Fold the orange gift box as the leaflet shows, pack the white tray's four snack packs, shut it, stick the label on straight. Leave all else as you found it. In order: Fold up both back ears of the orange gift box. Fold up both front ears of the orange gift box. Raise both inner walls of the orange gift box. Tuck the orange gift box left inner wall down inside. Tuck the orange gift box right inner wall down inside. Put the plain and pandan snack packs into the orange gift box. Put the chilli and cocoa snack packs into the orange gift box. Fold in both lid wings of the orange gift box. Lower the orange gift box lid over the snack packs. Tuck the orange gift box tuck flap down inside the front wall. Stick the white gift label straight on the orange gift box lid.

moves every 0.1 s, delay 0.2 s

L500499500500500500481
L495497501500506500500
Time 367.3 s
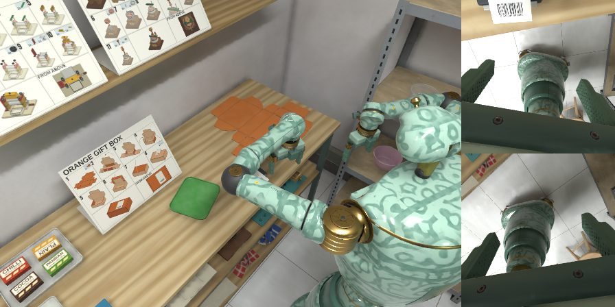C546 R627744481500600500590500544110e698689493 L552741461501600500590500543110e505691407

L488493504500517500468
R500499499 L483490505500523500500
L482489506500525500481
L482489506500525500500
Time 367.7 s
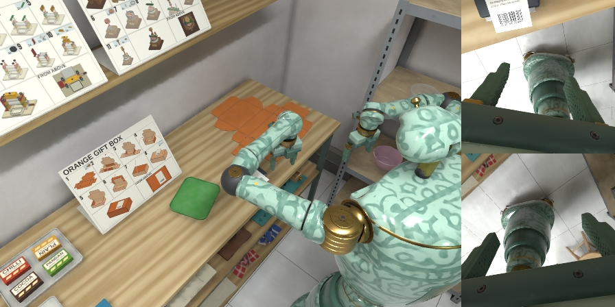C546 R627744481500600500590500544110e698689493 L548738463501600500597499524073e504691406

L482489506500525501481
L482489506500525501500
L481489506500525501481e500505500
L482489506500525500500
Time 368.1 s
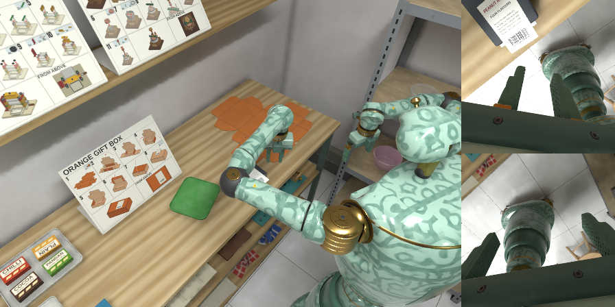C546 R627744481500600500590500544110e698689493 L540733466500600500599500486035e503691405

L482489506500525500500
L487492504500518501500
L494496502500508501500
L499499500
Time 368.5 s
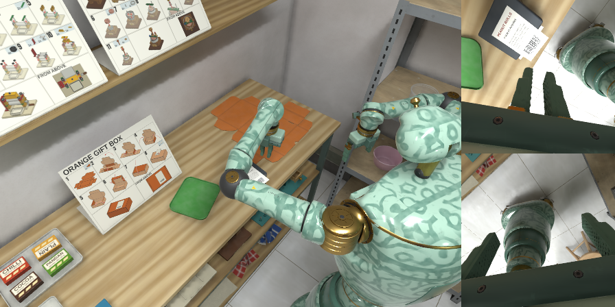C546 R627744481500600500590500544110e698689493 L533729468500600500589500454016e503693405

hold
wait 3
R500500499
R498500496498501501500
R495501493496502502500e499501500
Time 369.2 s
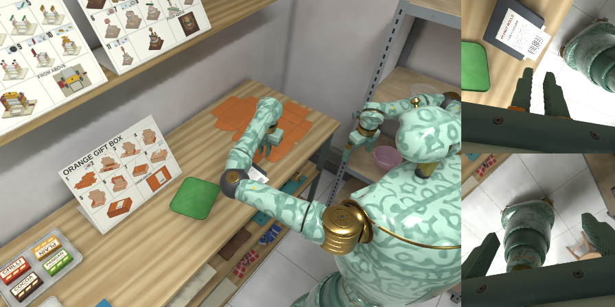C546 R627744481500600500590500544110e698689493 L532729469500600500588500453016e504693405

R492501491494502504500e499500500
R490501488492503505500e500501500
R487501484490505506500e499503500
R484500481488506507500e498503500
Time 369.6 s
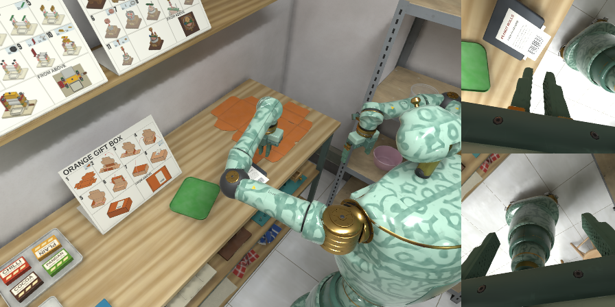C546 R624745478495600493591507541110e698689493 L532729468500600500588500453016e504693405

R481498478486507508500e497504500
R478495476483509509500e498505500
R475492475481512509500e498505500
R472488474478514509500e498506501
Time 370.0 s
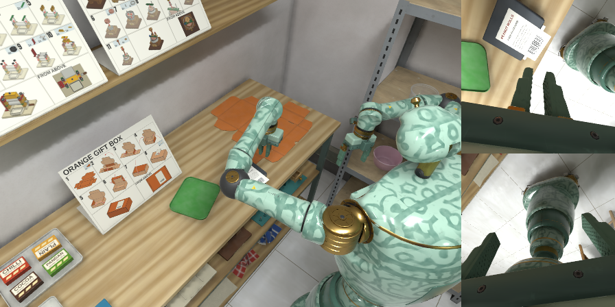C546 R616744470484596476593523529110e697691493 L532729468500600500588500453016e504693405

R468483474475517510500e498507500
R465478477473520510500e499507500
R462473481470522509500e498507500
R460469487467525508500e498509500
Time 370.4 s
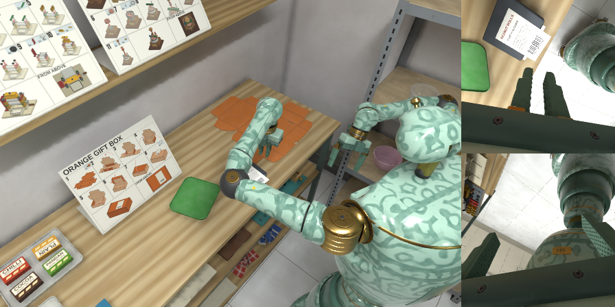C546 R604739459464580452592540497110e695693493 L532729469500600500588500453016e504693405

R458464497465528507500e499509500
R458463507463530506500e499509500
R458464519460533504500e498511499
R460467532458535502500e498511499
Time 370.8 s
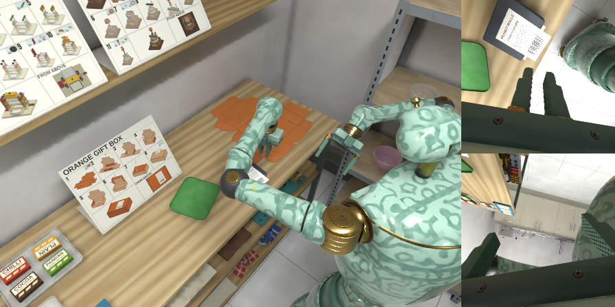C546 R587725455436548439577534446110e694696493 L532729469500600500588500453016e504693405

R464473545456536501500e498511499
R469483556455537499500e498511499
R476495566454539496500
R484509571454540495500
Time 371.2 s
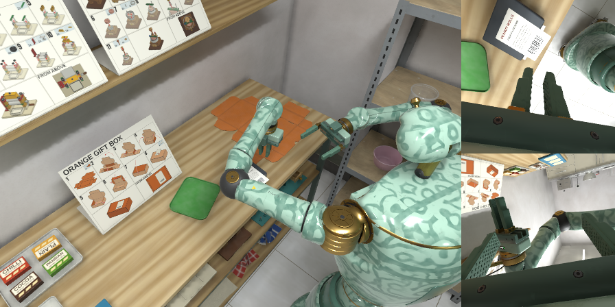C546 R570712470409514461538487408110e692700493 L532729468500600500588500453016e504693405

R493522572455540494500
R500531570458540493500e493511499
R503533565463539492500e488509500
R503529556469537490500e479506501
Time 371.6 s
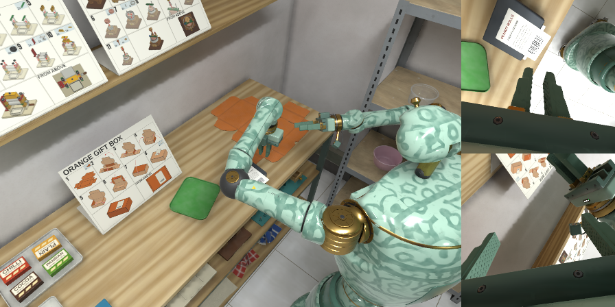C546 R564718500401512509485428432110e690704493 L532729469500600500588500453016e504693405

R499520546476533488500e470501502
R496512533482528486500e464498502
R497509521484524484500e463495501
R503510512483520482500e465493499
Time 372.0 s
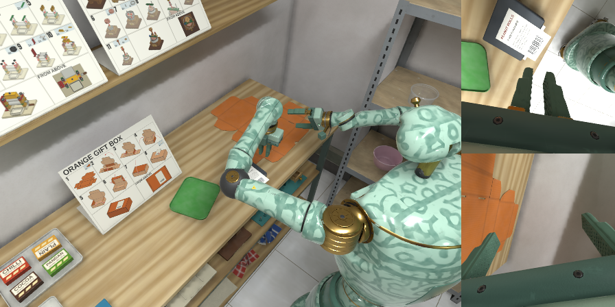C546 R564729523419538546451414484110e679705494 L532729469500600500588500453016e504693405

R513512507482517481500e472492498
R523512504482515480500e481490499
R530510502482513480500e487489500
R534507500483510481500e493488501
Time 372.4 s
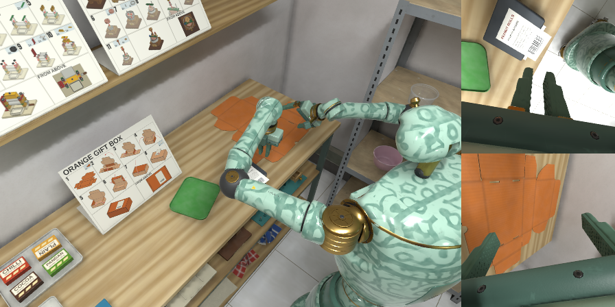C546 R567734528447568551431431521110e667701493 L532729468500600500588500453016e504693405

R534502497483507483500e496488501
R532499495483505485500e497490500
R528496492485503486500e496489500
R525494491486501487500e496490500
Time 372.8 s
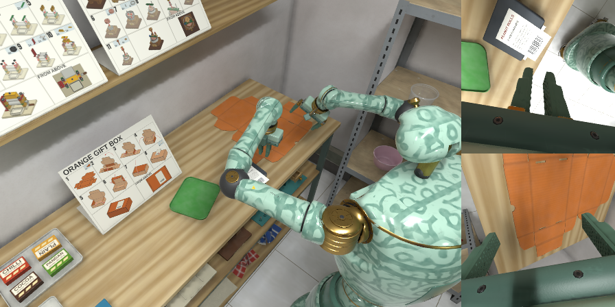C546 R581737527474590536421459545110e665697494 L532729469500600500588500453016e504693405

R522492491487500489500e497491500
R519490491488498491500e497491500
R517490491490497493500e499494500
R514490493491497494500e497493500
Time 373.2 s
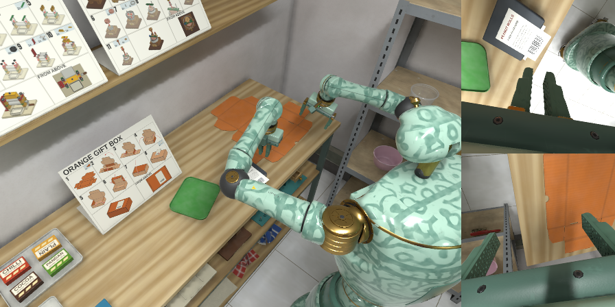C546 R591734524490598517416483551110e664693494 L532729469500600500588500453016e504693405

R511491494492498495500e499494499
R508493495494498497500e498495500
R507494496496498497500e499497500
R505495497497498498500
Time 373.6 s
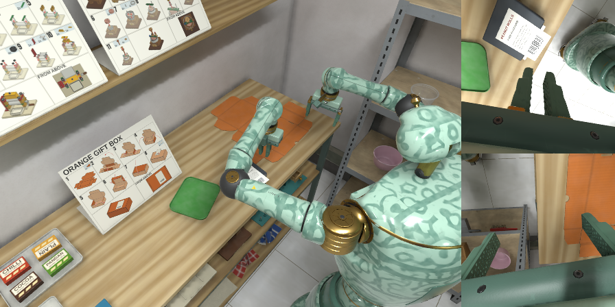C546 R596731521498600504413496549110e664691494 L532729469500600500588500453016e504693405

R503497498
hold
hold
hold
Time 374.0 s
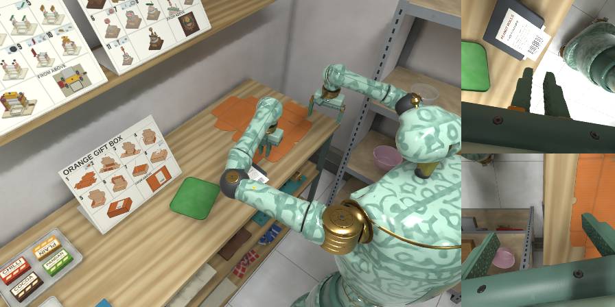C546 R598729520500600500412500547110e664691494 L532729469500600500588500453016e504693405

R500501500 L501501500
R500506500499500500500e499503501 L500506500e498497499
R500514500e500509503 L500513500e495497498
R500521500e502515505 L500520500e494502499
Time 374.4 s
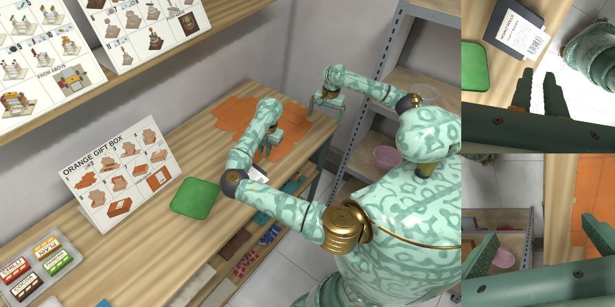C546 R598730520500600500412500547110e664691494 L533730469500600500588500453016e503692405

R500526500e502520506 L500526500e494509500
R500524500e502519506 L500523500e495511500
R500518500500500500500e502516506 L500518500e496511501
R500516499e501516506 L500517500e496512502
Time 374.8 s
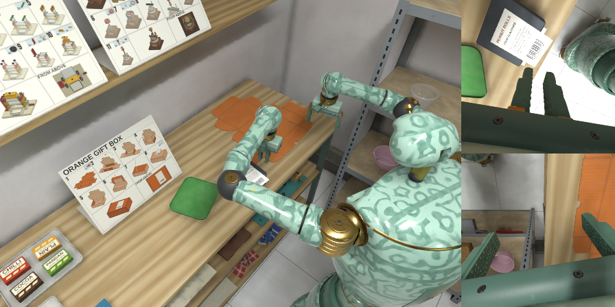C546 R598741520500600499412500547110e665699496 L532741469500600500588500453016e501696405

R501519499e502518506 L500518499e496514502
R501518500e502516506 L500518500e496513502
R500517500e502515506 L500518499e496513502
R500518499e501516507 L501517499e496513502
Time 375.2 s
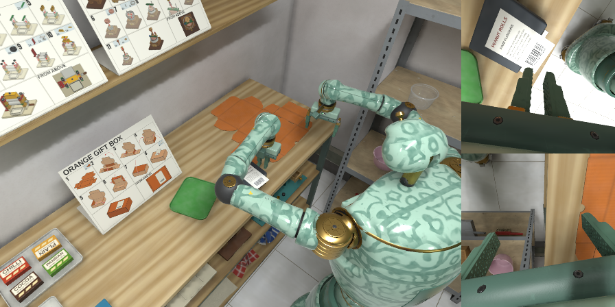C546 R598749520500600500412500547110e666706499 L532749469500600500588500453016e499701405

R500518499e502516507 L501518499e495513502
R501516499e503515507 L500516500e495512502
R501511499e503511507 L500511499e496510501
Re502503504 Le498502500
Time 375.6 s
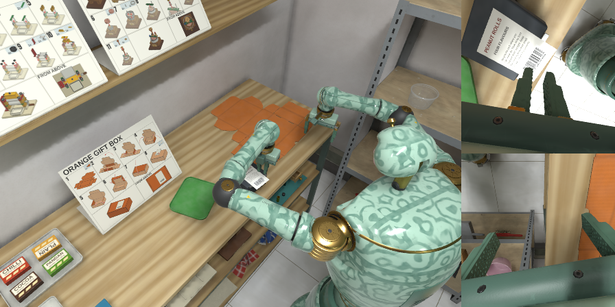C546 R598757520500600500412500547110e667713502 L532756469500600500588500453016e497707406

hold
R501498499
hold
hold
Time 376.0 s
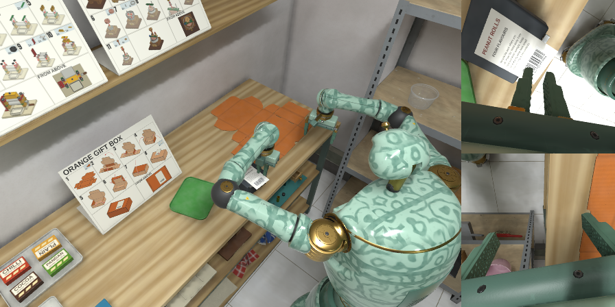C546 R598757520500600500412500547110e668713503 L533757469500600500588500453016e497707406

hold
B501501499
B503501498
B505502497
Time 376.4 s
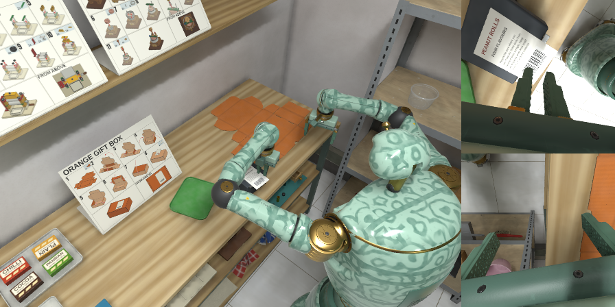C546 R598758520500600500412500547110e668713503 L532757469500600500588500453016e497707407

R500500500 L500500500 B507504496
B510505495
B512506494
B513507493
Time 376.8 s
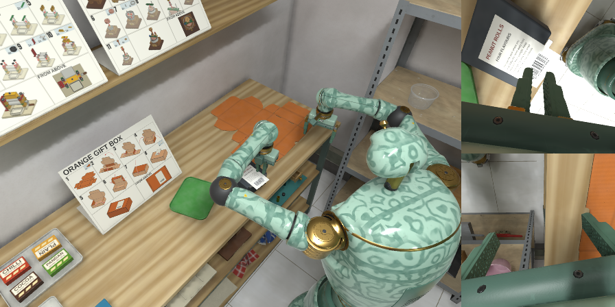C546 R597757522500600500412500548110e666713504 L531757472500600500588500452016e494707410

B515508491
B517509490
B519509490
B520510489
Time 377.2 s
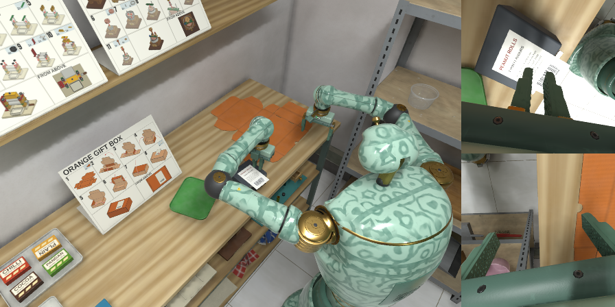C546 R595757528500600500414500551110e664713508 L527757479500600500586500450016e489707418

B521511488
B522511488
B522511488
B523512487
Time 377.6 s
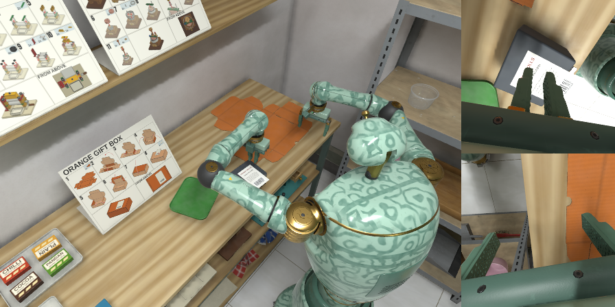C546 R592757535500600500416500554110e660713513 L523757488500600500585500447016e483707429

B523512487
B523511488
B523511488
B523511487
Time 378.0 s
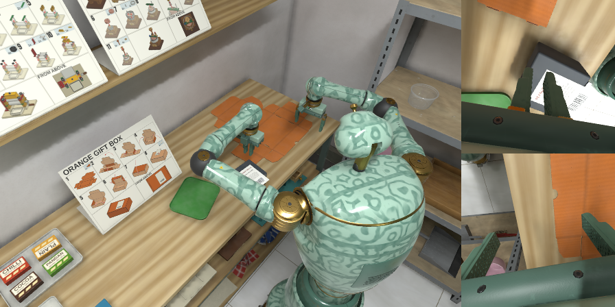C546 R589758543500600499418500557110e657713518 L518757499500600500583500444016e476707441

B522511487
B521511489
B520510489
B518509490
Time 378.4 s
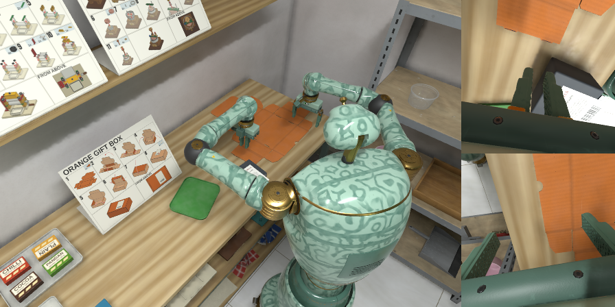C546 R587758551500600499420500560110e653713524 L515758510500600500580500441016e470707453

B517509491
B515508491
B514507492
B512506494
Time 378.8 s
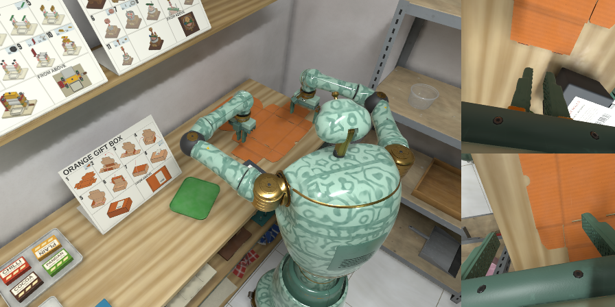C546 R586758557500600499422500562110e651713528 L512757518500600500579500438016e466707463

B509505495
B507504496
B505503497
hold
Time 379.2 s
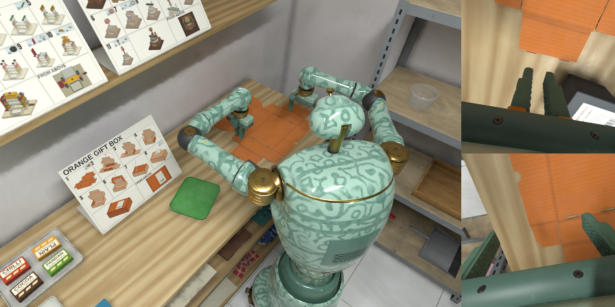C546 R585758561500600499423500563110e650713531 L510757523500600500578500437016e463707469

hold
hold
hold
hold
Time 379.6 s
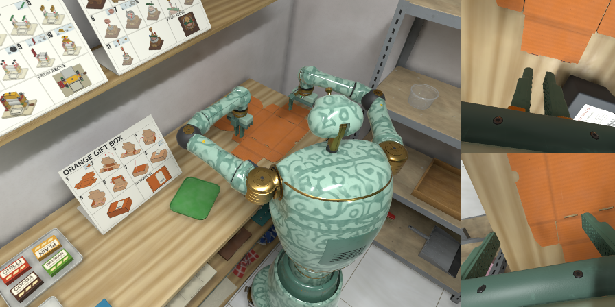C546 R585758561500600499423500563110e649713531 L510757523500600500577500437016e463707469

R500515500500500500466 L513514512
R501530500500500500460 L526528524
R502538502500500500460 L532536530
R501537502501500500460 L531535530
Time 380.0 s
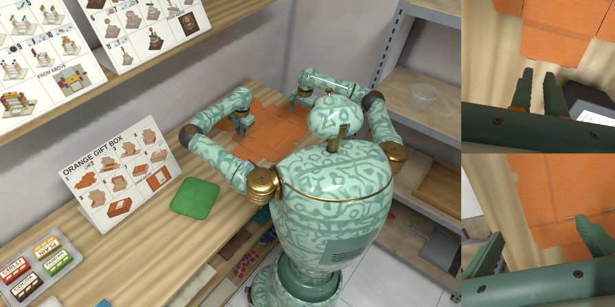C546 R585764561500600499423500563070e650718531 L515763528500600499577500437016e468710475

R500535499501500500461 L530535528
R500534499 L528536525
R501534500 L519538517
R501531500 L509536508
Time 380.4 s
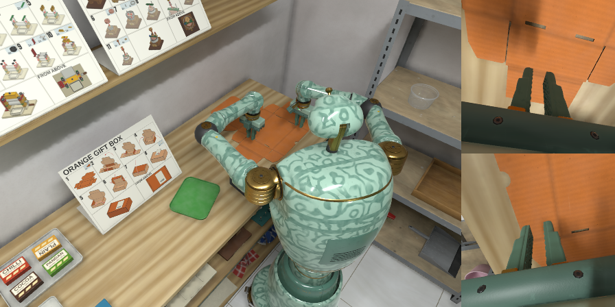C546 R585780562500600500423500563016e650728530 L528779541500600499578499437016e481720487

R500522499 L503525501
R500512499 L501513499
R500509499 L500508500501500500500
hold
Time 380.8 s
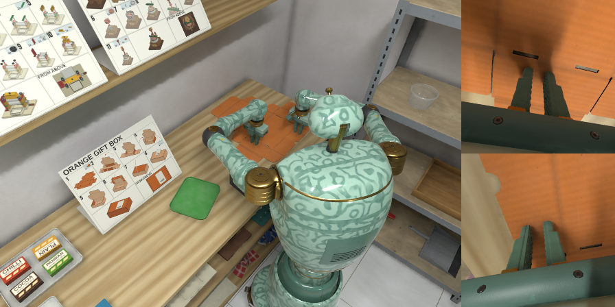C546 R585788562500600501423499564016e650733529 L530788543500600500577500437015e484726488

hold
R500508499 L500507500
R500503499 L500503500
R500499498 L500500500
R499499496499503500500 L498500502500503500500
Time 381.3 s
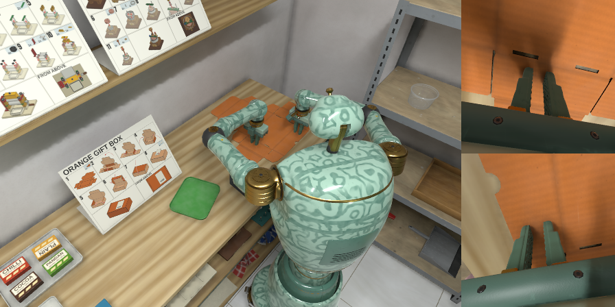C546 R585788562500600501423500564016e650733529 L530788543500600500577500437015e484726488

R499500493500505500500 L495501505500506500500
R498501491500507500500 L493501507500508500500
R497501490500509500500 L492501508500509500500
R496501489499510500500 L491501509500510500500
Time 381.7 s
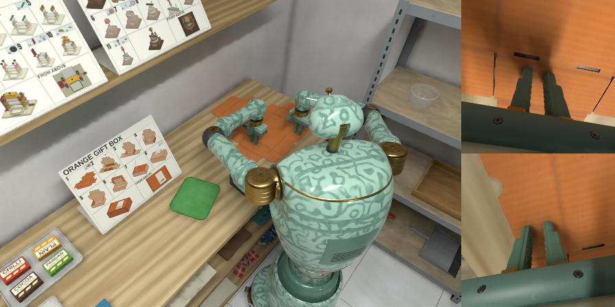C546 R585788560500600500427500569016e650732529 L529788545500600500572500431016e484727489

R495501488499511500500 L490502510500510500500
R494501486500511500500 L490502511500511501500
R492501485500512500500 L490502511501512501500
R491502484499512500500 L489503510500512500500
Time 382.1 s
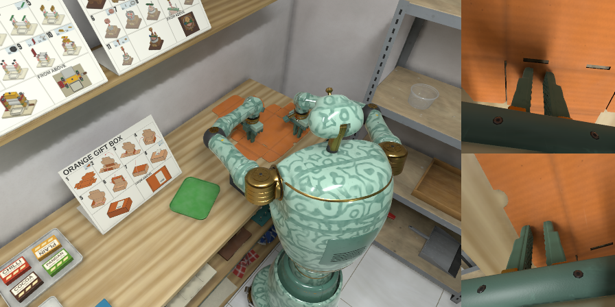C546 R583788555500600500439499579016e651731530 L525788549500600499561500421015e485728489

R489502484499512500500 L488502509500512500500
R487502484500512500500 L488502509500511501500
R486501482500511500500 L488502507500511501500
R486501482500510500500 L488502505500511500500
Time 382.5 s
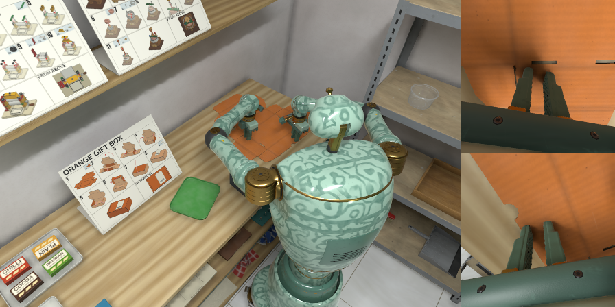C546 R578788548500600500455500589016e648730530 L520788553500600500546500411015e486729490

R485502482499510500500 L488502503500510500500
R483502483499509500500 L488502501500508500500
R483502483500508500500 L487502499500507501500
R483501483500506500500 L486502497500507501500
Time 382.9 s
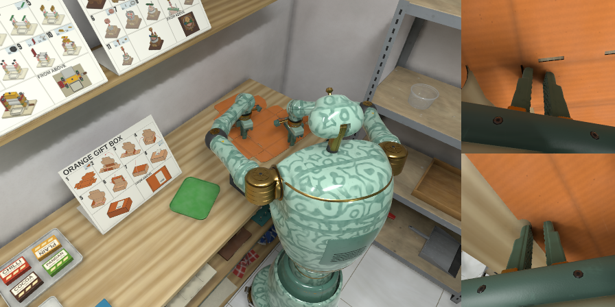C546 R572788541500600500468500595016e644728531 L516788554500600500532500405016e486730489

R484501483499505500500 L486502495500506500500
R485502484499505500500 L487502494500504500500
R486502485500503500500 L487502492500503500500
R487502487500501500500 L488502490
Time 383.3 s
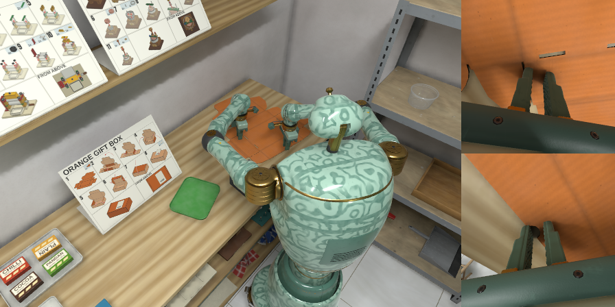C546 R566788534500600500477500597017e638727531 L510788553500600500523500403016e482731487

R488501488 L489502489
R490501490 L491502490
R493501492 L492502491
R496501496
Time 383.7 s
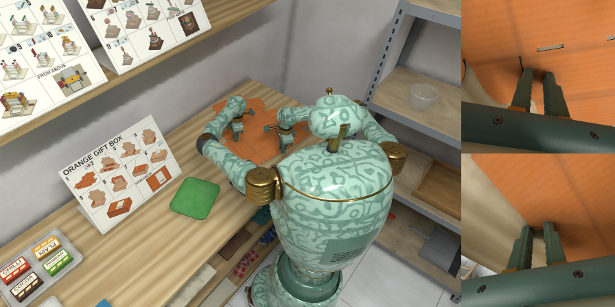C546 R561788529500600500478500598016e633727530 L506788549501600500522500402015e477731483

hold
hold
hold
R509490509500498500500 L503492502
R520480519500496500500 L507484506
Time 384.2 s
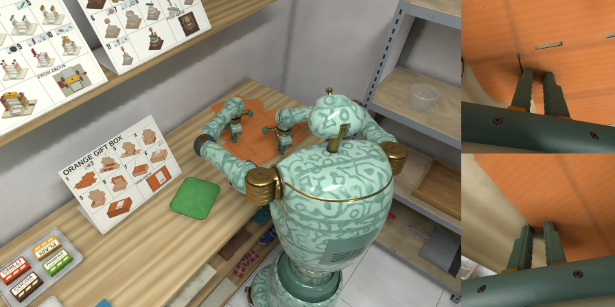C546 R560788528500600500478500598016e632727530 L505788548500600500522500402015e475731482

R529483528500494500500 L514484512500498500500
R533493533500492500500 L519492516500495501500
R535500535501491500500 L520498518500494501500
R534501535501491501500 L519500519501494500500
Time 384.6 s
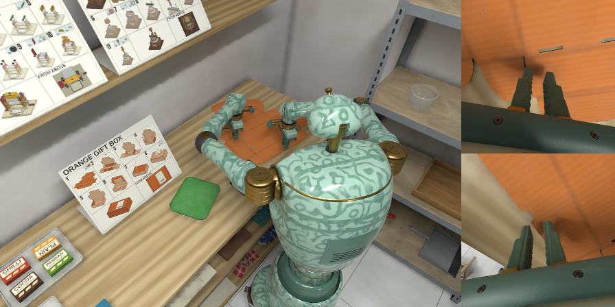C546 R569782536500600500471500596016e643724531 L509784551500600500524500403016e481728486

R535500534501491500500 L519499518501495500500
R534500534501491500500 L519499517501495500500
R534500535501490500500 L519501518500494500500
R533502533501491500500 L518503517500494500500
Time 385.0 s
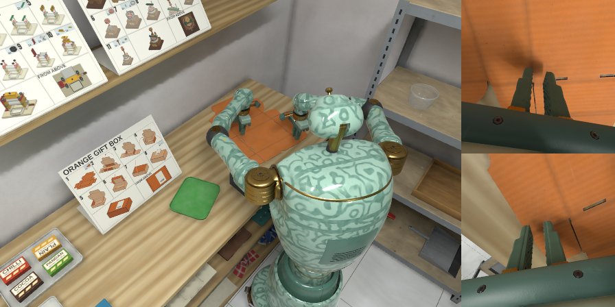C546 R583782552499600501458499591016e655727530 L517784559500600500532500405016e492727493

R526509525501493500500 L512507511
R517516516501496500500 L505512505
R507516507 L501512501
R502511502 L500508500501500500500
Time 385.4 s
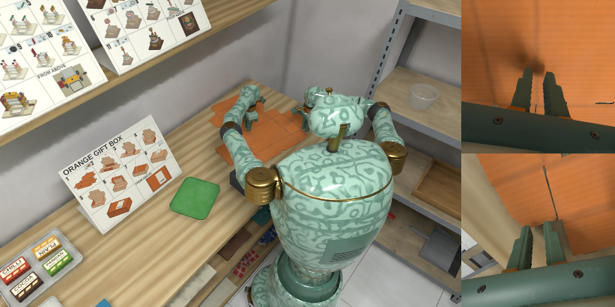C546 R596785564499600501448498585016e660730528 L523786565500600499538499408016e502728497

R500505500 L500504499
R500503499500500500500
hold
hold
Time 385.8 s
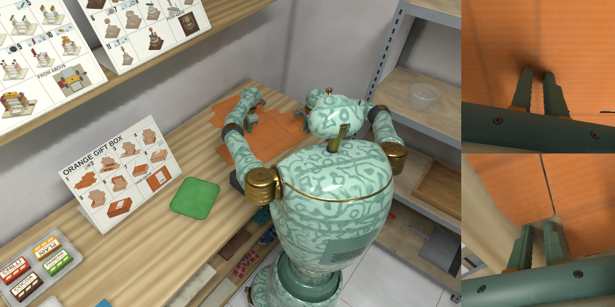C546 R597789566498600502447497585016e660732528 L523788566500600500538500408015e502729496

R498503498
R495502496 L500502500
R494502492500501500500 L500502500500501500500
R494501488500503500500 L501502500500503500500
R495501484499504500500 L501502499500504500500
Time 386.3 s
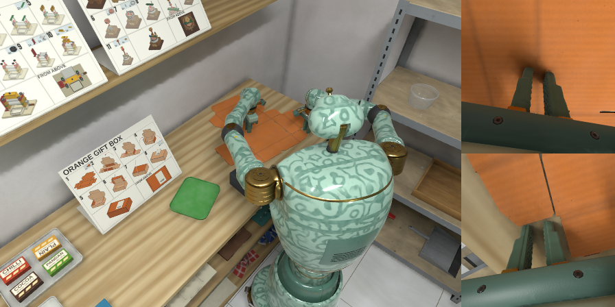C546 R597788565499600502447498585016e660731528 L523788566500600500538500408016e502729497

R496502482499505501500 L501502499500505500500
R497502481499507501500 L500502499500507500500
R496502479499508501500 L500502499500508500500
R495502477499508500500 L499501499500508500500
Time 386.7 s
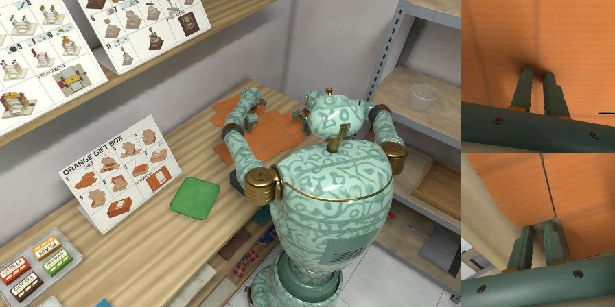C546 R596788560499600503453497588016e662731528 L523788566500600500532500405016e502729497

R495502476499508500500 L499501500500507500500
R495502476499508500500 L499502500500508500500
R494502476499508500500 L500502500500508500500
R493502477499508500500 L500502500500508500500
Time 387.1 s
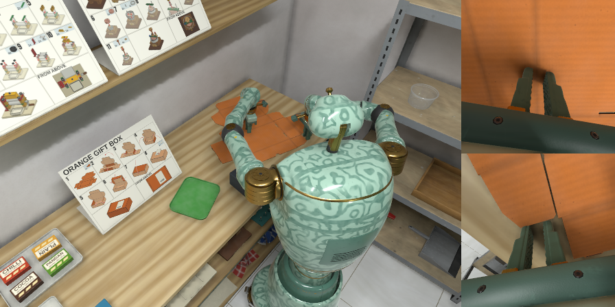C546 R594788552499600503464497593016e664730527 L523788566500600500521500402015e502730496

R493502477499508500500 L500501500500508500500
R492502479499508501500 L500501500500507500500
R492502480499507501500 L500501500500506500500
R493502482499506500500 L500501499500506500500
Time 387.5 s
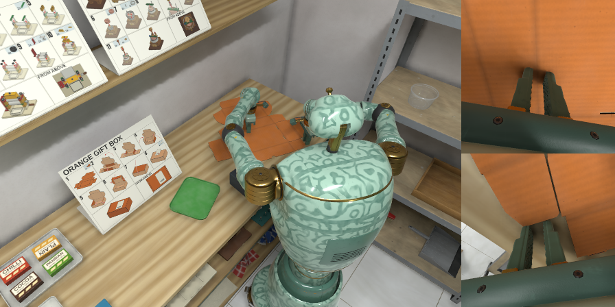C546 R592788543500600503475497597016e663728528 L523788566500600500509500400015e503730496

R493501484499505500500 L500501499500505500500
R494501488499504501500 L500501500500504500500
hold
hold
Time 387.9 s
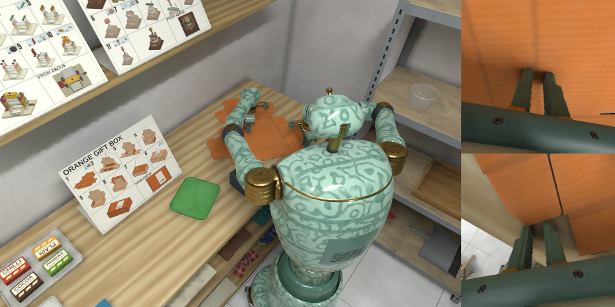C546 R590789537500600502483498598016e662728528 L523788566500600500501500400016e502730496

hold
R497501494500502500500
R496498491500504500500 L500498499
R496484498500502500500 L495485498500499500500
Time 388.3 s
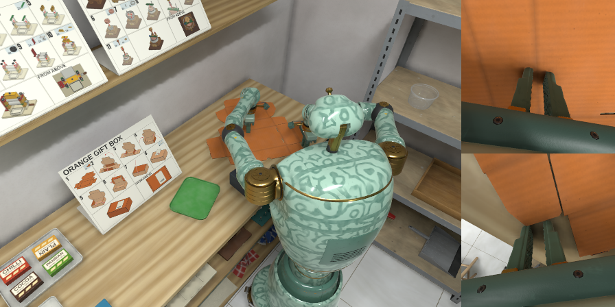C546 R590789536500600502484498599016e662728528 L523788566500600500500500400015e503730496

R498470512 L487471498
R496474529500497500500 L475474496501497500500
R492488541500495500500 L465488495501496500500
R489497547500495500500 L458497495500495500500
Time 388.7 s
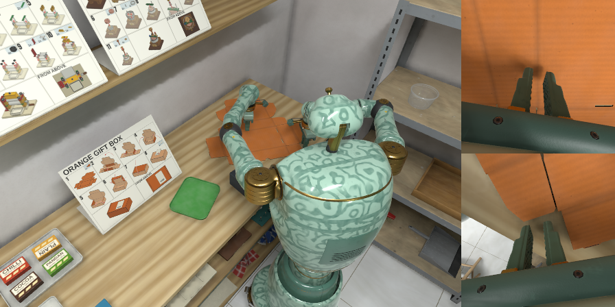C546 R588781538500600503486497599016e660722529 L519781565500600500501500400016e497727495

R489498548501495500500 L457498494500495500500
R490497547501495500500 L458497493501495500500
R490497548502495500500 L458497493501495500500
R489498549502495501500 L458499495501495500500
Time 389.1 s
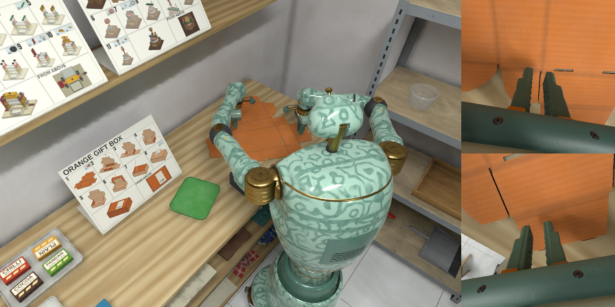C546 R584779558500600502478498598016e650723531 L502779563500600501508501400016e487727490

R489500547501496501500 L460501496501495500500
R492508537499497499500 L471508498498496500500
R494517527498498498500 L481516502496498500500
R496521519497498499500 L489520503495499500500
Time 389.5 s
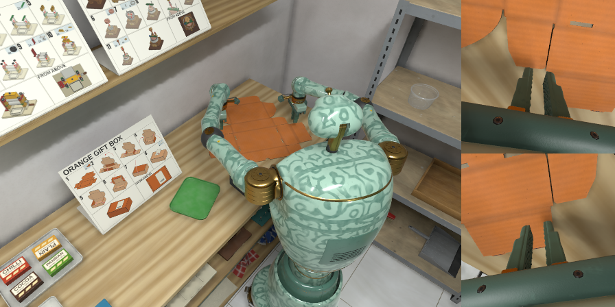C546 R580778578499600501472499596016e633725530 L484779561500600503516503401016e483727488

R498518510 L495518501
R500514503 L499514500
R501511500 L500510499
R500508500 L501508500
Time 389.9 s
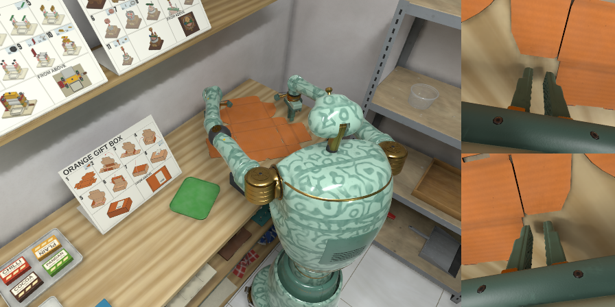C546 R578787585500600496470504595016e620728528 L480787562501600497517497402016e491729492

R500504500
hold
hold
R494502500 L504502500
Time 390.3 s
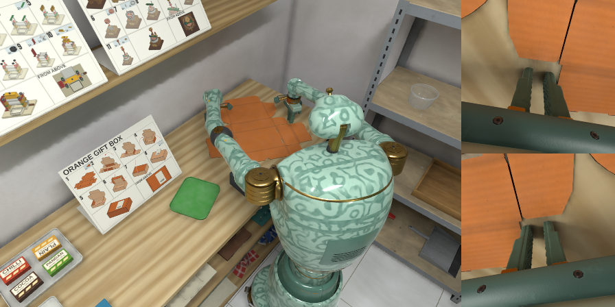C546 R578789585500600498470502595016e620729527 L480789562500600498517498401015e491729492

R489502499 L508502500500499500500
R486502498500499500500 L511502501
R488502497 L511502502
R492502497 L509502502
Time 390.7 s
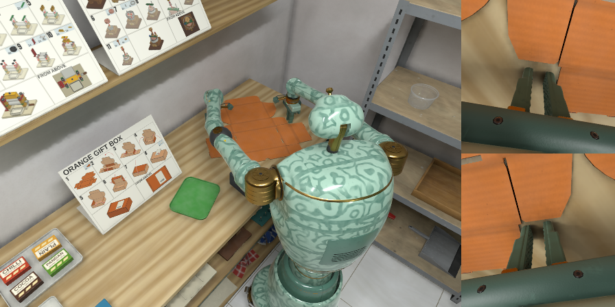C546 R576789585501600498470502595016e615728526 L481789562500600498518498402016e490730491

hold
hold
R493501499504499503500 L507500501505501499500
R493499499508499504500 L506498501509501500500e468503480
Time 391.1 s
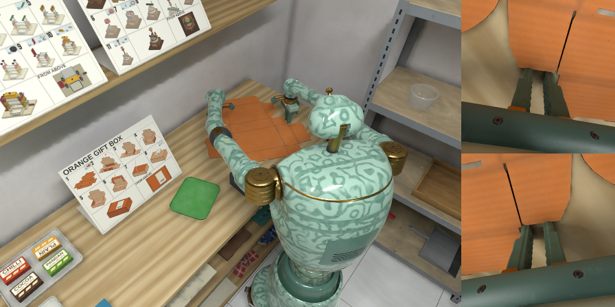C546 R575789585502600498470502595016e614728525 L482789562499600498519498402015e491730492

R494498497511499506500 L507497501513501500500
R495497497513499507500 L507496501515500500500
R495498495511504505500 L508497500512495500500
R494498494506510504500 L507497499507490500500
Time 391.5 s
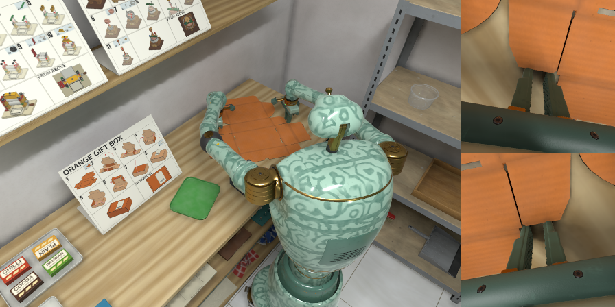C546 R575788585498599512470488595016e631730530 L482788562496599512519512403015e476732482

R493492495503509503500 L508492500504491499500
R490485495503504503500 L511485501504496499500
R487479494 L515479503504500498500
R483477494 L519477504
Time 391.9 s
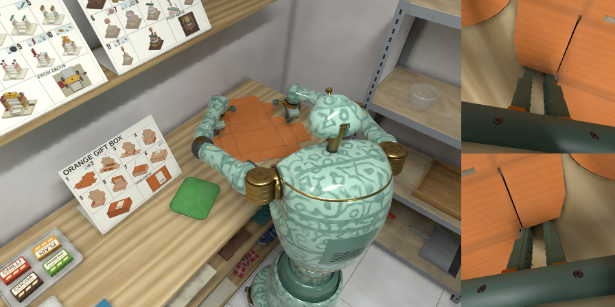C546 R575786585498597523481477595016e635728530 L483786562491597520529522407015e473731479

R477478493499497502500 L524478506501503497500
R471481492499495502500 L529481507500505498500
R469486492499496501500 L531485508500504499500
R468489492500498501500 L532489508
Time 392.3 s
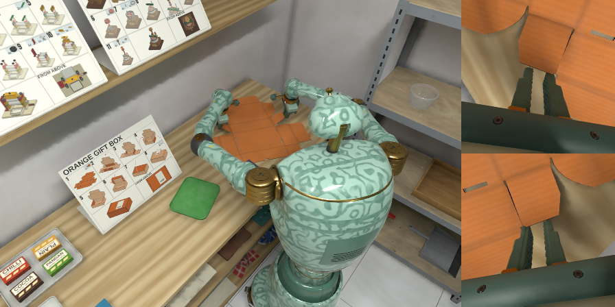C546 R568776583496597524478476595016e630724530 L490776563493597523527524407016e475727482

R467496491e470494493 L533497508
R467504491 L533504508
R472512492 L529512507
R478518494 L523519505
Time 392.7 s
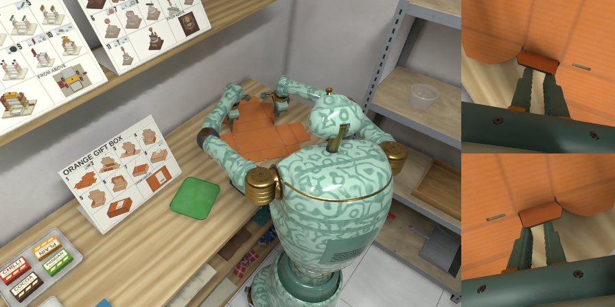C546 R554773579494597523476476594016e617722527 L503773567494597523525524406016e482726487

R486524496 L514525503
R493528498 L506527501
R499521499 L502520500
R500507500
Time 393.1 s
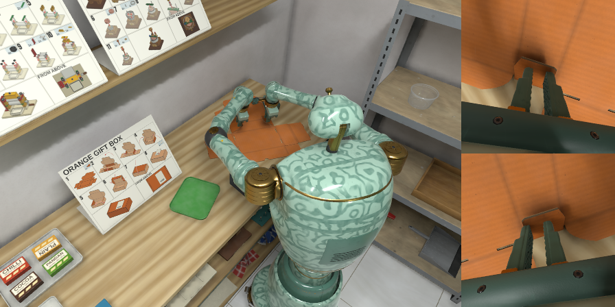C546 R546782577494597523476476594016e609727523 L512782569494597523525524406016e487731490

R500488500 L500488500e498491500
R500472500 L500472500e497482501
R501462499 L500461500
R502460498 L500460497
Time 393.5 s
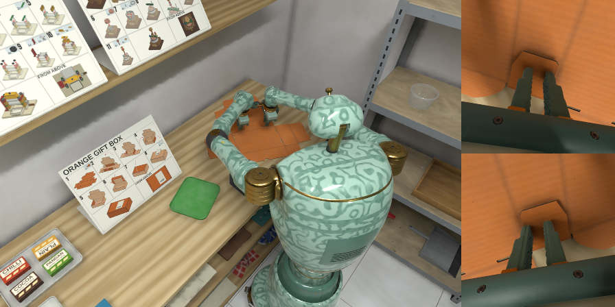C546 R545782577494597523476476594016e609725524 L512782569494597523525524406016e486728490

R511471487498500499500 L497471482497500499500
R523484471494500498500e537490514 L493484463494500498500
R532494462492500498500e546493515 L490493452492500498500
R535497461492500498500 L489497450492500498500
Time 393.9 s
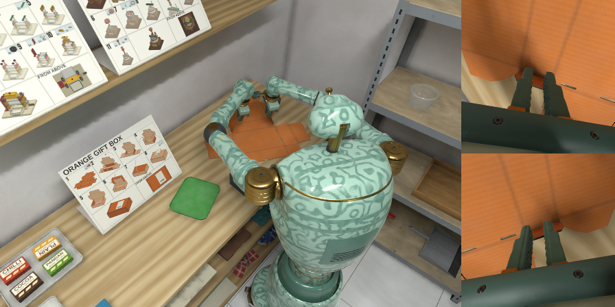C546 R549768573495598521476478594016e618719528 L511769564495598521525522406016e480722487

R538503463492501498500 L485503451493499498500
R539509466494502498500 L482508453494498499500
R540514470495503498500 L479513455495498499500
R541516472495503499500 L477516456496497499500
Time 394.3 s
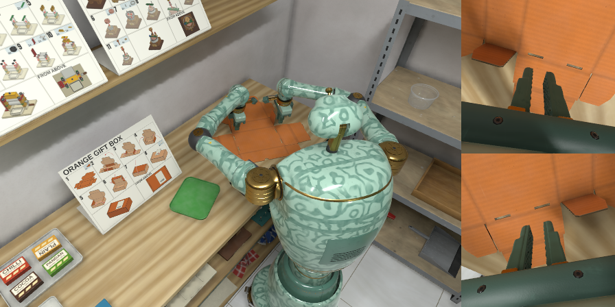C546 R564768558497599512476487596016e638718531 L505768544497599512526513404016e467721475

R541517472495503499500 L477518456496497499500
R540519472496503499500 L478519457496497499500
R533525472496503499500 L485524459496498499500
R524531471495502498500 L493530464496499499500
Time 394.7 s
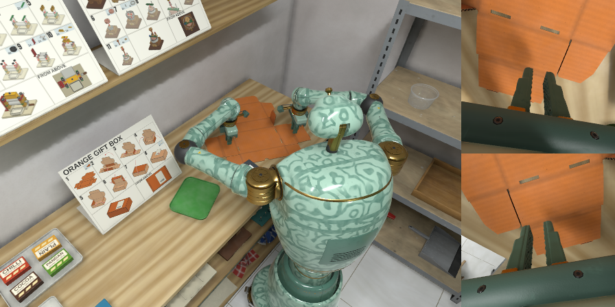C546 R581775546498600508480492598016e656720530 L496775525498600507530508405016e456723459

R513524479 L498524476496499499500
R505510491
hold
R501500499499500500500
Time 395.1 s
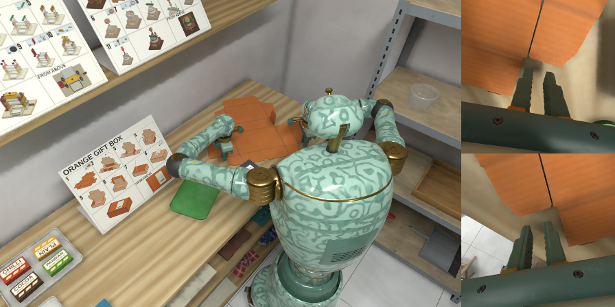C546 R589785537500600503483497598016e661725529 L493785513499600503532503405016e453727452

L500500499
R499504500 L499505499
R498510501500499500500 L499511499
R498512501 L499513500
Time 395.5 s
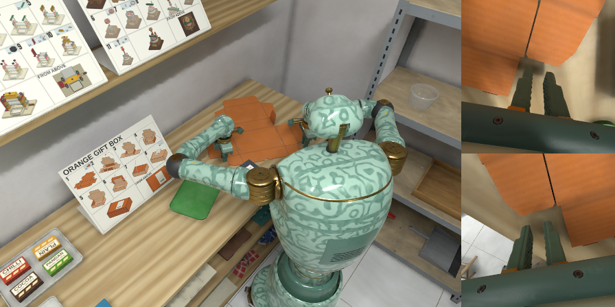C546 R589785537500600503483497598016e661725529 L493785513499600502532502405016e453727452

R500509501 L500510500
R501505499 L500505499
R501504499
hold
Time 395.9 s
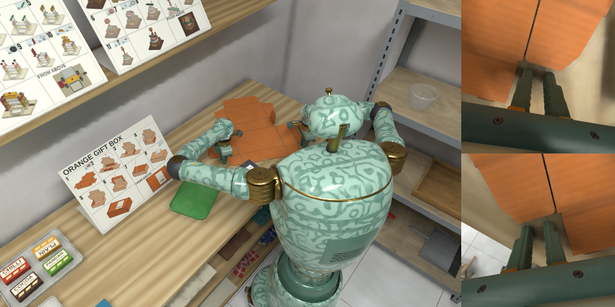C546 R589789537499600503482497598016e661728528 L493789513499600502532502405015e453729452

hold
R498503499 L503503500
R495502498 L506503501
R491502497 L510503502
R490502497499500500500 L512503503
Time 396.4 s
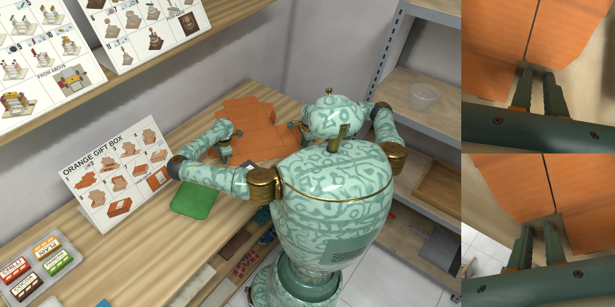C546 R588789537500600502482498598016e660728529 L493789513499600502532502405015e453729452

R493500498495500500500 L509501502496499497500
R494498498490501500500 L509499502491499495500
R494497498486501499500 L508497502487500493500
R494496498485500499500 L508497502486501493500
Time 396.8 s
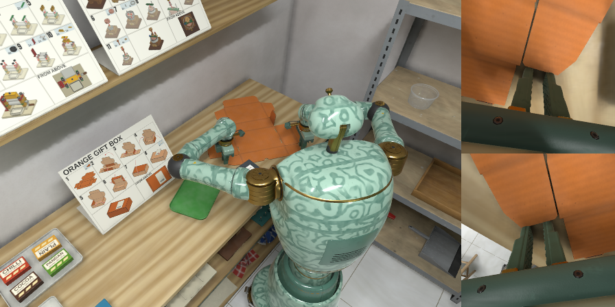C546 R587788536502600498481503598016e657727529 L494789513499600497532498405015e455728456

R493497499489494500500 L508497502491506494500
R493496499494489501500 L509496503495511496500
R491490498496492502500 L510490503497508496500
R489482497496497502500 L512483503497503496500
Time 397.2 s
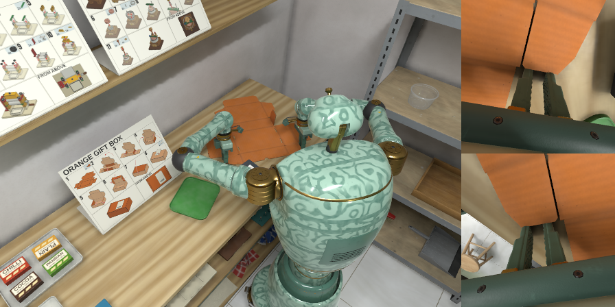C546 R587788537507598481476520595016e652727530 L494788514503598480525480405016e458727462

R485478495497499502500 L516479503
R482477494498500502500 L520478504
R476479492499503503500 L526479505500498497500
R471482491499504502500 L531482507500495497500
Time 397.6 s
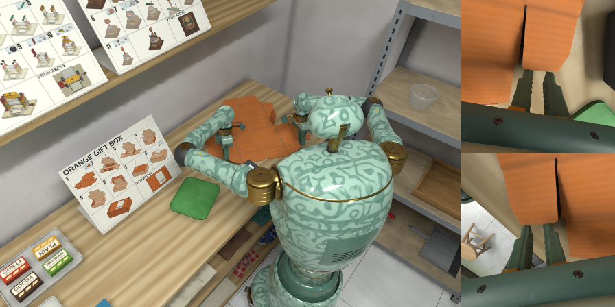C546 R584780537509597478472524593016e648720531 L496780514502597477521477405015e460722465

R469486492499503501500 L532486508
R468490491 L533491508
R467498490 L534499508
R468506491 L533506508
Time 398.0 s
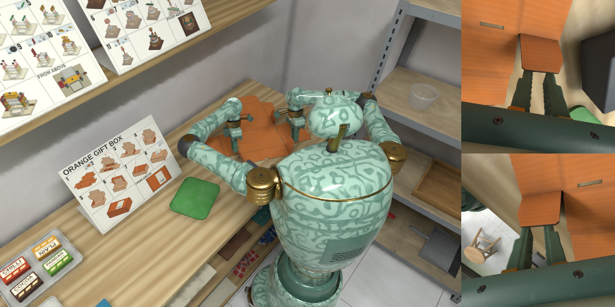C546 R572773533507597476475525594016e638716531 L509773518505597477525476406016e465718473

R473514493 L527514507
R479520494 L521520505
R488525496 L513525502
R495527498 L506527500
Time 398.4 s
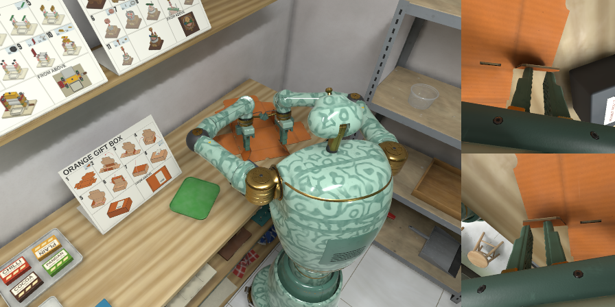C546 R560777530507597476475525594016e626720530 L521777521506597476525476406016e472722480

R500518500 L501518500
R501504499 L500503500
R501486499 L500485500
R500470500 L500469500
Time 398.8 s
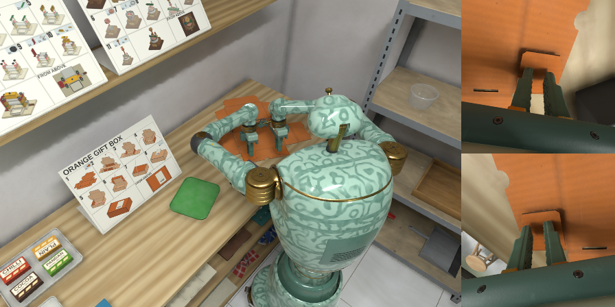C546 R557785529507597476475525594016e625725529 L524786521506597477525476406015e473726480

R500461500 L500461499
R502462502 L497462500
R510474517502501501500 L483474510501500501500
R520488533504500501500 L467488519503499501500
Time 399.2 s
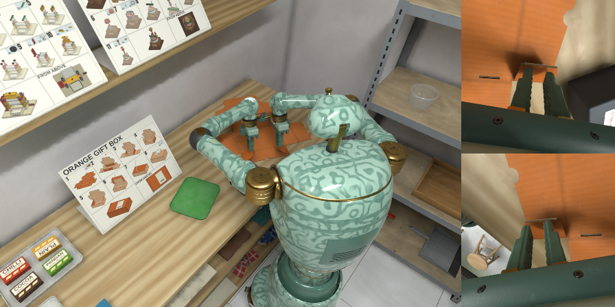C546 R557773529506597477475524594016e625715530 L524773521506597477525476406016e472717480

R526496540505500501500 L458496522505500501500
R528499540505500501500 L456499521505501501500
R532504535504499501500 L455504515504501502500
R534509531504498501500 L455510510504502502500
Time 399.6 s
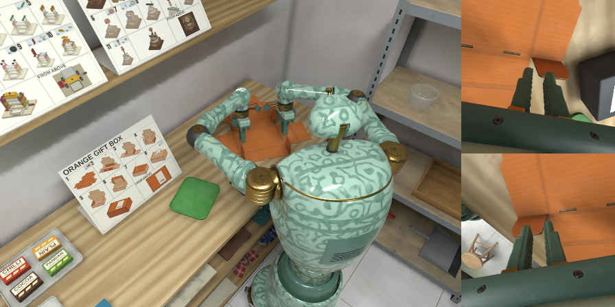C546 R566767543505598482475518595016e634714531 L509768529505598482525481405016e469716477

R536514527504497501500 L455515506504503501500
R537517524503497501500 L455517502504503501500
R538519522503497501500 L456519501503503501500
R538520522503497500500 L456520501503502501500
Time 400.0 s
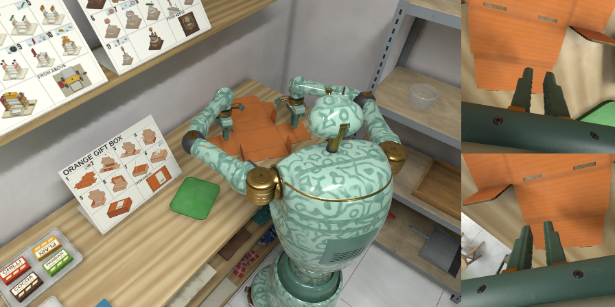C546 R581772556503599487472513595016e646719531 L490773534504599487522487403016e464721471

R537522519 L459523498502502501500
R534523514500499500500 L463524495500502501500
R521515507 L477515496
R508506502 L492505498
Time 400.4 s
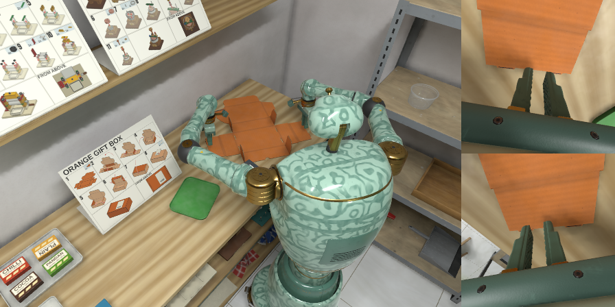C546 R597781565503599490469510594016e656726530 L472782533502599490519490402016e461727467

hold
hold
R500499500 L501500500
hold
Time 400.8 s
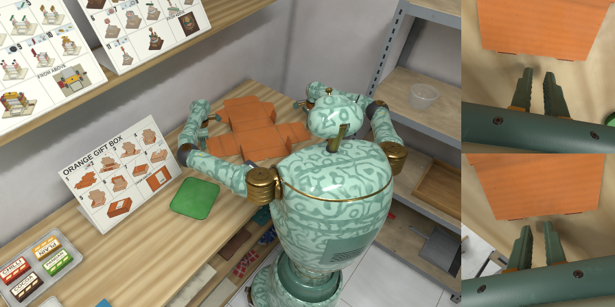C546 R600784566503599490468511594016e657727529 L468785533502599490518489402016e461728466

hold
L501499500
hold
hold
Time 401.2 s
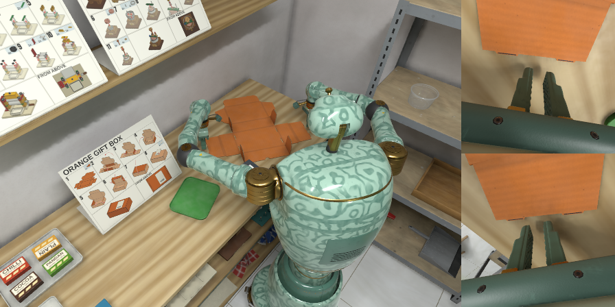C546 R600784567503599490468511594016e657727529 L468785533502599490518489402016e461728467

hold
R501506502 L502505501
R503512504 L503511503500499500500
R502512503 L503512502
R501508501 L502508501
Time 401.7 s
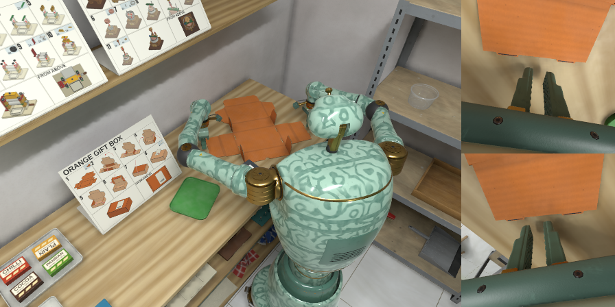C546 R600786567503599490468511594016e657728529 L469786533502599490519489402016e462729467

R500504499 L500504499
hold
hold
R497503498 L503502500
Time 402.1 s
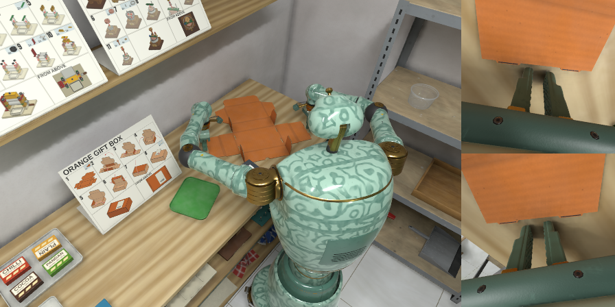C546 R601788568503600491468510594016e657729529 L469789534502600490519490402015e462730468

R494502497 L505501501
R491502496 L509501502
R490502496500499500500 L509501502501501500500
R492500497507499502500 L506500501507501501500
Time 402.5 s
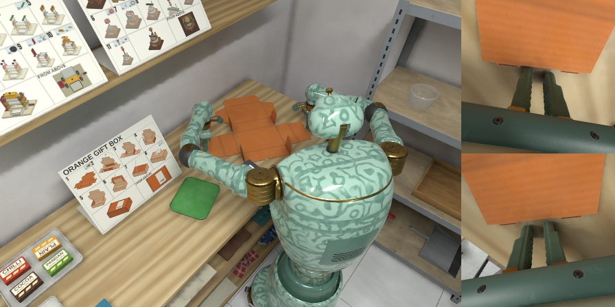C546 R600788568503600491469510594016e656729529 L471789534501599490520490402015e463730468

R493498497513499506500 L505498501514501501500
R494497497516499508500 L506496501518501502500
R494495496516500508500 L507494501518500502500
R495496496511506506500 L507495500513494501500
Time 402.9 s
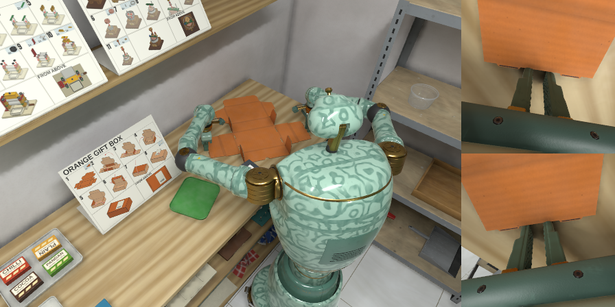C546 R599788568500600507468493595016e662730528 L471788534497600506520507402015e458731460

R494496495506511504500 L507497499508489499500
R493494496505508503500 L508495500506492499500
R491490496505503503500 L510490501506497499500
R489486495503500503500 L513486503
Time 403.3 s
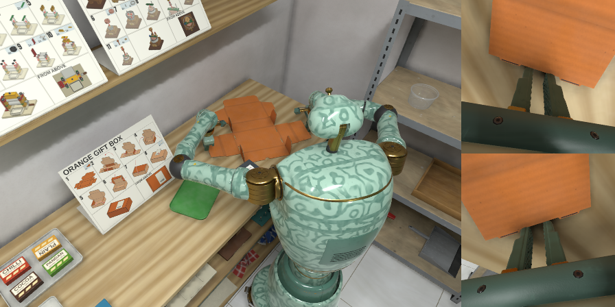C546 R599786567498598521480479596016e667730526 L471787534491598519530521407015e454731454

R486484494 L515484504502501498500
R483483494 L518484504
R481482493 L520482505
R477478493 L523478506
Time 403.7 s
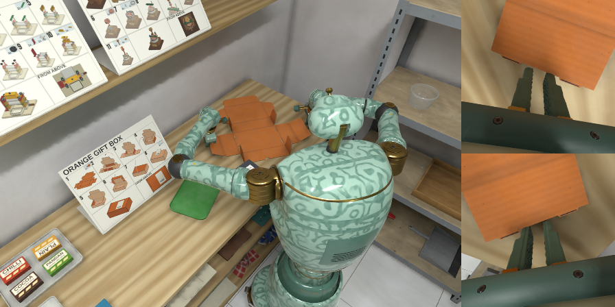C546 R596779566497597525480475595016e666726527 L474779535490597523530525408015e454729455

R475474493 L525474507
R476472493500499501500 L525472507500501498500
R475473492500497501500 L526473506500503499500
R475475493500497501500 L526476506500503499500
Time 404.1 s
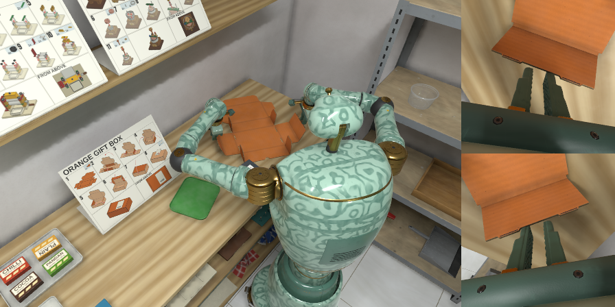C546 R587768564496597524479476595016e659720530 L483769537492597523529524407016e456724460

R473477493500497501500 L527477507500503500500
R465482491 L534482509
R458489489 L542489511
R459499489 L542499511
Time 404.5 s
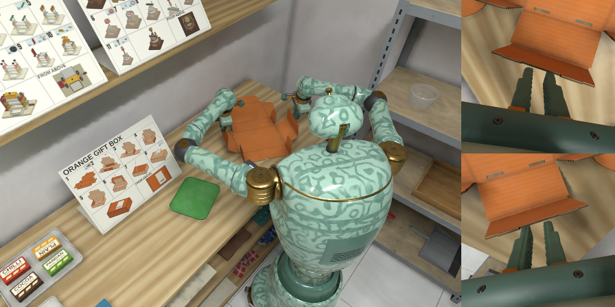C546 R575759561494597523476476594016e648714531 L495759541493597523525524406016e461719468

R466506490 L535506509
R480505494 L520505505
L507502501501501499500
R500500499
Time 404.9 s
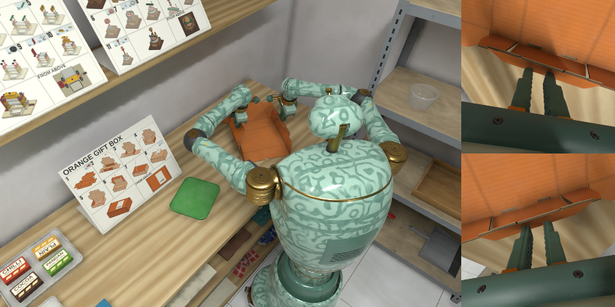C546 R561760557494597523476476594016e635713531 L509760544493597522525524406016e468718477

hold
hold
hold
hold
hold
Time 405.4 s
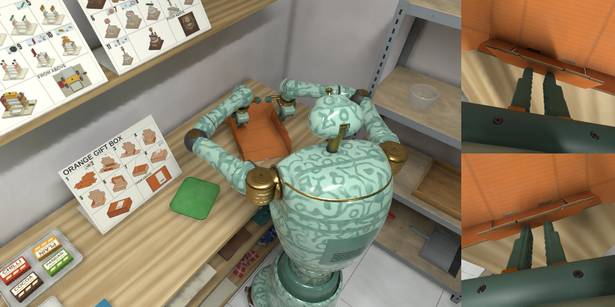C546 R560760557494597523476476594016e635713531 L510760544494597523525524406016e468718476

hold
R492505497 L508504502
R488509496 L512508503
R510506502 L490506497
R538500511 L462501489
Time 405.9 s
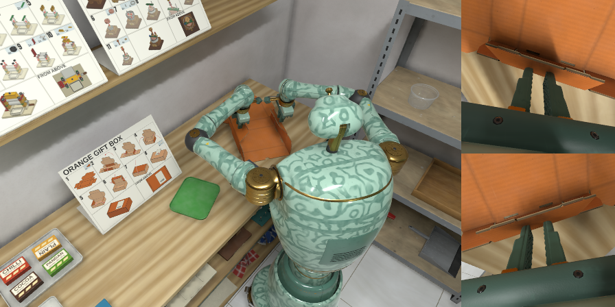C546 R558762556494597523476476594016e632714531 L512762545494597523525524406016e469719478

R551497513e547506501 L449498485
R550495512 L451496486
R540492510 L461492489
R528487507 L473488492
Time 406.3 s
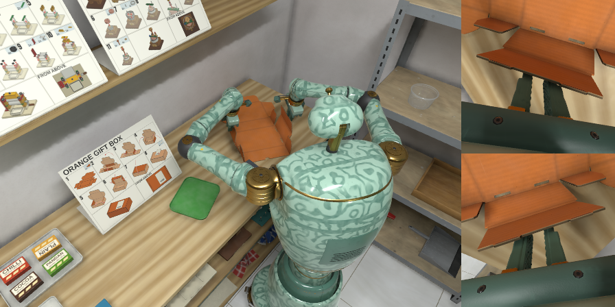C546 R576761561494597524476475594016e649716531 L494762540494597524525524406016e460720467

R516479504 L484480495
R508475500500500500519 L495475498499499500521
R498485489502500500500 L517485504496499500500
R490498477504500500530 L539500511493500499534
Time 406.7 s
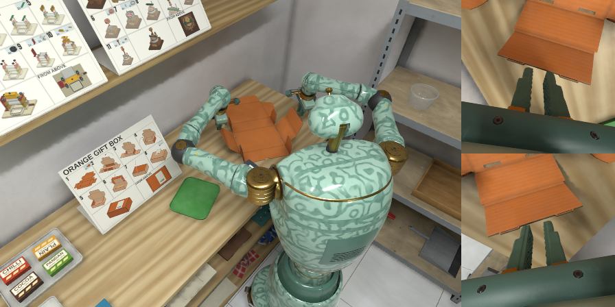C546 R584754563493597524476475594025e656712530 L486754538494597523525524406024e458717463

R486505472505500501500 L550508514492500498500
R485505471505500502520 L551507513492500498522
R485505470504500501500 L550507512492500498500
R486504471505500501520 L549508512492500497515
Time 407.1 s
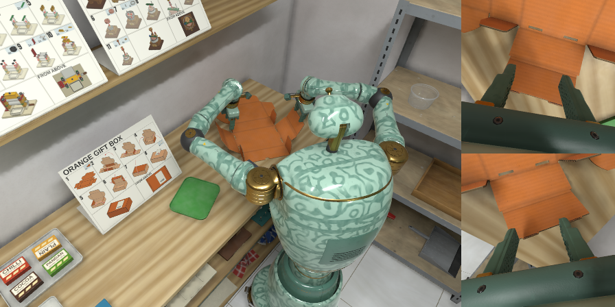C546 R578754552492595531476468592075e655710530 L505756543496599512526512404080e469714477

R486505472505499501500 L546515512493500497500
R486507472505499502515 L542524511494500498500
R487512474504500501500 L531535508
R489518479503500501500 L520545505
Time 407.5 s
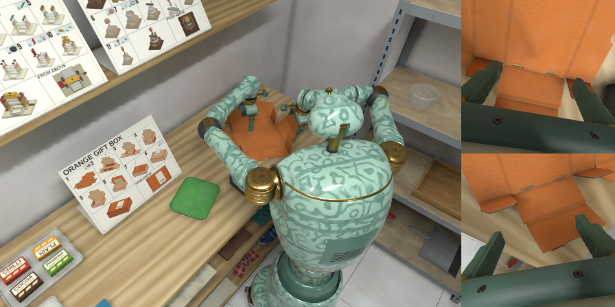C546 R572757540490592538476461589110e649708530 L525762549500600500526500403095e484715489

R492525487502500501500 L514550503
R496530494 L512548503
R499530499e498525501 L509536502
R500526500e500524500 L503523500
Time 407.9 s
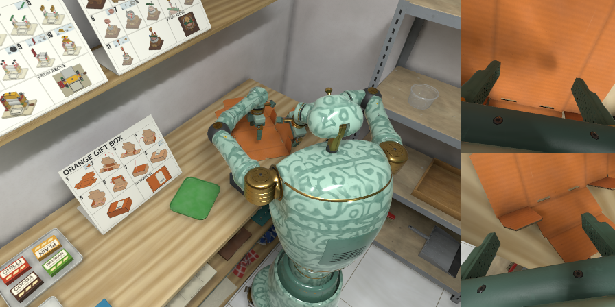C546 R569767534489591541477458588110e644713531 L532782551500600499526499403095e490727492

R500520500 L500516499
R500515500 L499513499
R500508501 L499511499
R500503501
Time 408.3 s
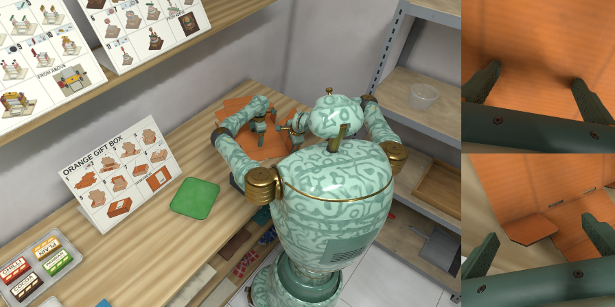C546 R569777534489591541477458588110e644721531 L533788551500600500526500403095e492731492

hold
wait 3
R500499502
R499499502
hold
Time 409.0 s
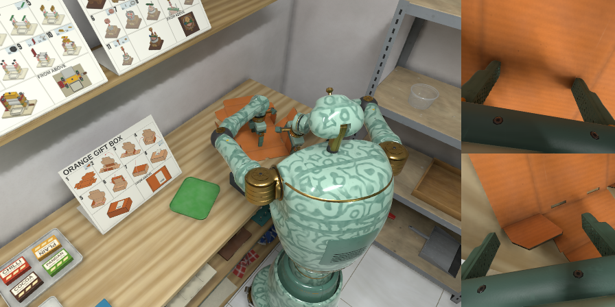C546 R569777534489591541477458588110e644722531 L533788551501600500526500403095e492731492

hold
R500500501
hold
R500495503
R499487508
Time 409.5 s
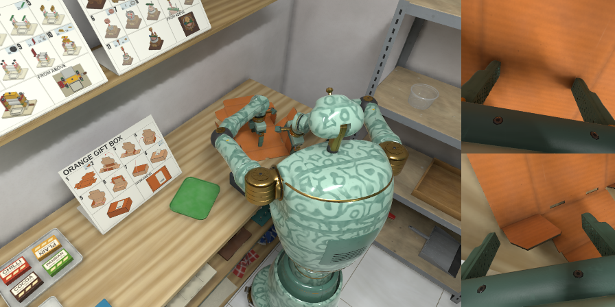C546 R569777535489591541477458588110e644722531 L533788551500600500526500403095e492731492

R498483511
R497484511
R497485512
R495485515
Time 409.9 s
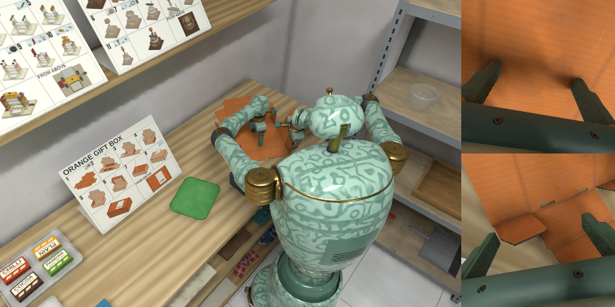C546 R568771538489591541477458588110e645718531 L533788551500600500526500403095e492731492

R494487519
R493489521
R492491524
R491494527
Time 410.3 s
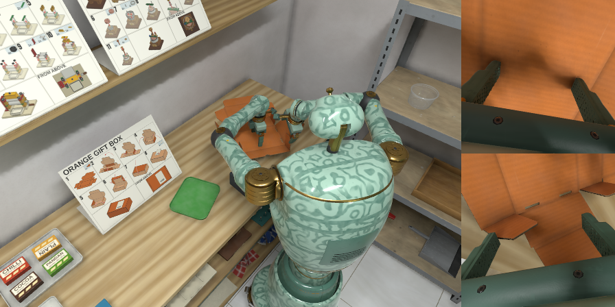C546 R566765544489591540477459588110e644715531 L533788551500600500526500403095e492731492

R491498528
R491503528
R491508527502500500500
R491513526
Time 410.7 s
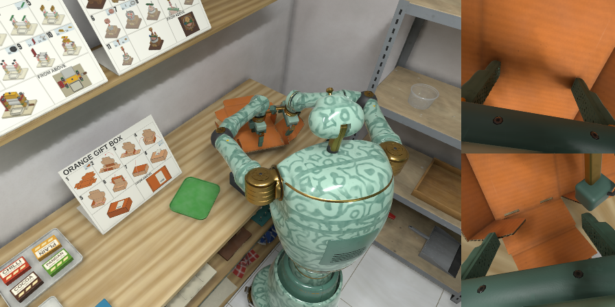C546 R562763554489591539477459588110e640716531 L533788551500600500526500403095e492731492

R493515521
R496514513
R498504506
R499489501
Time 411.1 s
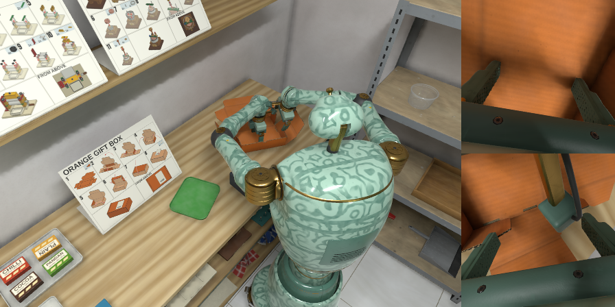C546 R560765563490591540476459588109e637719531 L533788551501600500526500403095e492731492

R498487509498500500500
R495500527492500498500
R494515537488500497500
R494521537487500497500
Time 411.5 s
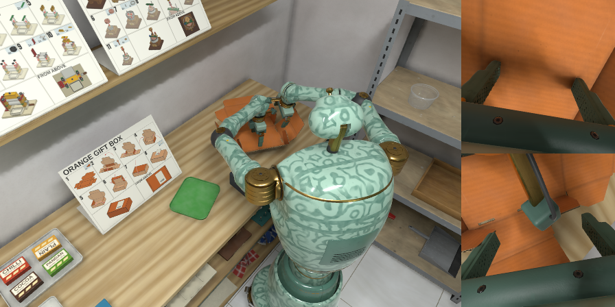C546 R559762568491593535476464590110e633718531 L533788551500600500526500403095e492731492

R495526530487500497500
R497536517487500496500
R499539506488500497500
R501532500492500498500
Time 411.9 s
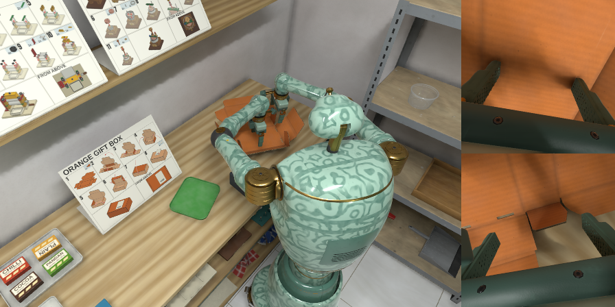C546 R557774580496599514474485596110e615722526 L533788551500600500526500403095e492731492

R501518498
R501500494
R502487491499501499500
R502483490496500499500
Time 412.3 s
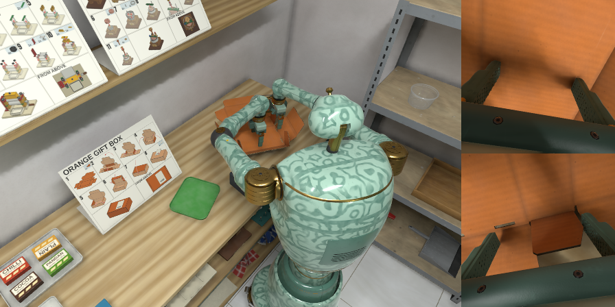C546 R557782578498600507474493596110e610726524 L533788551501600500526500403095e492731492

R501483489494500498500
R502483486492500498500
R503483483490500497500
R504484480488500497500
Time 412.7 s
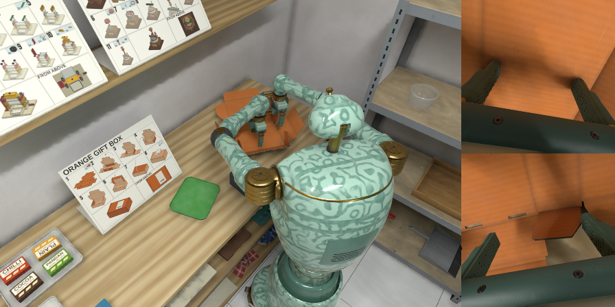C546 R558774574500600501475499597110e612722525 L533788551501600500526500403095e492731492

R503487477487500497500
R504490475488500497500
R504493474489500497500
R504498474491500497500
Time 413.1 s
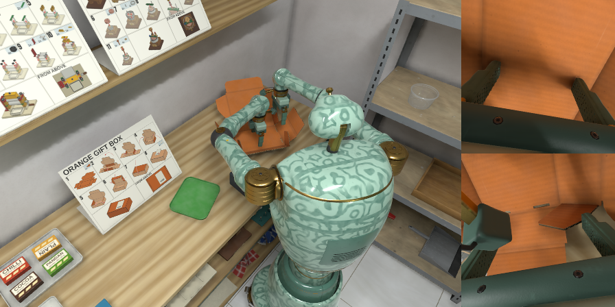C546 R560767565504599485475515596110e611719525 L533788551501600500526500403095e492731492

R504504474494500498500
R505510474496499499500
R506514476
R505515481
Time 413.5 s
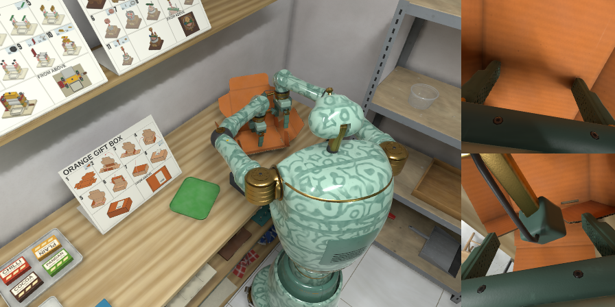C546 R562767555506598480475521595110e619721528 L533788551501600500526500403095e492731492

R503514488
hold
R500507499497500499500
hold
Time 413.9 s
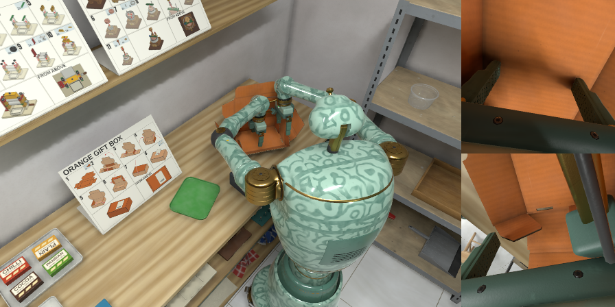C546 R563770549506598479475522594109e625724529 L533788551500600500526500403095e492731492

hold
R502507502503496501500
R503509503507493502500
R501508507503494501500
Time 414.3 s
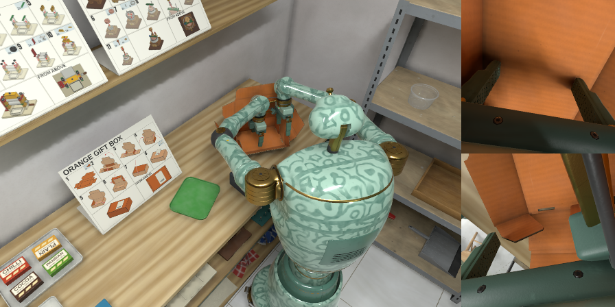C546 R564770549505598481473520594109e626725529 L533788551501600500526500403095e492731492

R498507510497497499483
R496508512
R497511513498501499464
R497514513501503500500
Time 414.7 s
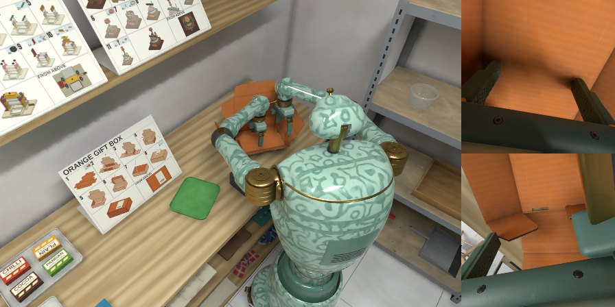C546 R563770551505599485468516593108e625725529 L533788551501600500526500403094e492731492

R498517513504503500460
R497519509510503502475 L499511500
R498518506514503504479
R499516502509503503500
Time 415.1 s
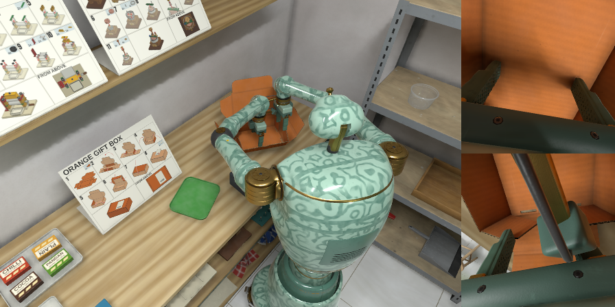C546 R562770556503600493471508595054e624726529 L533788551501600500526500403094e492731492

R499514500503501501500
hold
hold
R500519498501499501472
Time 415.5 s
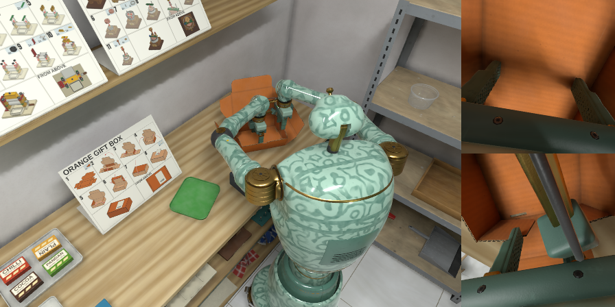C546 R561771557500600501473499596043e627727529 L533788551500600500526500403094e492731492

R500523498502498501500
R500516500
hold
hold
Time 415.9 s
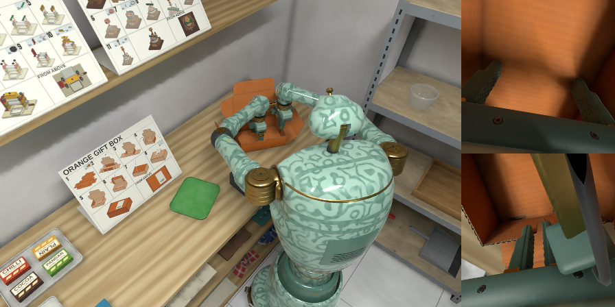C546 R561774557499600504472496596013e628730529 L533788551500600500526500403094e492731492

R500510496
hold
L499510500
R500501497 L499495500
R500489498 L499474500
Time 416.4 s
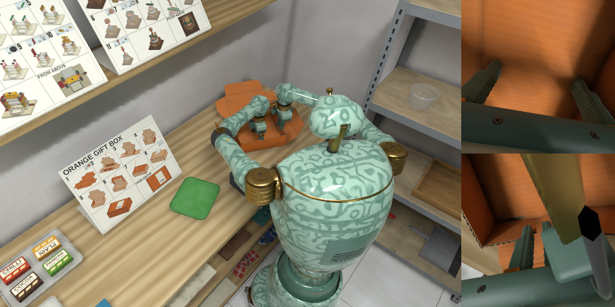C546 R561775558499600505471495596013e628730529 L533788551500600500526500403095e492731492

R501476501 L500454501
R500469501 L501446499
R500468501 L500447499
R500470502 L500449500
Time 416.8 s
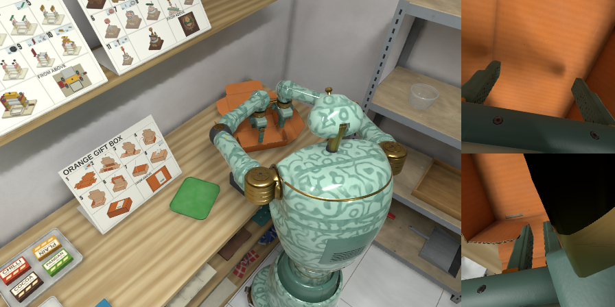C546 R561768558499600503471497596015e628724530 L533776551500600500526500403095e490721493

R500479501 L500465500
L500485499
hold
L500501500
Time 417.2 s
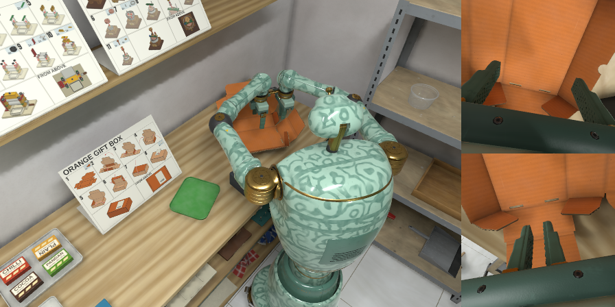C546 R561757558499600503471497596015e627718530 L533758551500600500526500403095e491712493

hold
hold
hold
R501501498
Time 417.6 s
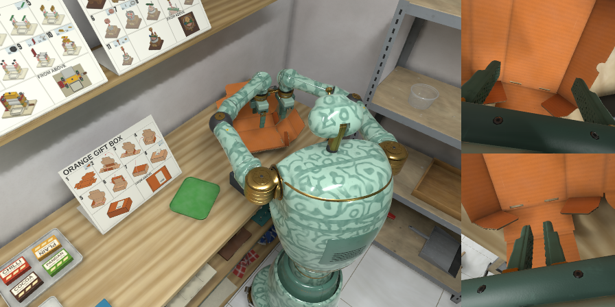C546 R561757558499600503471497596015e627718530 L533758551500600500526500403095e491712493

L501501499
hold
hold
R500500501500500500530 L499503499
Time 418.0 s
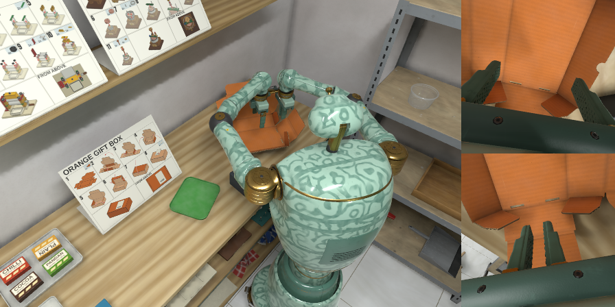C546 R561758558499600503471497596015e628718530 L533758551500600500526500403095e491712493

R499500508500501500500 L495514497500501500500
R497500517500502500540 L492528495500502500500
R496500521500502500531 L495539497500502500500
R496500522501503500533 L502546500
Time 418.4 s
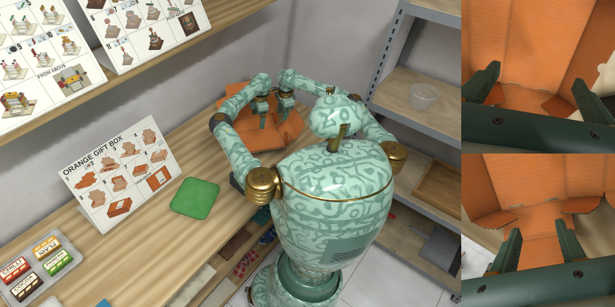C546 R561758560499600503472497596060e625718529 L532762550500600500525500403095e489716492

R498502520501503501500 L506547501
R498506518500502501505 L506545501
R498517515499501500500 L504532500
R497530511498501499500 L501519499
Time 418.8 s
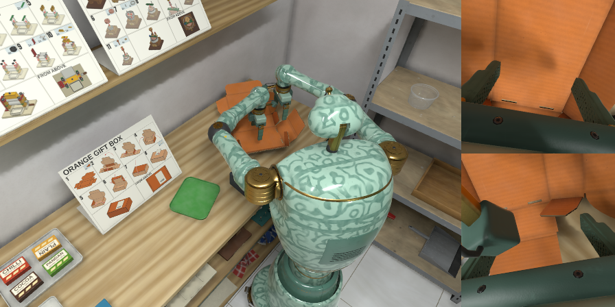C546 R560759569499600502476497597110e618718528 L533781550500600500524500403095e491728492

R498538508497500499500 L500513499
R499536504496500499500 L500511499
R502517495494500498500 L500512499
R503494486492500498500
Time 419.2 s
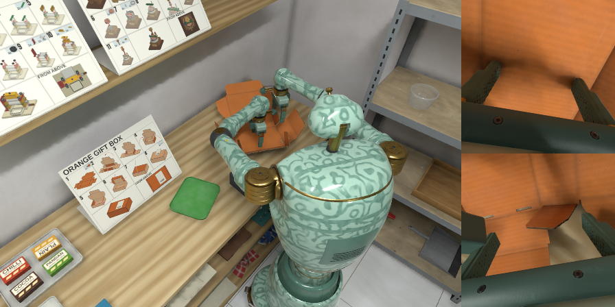C546 R559771574500600498477502597110e609723524 L533788550500600500524500403095e491731492

R504482477490500497500
R504482470488500497500
R504488465490500498500
R505496465493500498500
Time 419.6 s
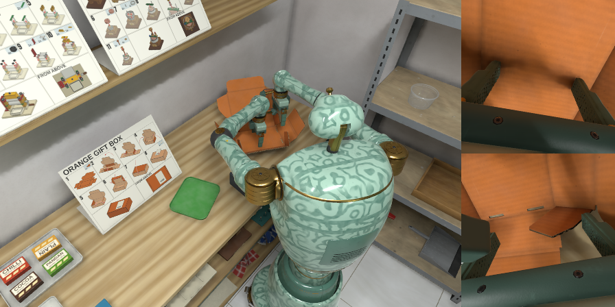C546 R560769566504599485477515596110e611722525 L533788550500600500524500403095e491731492

R506505468
R504509473497500499500
R504511480
R503510487
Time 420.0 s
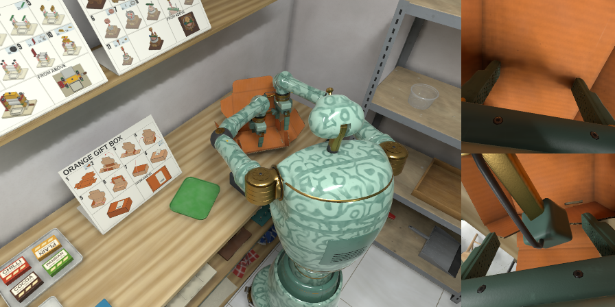C546 R562768552505597478477522595110e622726528 L533788550500600500524500403095e491731492

R501508493
hold
hold
hold
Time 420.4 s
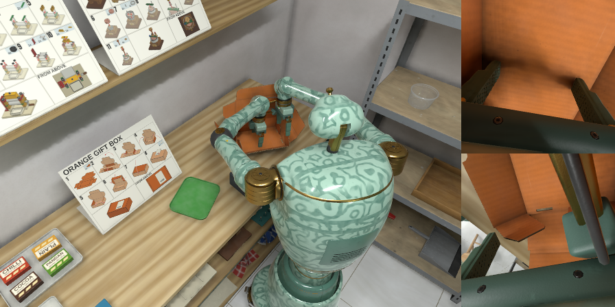C546 R563770548505598479477521595110e624728529 L533788550500600500524500403095e491731492

R502508497501496501500
R503510498505493502500
R502509502501494501500
R499506506496497499482
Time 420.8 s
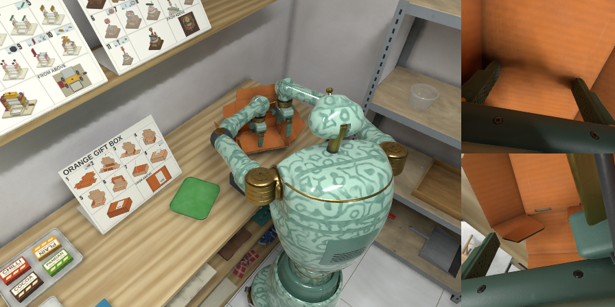C546 R564771548504599486472514595110e627730529 L533788550500600500524500403095e491731492

R496506509495500498500
R496508511497501499469
R497510512502502500500
R497512511507503502484
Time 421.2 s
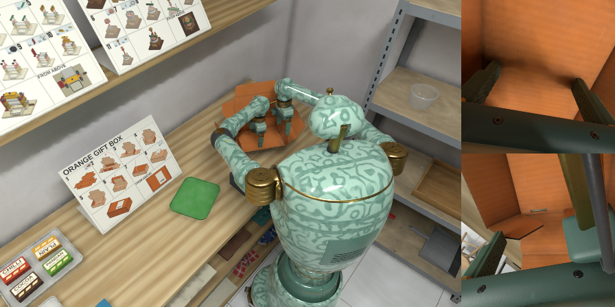C546 R563771551505598483471518594071e623729528 L533788550500600500524500403095e491731492

R498514511512504503500
R498513508514503503491
R499514505509502502500
hold
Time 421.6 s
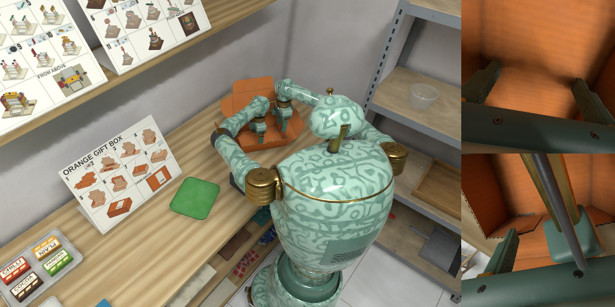C546 R562772554501600498475502597044e626732528 L533788550500600500524500403095e491731492

hold
R501513500494500499492
R501515499489500497483
R501514499487500496500
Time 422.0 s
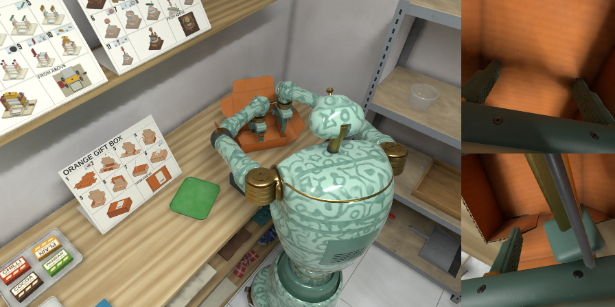C546 R561772555500600497475502597034e626732528 L533788550500600500524500403095e491731492

R501512498487500497500
R501511500492501498500
R500511501
hold
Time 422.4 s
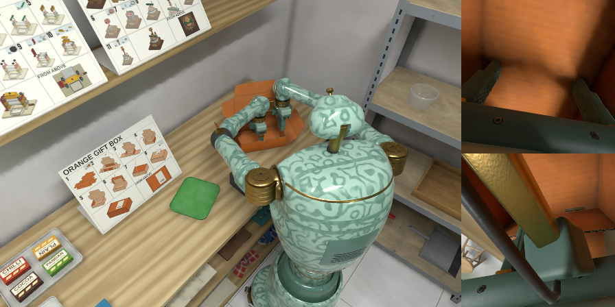C546 R562773554504598481476520595025e620730527 L533788550500600500524500403095e491731492

R500511501500500500500
hold
R501511501500500500497 L500509499
R501511502498500499500 L498492498
R501511501496500498500 L495472496500498500474
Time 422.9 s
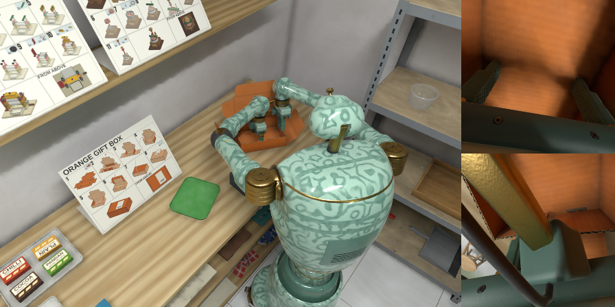C546 R562774554504598480476520595023e620730527 L533788550500600500524500403095e491731492

L486458493501487500500
L477459488500476500477
L470463486499470500500
L466467485499469500500
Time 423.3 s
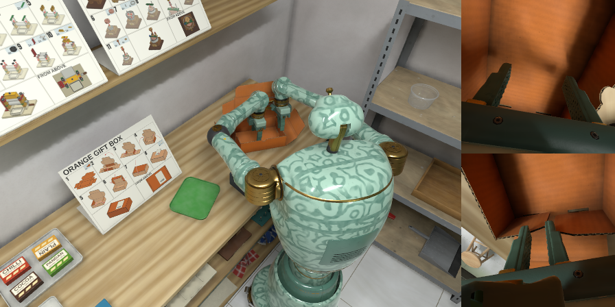C546 R562774554506597476476525594020e618729527 L529776547500600501536501407056e484722489

L463473486499469500500
L459476487500469500500
L457481489500469500500
L455485491499470500500
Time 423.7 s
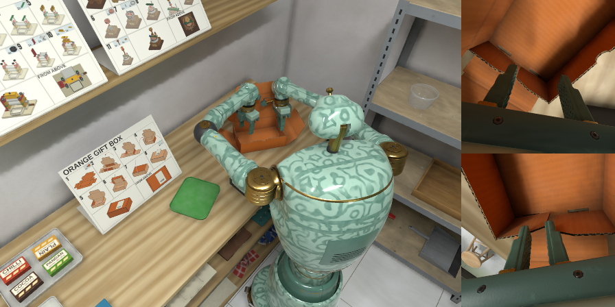C546 R562774554506597476476524594020e618729527 L515763541500600501573501432055e472711480

L452491495499472499500
L448496498499475500500
L446500500499476500500
L447503501500477500500
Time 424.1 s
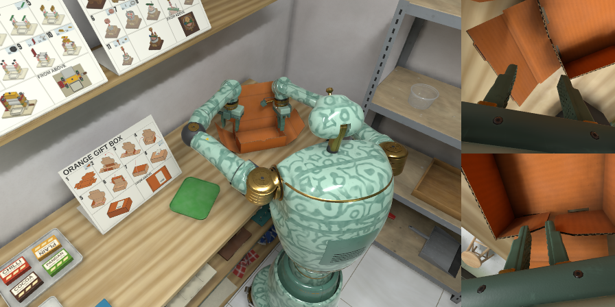C546 R562774554506597476476524594020e618729527 L495758537500600501595500468055e464708471

L449507501500476501500
L453514500500476501500
L469530498500479500500
L489541498500483500500
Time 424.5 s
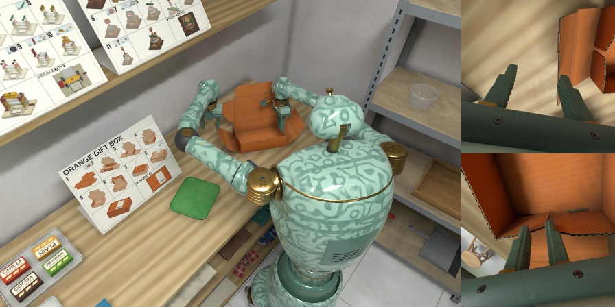C546 R562774554506597476476524594020e618729527 L473759537500600500600500504055e460709466

L517525504500490501500
L539499510
L549483514503500501500
L548480513506500501500
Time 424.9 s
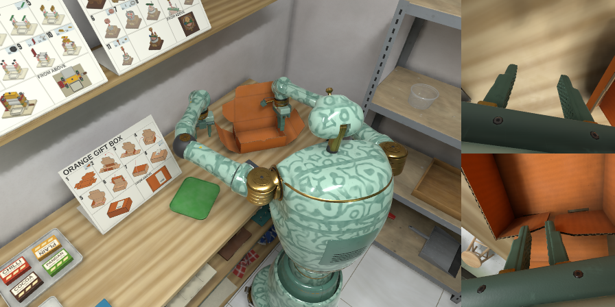C546 R561774554506597476476525594020e618729527 L472770537500600500597500525055e461712467

L544484512508500502500
L541488511508500502500
L536495511509501502500
L530500510511501502500
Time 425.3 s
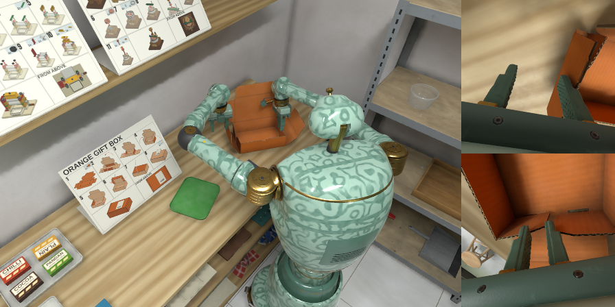C546 R561774554506597476476524594020e618729527 L492762542497600509597501525054e465708472

L526506508511500502500
L523511507511500503500e502502503
L520517506511501503500
L517521505511501502500
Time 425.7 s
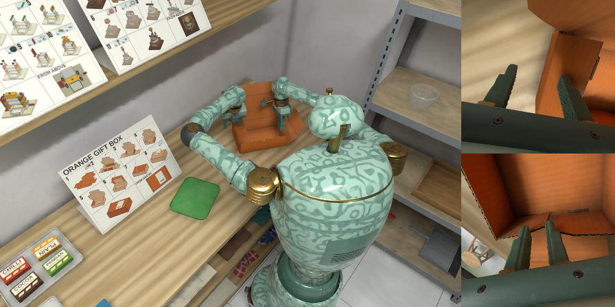C546 R561774554506597476476524594020e618729527 L504763545493597525597500525054e467708474

L510524503511500502500
L503525501511500503500
L497526500511501503500
L495527500510501503500
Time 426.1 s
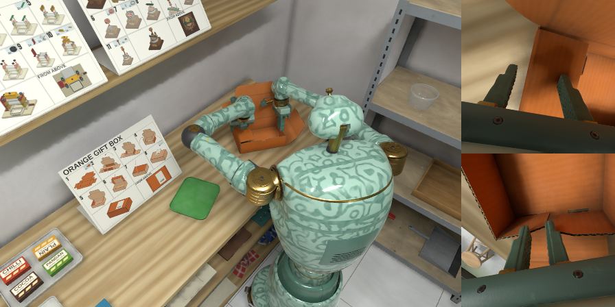C546 R561774554506597476476524594020e618729527 L510771547489591541597500525054e466714473

L494526499509500502500
L494524499507500502497
L495516500503500502500
L496508501500500503492
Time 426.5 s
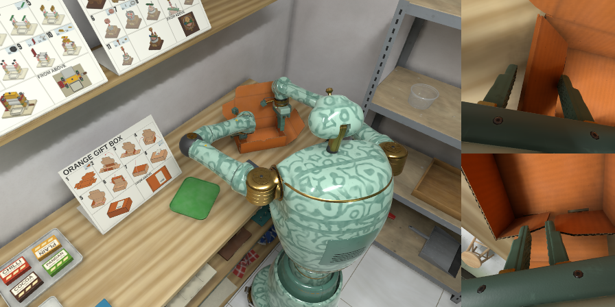C546 R561774554506597476476524594020e618729527 L509781546487583554597499524053e463722470

L497503501
L498502501500500501485
hold
L498500501500500500488
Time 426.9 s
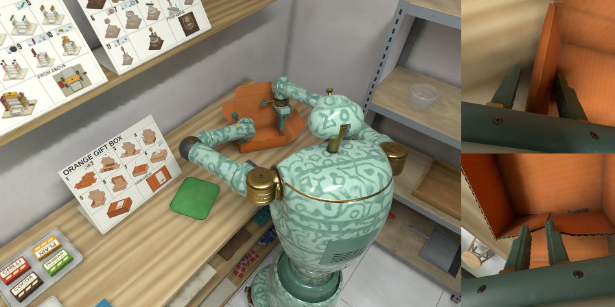C546 R561774554506597476476524594020e618729527 L508784546485582555597502524031e463723470

hold
L497500501500499501490
L497500501500499501490
L499500501500499501494
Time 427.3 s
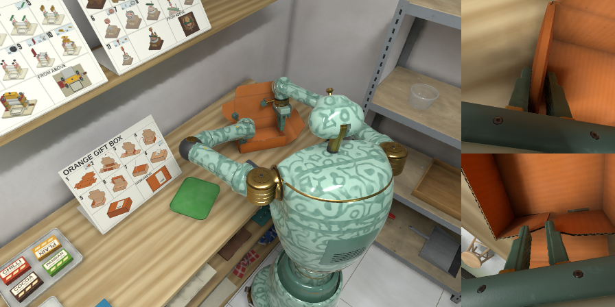C546 R562774554506597476476524594020e618729527 L508784546486582556597501524014e463723470

L499500501500499501494
L500501501500499501495
L500501502500499502495
hold
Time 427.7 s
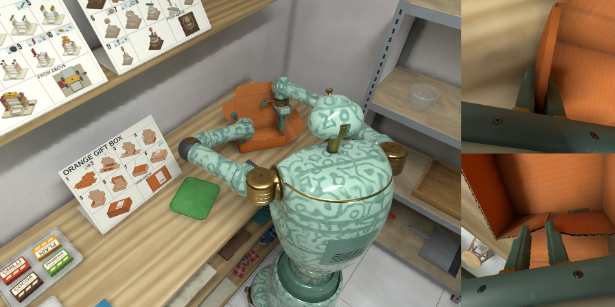C546 R562774554506597476476525594020e618729527 L508784546486582556597500524009e462723469

L500501502500499501500
hold
hold
hold
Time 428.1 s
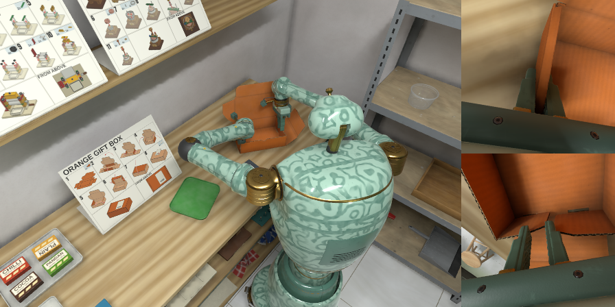C546 R561774554506597476476525594020e618729527 L508784546486582556597501524008e462723469

L501501502500499501508
L500503502
L499505502500499501508
L499508502
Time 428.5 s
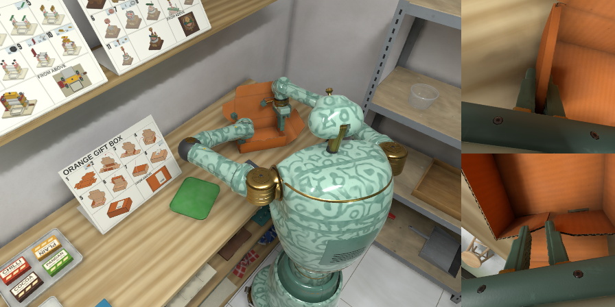C546 R561774554506597476476524594020e618729527 L508784546486582556597501524009e462723469

L499512502
L500516502499499501508
L499518502499499502500
L499517503
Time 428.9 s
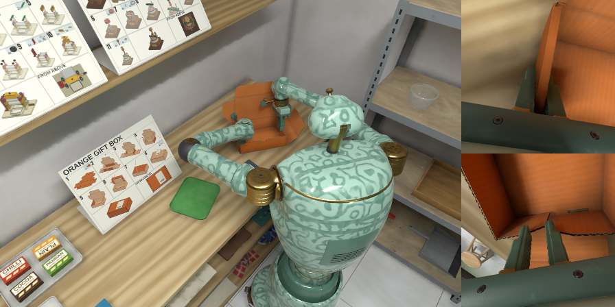C546 R561774554506597477476524594020e618729527 L508785546486582556597500524009e463724470

L499515503501500502508
hold
hold
R503493501 L500505503502499502510
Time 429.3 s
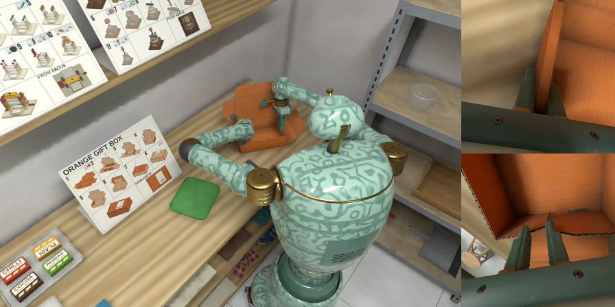C546 R561774554506597477476524594020e618729527 L508786546486583554597501524009e463724470

R506477501501501500519 L500497503502499502503
R509471500507510501500 L500495504
R512474498513519501524 L500496502502500501487
R515480499516523501500
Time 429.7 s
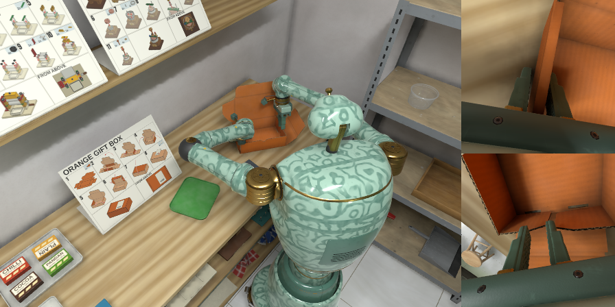C546 R563768554505597478479522595039e623725529 L508785547485583554597501524012e463724470

R517483501515525501500 L499501499
R520487502509527500500
R522490502503529500500
R524492504500530500500 L500500500
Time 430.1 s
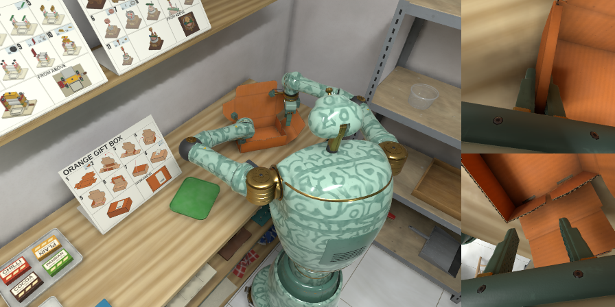C546 R570760554500600499513501599055e638719531 L508785547486582555597501524009e463724470

R526494507499529500500
R530497511499529500500
R533500516500529500500
R535502521500529499500
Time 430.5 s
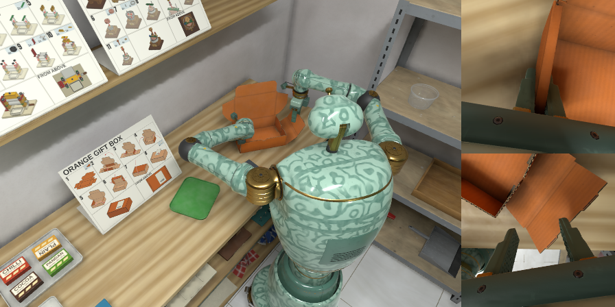C546 R580757556500600500554500584055e649714531 L508785547486582555597501524009e463724470

R536504524500529499500e520501497
R534508522500529500500
R530515518500527500500
R521530510500523500500
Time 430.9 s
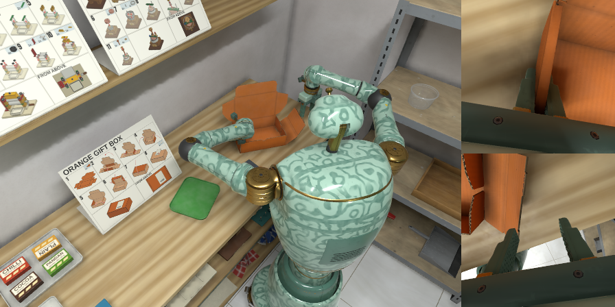C546 R595758566500600500585500553055e658713529 L508785547486582555597501524009e463724470

R507539501500517500500
R483523493500509500500
R462498489501503500500
R451482488504500500500
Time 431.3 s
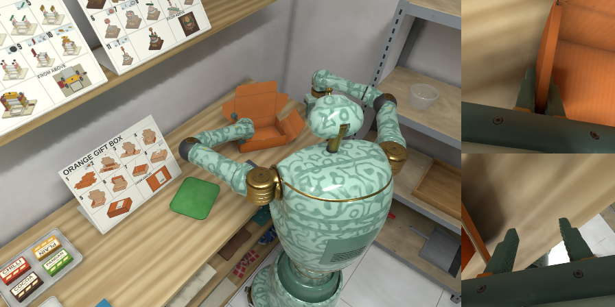C546 R601771569500600499597500525055e660719529 L508785547486582555597501524009e463724470

R452479488506500501500
R456481489508500502500
R460486490509500503500
R465493490510499503500
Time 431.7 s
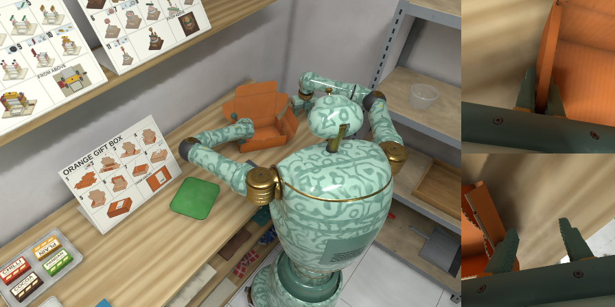C546 R582764564499600505597500523055e647713531 L508785547486582555597501524009e463724470

R470498492511499503500
R474504493511500503500
R477510493511500503500
R480516494511499503500
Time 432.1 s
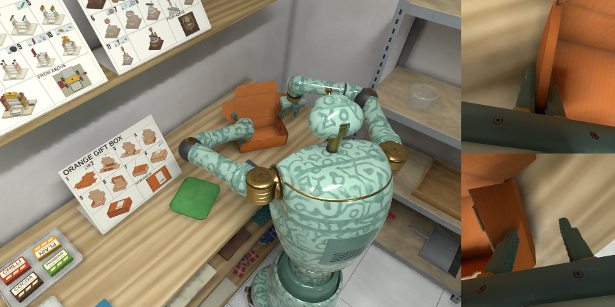C546 R567761561495598521597500524054e639712531 L508785547486582555597501524009e463724470

R484521495511499504500
R491523496511500503500e500520500
R498523498511500503500
R502525499511499503500
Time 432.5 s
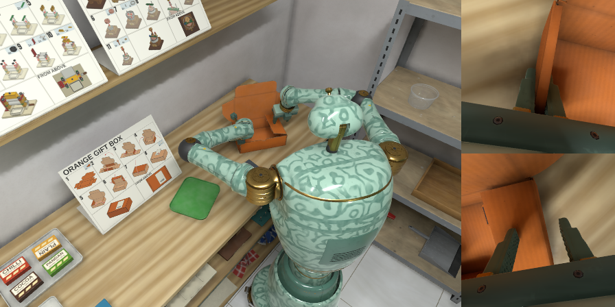C546 R559769559491593537597500524054e636718531 L508785546486582555597501524009e463724470

R505527500511499503500
R506525501509500502500
R507523501507500501497
R505515500504500499500
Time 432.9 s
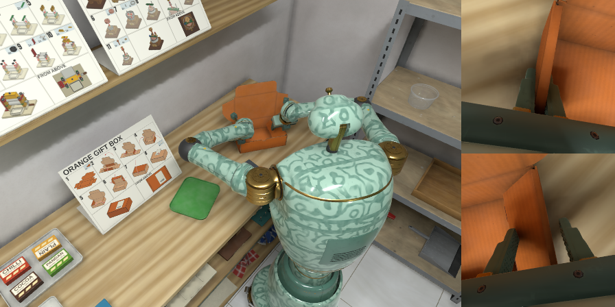C546 R560779559487585552597501524055e639726531 L508785547486582555597501524009e463724470

R504507500502500498491
R502502501
R502501500500500499485
R501500500
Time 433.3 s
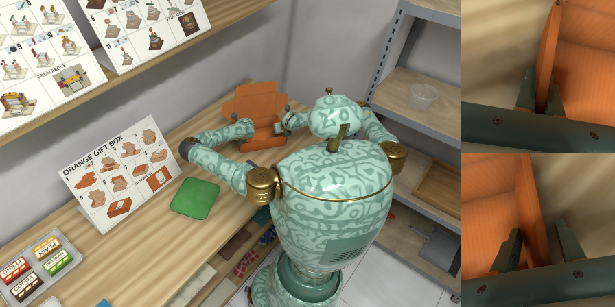C546 R561784559487582556597499524045e640728531 L508785547486582555597501524009e463724470

R500499500500500500488
hold
R501499500500500500491
R501499499500500500491
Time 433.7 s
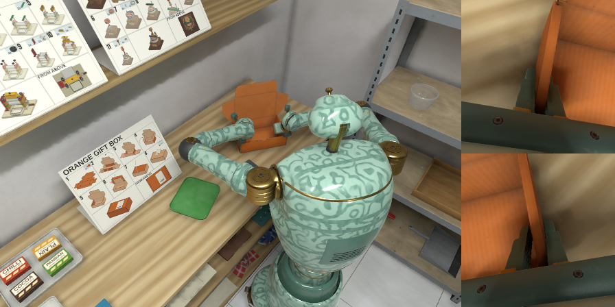C546 R561784559487582556597498524018e640728531 L508785547486582555597501524009e463724470

R500499499500500500495
R499499499500500499495
R499499499500501499495
R500499499
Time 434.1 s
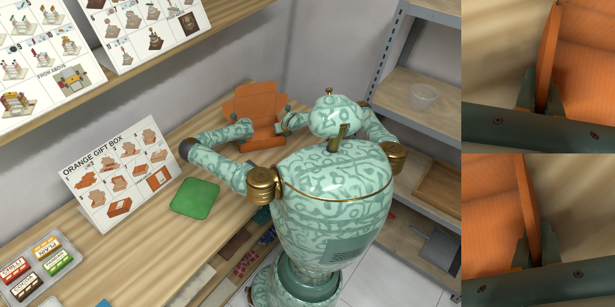C546 R562784559486582556597499524009e641728531 L507785547486582555597500524009e463724469

hold
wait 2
R500502499500501499508
R501504500
R501507500
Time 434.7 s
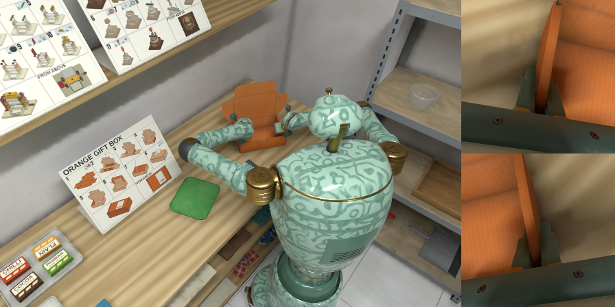C546 R561784559486582556597500524009e641729531 L507785547486582555597501524009e463724470

R501511500500500498508
R501515500500500498508
R501518500
hold
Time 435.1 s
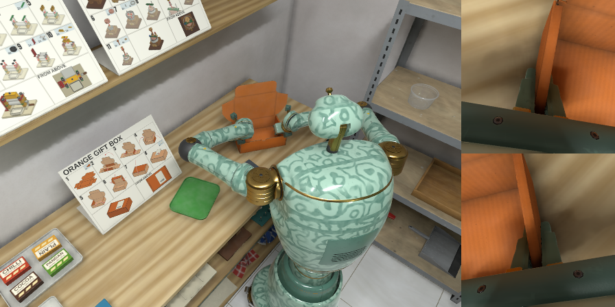C546 R561785559486582555597500525010e641729530 L507785546486582555597501524009e463724470

R501514500502501499508
hold
R501513501
R501512501503501499490
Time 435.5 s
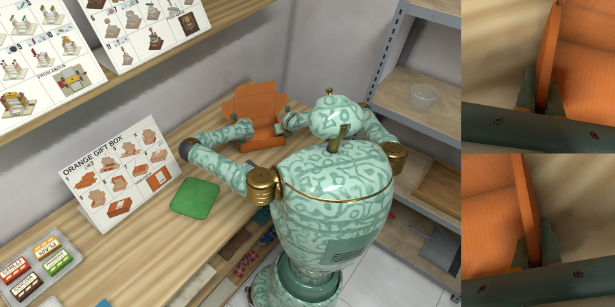C546 R561786559487583553597500525010e641730530 L507785546486582555597501524009e463724470

R500504501 L500500500501499501500
R500497502504500499500
R499495503 L499499501
R499494505 L498498503
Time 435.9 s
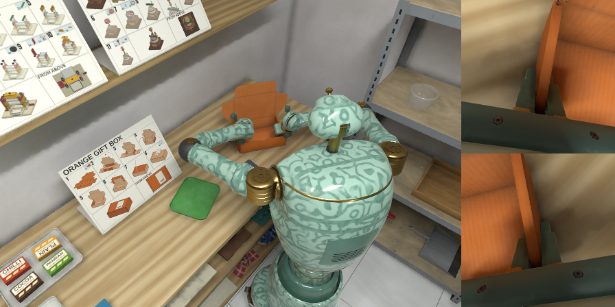C546 R561786559487583554597499525009e641730530 L507785546486582555597501524009e462724469

R498496507 L498499505
R498498508 L498500507498499502500
R499500506 L499502505
R499500504501501500513 L499502503498499502513
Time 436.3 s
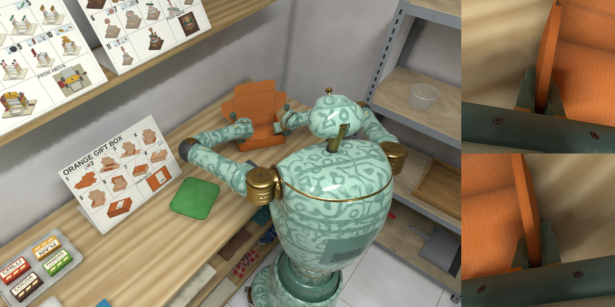C546 R561785562487583555597498526009e640729530 L507785549486581556597500525009e463724470

hold
R501498500501501500513 L499498500499499502516
R501488500501500501500 L499488500500500500500e500490501
R500474500500500501500 L500475500499500499500
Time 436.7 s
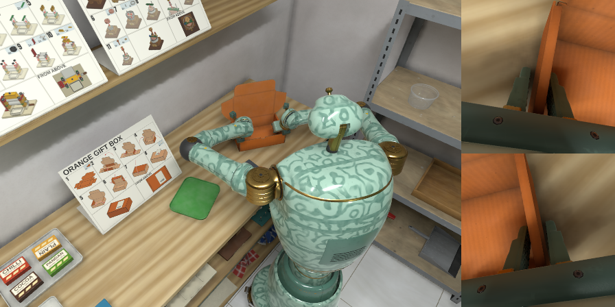C546 R560784563487582555597499525030e639729530 L506785550484582555597501526030e464724471

R500462499495500500500e501474502 L500462499495500498500
R503456500492500498500 L503456499492500497500
R514460501494501498500 L518461497494500498500
R526469501497501500519 L534472495496500499513
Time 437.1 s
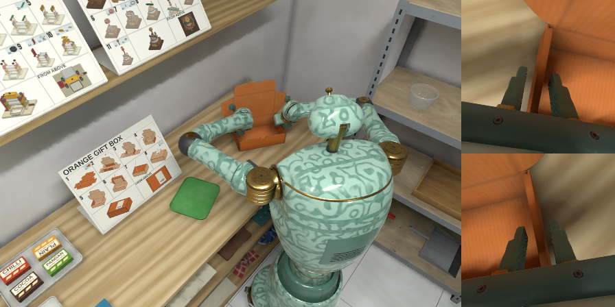C546 R561770563487585550597500525030e640720531 L507771550487585550597500525030e464714471

R530475502499500500500 L544485498495500499500
R529478503500500500540 L547495503493500498513
R526480503 L548500506491500498500
R525480502500500500532 L548501507491500498511
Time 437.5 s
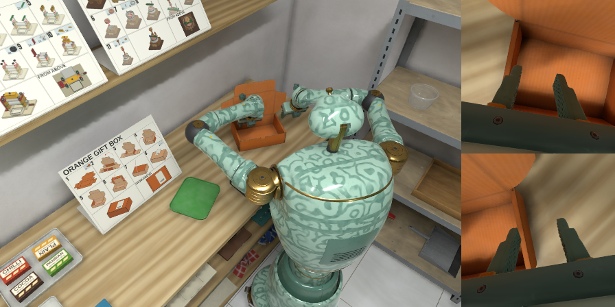C546 R572758564487586549597500525078e651713530 L523763549489589543597500525054e473707480

R526480502 L549501507492500498500
R524482502 L545500505492500497500
R515488502 L528500503495500498500
hold
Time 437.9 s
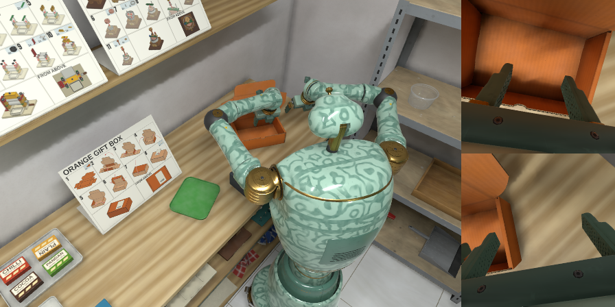C546 R583750565487586549597500525110e662709528 L544764552491595531597500526065e491705492

hold
hold
L501499499
hold
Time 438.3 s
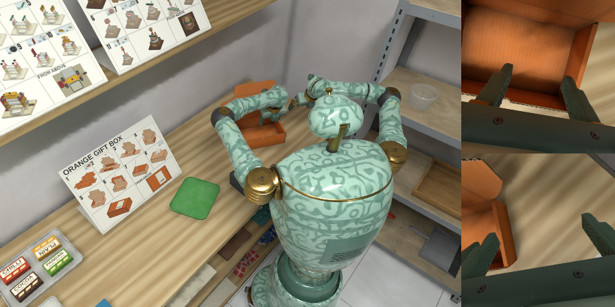C546 R584749565487586549597500525110e663708528 L546764553492595530597500526065e493705493

hold
R500499500
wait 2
R500499499
hold
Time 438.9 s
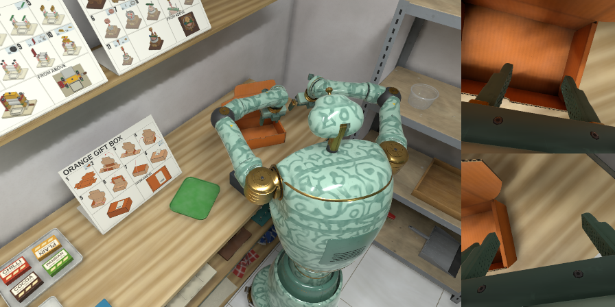C546 R584749565487586549597500525110e663708528 L546764553492595530597500525065e493705493

B499501500
B497505500
B494510500
B490516500
B486521500
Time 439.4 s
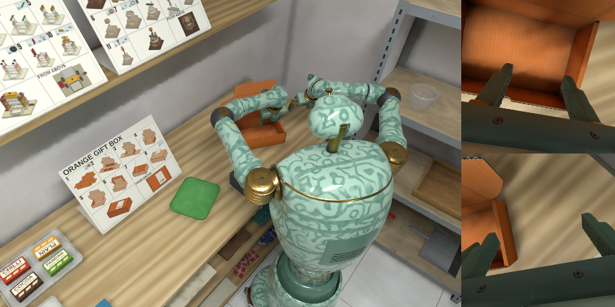C546 R583749564487586548597500525110e661708526 L544764551492595530597500525065e491705491

B483526500
B480530500
B477535500
B474539500
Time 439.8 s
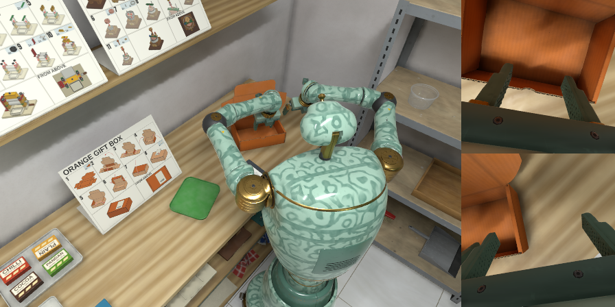C546 R574749554487586549597500525110e652708516 L536764541492595530597500525065e483705481

B473542500
B471545500
B469547500
B468549499
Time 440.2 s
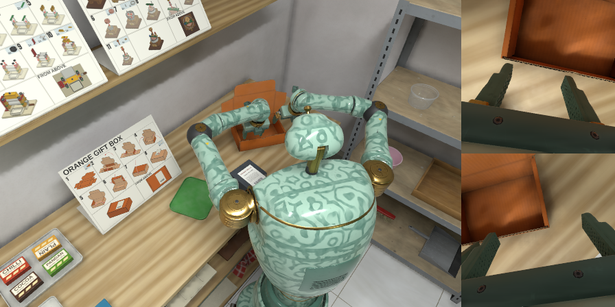C546 R560749538487586549597500525110e638708501 L521764526492595530597500525065e468705466

B467550499
B467550500
B467550500
B468549500
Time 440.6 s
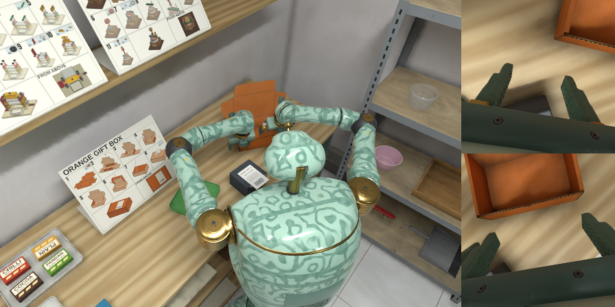C546 R543749519487586549597500525110e621708482 L505764507492595530597500525065e451705447

B468548500
B469546500
B472543500
B474540500
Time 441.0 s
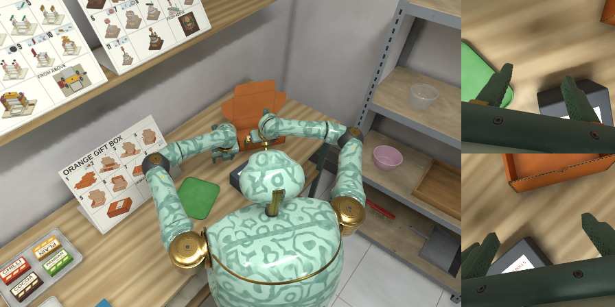C546 R526749501487586549597500525110e605708463 L488764488492595530597500525065e435705428

B476536500
B479533500
B482528500
B485523500
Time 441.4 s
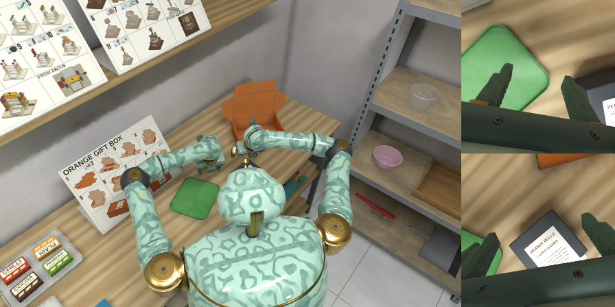C546 R513749486487586549597500525110e592708449 L475764474492595530597500525065e422705414

B488518500
B492512500
B495507500
hold
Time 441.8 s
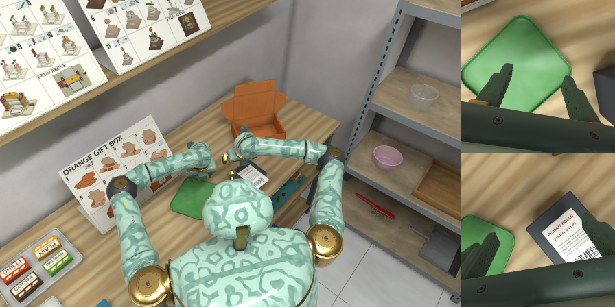C546 R507748479487586549597500525110e585708442 L469764467492595530597500525065e416705407

hold
hold
hold
hold
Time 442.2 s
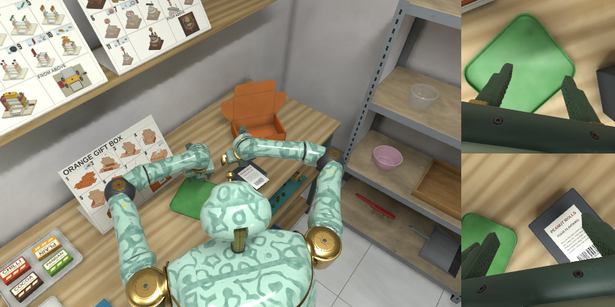C546 R507749479487586549597500525110e585708441 L468764466492595530597500525065e415705407

L484499484500504500500
L467499468500507500500
L459499460500509500500
L459500460500509500500
L461500461499509500500
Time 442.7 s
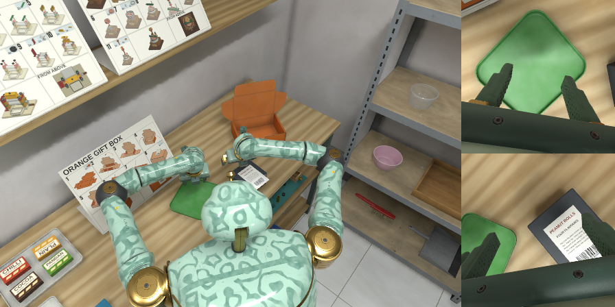C546 R507749479487586549597500525110e585708441 L459764458494595531598500519065e401705398

L461500461499509500500
L460500461499509500500
L459500460499509501500
L460500460499509501500
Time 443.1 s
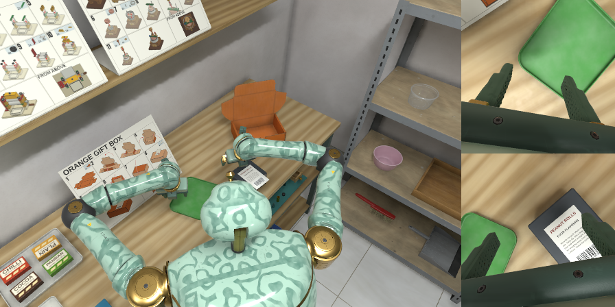C546 R507749479487586549597500525110e585708441 L443763442499595532600499505065e382708379

L460500460499509500500
L460500460499509500500
L460500460499509501500
L460500460499509501500
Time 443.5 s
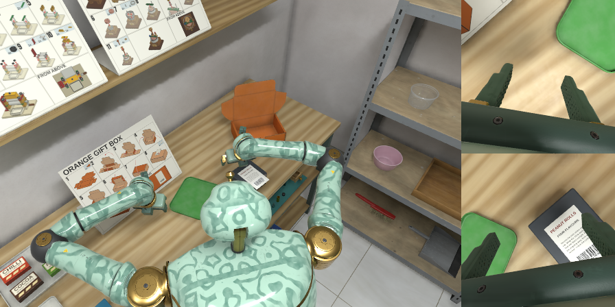C546 R507749479487586549597500525110e585708441 L426763425503595532600499491065e371713354

L460500460498509500500
L460500460499508500500
L460500460499509500500
L459500461499509500500
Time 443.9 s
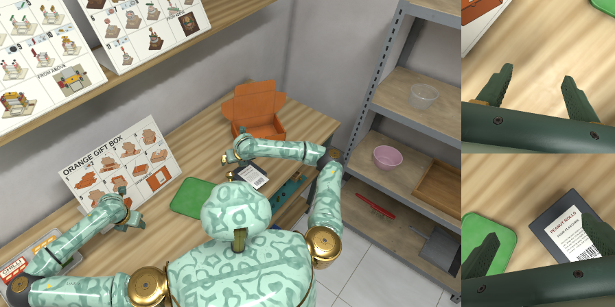C546 R507749479487586549597500525110e585708441 L409763409507595531598500478065e369717325

L457500464499509500500e515508452
L454501468499510501500e514511462
L452502472499511501500
L449503478499511500500
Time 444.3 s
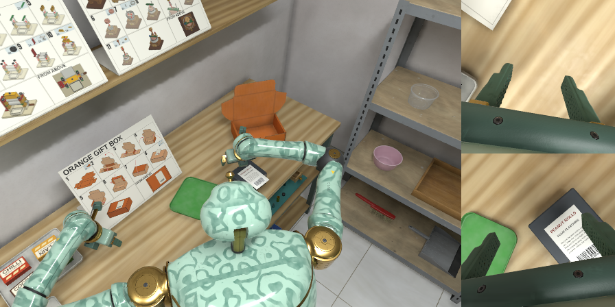C546 R507749479487586549597500525110e585708441 L391763393511595529594500465065e375720304

L447503485499510500500
L446504494500510500500
L446504501500510501500
L447505507499509501500e487497528
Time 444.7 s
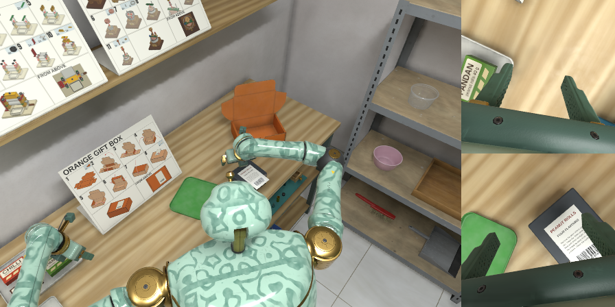C546 R507749479487586549597500525110e585708441 L369764386516595527587499451065e377721302

L447505513499509501500e486496536
L448505517500509501500
L449505517500508501500
L451504516500508501500
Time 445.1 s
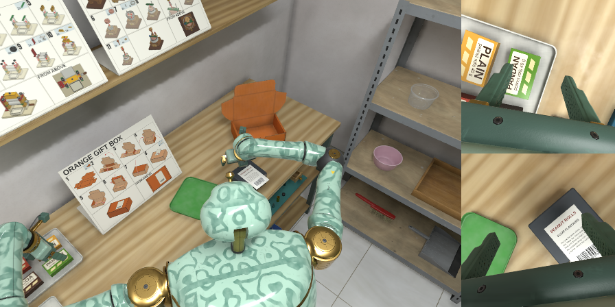C546 R506749479487586549597500525110e585708442 L346766390520595524579499439065e371719317

L454504516500508501500
L468503511500505502500
L487501505
hold
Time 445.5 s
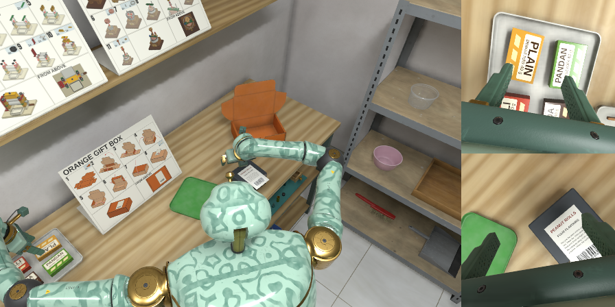C546 R506749479487586549597500525110e585708442 L326768397524595522571499430065e369717339

hold
hold
hold
hold
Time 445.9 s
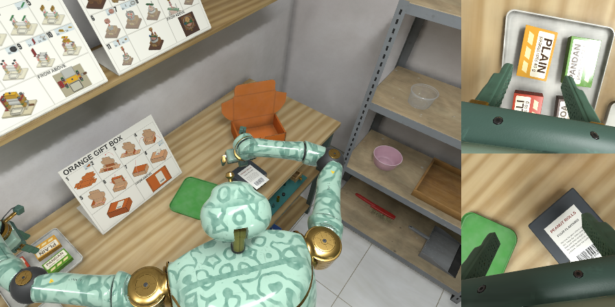C546 R507749479487586549597500525110e585708442 L325768397522595522571500429065e369716340

L499499500
hold
hold
hold
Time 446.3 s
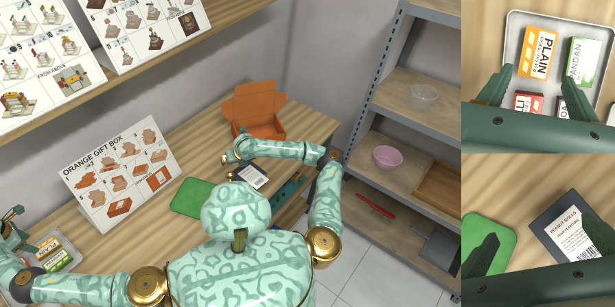C546 R507749479487586549597500525110e585708442 L324768397522595522571500430065e369716340

L506512505500501500500e500499500
L510526511
L511530512
L510529511
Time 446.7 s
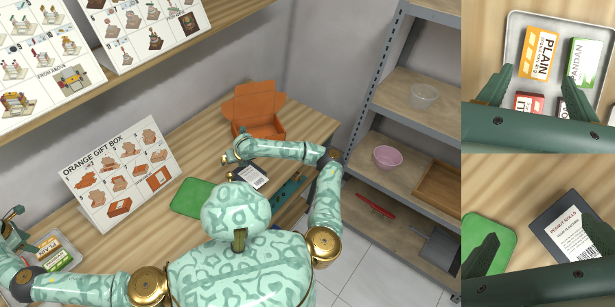C546 R507749479487586549597500525110e585708441 L326772399522595522570500429065e369717341

L508524508
L506520505
L503511502
L501503500
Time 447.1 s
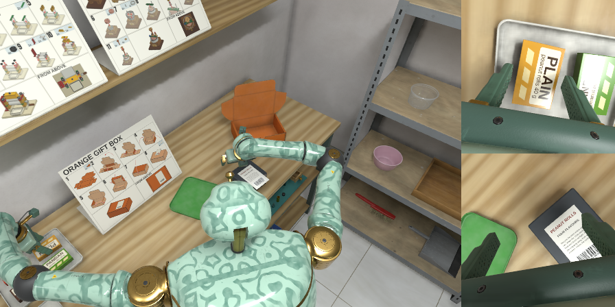C546 R506749479487586549597500525110e585708442 L330784403522595521570500429065e369720342

hold
hold
L500500500500500500483
hold
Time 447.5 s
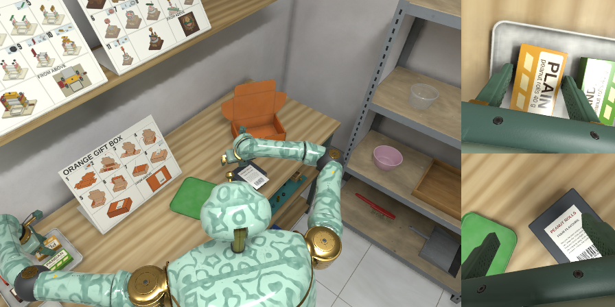C546 R507749479487586549597500525110e585708442 L330786404522595522570500429065e369720342

hold
hold
L500498499500500500494
L500492499
L500484500
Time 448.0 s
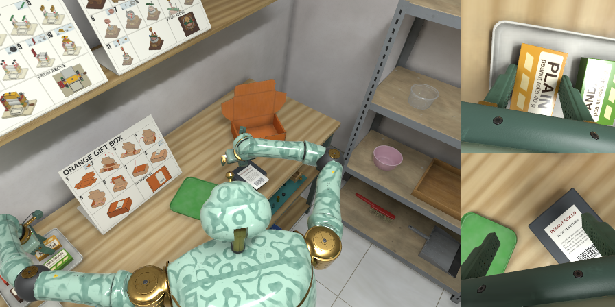C546 R506749479487586549597500525110e585708442 L330786404522595521570500429054e369720342

L501481500
L501482499
L500489499
hold
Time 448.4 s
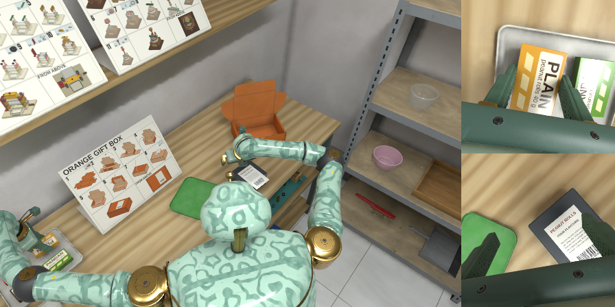C546 R507749479487586549597500525110e585708442 L330779404522595522571500429054e369718341

hold
L501499500
hold
L502499498
L511499490500499500500
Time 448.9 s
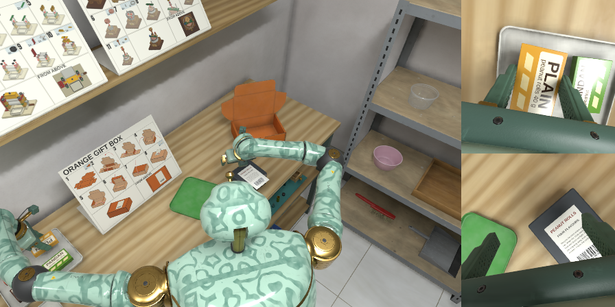C546 R506749479487586549597500525110e585708442 L330778404522595521570500429054e369718341

L520499480500497500500
L525499474501496500500
L526499475501496499500
L525501478500496499500
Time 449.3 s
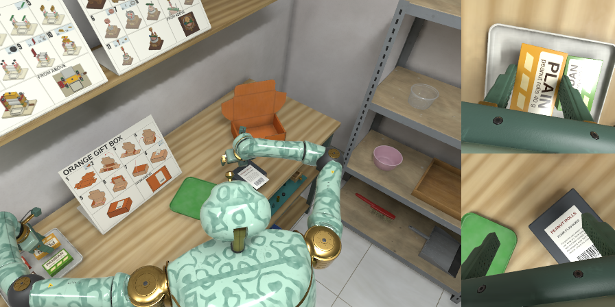C546 R506749479487586549597500525110e585708442 L336778398521595522573500431054e369718327

L521503481500497499500
L513506487500498499500
L505508494
L501506499
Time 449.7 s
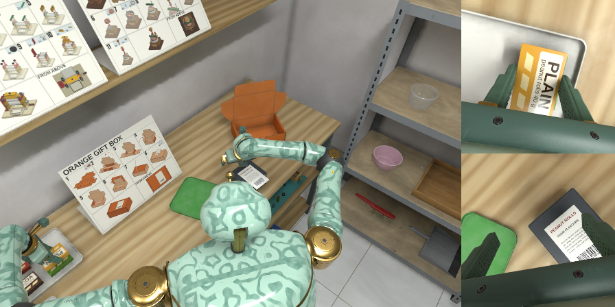C546 R507749479487586549597500525110e585708442 L345779390520595524576501435054e372719315

L500502500500500500512
hold
hold
hold
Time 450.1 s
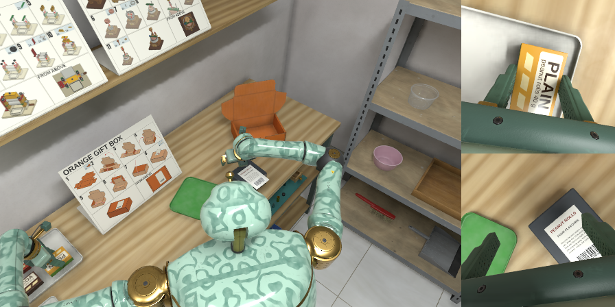C546 R507749479487586549597500525110e585708442 L346781389520595524576500435066e372719315

L500501499
L500506499
L500511500
L501511500
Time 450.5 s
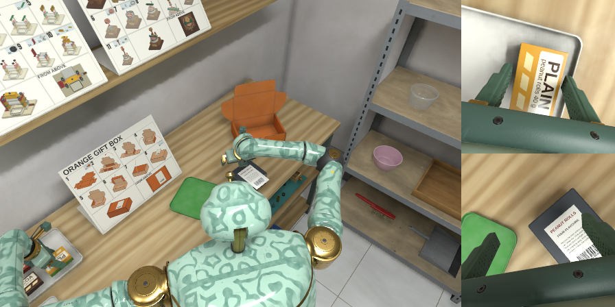C546 R507749479487586549597500525110e585708442 L346782389520595524576500435066e372719315

L501508500
hold
hold
hold
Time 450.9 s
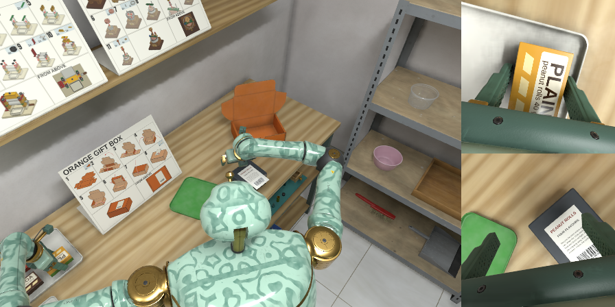C546 R507749479487586549597500525110e585708442 L346786389520595524576500435066e372720315

L500499499500500500482
hold
hold
L500500500
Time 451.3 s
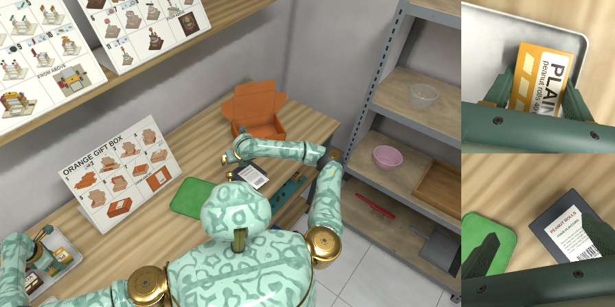C546 R507749479487586549597500525110e585708442 L346786389520595524576500435055e372720315

L500500500500500500492
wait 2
L501484499
L502469498
L508463496500499500500
L518465495500498500500
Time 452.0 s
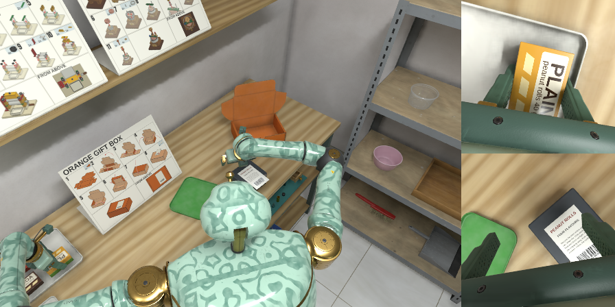C546 R506749479487586549597500525110e585708442 L346782389520595524576500435055e372719314

L532473494500495500500e507503479
L544481494500492499500e509507476
L551487496500490499500
L553490499500490499500
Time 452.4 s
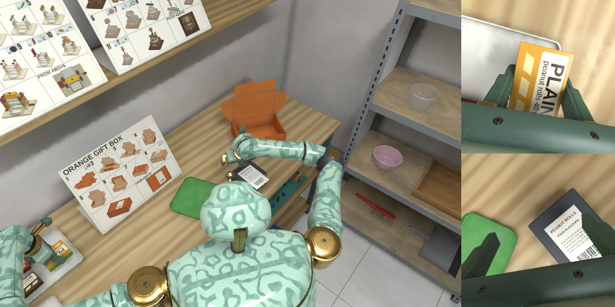C546 R506749479487586549597500525110e585708442 L356769387518595525580501440055e375720305

L553492506500491499500
L551493514500491499500
L549495522500490499500
L547496527500489499500
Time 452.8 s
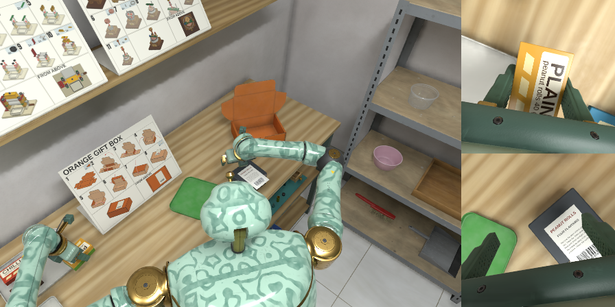C546 R507749479487586549597500525110e585708441 L378765388514595527588501452055e377719302

L545497532501489499500
L542498535501490500500
L540499536501490500500
L540498537501490499500
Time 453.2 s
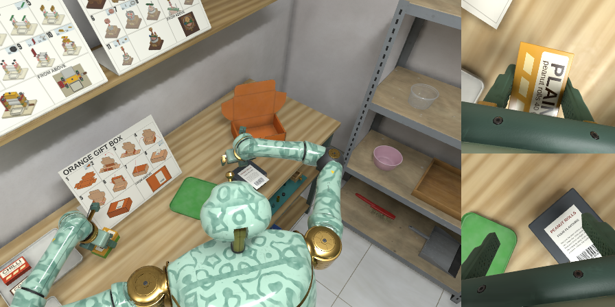C546 R506749479487586549597500525110e585708441 L397764400510595529594500467055e371717317

L540498537501491499500e496495561
L539499537500491500500
L539498538500491500500
L540499538501490500500
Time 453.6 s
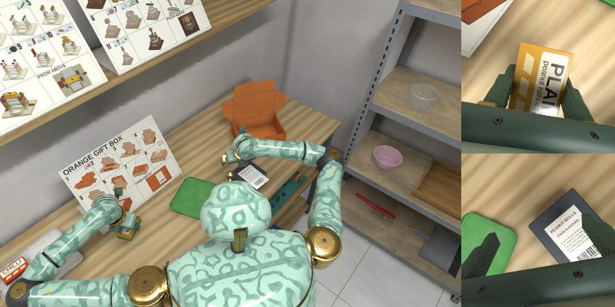C546 R506749479487586549597500525110e585708442 L413764415506595530598500481055e369715343

L539499537501490500500
L539498537501491500500
L539498537501491499500
L539499537501491500500
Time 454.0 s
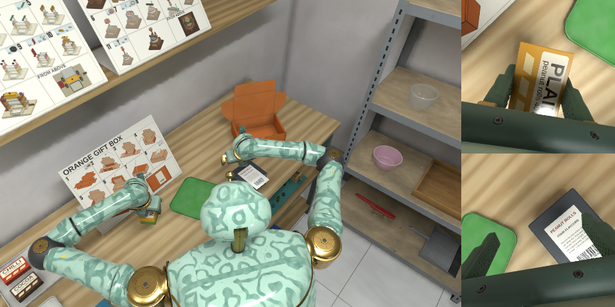C546 R506749479487586549597500525110e585708441 L430764431501595530600500495055e377712370

L539498537501491500500
L539498537501490500500
L539499537501490500500
L539498537501491500500
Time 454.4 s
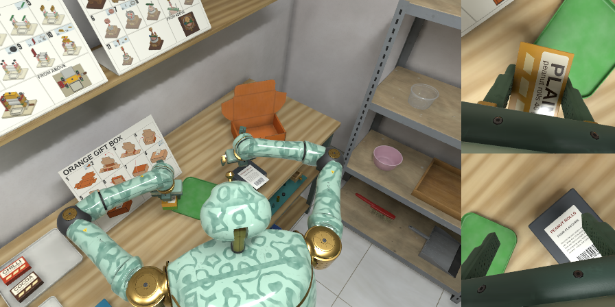C546 R507749479487586549597500525110e585708441 L446764447497595530600500509055e392709391

L539498537501491500500
L536498534501491500500
L522498521
L508498507
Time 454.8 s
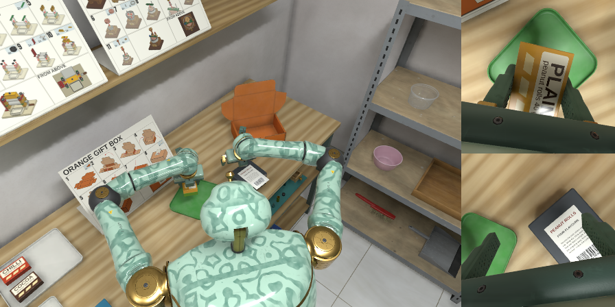C546 R507749479487586549597500525110e585708442 L463764463492595529597501524055e412707405

L500499500501500499500
hold
L500499500
hold
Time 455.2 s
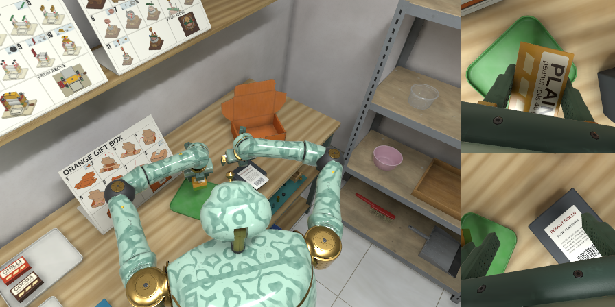C546 R506749479487586549597500525110e585708441 L467764467492595530596500526055e414708406

hold
hold
hold
B501498500
B502497500
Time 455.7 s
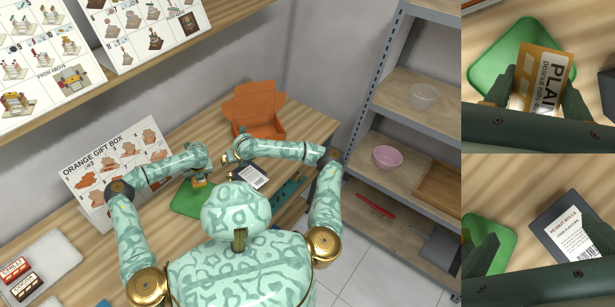C546 R507749479487586549597500525110e585708441 L467763467492595530596500526055e414708407

B503496500
B504494500
B504493500
B504493500
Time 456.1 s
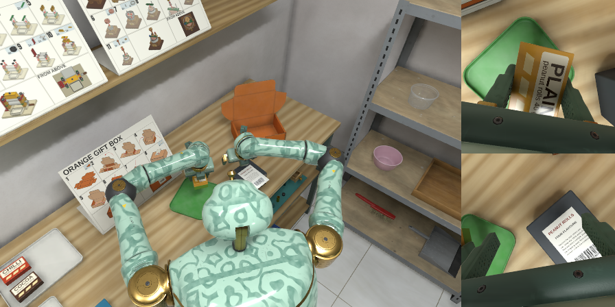C546 R508749481487586549597500525110e586708443 L468763468492595530596500526055e416708408

B505492500
B506492500
B506492500
B505491500
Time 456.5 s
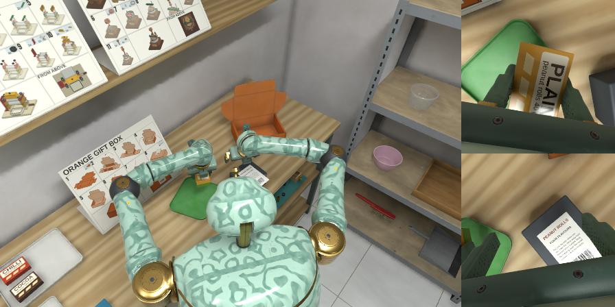C546 R511749483487586549597500525110e589708446 L471763471492595530596500526055e418708411

B505491500
B505492500
B505492500
B505493500
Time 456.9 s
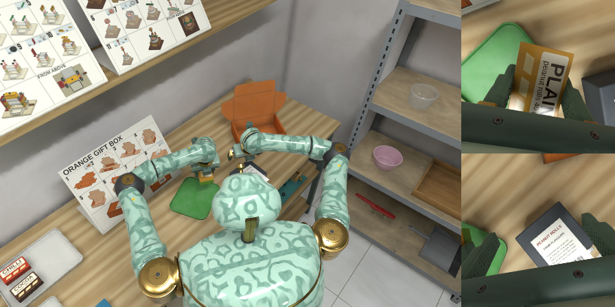C546 R514749486487586549597500525110e592708449 L474763474492595530596500526055e421708414

B504494500
B503495500
B502496500
hold
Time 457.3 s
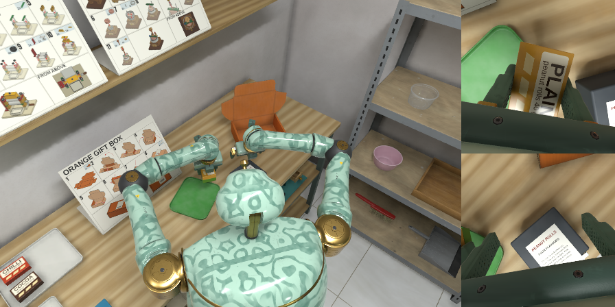C546 R516749489487586549597500525110e594708451 L476764477492595530596500526055e423708416

B501499500
hold
B501498500
B502497500
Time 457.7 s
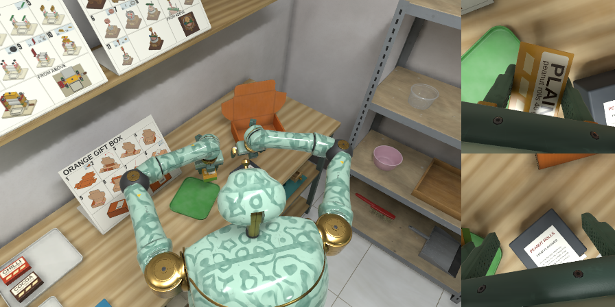C546 R516749489487586549597500525110e595708452 L477763477492595530596500526055e424708417

B503496500
B504494500
B504493500
B505493500
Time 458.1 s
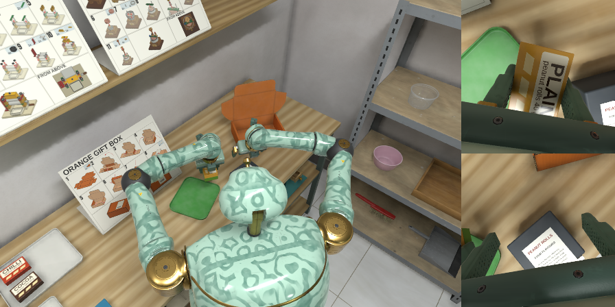C546 R518749491487586549597500525110e596708454 L478763479492595530596500526055e425708419

B505492500
B505491500
B506491500
B506492500
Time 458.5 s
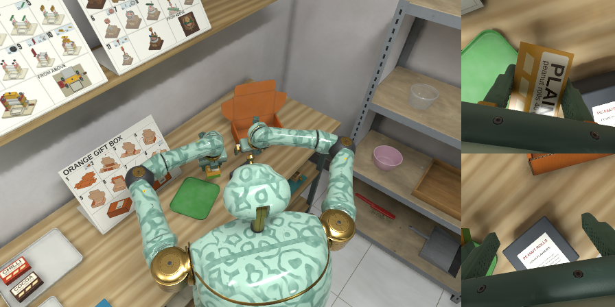C546 R520749494487586549597500525110e599708457 L481764482492595530596500526055e428708422

B505492500
B505492500
B505493500
B504494500
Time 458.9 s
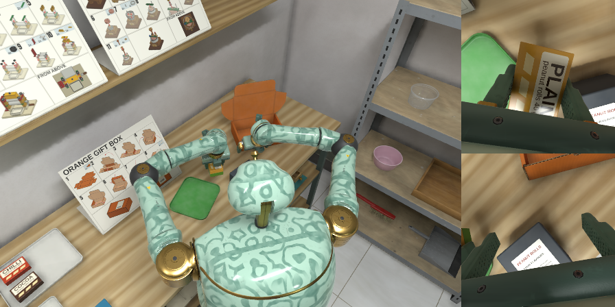C546 R523749497487586549597500525110e602708460 L484763485492595530596500526055e431708425

B503495500
B502496500
hold
B501499500
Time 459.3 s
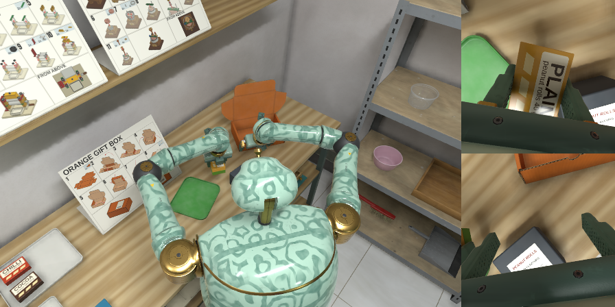C546 R525749499487586549597500525110e604708462 L486763487492595530596500526055e433708427

hold
B501498500
B502496500
B503495500
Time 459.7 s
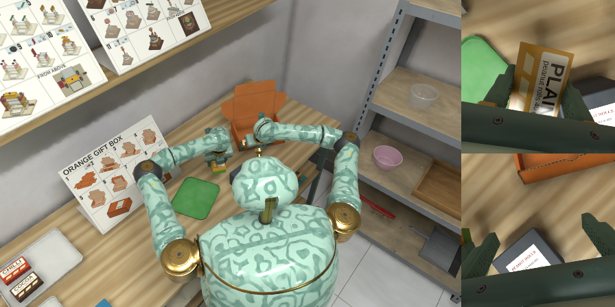C546 R525749500487586549597500525110e604708462 L486764488492595530596500526055e433708427

B504495500
B504494500
B505492500
B505491500
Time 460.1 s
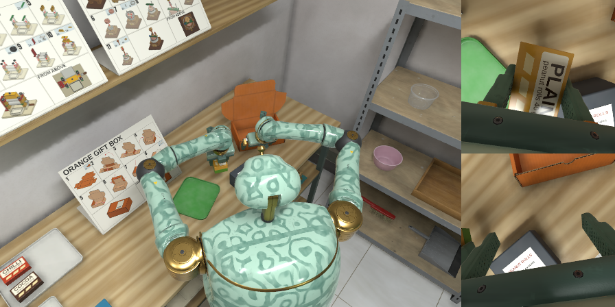C546 R527749502487586549597500525110e606708464 L488764490492595530596500526055e435708429

B505491500
B506492500
B506492500
B505492500
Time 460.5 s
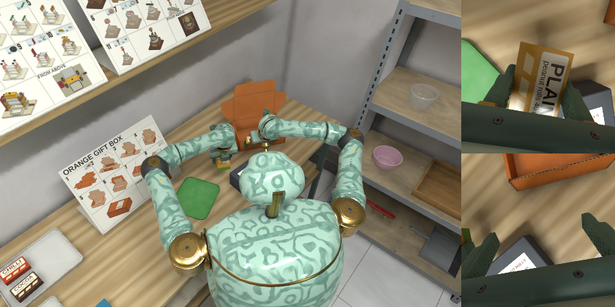C546 R531749505487586549597500525110e609708467 L491763493492595530596500526055e438708432

B505492500
B505493500
B504494500
B503495500
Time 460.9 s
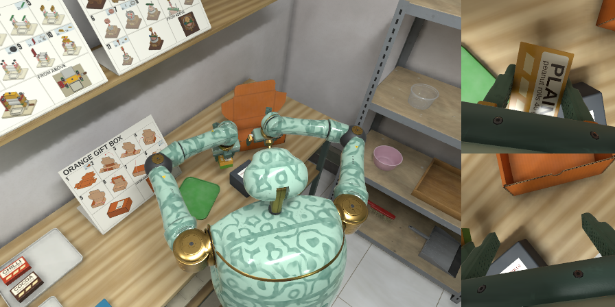C546 R533749508487586549597500525110e612708470 L494763496492595530596500526055e441708435

B502496500
hold
hold
B501499500
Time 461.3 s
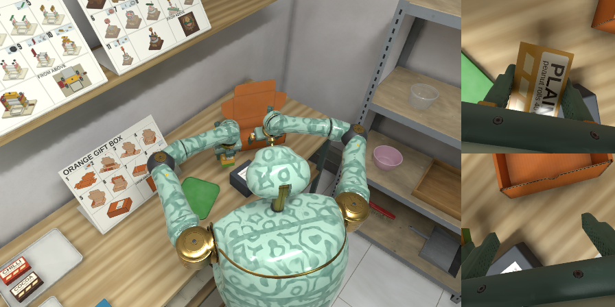C546 R535749509487586549597500525110e613708472 L495763497492595530596500526055e442708437

B502498500
B502496500
B503495500
B504494500
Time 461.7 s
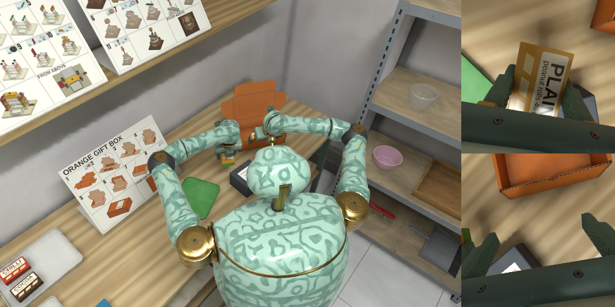C546 R535749510487586549597500525110e614708472 L496764498492595530596500526055e443708438

B504493500
B505493500
B505492500
B505491500
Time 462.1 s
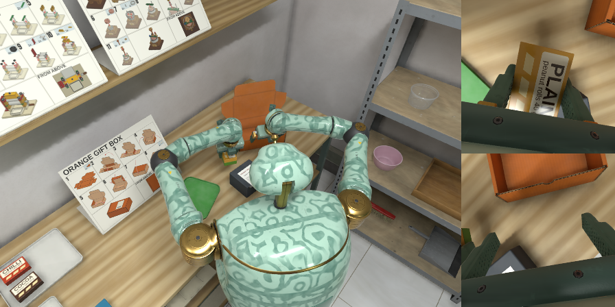C546 R538749512487586549597500525110e616708475 L498763500492595530596500526055e445708440

B506491500
B506492500
B505492500
B505492500
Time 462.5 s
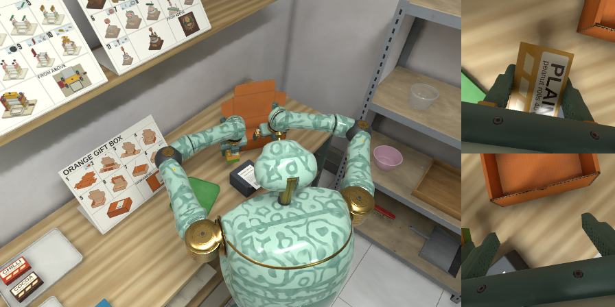C546 R541749516487586549597500525110e619708478 L501763504492595530596500526055e448708443

B504493500
B504494500
B503495500
B502497500
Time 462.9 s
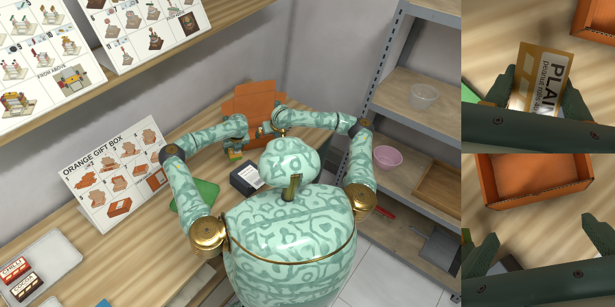C546 R543749518487586549597500525110e621708481 L503763506492595530596500526055e451708446

hold
B501499500
hold
B501498500
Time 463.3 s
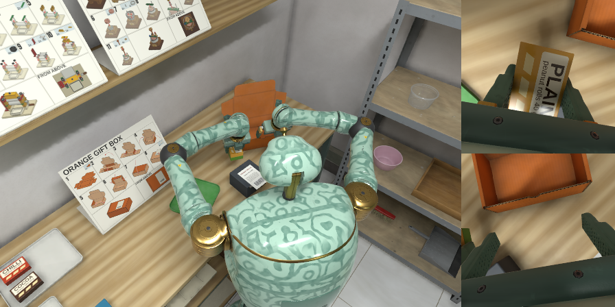C546 R544749519487586549597500525110e622708482 L504763507492595530596500526055e451708447

B502496500
B503495500
B504494500
B505493500
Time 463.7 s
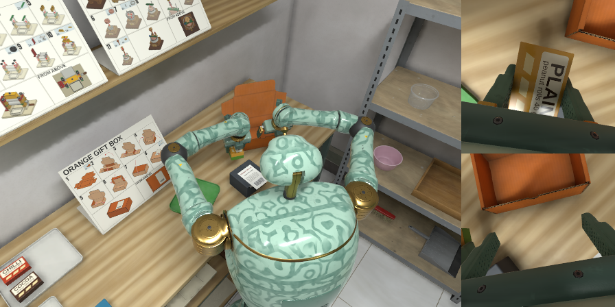C546 R545749520487586549597500525110e623708483 L505763508492595530596500526055e452708448

B505492500
B505492500
B506491500
B506491500
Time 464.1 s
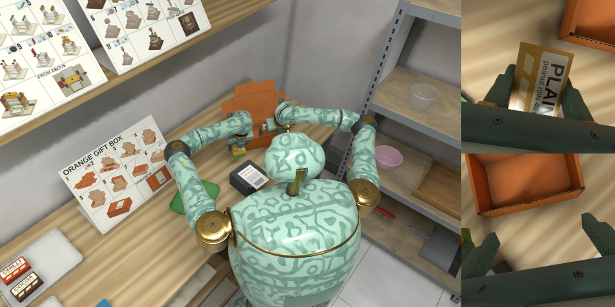C546 R548749523487586549597500525110e626708486 L508763511492595530596500526055e455708451

B505491500
B505492500
B505493500
B504494500
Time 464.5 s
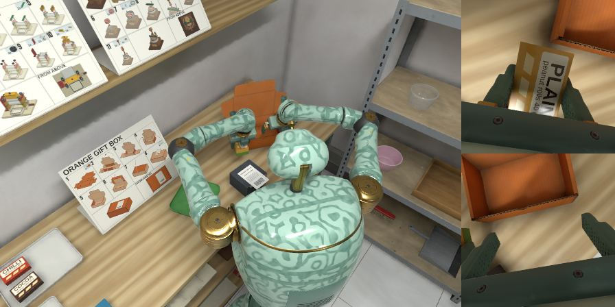C546 R551749526487586549597500525110e629708489 L511763514492595530596500526055e458708454

B504494500
B503495500
B502497500
hold
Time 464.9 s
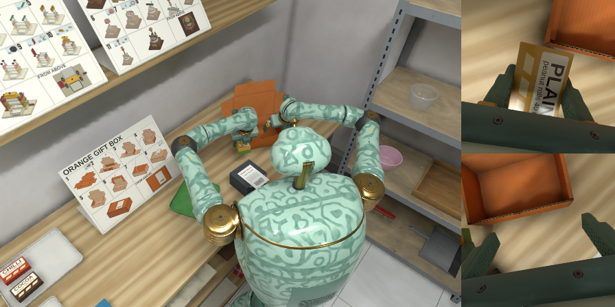C546 R553749529487586549597500525110e631708491 L513763517492595530596500526055e460708456

B500499500
B501498500
B502497500
B502497500
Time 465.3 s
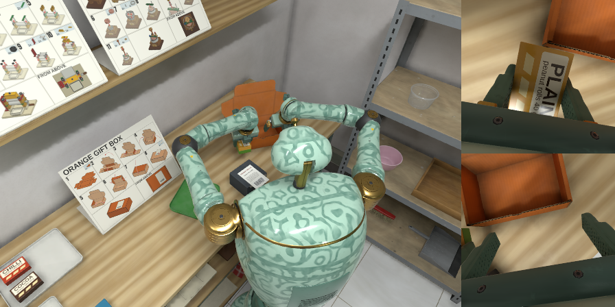C546 R553749529487586549597500525110e631708492 L513763517492595530596500526055e461708457

B503495500
B504494500
B505493500
B505492500
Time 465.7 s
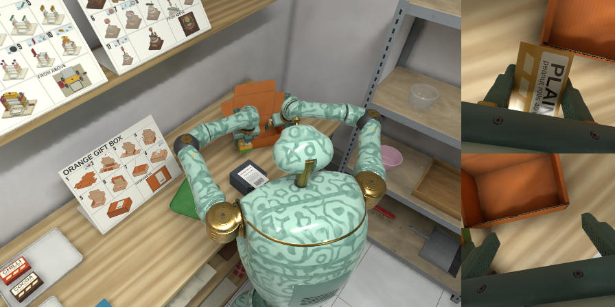C546 R555749531487586549597500525110e633708493 L515763519492595530596500526055e462708458

B505492500
B505492500
B506491500
B506491500
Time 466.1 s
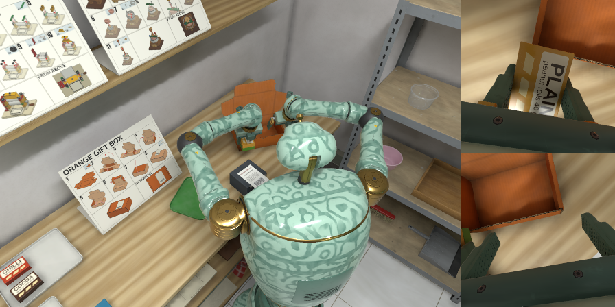C546 R557749534487586549597500525110e636708496 L518763522492595530596500526055e465708461

B505492500
B504493500
B504493500
B504494500
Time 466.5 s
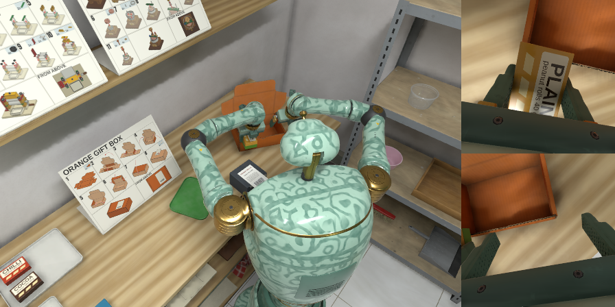C546 R560749537487586549597500525110e639708499 L521764525492595530596500526055e468708464

B503496500
B502497500
hold
hold
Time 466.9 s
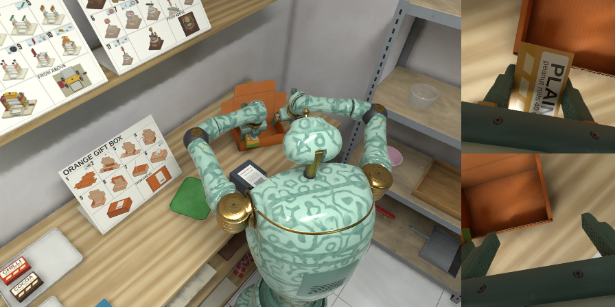C546 R562749539487586549597500525110e640708501 L522764527492595529596500526055e469708466

B501499500
B502497500
B503496500
B503495500
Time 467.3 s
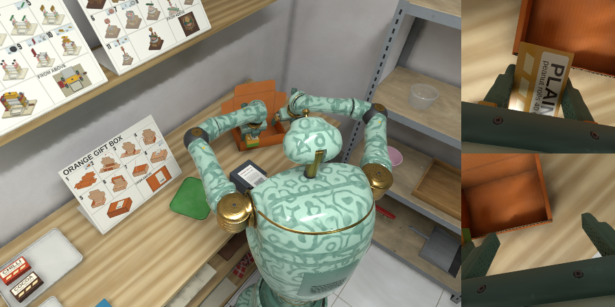C546 R562749539487586549597500525110e641708502 L523763527492595530596500526055e470708467

B504494500
B504493500
B505492500
B506491500
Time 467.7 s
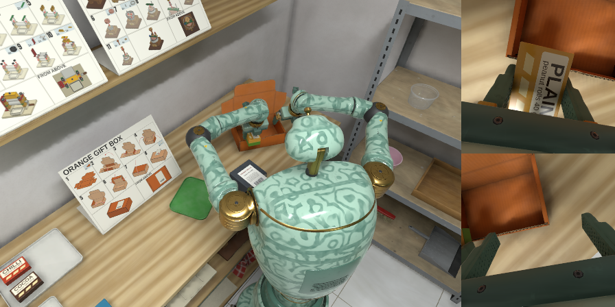C546 R564749541487586549597500525110e643708504 L525763529492595530596500526055e472708469

B506491500
B505491500
B505492500
B505492500
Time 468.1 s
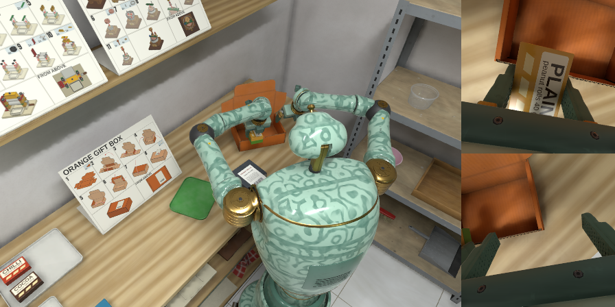C546 R568749545487586549597500525110e646708507 L528764533492595530596500526055e475708472

B505493500
B504494500
B503495500
B503495500
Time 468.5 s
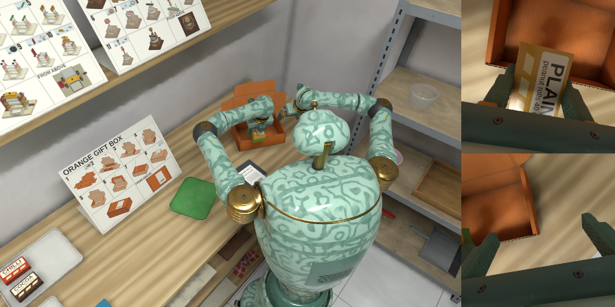C546 R570749547487587549597500525110e648708510 L530764535492595529596500526055e477708475

hold
hold
L499499499 B501499500
B501498500
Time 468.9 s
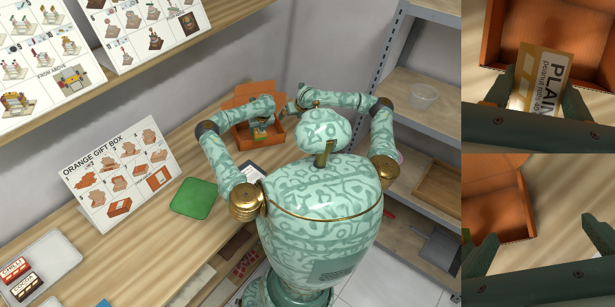C546 R571749549487587549597500525110e649708511 L531764537492595529596500526055e479708476

B502497500
B503496500
B503495500
B504494500
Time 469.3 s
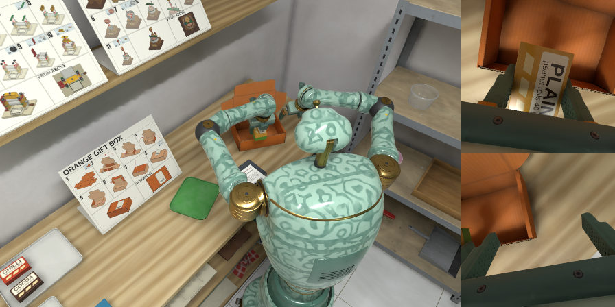C546 R572749550487586549597500525110e650708512 L532763538492595530596500526055e479708477

B505493500
B505492500
B505491500
B505491500
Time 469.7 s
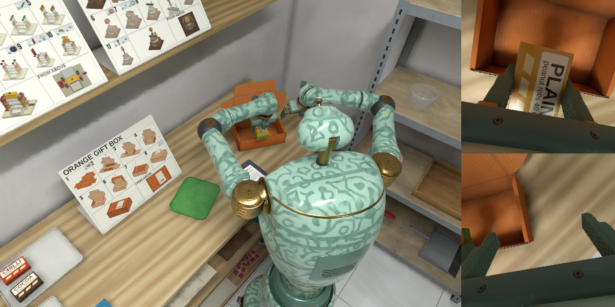C546 R574749552487586549597500525110e653708515 L535764540492595530596500526055e482708480

B506491500
B506492500
B505492500
B504492500
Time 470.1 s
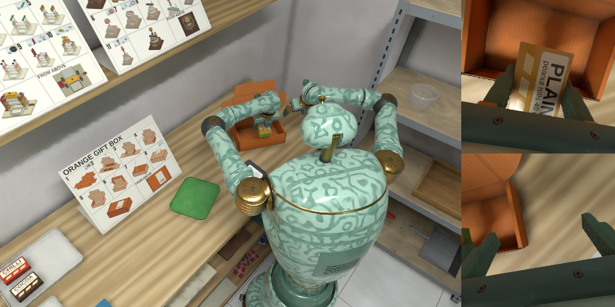C546 R577749555487586549597500525110e656708518 L538764544492595530596500526055e485708483

B504493500
B504495500
B503496500
B502497500
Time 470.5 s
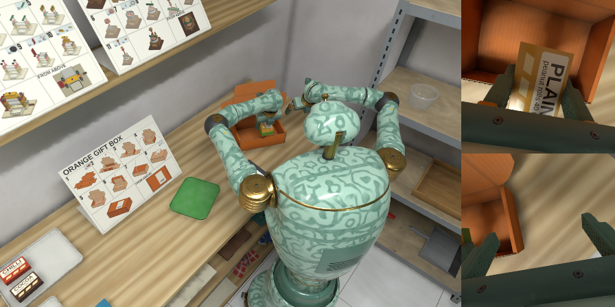C546 R580749558487586549597500525110e658708520 L540763546492595530596500526055e487708485

hold
B501498500
B502496500
B505493500
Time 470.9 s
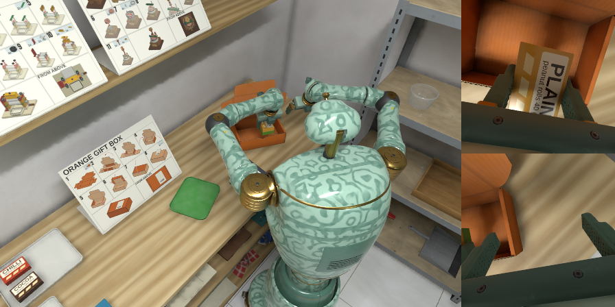C546 R581749559487586549597500525110e659708521 L541763547492595530596500526055e488708486

B507490500
B507489500
B506489500
B505491500
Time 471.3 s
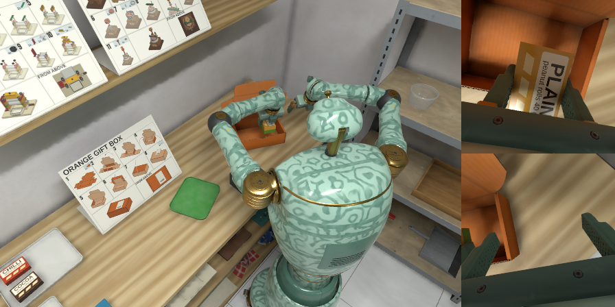C546 R584749562487587549597500525110e662708525 L544764550492595529596500526055e491708490

B503495500
hold
hold
hold
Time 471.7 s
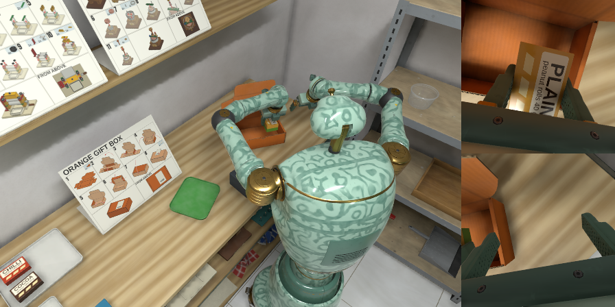C546 R586749564487586549597500525110e664708527 L546764552492595529596500526055e493708492

hold
hold
hold
L500501501
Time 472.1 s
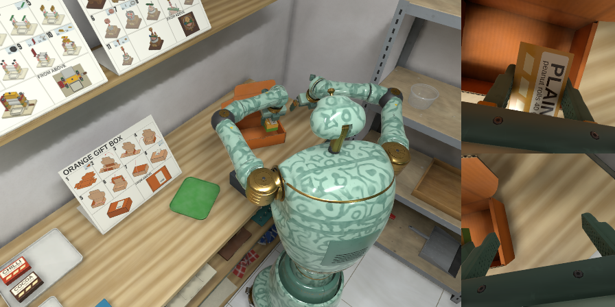C546 R586749564487586549597500525110e664708527 L546764552492595530596500526055e493708492

L497511511
L495523520
L496532516
L499535507
L500532500
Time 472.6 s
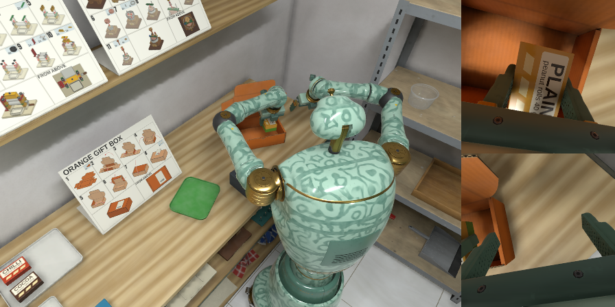C546 R586749564487586549597500525110e664708527 L545770558492595529596500526055e496714493

L500527499501500500500
L500521499
L500515499
L500507499
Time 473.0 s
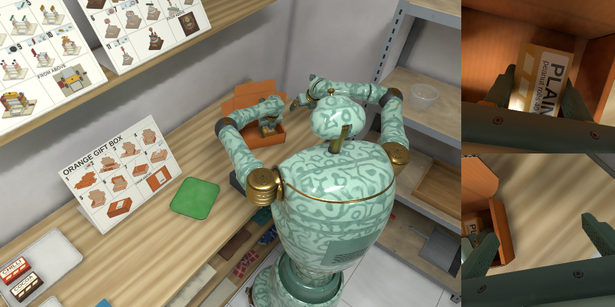C546 R586749564487586549597500525110e664708527 L544784558492595530596500526055e496722494

hold
hold
L501500500500500500511
L501497500
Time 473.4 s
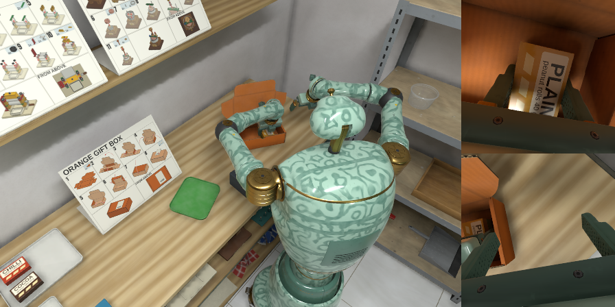C546 R586749564487586549597500525110e664708527 L544786558492595530596500526055e496723494

L501478500
L500456499
L495450495
L488456489
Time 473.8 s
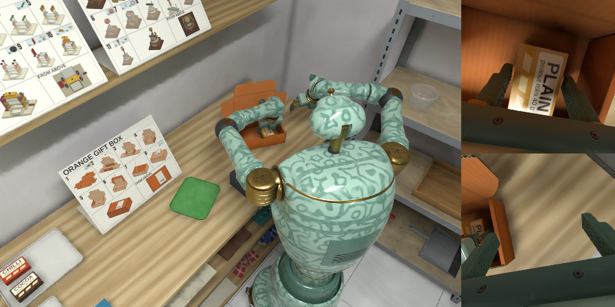C546 R586749564487586549597500525110e664708527 L545777559492595530596500526066e496718494

L476471480
L469484473
L478494480
L492498492
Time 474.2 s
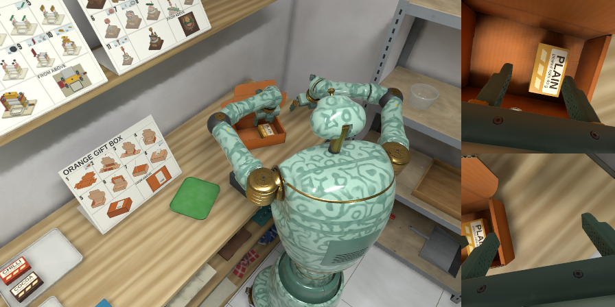C546 R586749564487586549597500525110e664708527 L536764551492595530597500526066e485709488

hold
hold
L499500499
B499502500
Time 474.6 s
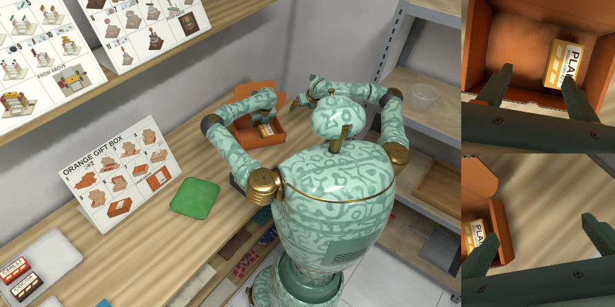C546 R586749564487586549597500525110e664708527 L534764549492595530596500526066e483709486

B496506500
B493511500
B490515500
B487520500
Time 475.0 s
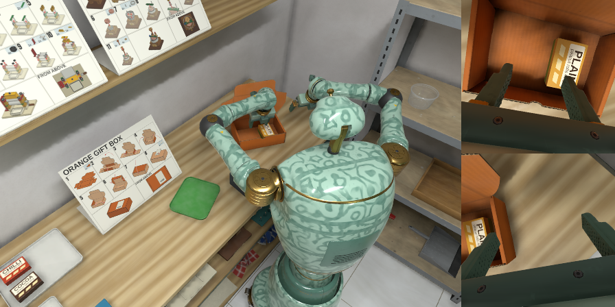C546 R584749562487587549597500525110e662708524 L532764547492595530596500526066e481709484

B485524500
B482528500
B480531500
B478535500
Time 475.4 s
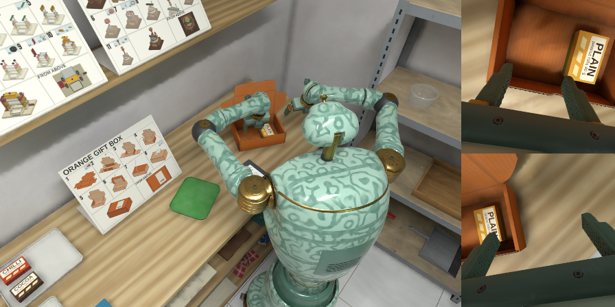C546 R576749553487587549597500525110e654708516 L524764538492595530596500526066e473709475

B476538500
B473542500
B472544500
B470546500
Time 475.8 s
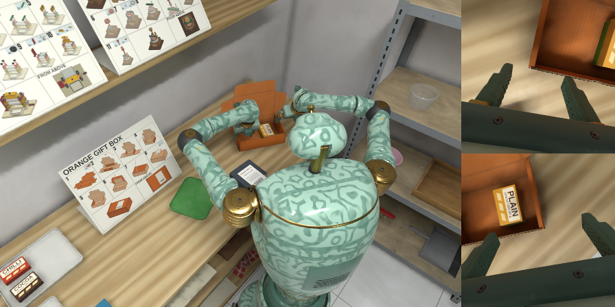C546 R563749539487587549597500525110e641708502 L511764524492595530596500526066e460709461

B469547500
B469549500
B468550500
B467551500
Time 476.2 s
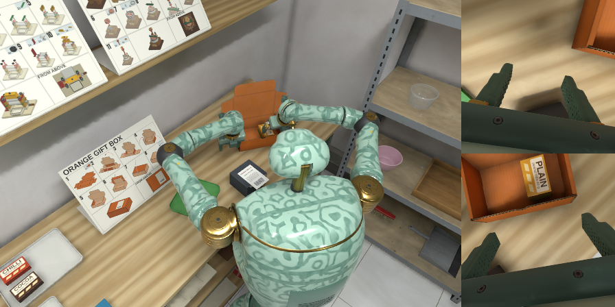C546 R546749521487586549597500525110e625708484 L494764506492595530596500526066e444709444

B467551500
B468551500
B468550500
B469548500
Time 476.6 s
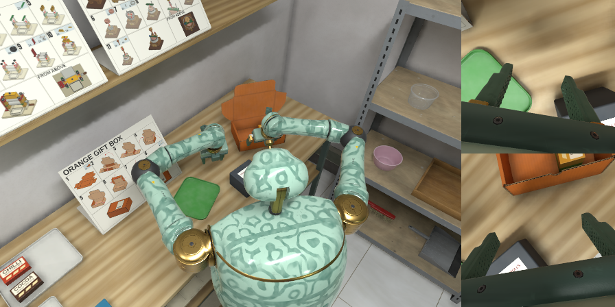C546 R528749502487586549597500525110e607708465 L477764487492595530596500526066e426709424

B470548500
B471546500
B472543500
B474540500
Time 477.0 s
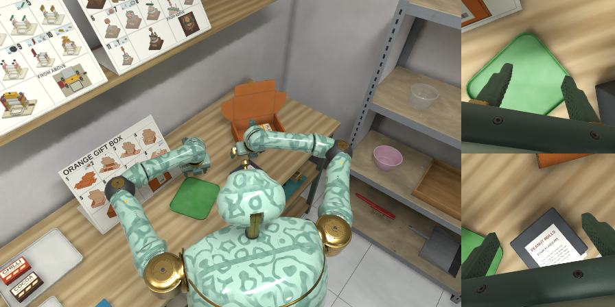C546 R512749484487586549597500525110e590708447 L460764470492595530596500526066e409709407

B476538500
B478534500
B481530500
B483527500
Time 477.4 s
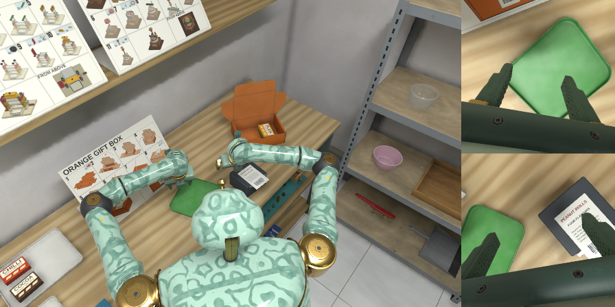C546 R499749470487586549597500525110e577708433 L447764455492595530596500526066e396709392

B485523500
B488518500
B491514500
B494509500
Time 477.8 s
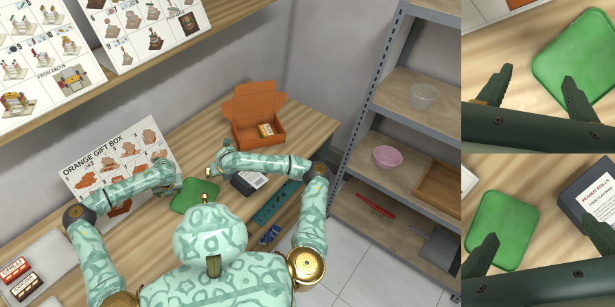C546 R490748461487586549597500525110e569708424 L439764446492595530596500526066e388709384

B497505500
hold
hold
L498499497500501500500
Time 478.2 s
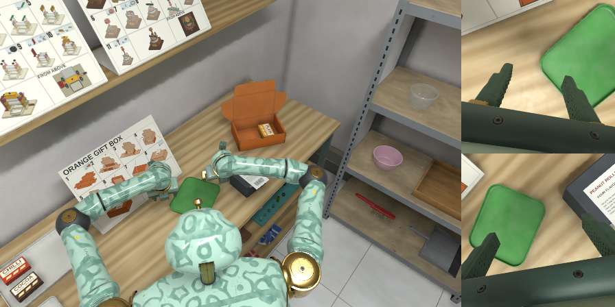C546 R488749459487586549597500525110e567708422 L437764444492595530596500526066e386709381

L485499482500504500500
L470499466500507500500
L463499458500509500500
L463499457500509500500
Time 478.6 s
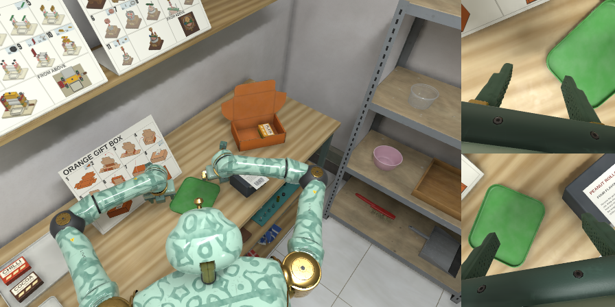C546 R489749459487586549597500525110e567708422 L430764437494595530598500521066e378709375

L464500457499509500500
L464500457499509500500
L463500457499509500500
L463500457499509500500
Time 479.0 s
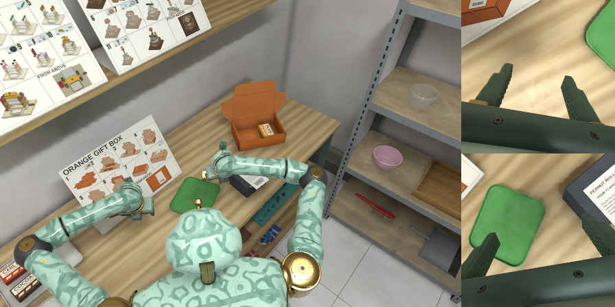C546 R489749459487586549597500525110e567708422 L415764419498595532600500507066e361712355

L463500457499509500500
L464499457499509500500
L463499457499509500500
L463500456499509501500
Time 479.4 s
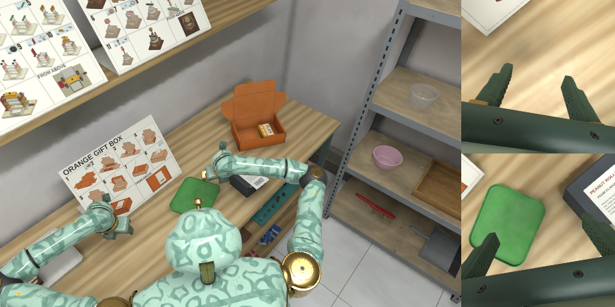C546 R489749459487586549597500525110e567708422 L399763401502595532600499494066e352715329

L463500457499509501500
L463500457499509500500
L462500458499510500500
L460500460499510500500e516507447
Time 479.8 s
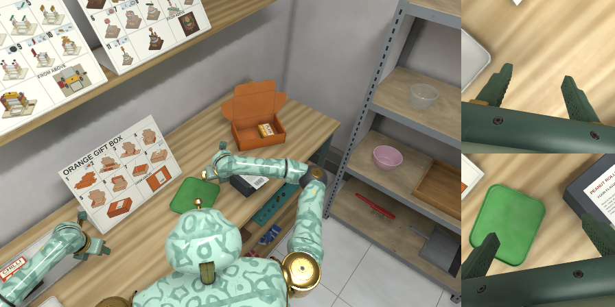C546 R489749459487586549597500525110e567708422 L383763383506595531598500481066e352717300

L456500464499510500500
L453501470499511500500
L450503477499511500500
L447503485500511500500
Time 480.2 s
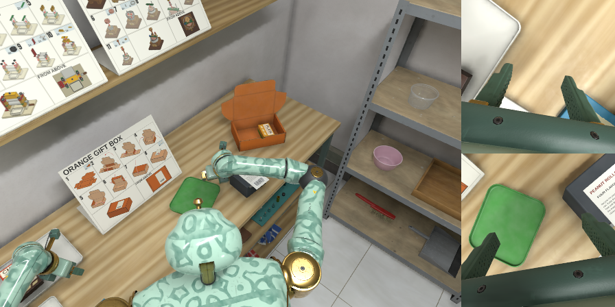C546 R489749459487586549597500525110e567708422 L365763368511595529594500466066e359720281

L445503493500510501500e496503508
L445504501499510501500e491502518
L446504509499510501500e486499529
L447505514500509501500
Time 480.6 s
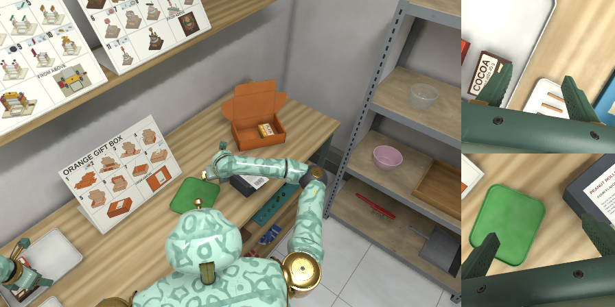C546 R489749459487586549597500525110e567708422 L342765365516595527587499451066e358720283

L447504517500509501500
L449504518500509501500
L451505519500508501500
L454504518500507501500
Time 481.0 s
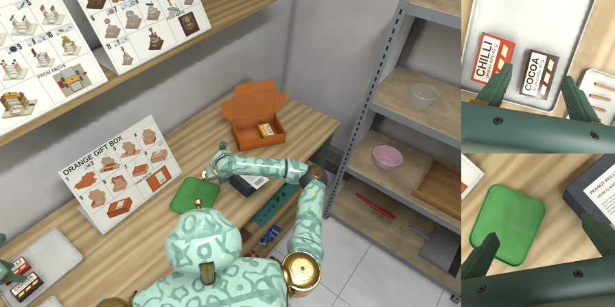C546 R489749459487586549597500525110e567708422 L320767372520595524579499439066e352718301

L468502512500505502500
hold
hold
L500499500
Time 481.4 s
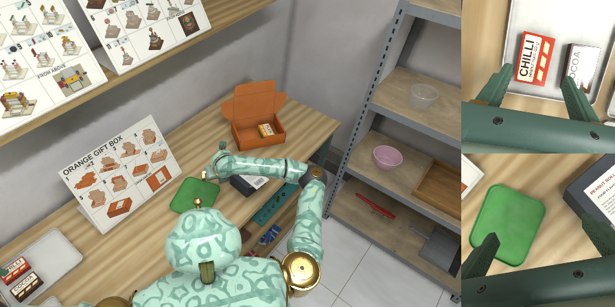C546 R488749459487586549597500525110e567708422 L306769377521595523575499433066e351716318

hold
hold
hold
L503513504
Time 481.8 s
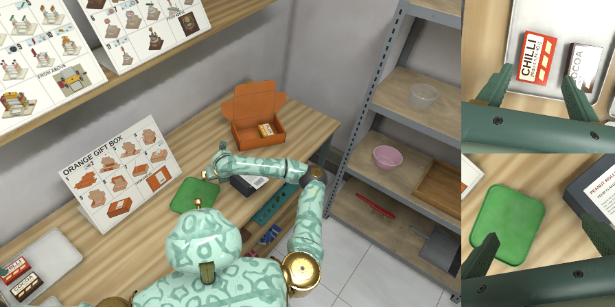C546 R488749459487586549597500525110e567708422 L306769377520595523575500434066e351716318

L505526508500501500500
L506531509
L505528508
L505523506
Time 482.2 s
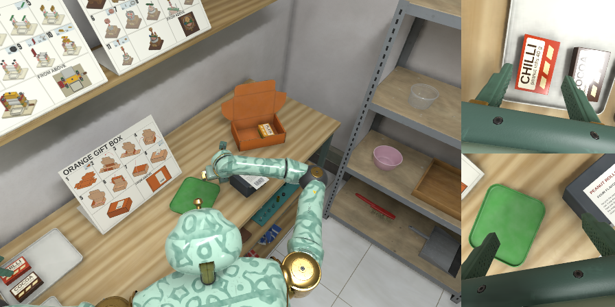C546 R488749459487586549597500525110e567708422 L308778380521595522574500433066e351719320

L504519504
L503511502
hold
hold
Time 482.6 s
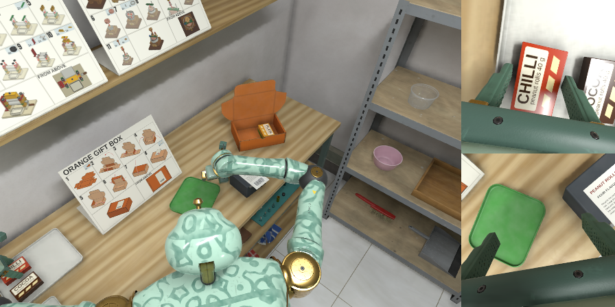C546 R488749459487586549597500525110e567708422 L309786382521595522574500433066e351721322

hold
L500499500500500500483
hold
hold
hold
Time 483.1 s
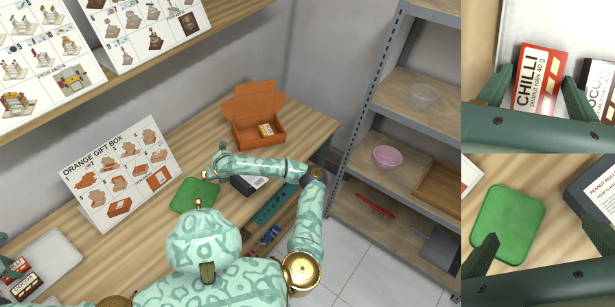C546 R489749459487586549597500525110e567708422 L309786382521595522574500433055e351721322

L500495499
L500488499501500500494
L500483499
L501481500
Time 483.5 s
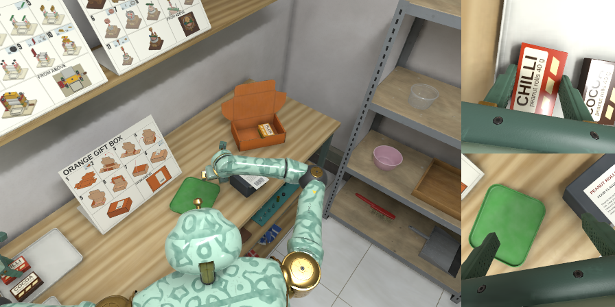C546 R488749459487586549597500525110e567708422 L309784382521595523574500433054e351721321

L501485500
L501492500
hold
hold
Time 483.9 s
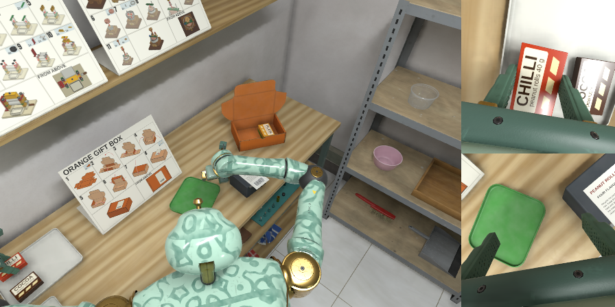C546 R489749459487586549597500525110e567708422 L309778382521595523574500433054e351719320

hold
L511500490500499500500
L523500480500498500500
L528499474500497500500
L529499475500497499500
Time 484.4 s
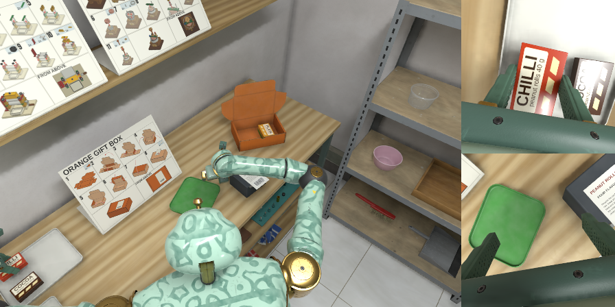C546 R488749459487587548597500525110e567708422 L312778379520595523575500434054e351719311

L527501477500497499500
L523504480e507503470
L515506487500499499500
L506508495
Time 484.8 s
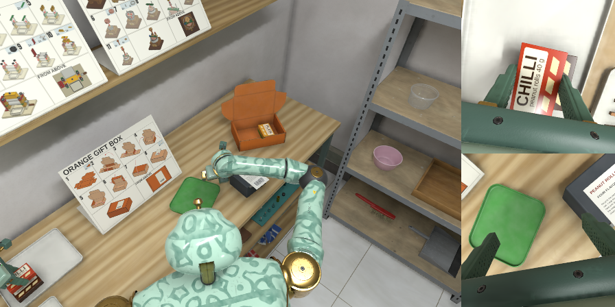C546 R489749459487586549597500525110e567709422 L324779369519595524578501437054e354719295

L501506499
L500502499500500500512
hold
L500501500
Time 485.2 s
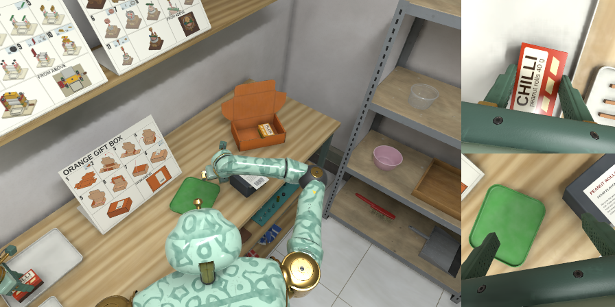C546 R489749459487586549597500525110e567709422 L327781367519595524578500438059e354719293

L500506500
L500511500
L500511499
L501508499
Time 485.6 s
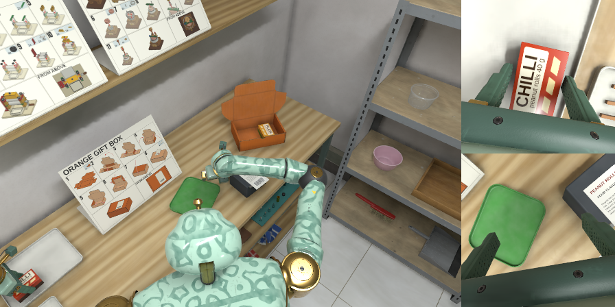C546 R489749459487586549597500525110e567709422 L326783367519595524578500438066e354719294

L501504500
hold
hold
L500499499500500500482
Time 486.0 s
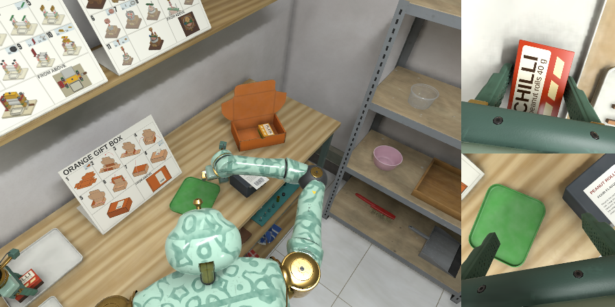C546 R489749459487586549597500525110e567709422 L327786367519595524578500438066e354719294

hold
L500499500
hold
hold
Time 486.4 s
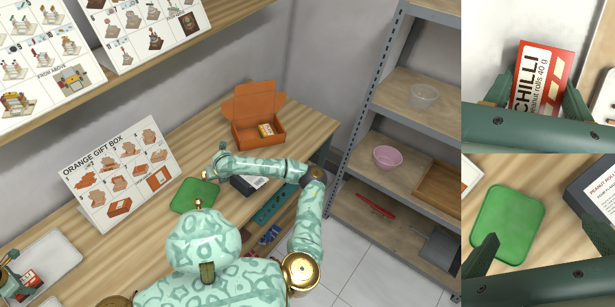C546 R489749459487586549597500525110e567709422 L326786367519595524578500438055e354719294

L500499500500500500492
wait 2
L501499499
hold
L500497499
L500483499
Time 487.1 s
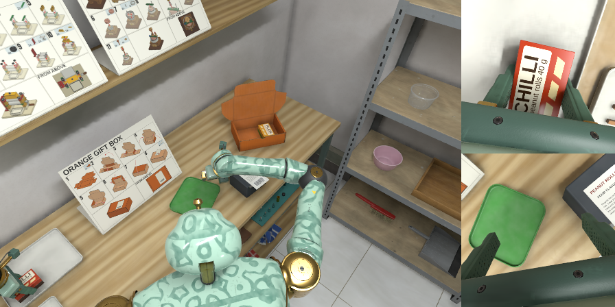C546 R489749459487586549597500525110e567709422 L327786367519595524578500438055e354719294

L503468498
L511462496500498500500
L521466494500496500500e506501482
L536474493500493500500e509503476
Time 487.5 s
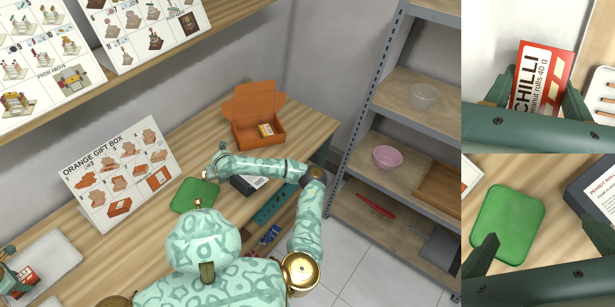C546 R488749459487586549597500525110e567709422 L328775366519595525579500439055e355718291

L548483492500491499500e512503472
L555488495500490499500
L556491501500489499500
L554493511500489499500
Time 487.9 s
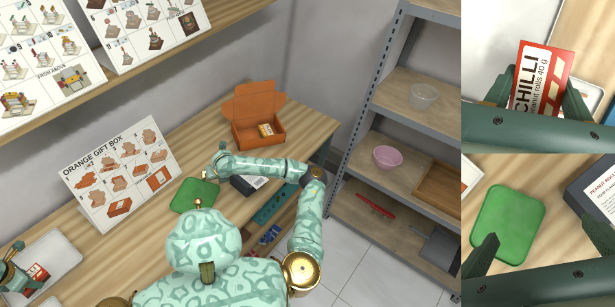C546 R489749459487586549597500525110e567708422 L347767364515595527586501449055e360719280

L552494520500489499500
L549495528500488499500e488497525
L546496535500488499500e483499538
L542498540500489499500
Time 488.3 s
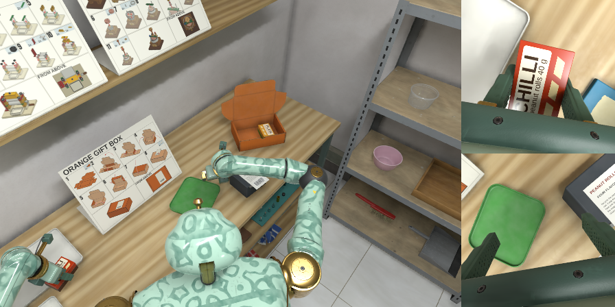C546 R489749459487586549597500525110e567708422 L368764371510595529594501465055e358717284

L539498542501489500500
L538499542501489500500
L537499544501489499500
L537499544501489499500e500498567
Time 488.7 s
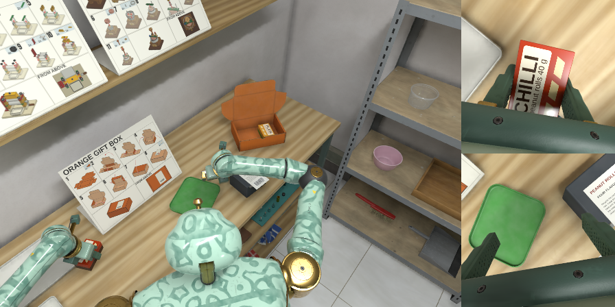C546 R488749459487586549597500525110e567708422 L385764389505595530598501481055e351717308

L537499544501490500500
L537498544501490500500
L537498543501489500500
L537499543501489500500
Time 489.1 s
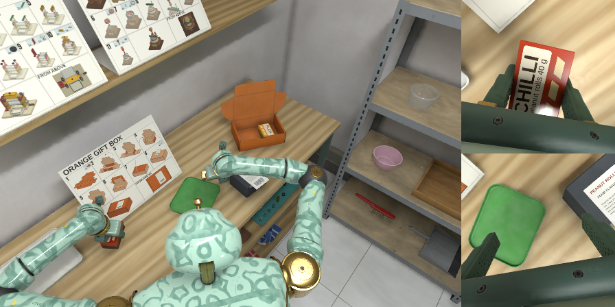C546 R489749459487586549597500525110e567708422 L401764408501595530600500497055e353716337

L536499543501490500500
L536499543501490500500
L536499543501489500500
L537499543501489500500
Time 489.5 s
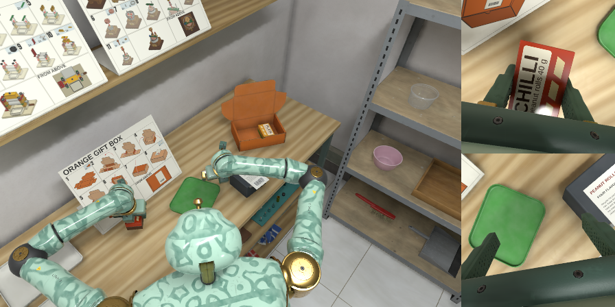C546 R489749459487586549597500525110e567708422 L416764426496595530599500513055e365714361

L534498540501490500500
L521498525501494500500
L507499509
hold
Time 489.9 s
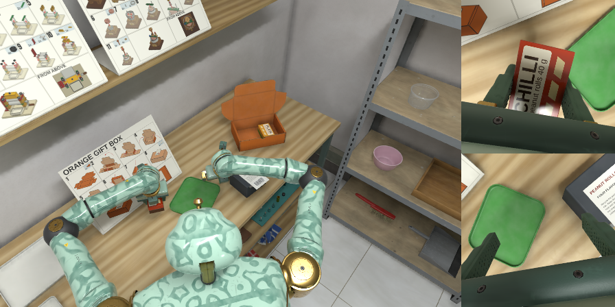C546 R489749459487586549597500525110e567708422 L430764442492595529596500527055e380712378

hold
hold
B501499500
L500499499 B502497500
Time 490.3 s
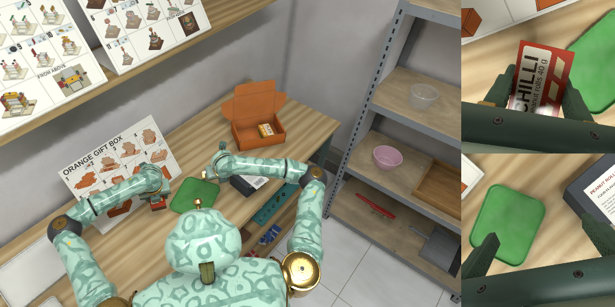C546 R489749459487586549597500525110e567708422 L430764442492595530596500527055e380712378

B504494500
B505491500
B507489500
B509487500
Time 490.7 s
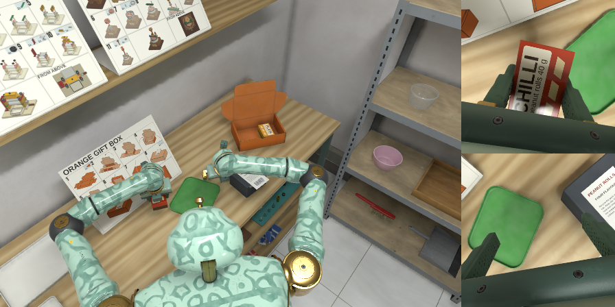C546 R490749461487586549597500525110e569708424 L431764444492595530596500527055e382712380

B510484500
B511482500
B513479500
B514477500
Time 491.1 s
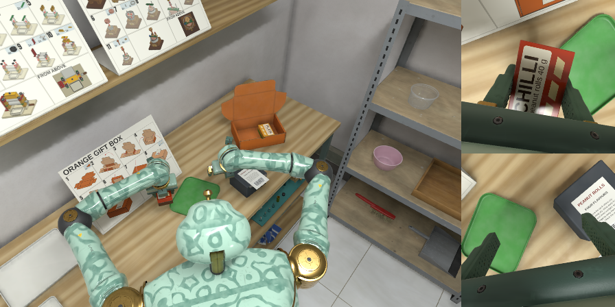C546 R496749467487586549597500525110e574708430 L437764450492595530596500527055e387712385

B516475501
B517474500
B518472500
B519470500
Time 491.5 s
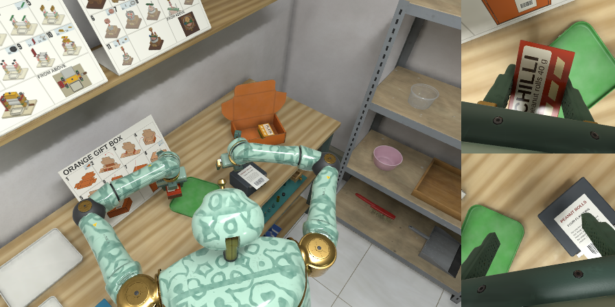C546 R504749476487586549597500525110e583708439 L445764459492595530596500527055e396712394

B520468500
B521467500
B521466501
B522464501
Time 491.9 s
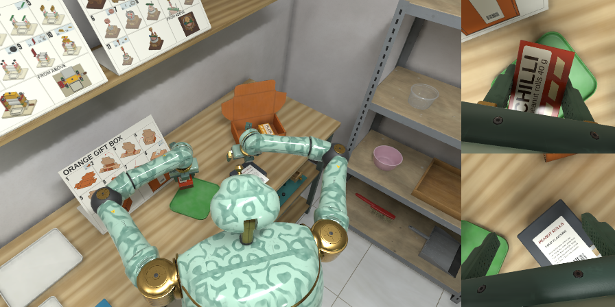C546 R515749488487586549597500525110e593708450 L456764471492595530596500527055e407712406

B523463500
B523463500
B524463500
B524462500
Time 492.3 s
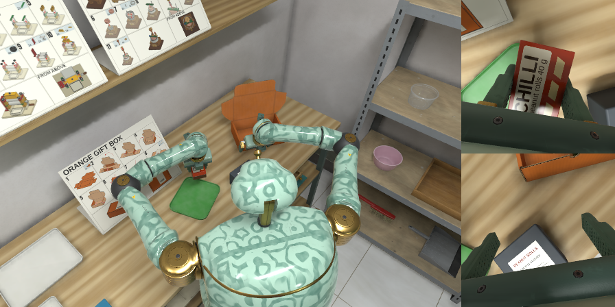C546 R528749501487586549597500525110e606708464 L469764484492595530596500527055e419712419

B524462500
B524462500
B524462500
B524462501
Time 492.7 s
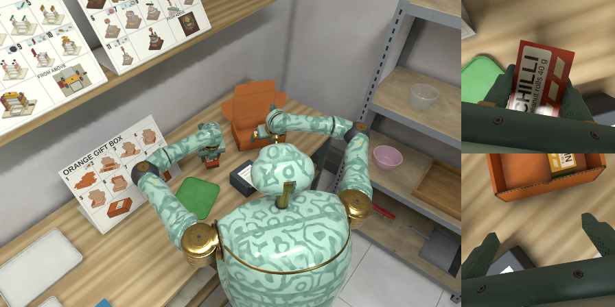C546 R541749515487586549597500525110e619708478 L482764498492595530596500527055e433712433

B524462501
B523463500
B522465500
B522465500
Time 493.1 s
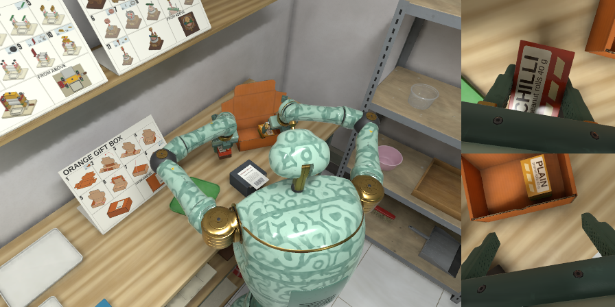C546 R554749529487587548597500525110e632708492 L495764512492595530596500527055e446712447

B522466500
B521467500
B520469500
B518471500
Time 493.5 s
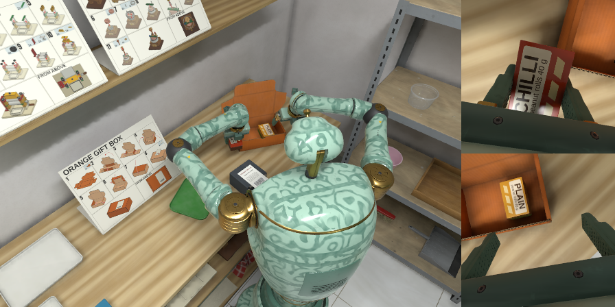C546 R566749542487586549597500525110e644708505 L507764525492595530596500527055e457712460

B517472500
B517474500
B515476500
B514478501
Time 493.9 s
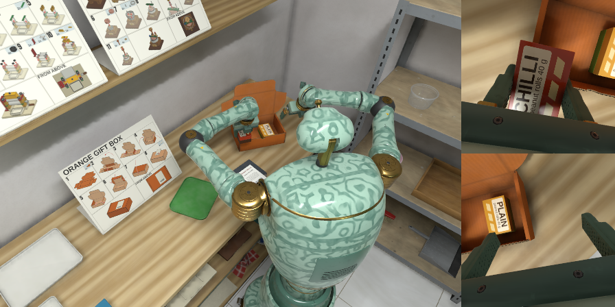C546 R575749552487586549597500525110e654708515 L516764535492595530596500527055e467712470

B513480501
B511482500
B509485500
B508488500
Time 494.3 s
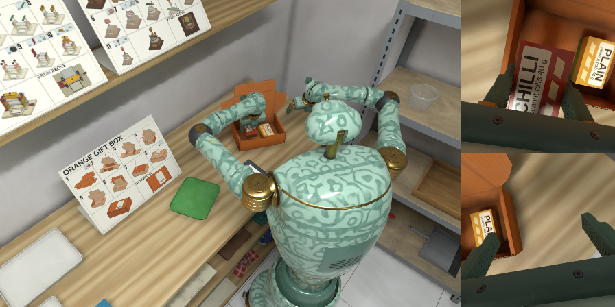C546 R582749560487586548597500525110e661708523 L523764543492595530596500527055e474712478

B507490500
B505492500
B503494500
hold
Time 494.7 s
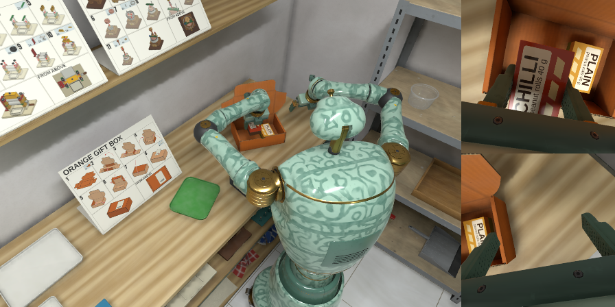C546 R586749564487587548597500525110e664708527 L527764547492595530596500527055e478712482

hold
hold
hold
hold
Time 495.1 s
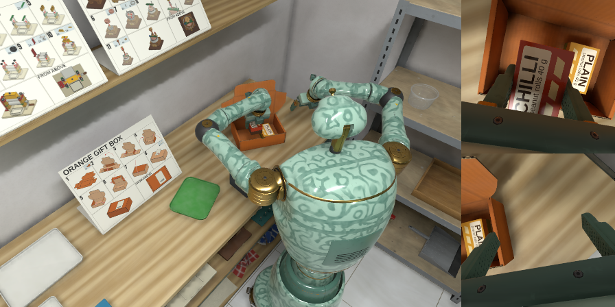C546 R586749564487586549597500525110e665708527 L527764547492595530596500527055e478712482

L495511510
L490524520500501500500
L492532516
L497534506
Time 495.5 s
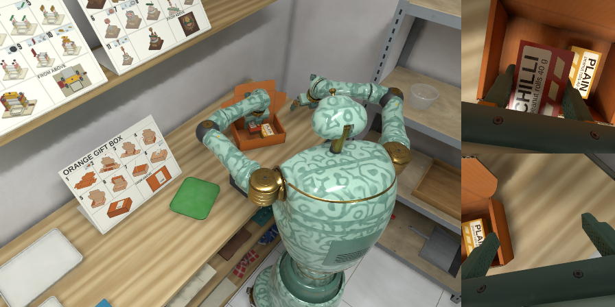C546 R586749564487586549597500525110e665708527 L525769551492595529596500527055e480716483

L499532500
L500528499
L500521499
L500514499
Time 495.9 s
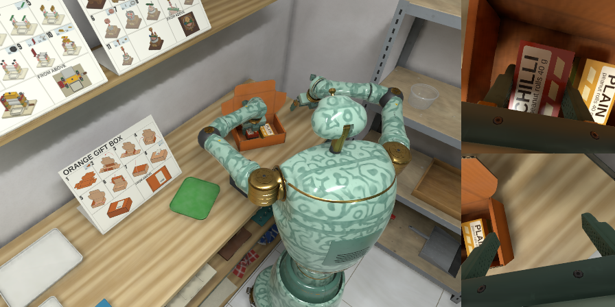C546 R586749564487586549597500525110e665708527 L524783553492595530596500526055e480724484

L500506499
hold
hold
L500500500500500500511
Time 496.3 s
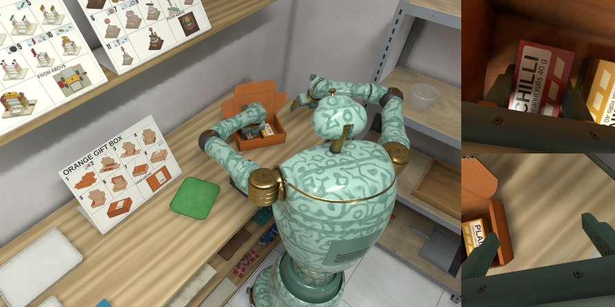C546 R586749564487586549597500525110e665708527 L524787553492595530596500526055e480726483

L500496500
L500477500
R498497500501500500500 L499455500
R487487501506500502500 L495445496
R475477503512499503500 L489446492501500500508
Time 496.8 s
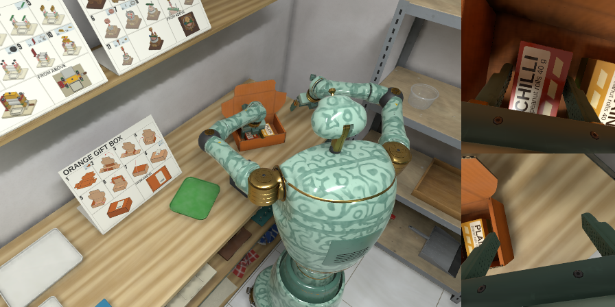C546 R586749564487586549597500525110e664708527 L524780553492595530596500526066e480721483

R468471503515499504500 L482449492505500502500
R468470504516500504500 L477450494511500503516
R470469507516500504500 L473451497518500505500
R473470509516499504500 L469453499523499507516
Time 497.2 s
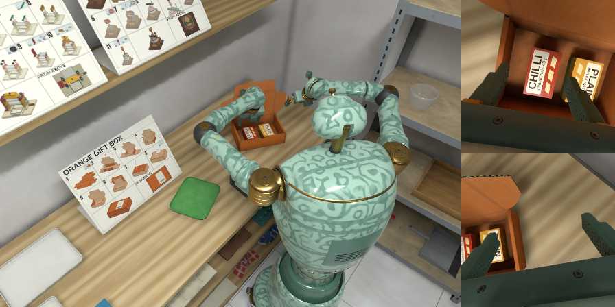C546 R576739566483576562597500526110e656704529 L519758551491593536597500526088e473710477

R479474509518499505500 L468454502525499507500
R486479510519500506500 L470455504526500507504
R491481511520500506500 L477461508526500507500
R493481511520499505500 L485466513526500508500
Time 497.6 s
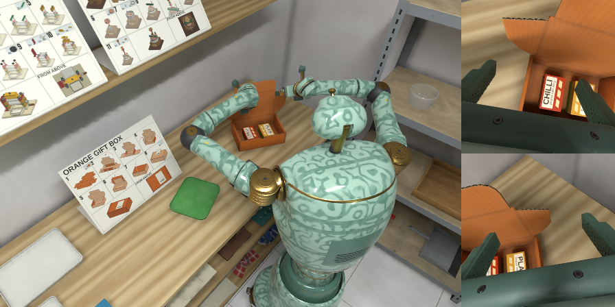C546 R565727570479557579596500526110e649703529 L506738551483575564596499527110e463708465

R493482511520499505500 L492471516526500508500
R494482512520500505500 L496474517526500508500
R494482512519500506500 L497475518527500507500
R494484513519500505500e497505501 L498476519526500507500
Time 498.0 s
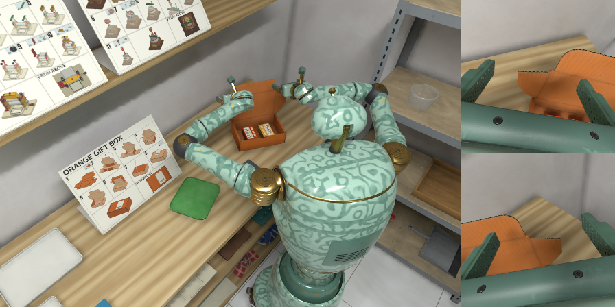C546 R562719575475530592596500527110e648706530 L500723556476543587596500526110e460713461

R494493518515500504500e495505501 L497486524522500506500
R494501522510500503500e494507501 L496497527516501505500
R496508515 L497507519509501503500
R499510504 L499510506
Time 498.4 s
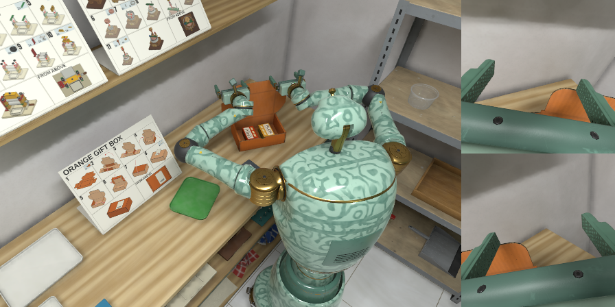C546 R559715582474506596597500526110e645709530 L498715566473509596596500527110e462719464

R500507499 L501507499501500500500
hold
hold
hold
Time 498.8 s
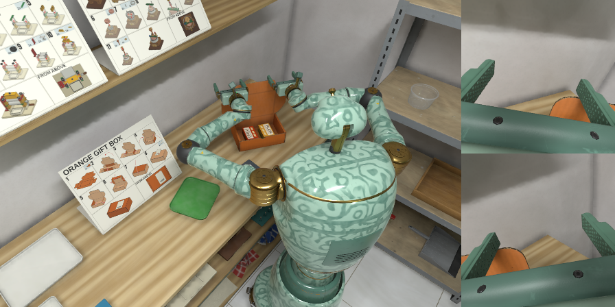C546 R558717584474503596597501526110e645710530 L497718569474503596596500526109e462721464

R503502491 L503502492e498498497
R506502482 L506503483e495499493
R506503480 L506504481e495501492
R505504483 L505505484
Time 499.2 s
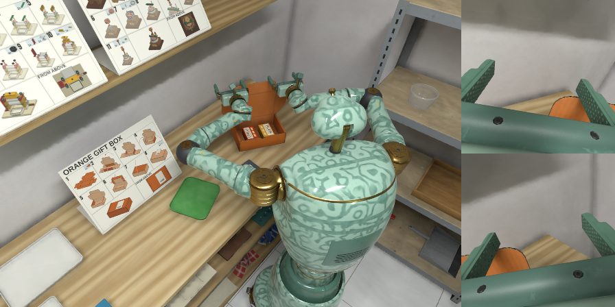C546 R559717581474503596596501526110e646711530 L498718565474503596596499526109e461721463

R504506487 L504507488
R503508490 L503509491
R503511491 L503512492
R503516491e501505500 L503517492
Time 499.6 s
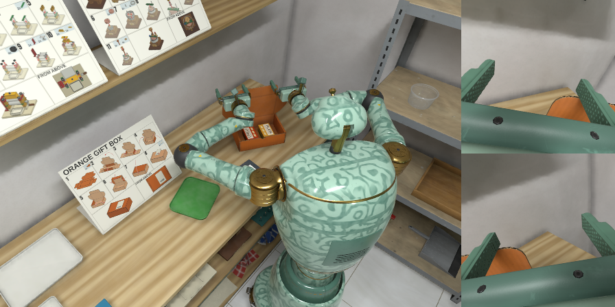C546 R561718575474502596596502526110e647713530 L500719559474502597597499526109e459722460

R503522491 L503524492
R503527491 L503528492
R502527492 L503528493
R502527494e499514500 L503528495e501511499
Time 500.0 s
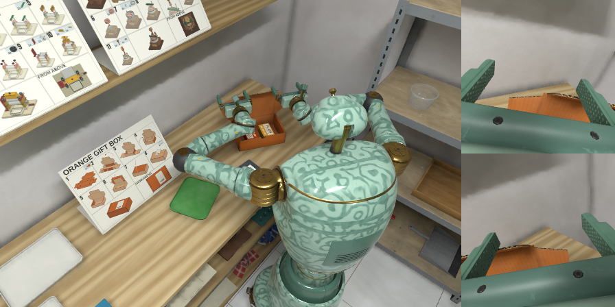C546 R562726570474503596596501526110e648718531 L501726555474503597597498526109e458726458

R501525499e499510500 L501526499e501509501
R500520503500500499500 L500522503e502508501
R499517505 L499519506e503507502
R498515506 L498517507e503505503
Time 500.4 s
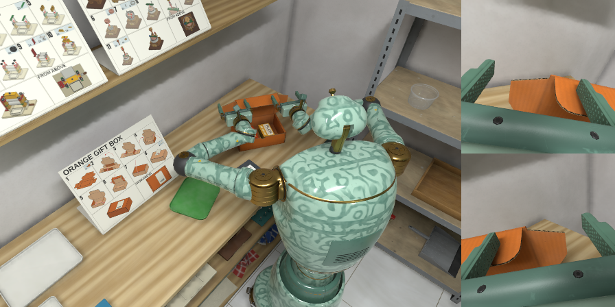C546 R563736569474503596596501526110e647723530 L502736554474503597597499526110e459731457

R498512506 L497514507
R499508504 L498510504
R502502493 L501503493
R506496481 L505496481
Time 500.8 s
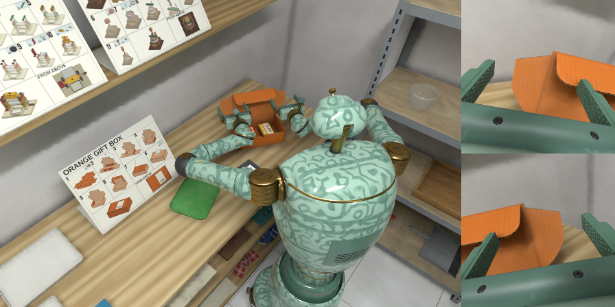C546 R562741572474503596596500526110e646725530 L501742556474504596597499526110e460732458

R507492474 L507492475
R509492478e506504500 L503493476
R522500498499499500500e524493499 L482500487499501500500e488491477
R537508519498497499500e544485496 L459508498498503500500e483484464
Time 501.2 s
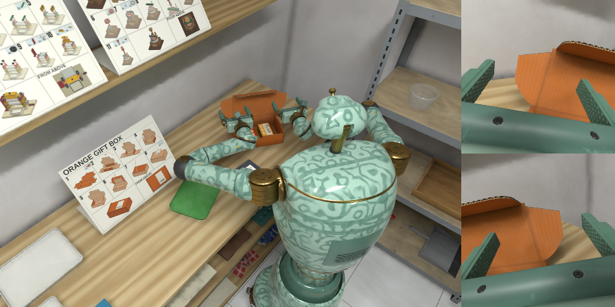C546 R565739563473504596596500527110e648728530 L503740547474504596597500526110e458733454

R544513528497497499500e553482492 L448512503498504500500e484484459
R543514531497497499500e548484489 L448513505497504499500
R532511538498497500500e535485490 L453510515497503499500
R520509545498498500500e518488494 L459508528498502500500
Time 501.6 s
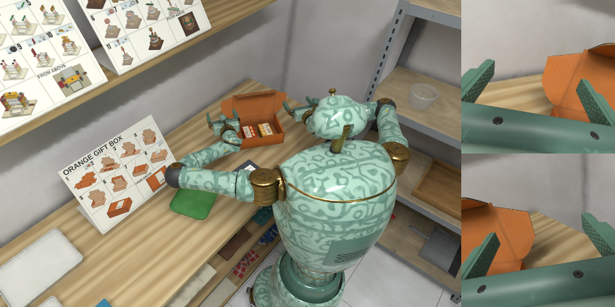C546 R581744573469507595595500531110e668721527 L484744548479507597598500521110e452727439

R504505551e497491501 L470505542499501500500
R492501552e482494506 L481502549
R485499553e474495508 L486499553
R485499548500499500500e471497508 L489498550
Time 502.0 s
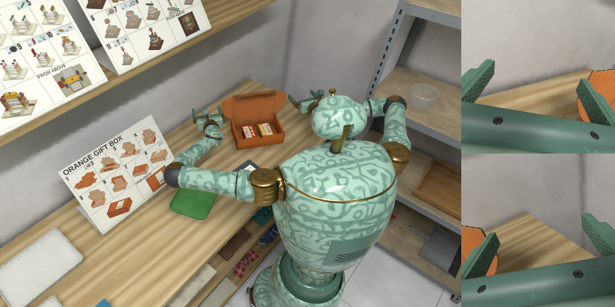C546 R584746594468509594595500533110e669717527 L470747564481509598598500519110e453727446

R487499528 L497499531
R490498508 L505499512
R492498497 L508498501
R494499496 L507498500
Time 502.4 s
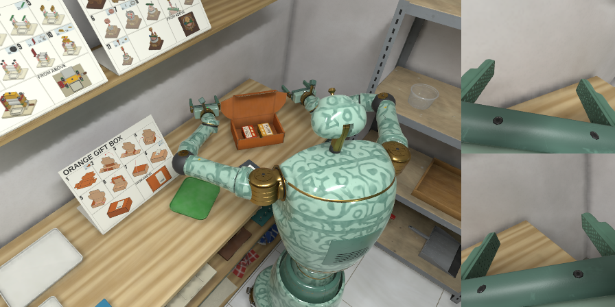C546 R579746608467509594594500533110e660717529 L468747579481509598598500519110e458727457

hold
hold
hold
R501500495500504499500 L505499500500503500500
R504501491500506499500 L507499499500505500500
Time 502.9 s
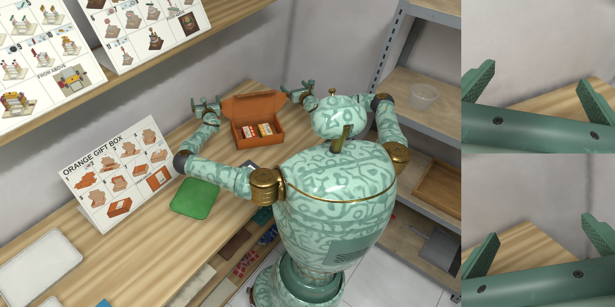C546 R578746607466509594594501534109e659717529 L469747579481509598598500519109e458727457

R503501489 L507499495
R500501489501502500500 L507500492500501500500
R499502488 L508501490
R498503485e500501500 L509501488
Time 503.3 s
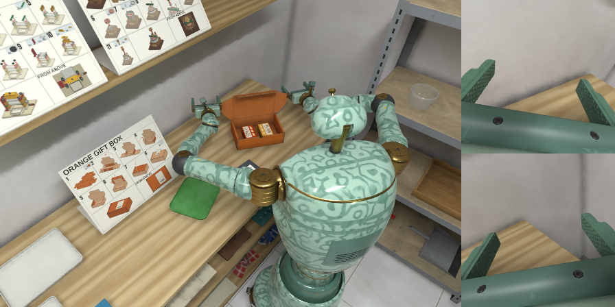C546 R580746604471509595596500529109e661718529 L470747577485509599599500515109e457727455

R498503482 L511502486
R496503480 L513503485
R494503480 L515503485
R492503480 L517503486
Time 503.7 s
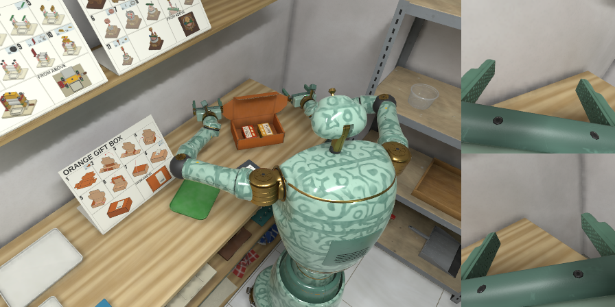C546 R580747598471509595596501529109e662718529 L473747572486509599599500514109e455728451

R488503481 L520503488e500501499
R484502482 L522502491e501501503
R480501484e481504504 L525502495e503503507
R479501487e479503503 L525502498e505504510
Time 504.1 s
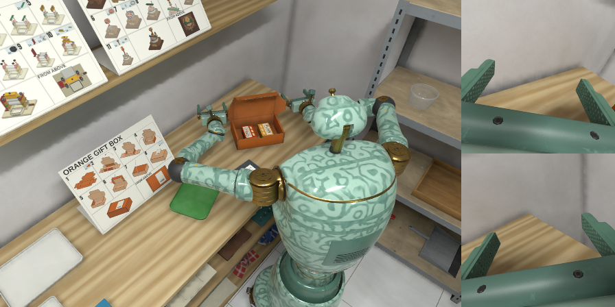C546 R576748590471509595596500529110e660721529 L480748566486509599599500514109e455728449

R482499491 L520500501
R487499494 L515499502
R490499496
L509499501
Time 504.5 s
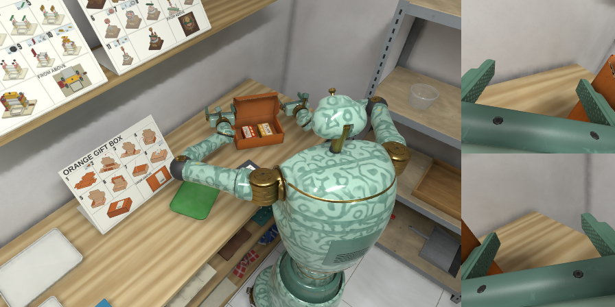C546 R569748586472508596596500528109e653722530 L488749565485509598599500515108e457730453

L509499500
hold
R494499497 L508499500
R490499496 L505499498 B500500497
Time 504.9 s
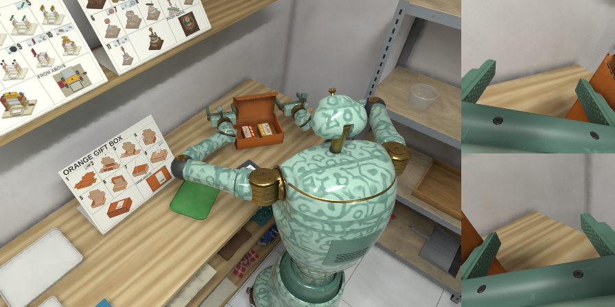C546 R568748586473508596596500527108e653723530 L488749565483509598599500517107e457730453

R485499495500497500500 L500499495501501500500 B500500493
R479499494500496500500 L495499491501500500500 B500500488
R475499494500496500500e483498502 L492499489500499500500 B500500484
R473499493500495500500e481497502 L490499487500498499500 B500500482
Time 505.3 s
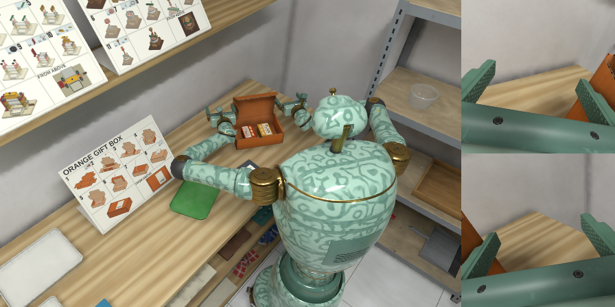C546 R568748586473508596596500527108e653723529 L488749565484509598599500516107e456730453

R473499493500495500500e482498501 L490499488500498499500 B500500482
R475499493500495500500e484499501 L492499489500499500500 B500500483
R479499494e487500501 L495499491500500500500 B500500486
R484499495500497500500e489500501 L500499495 B500500491
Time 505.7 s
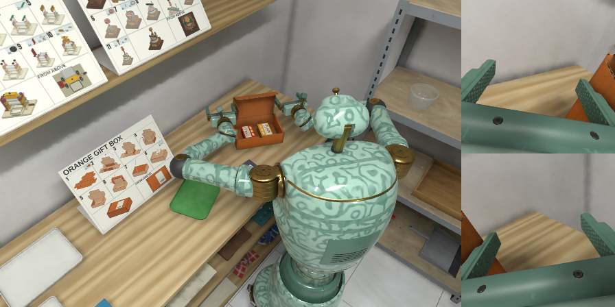C546 R569748586473509596596500527108e652722526 L488748566484509598599500517107e456729454

R490499496 L504499498
hold
hold
hold
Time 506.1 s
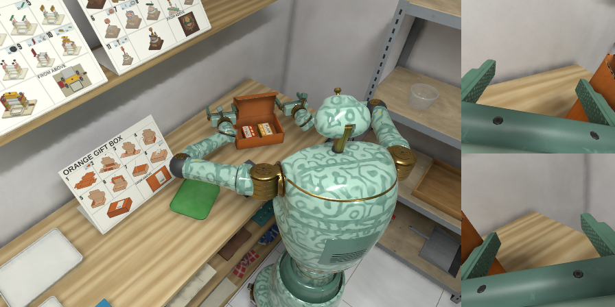C546 R569748586473509596596500527108e652722526 L488749566484509598599500516107e455729454

R498498497 L503498499
R502497498499498501500 L499498500501504500500
R502497498 L497498507
R501497499 L498499514
R497498499 L502499512
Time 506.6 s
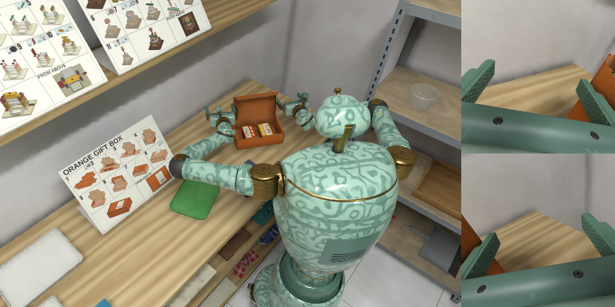C546 R570748586472509595596501528109e654722526 L487748567487508599599500513109e455729453

R494498498 L506500505
R492498497 L508500501
R492498497 L509500500
R492499497 L509500501
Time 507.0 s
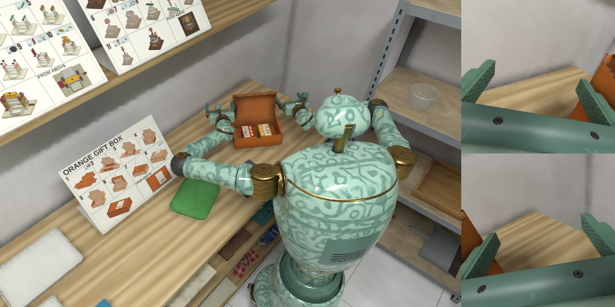C546 R569748586472509596596500528108e653722526 L487748570487508599599500513108e456729456

hold
hold
L509500500
R494498494 L510501498
R496501481500503500500e494506500 L511503488500506500500
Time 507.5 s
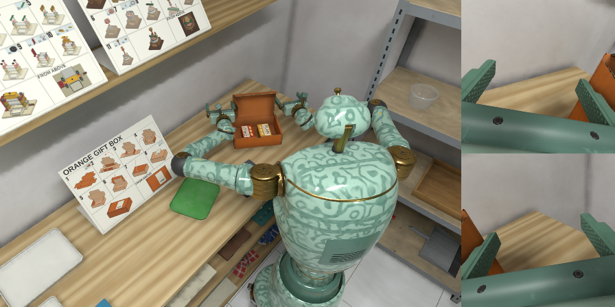C546 R568748586472509596596500528107e653722526 L487748570485508599599500515107e456730456

R498504467500506500500e492515499 L512506478499510500500
R497508464498504500500e494516499 L511510474497508500500
R497513470496501499500e497513499 L512514476495505500500
R497518475493499498500 L513519479493504500500
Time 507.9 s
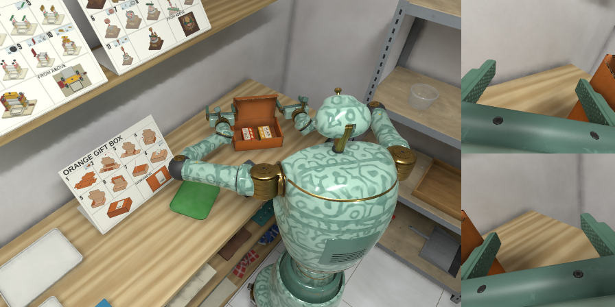C546 R570748576479509597598501521107e652726525 L488749563491508599600499509107e454729450

R497522477491498497500 L513523480491503500500
R496526479490498496500 L512527482489503500500
R496528482489499496500e496510499 L512530485487503501500
R495530485489499495500e495508499 L511531489487503501500
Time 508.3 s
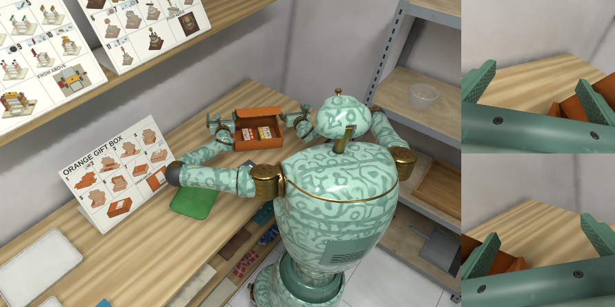C546 R572754567479517596598502521107e653732524 L489754553492515598600498508107e452728443

R494529489490498495500e494507499 L511529492489503501500
R494524492491498496500e494505500 L510525495491503501500
R495519494492499497500 L509520497492503501500
R499511497494499497500 L504512498493502500500
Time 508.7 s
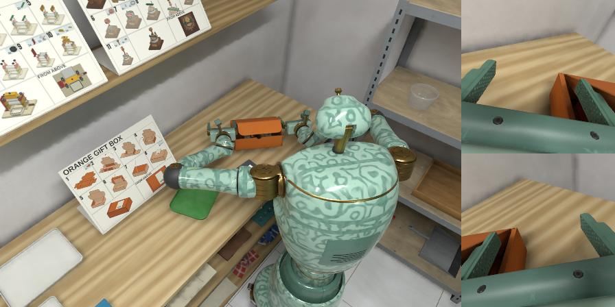C546 R572764562479528594598502521107e654735524 L490764549493527596600499508106e452728441

R505503500495499497500 L498503499494502500500
R510491505492499496500 L491489503492502501500
R513478508489500496477e514472502 L486478506488501501473e498478499
R512473504484502496500e510467503 L486480510483505501500e500474505
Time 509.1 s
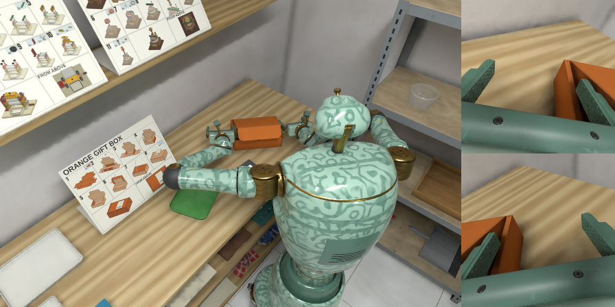C546 R575765563479536591598501522110e657733524 L488765549495536593600499505110e451726440

R510474498480504496500e503468502 L489487514480511502500
R505474494478503495481 L492492518479514502471
R500474490479500495500 L495492519479515502500
R495474487481494495494 L500493519480517502488
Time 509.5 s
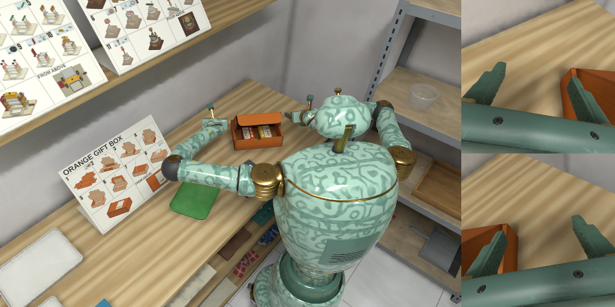C546 R578754563485560578598501519068e659720525 L483758555505559581600502492053e452716445

R489475485485485494500 L506494517486522505500
R484477483488478494494 L509497515492526507490
R481479480490475495500 L511500513496528508500
R480480479491474495494 L512501514499530508490
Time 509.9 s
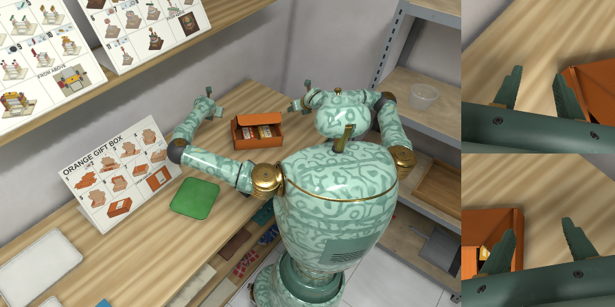C546 R574743556478578559592498538056e658711525 L484756563522575562592505462031e457711458

R478484479491474494500 L513501515499530509500
R477488480494476492500 L515502514499529509489
R478492482502479488500 L516502513499529509500
R479495483508480484500 L516502512499529508490
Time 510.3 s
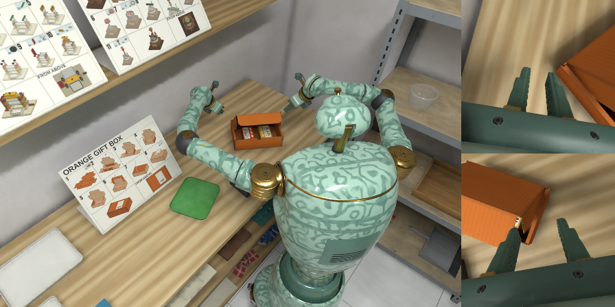C546 R565736547467587538572497570050e653708525 L489757569537580547566514426010e464713471

R478498483510481482500 L517503510499529508500
R476500484511481482500 L521504510499527508500
R476501485511481483500 L532506513498517505500
R476502484511481483500e463495492 L543507514496508502500
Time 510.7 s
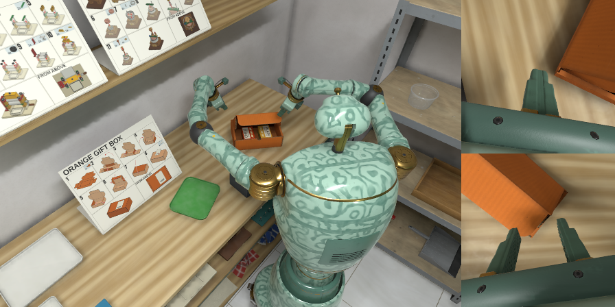C546 R555735540478588542545471585050e638701524 L497758574544585529527518405000e477714486

R476502484511481483500e461497490 L549509511495503500500
R475502485511481483500 L551510508496502500500
R474501484511480483500 L552510506496502500500
R478500486509483485500 L545508505496502500500
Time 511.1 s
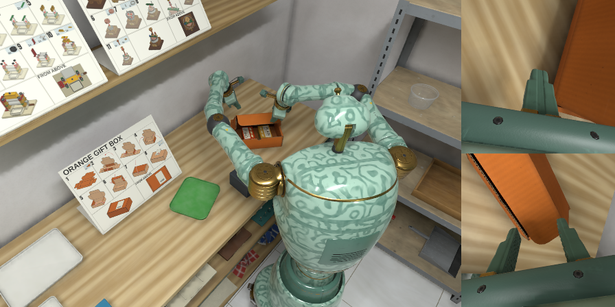C546 R544737534488585551509450586050e622699519 L517762579545587519518512402000e492716496

R489500492506491491500 L526504503
hold
hold
hold
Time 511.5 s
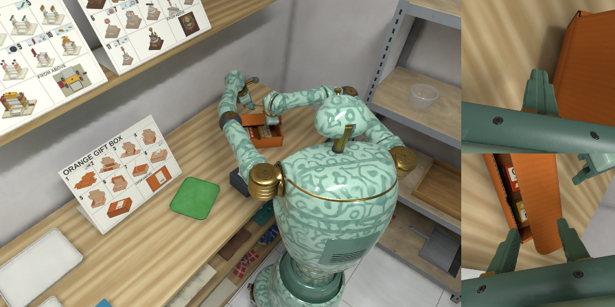C546 R538737530492582557488443581050e613698515 L529765581545588515517508402000e500717500

hold
hold
L501499499
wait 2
L501512495499501500500e495511497
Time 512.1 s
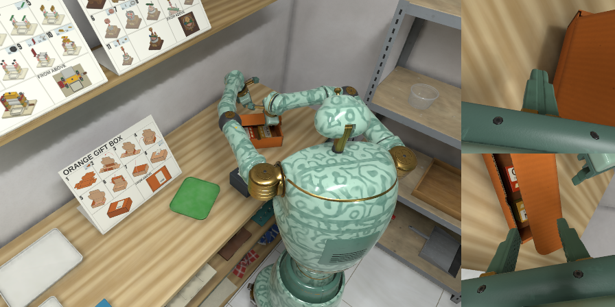C546 R538737530491582557488443581050e614698515 L529764581545588515517508402000e500717500

R500499500 L501524491e489517495
R498500507 L500527492
R497502513500501500500 L500521495
R498515514 L501517496
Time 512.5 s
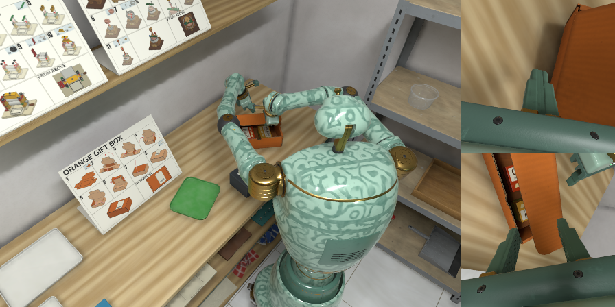C546 R538737531491582557488443581050e613699516 L530771579545588514516507402000e497722499

R499526512 L501512495
R499526509 L500506495
R499521507
R499520508
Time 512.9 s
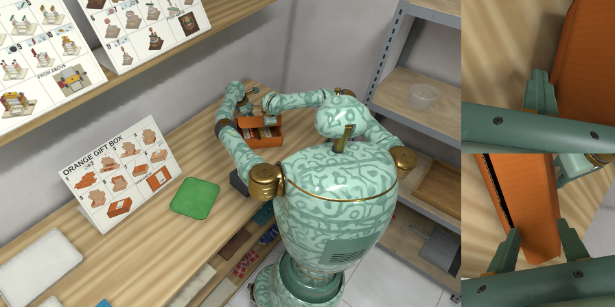C546 R537744537492582557489443581050e613706517 L530777577545588514516507402000e494725497

R499521510
R499517510 L501500500
R499511508
R499508507
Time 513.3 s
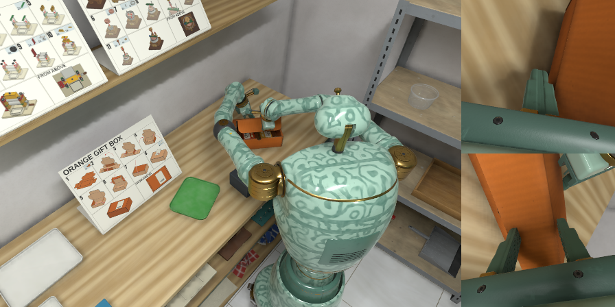C546 R537753541492582557489443581050e613712518 L530778576545588514516507402000e494725497

R500507507
R500510504
R501514499
R501517494e499513500
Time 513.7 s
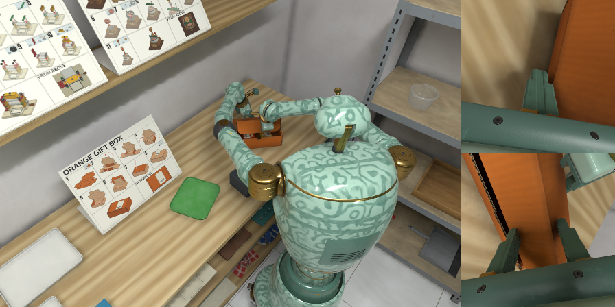C546 R536757544492582556489443581050e613715518 L530778576545588514516508402000e494725497

R501518492499500500506
R501512490494500499500
R502506489488500498507
R502502488485500498500
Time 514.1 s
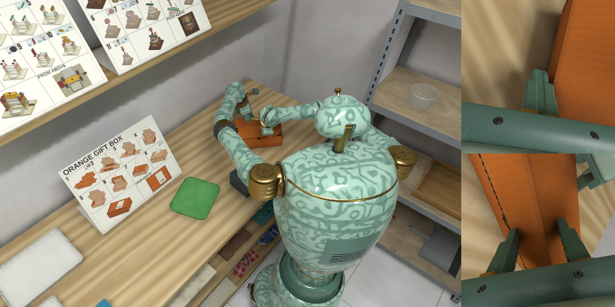C546 R537764541492583555489444582056e613719518 L530778576545588514516508402000e494725497

R502503488485500498500
R501509490489500499500
R501515493494500499500
R501518495497500500500
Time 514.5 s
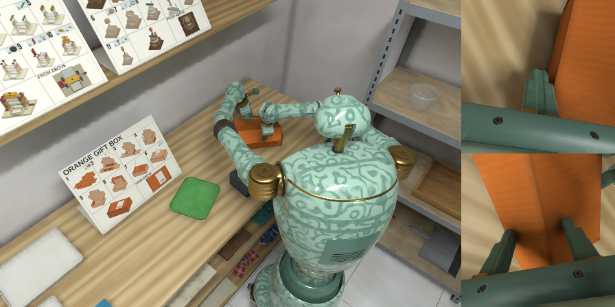C546 R537765537495593537487462592062e613720518 L530778577545588514516507402000e494725497

R500516496
R500512497
R500508498
hold
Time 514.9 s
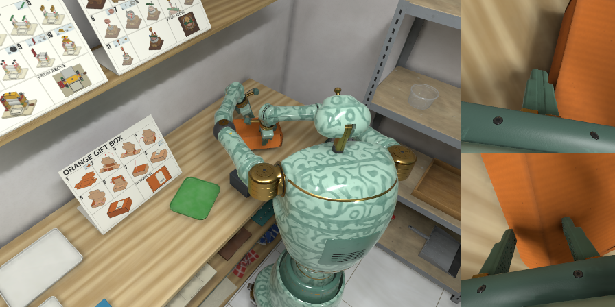C546 R538772535495594534487466593062e613724518 L530778577545588514516507402000e494725497

R500505499
hold
hold
R500483498499500500500
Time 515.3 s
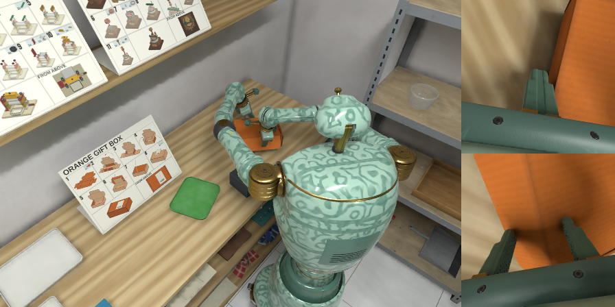C546 R538773535494593535487464593062e613724518 L530778576545588514516508402000e494725497

R500464498501499500495
R500456500505499500500
R500460502508500501494
R500463504510500502500
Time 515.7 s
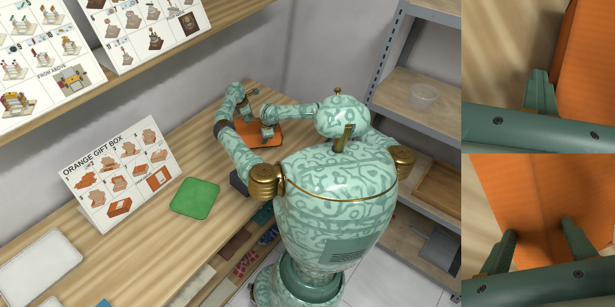C546 R537764535494593537486462592058e613716518 L530778577545588514516507402000e494725497

R500464505511500501496
R500464505511500501500
R499466504510500501500
R500479502506500501500
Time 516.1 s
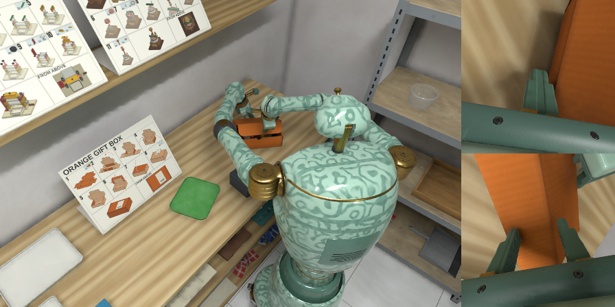C546 R537748537492586550487449585050e613706517 L530778577545588514516507402000e494725497

hold
R500499500
hold
R500500497498500500480
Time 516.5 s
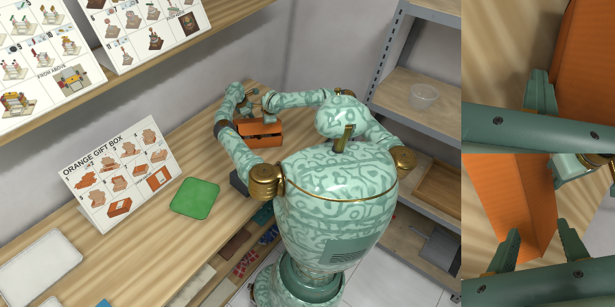C546 R537741537491582556488443581050e613703517 L530778577545588514516507402000e494725497

R503502484490500499500
R505504471481500497478
R505507466476501496500
R504511469474501496497e497508500
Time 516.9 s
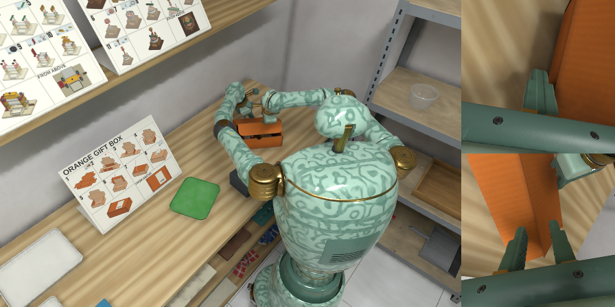C546 R538741533492587548487451586015e613702516 L530778577545588514516507402000e494725497

R503520478475500497500e496517502
R502529487478500497495e498525503
R501533493480500497500e494527501
R500531497482500497500
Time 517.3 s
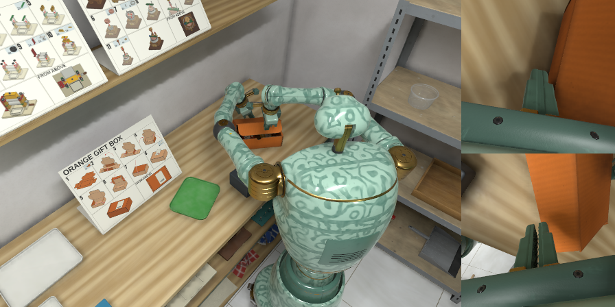C546 R539748522497599514486486598000e612708517 L530778577545588514516508402000e494725497

R500519503489500499500
R500507507496500500500
R500502509
R499504508501500500500
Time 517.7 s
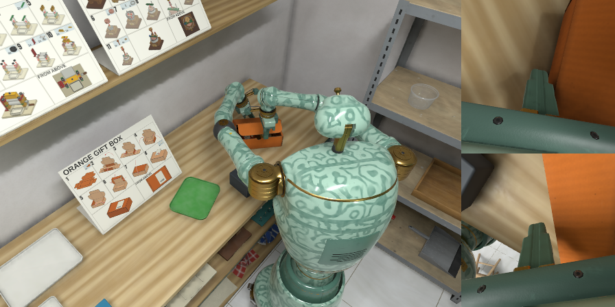C546 R539759522501600493486507599000e610715516 L530778577545588514516507402000e494725497

R498508510504500500500
R498511512508500501500
R498513512512500502500
R498512513515500503500
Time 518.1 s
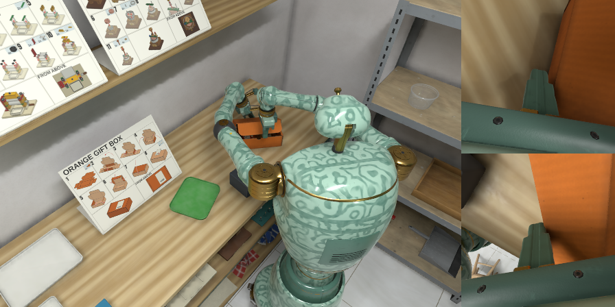C546 R539762527501600496486504599000e609717516 L530778577545588514516508402000e494725497

R498501515517500503500
R498491516517500502500
R498489516517500502500
R498492515518500503500 L500501499
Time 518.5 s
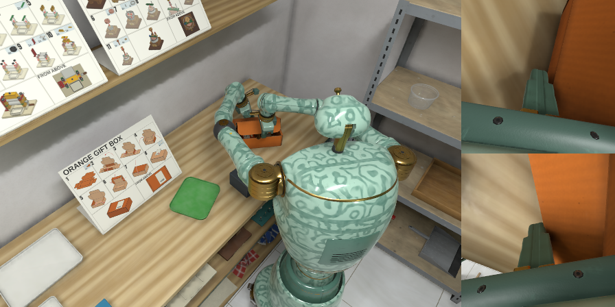C546 R538764533497598518486481597000e611718517 L530778577545588514516507402000e495725497

R499493512518500503500
R499493508516500502500
R499495505510500501500
hold
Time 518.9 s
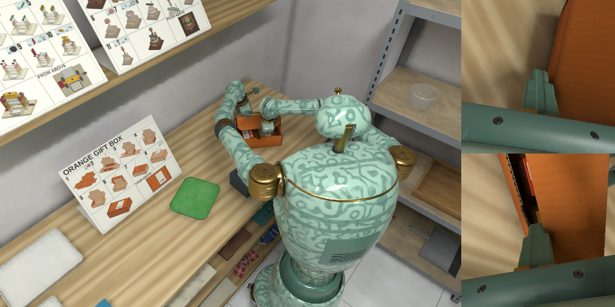C546 R537761538493590542487457590000e613717518 L530776577545588513515506401000e496724498

hold
R500497501501500500500
hold
hold
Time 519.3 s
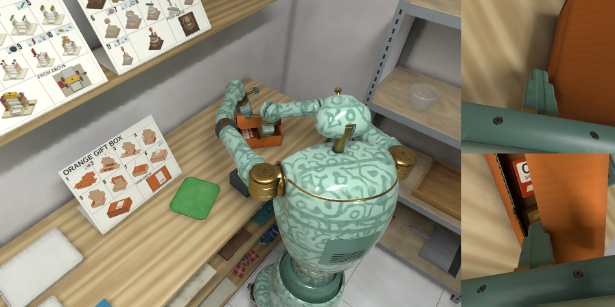C546 R537761539493588547487452587000e613716518 L530776576545589512515505401000e496724498

R500507502501499500500
R499516503503498500500
R499520505505499501500
R499519508506500501500
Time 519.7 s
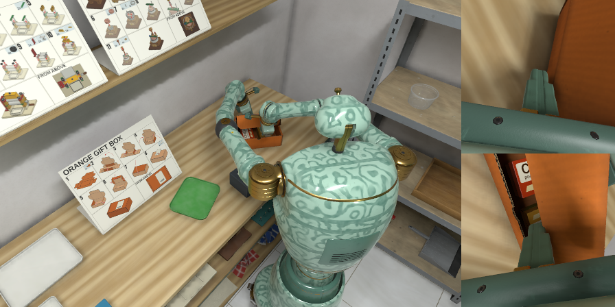C546 R537763539492587548486451586000e613719518 L530777576545589512515506401000e496725498

R498515513508500502500
R497510516510500502500
R498504516511500502500
R498501515510500501500
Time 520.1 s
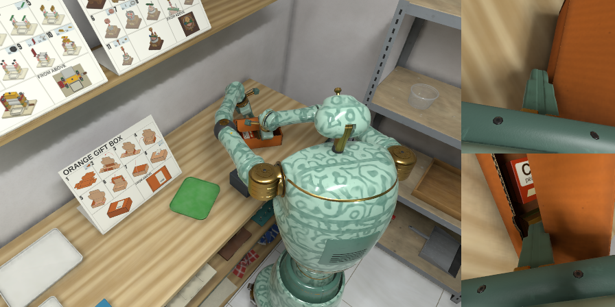C546 R536770543490581557487442580000e614723518 L530777576545588513516507401000e495725497

R499500510
R500500501
R502502488496500500500
R504503476492500499500
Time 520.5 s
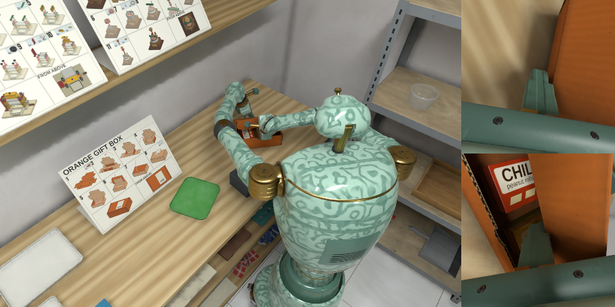C546 R535771548489575566488433574000e613724518 L530778576545588514516507402000e495725497

R505499470490500498500
R506494467489500498500
R506488466490500498500
R505482467492500499510
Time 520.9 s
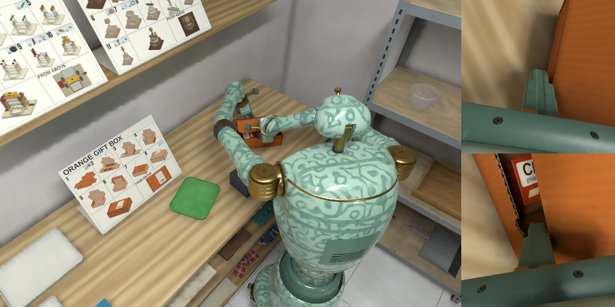C546 R537770538490581557487442580000e614723518 L530778576545588514516507402000e494725497

R503472474497500500500
R502464485502500500530
R500463500504500500500
R497465514503500500520
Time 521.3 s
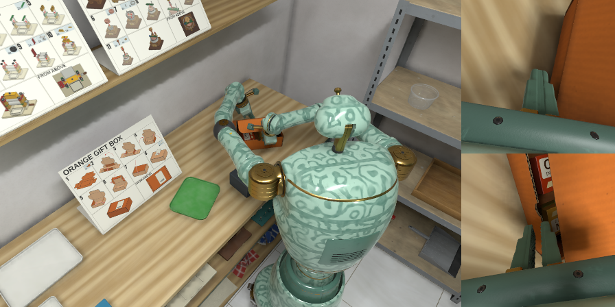C546 R539761527490585551487448584025e614713518 L530778576545588514516507402000e494725497

R496468524503500500500
R495472528503500500500
R497482520
hold
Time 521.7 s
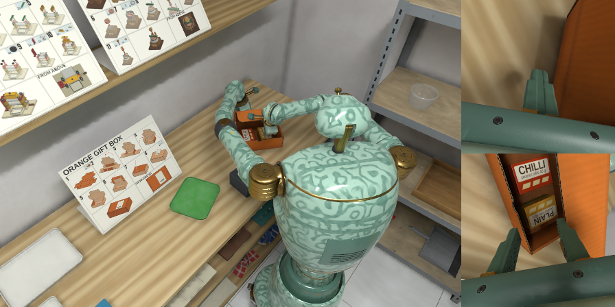C546 R538747533490583556487444582049e614707517 L529776576545588512515506401000e496724498

hold
hold
hold
hold
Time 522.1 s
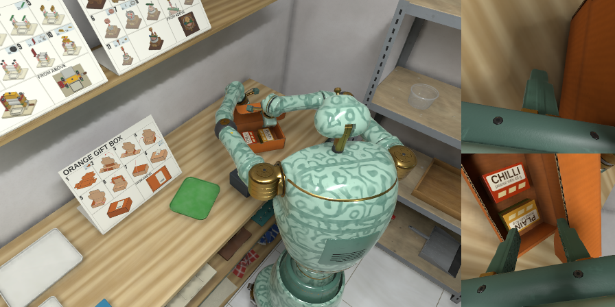C546 R537744537490582556487443581050e614706517 L530777576545588513515506401000e495725498

hold
hold
hold
R503501488e499500500 L483492509501499500500
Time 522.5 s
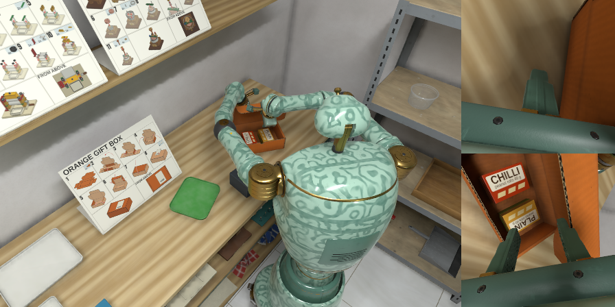C546 R537744537490582556487443581050e614706517 L530778576545588514516507401000e495725497

R508501476 L466484516502498500500
R519497470501497501500 L458480507503496500500
R529493472501495502500 L455480494503494501500
R530493483496503508500 L452479488504493501500
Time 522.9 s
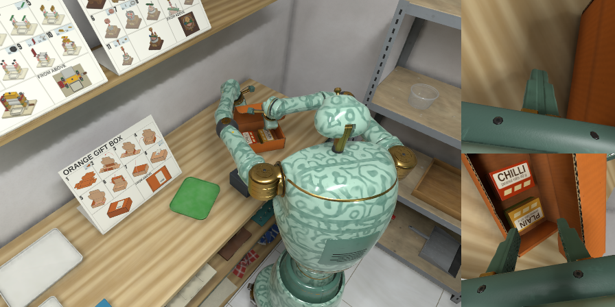C546 R539745530490582557486443581050e617704518 L521774581545588516518509402000e496723498

R527494496489514514500 L453480486504493501500e459490475
R526495505486520516500 L454481485504494501500e463490474
R527495509486521517500 L456482484504493500510e466492472
R527495509487520518500 L465485484504487497509
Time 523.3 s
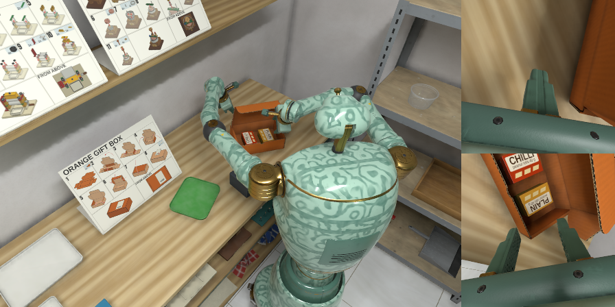C546 R552742525482584551503448586050e631701522 L500765576542587525527515405000e479719488

R528494509487520518500 L474489486504481494507
R527495509486520517500e541512503 L480492487504477492500
R525496510486520517500 L483493488503475491509
R524498511488520517500 L484494487504475491500
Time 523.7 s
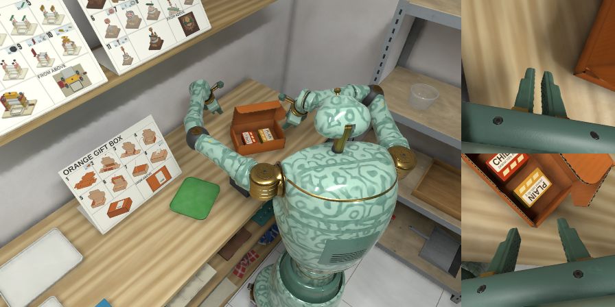C546 R563740529473587541540472587050e649705525 L486760569539583540548518414017e465718473

R523500513491521516511 L485494486504475491509
R523504516499523513500 L485494485504474490500
R523506520506526508510 L486495486504474490510
R522509522510527506500 L487496486504474490500
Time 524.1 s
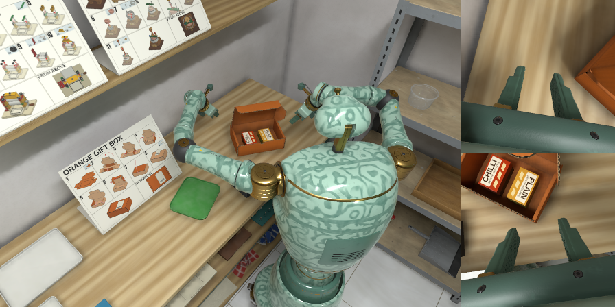C546 R573739535463585537569498572061e665710524 L479757564531576558579513440035e456718458

R520511523511527506510e503502499 L489496487504475491512
R517512525512525506500e499506501 L490497487507477492500
R513512527513522506510 L492497488512480494518
R508511528518513507500 L495497488517484497500
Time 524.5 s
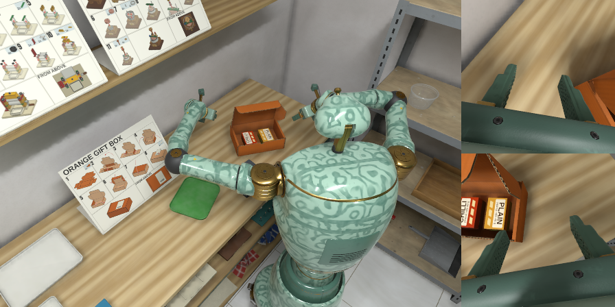C546 R582744545475575561592499539081e667711523 L474755558516568572597504475057e452718446

R503509528523503507509 L498496489520488499517
R500508528524498507500 L502496490521490500500
R498508528524497506500 L504497491521491500500
R496507529525497506510e506525496 L504497491522490500518
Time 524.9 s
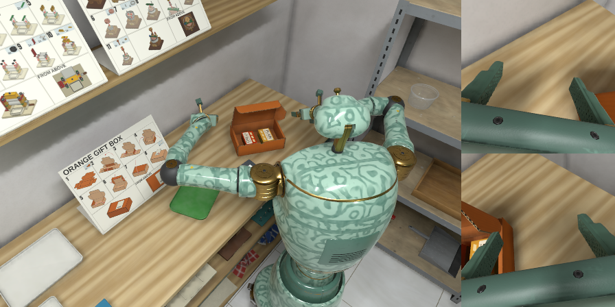C546 R585748557478553582597501525100e669721523 L472754553501547588600503498092e450722435

R495507531527497507500e502522497 L504497490524489501500e501518495
R496507528525497506500e499519497 L506495490523490501500e502519500
R497505516516497503500 L504496494515494500500
hold
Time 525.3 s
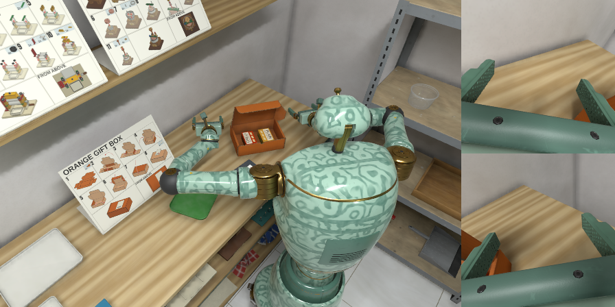C546 R584752570472518594596501528110e670731521 L475754549487517598599501513110e451728432

hold
R500499500500500500500
R500500500
hold
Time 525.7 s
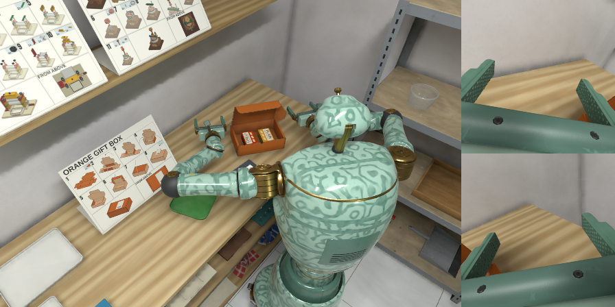C546 R583752573470509595595500530110e670732521 L475753548484509598599500516110e451729433

R490495503 L508496507
R477490509 L518491518
R473492507e474497507 L521492517
R478498498e479500505 L520497508
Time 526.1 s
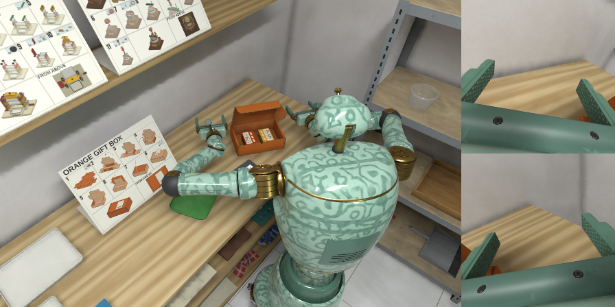C546 R579750574470508595595500530110e666732522 L479751551484509598599500517110e452731437

R484500491 L519500500
R486501492 L517500499
R488498495 L514498501
R488494496 L512494502
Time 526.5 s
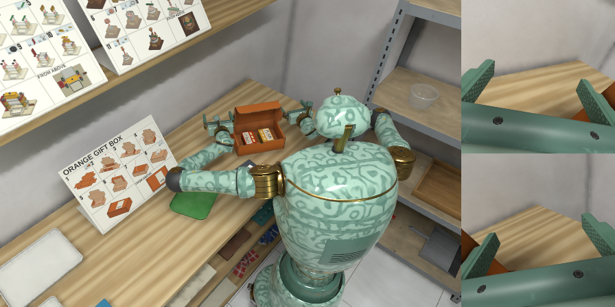C546 R571750573470509595595500530110e658733524 L486751554483509598599500517109e453734442

R491493497 L511493502
R493496496
hold
R493499496
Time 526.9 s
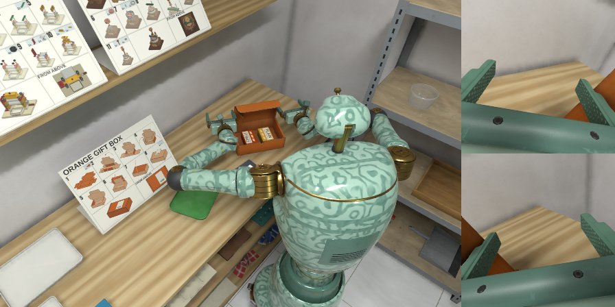C546 R569749573471508595596500529107e656733524 L488749554482509598598501518107e453735444

hold
R495501490497498500500 L509502494497502499500
R497505483494498499500e501498500 L511505486493501498500
R499508478490498497500 L513508481490501497500
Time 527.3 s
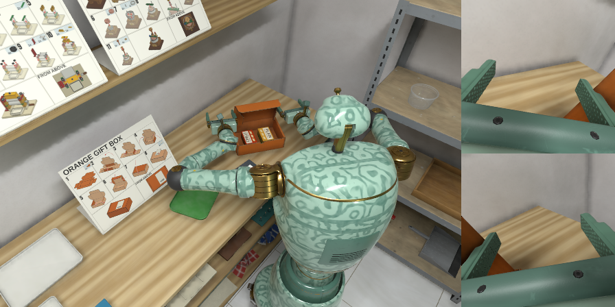C546 R569749572471510595596500529107e656733524 L488750553482511598598501518107e453734443

R499510476486498496500 L513510481486501496500
R499515477483498495500 L512514482483501496500
R498520479481498494500e498499501 L512519483481502496500
R498524480480498494500e497497502 L511523485480502496500
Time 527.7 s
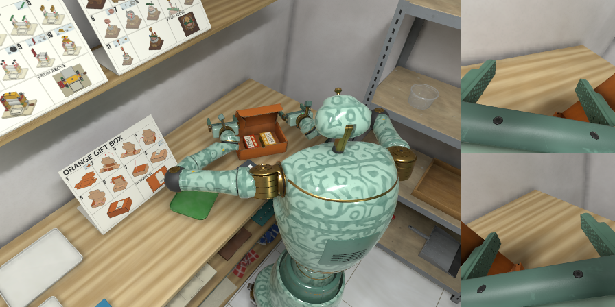C546 R571752564472527592596500529107e658733524 L490753545482528594598500519107e452730440

R497526482479498493500 L511525487479502496500
R496527484481497493500 L511526489481502496500
R495525486484497494500 L511524492484502497500
R495522489488498495500 L510521494488501498500
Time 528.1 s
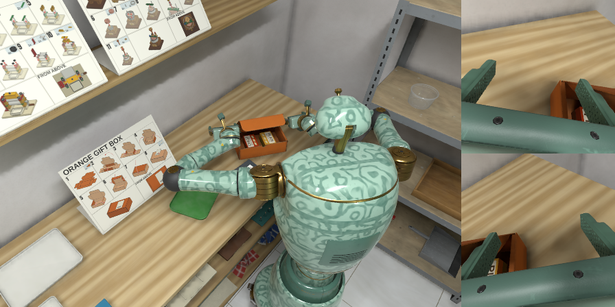C546 R573760558475551582596501529107e658732524 L492760539485552584598500518107e451728439

R495518491492498496500 L509518497492501498500
R500508497 L502512498495501500500
R507502499 L494502496
R512491504 L488491498
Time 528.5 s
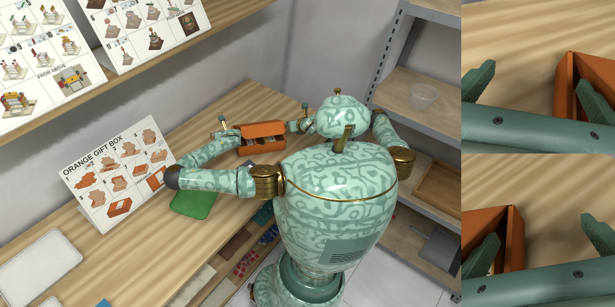C546 R572767556475561575595501531110e658734524 L493767537488561578599499516109e452729440

R514480508499500499465 L483481502499500500461
R513469507495503498500e508473502 L482480509494507500500
R510459500490506497460e498462504 L481481518489516500460
R502460492488499495484 L487485524488523501471
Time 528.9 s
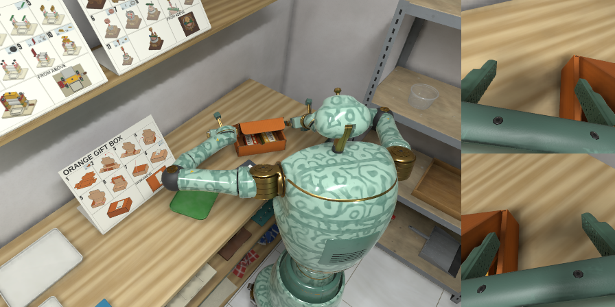C546 R578759558477563574596500529080e662728524 L487761538490564576599501512074e451725437

R493468486488487494487 L497489526489527503470
R487475483489478494500 L506494523492529505500
R483476479490474494494 L509497518496531507489e506498525
R480479476490473494500 L510500515498531508500
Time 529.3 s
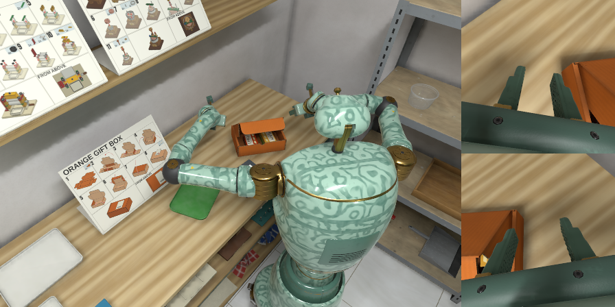C546 R576745553473577558590498544057e662716525 L485756549514576564597504475035e452724446

R477481474490473494500 L511500516498531509489
R478486476495475490500 L513502517498531509500
R479491479503477486500 L515503516498531509493
R478496480509479484500 L515503514498531509500
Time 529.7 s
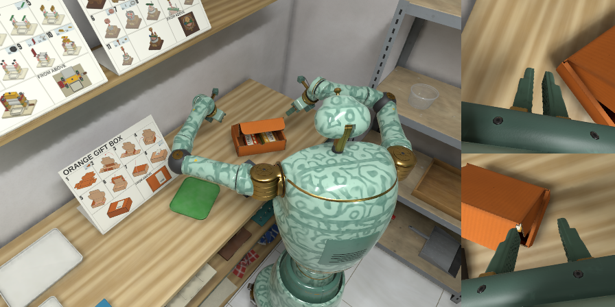C546 R567737542464586536566496575051e656711525 L489757556531580551574513434013e457724459

R477499480512479483500 L516502513498531509495
R477500481513480482500 L524504515498524506500
R477501481513480482500e460489494 L535506519497516503500
R476502481513480482500 L544507519496508501500
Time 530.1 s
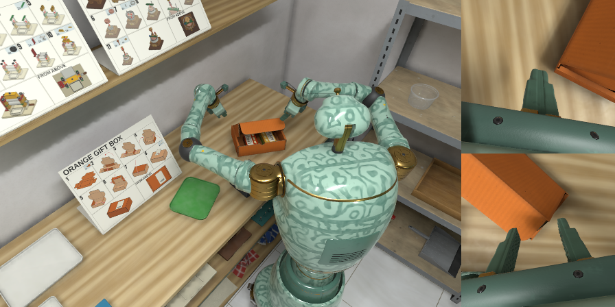C546 R557736534475588540535470589051e640704524 L497758562540586532538517409000e466724474

R476502481513480483500 L550508516496504500500
R475501481513479483500 L553509513495502500500
R475501481513480483500 L553508513495502499500
R483501487509486488500 L538506509
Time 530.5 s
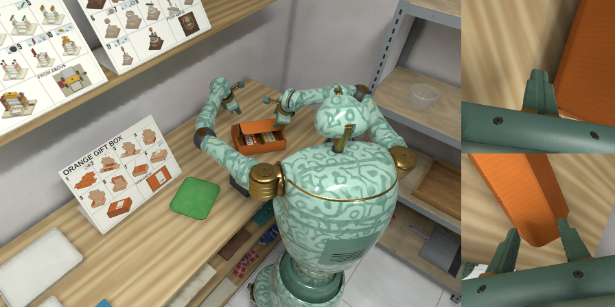C546 R546737526484585551497448585051e624700520 L517762570543588522529510405000e479725488

R493500494504494495500 L516503503
L503500500500500500500
hold
hold
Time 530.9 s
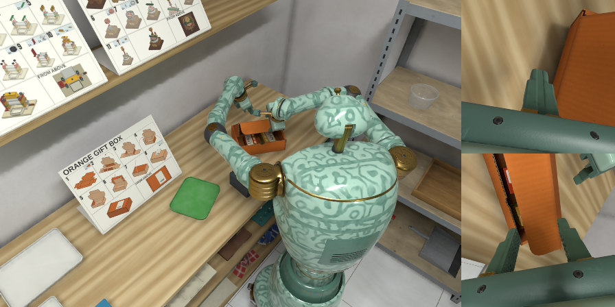C546 R542737523487582556480442579051e617698517 L527764572544588519528507404000e486725492

R496497517500503501500 L504512496500503500500e498504498
R493495531500505500500 L507525493500505500500e498511497
R494503526 L506528494
R497511512 L503523495
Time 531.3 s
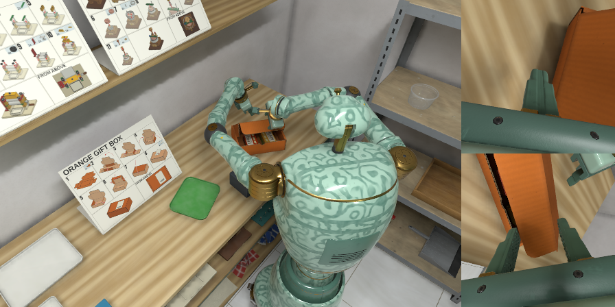C546 R540737530489582556483443580051e616700517 L529769571544588517524507403000e485727492

R499513503 L502516493
R500511502 L501511493
R500509502 L500506495
R500509502
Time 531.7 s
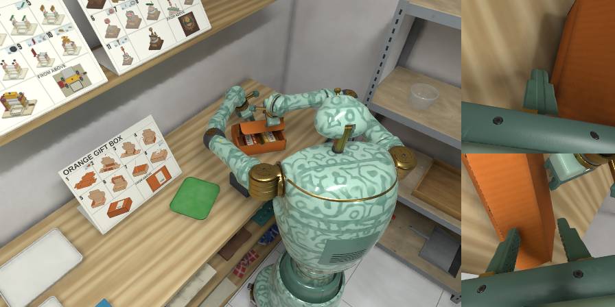C546 R539742533489582556484443580051e615705518 L530777569544588517523507403000e484732490

R500513500
R500518500e500516502
R500519502 L501500500
R499517504
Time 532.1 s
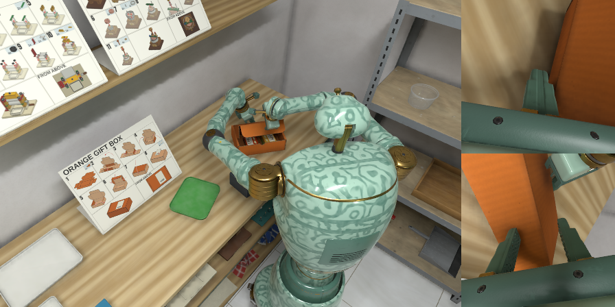C546 R539747534489582556484443580051e616709519 L530778568544588517523507403000e484732490

R499514506
R499513506
R500513504
R500512503
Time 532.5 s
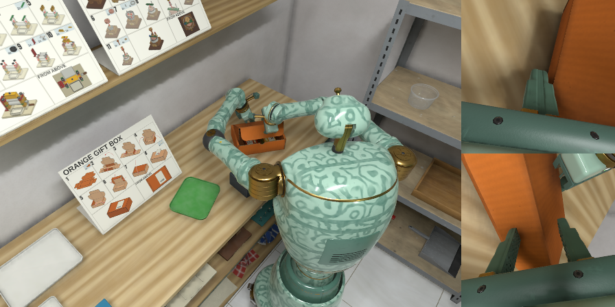C546 R539754536489582556484443580051e616714519 L530778568544588517523507403000e484732490

hold
R500502501
hold
hold
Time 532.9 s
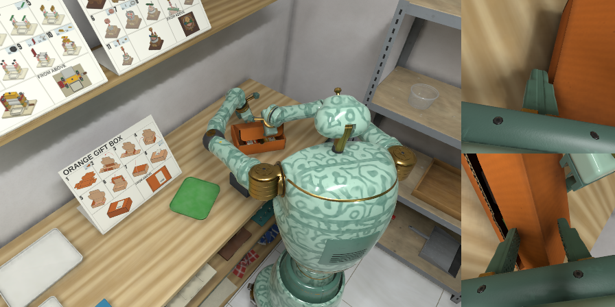C546 R538757537489582556484443580051e616717519 L530778568544588517523507403000e484732490

R500504501
R499508502500499500500
R499511502
R500512500
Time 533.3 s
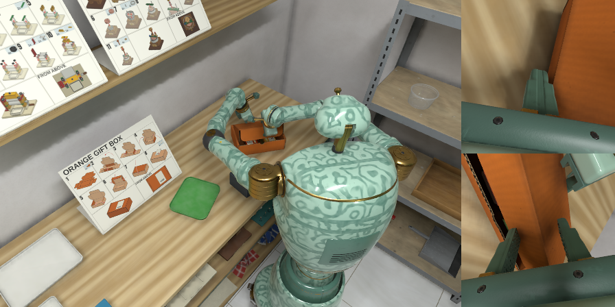C546 R538759537489582556483443580051e616718519 L530778568544588517523507403000e484732490

R501513497
R501511496
R501507497
R501503499500499500497
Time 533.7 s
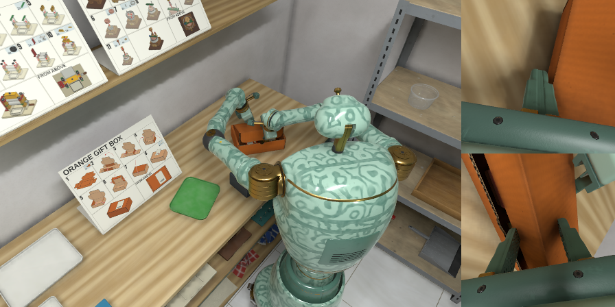C546 R538764536488582556483443580052e616721519 L530778568544588517523507403000e484732490

R500501500500499500508
R500500500500500500500
hold
hold
hold
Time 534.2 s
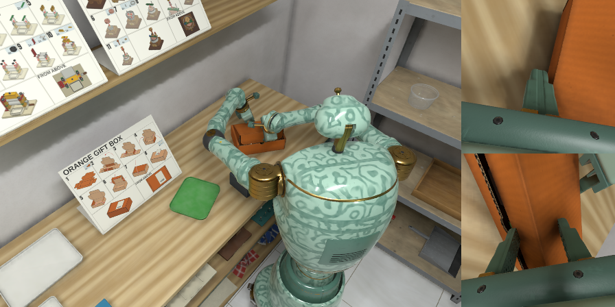C546 R538765536488582556483443580051e616721519 L530778568544588517523507403000e484732490

R500500500500500500490
R500500500500500500490
R500500500500500500505
R500500499500500500509
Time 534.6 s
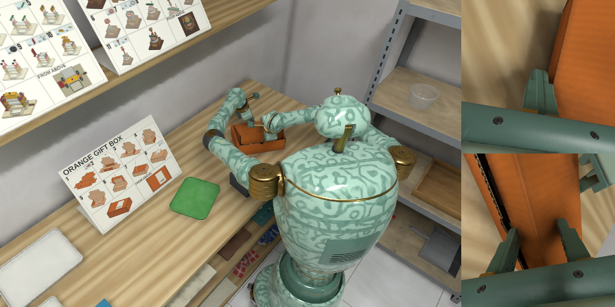C546 R538765536488582556483442580041e616721519 L530778568544588517523507403000e484732490

hold
R500500500
R501500500499500500500
R501501497494500499500
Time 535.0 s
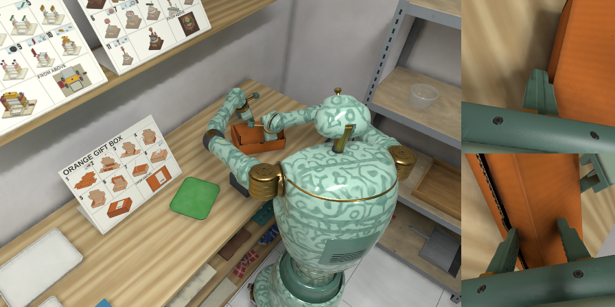C546 R538765536488582556483443580050e616721519 L530778568544588517523507403000e484732490

R502502493489500498500
R503502491487500497500
R503503490487500497512
R503509489489500498500
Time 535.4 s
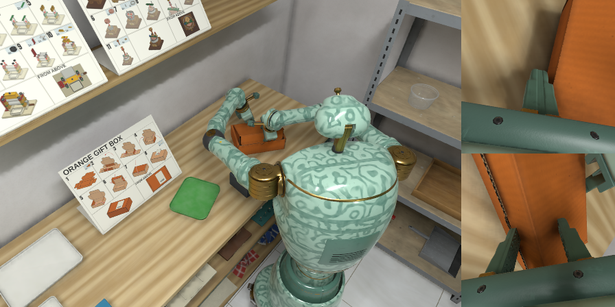C546 R539765534490588547481452586051e616721519 L530778568544588517523507403000e484732490

R502514489492500499500
R502517492
R501516495
R501513498
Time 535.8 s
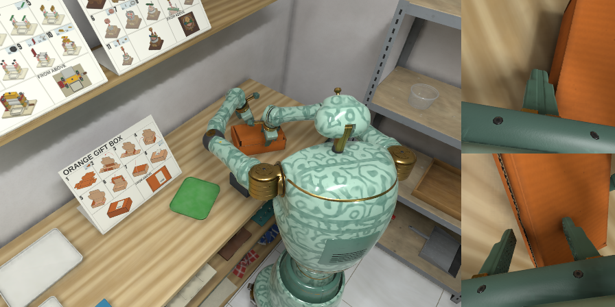C546 R540770530492594534480465592063e616724519 L530778568544588517523507403000e484732490

R501509499
R500505499
hold
hold
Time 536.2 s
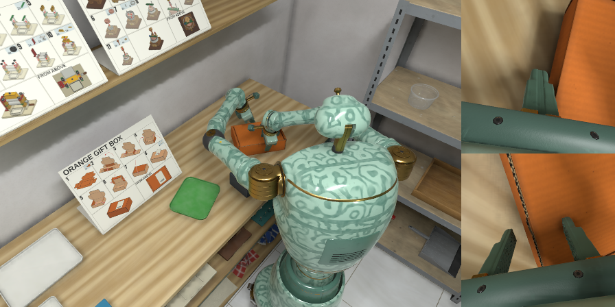C546 R540774530492594534480465592063e616726519 L530778568544588517523507403000e484732490

R500498499 L499497500
R501482495 L497481503500499500500
R505465492e502478503 L494464505501498500500
R520458493e515473507 L485456501
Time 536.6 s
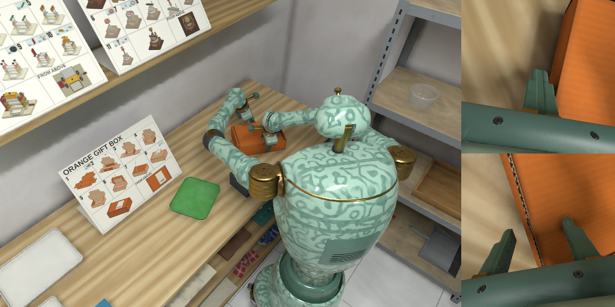C546 R540774529492594534480465592062e616724519 L530777568544588517524507403000e484730490

R532463496501499500495 L475459494
R523475497506495503500 L469464486502499504500
R507488496513490506495 L466471478504498508500
R496496495517487508500 L465480471506498512500
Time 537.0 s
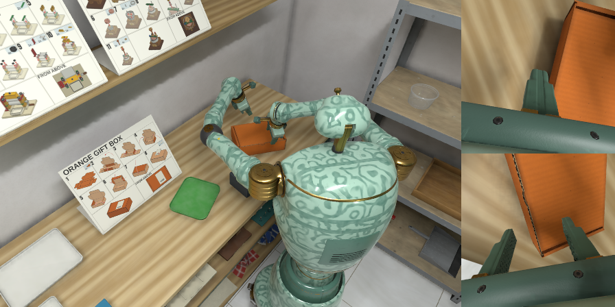C546 R549758527490593536479463591057e625715523 L522759568543588519525508404000e478722487

R492498495518486509494 L464487466508498515500
R489499495519486510500 L465491463509497516500
R487500494519486510495 L465491462509497517500
R486501492519486510500 L465490462508497517500
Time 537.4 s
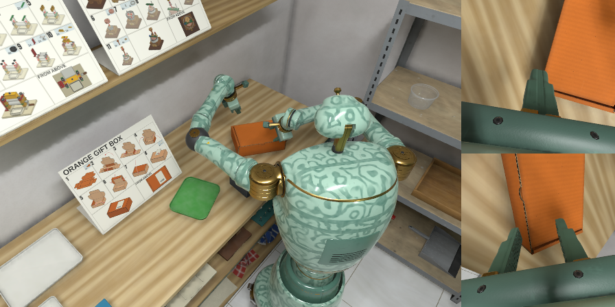C546 R547756525471579554470439573046e630722524 L507751555525592530526524406000e464718472

R486501492519486510495 L465490462508497517500
R486501492519486510500 L466490462508497516500
R487500491517487509500 L467491464508497516500
R492499493511492506500 L480494478505498510500
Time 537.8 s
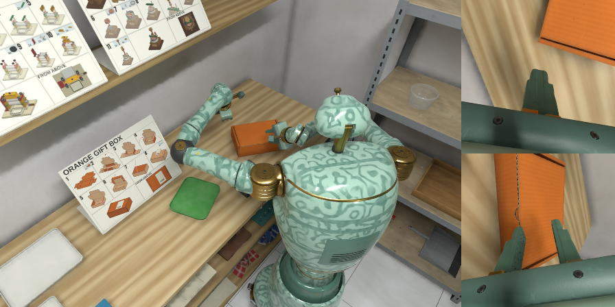C546 R541757522449556565468418546036e632731523 L492747539501590543522542412000e454716453

L493498492
hold
R500500501
hold
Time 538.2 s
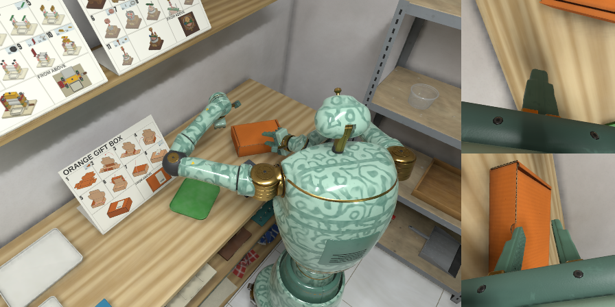C546 R538757520439544566470410532036e633733523 L485745532490587549519550415000e452716446

L500499499
L500499499
hold
L500500499
L500500499
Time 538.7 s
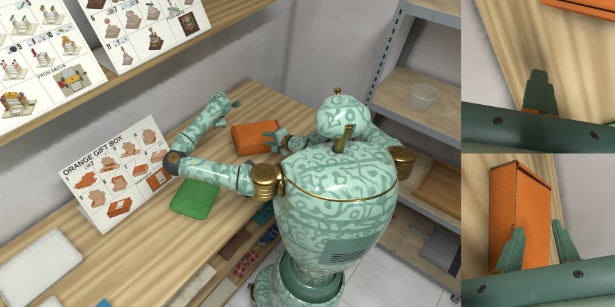C546 R538757520439544566470410532036e633733523 L484745531490587548519550415000e452716446

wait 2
B497500500
B488501500
B476501499
B464502499
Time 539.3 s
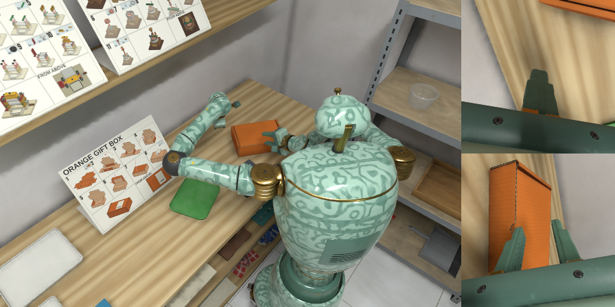C546 R538757520439544566470410532036e633733521 L485746531490587548519549415000e452716444

B454502500
B446503500
B439503499
B436503499
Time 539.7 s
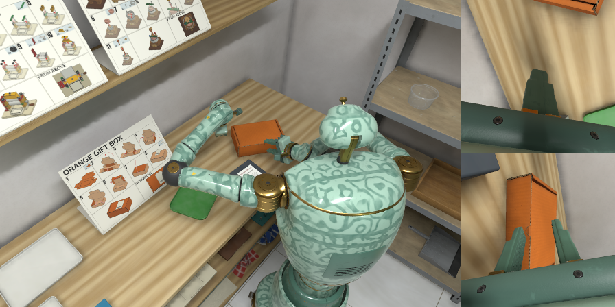C546 R540757503439544566470410532036e635733502 L487746514490587548519549415000e455716425

B435503500
B438504499
B443503499
B452502500
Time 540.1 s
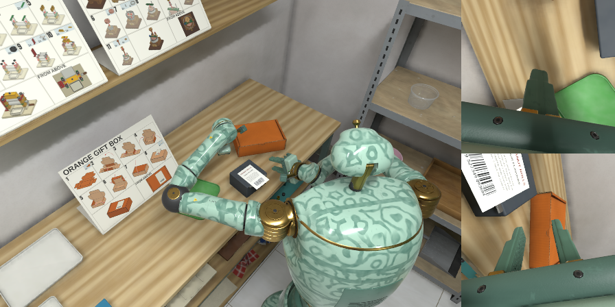C546 R544757476439544566470410532036e639733475 L490745487490587549519550415000e458716399

B461502500
B473502500
B486501500
hold
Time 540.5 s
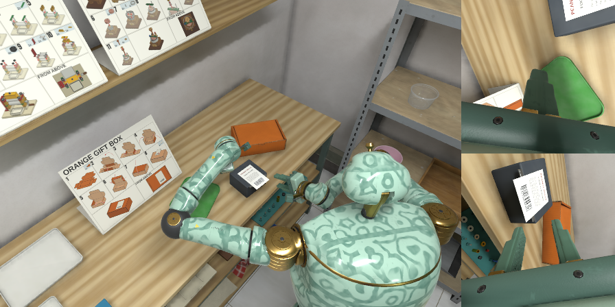C546 R546756456439544566470410532036e641733458 L493745468490587549519550415000e460716382

hold
hold
hold
R488516508505500504500
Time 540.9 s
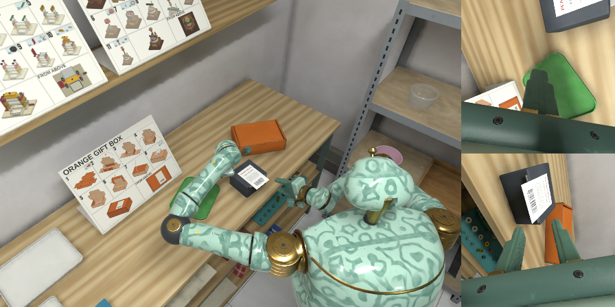C546 R546757455439544566470410532036e641733457 L493746466490587548519549415000e460716381

R476531518508500508500
R475530520507499507500
R479519518505499504500e489504496
R482509516e489496498
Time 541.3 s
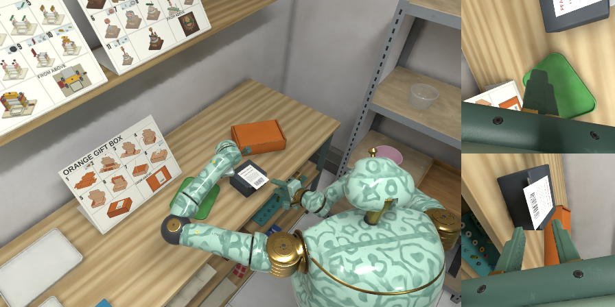C546 R540765460437535569477406526036e638739455 L493746466490587548519549415000e460716381

R485503515501500501500e491495499
R491500510
R497499503500499500473
R500497499
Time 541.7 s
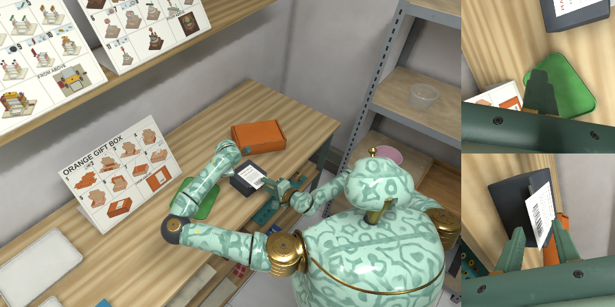C546 R532768467436531570479405522036e634737454 L493746466490587548519549415000e460716381

R501497499500500500500
R500498500
R500499500
hold
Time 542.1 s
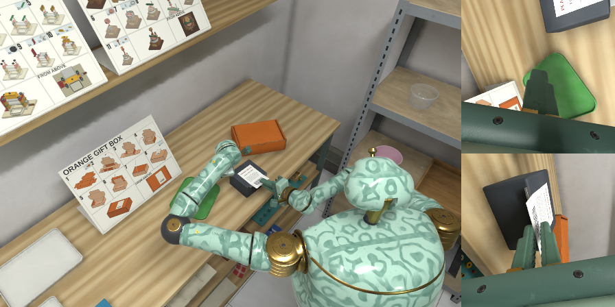C546 R532768467435531570479405522009e634737455 L493745466490587548519550415000e460716381

R501499500500500500491
hold
R500499499
hold
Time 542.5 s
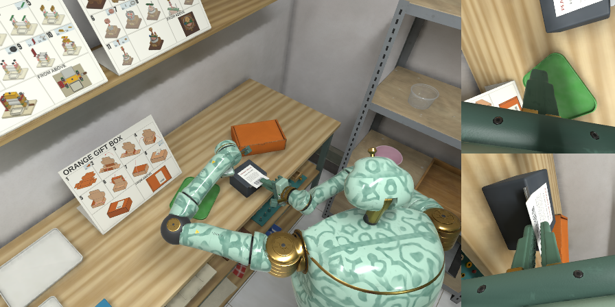C546 R532767467435531570479405523000e634737455 L493745466490587548519550415000e460716381

hold
hold
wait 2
R500499498
hold
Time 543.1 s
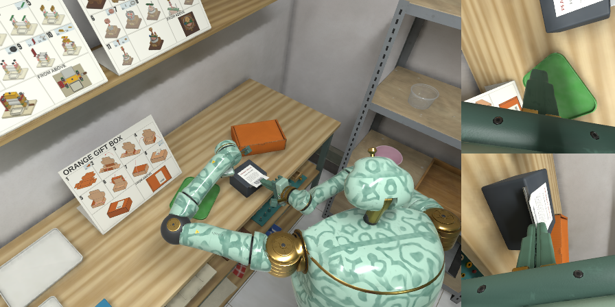C546 R532767467435531570479405523000e634737455 L493745466490587548519549415000e460716381

hold
R501485497
R503469496
R509457495e506477506
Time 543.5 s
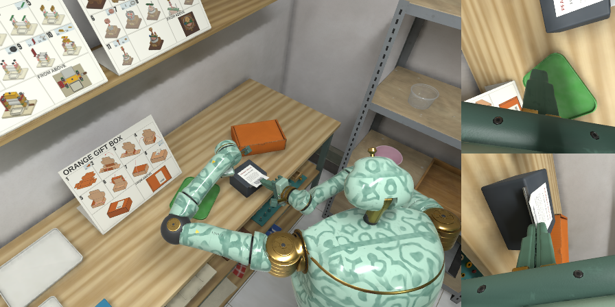C546 R532765467435531570479405523000e634736455 L493746466490587548519549415000e460716381

R513454497499503499500e507475506
R515464507495510497500e500481503
R514477517490517495500
R514486525488521494500
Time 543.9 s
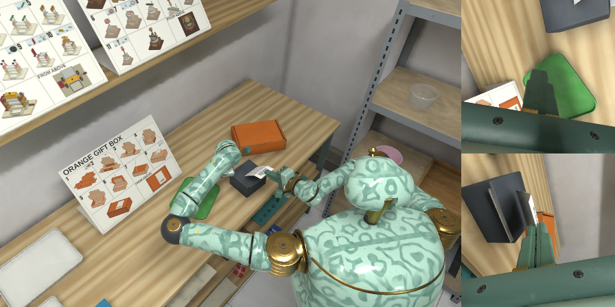C546 R537748467440534572479406527000e636727457 L493745466490587549519550415000e460716381

R514488528488522493500
R515489529488523493500
R514490527489521493500
R509493516493513496500
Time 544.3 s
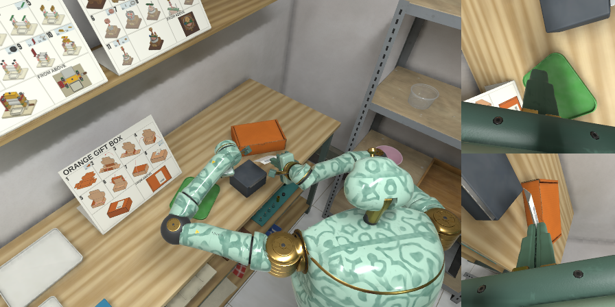C546 R543743478468553579482415550000e629723455 L493745466490587548519550415000e460716381

R504497505
hold
hold
hold
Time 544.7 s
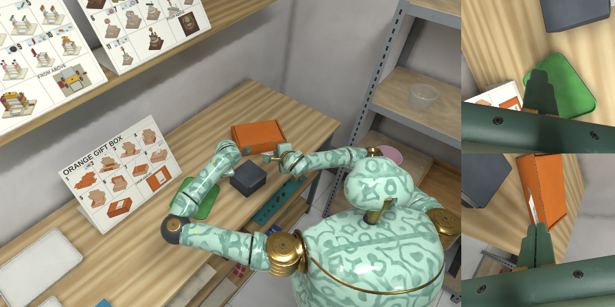C546 R545741482479559578485419557000e627721455 L493745466490587548519550415000e460716381

hold
hold
B502500500
B504500499
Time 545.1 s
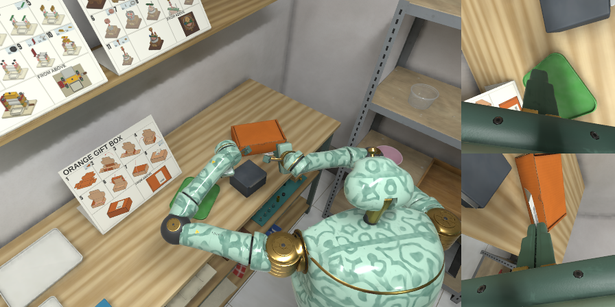C546 R545741482479559578485419557000e627721455 L493745466490587548519550415000e460716381

B507500499
B510501499
B512501499
B514500499
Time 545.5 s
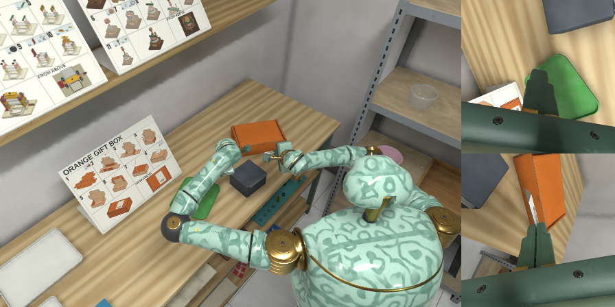C546 R545741485479558578485419557000e626721457 L492745469490587549518550415000e460716384

B516500499
B518501498
B520501498
B522501498
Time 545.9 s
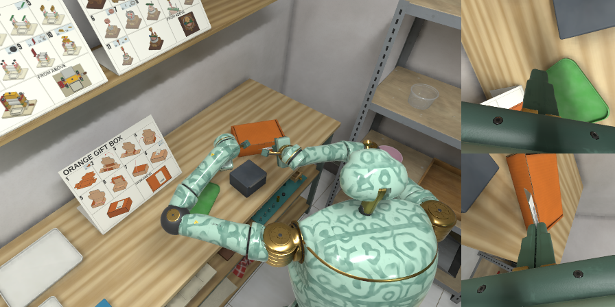C546 R544741492480558578486419557000e626721464 L492745476490587549518550415000e458716391

B523501498
B524501498
B525501498
B526501498
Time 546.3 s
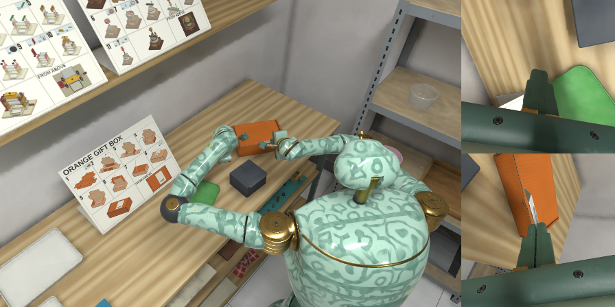C546 R543741502480558579486419557000e624721473 L490745486490587549518550415000e457716402

B526501498
B526501497
B526501497
B526501498
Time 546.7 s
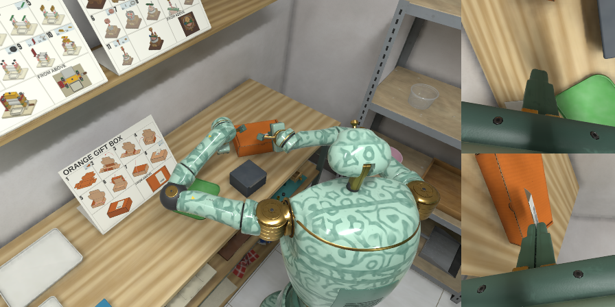C546 R542742513481559579486419557000e623721484 L489746498491587549517549415000e455716414

B526501498
B525501498
B524501498
B522501498
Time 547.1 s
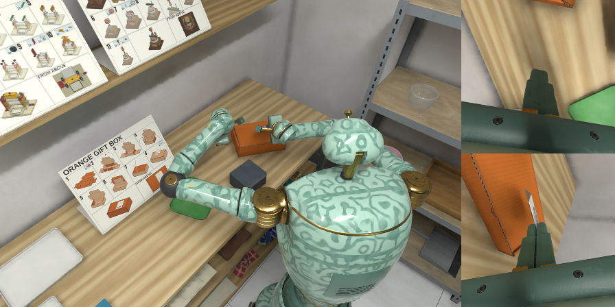C546 R541741525481559579487419557000e621721495 L488745510491587549516549415000e453716425

B521501498
B520501498
B518501498
B515501498
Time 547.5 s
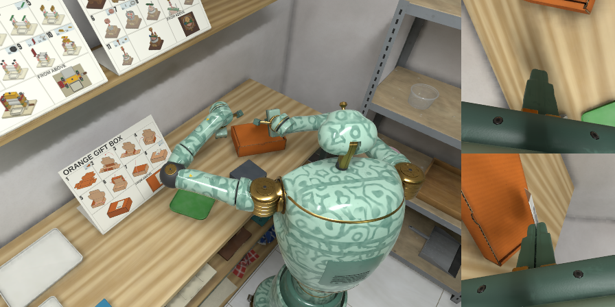C546 R540741534482559579487419557000e620721503 L487745519491587549516550415000e451716435

B513500499
B511500499
B509500499
B507500499
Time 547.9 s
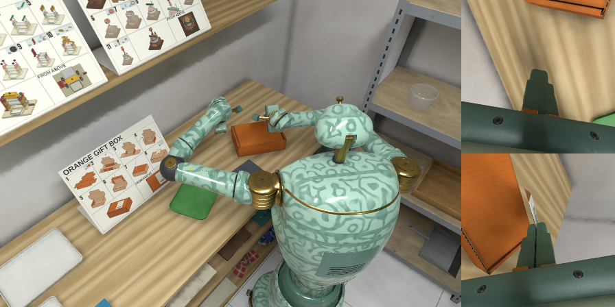C546 R540741540482559579487419557000e620721509 L486745525492587549516549414000e451716442

B504500500
hold
hold
hold
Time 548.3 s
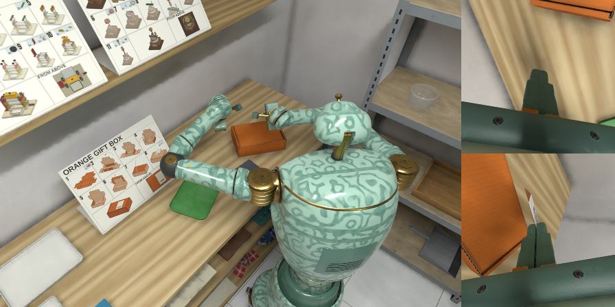C546 R539742542482559579487419557000e620721511 L486746528492587549515549414000e450716444

hold
R501512500 L510503504496504495500
R501523500 L520507508492509490500
R501525500 L525510510490511488500
R500519499 L524509510490510488500
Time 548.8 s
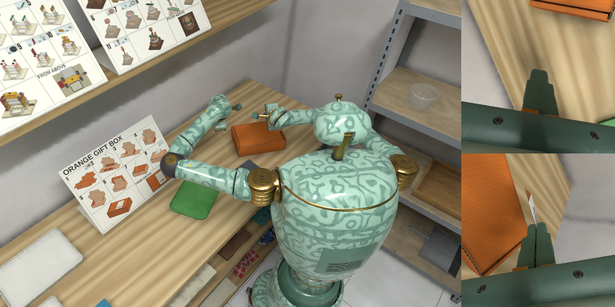C546 R540745542482558579487419557000e620724511 L489746529498589546514545412000e451716447

R501515496 L524508509491510488500
R501512494 L523508508491511489500
R502513491 L523508508490511489500
R503514489 L523507509490510488500
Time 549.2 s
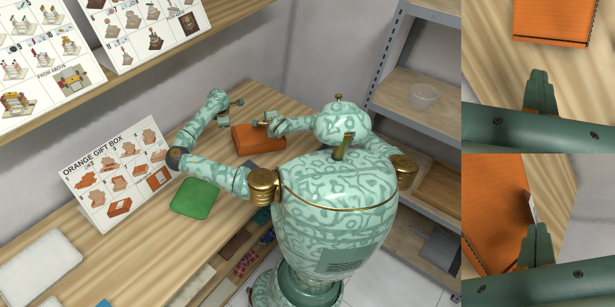C546 R540753541482558579487419557000e621728511 L499751533520593531506530405000e455718456

R503515489 L523507508491510488500
R502516490 L523507508491510488500
R501517492 L523507508491510488500
R501516495 L523507508491511488500
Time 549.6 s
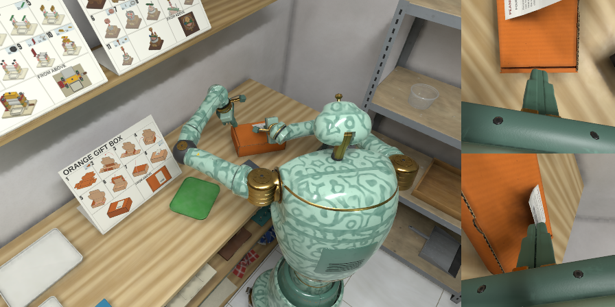C546 R541759537482558579487419557000e621732510 L509754537540591512495515401000e461720466

R501514496 L522507508490511489500
R501511498 L522506508490510489500
R501508499 L523507507491509489500
R501504499 L523508506492509490500
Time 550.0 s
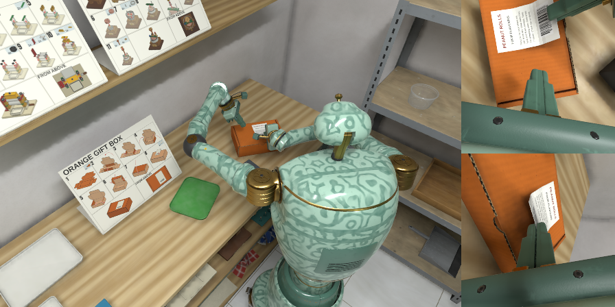C546 R541766535482558579487419557000e621736509 L518757541555583491480503402000e471723478

L526512506495506494500
L530517507e521515513
L530519507
L528519506
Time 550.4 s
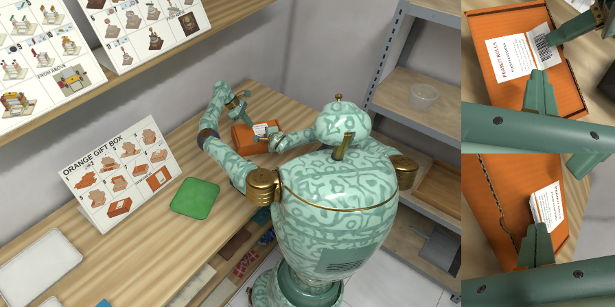C546 R541767535482558579488418557000e621736509 L529762544563574477470496405000e482728486

L518515503
L507510500
L500507499
L500505500
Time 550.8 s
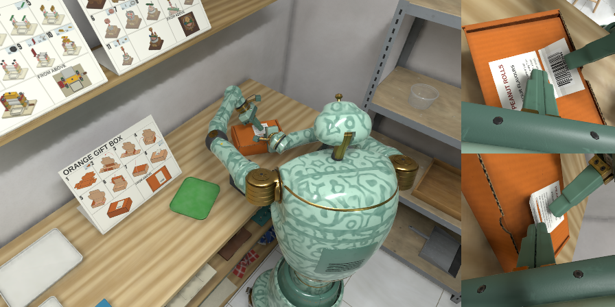C546 R541767535482558579488418557000e621736509 L539769546563574477470496405000e487732488

R500501499499500499500 L500504500
hold
hold
R500500500500500500500
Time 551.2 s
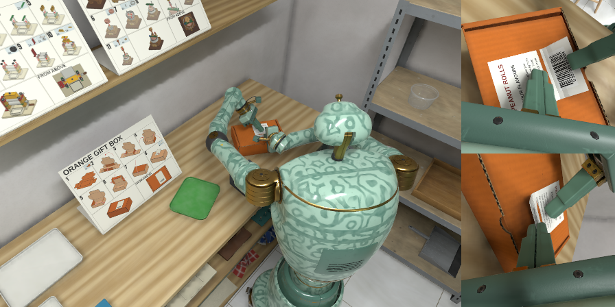C546 R541768535482558579488418557000e621736509 L539770546564574478470497405000e487732488

hold
hold
hold
R500500500500500500500
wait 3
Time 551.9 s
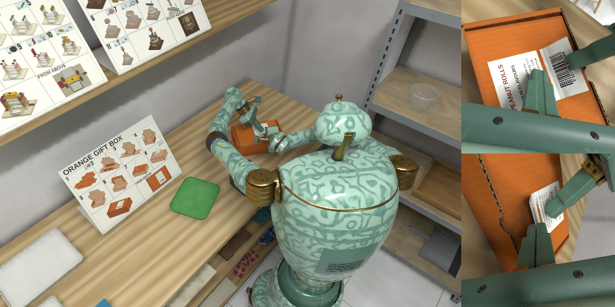C546 R541767535482557580488418556000e621736509 L539770546564574478470497405000e487732488

R500500500500500500513
hold
hold
hold
R500498499499500500500
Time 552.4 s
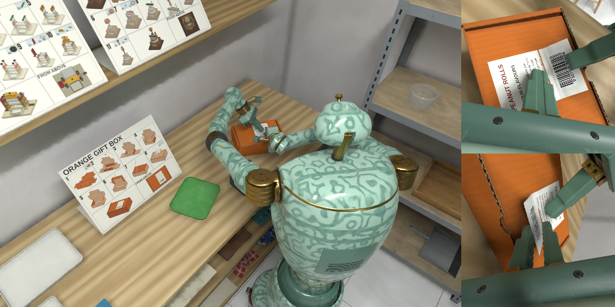C546 R541768535482557580488418556013e621736509 L539770546564574478470497405000e487732488

R502495494498500499500
R503491488
R503488486
R506487489499500499500 L500503500
R520486499493500498500 L499497501
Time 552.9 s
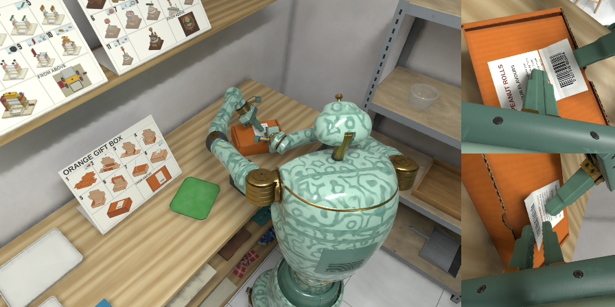C546 R542765532482559579487419557013e621736509 L539770546564574478470497405000e487732488

R533484509488500497500 L499491505
R539483515486501497500 L497490518e522493512
R539483517487501497520 L495497524e537494519
R537483520488501497500 L497507516e530501513
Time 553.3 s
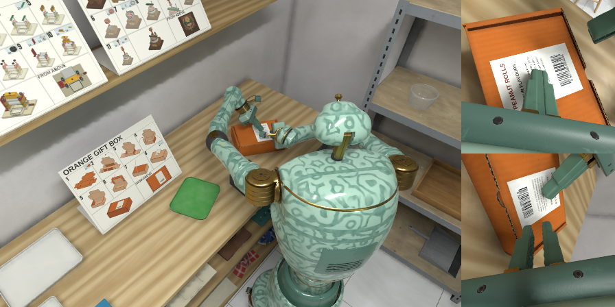C546 R552759532483568572485427566013e632732513 L538768548563574478470496405000e491731491

R535484524490500498534 L499511505e513508504
R533484525490500498500 L499508500
R533485526491501498518 L499502499
R532485527491501498500 L499496498
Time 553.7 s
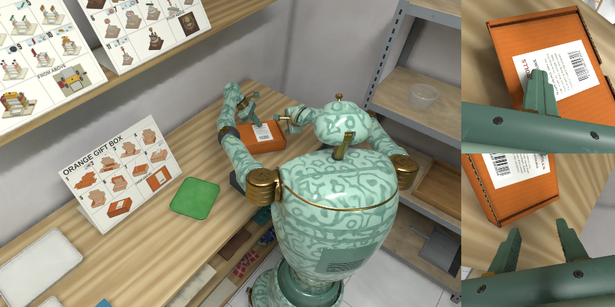C546 R567752541486579559482439577052e646727515 L537770554564574478470497405000e499732494

R528486525492500498500 L500490494
R517491514 L504489481
L508494466
R500499499 L509501457
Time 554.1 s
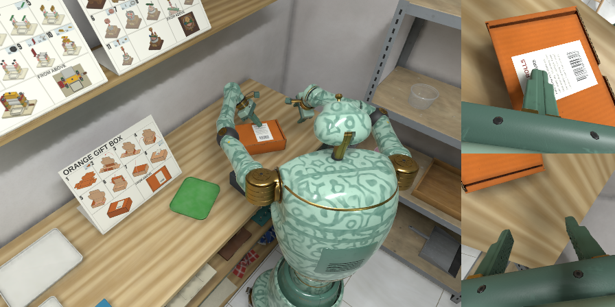C546 R580746552488587549481450584070e653724515 L537767552563575478471497405000e493733491

L508506459
L506511475
L502512491
L501508499
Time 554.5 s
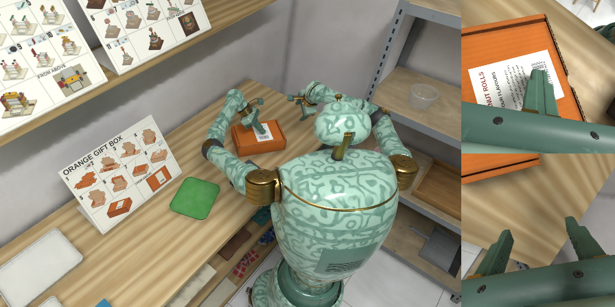C546 R580746552489586549481450584070e653724515 L541768536563575478471497404000e480741481

L500502500
L500493500
L496482499
L482471498
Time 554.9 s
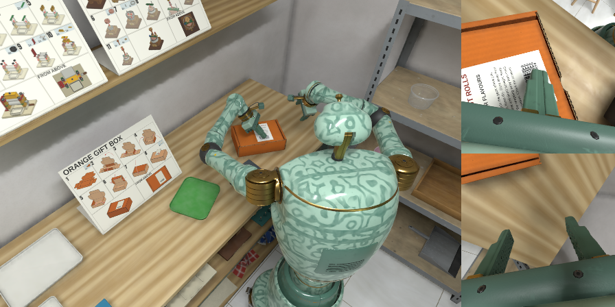C546 R580746552489586549481450584070e653724515 L541770535563574478470496405000e480741481

L469469497500499500510
L466473497502498502507
L469480498504496505512
L475487498506493508500
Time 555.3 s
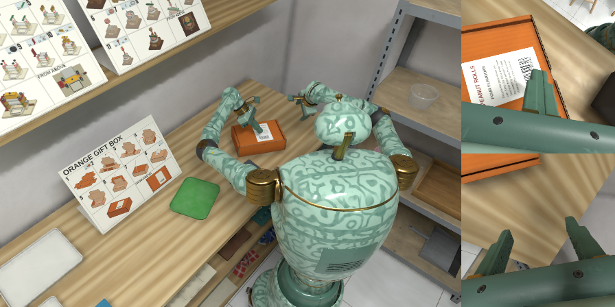C546 R580745552489586549481450584070e653724515 L532759534563575479472497404010e474733479

L479492498508491510508
L480494499509490511500
L479495499509489511509
L479495499509489511500
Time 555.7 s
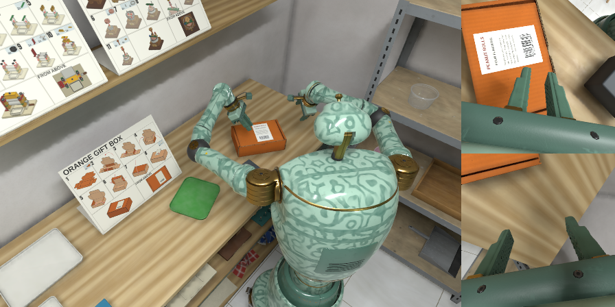C546 R580746552489586549481450584070e653724515 L521754534555584493482504402020e467730472

L479494499509490512508
L479494499509490512500
L479494498509490511508
L479494498509489511500
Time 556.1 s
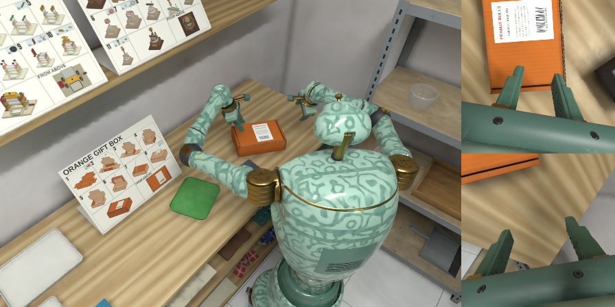C546 R580746552489586549481450584070e653724515 L512752534539591513497515401037e461727465

L478494498509489511508
L478494498509490511500
L478493498509490511508
L479493497509490511500
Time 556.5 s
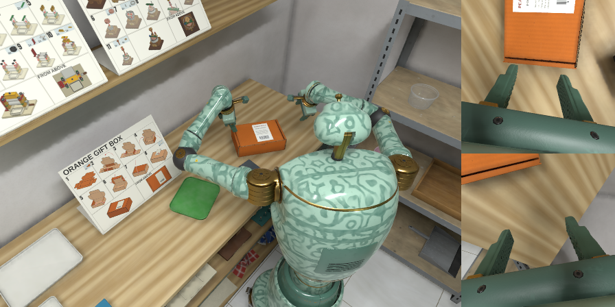C546 R580746552489586549481450584070e653724515 L503749533520593530509529405053e457725458

L479492497509489512509
L478492497509489512500
L480493498508491510500
L488496498504495506500
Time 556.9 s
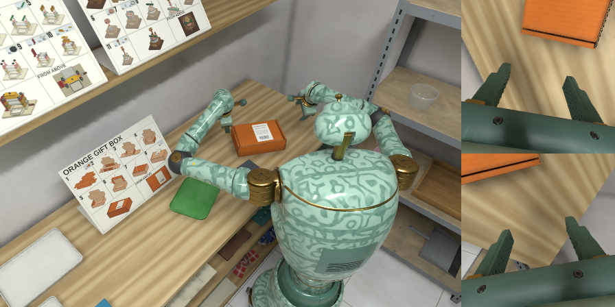C546 R580746552489586549481450584070e653724515 L494746532499589545517544412070e454724453

L496498499501498502500
hold
hold
L501500499
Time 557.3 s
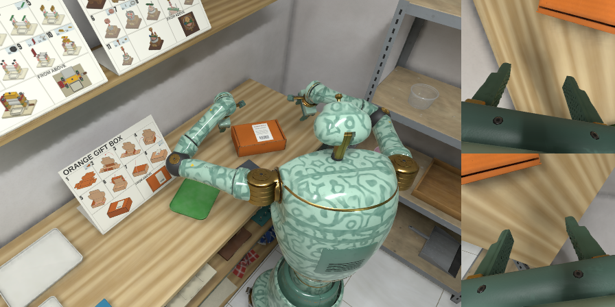C546 R580746552489586549481450584070e653724515 L489745532489586549519550416070e453723452

hold
R500499500
R500499501
hold
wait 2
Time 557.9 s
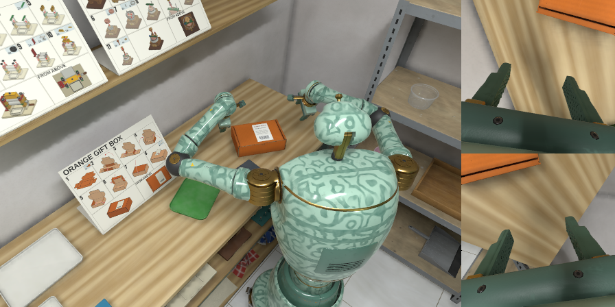C546 R580745553489586549481450584070e653724515 L489745532489587549519550416070e454723452

hold
hold
hold
hold
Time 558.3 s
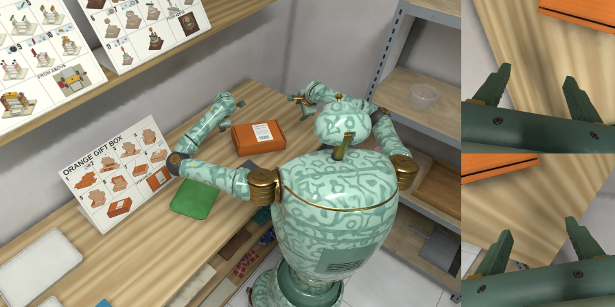C546 R580745553489586549481450584070e653724515 L489745532489587549519550416070e454723452

hold
hold
hold
hold
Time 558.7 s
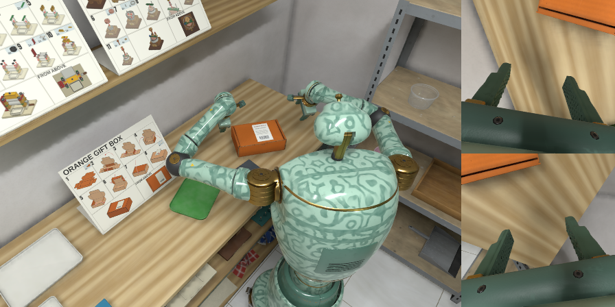C546 R580745553489586549481450584070e653724515 L489745532489587549519550416070e454723452

done
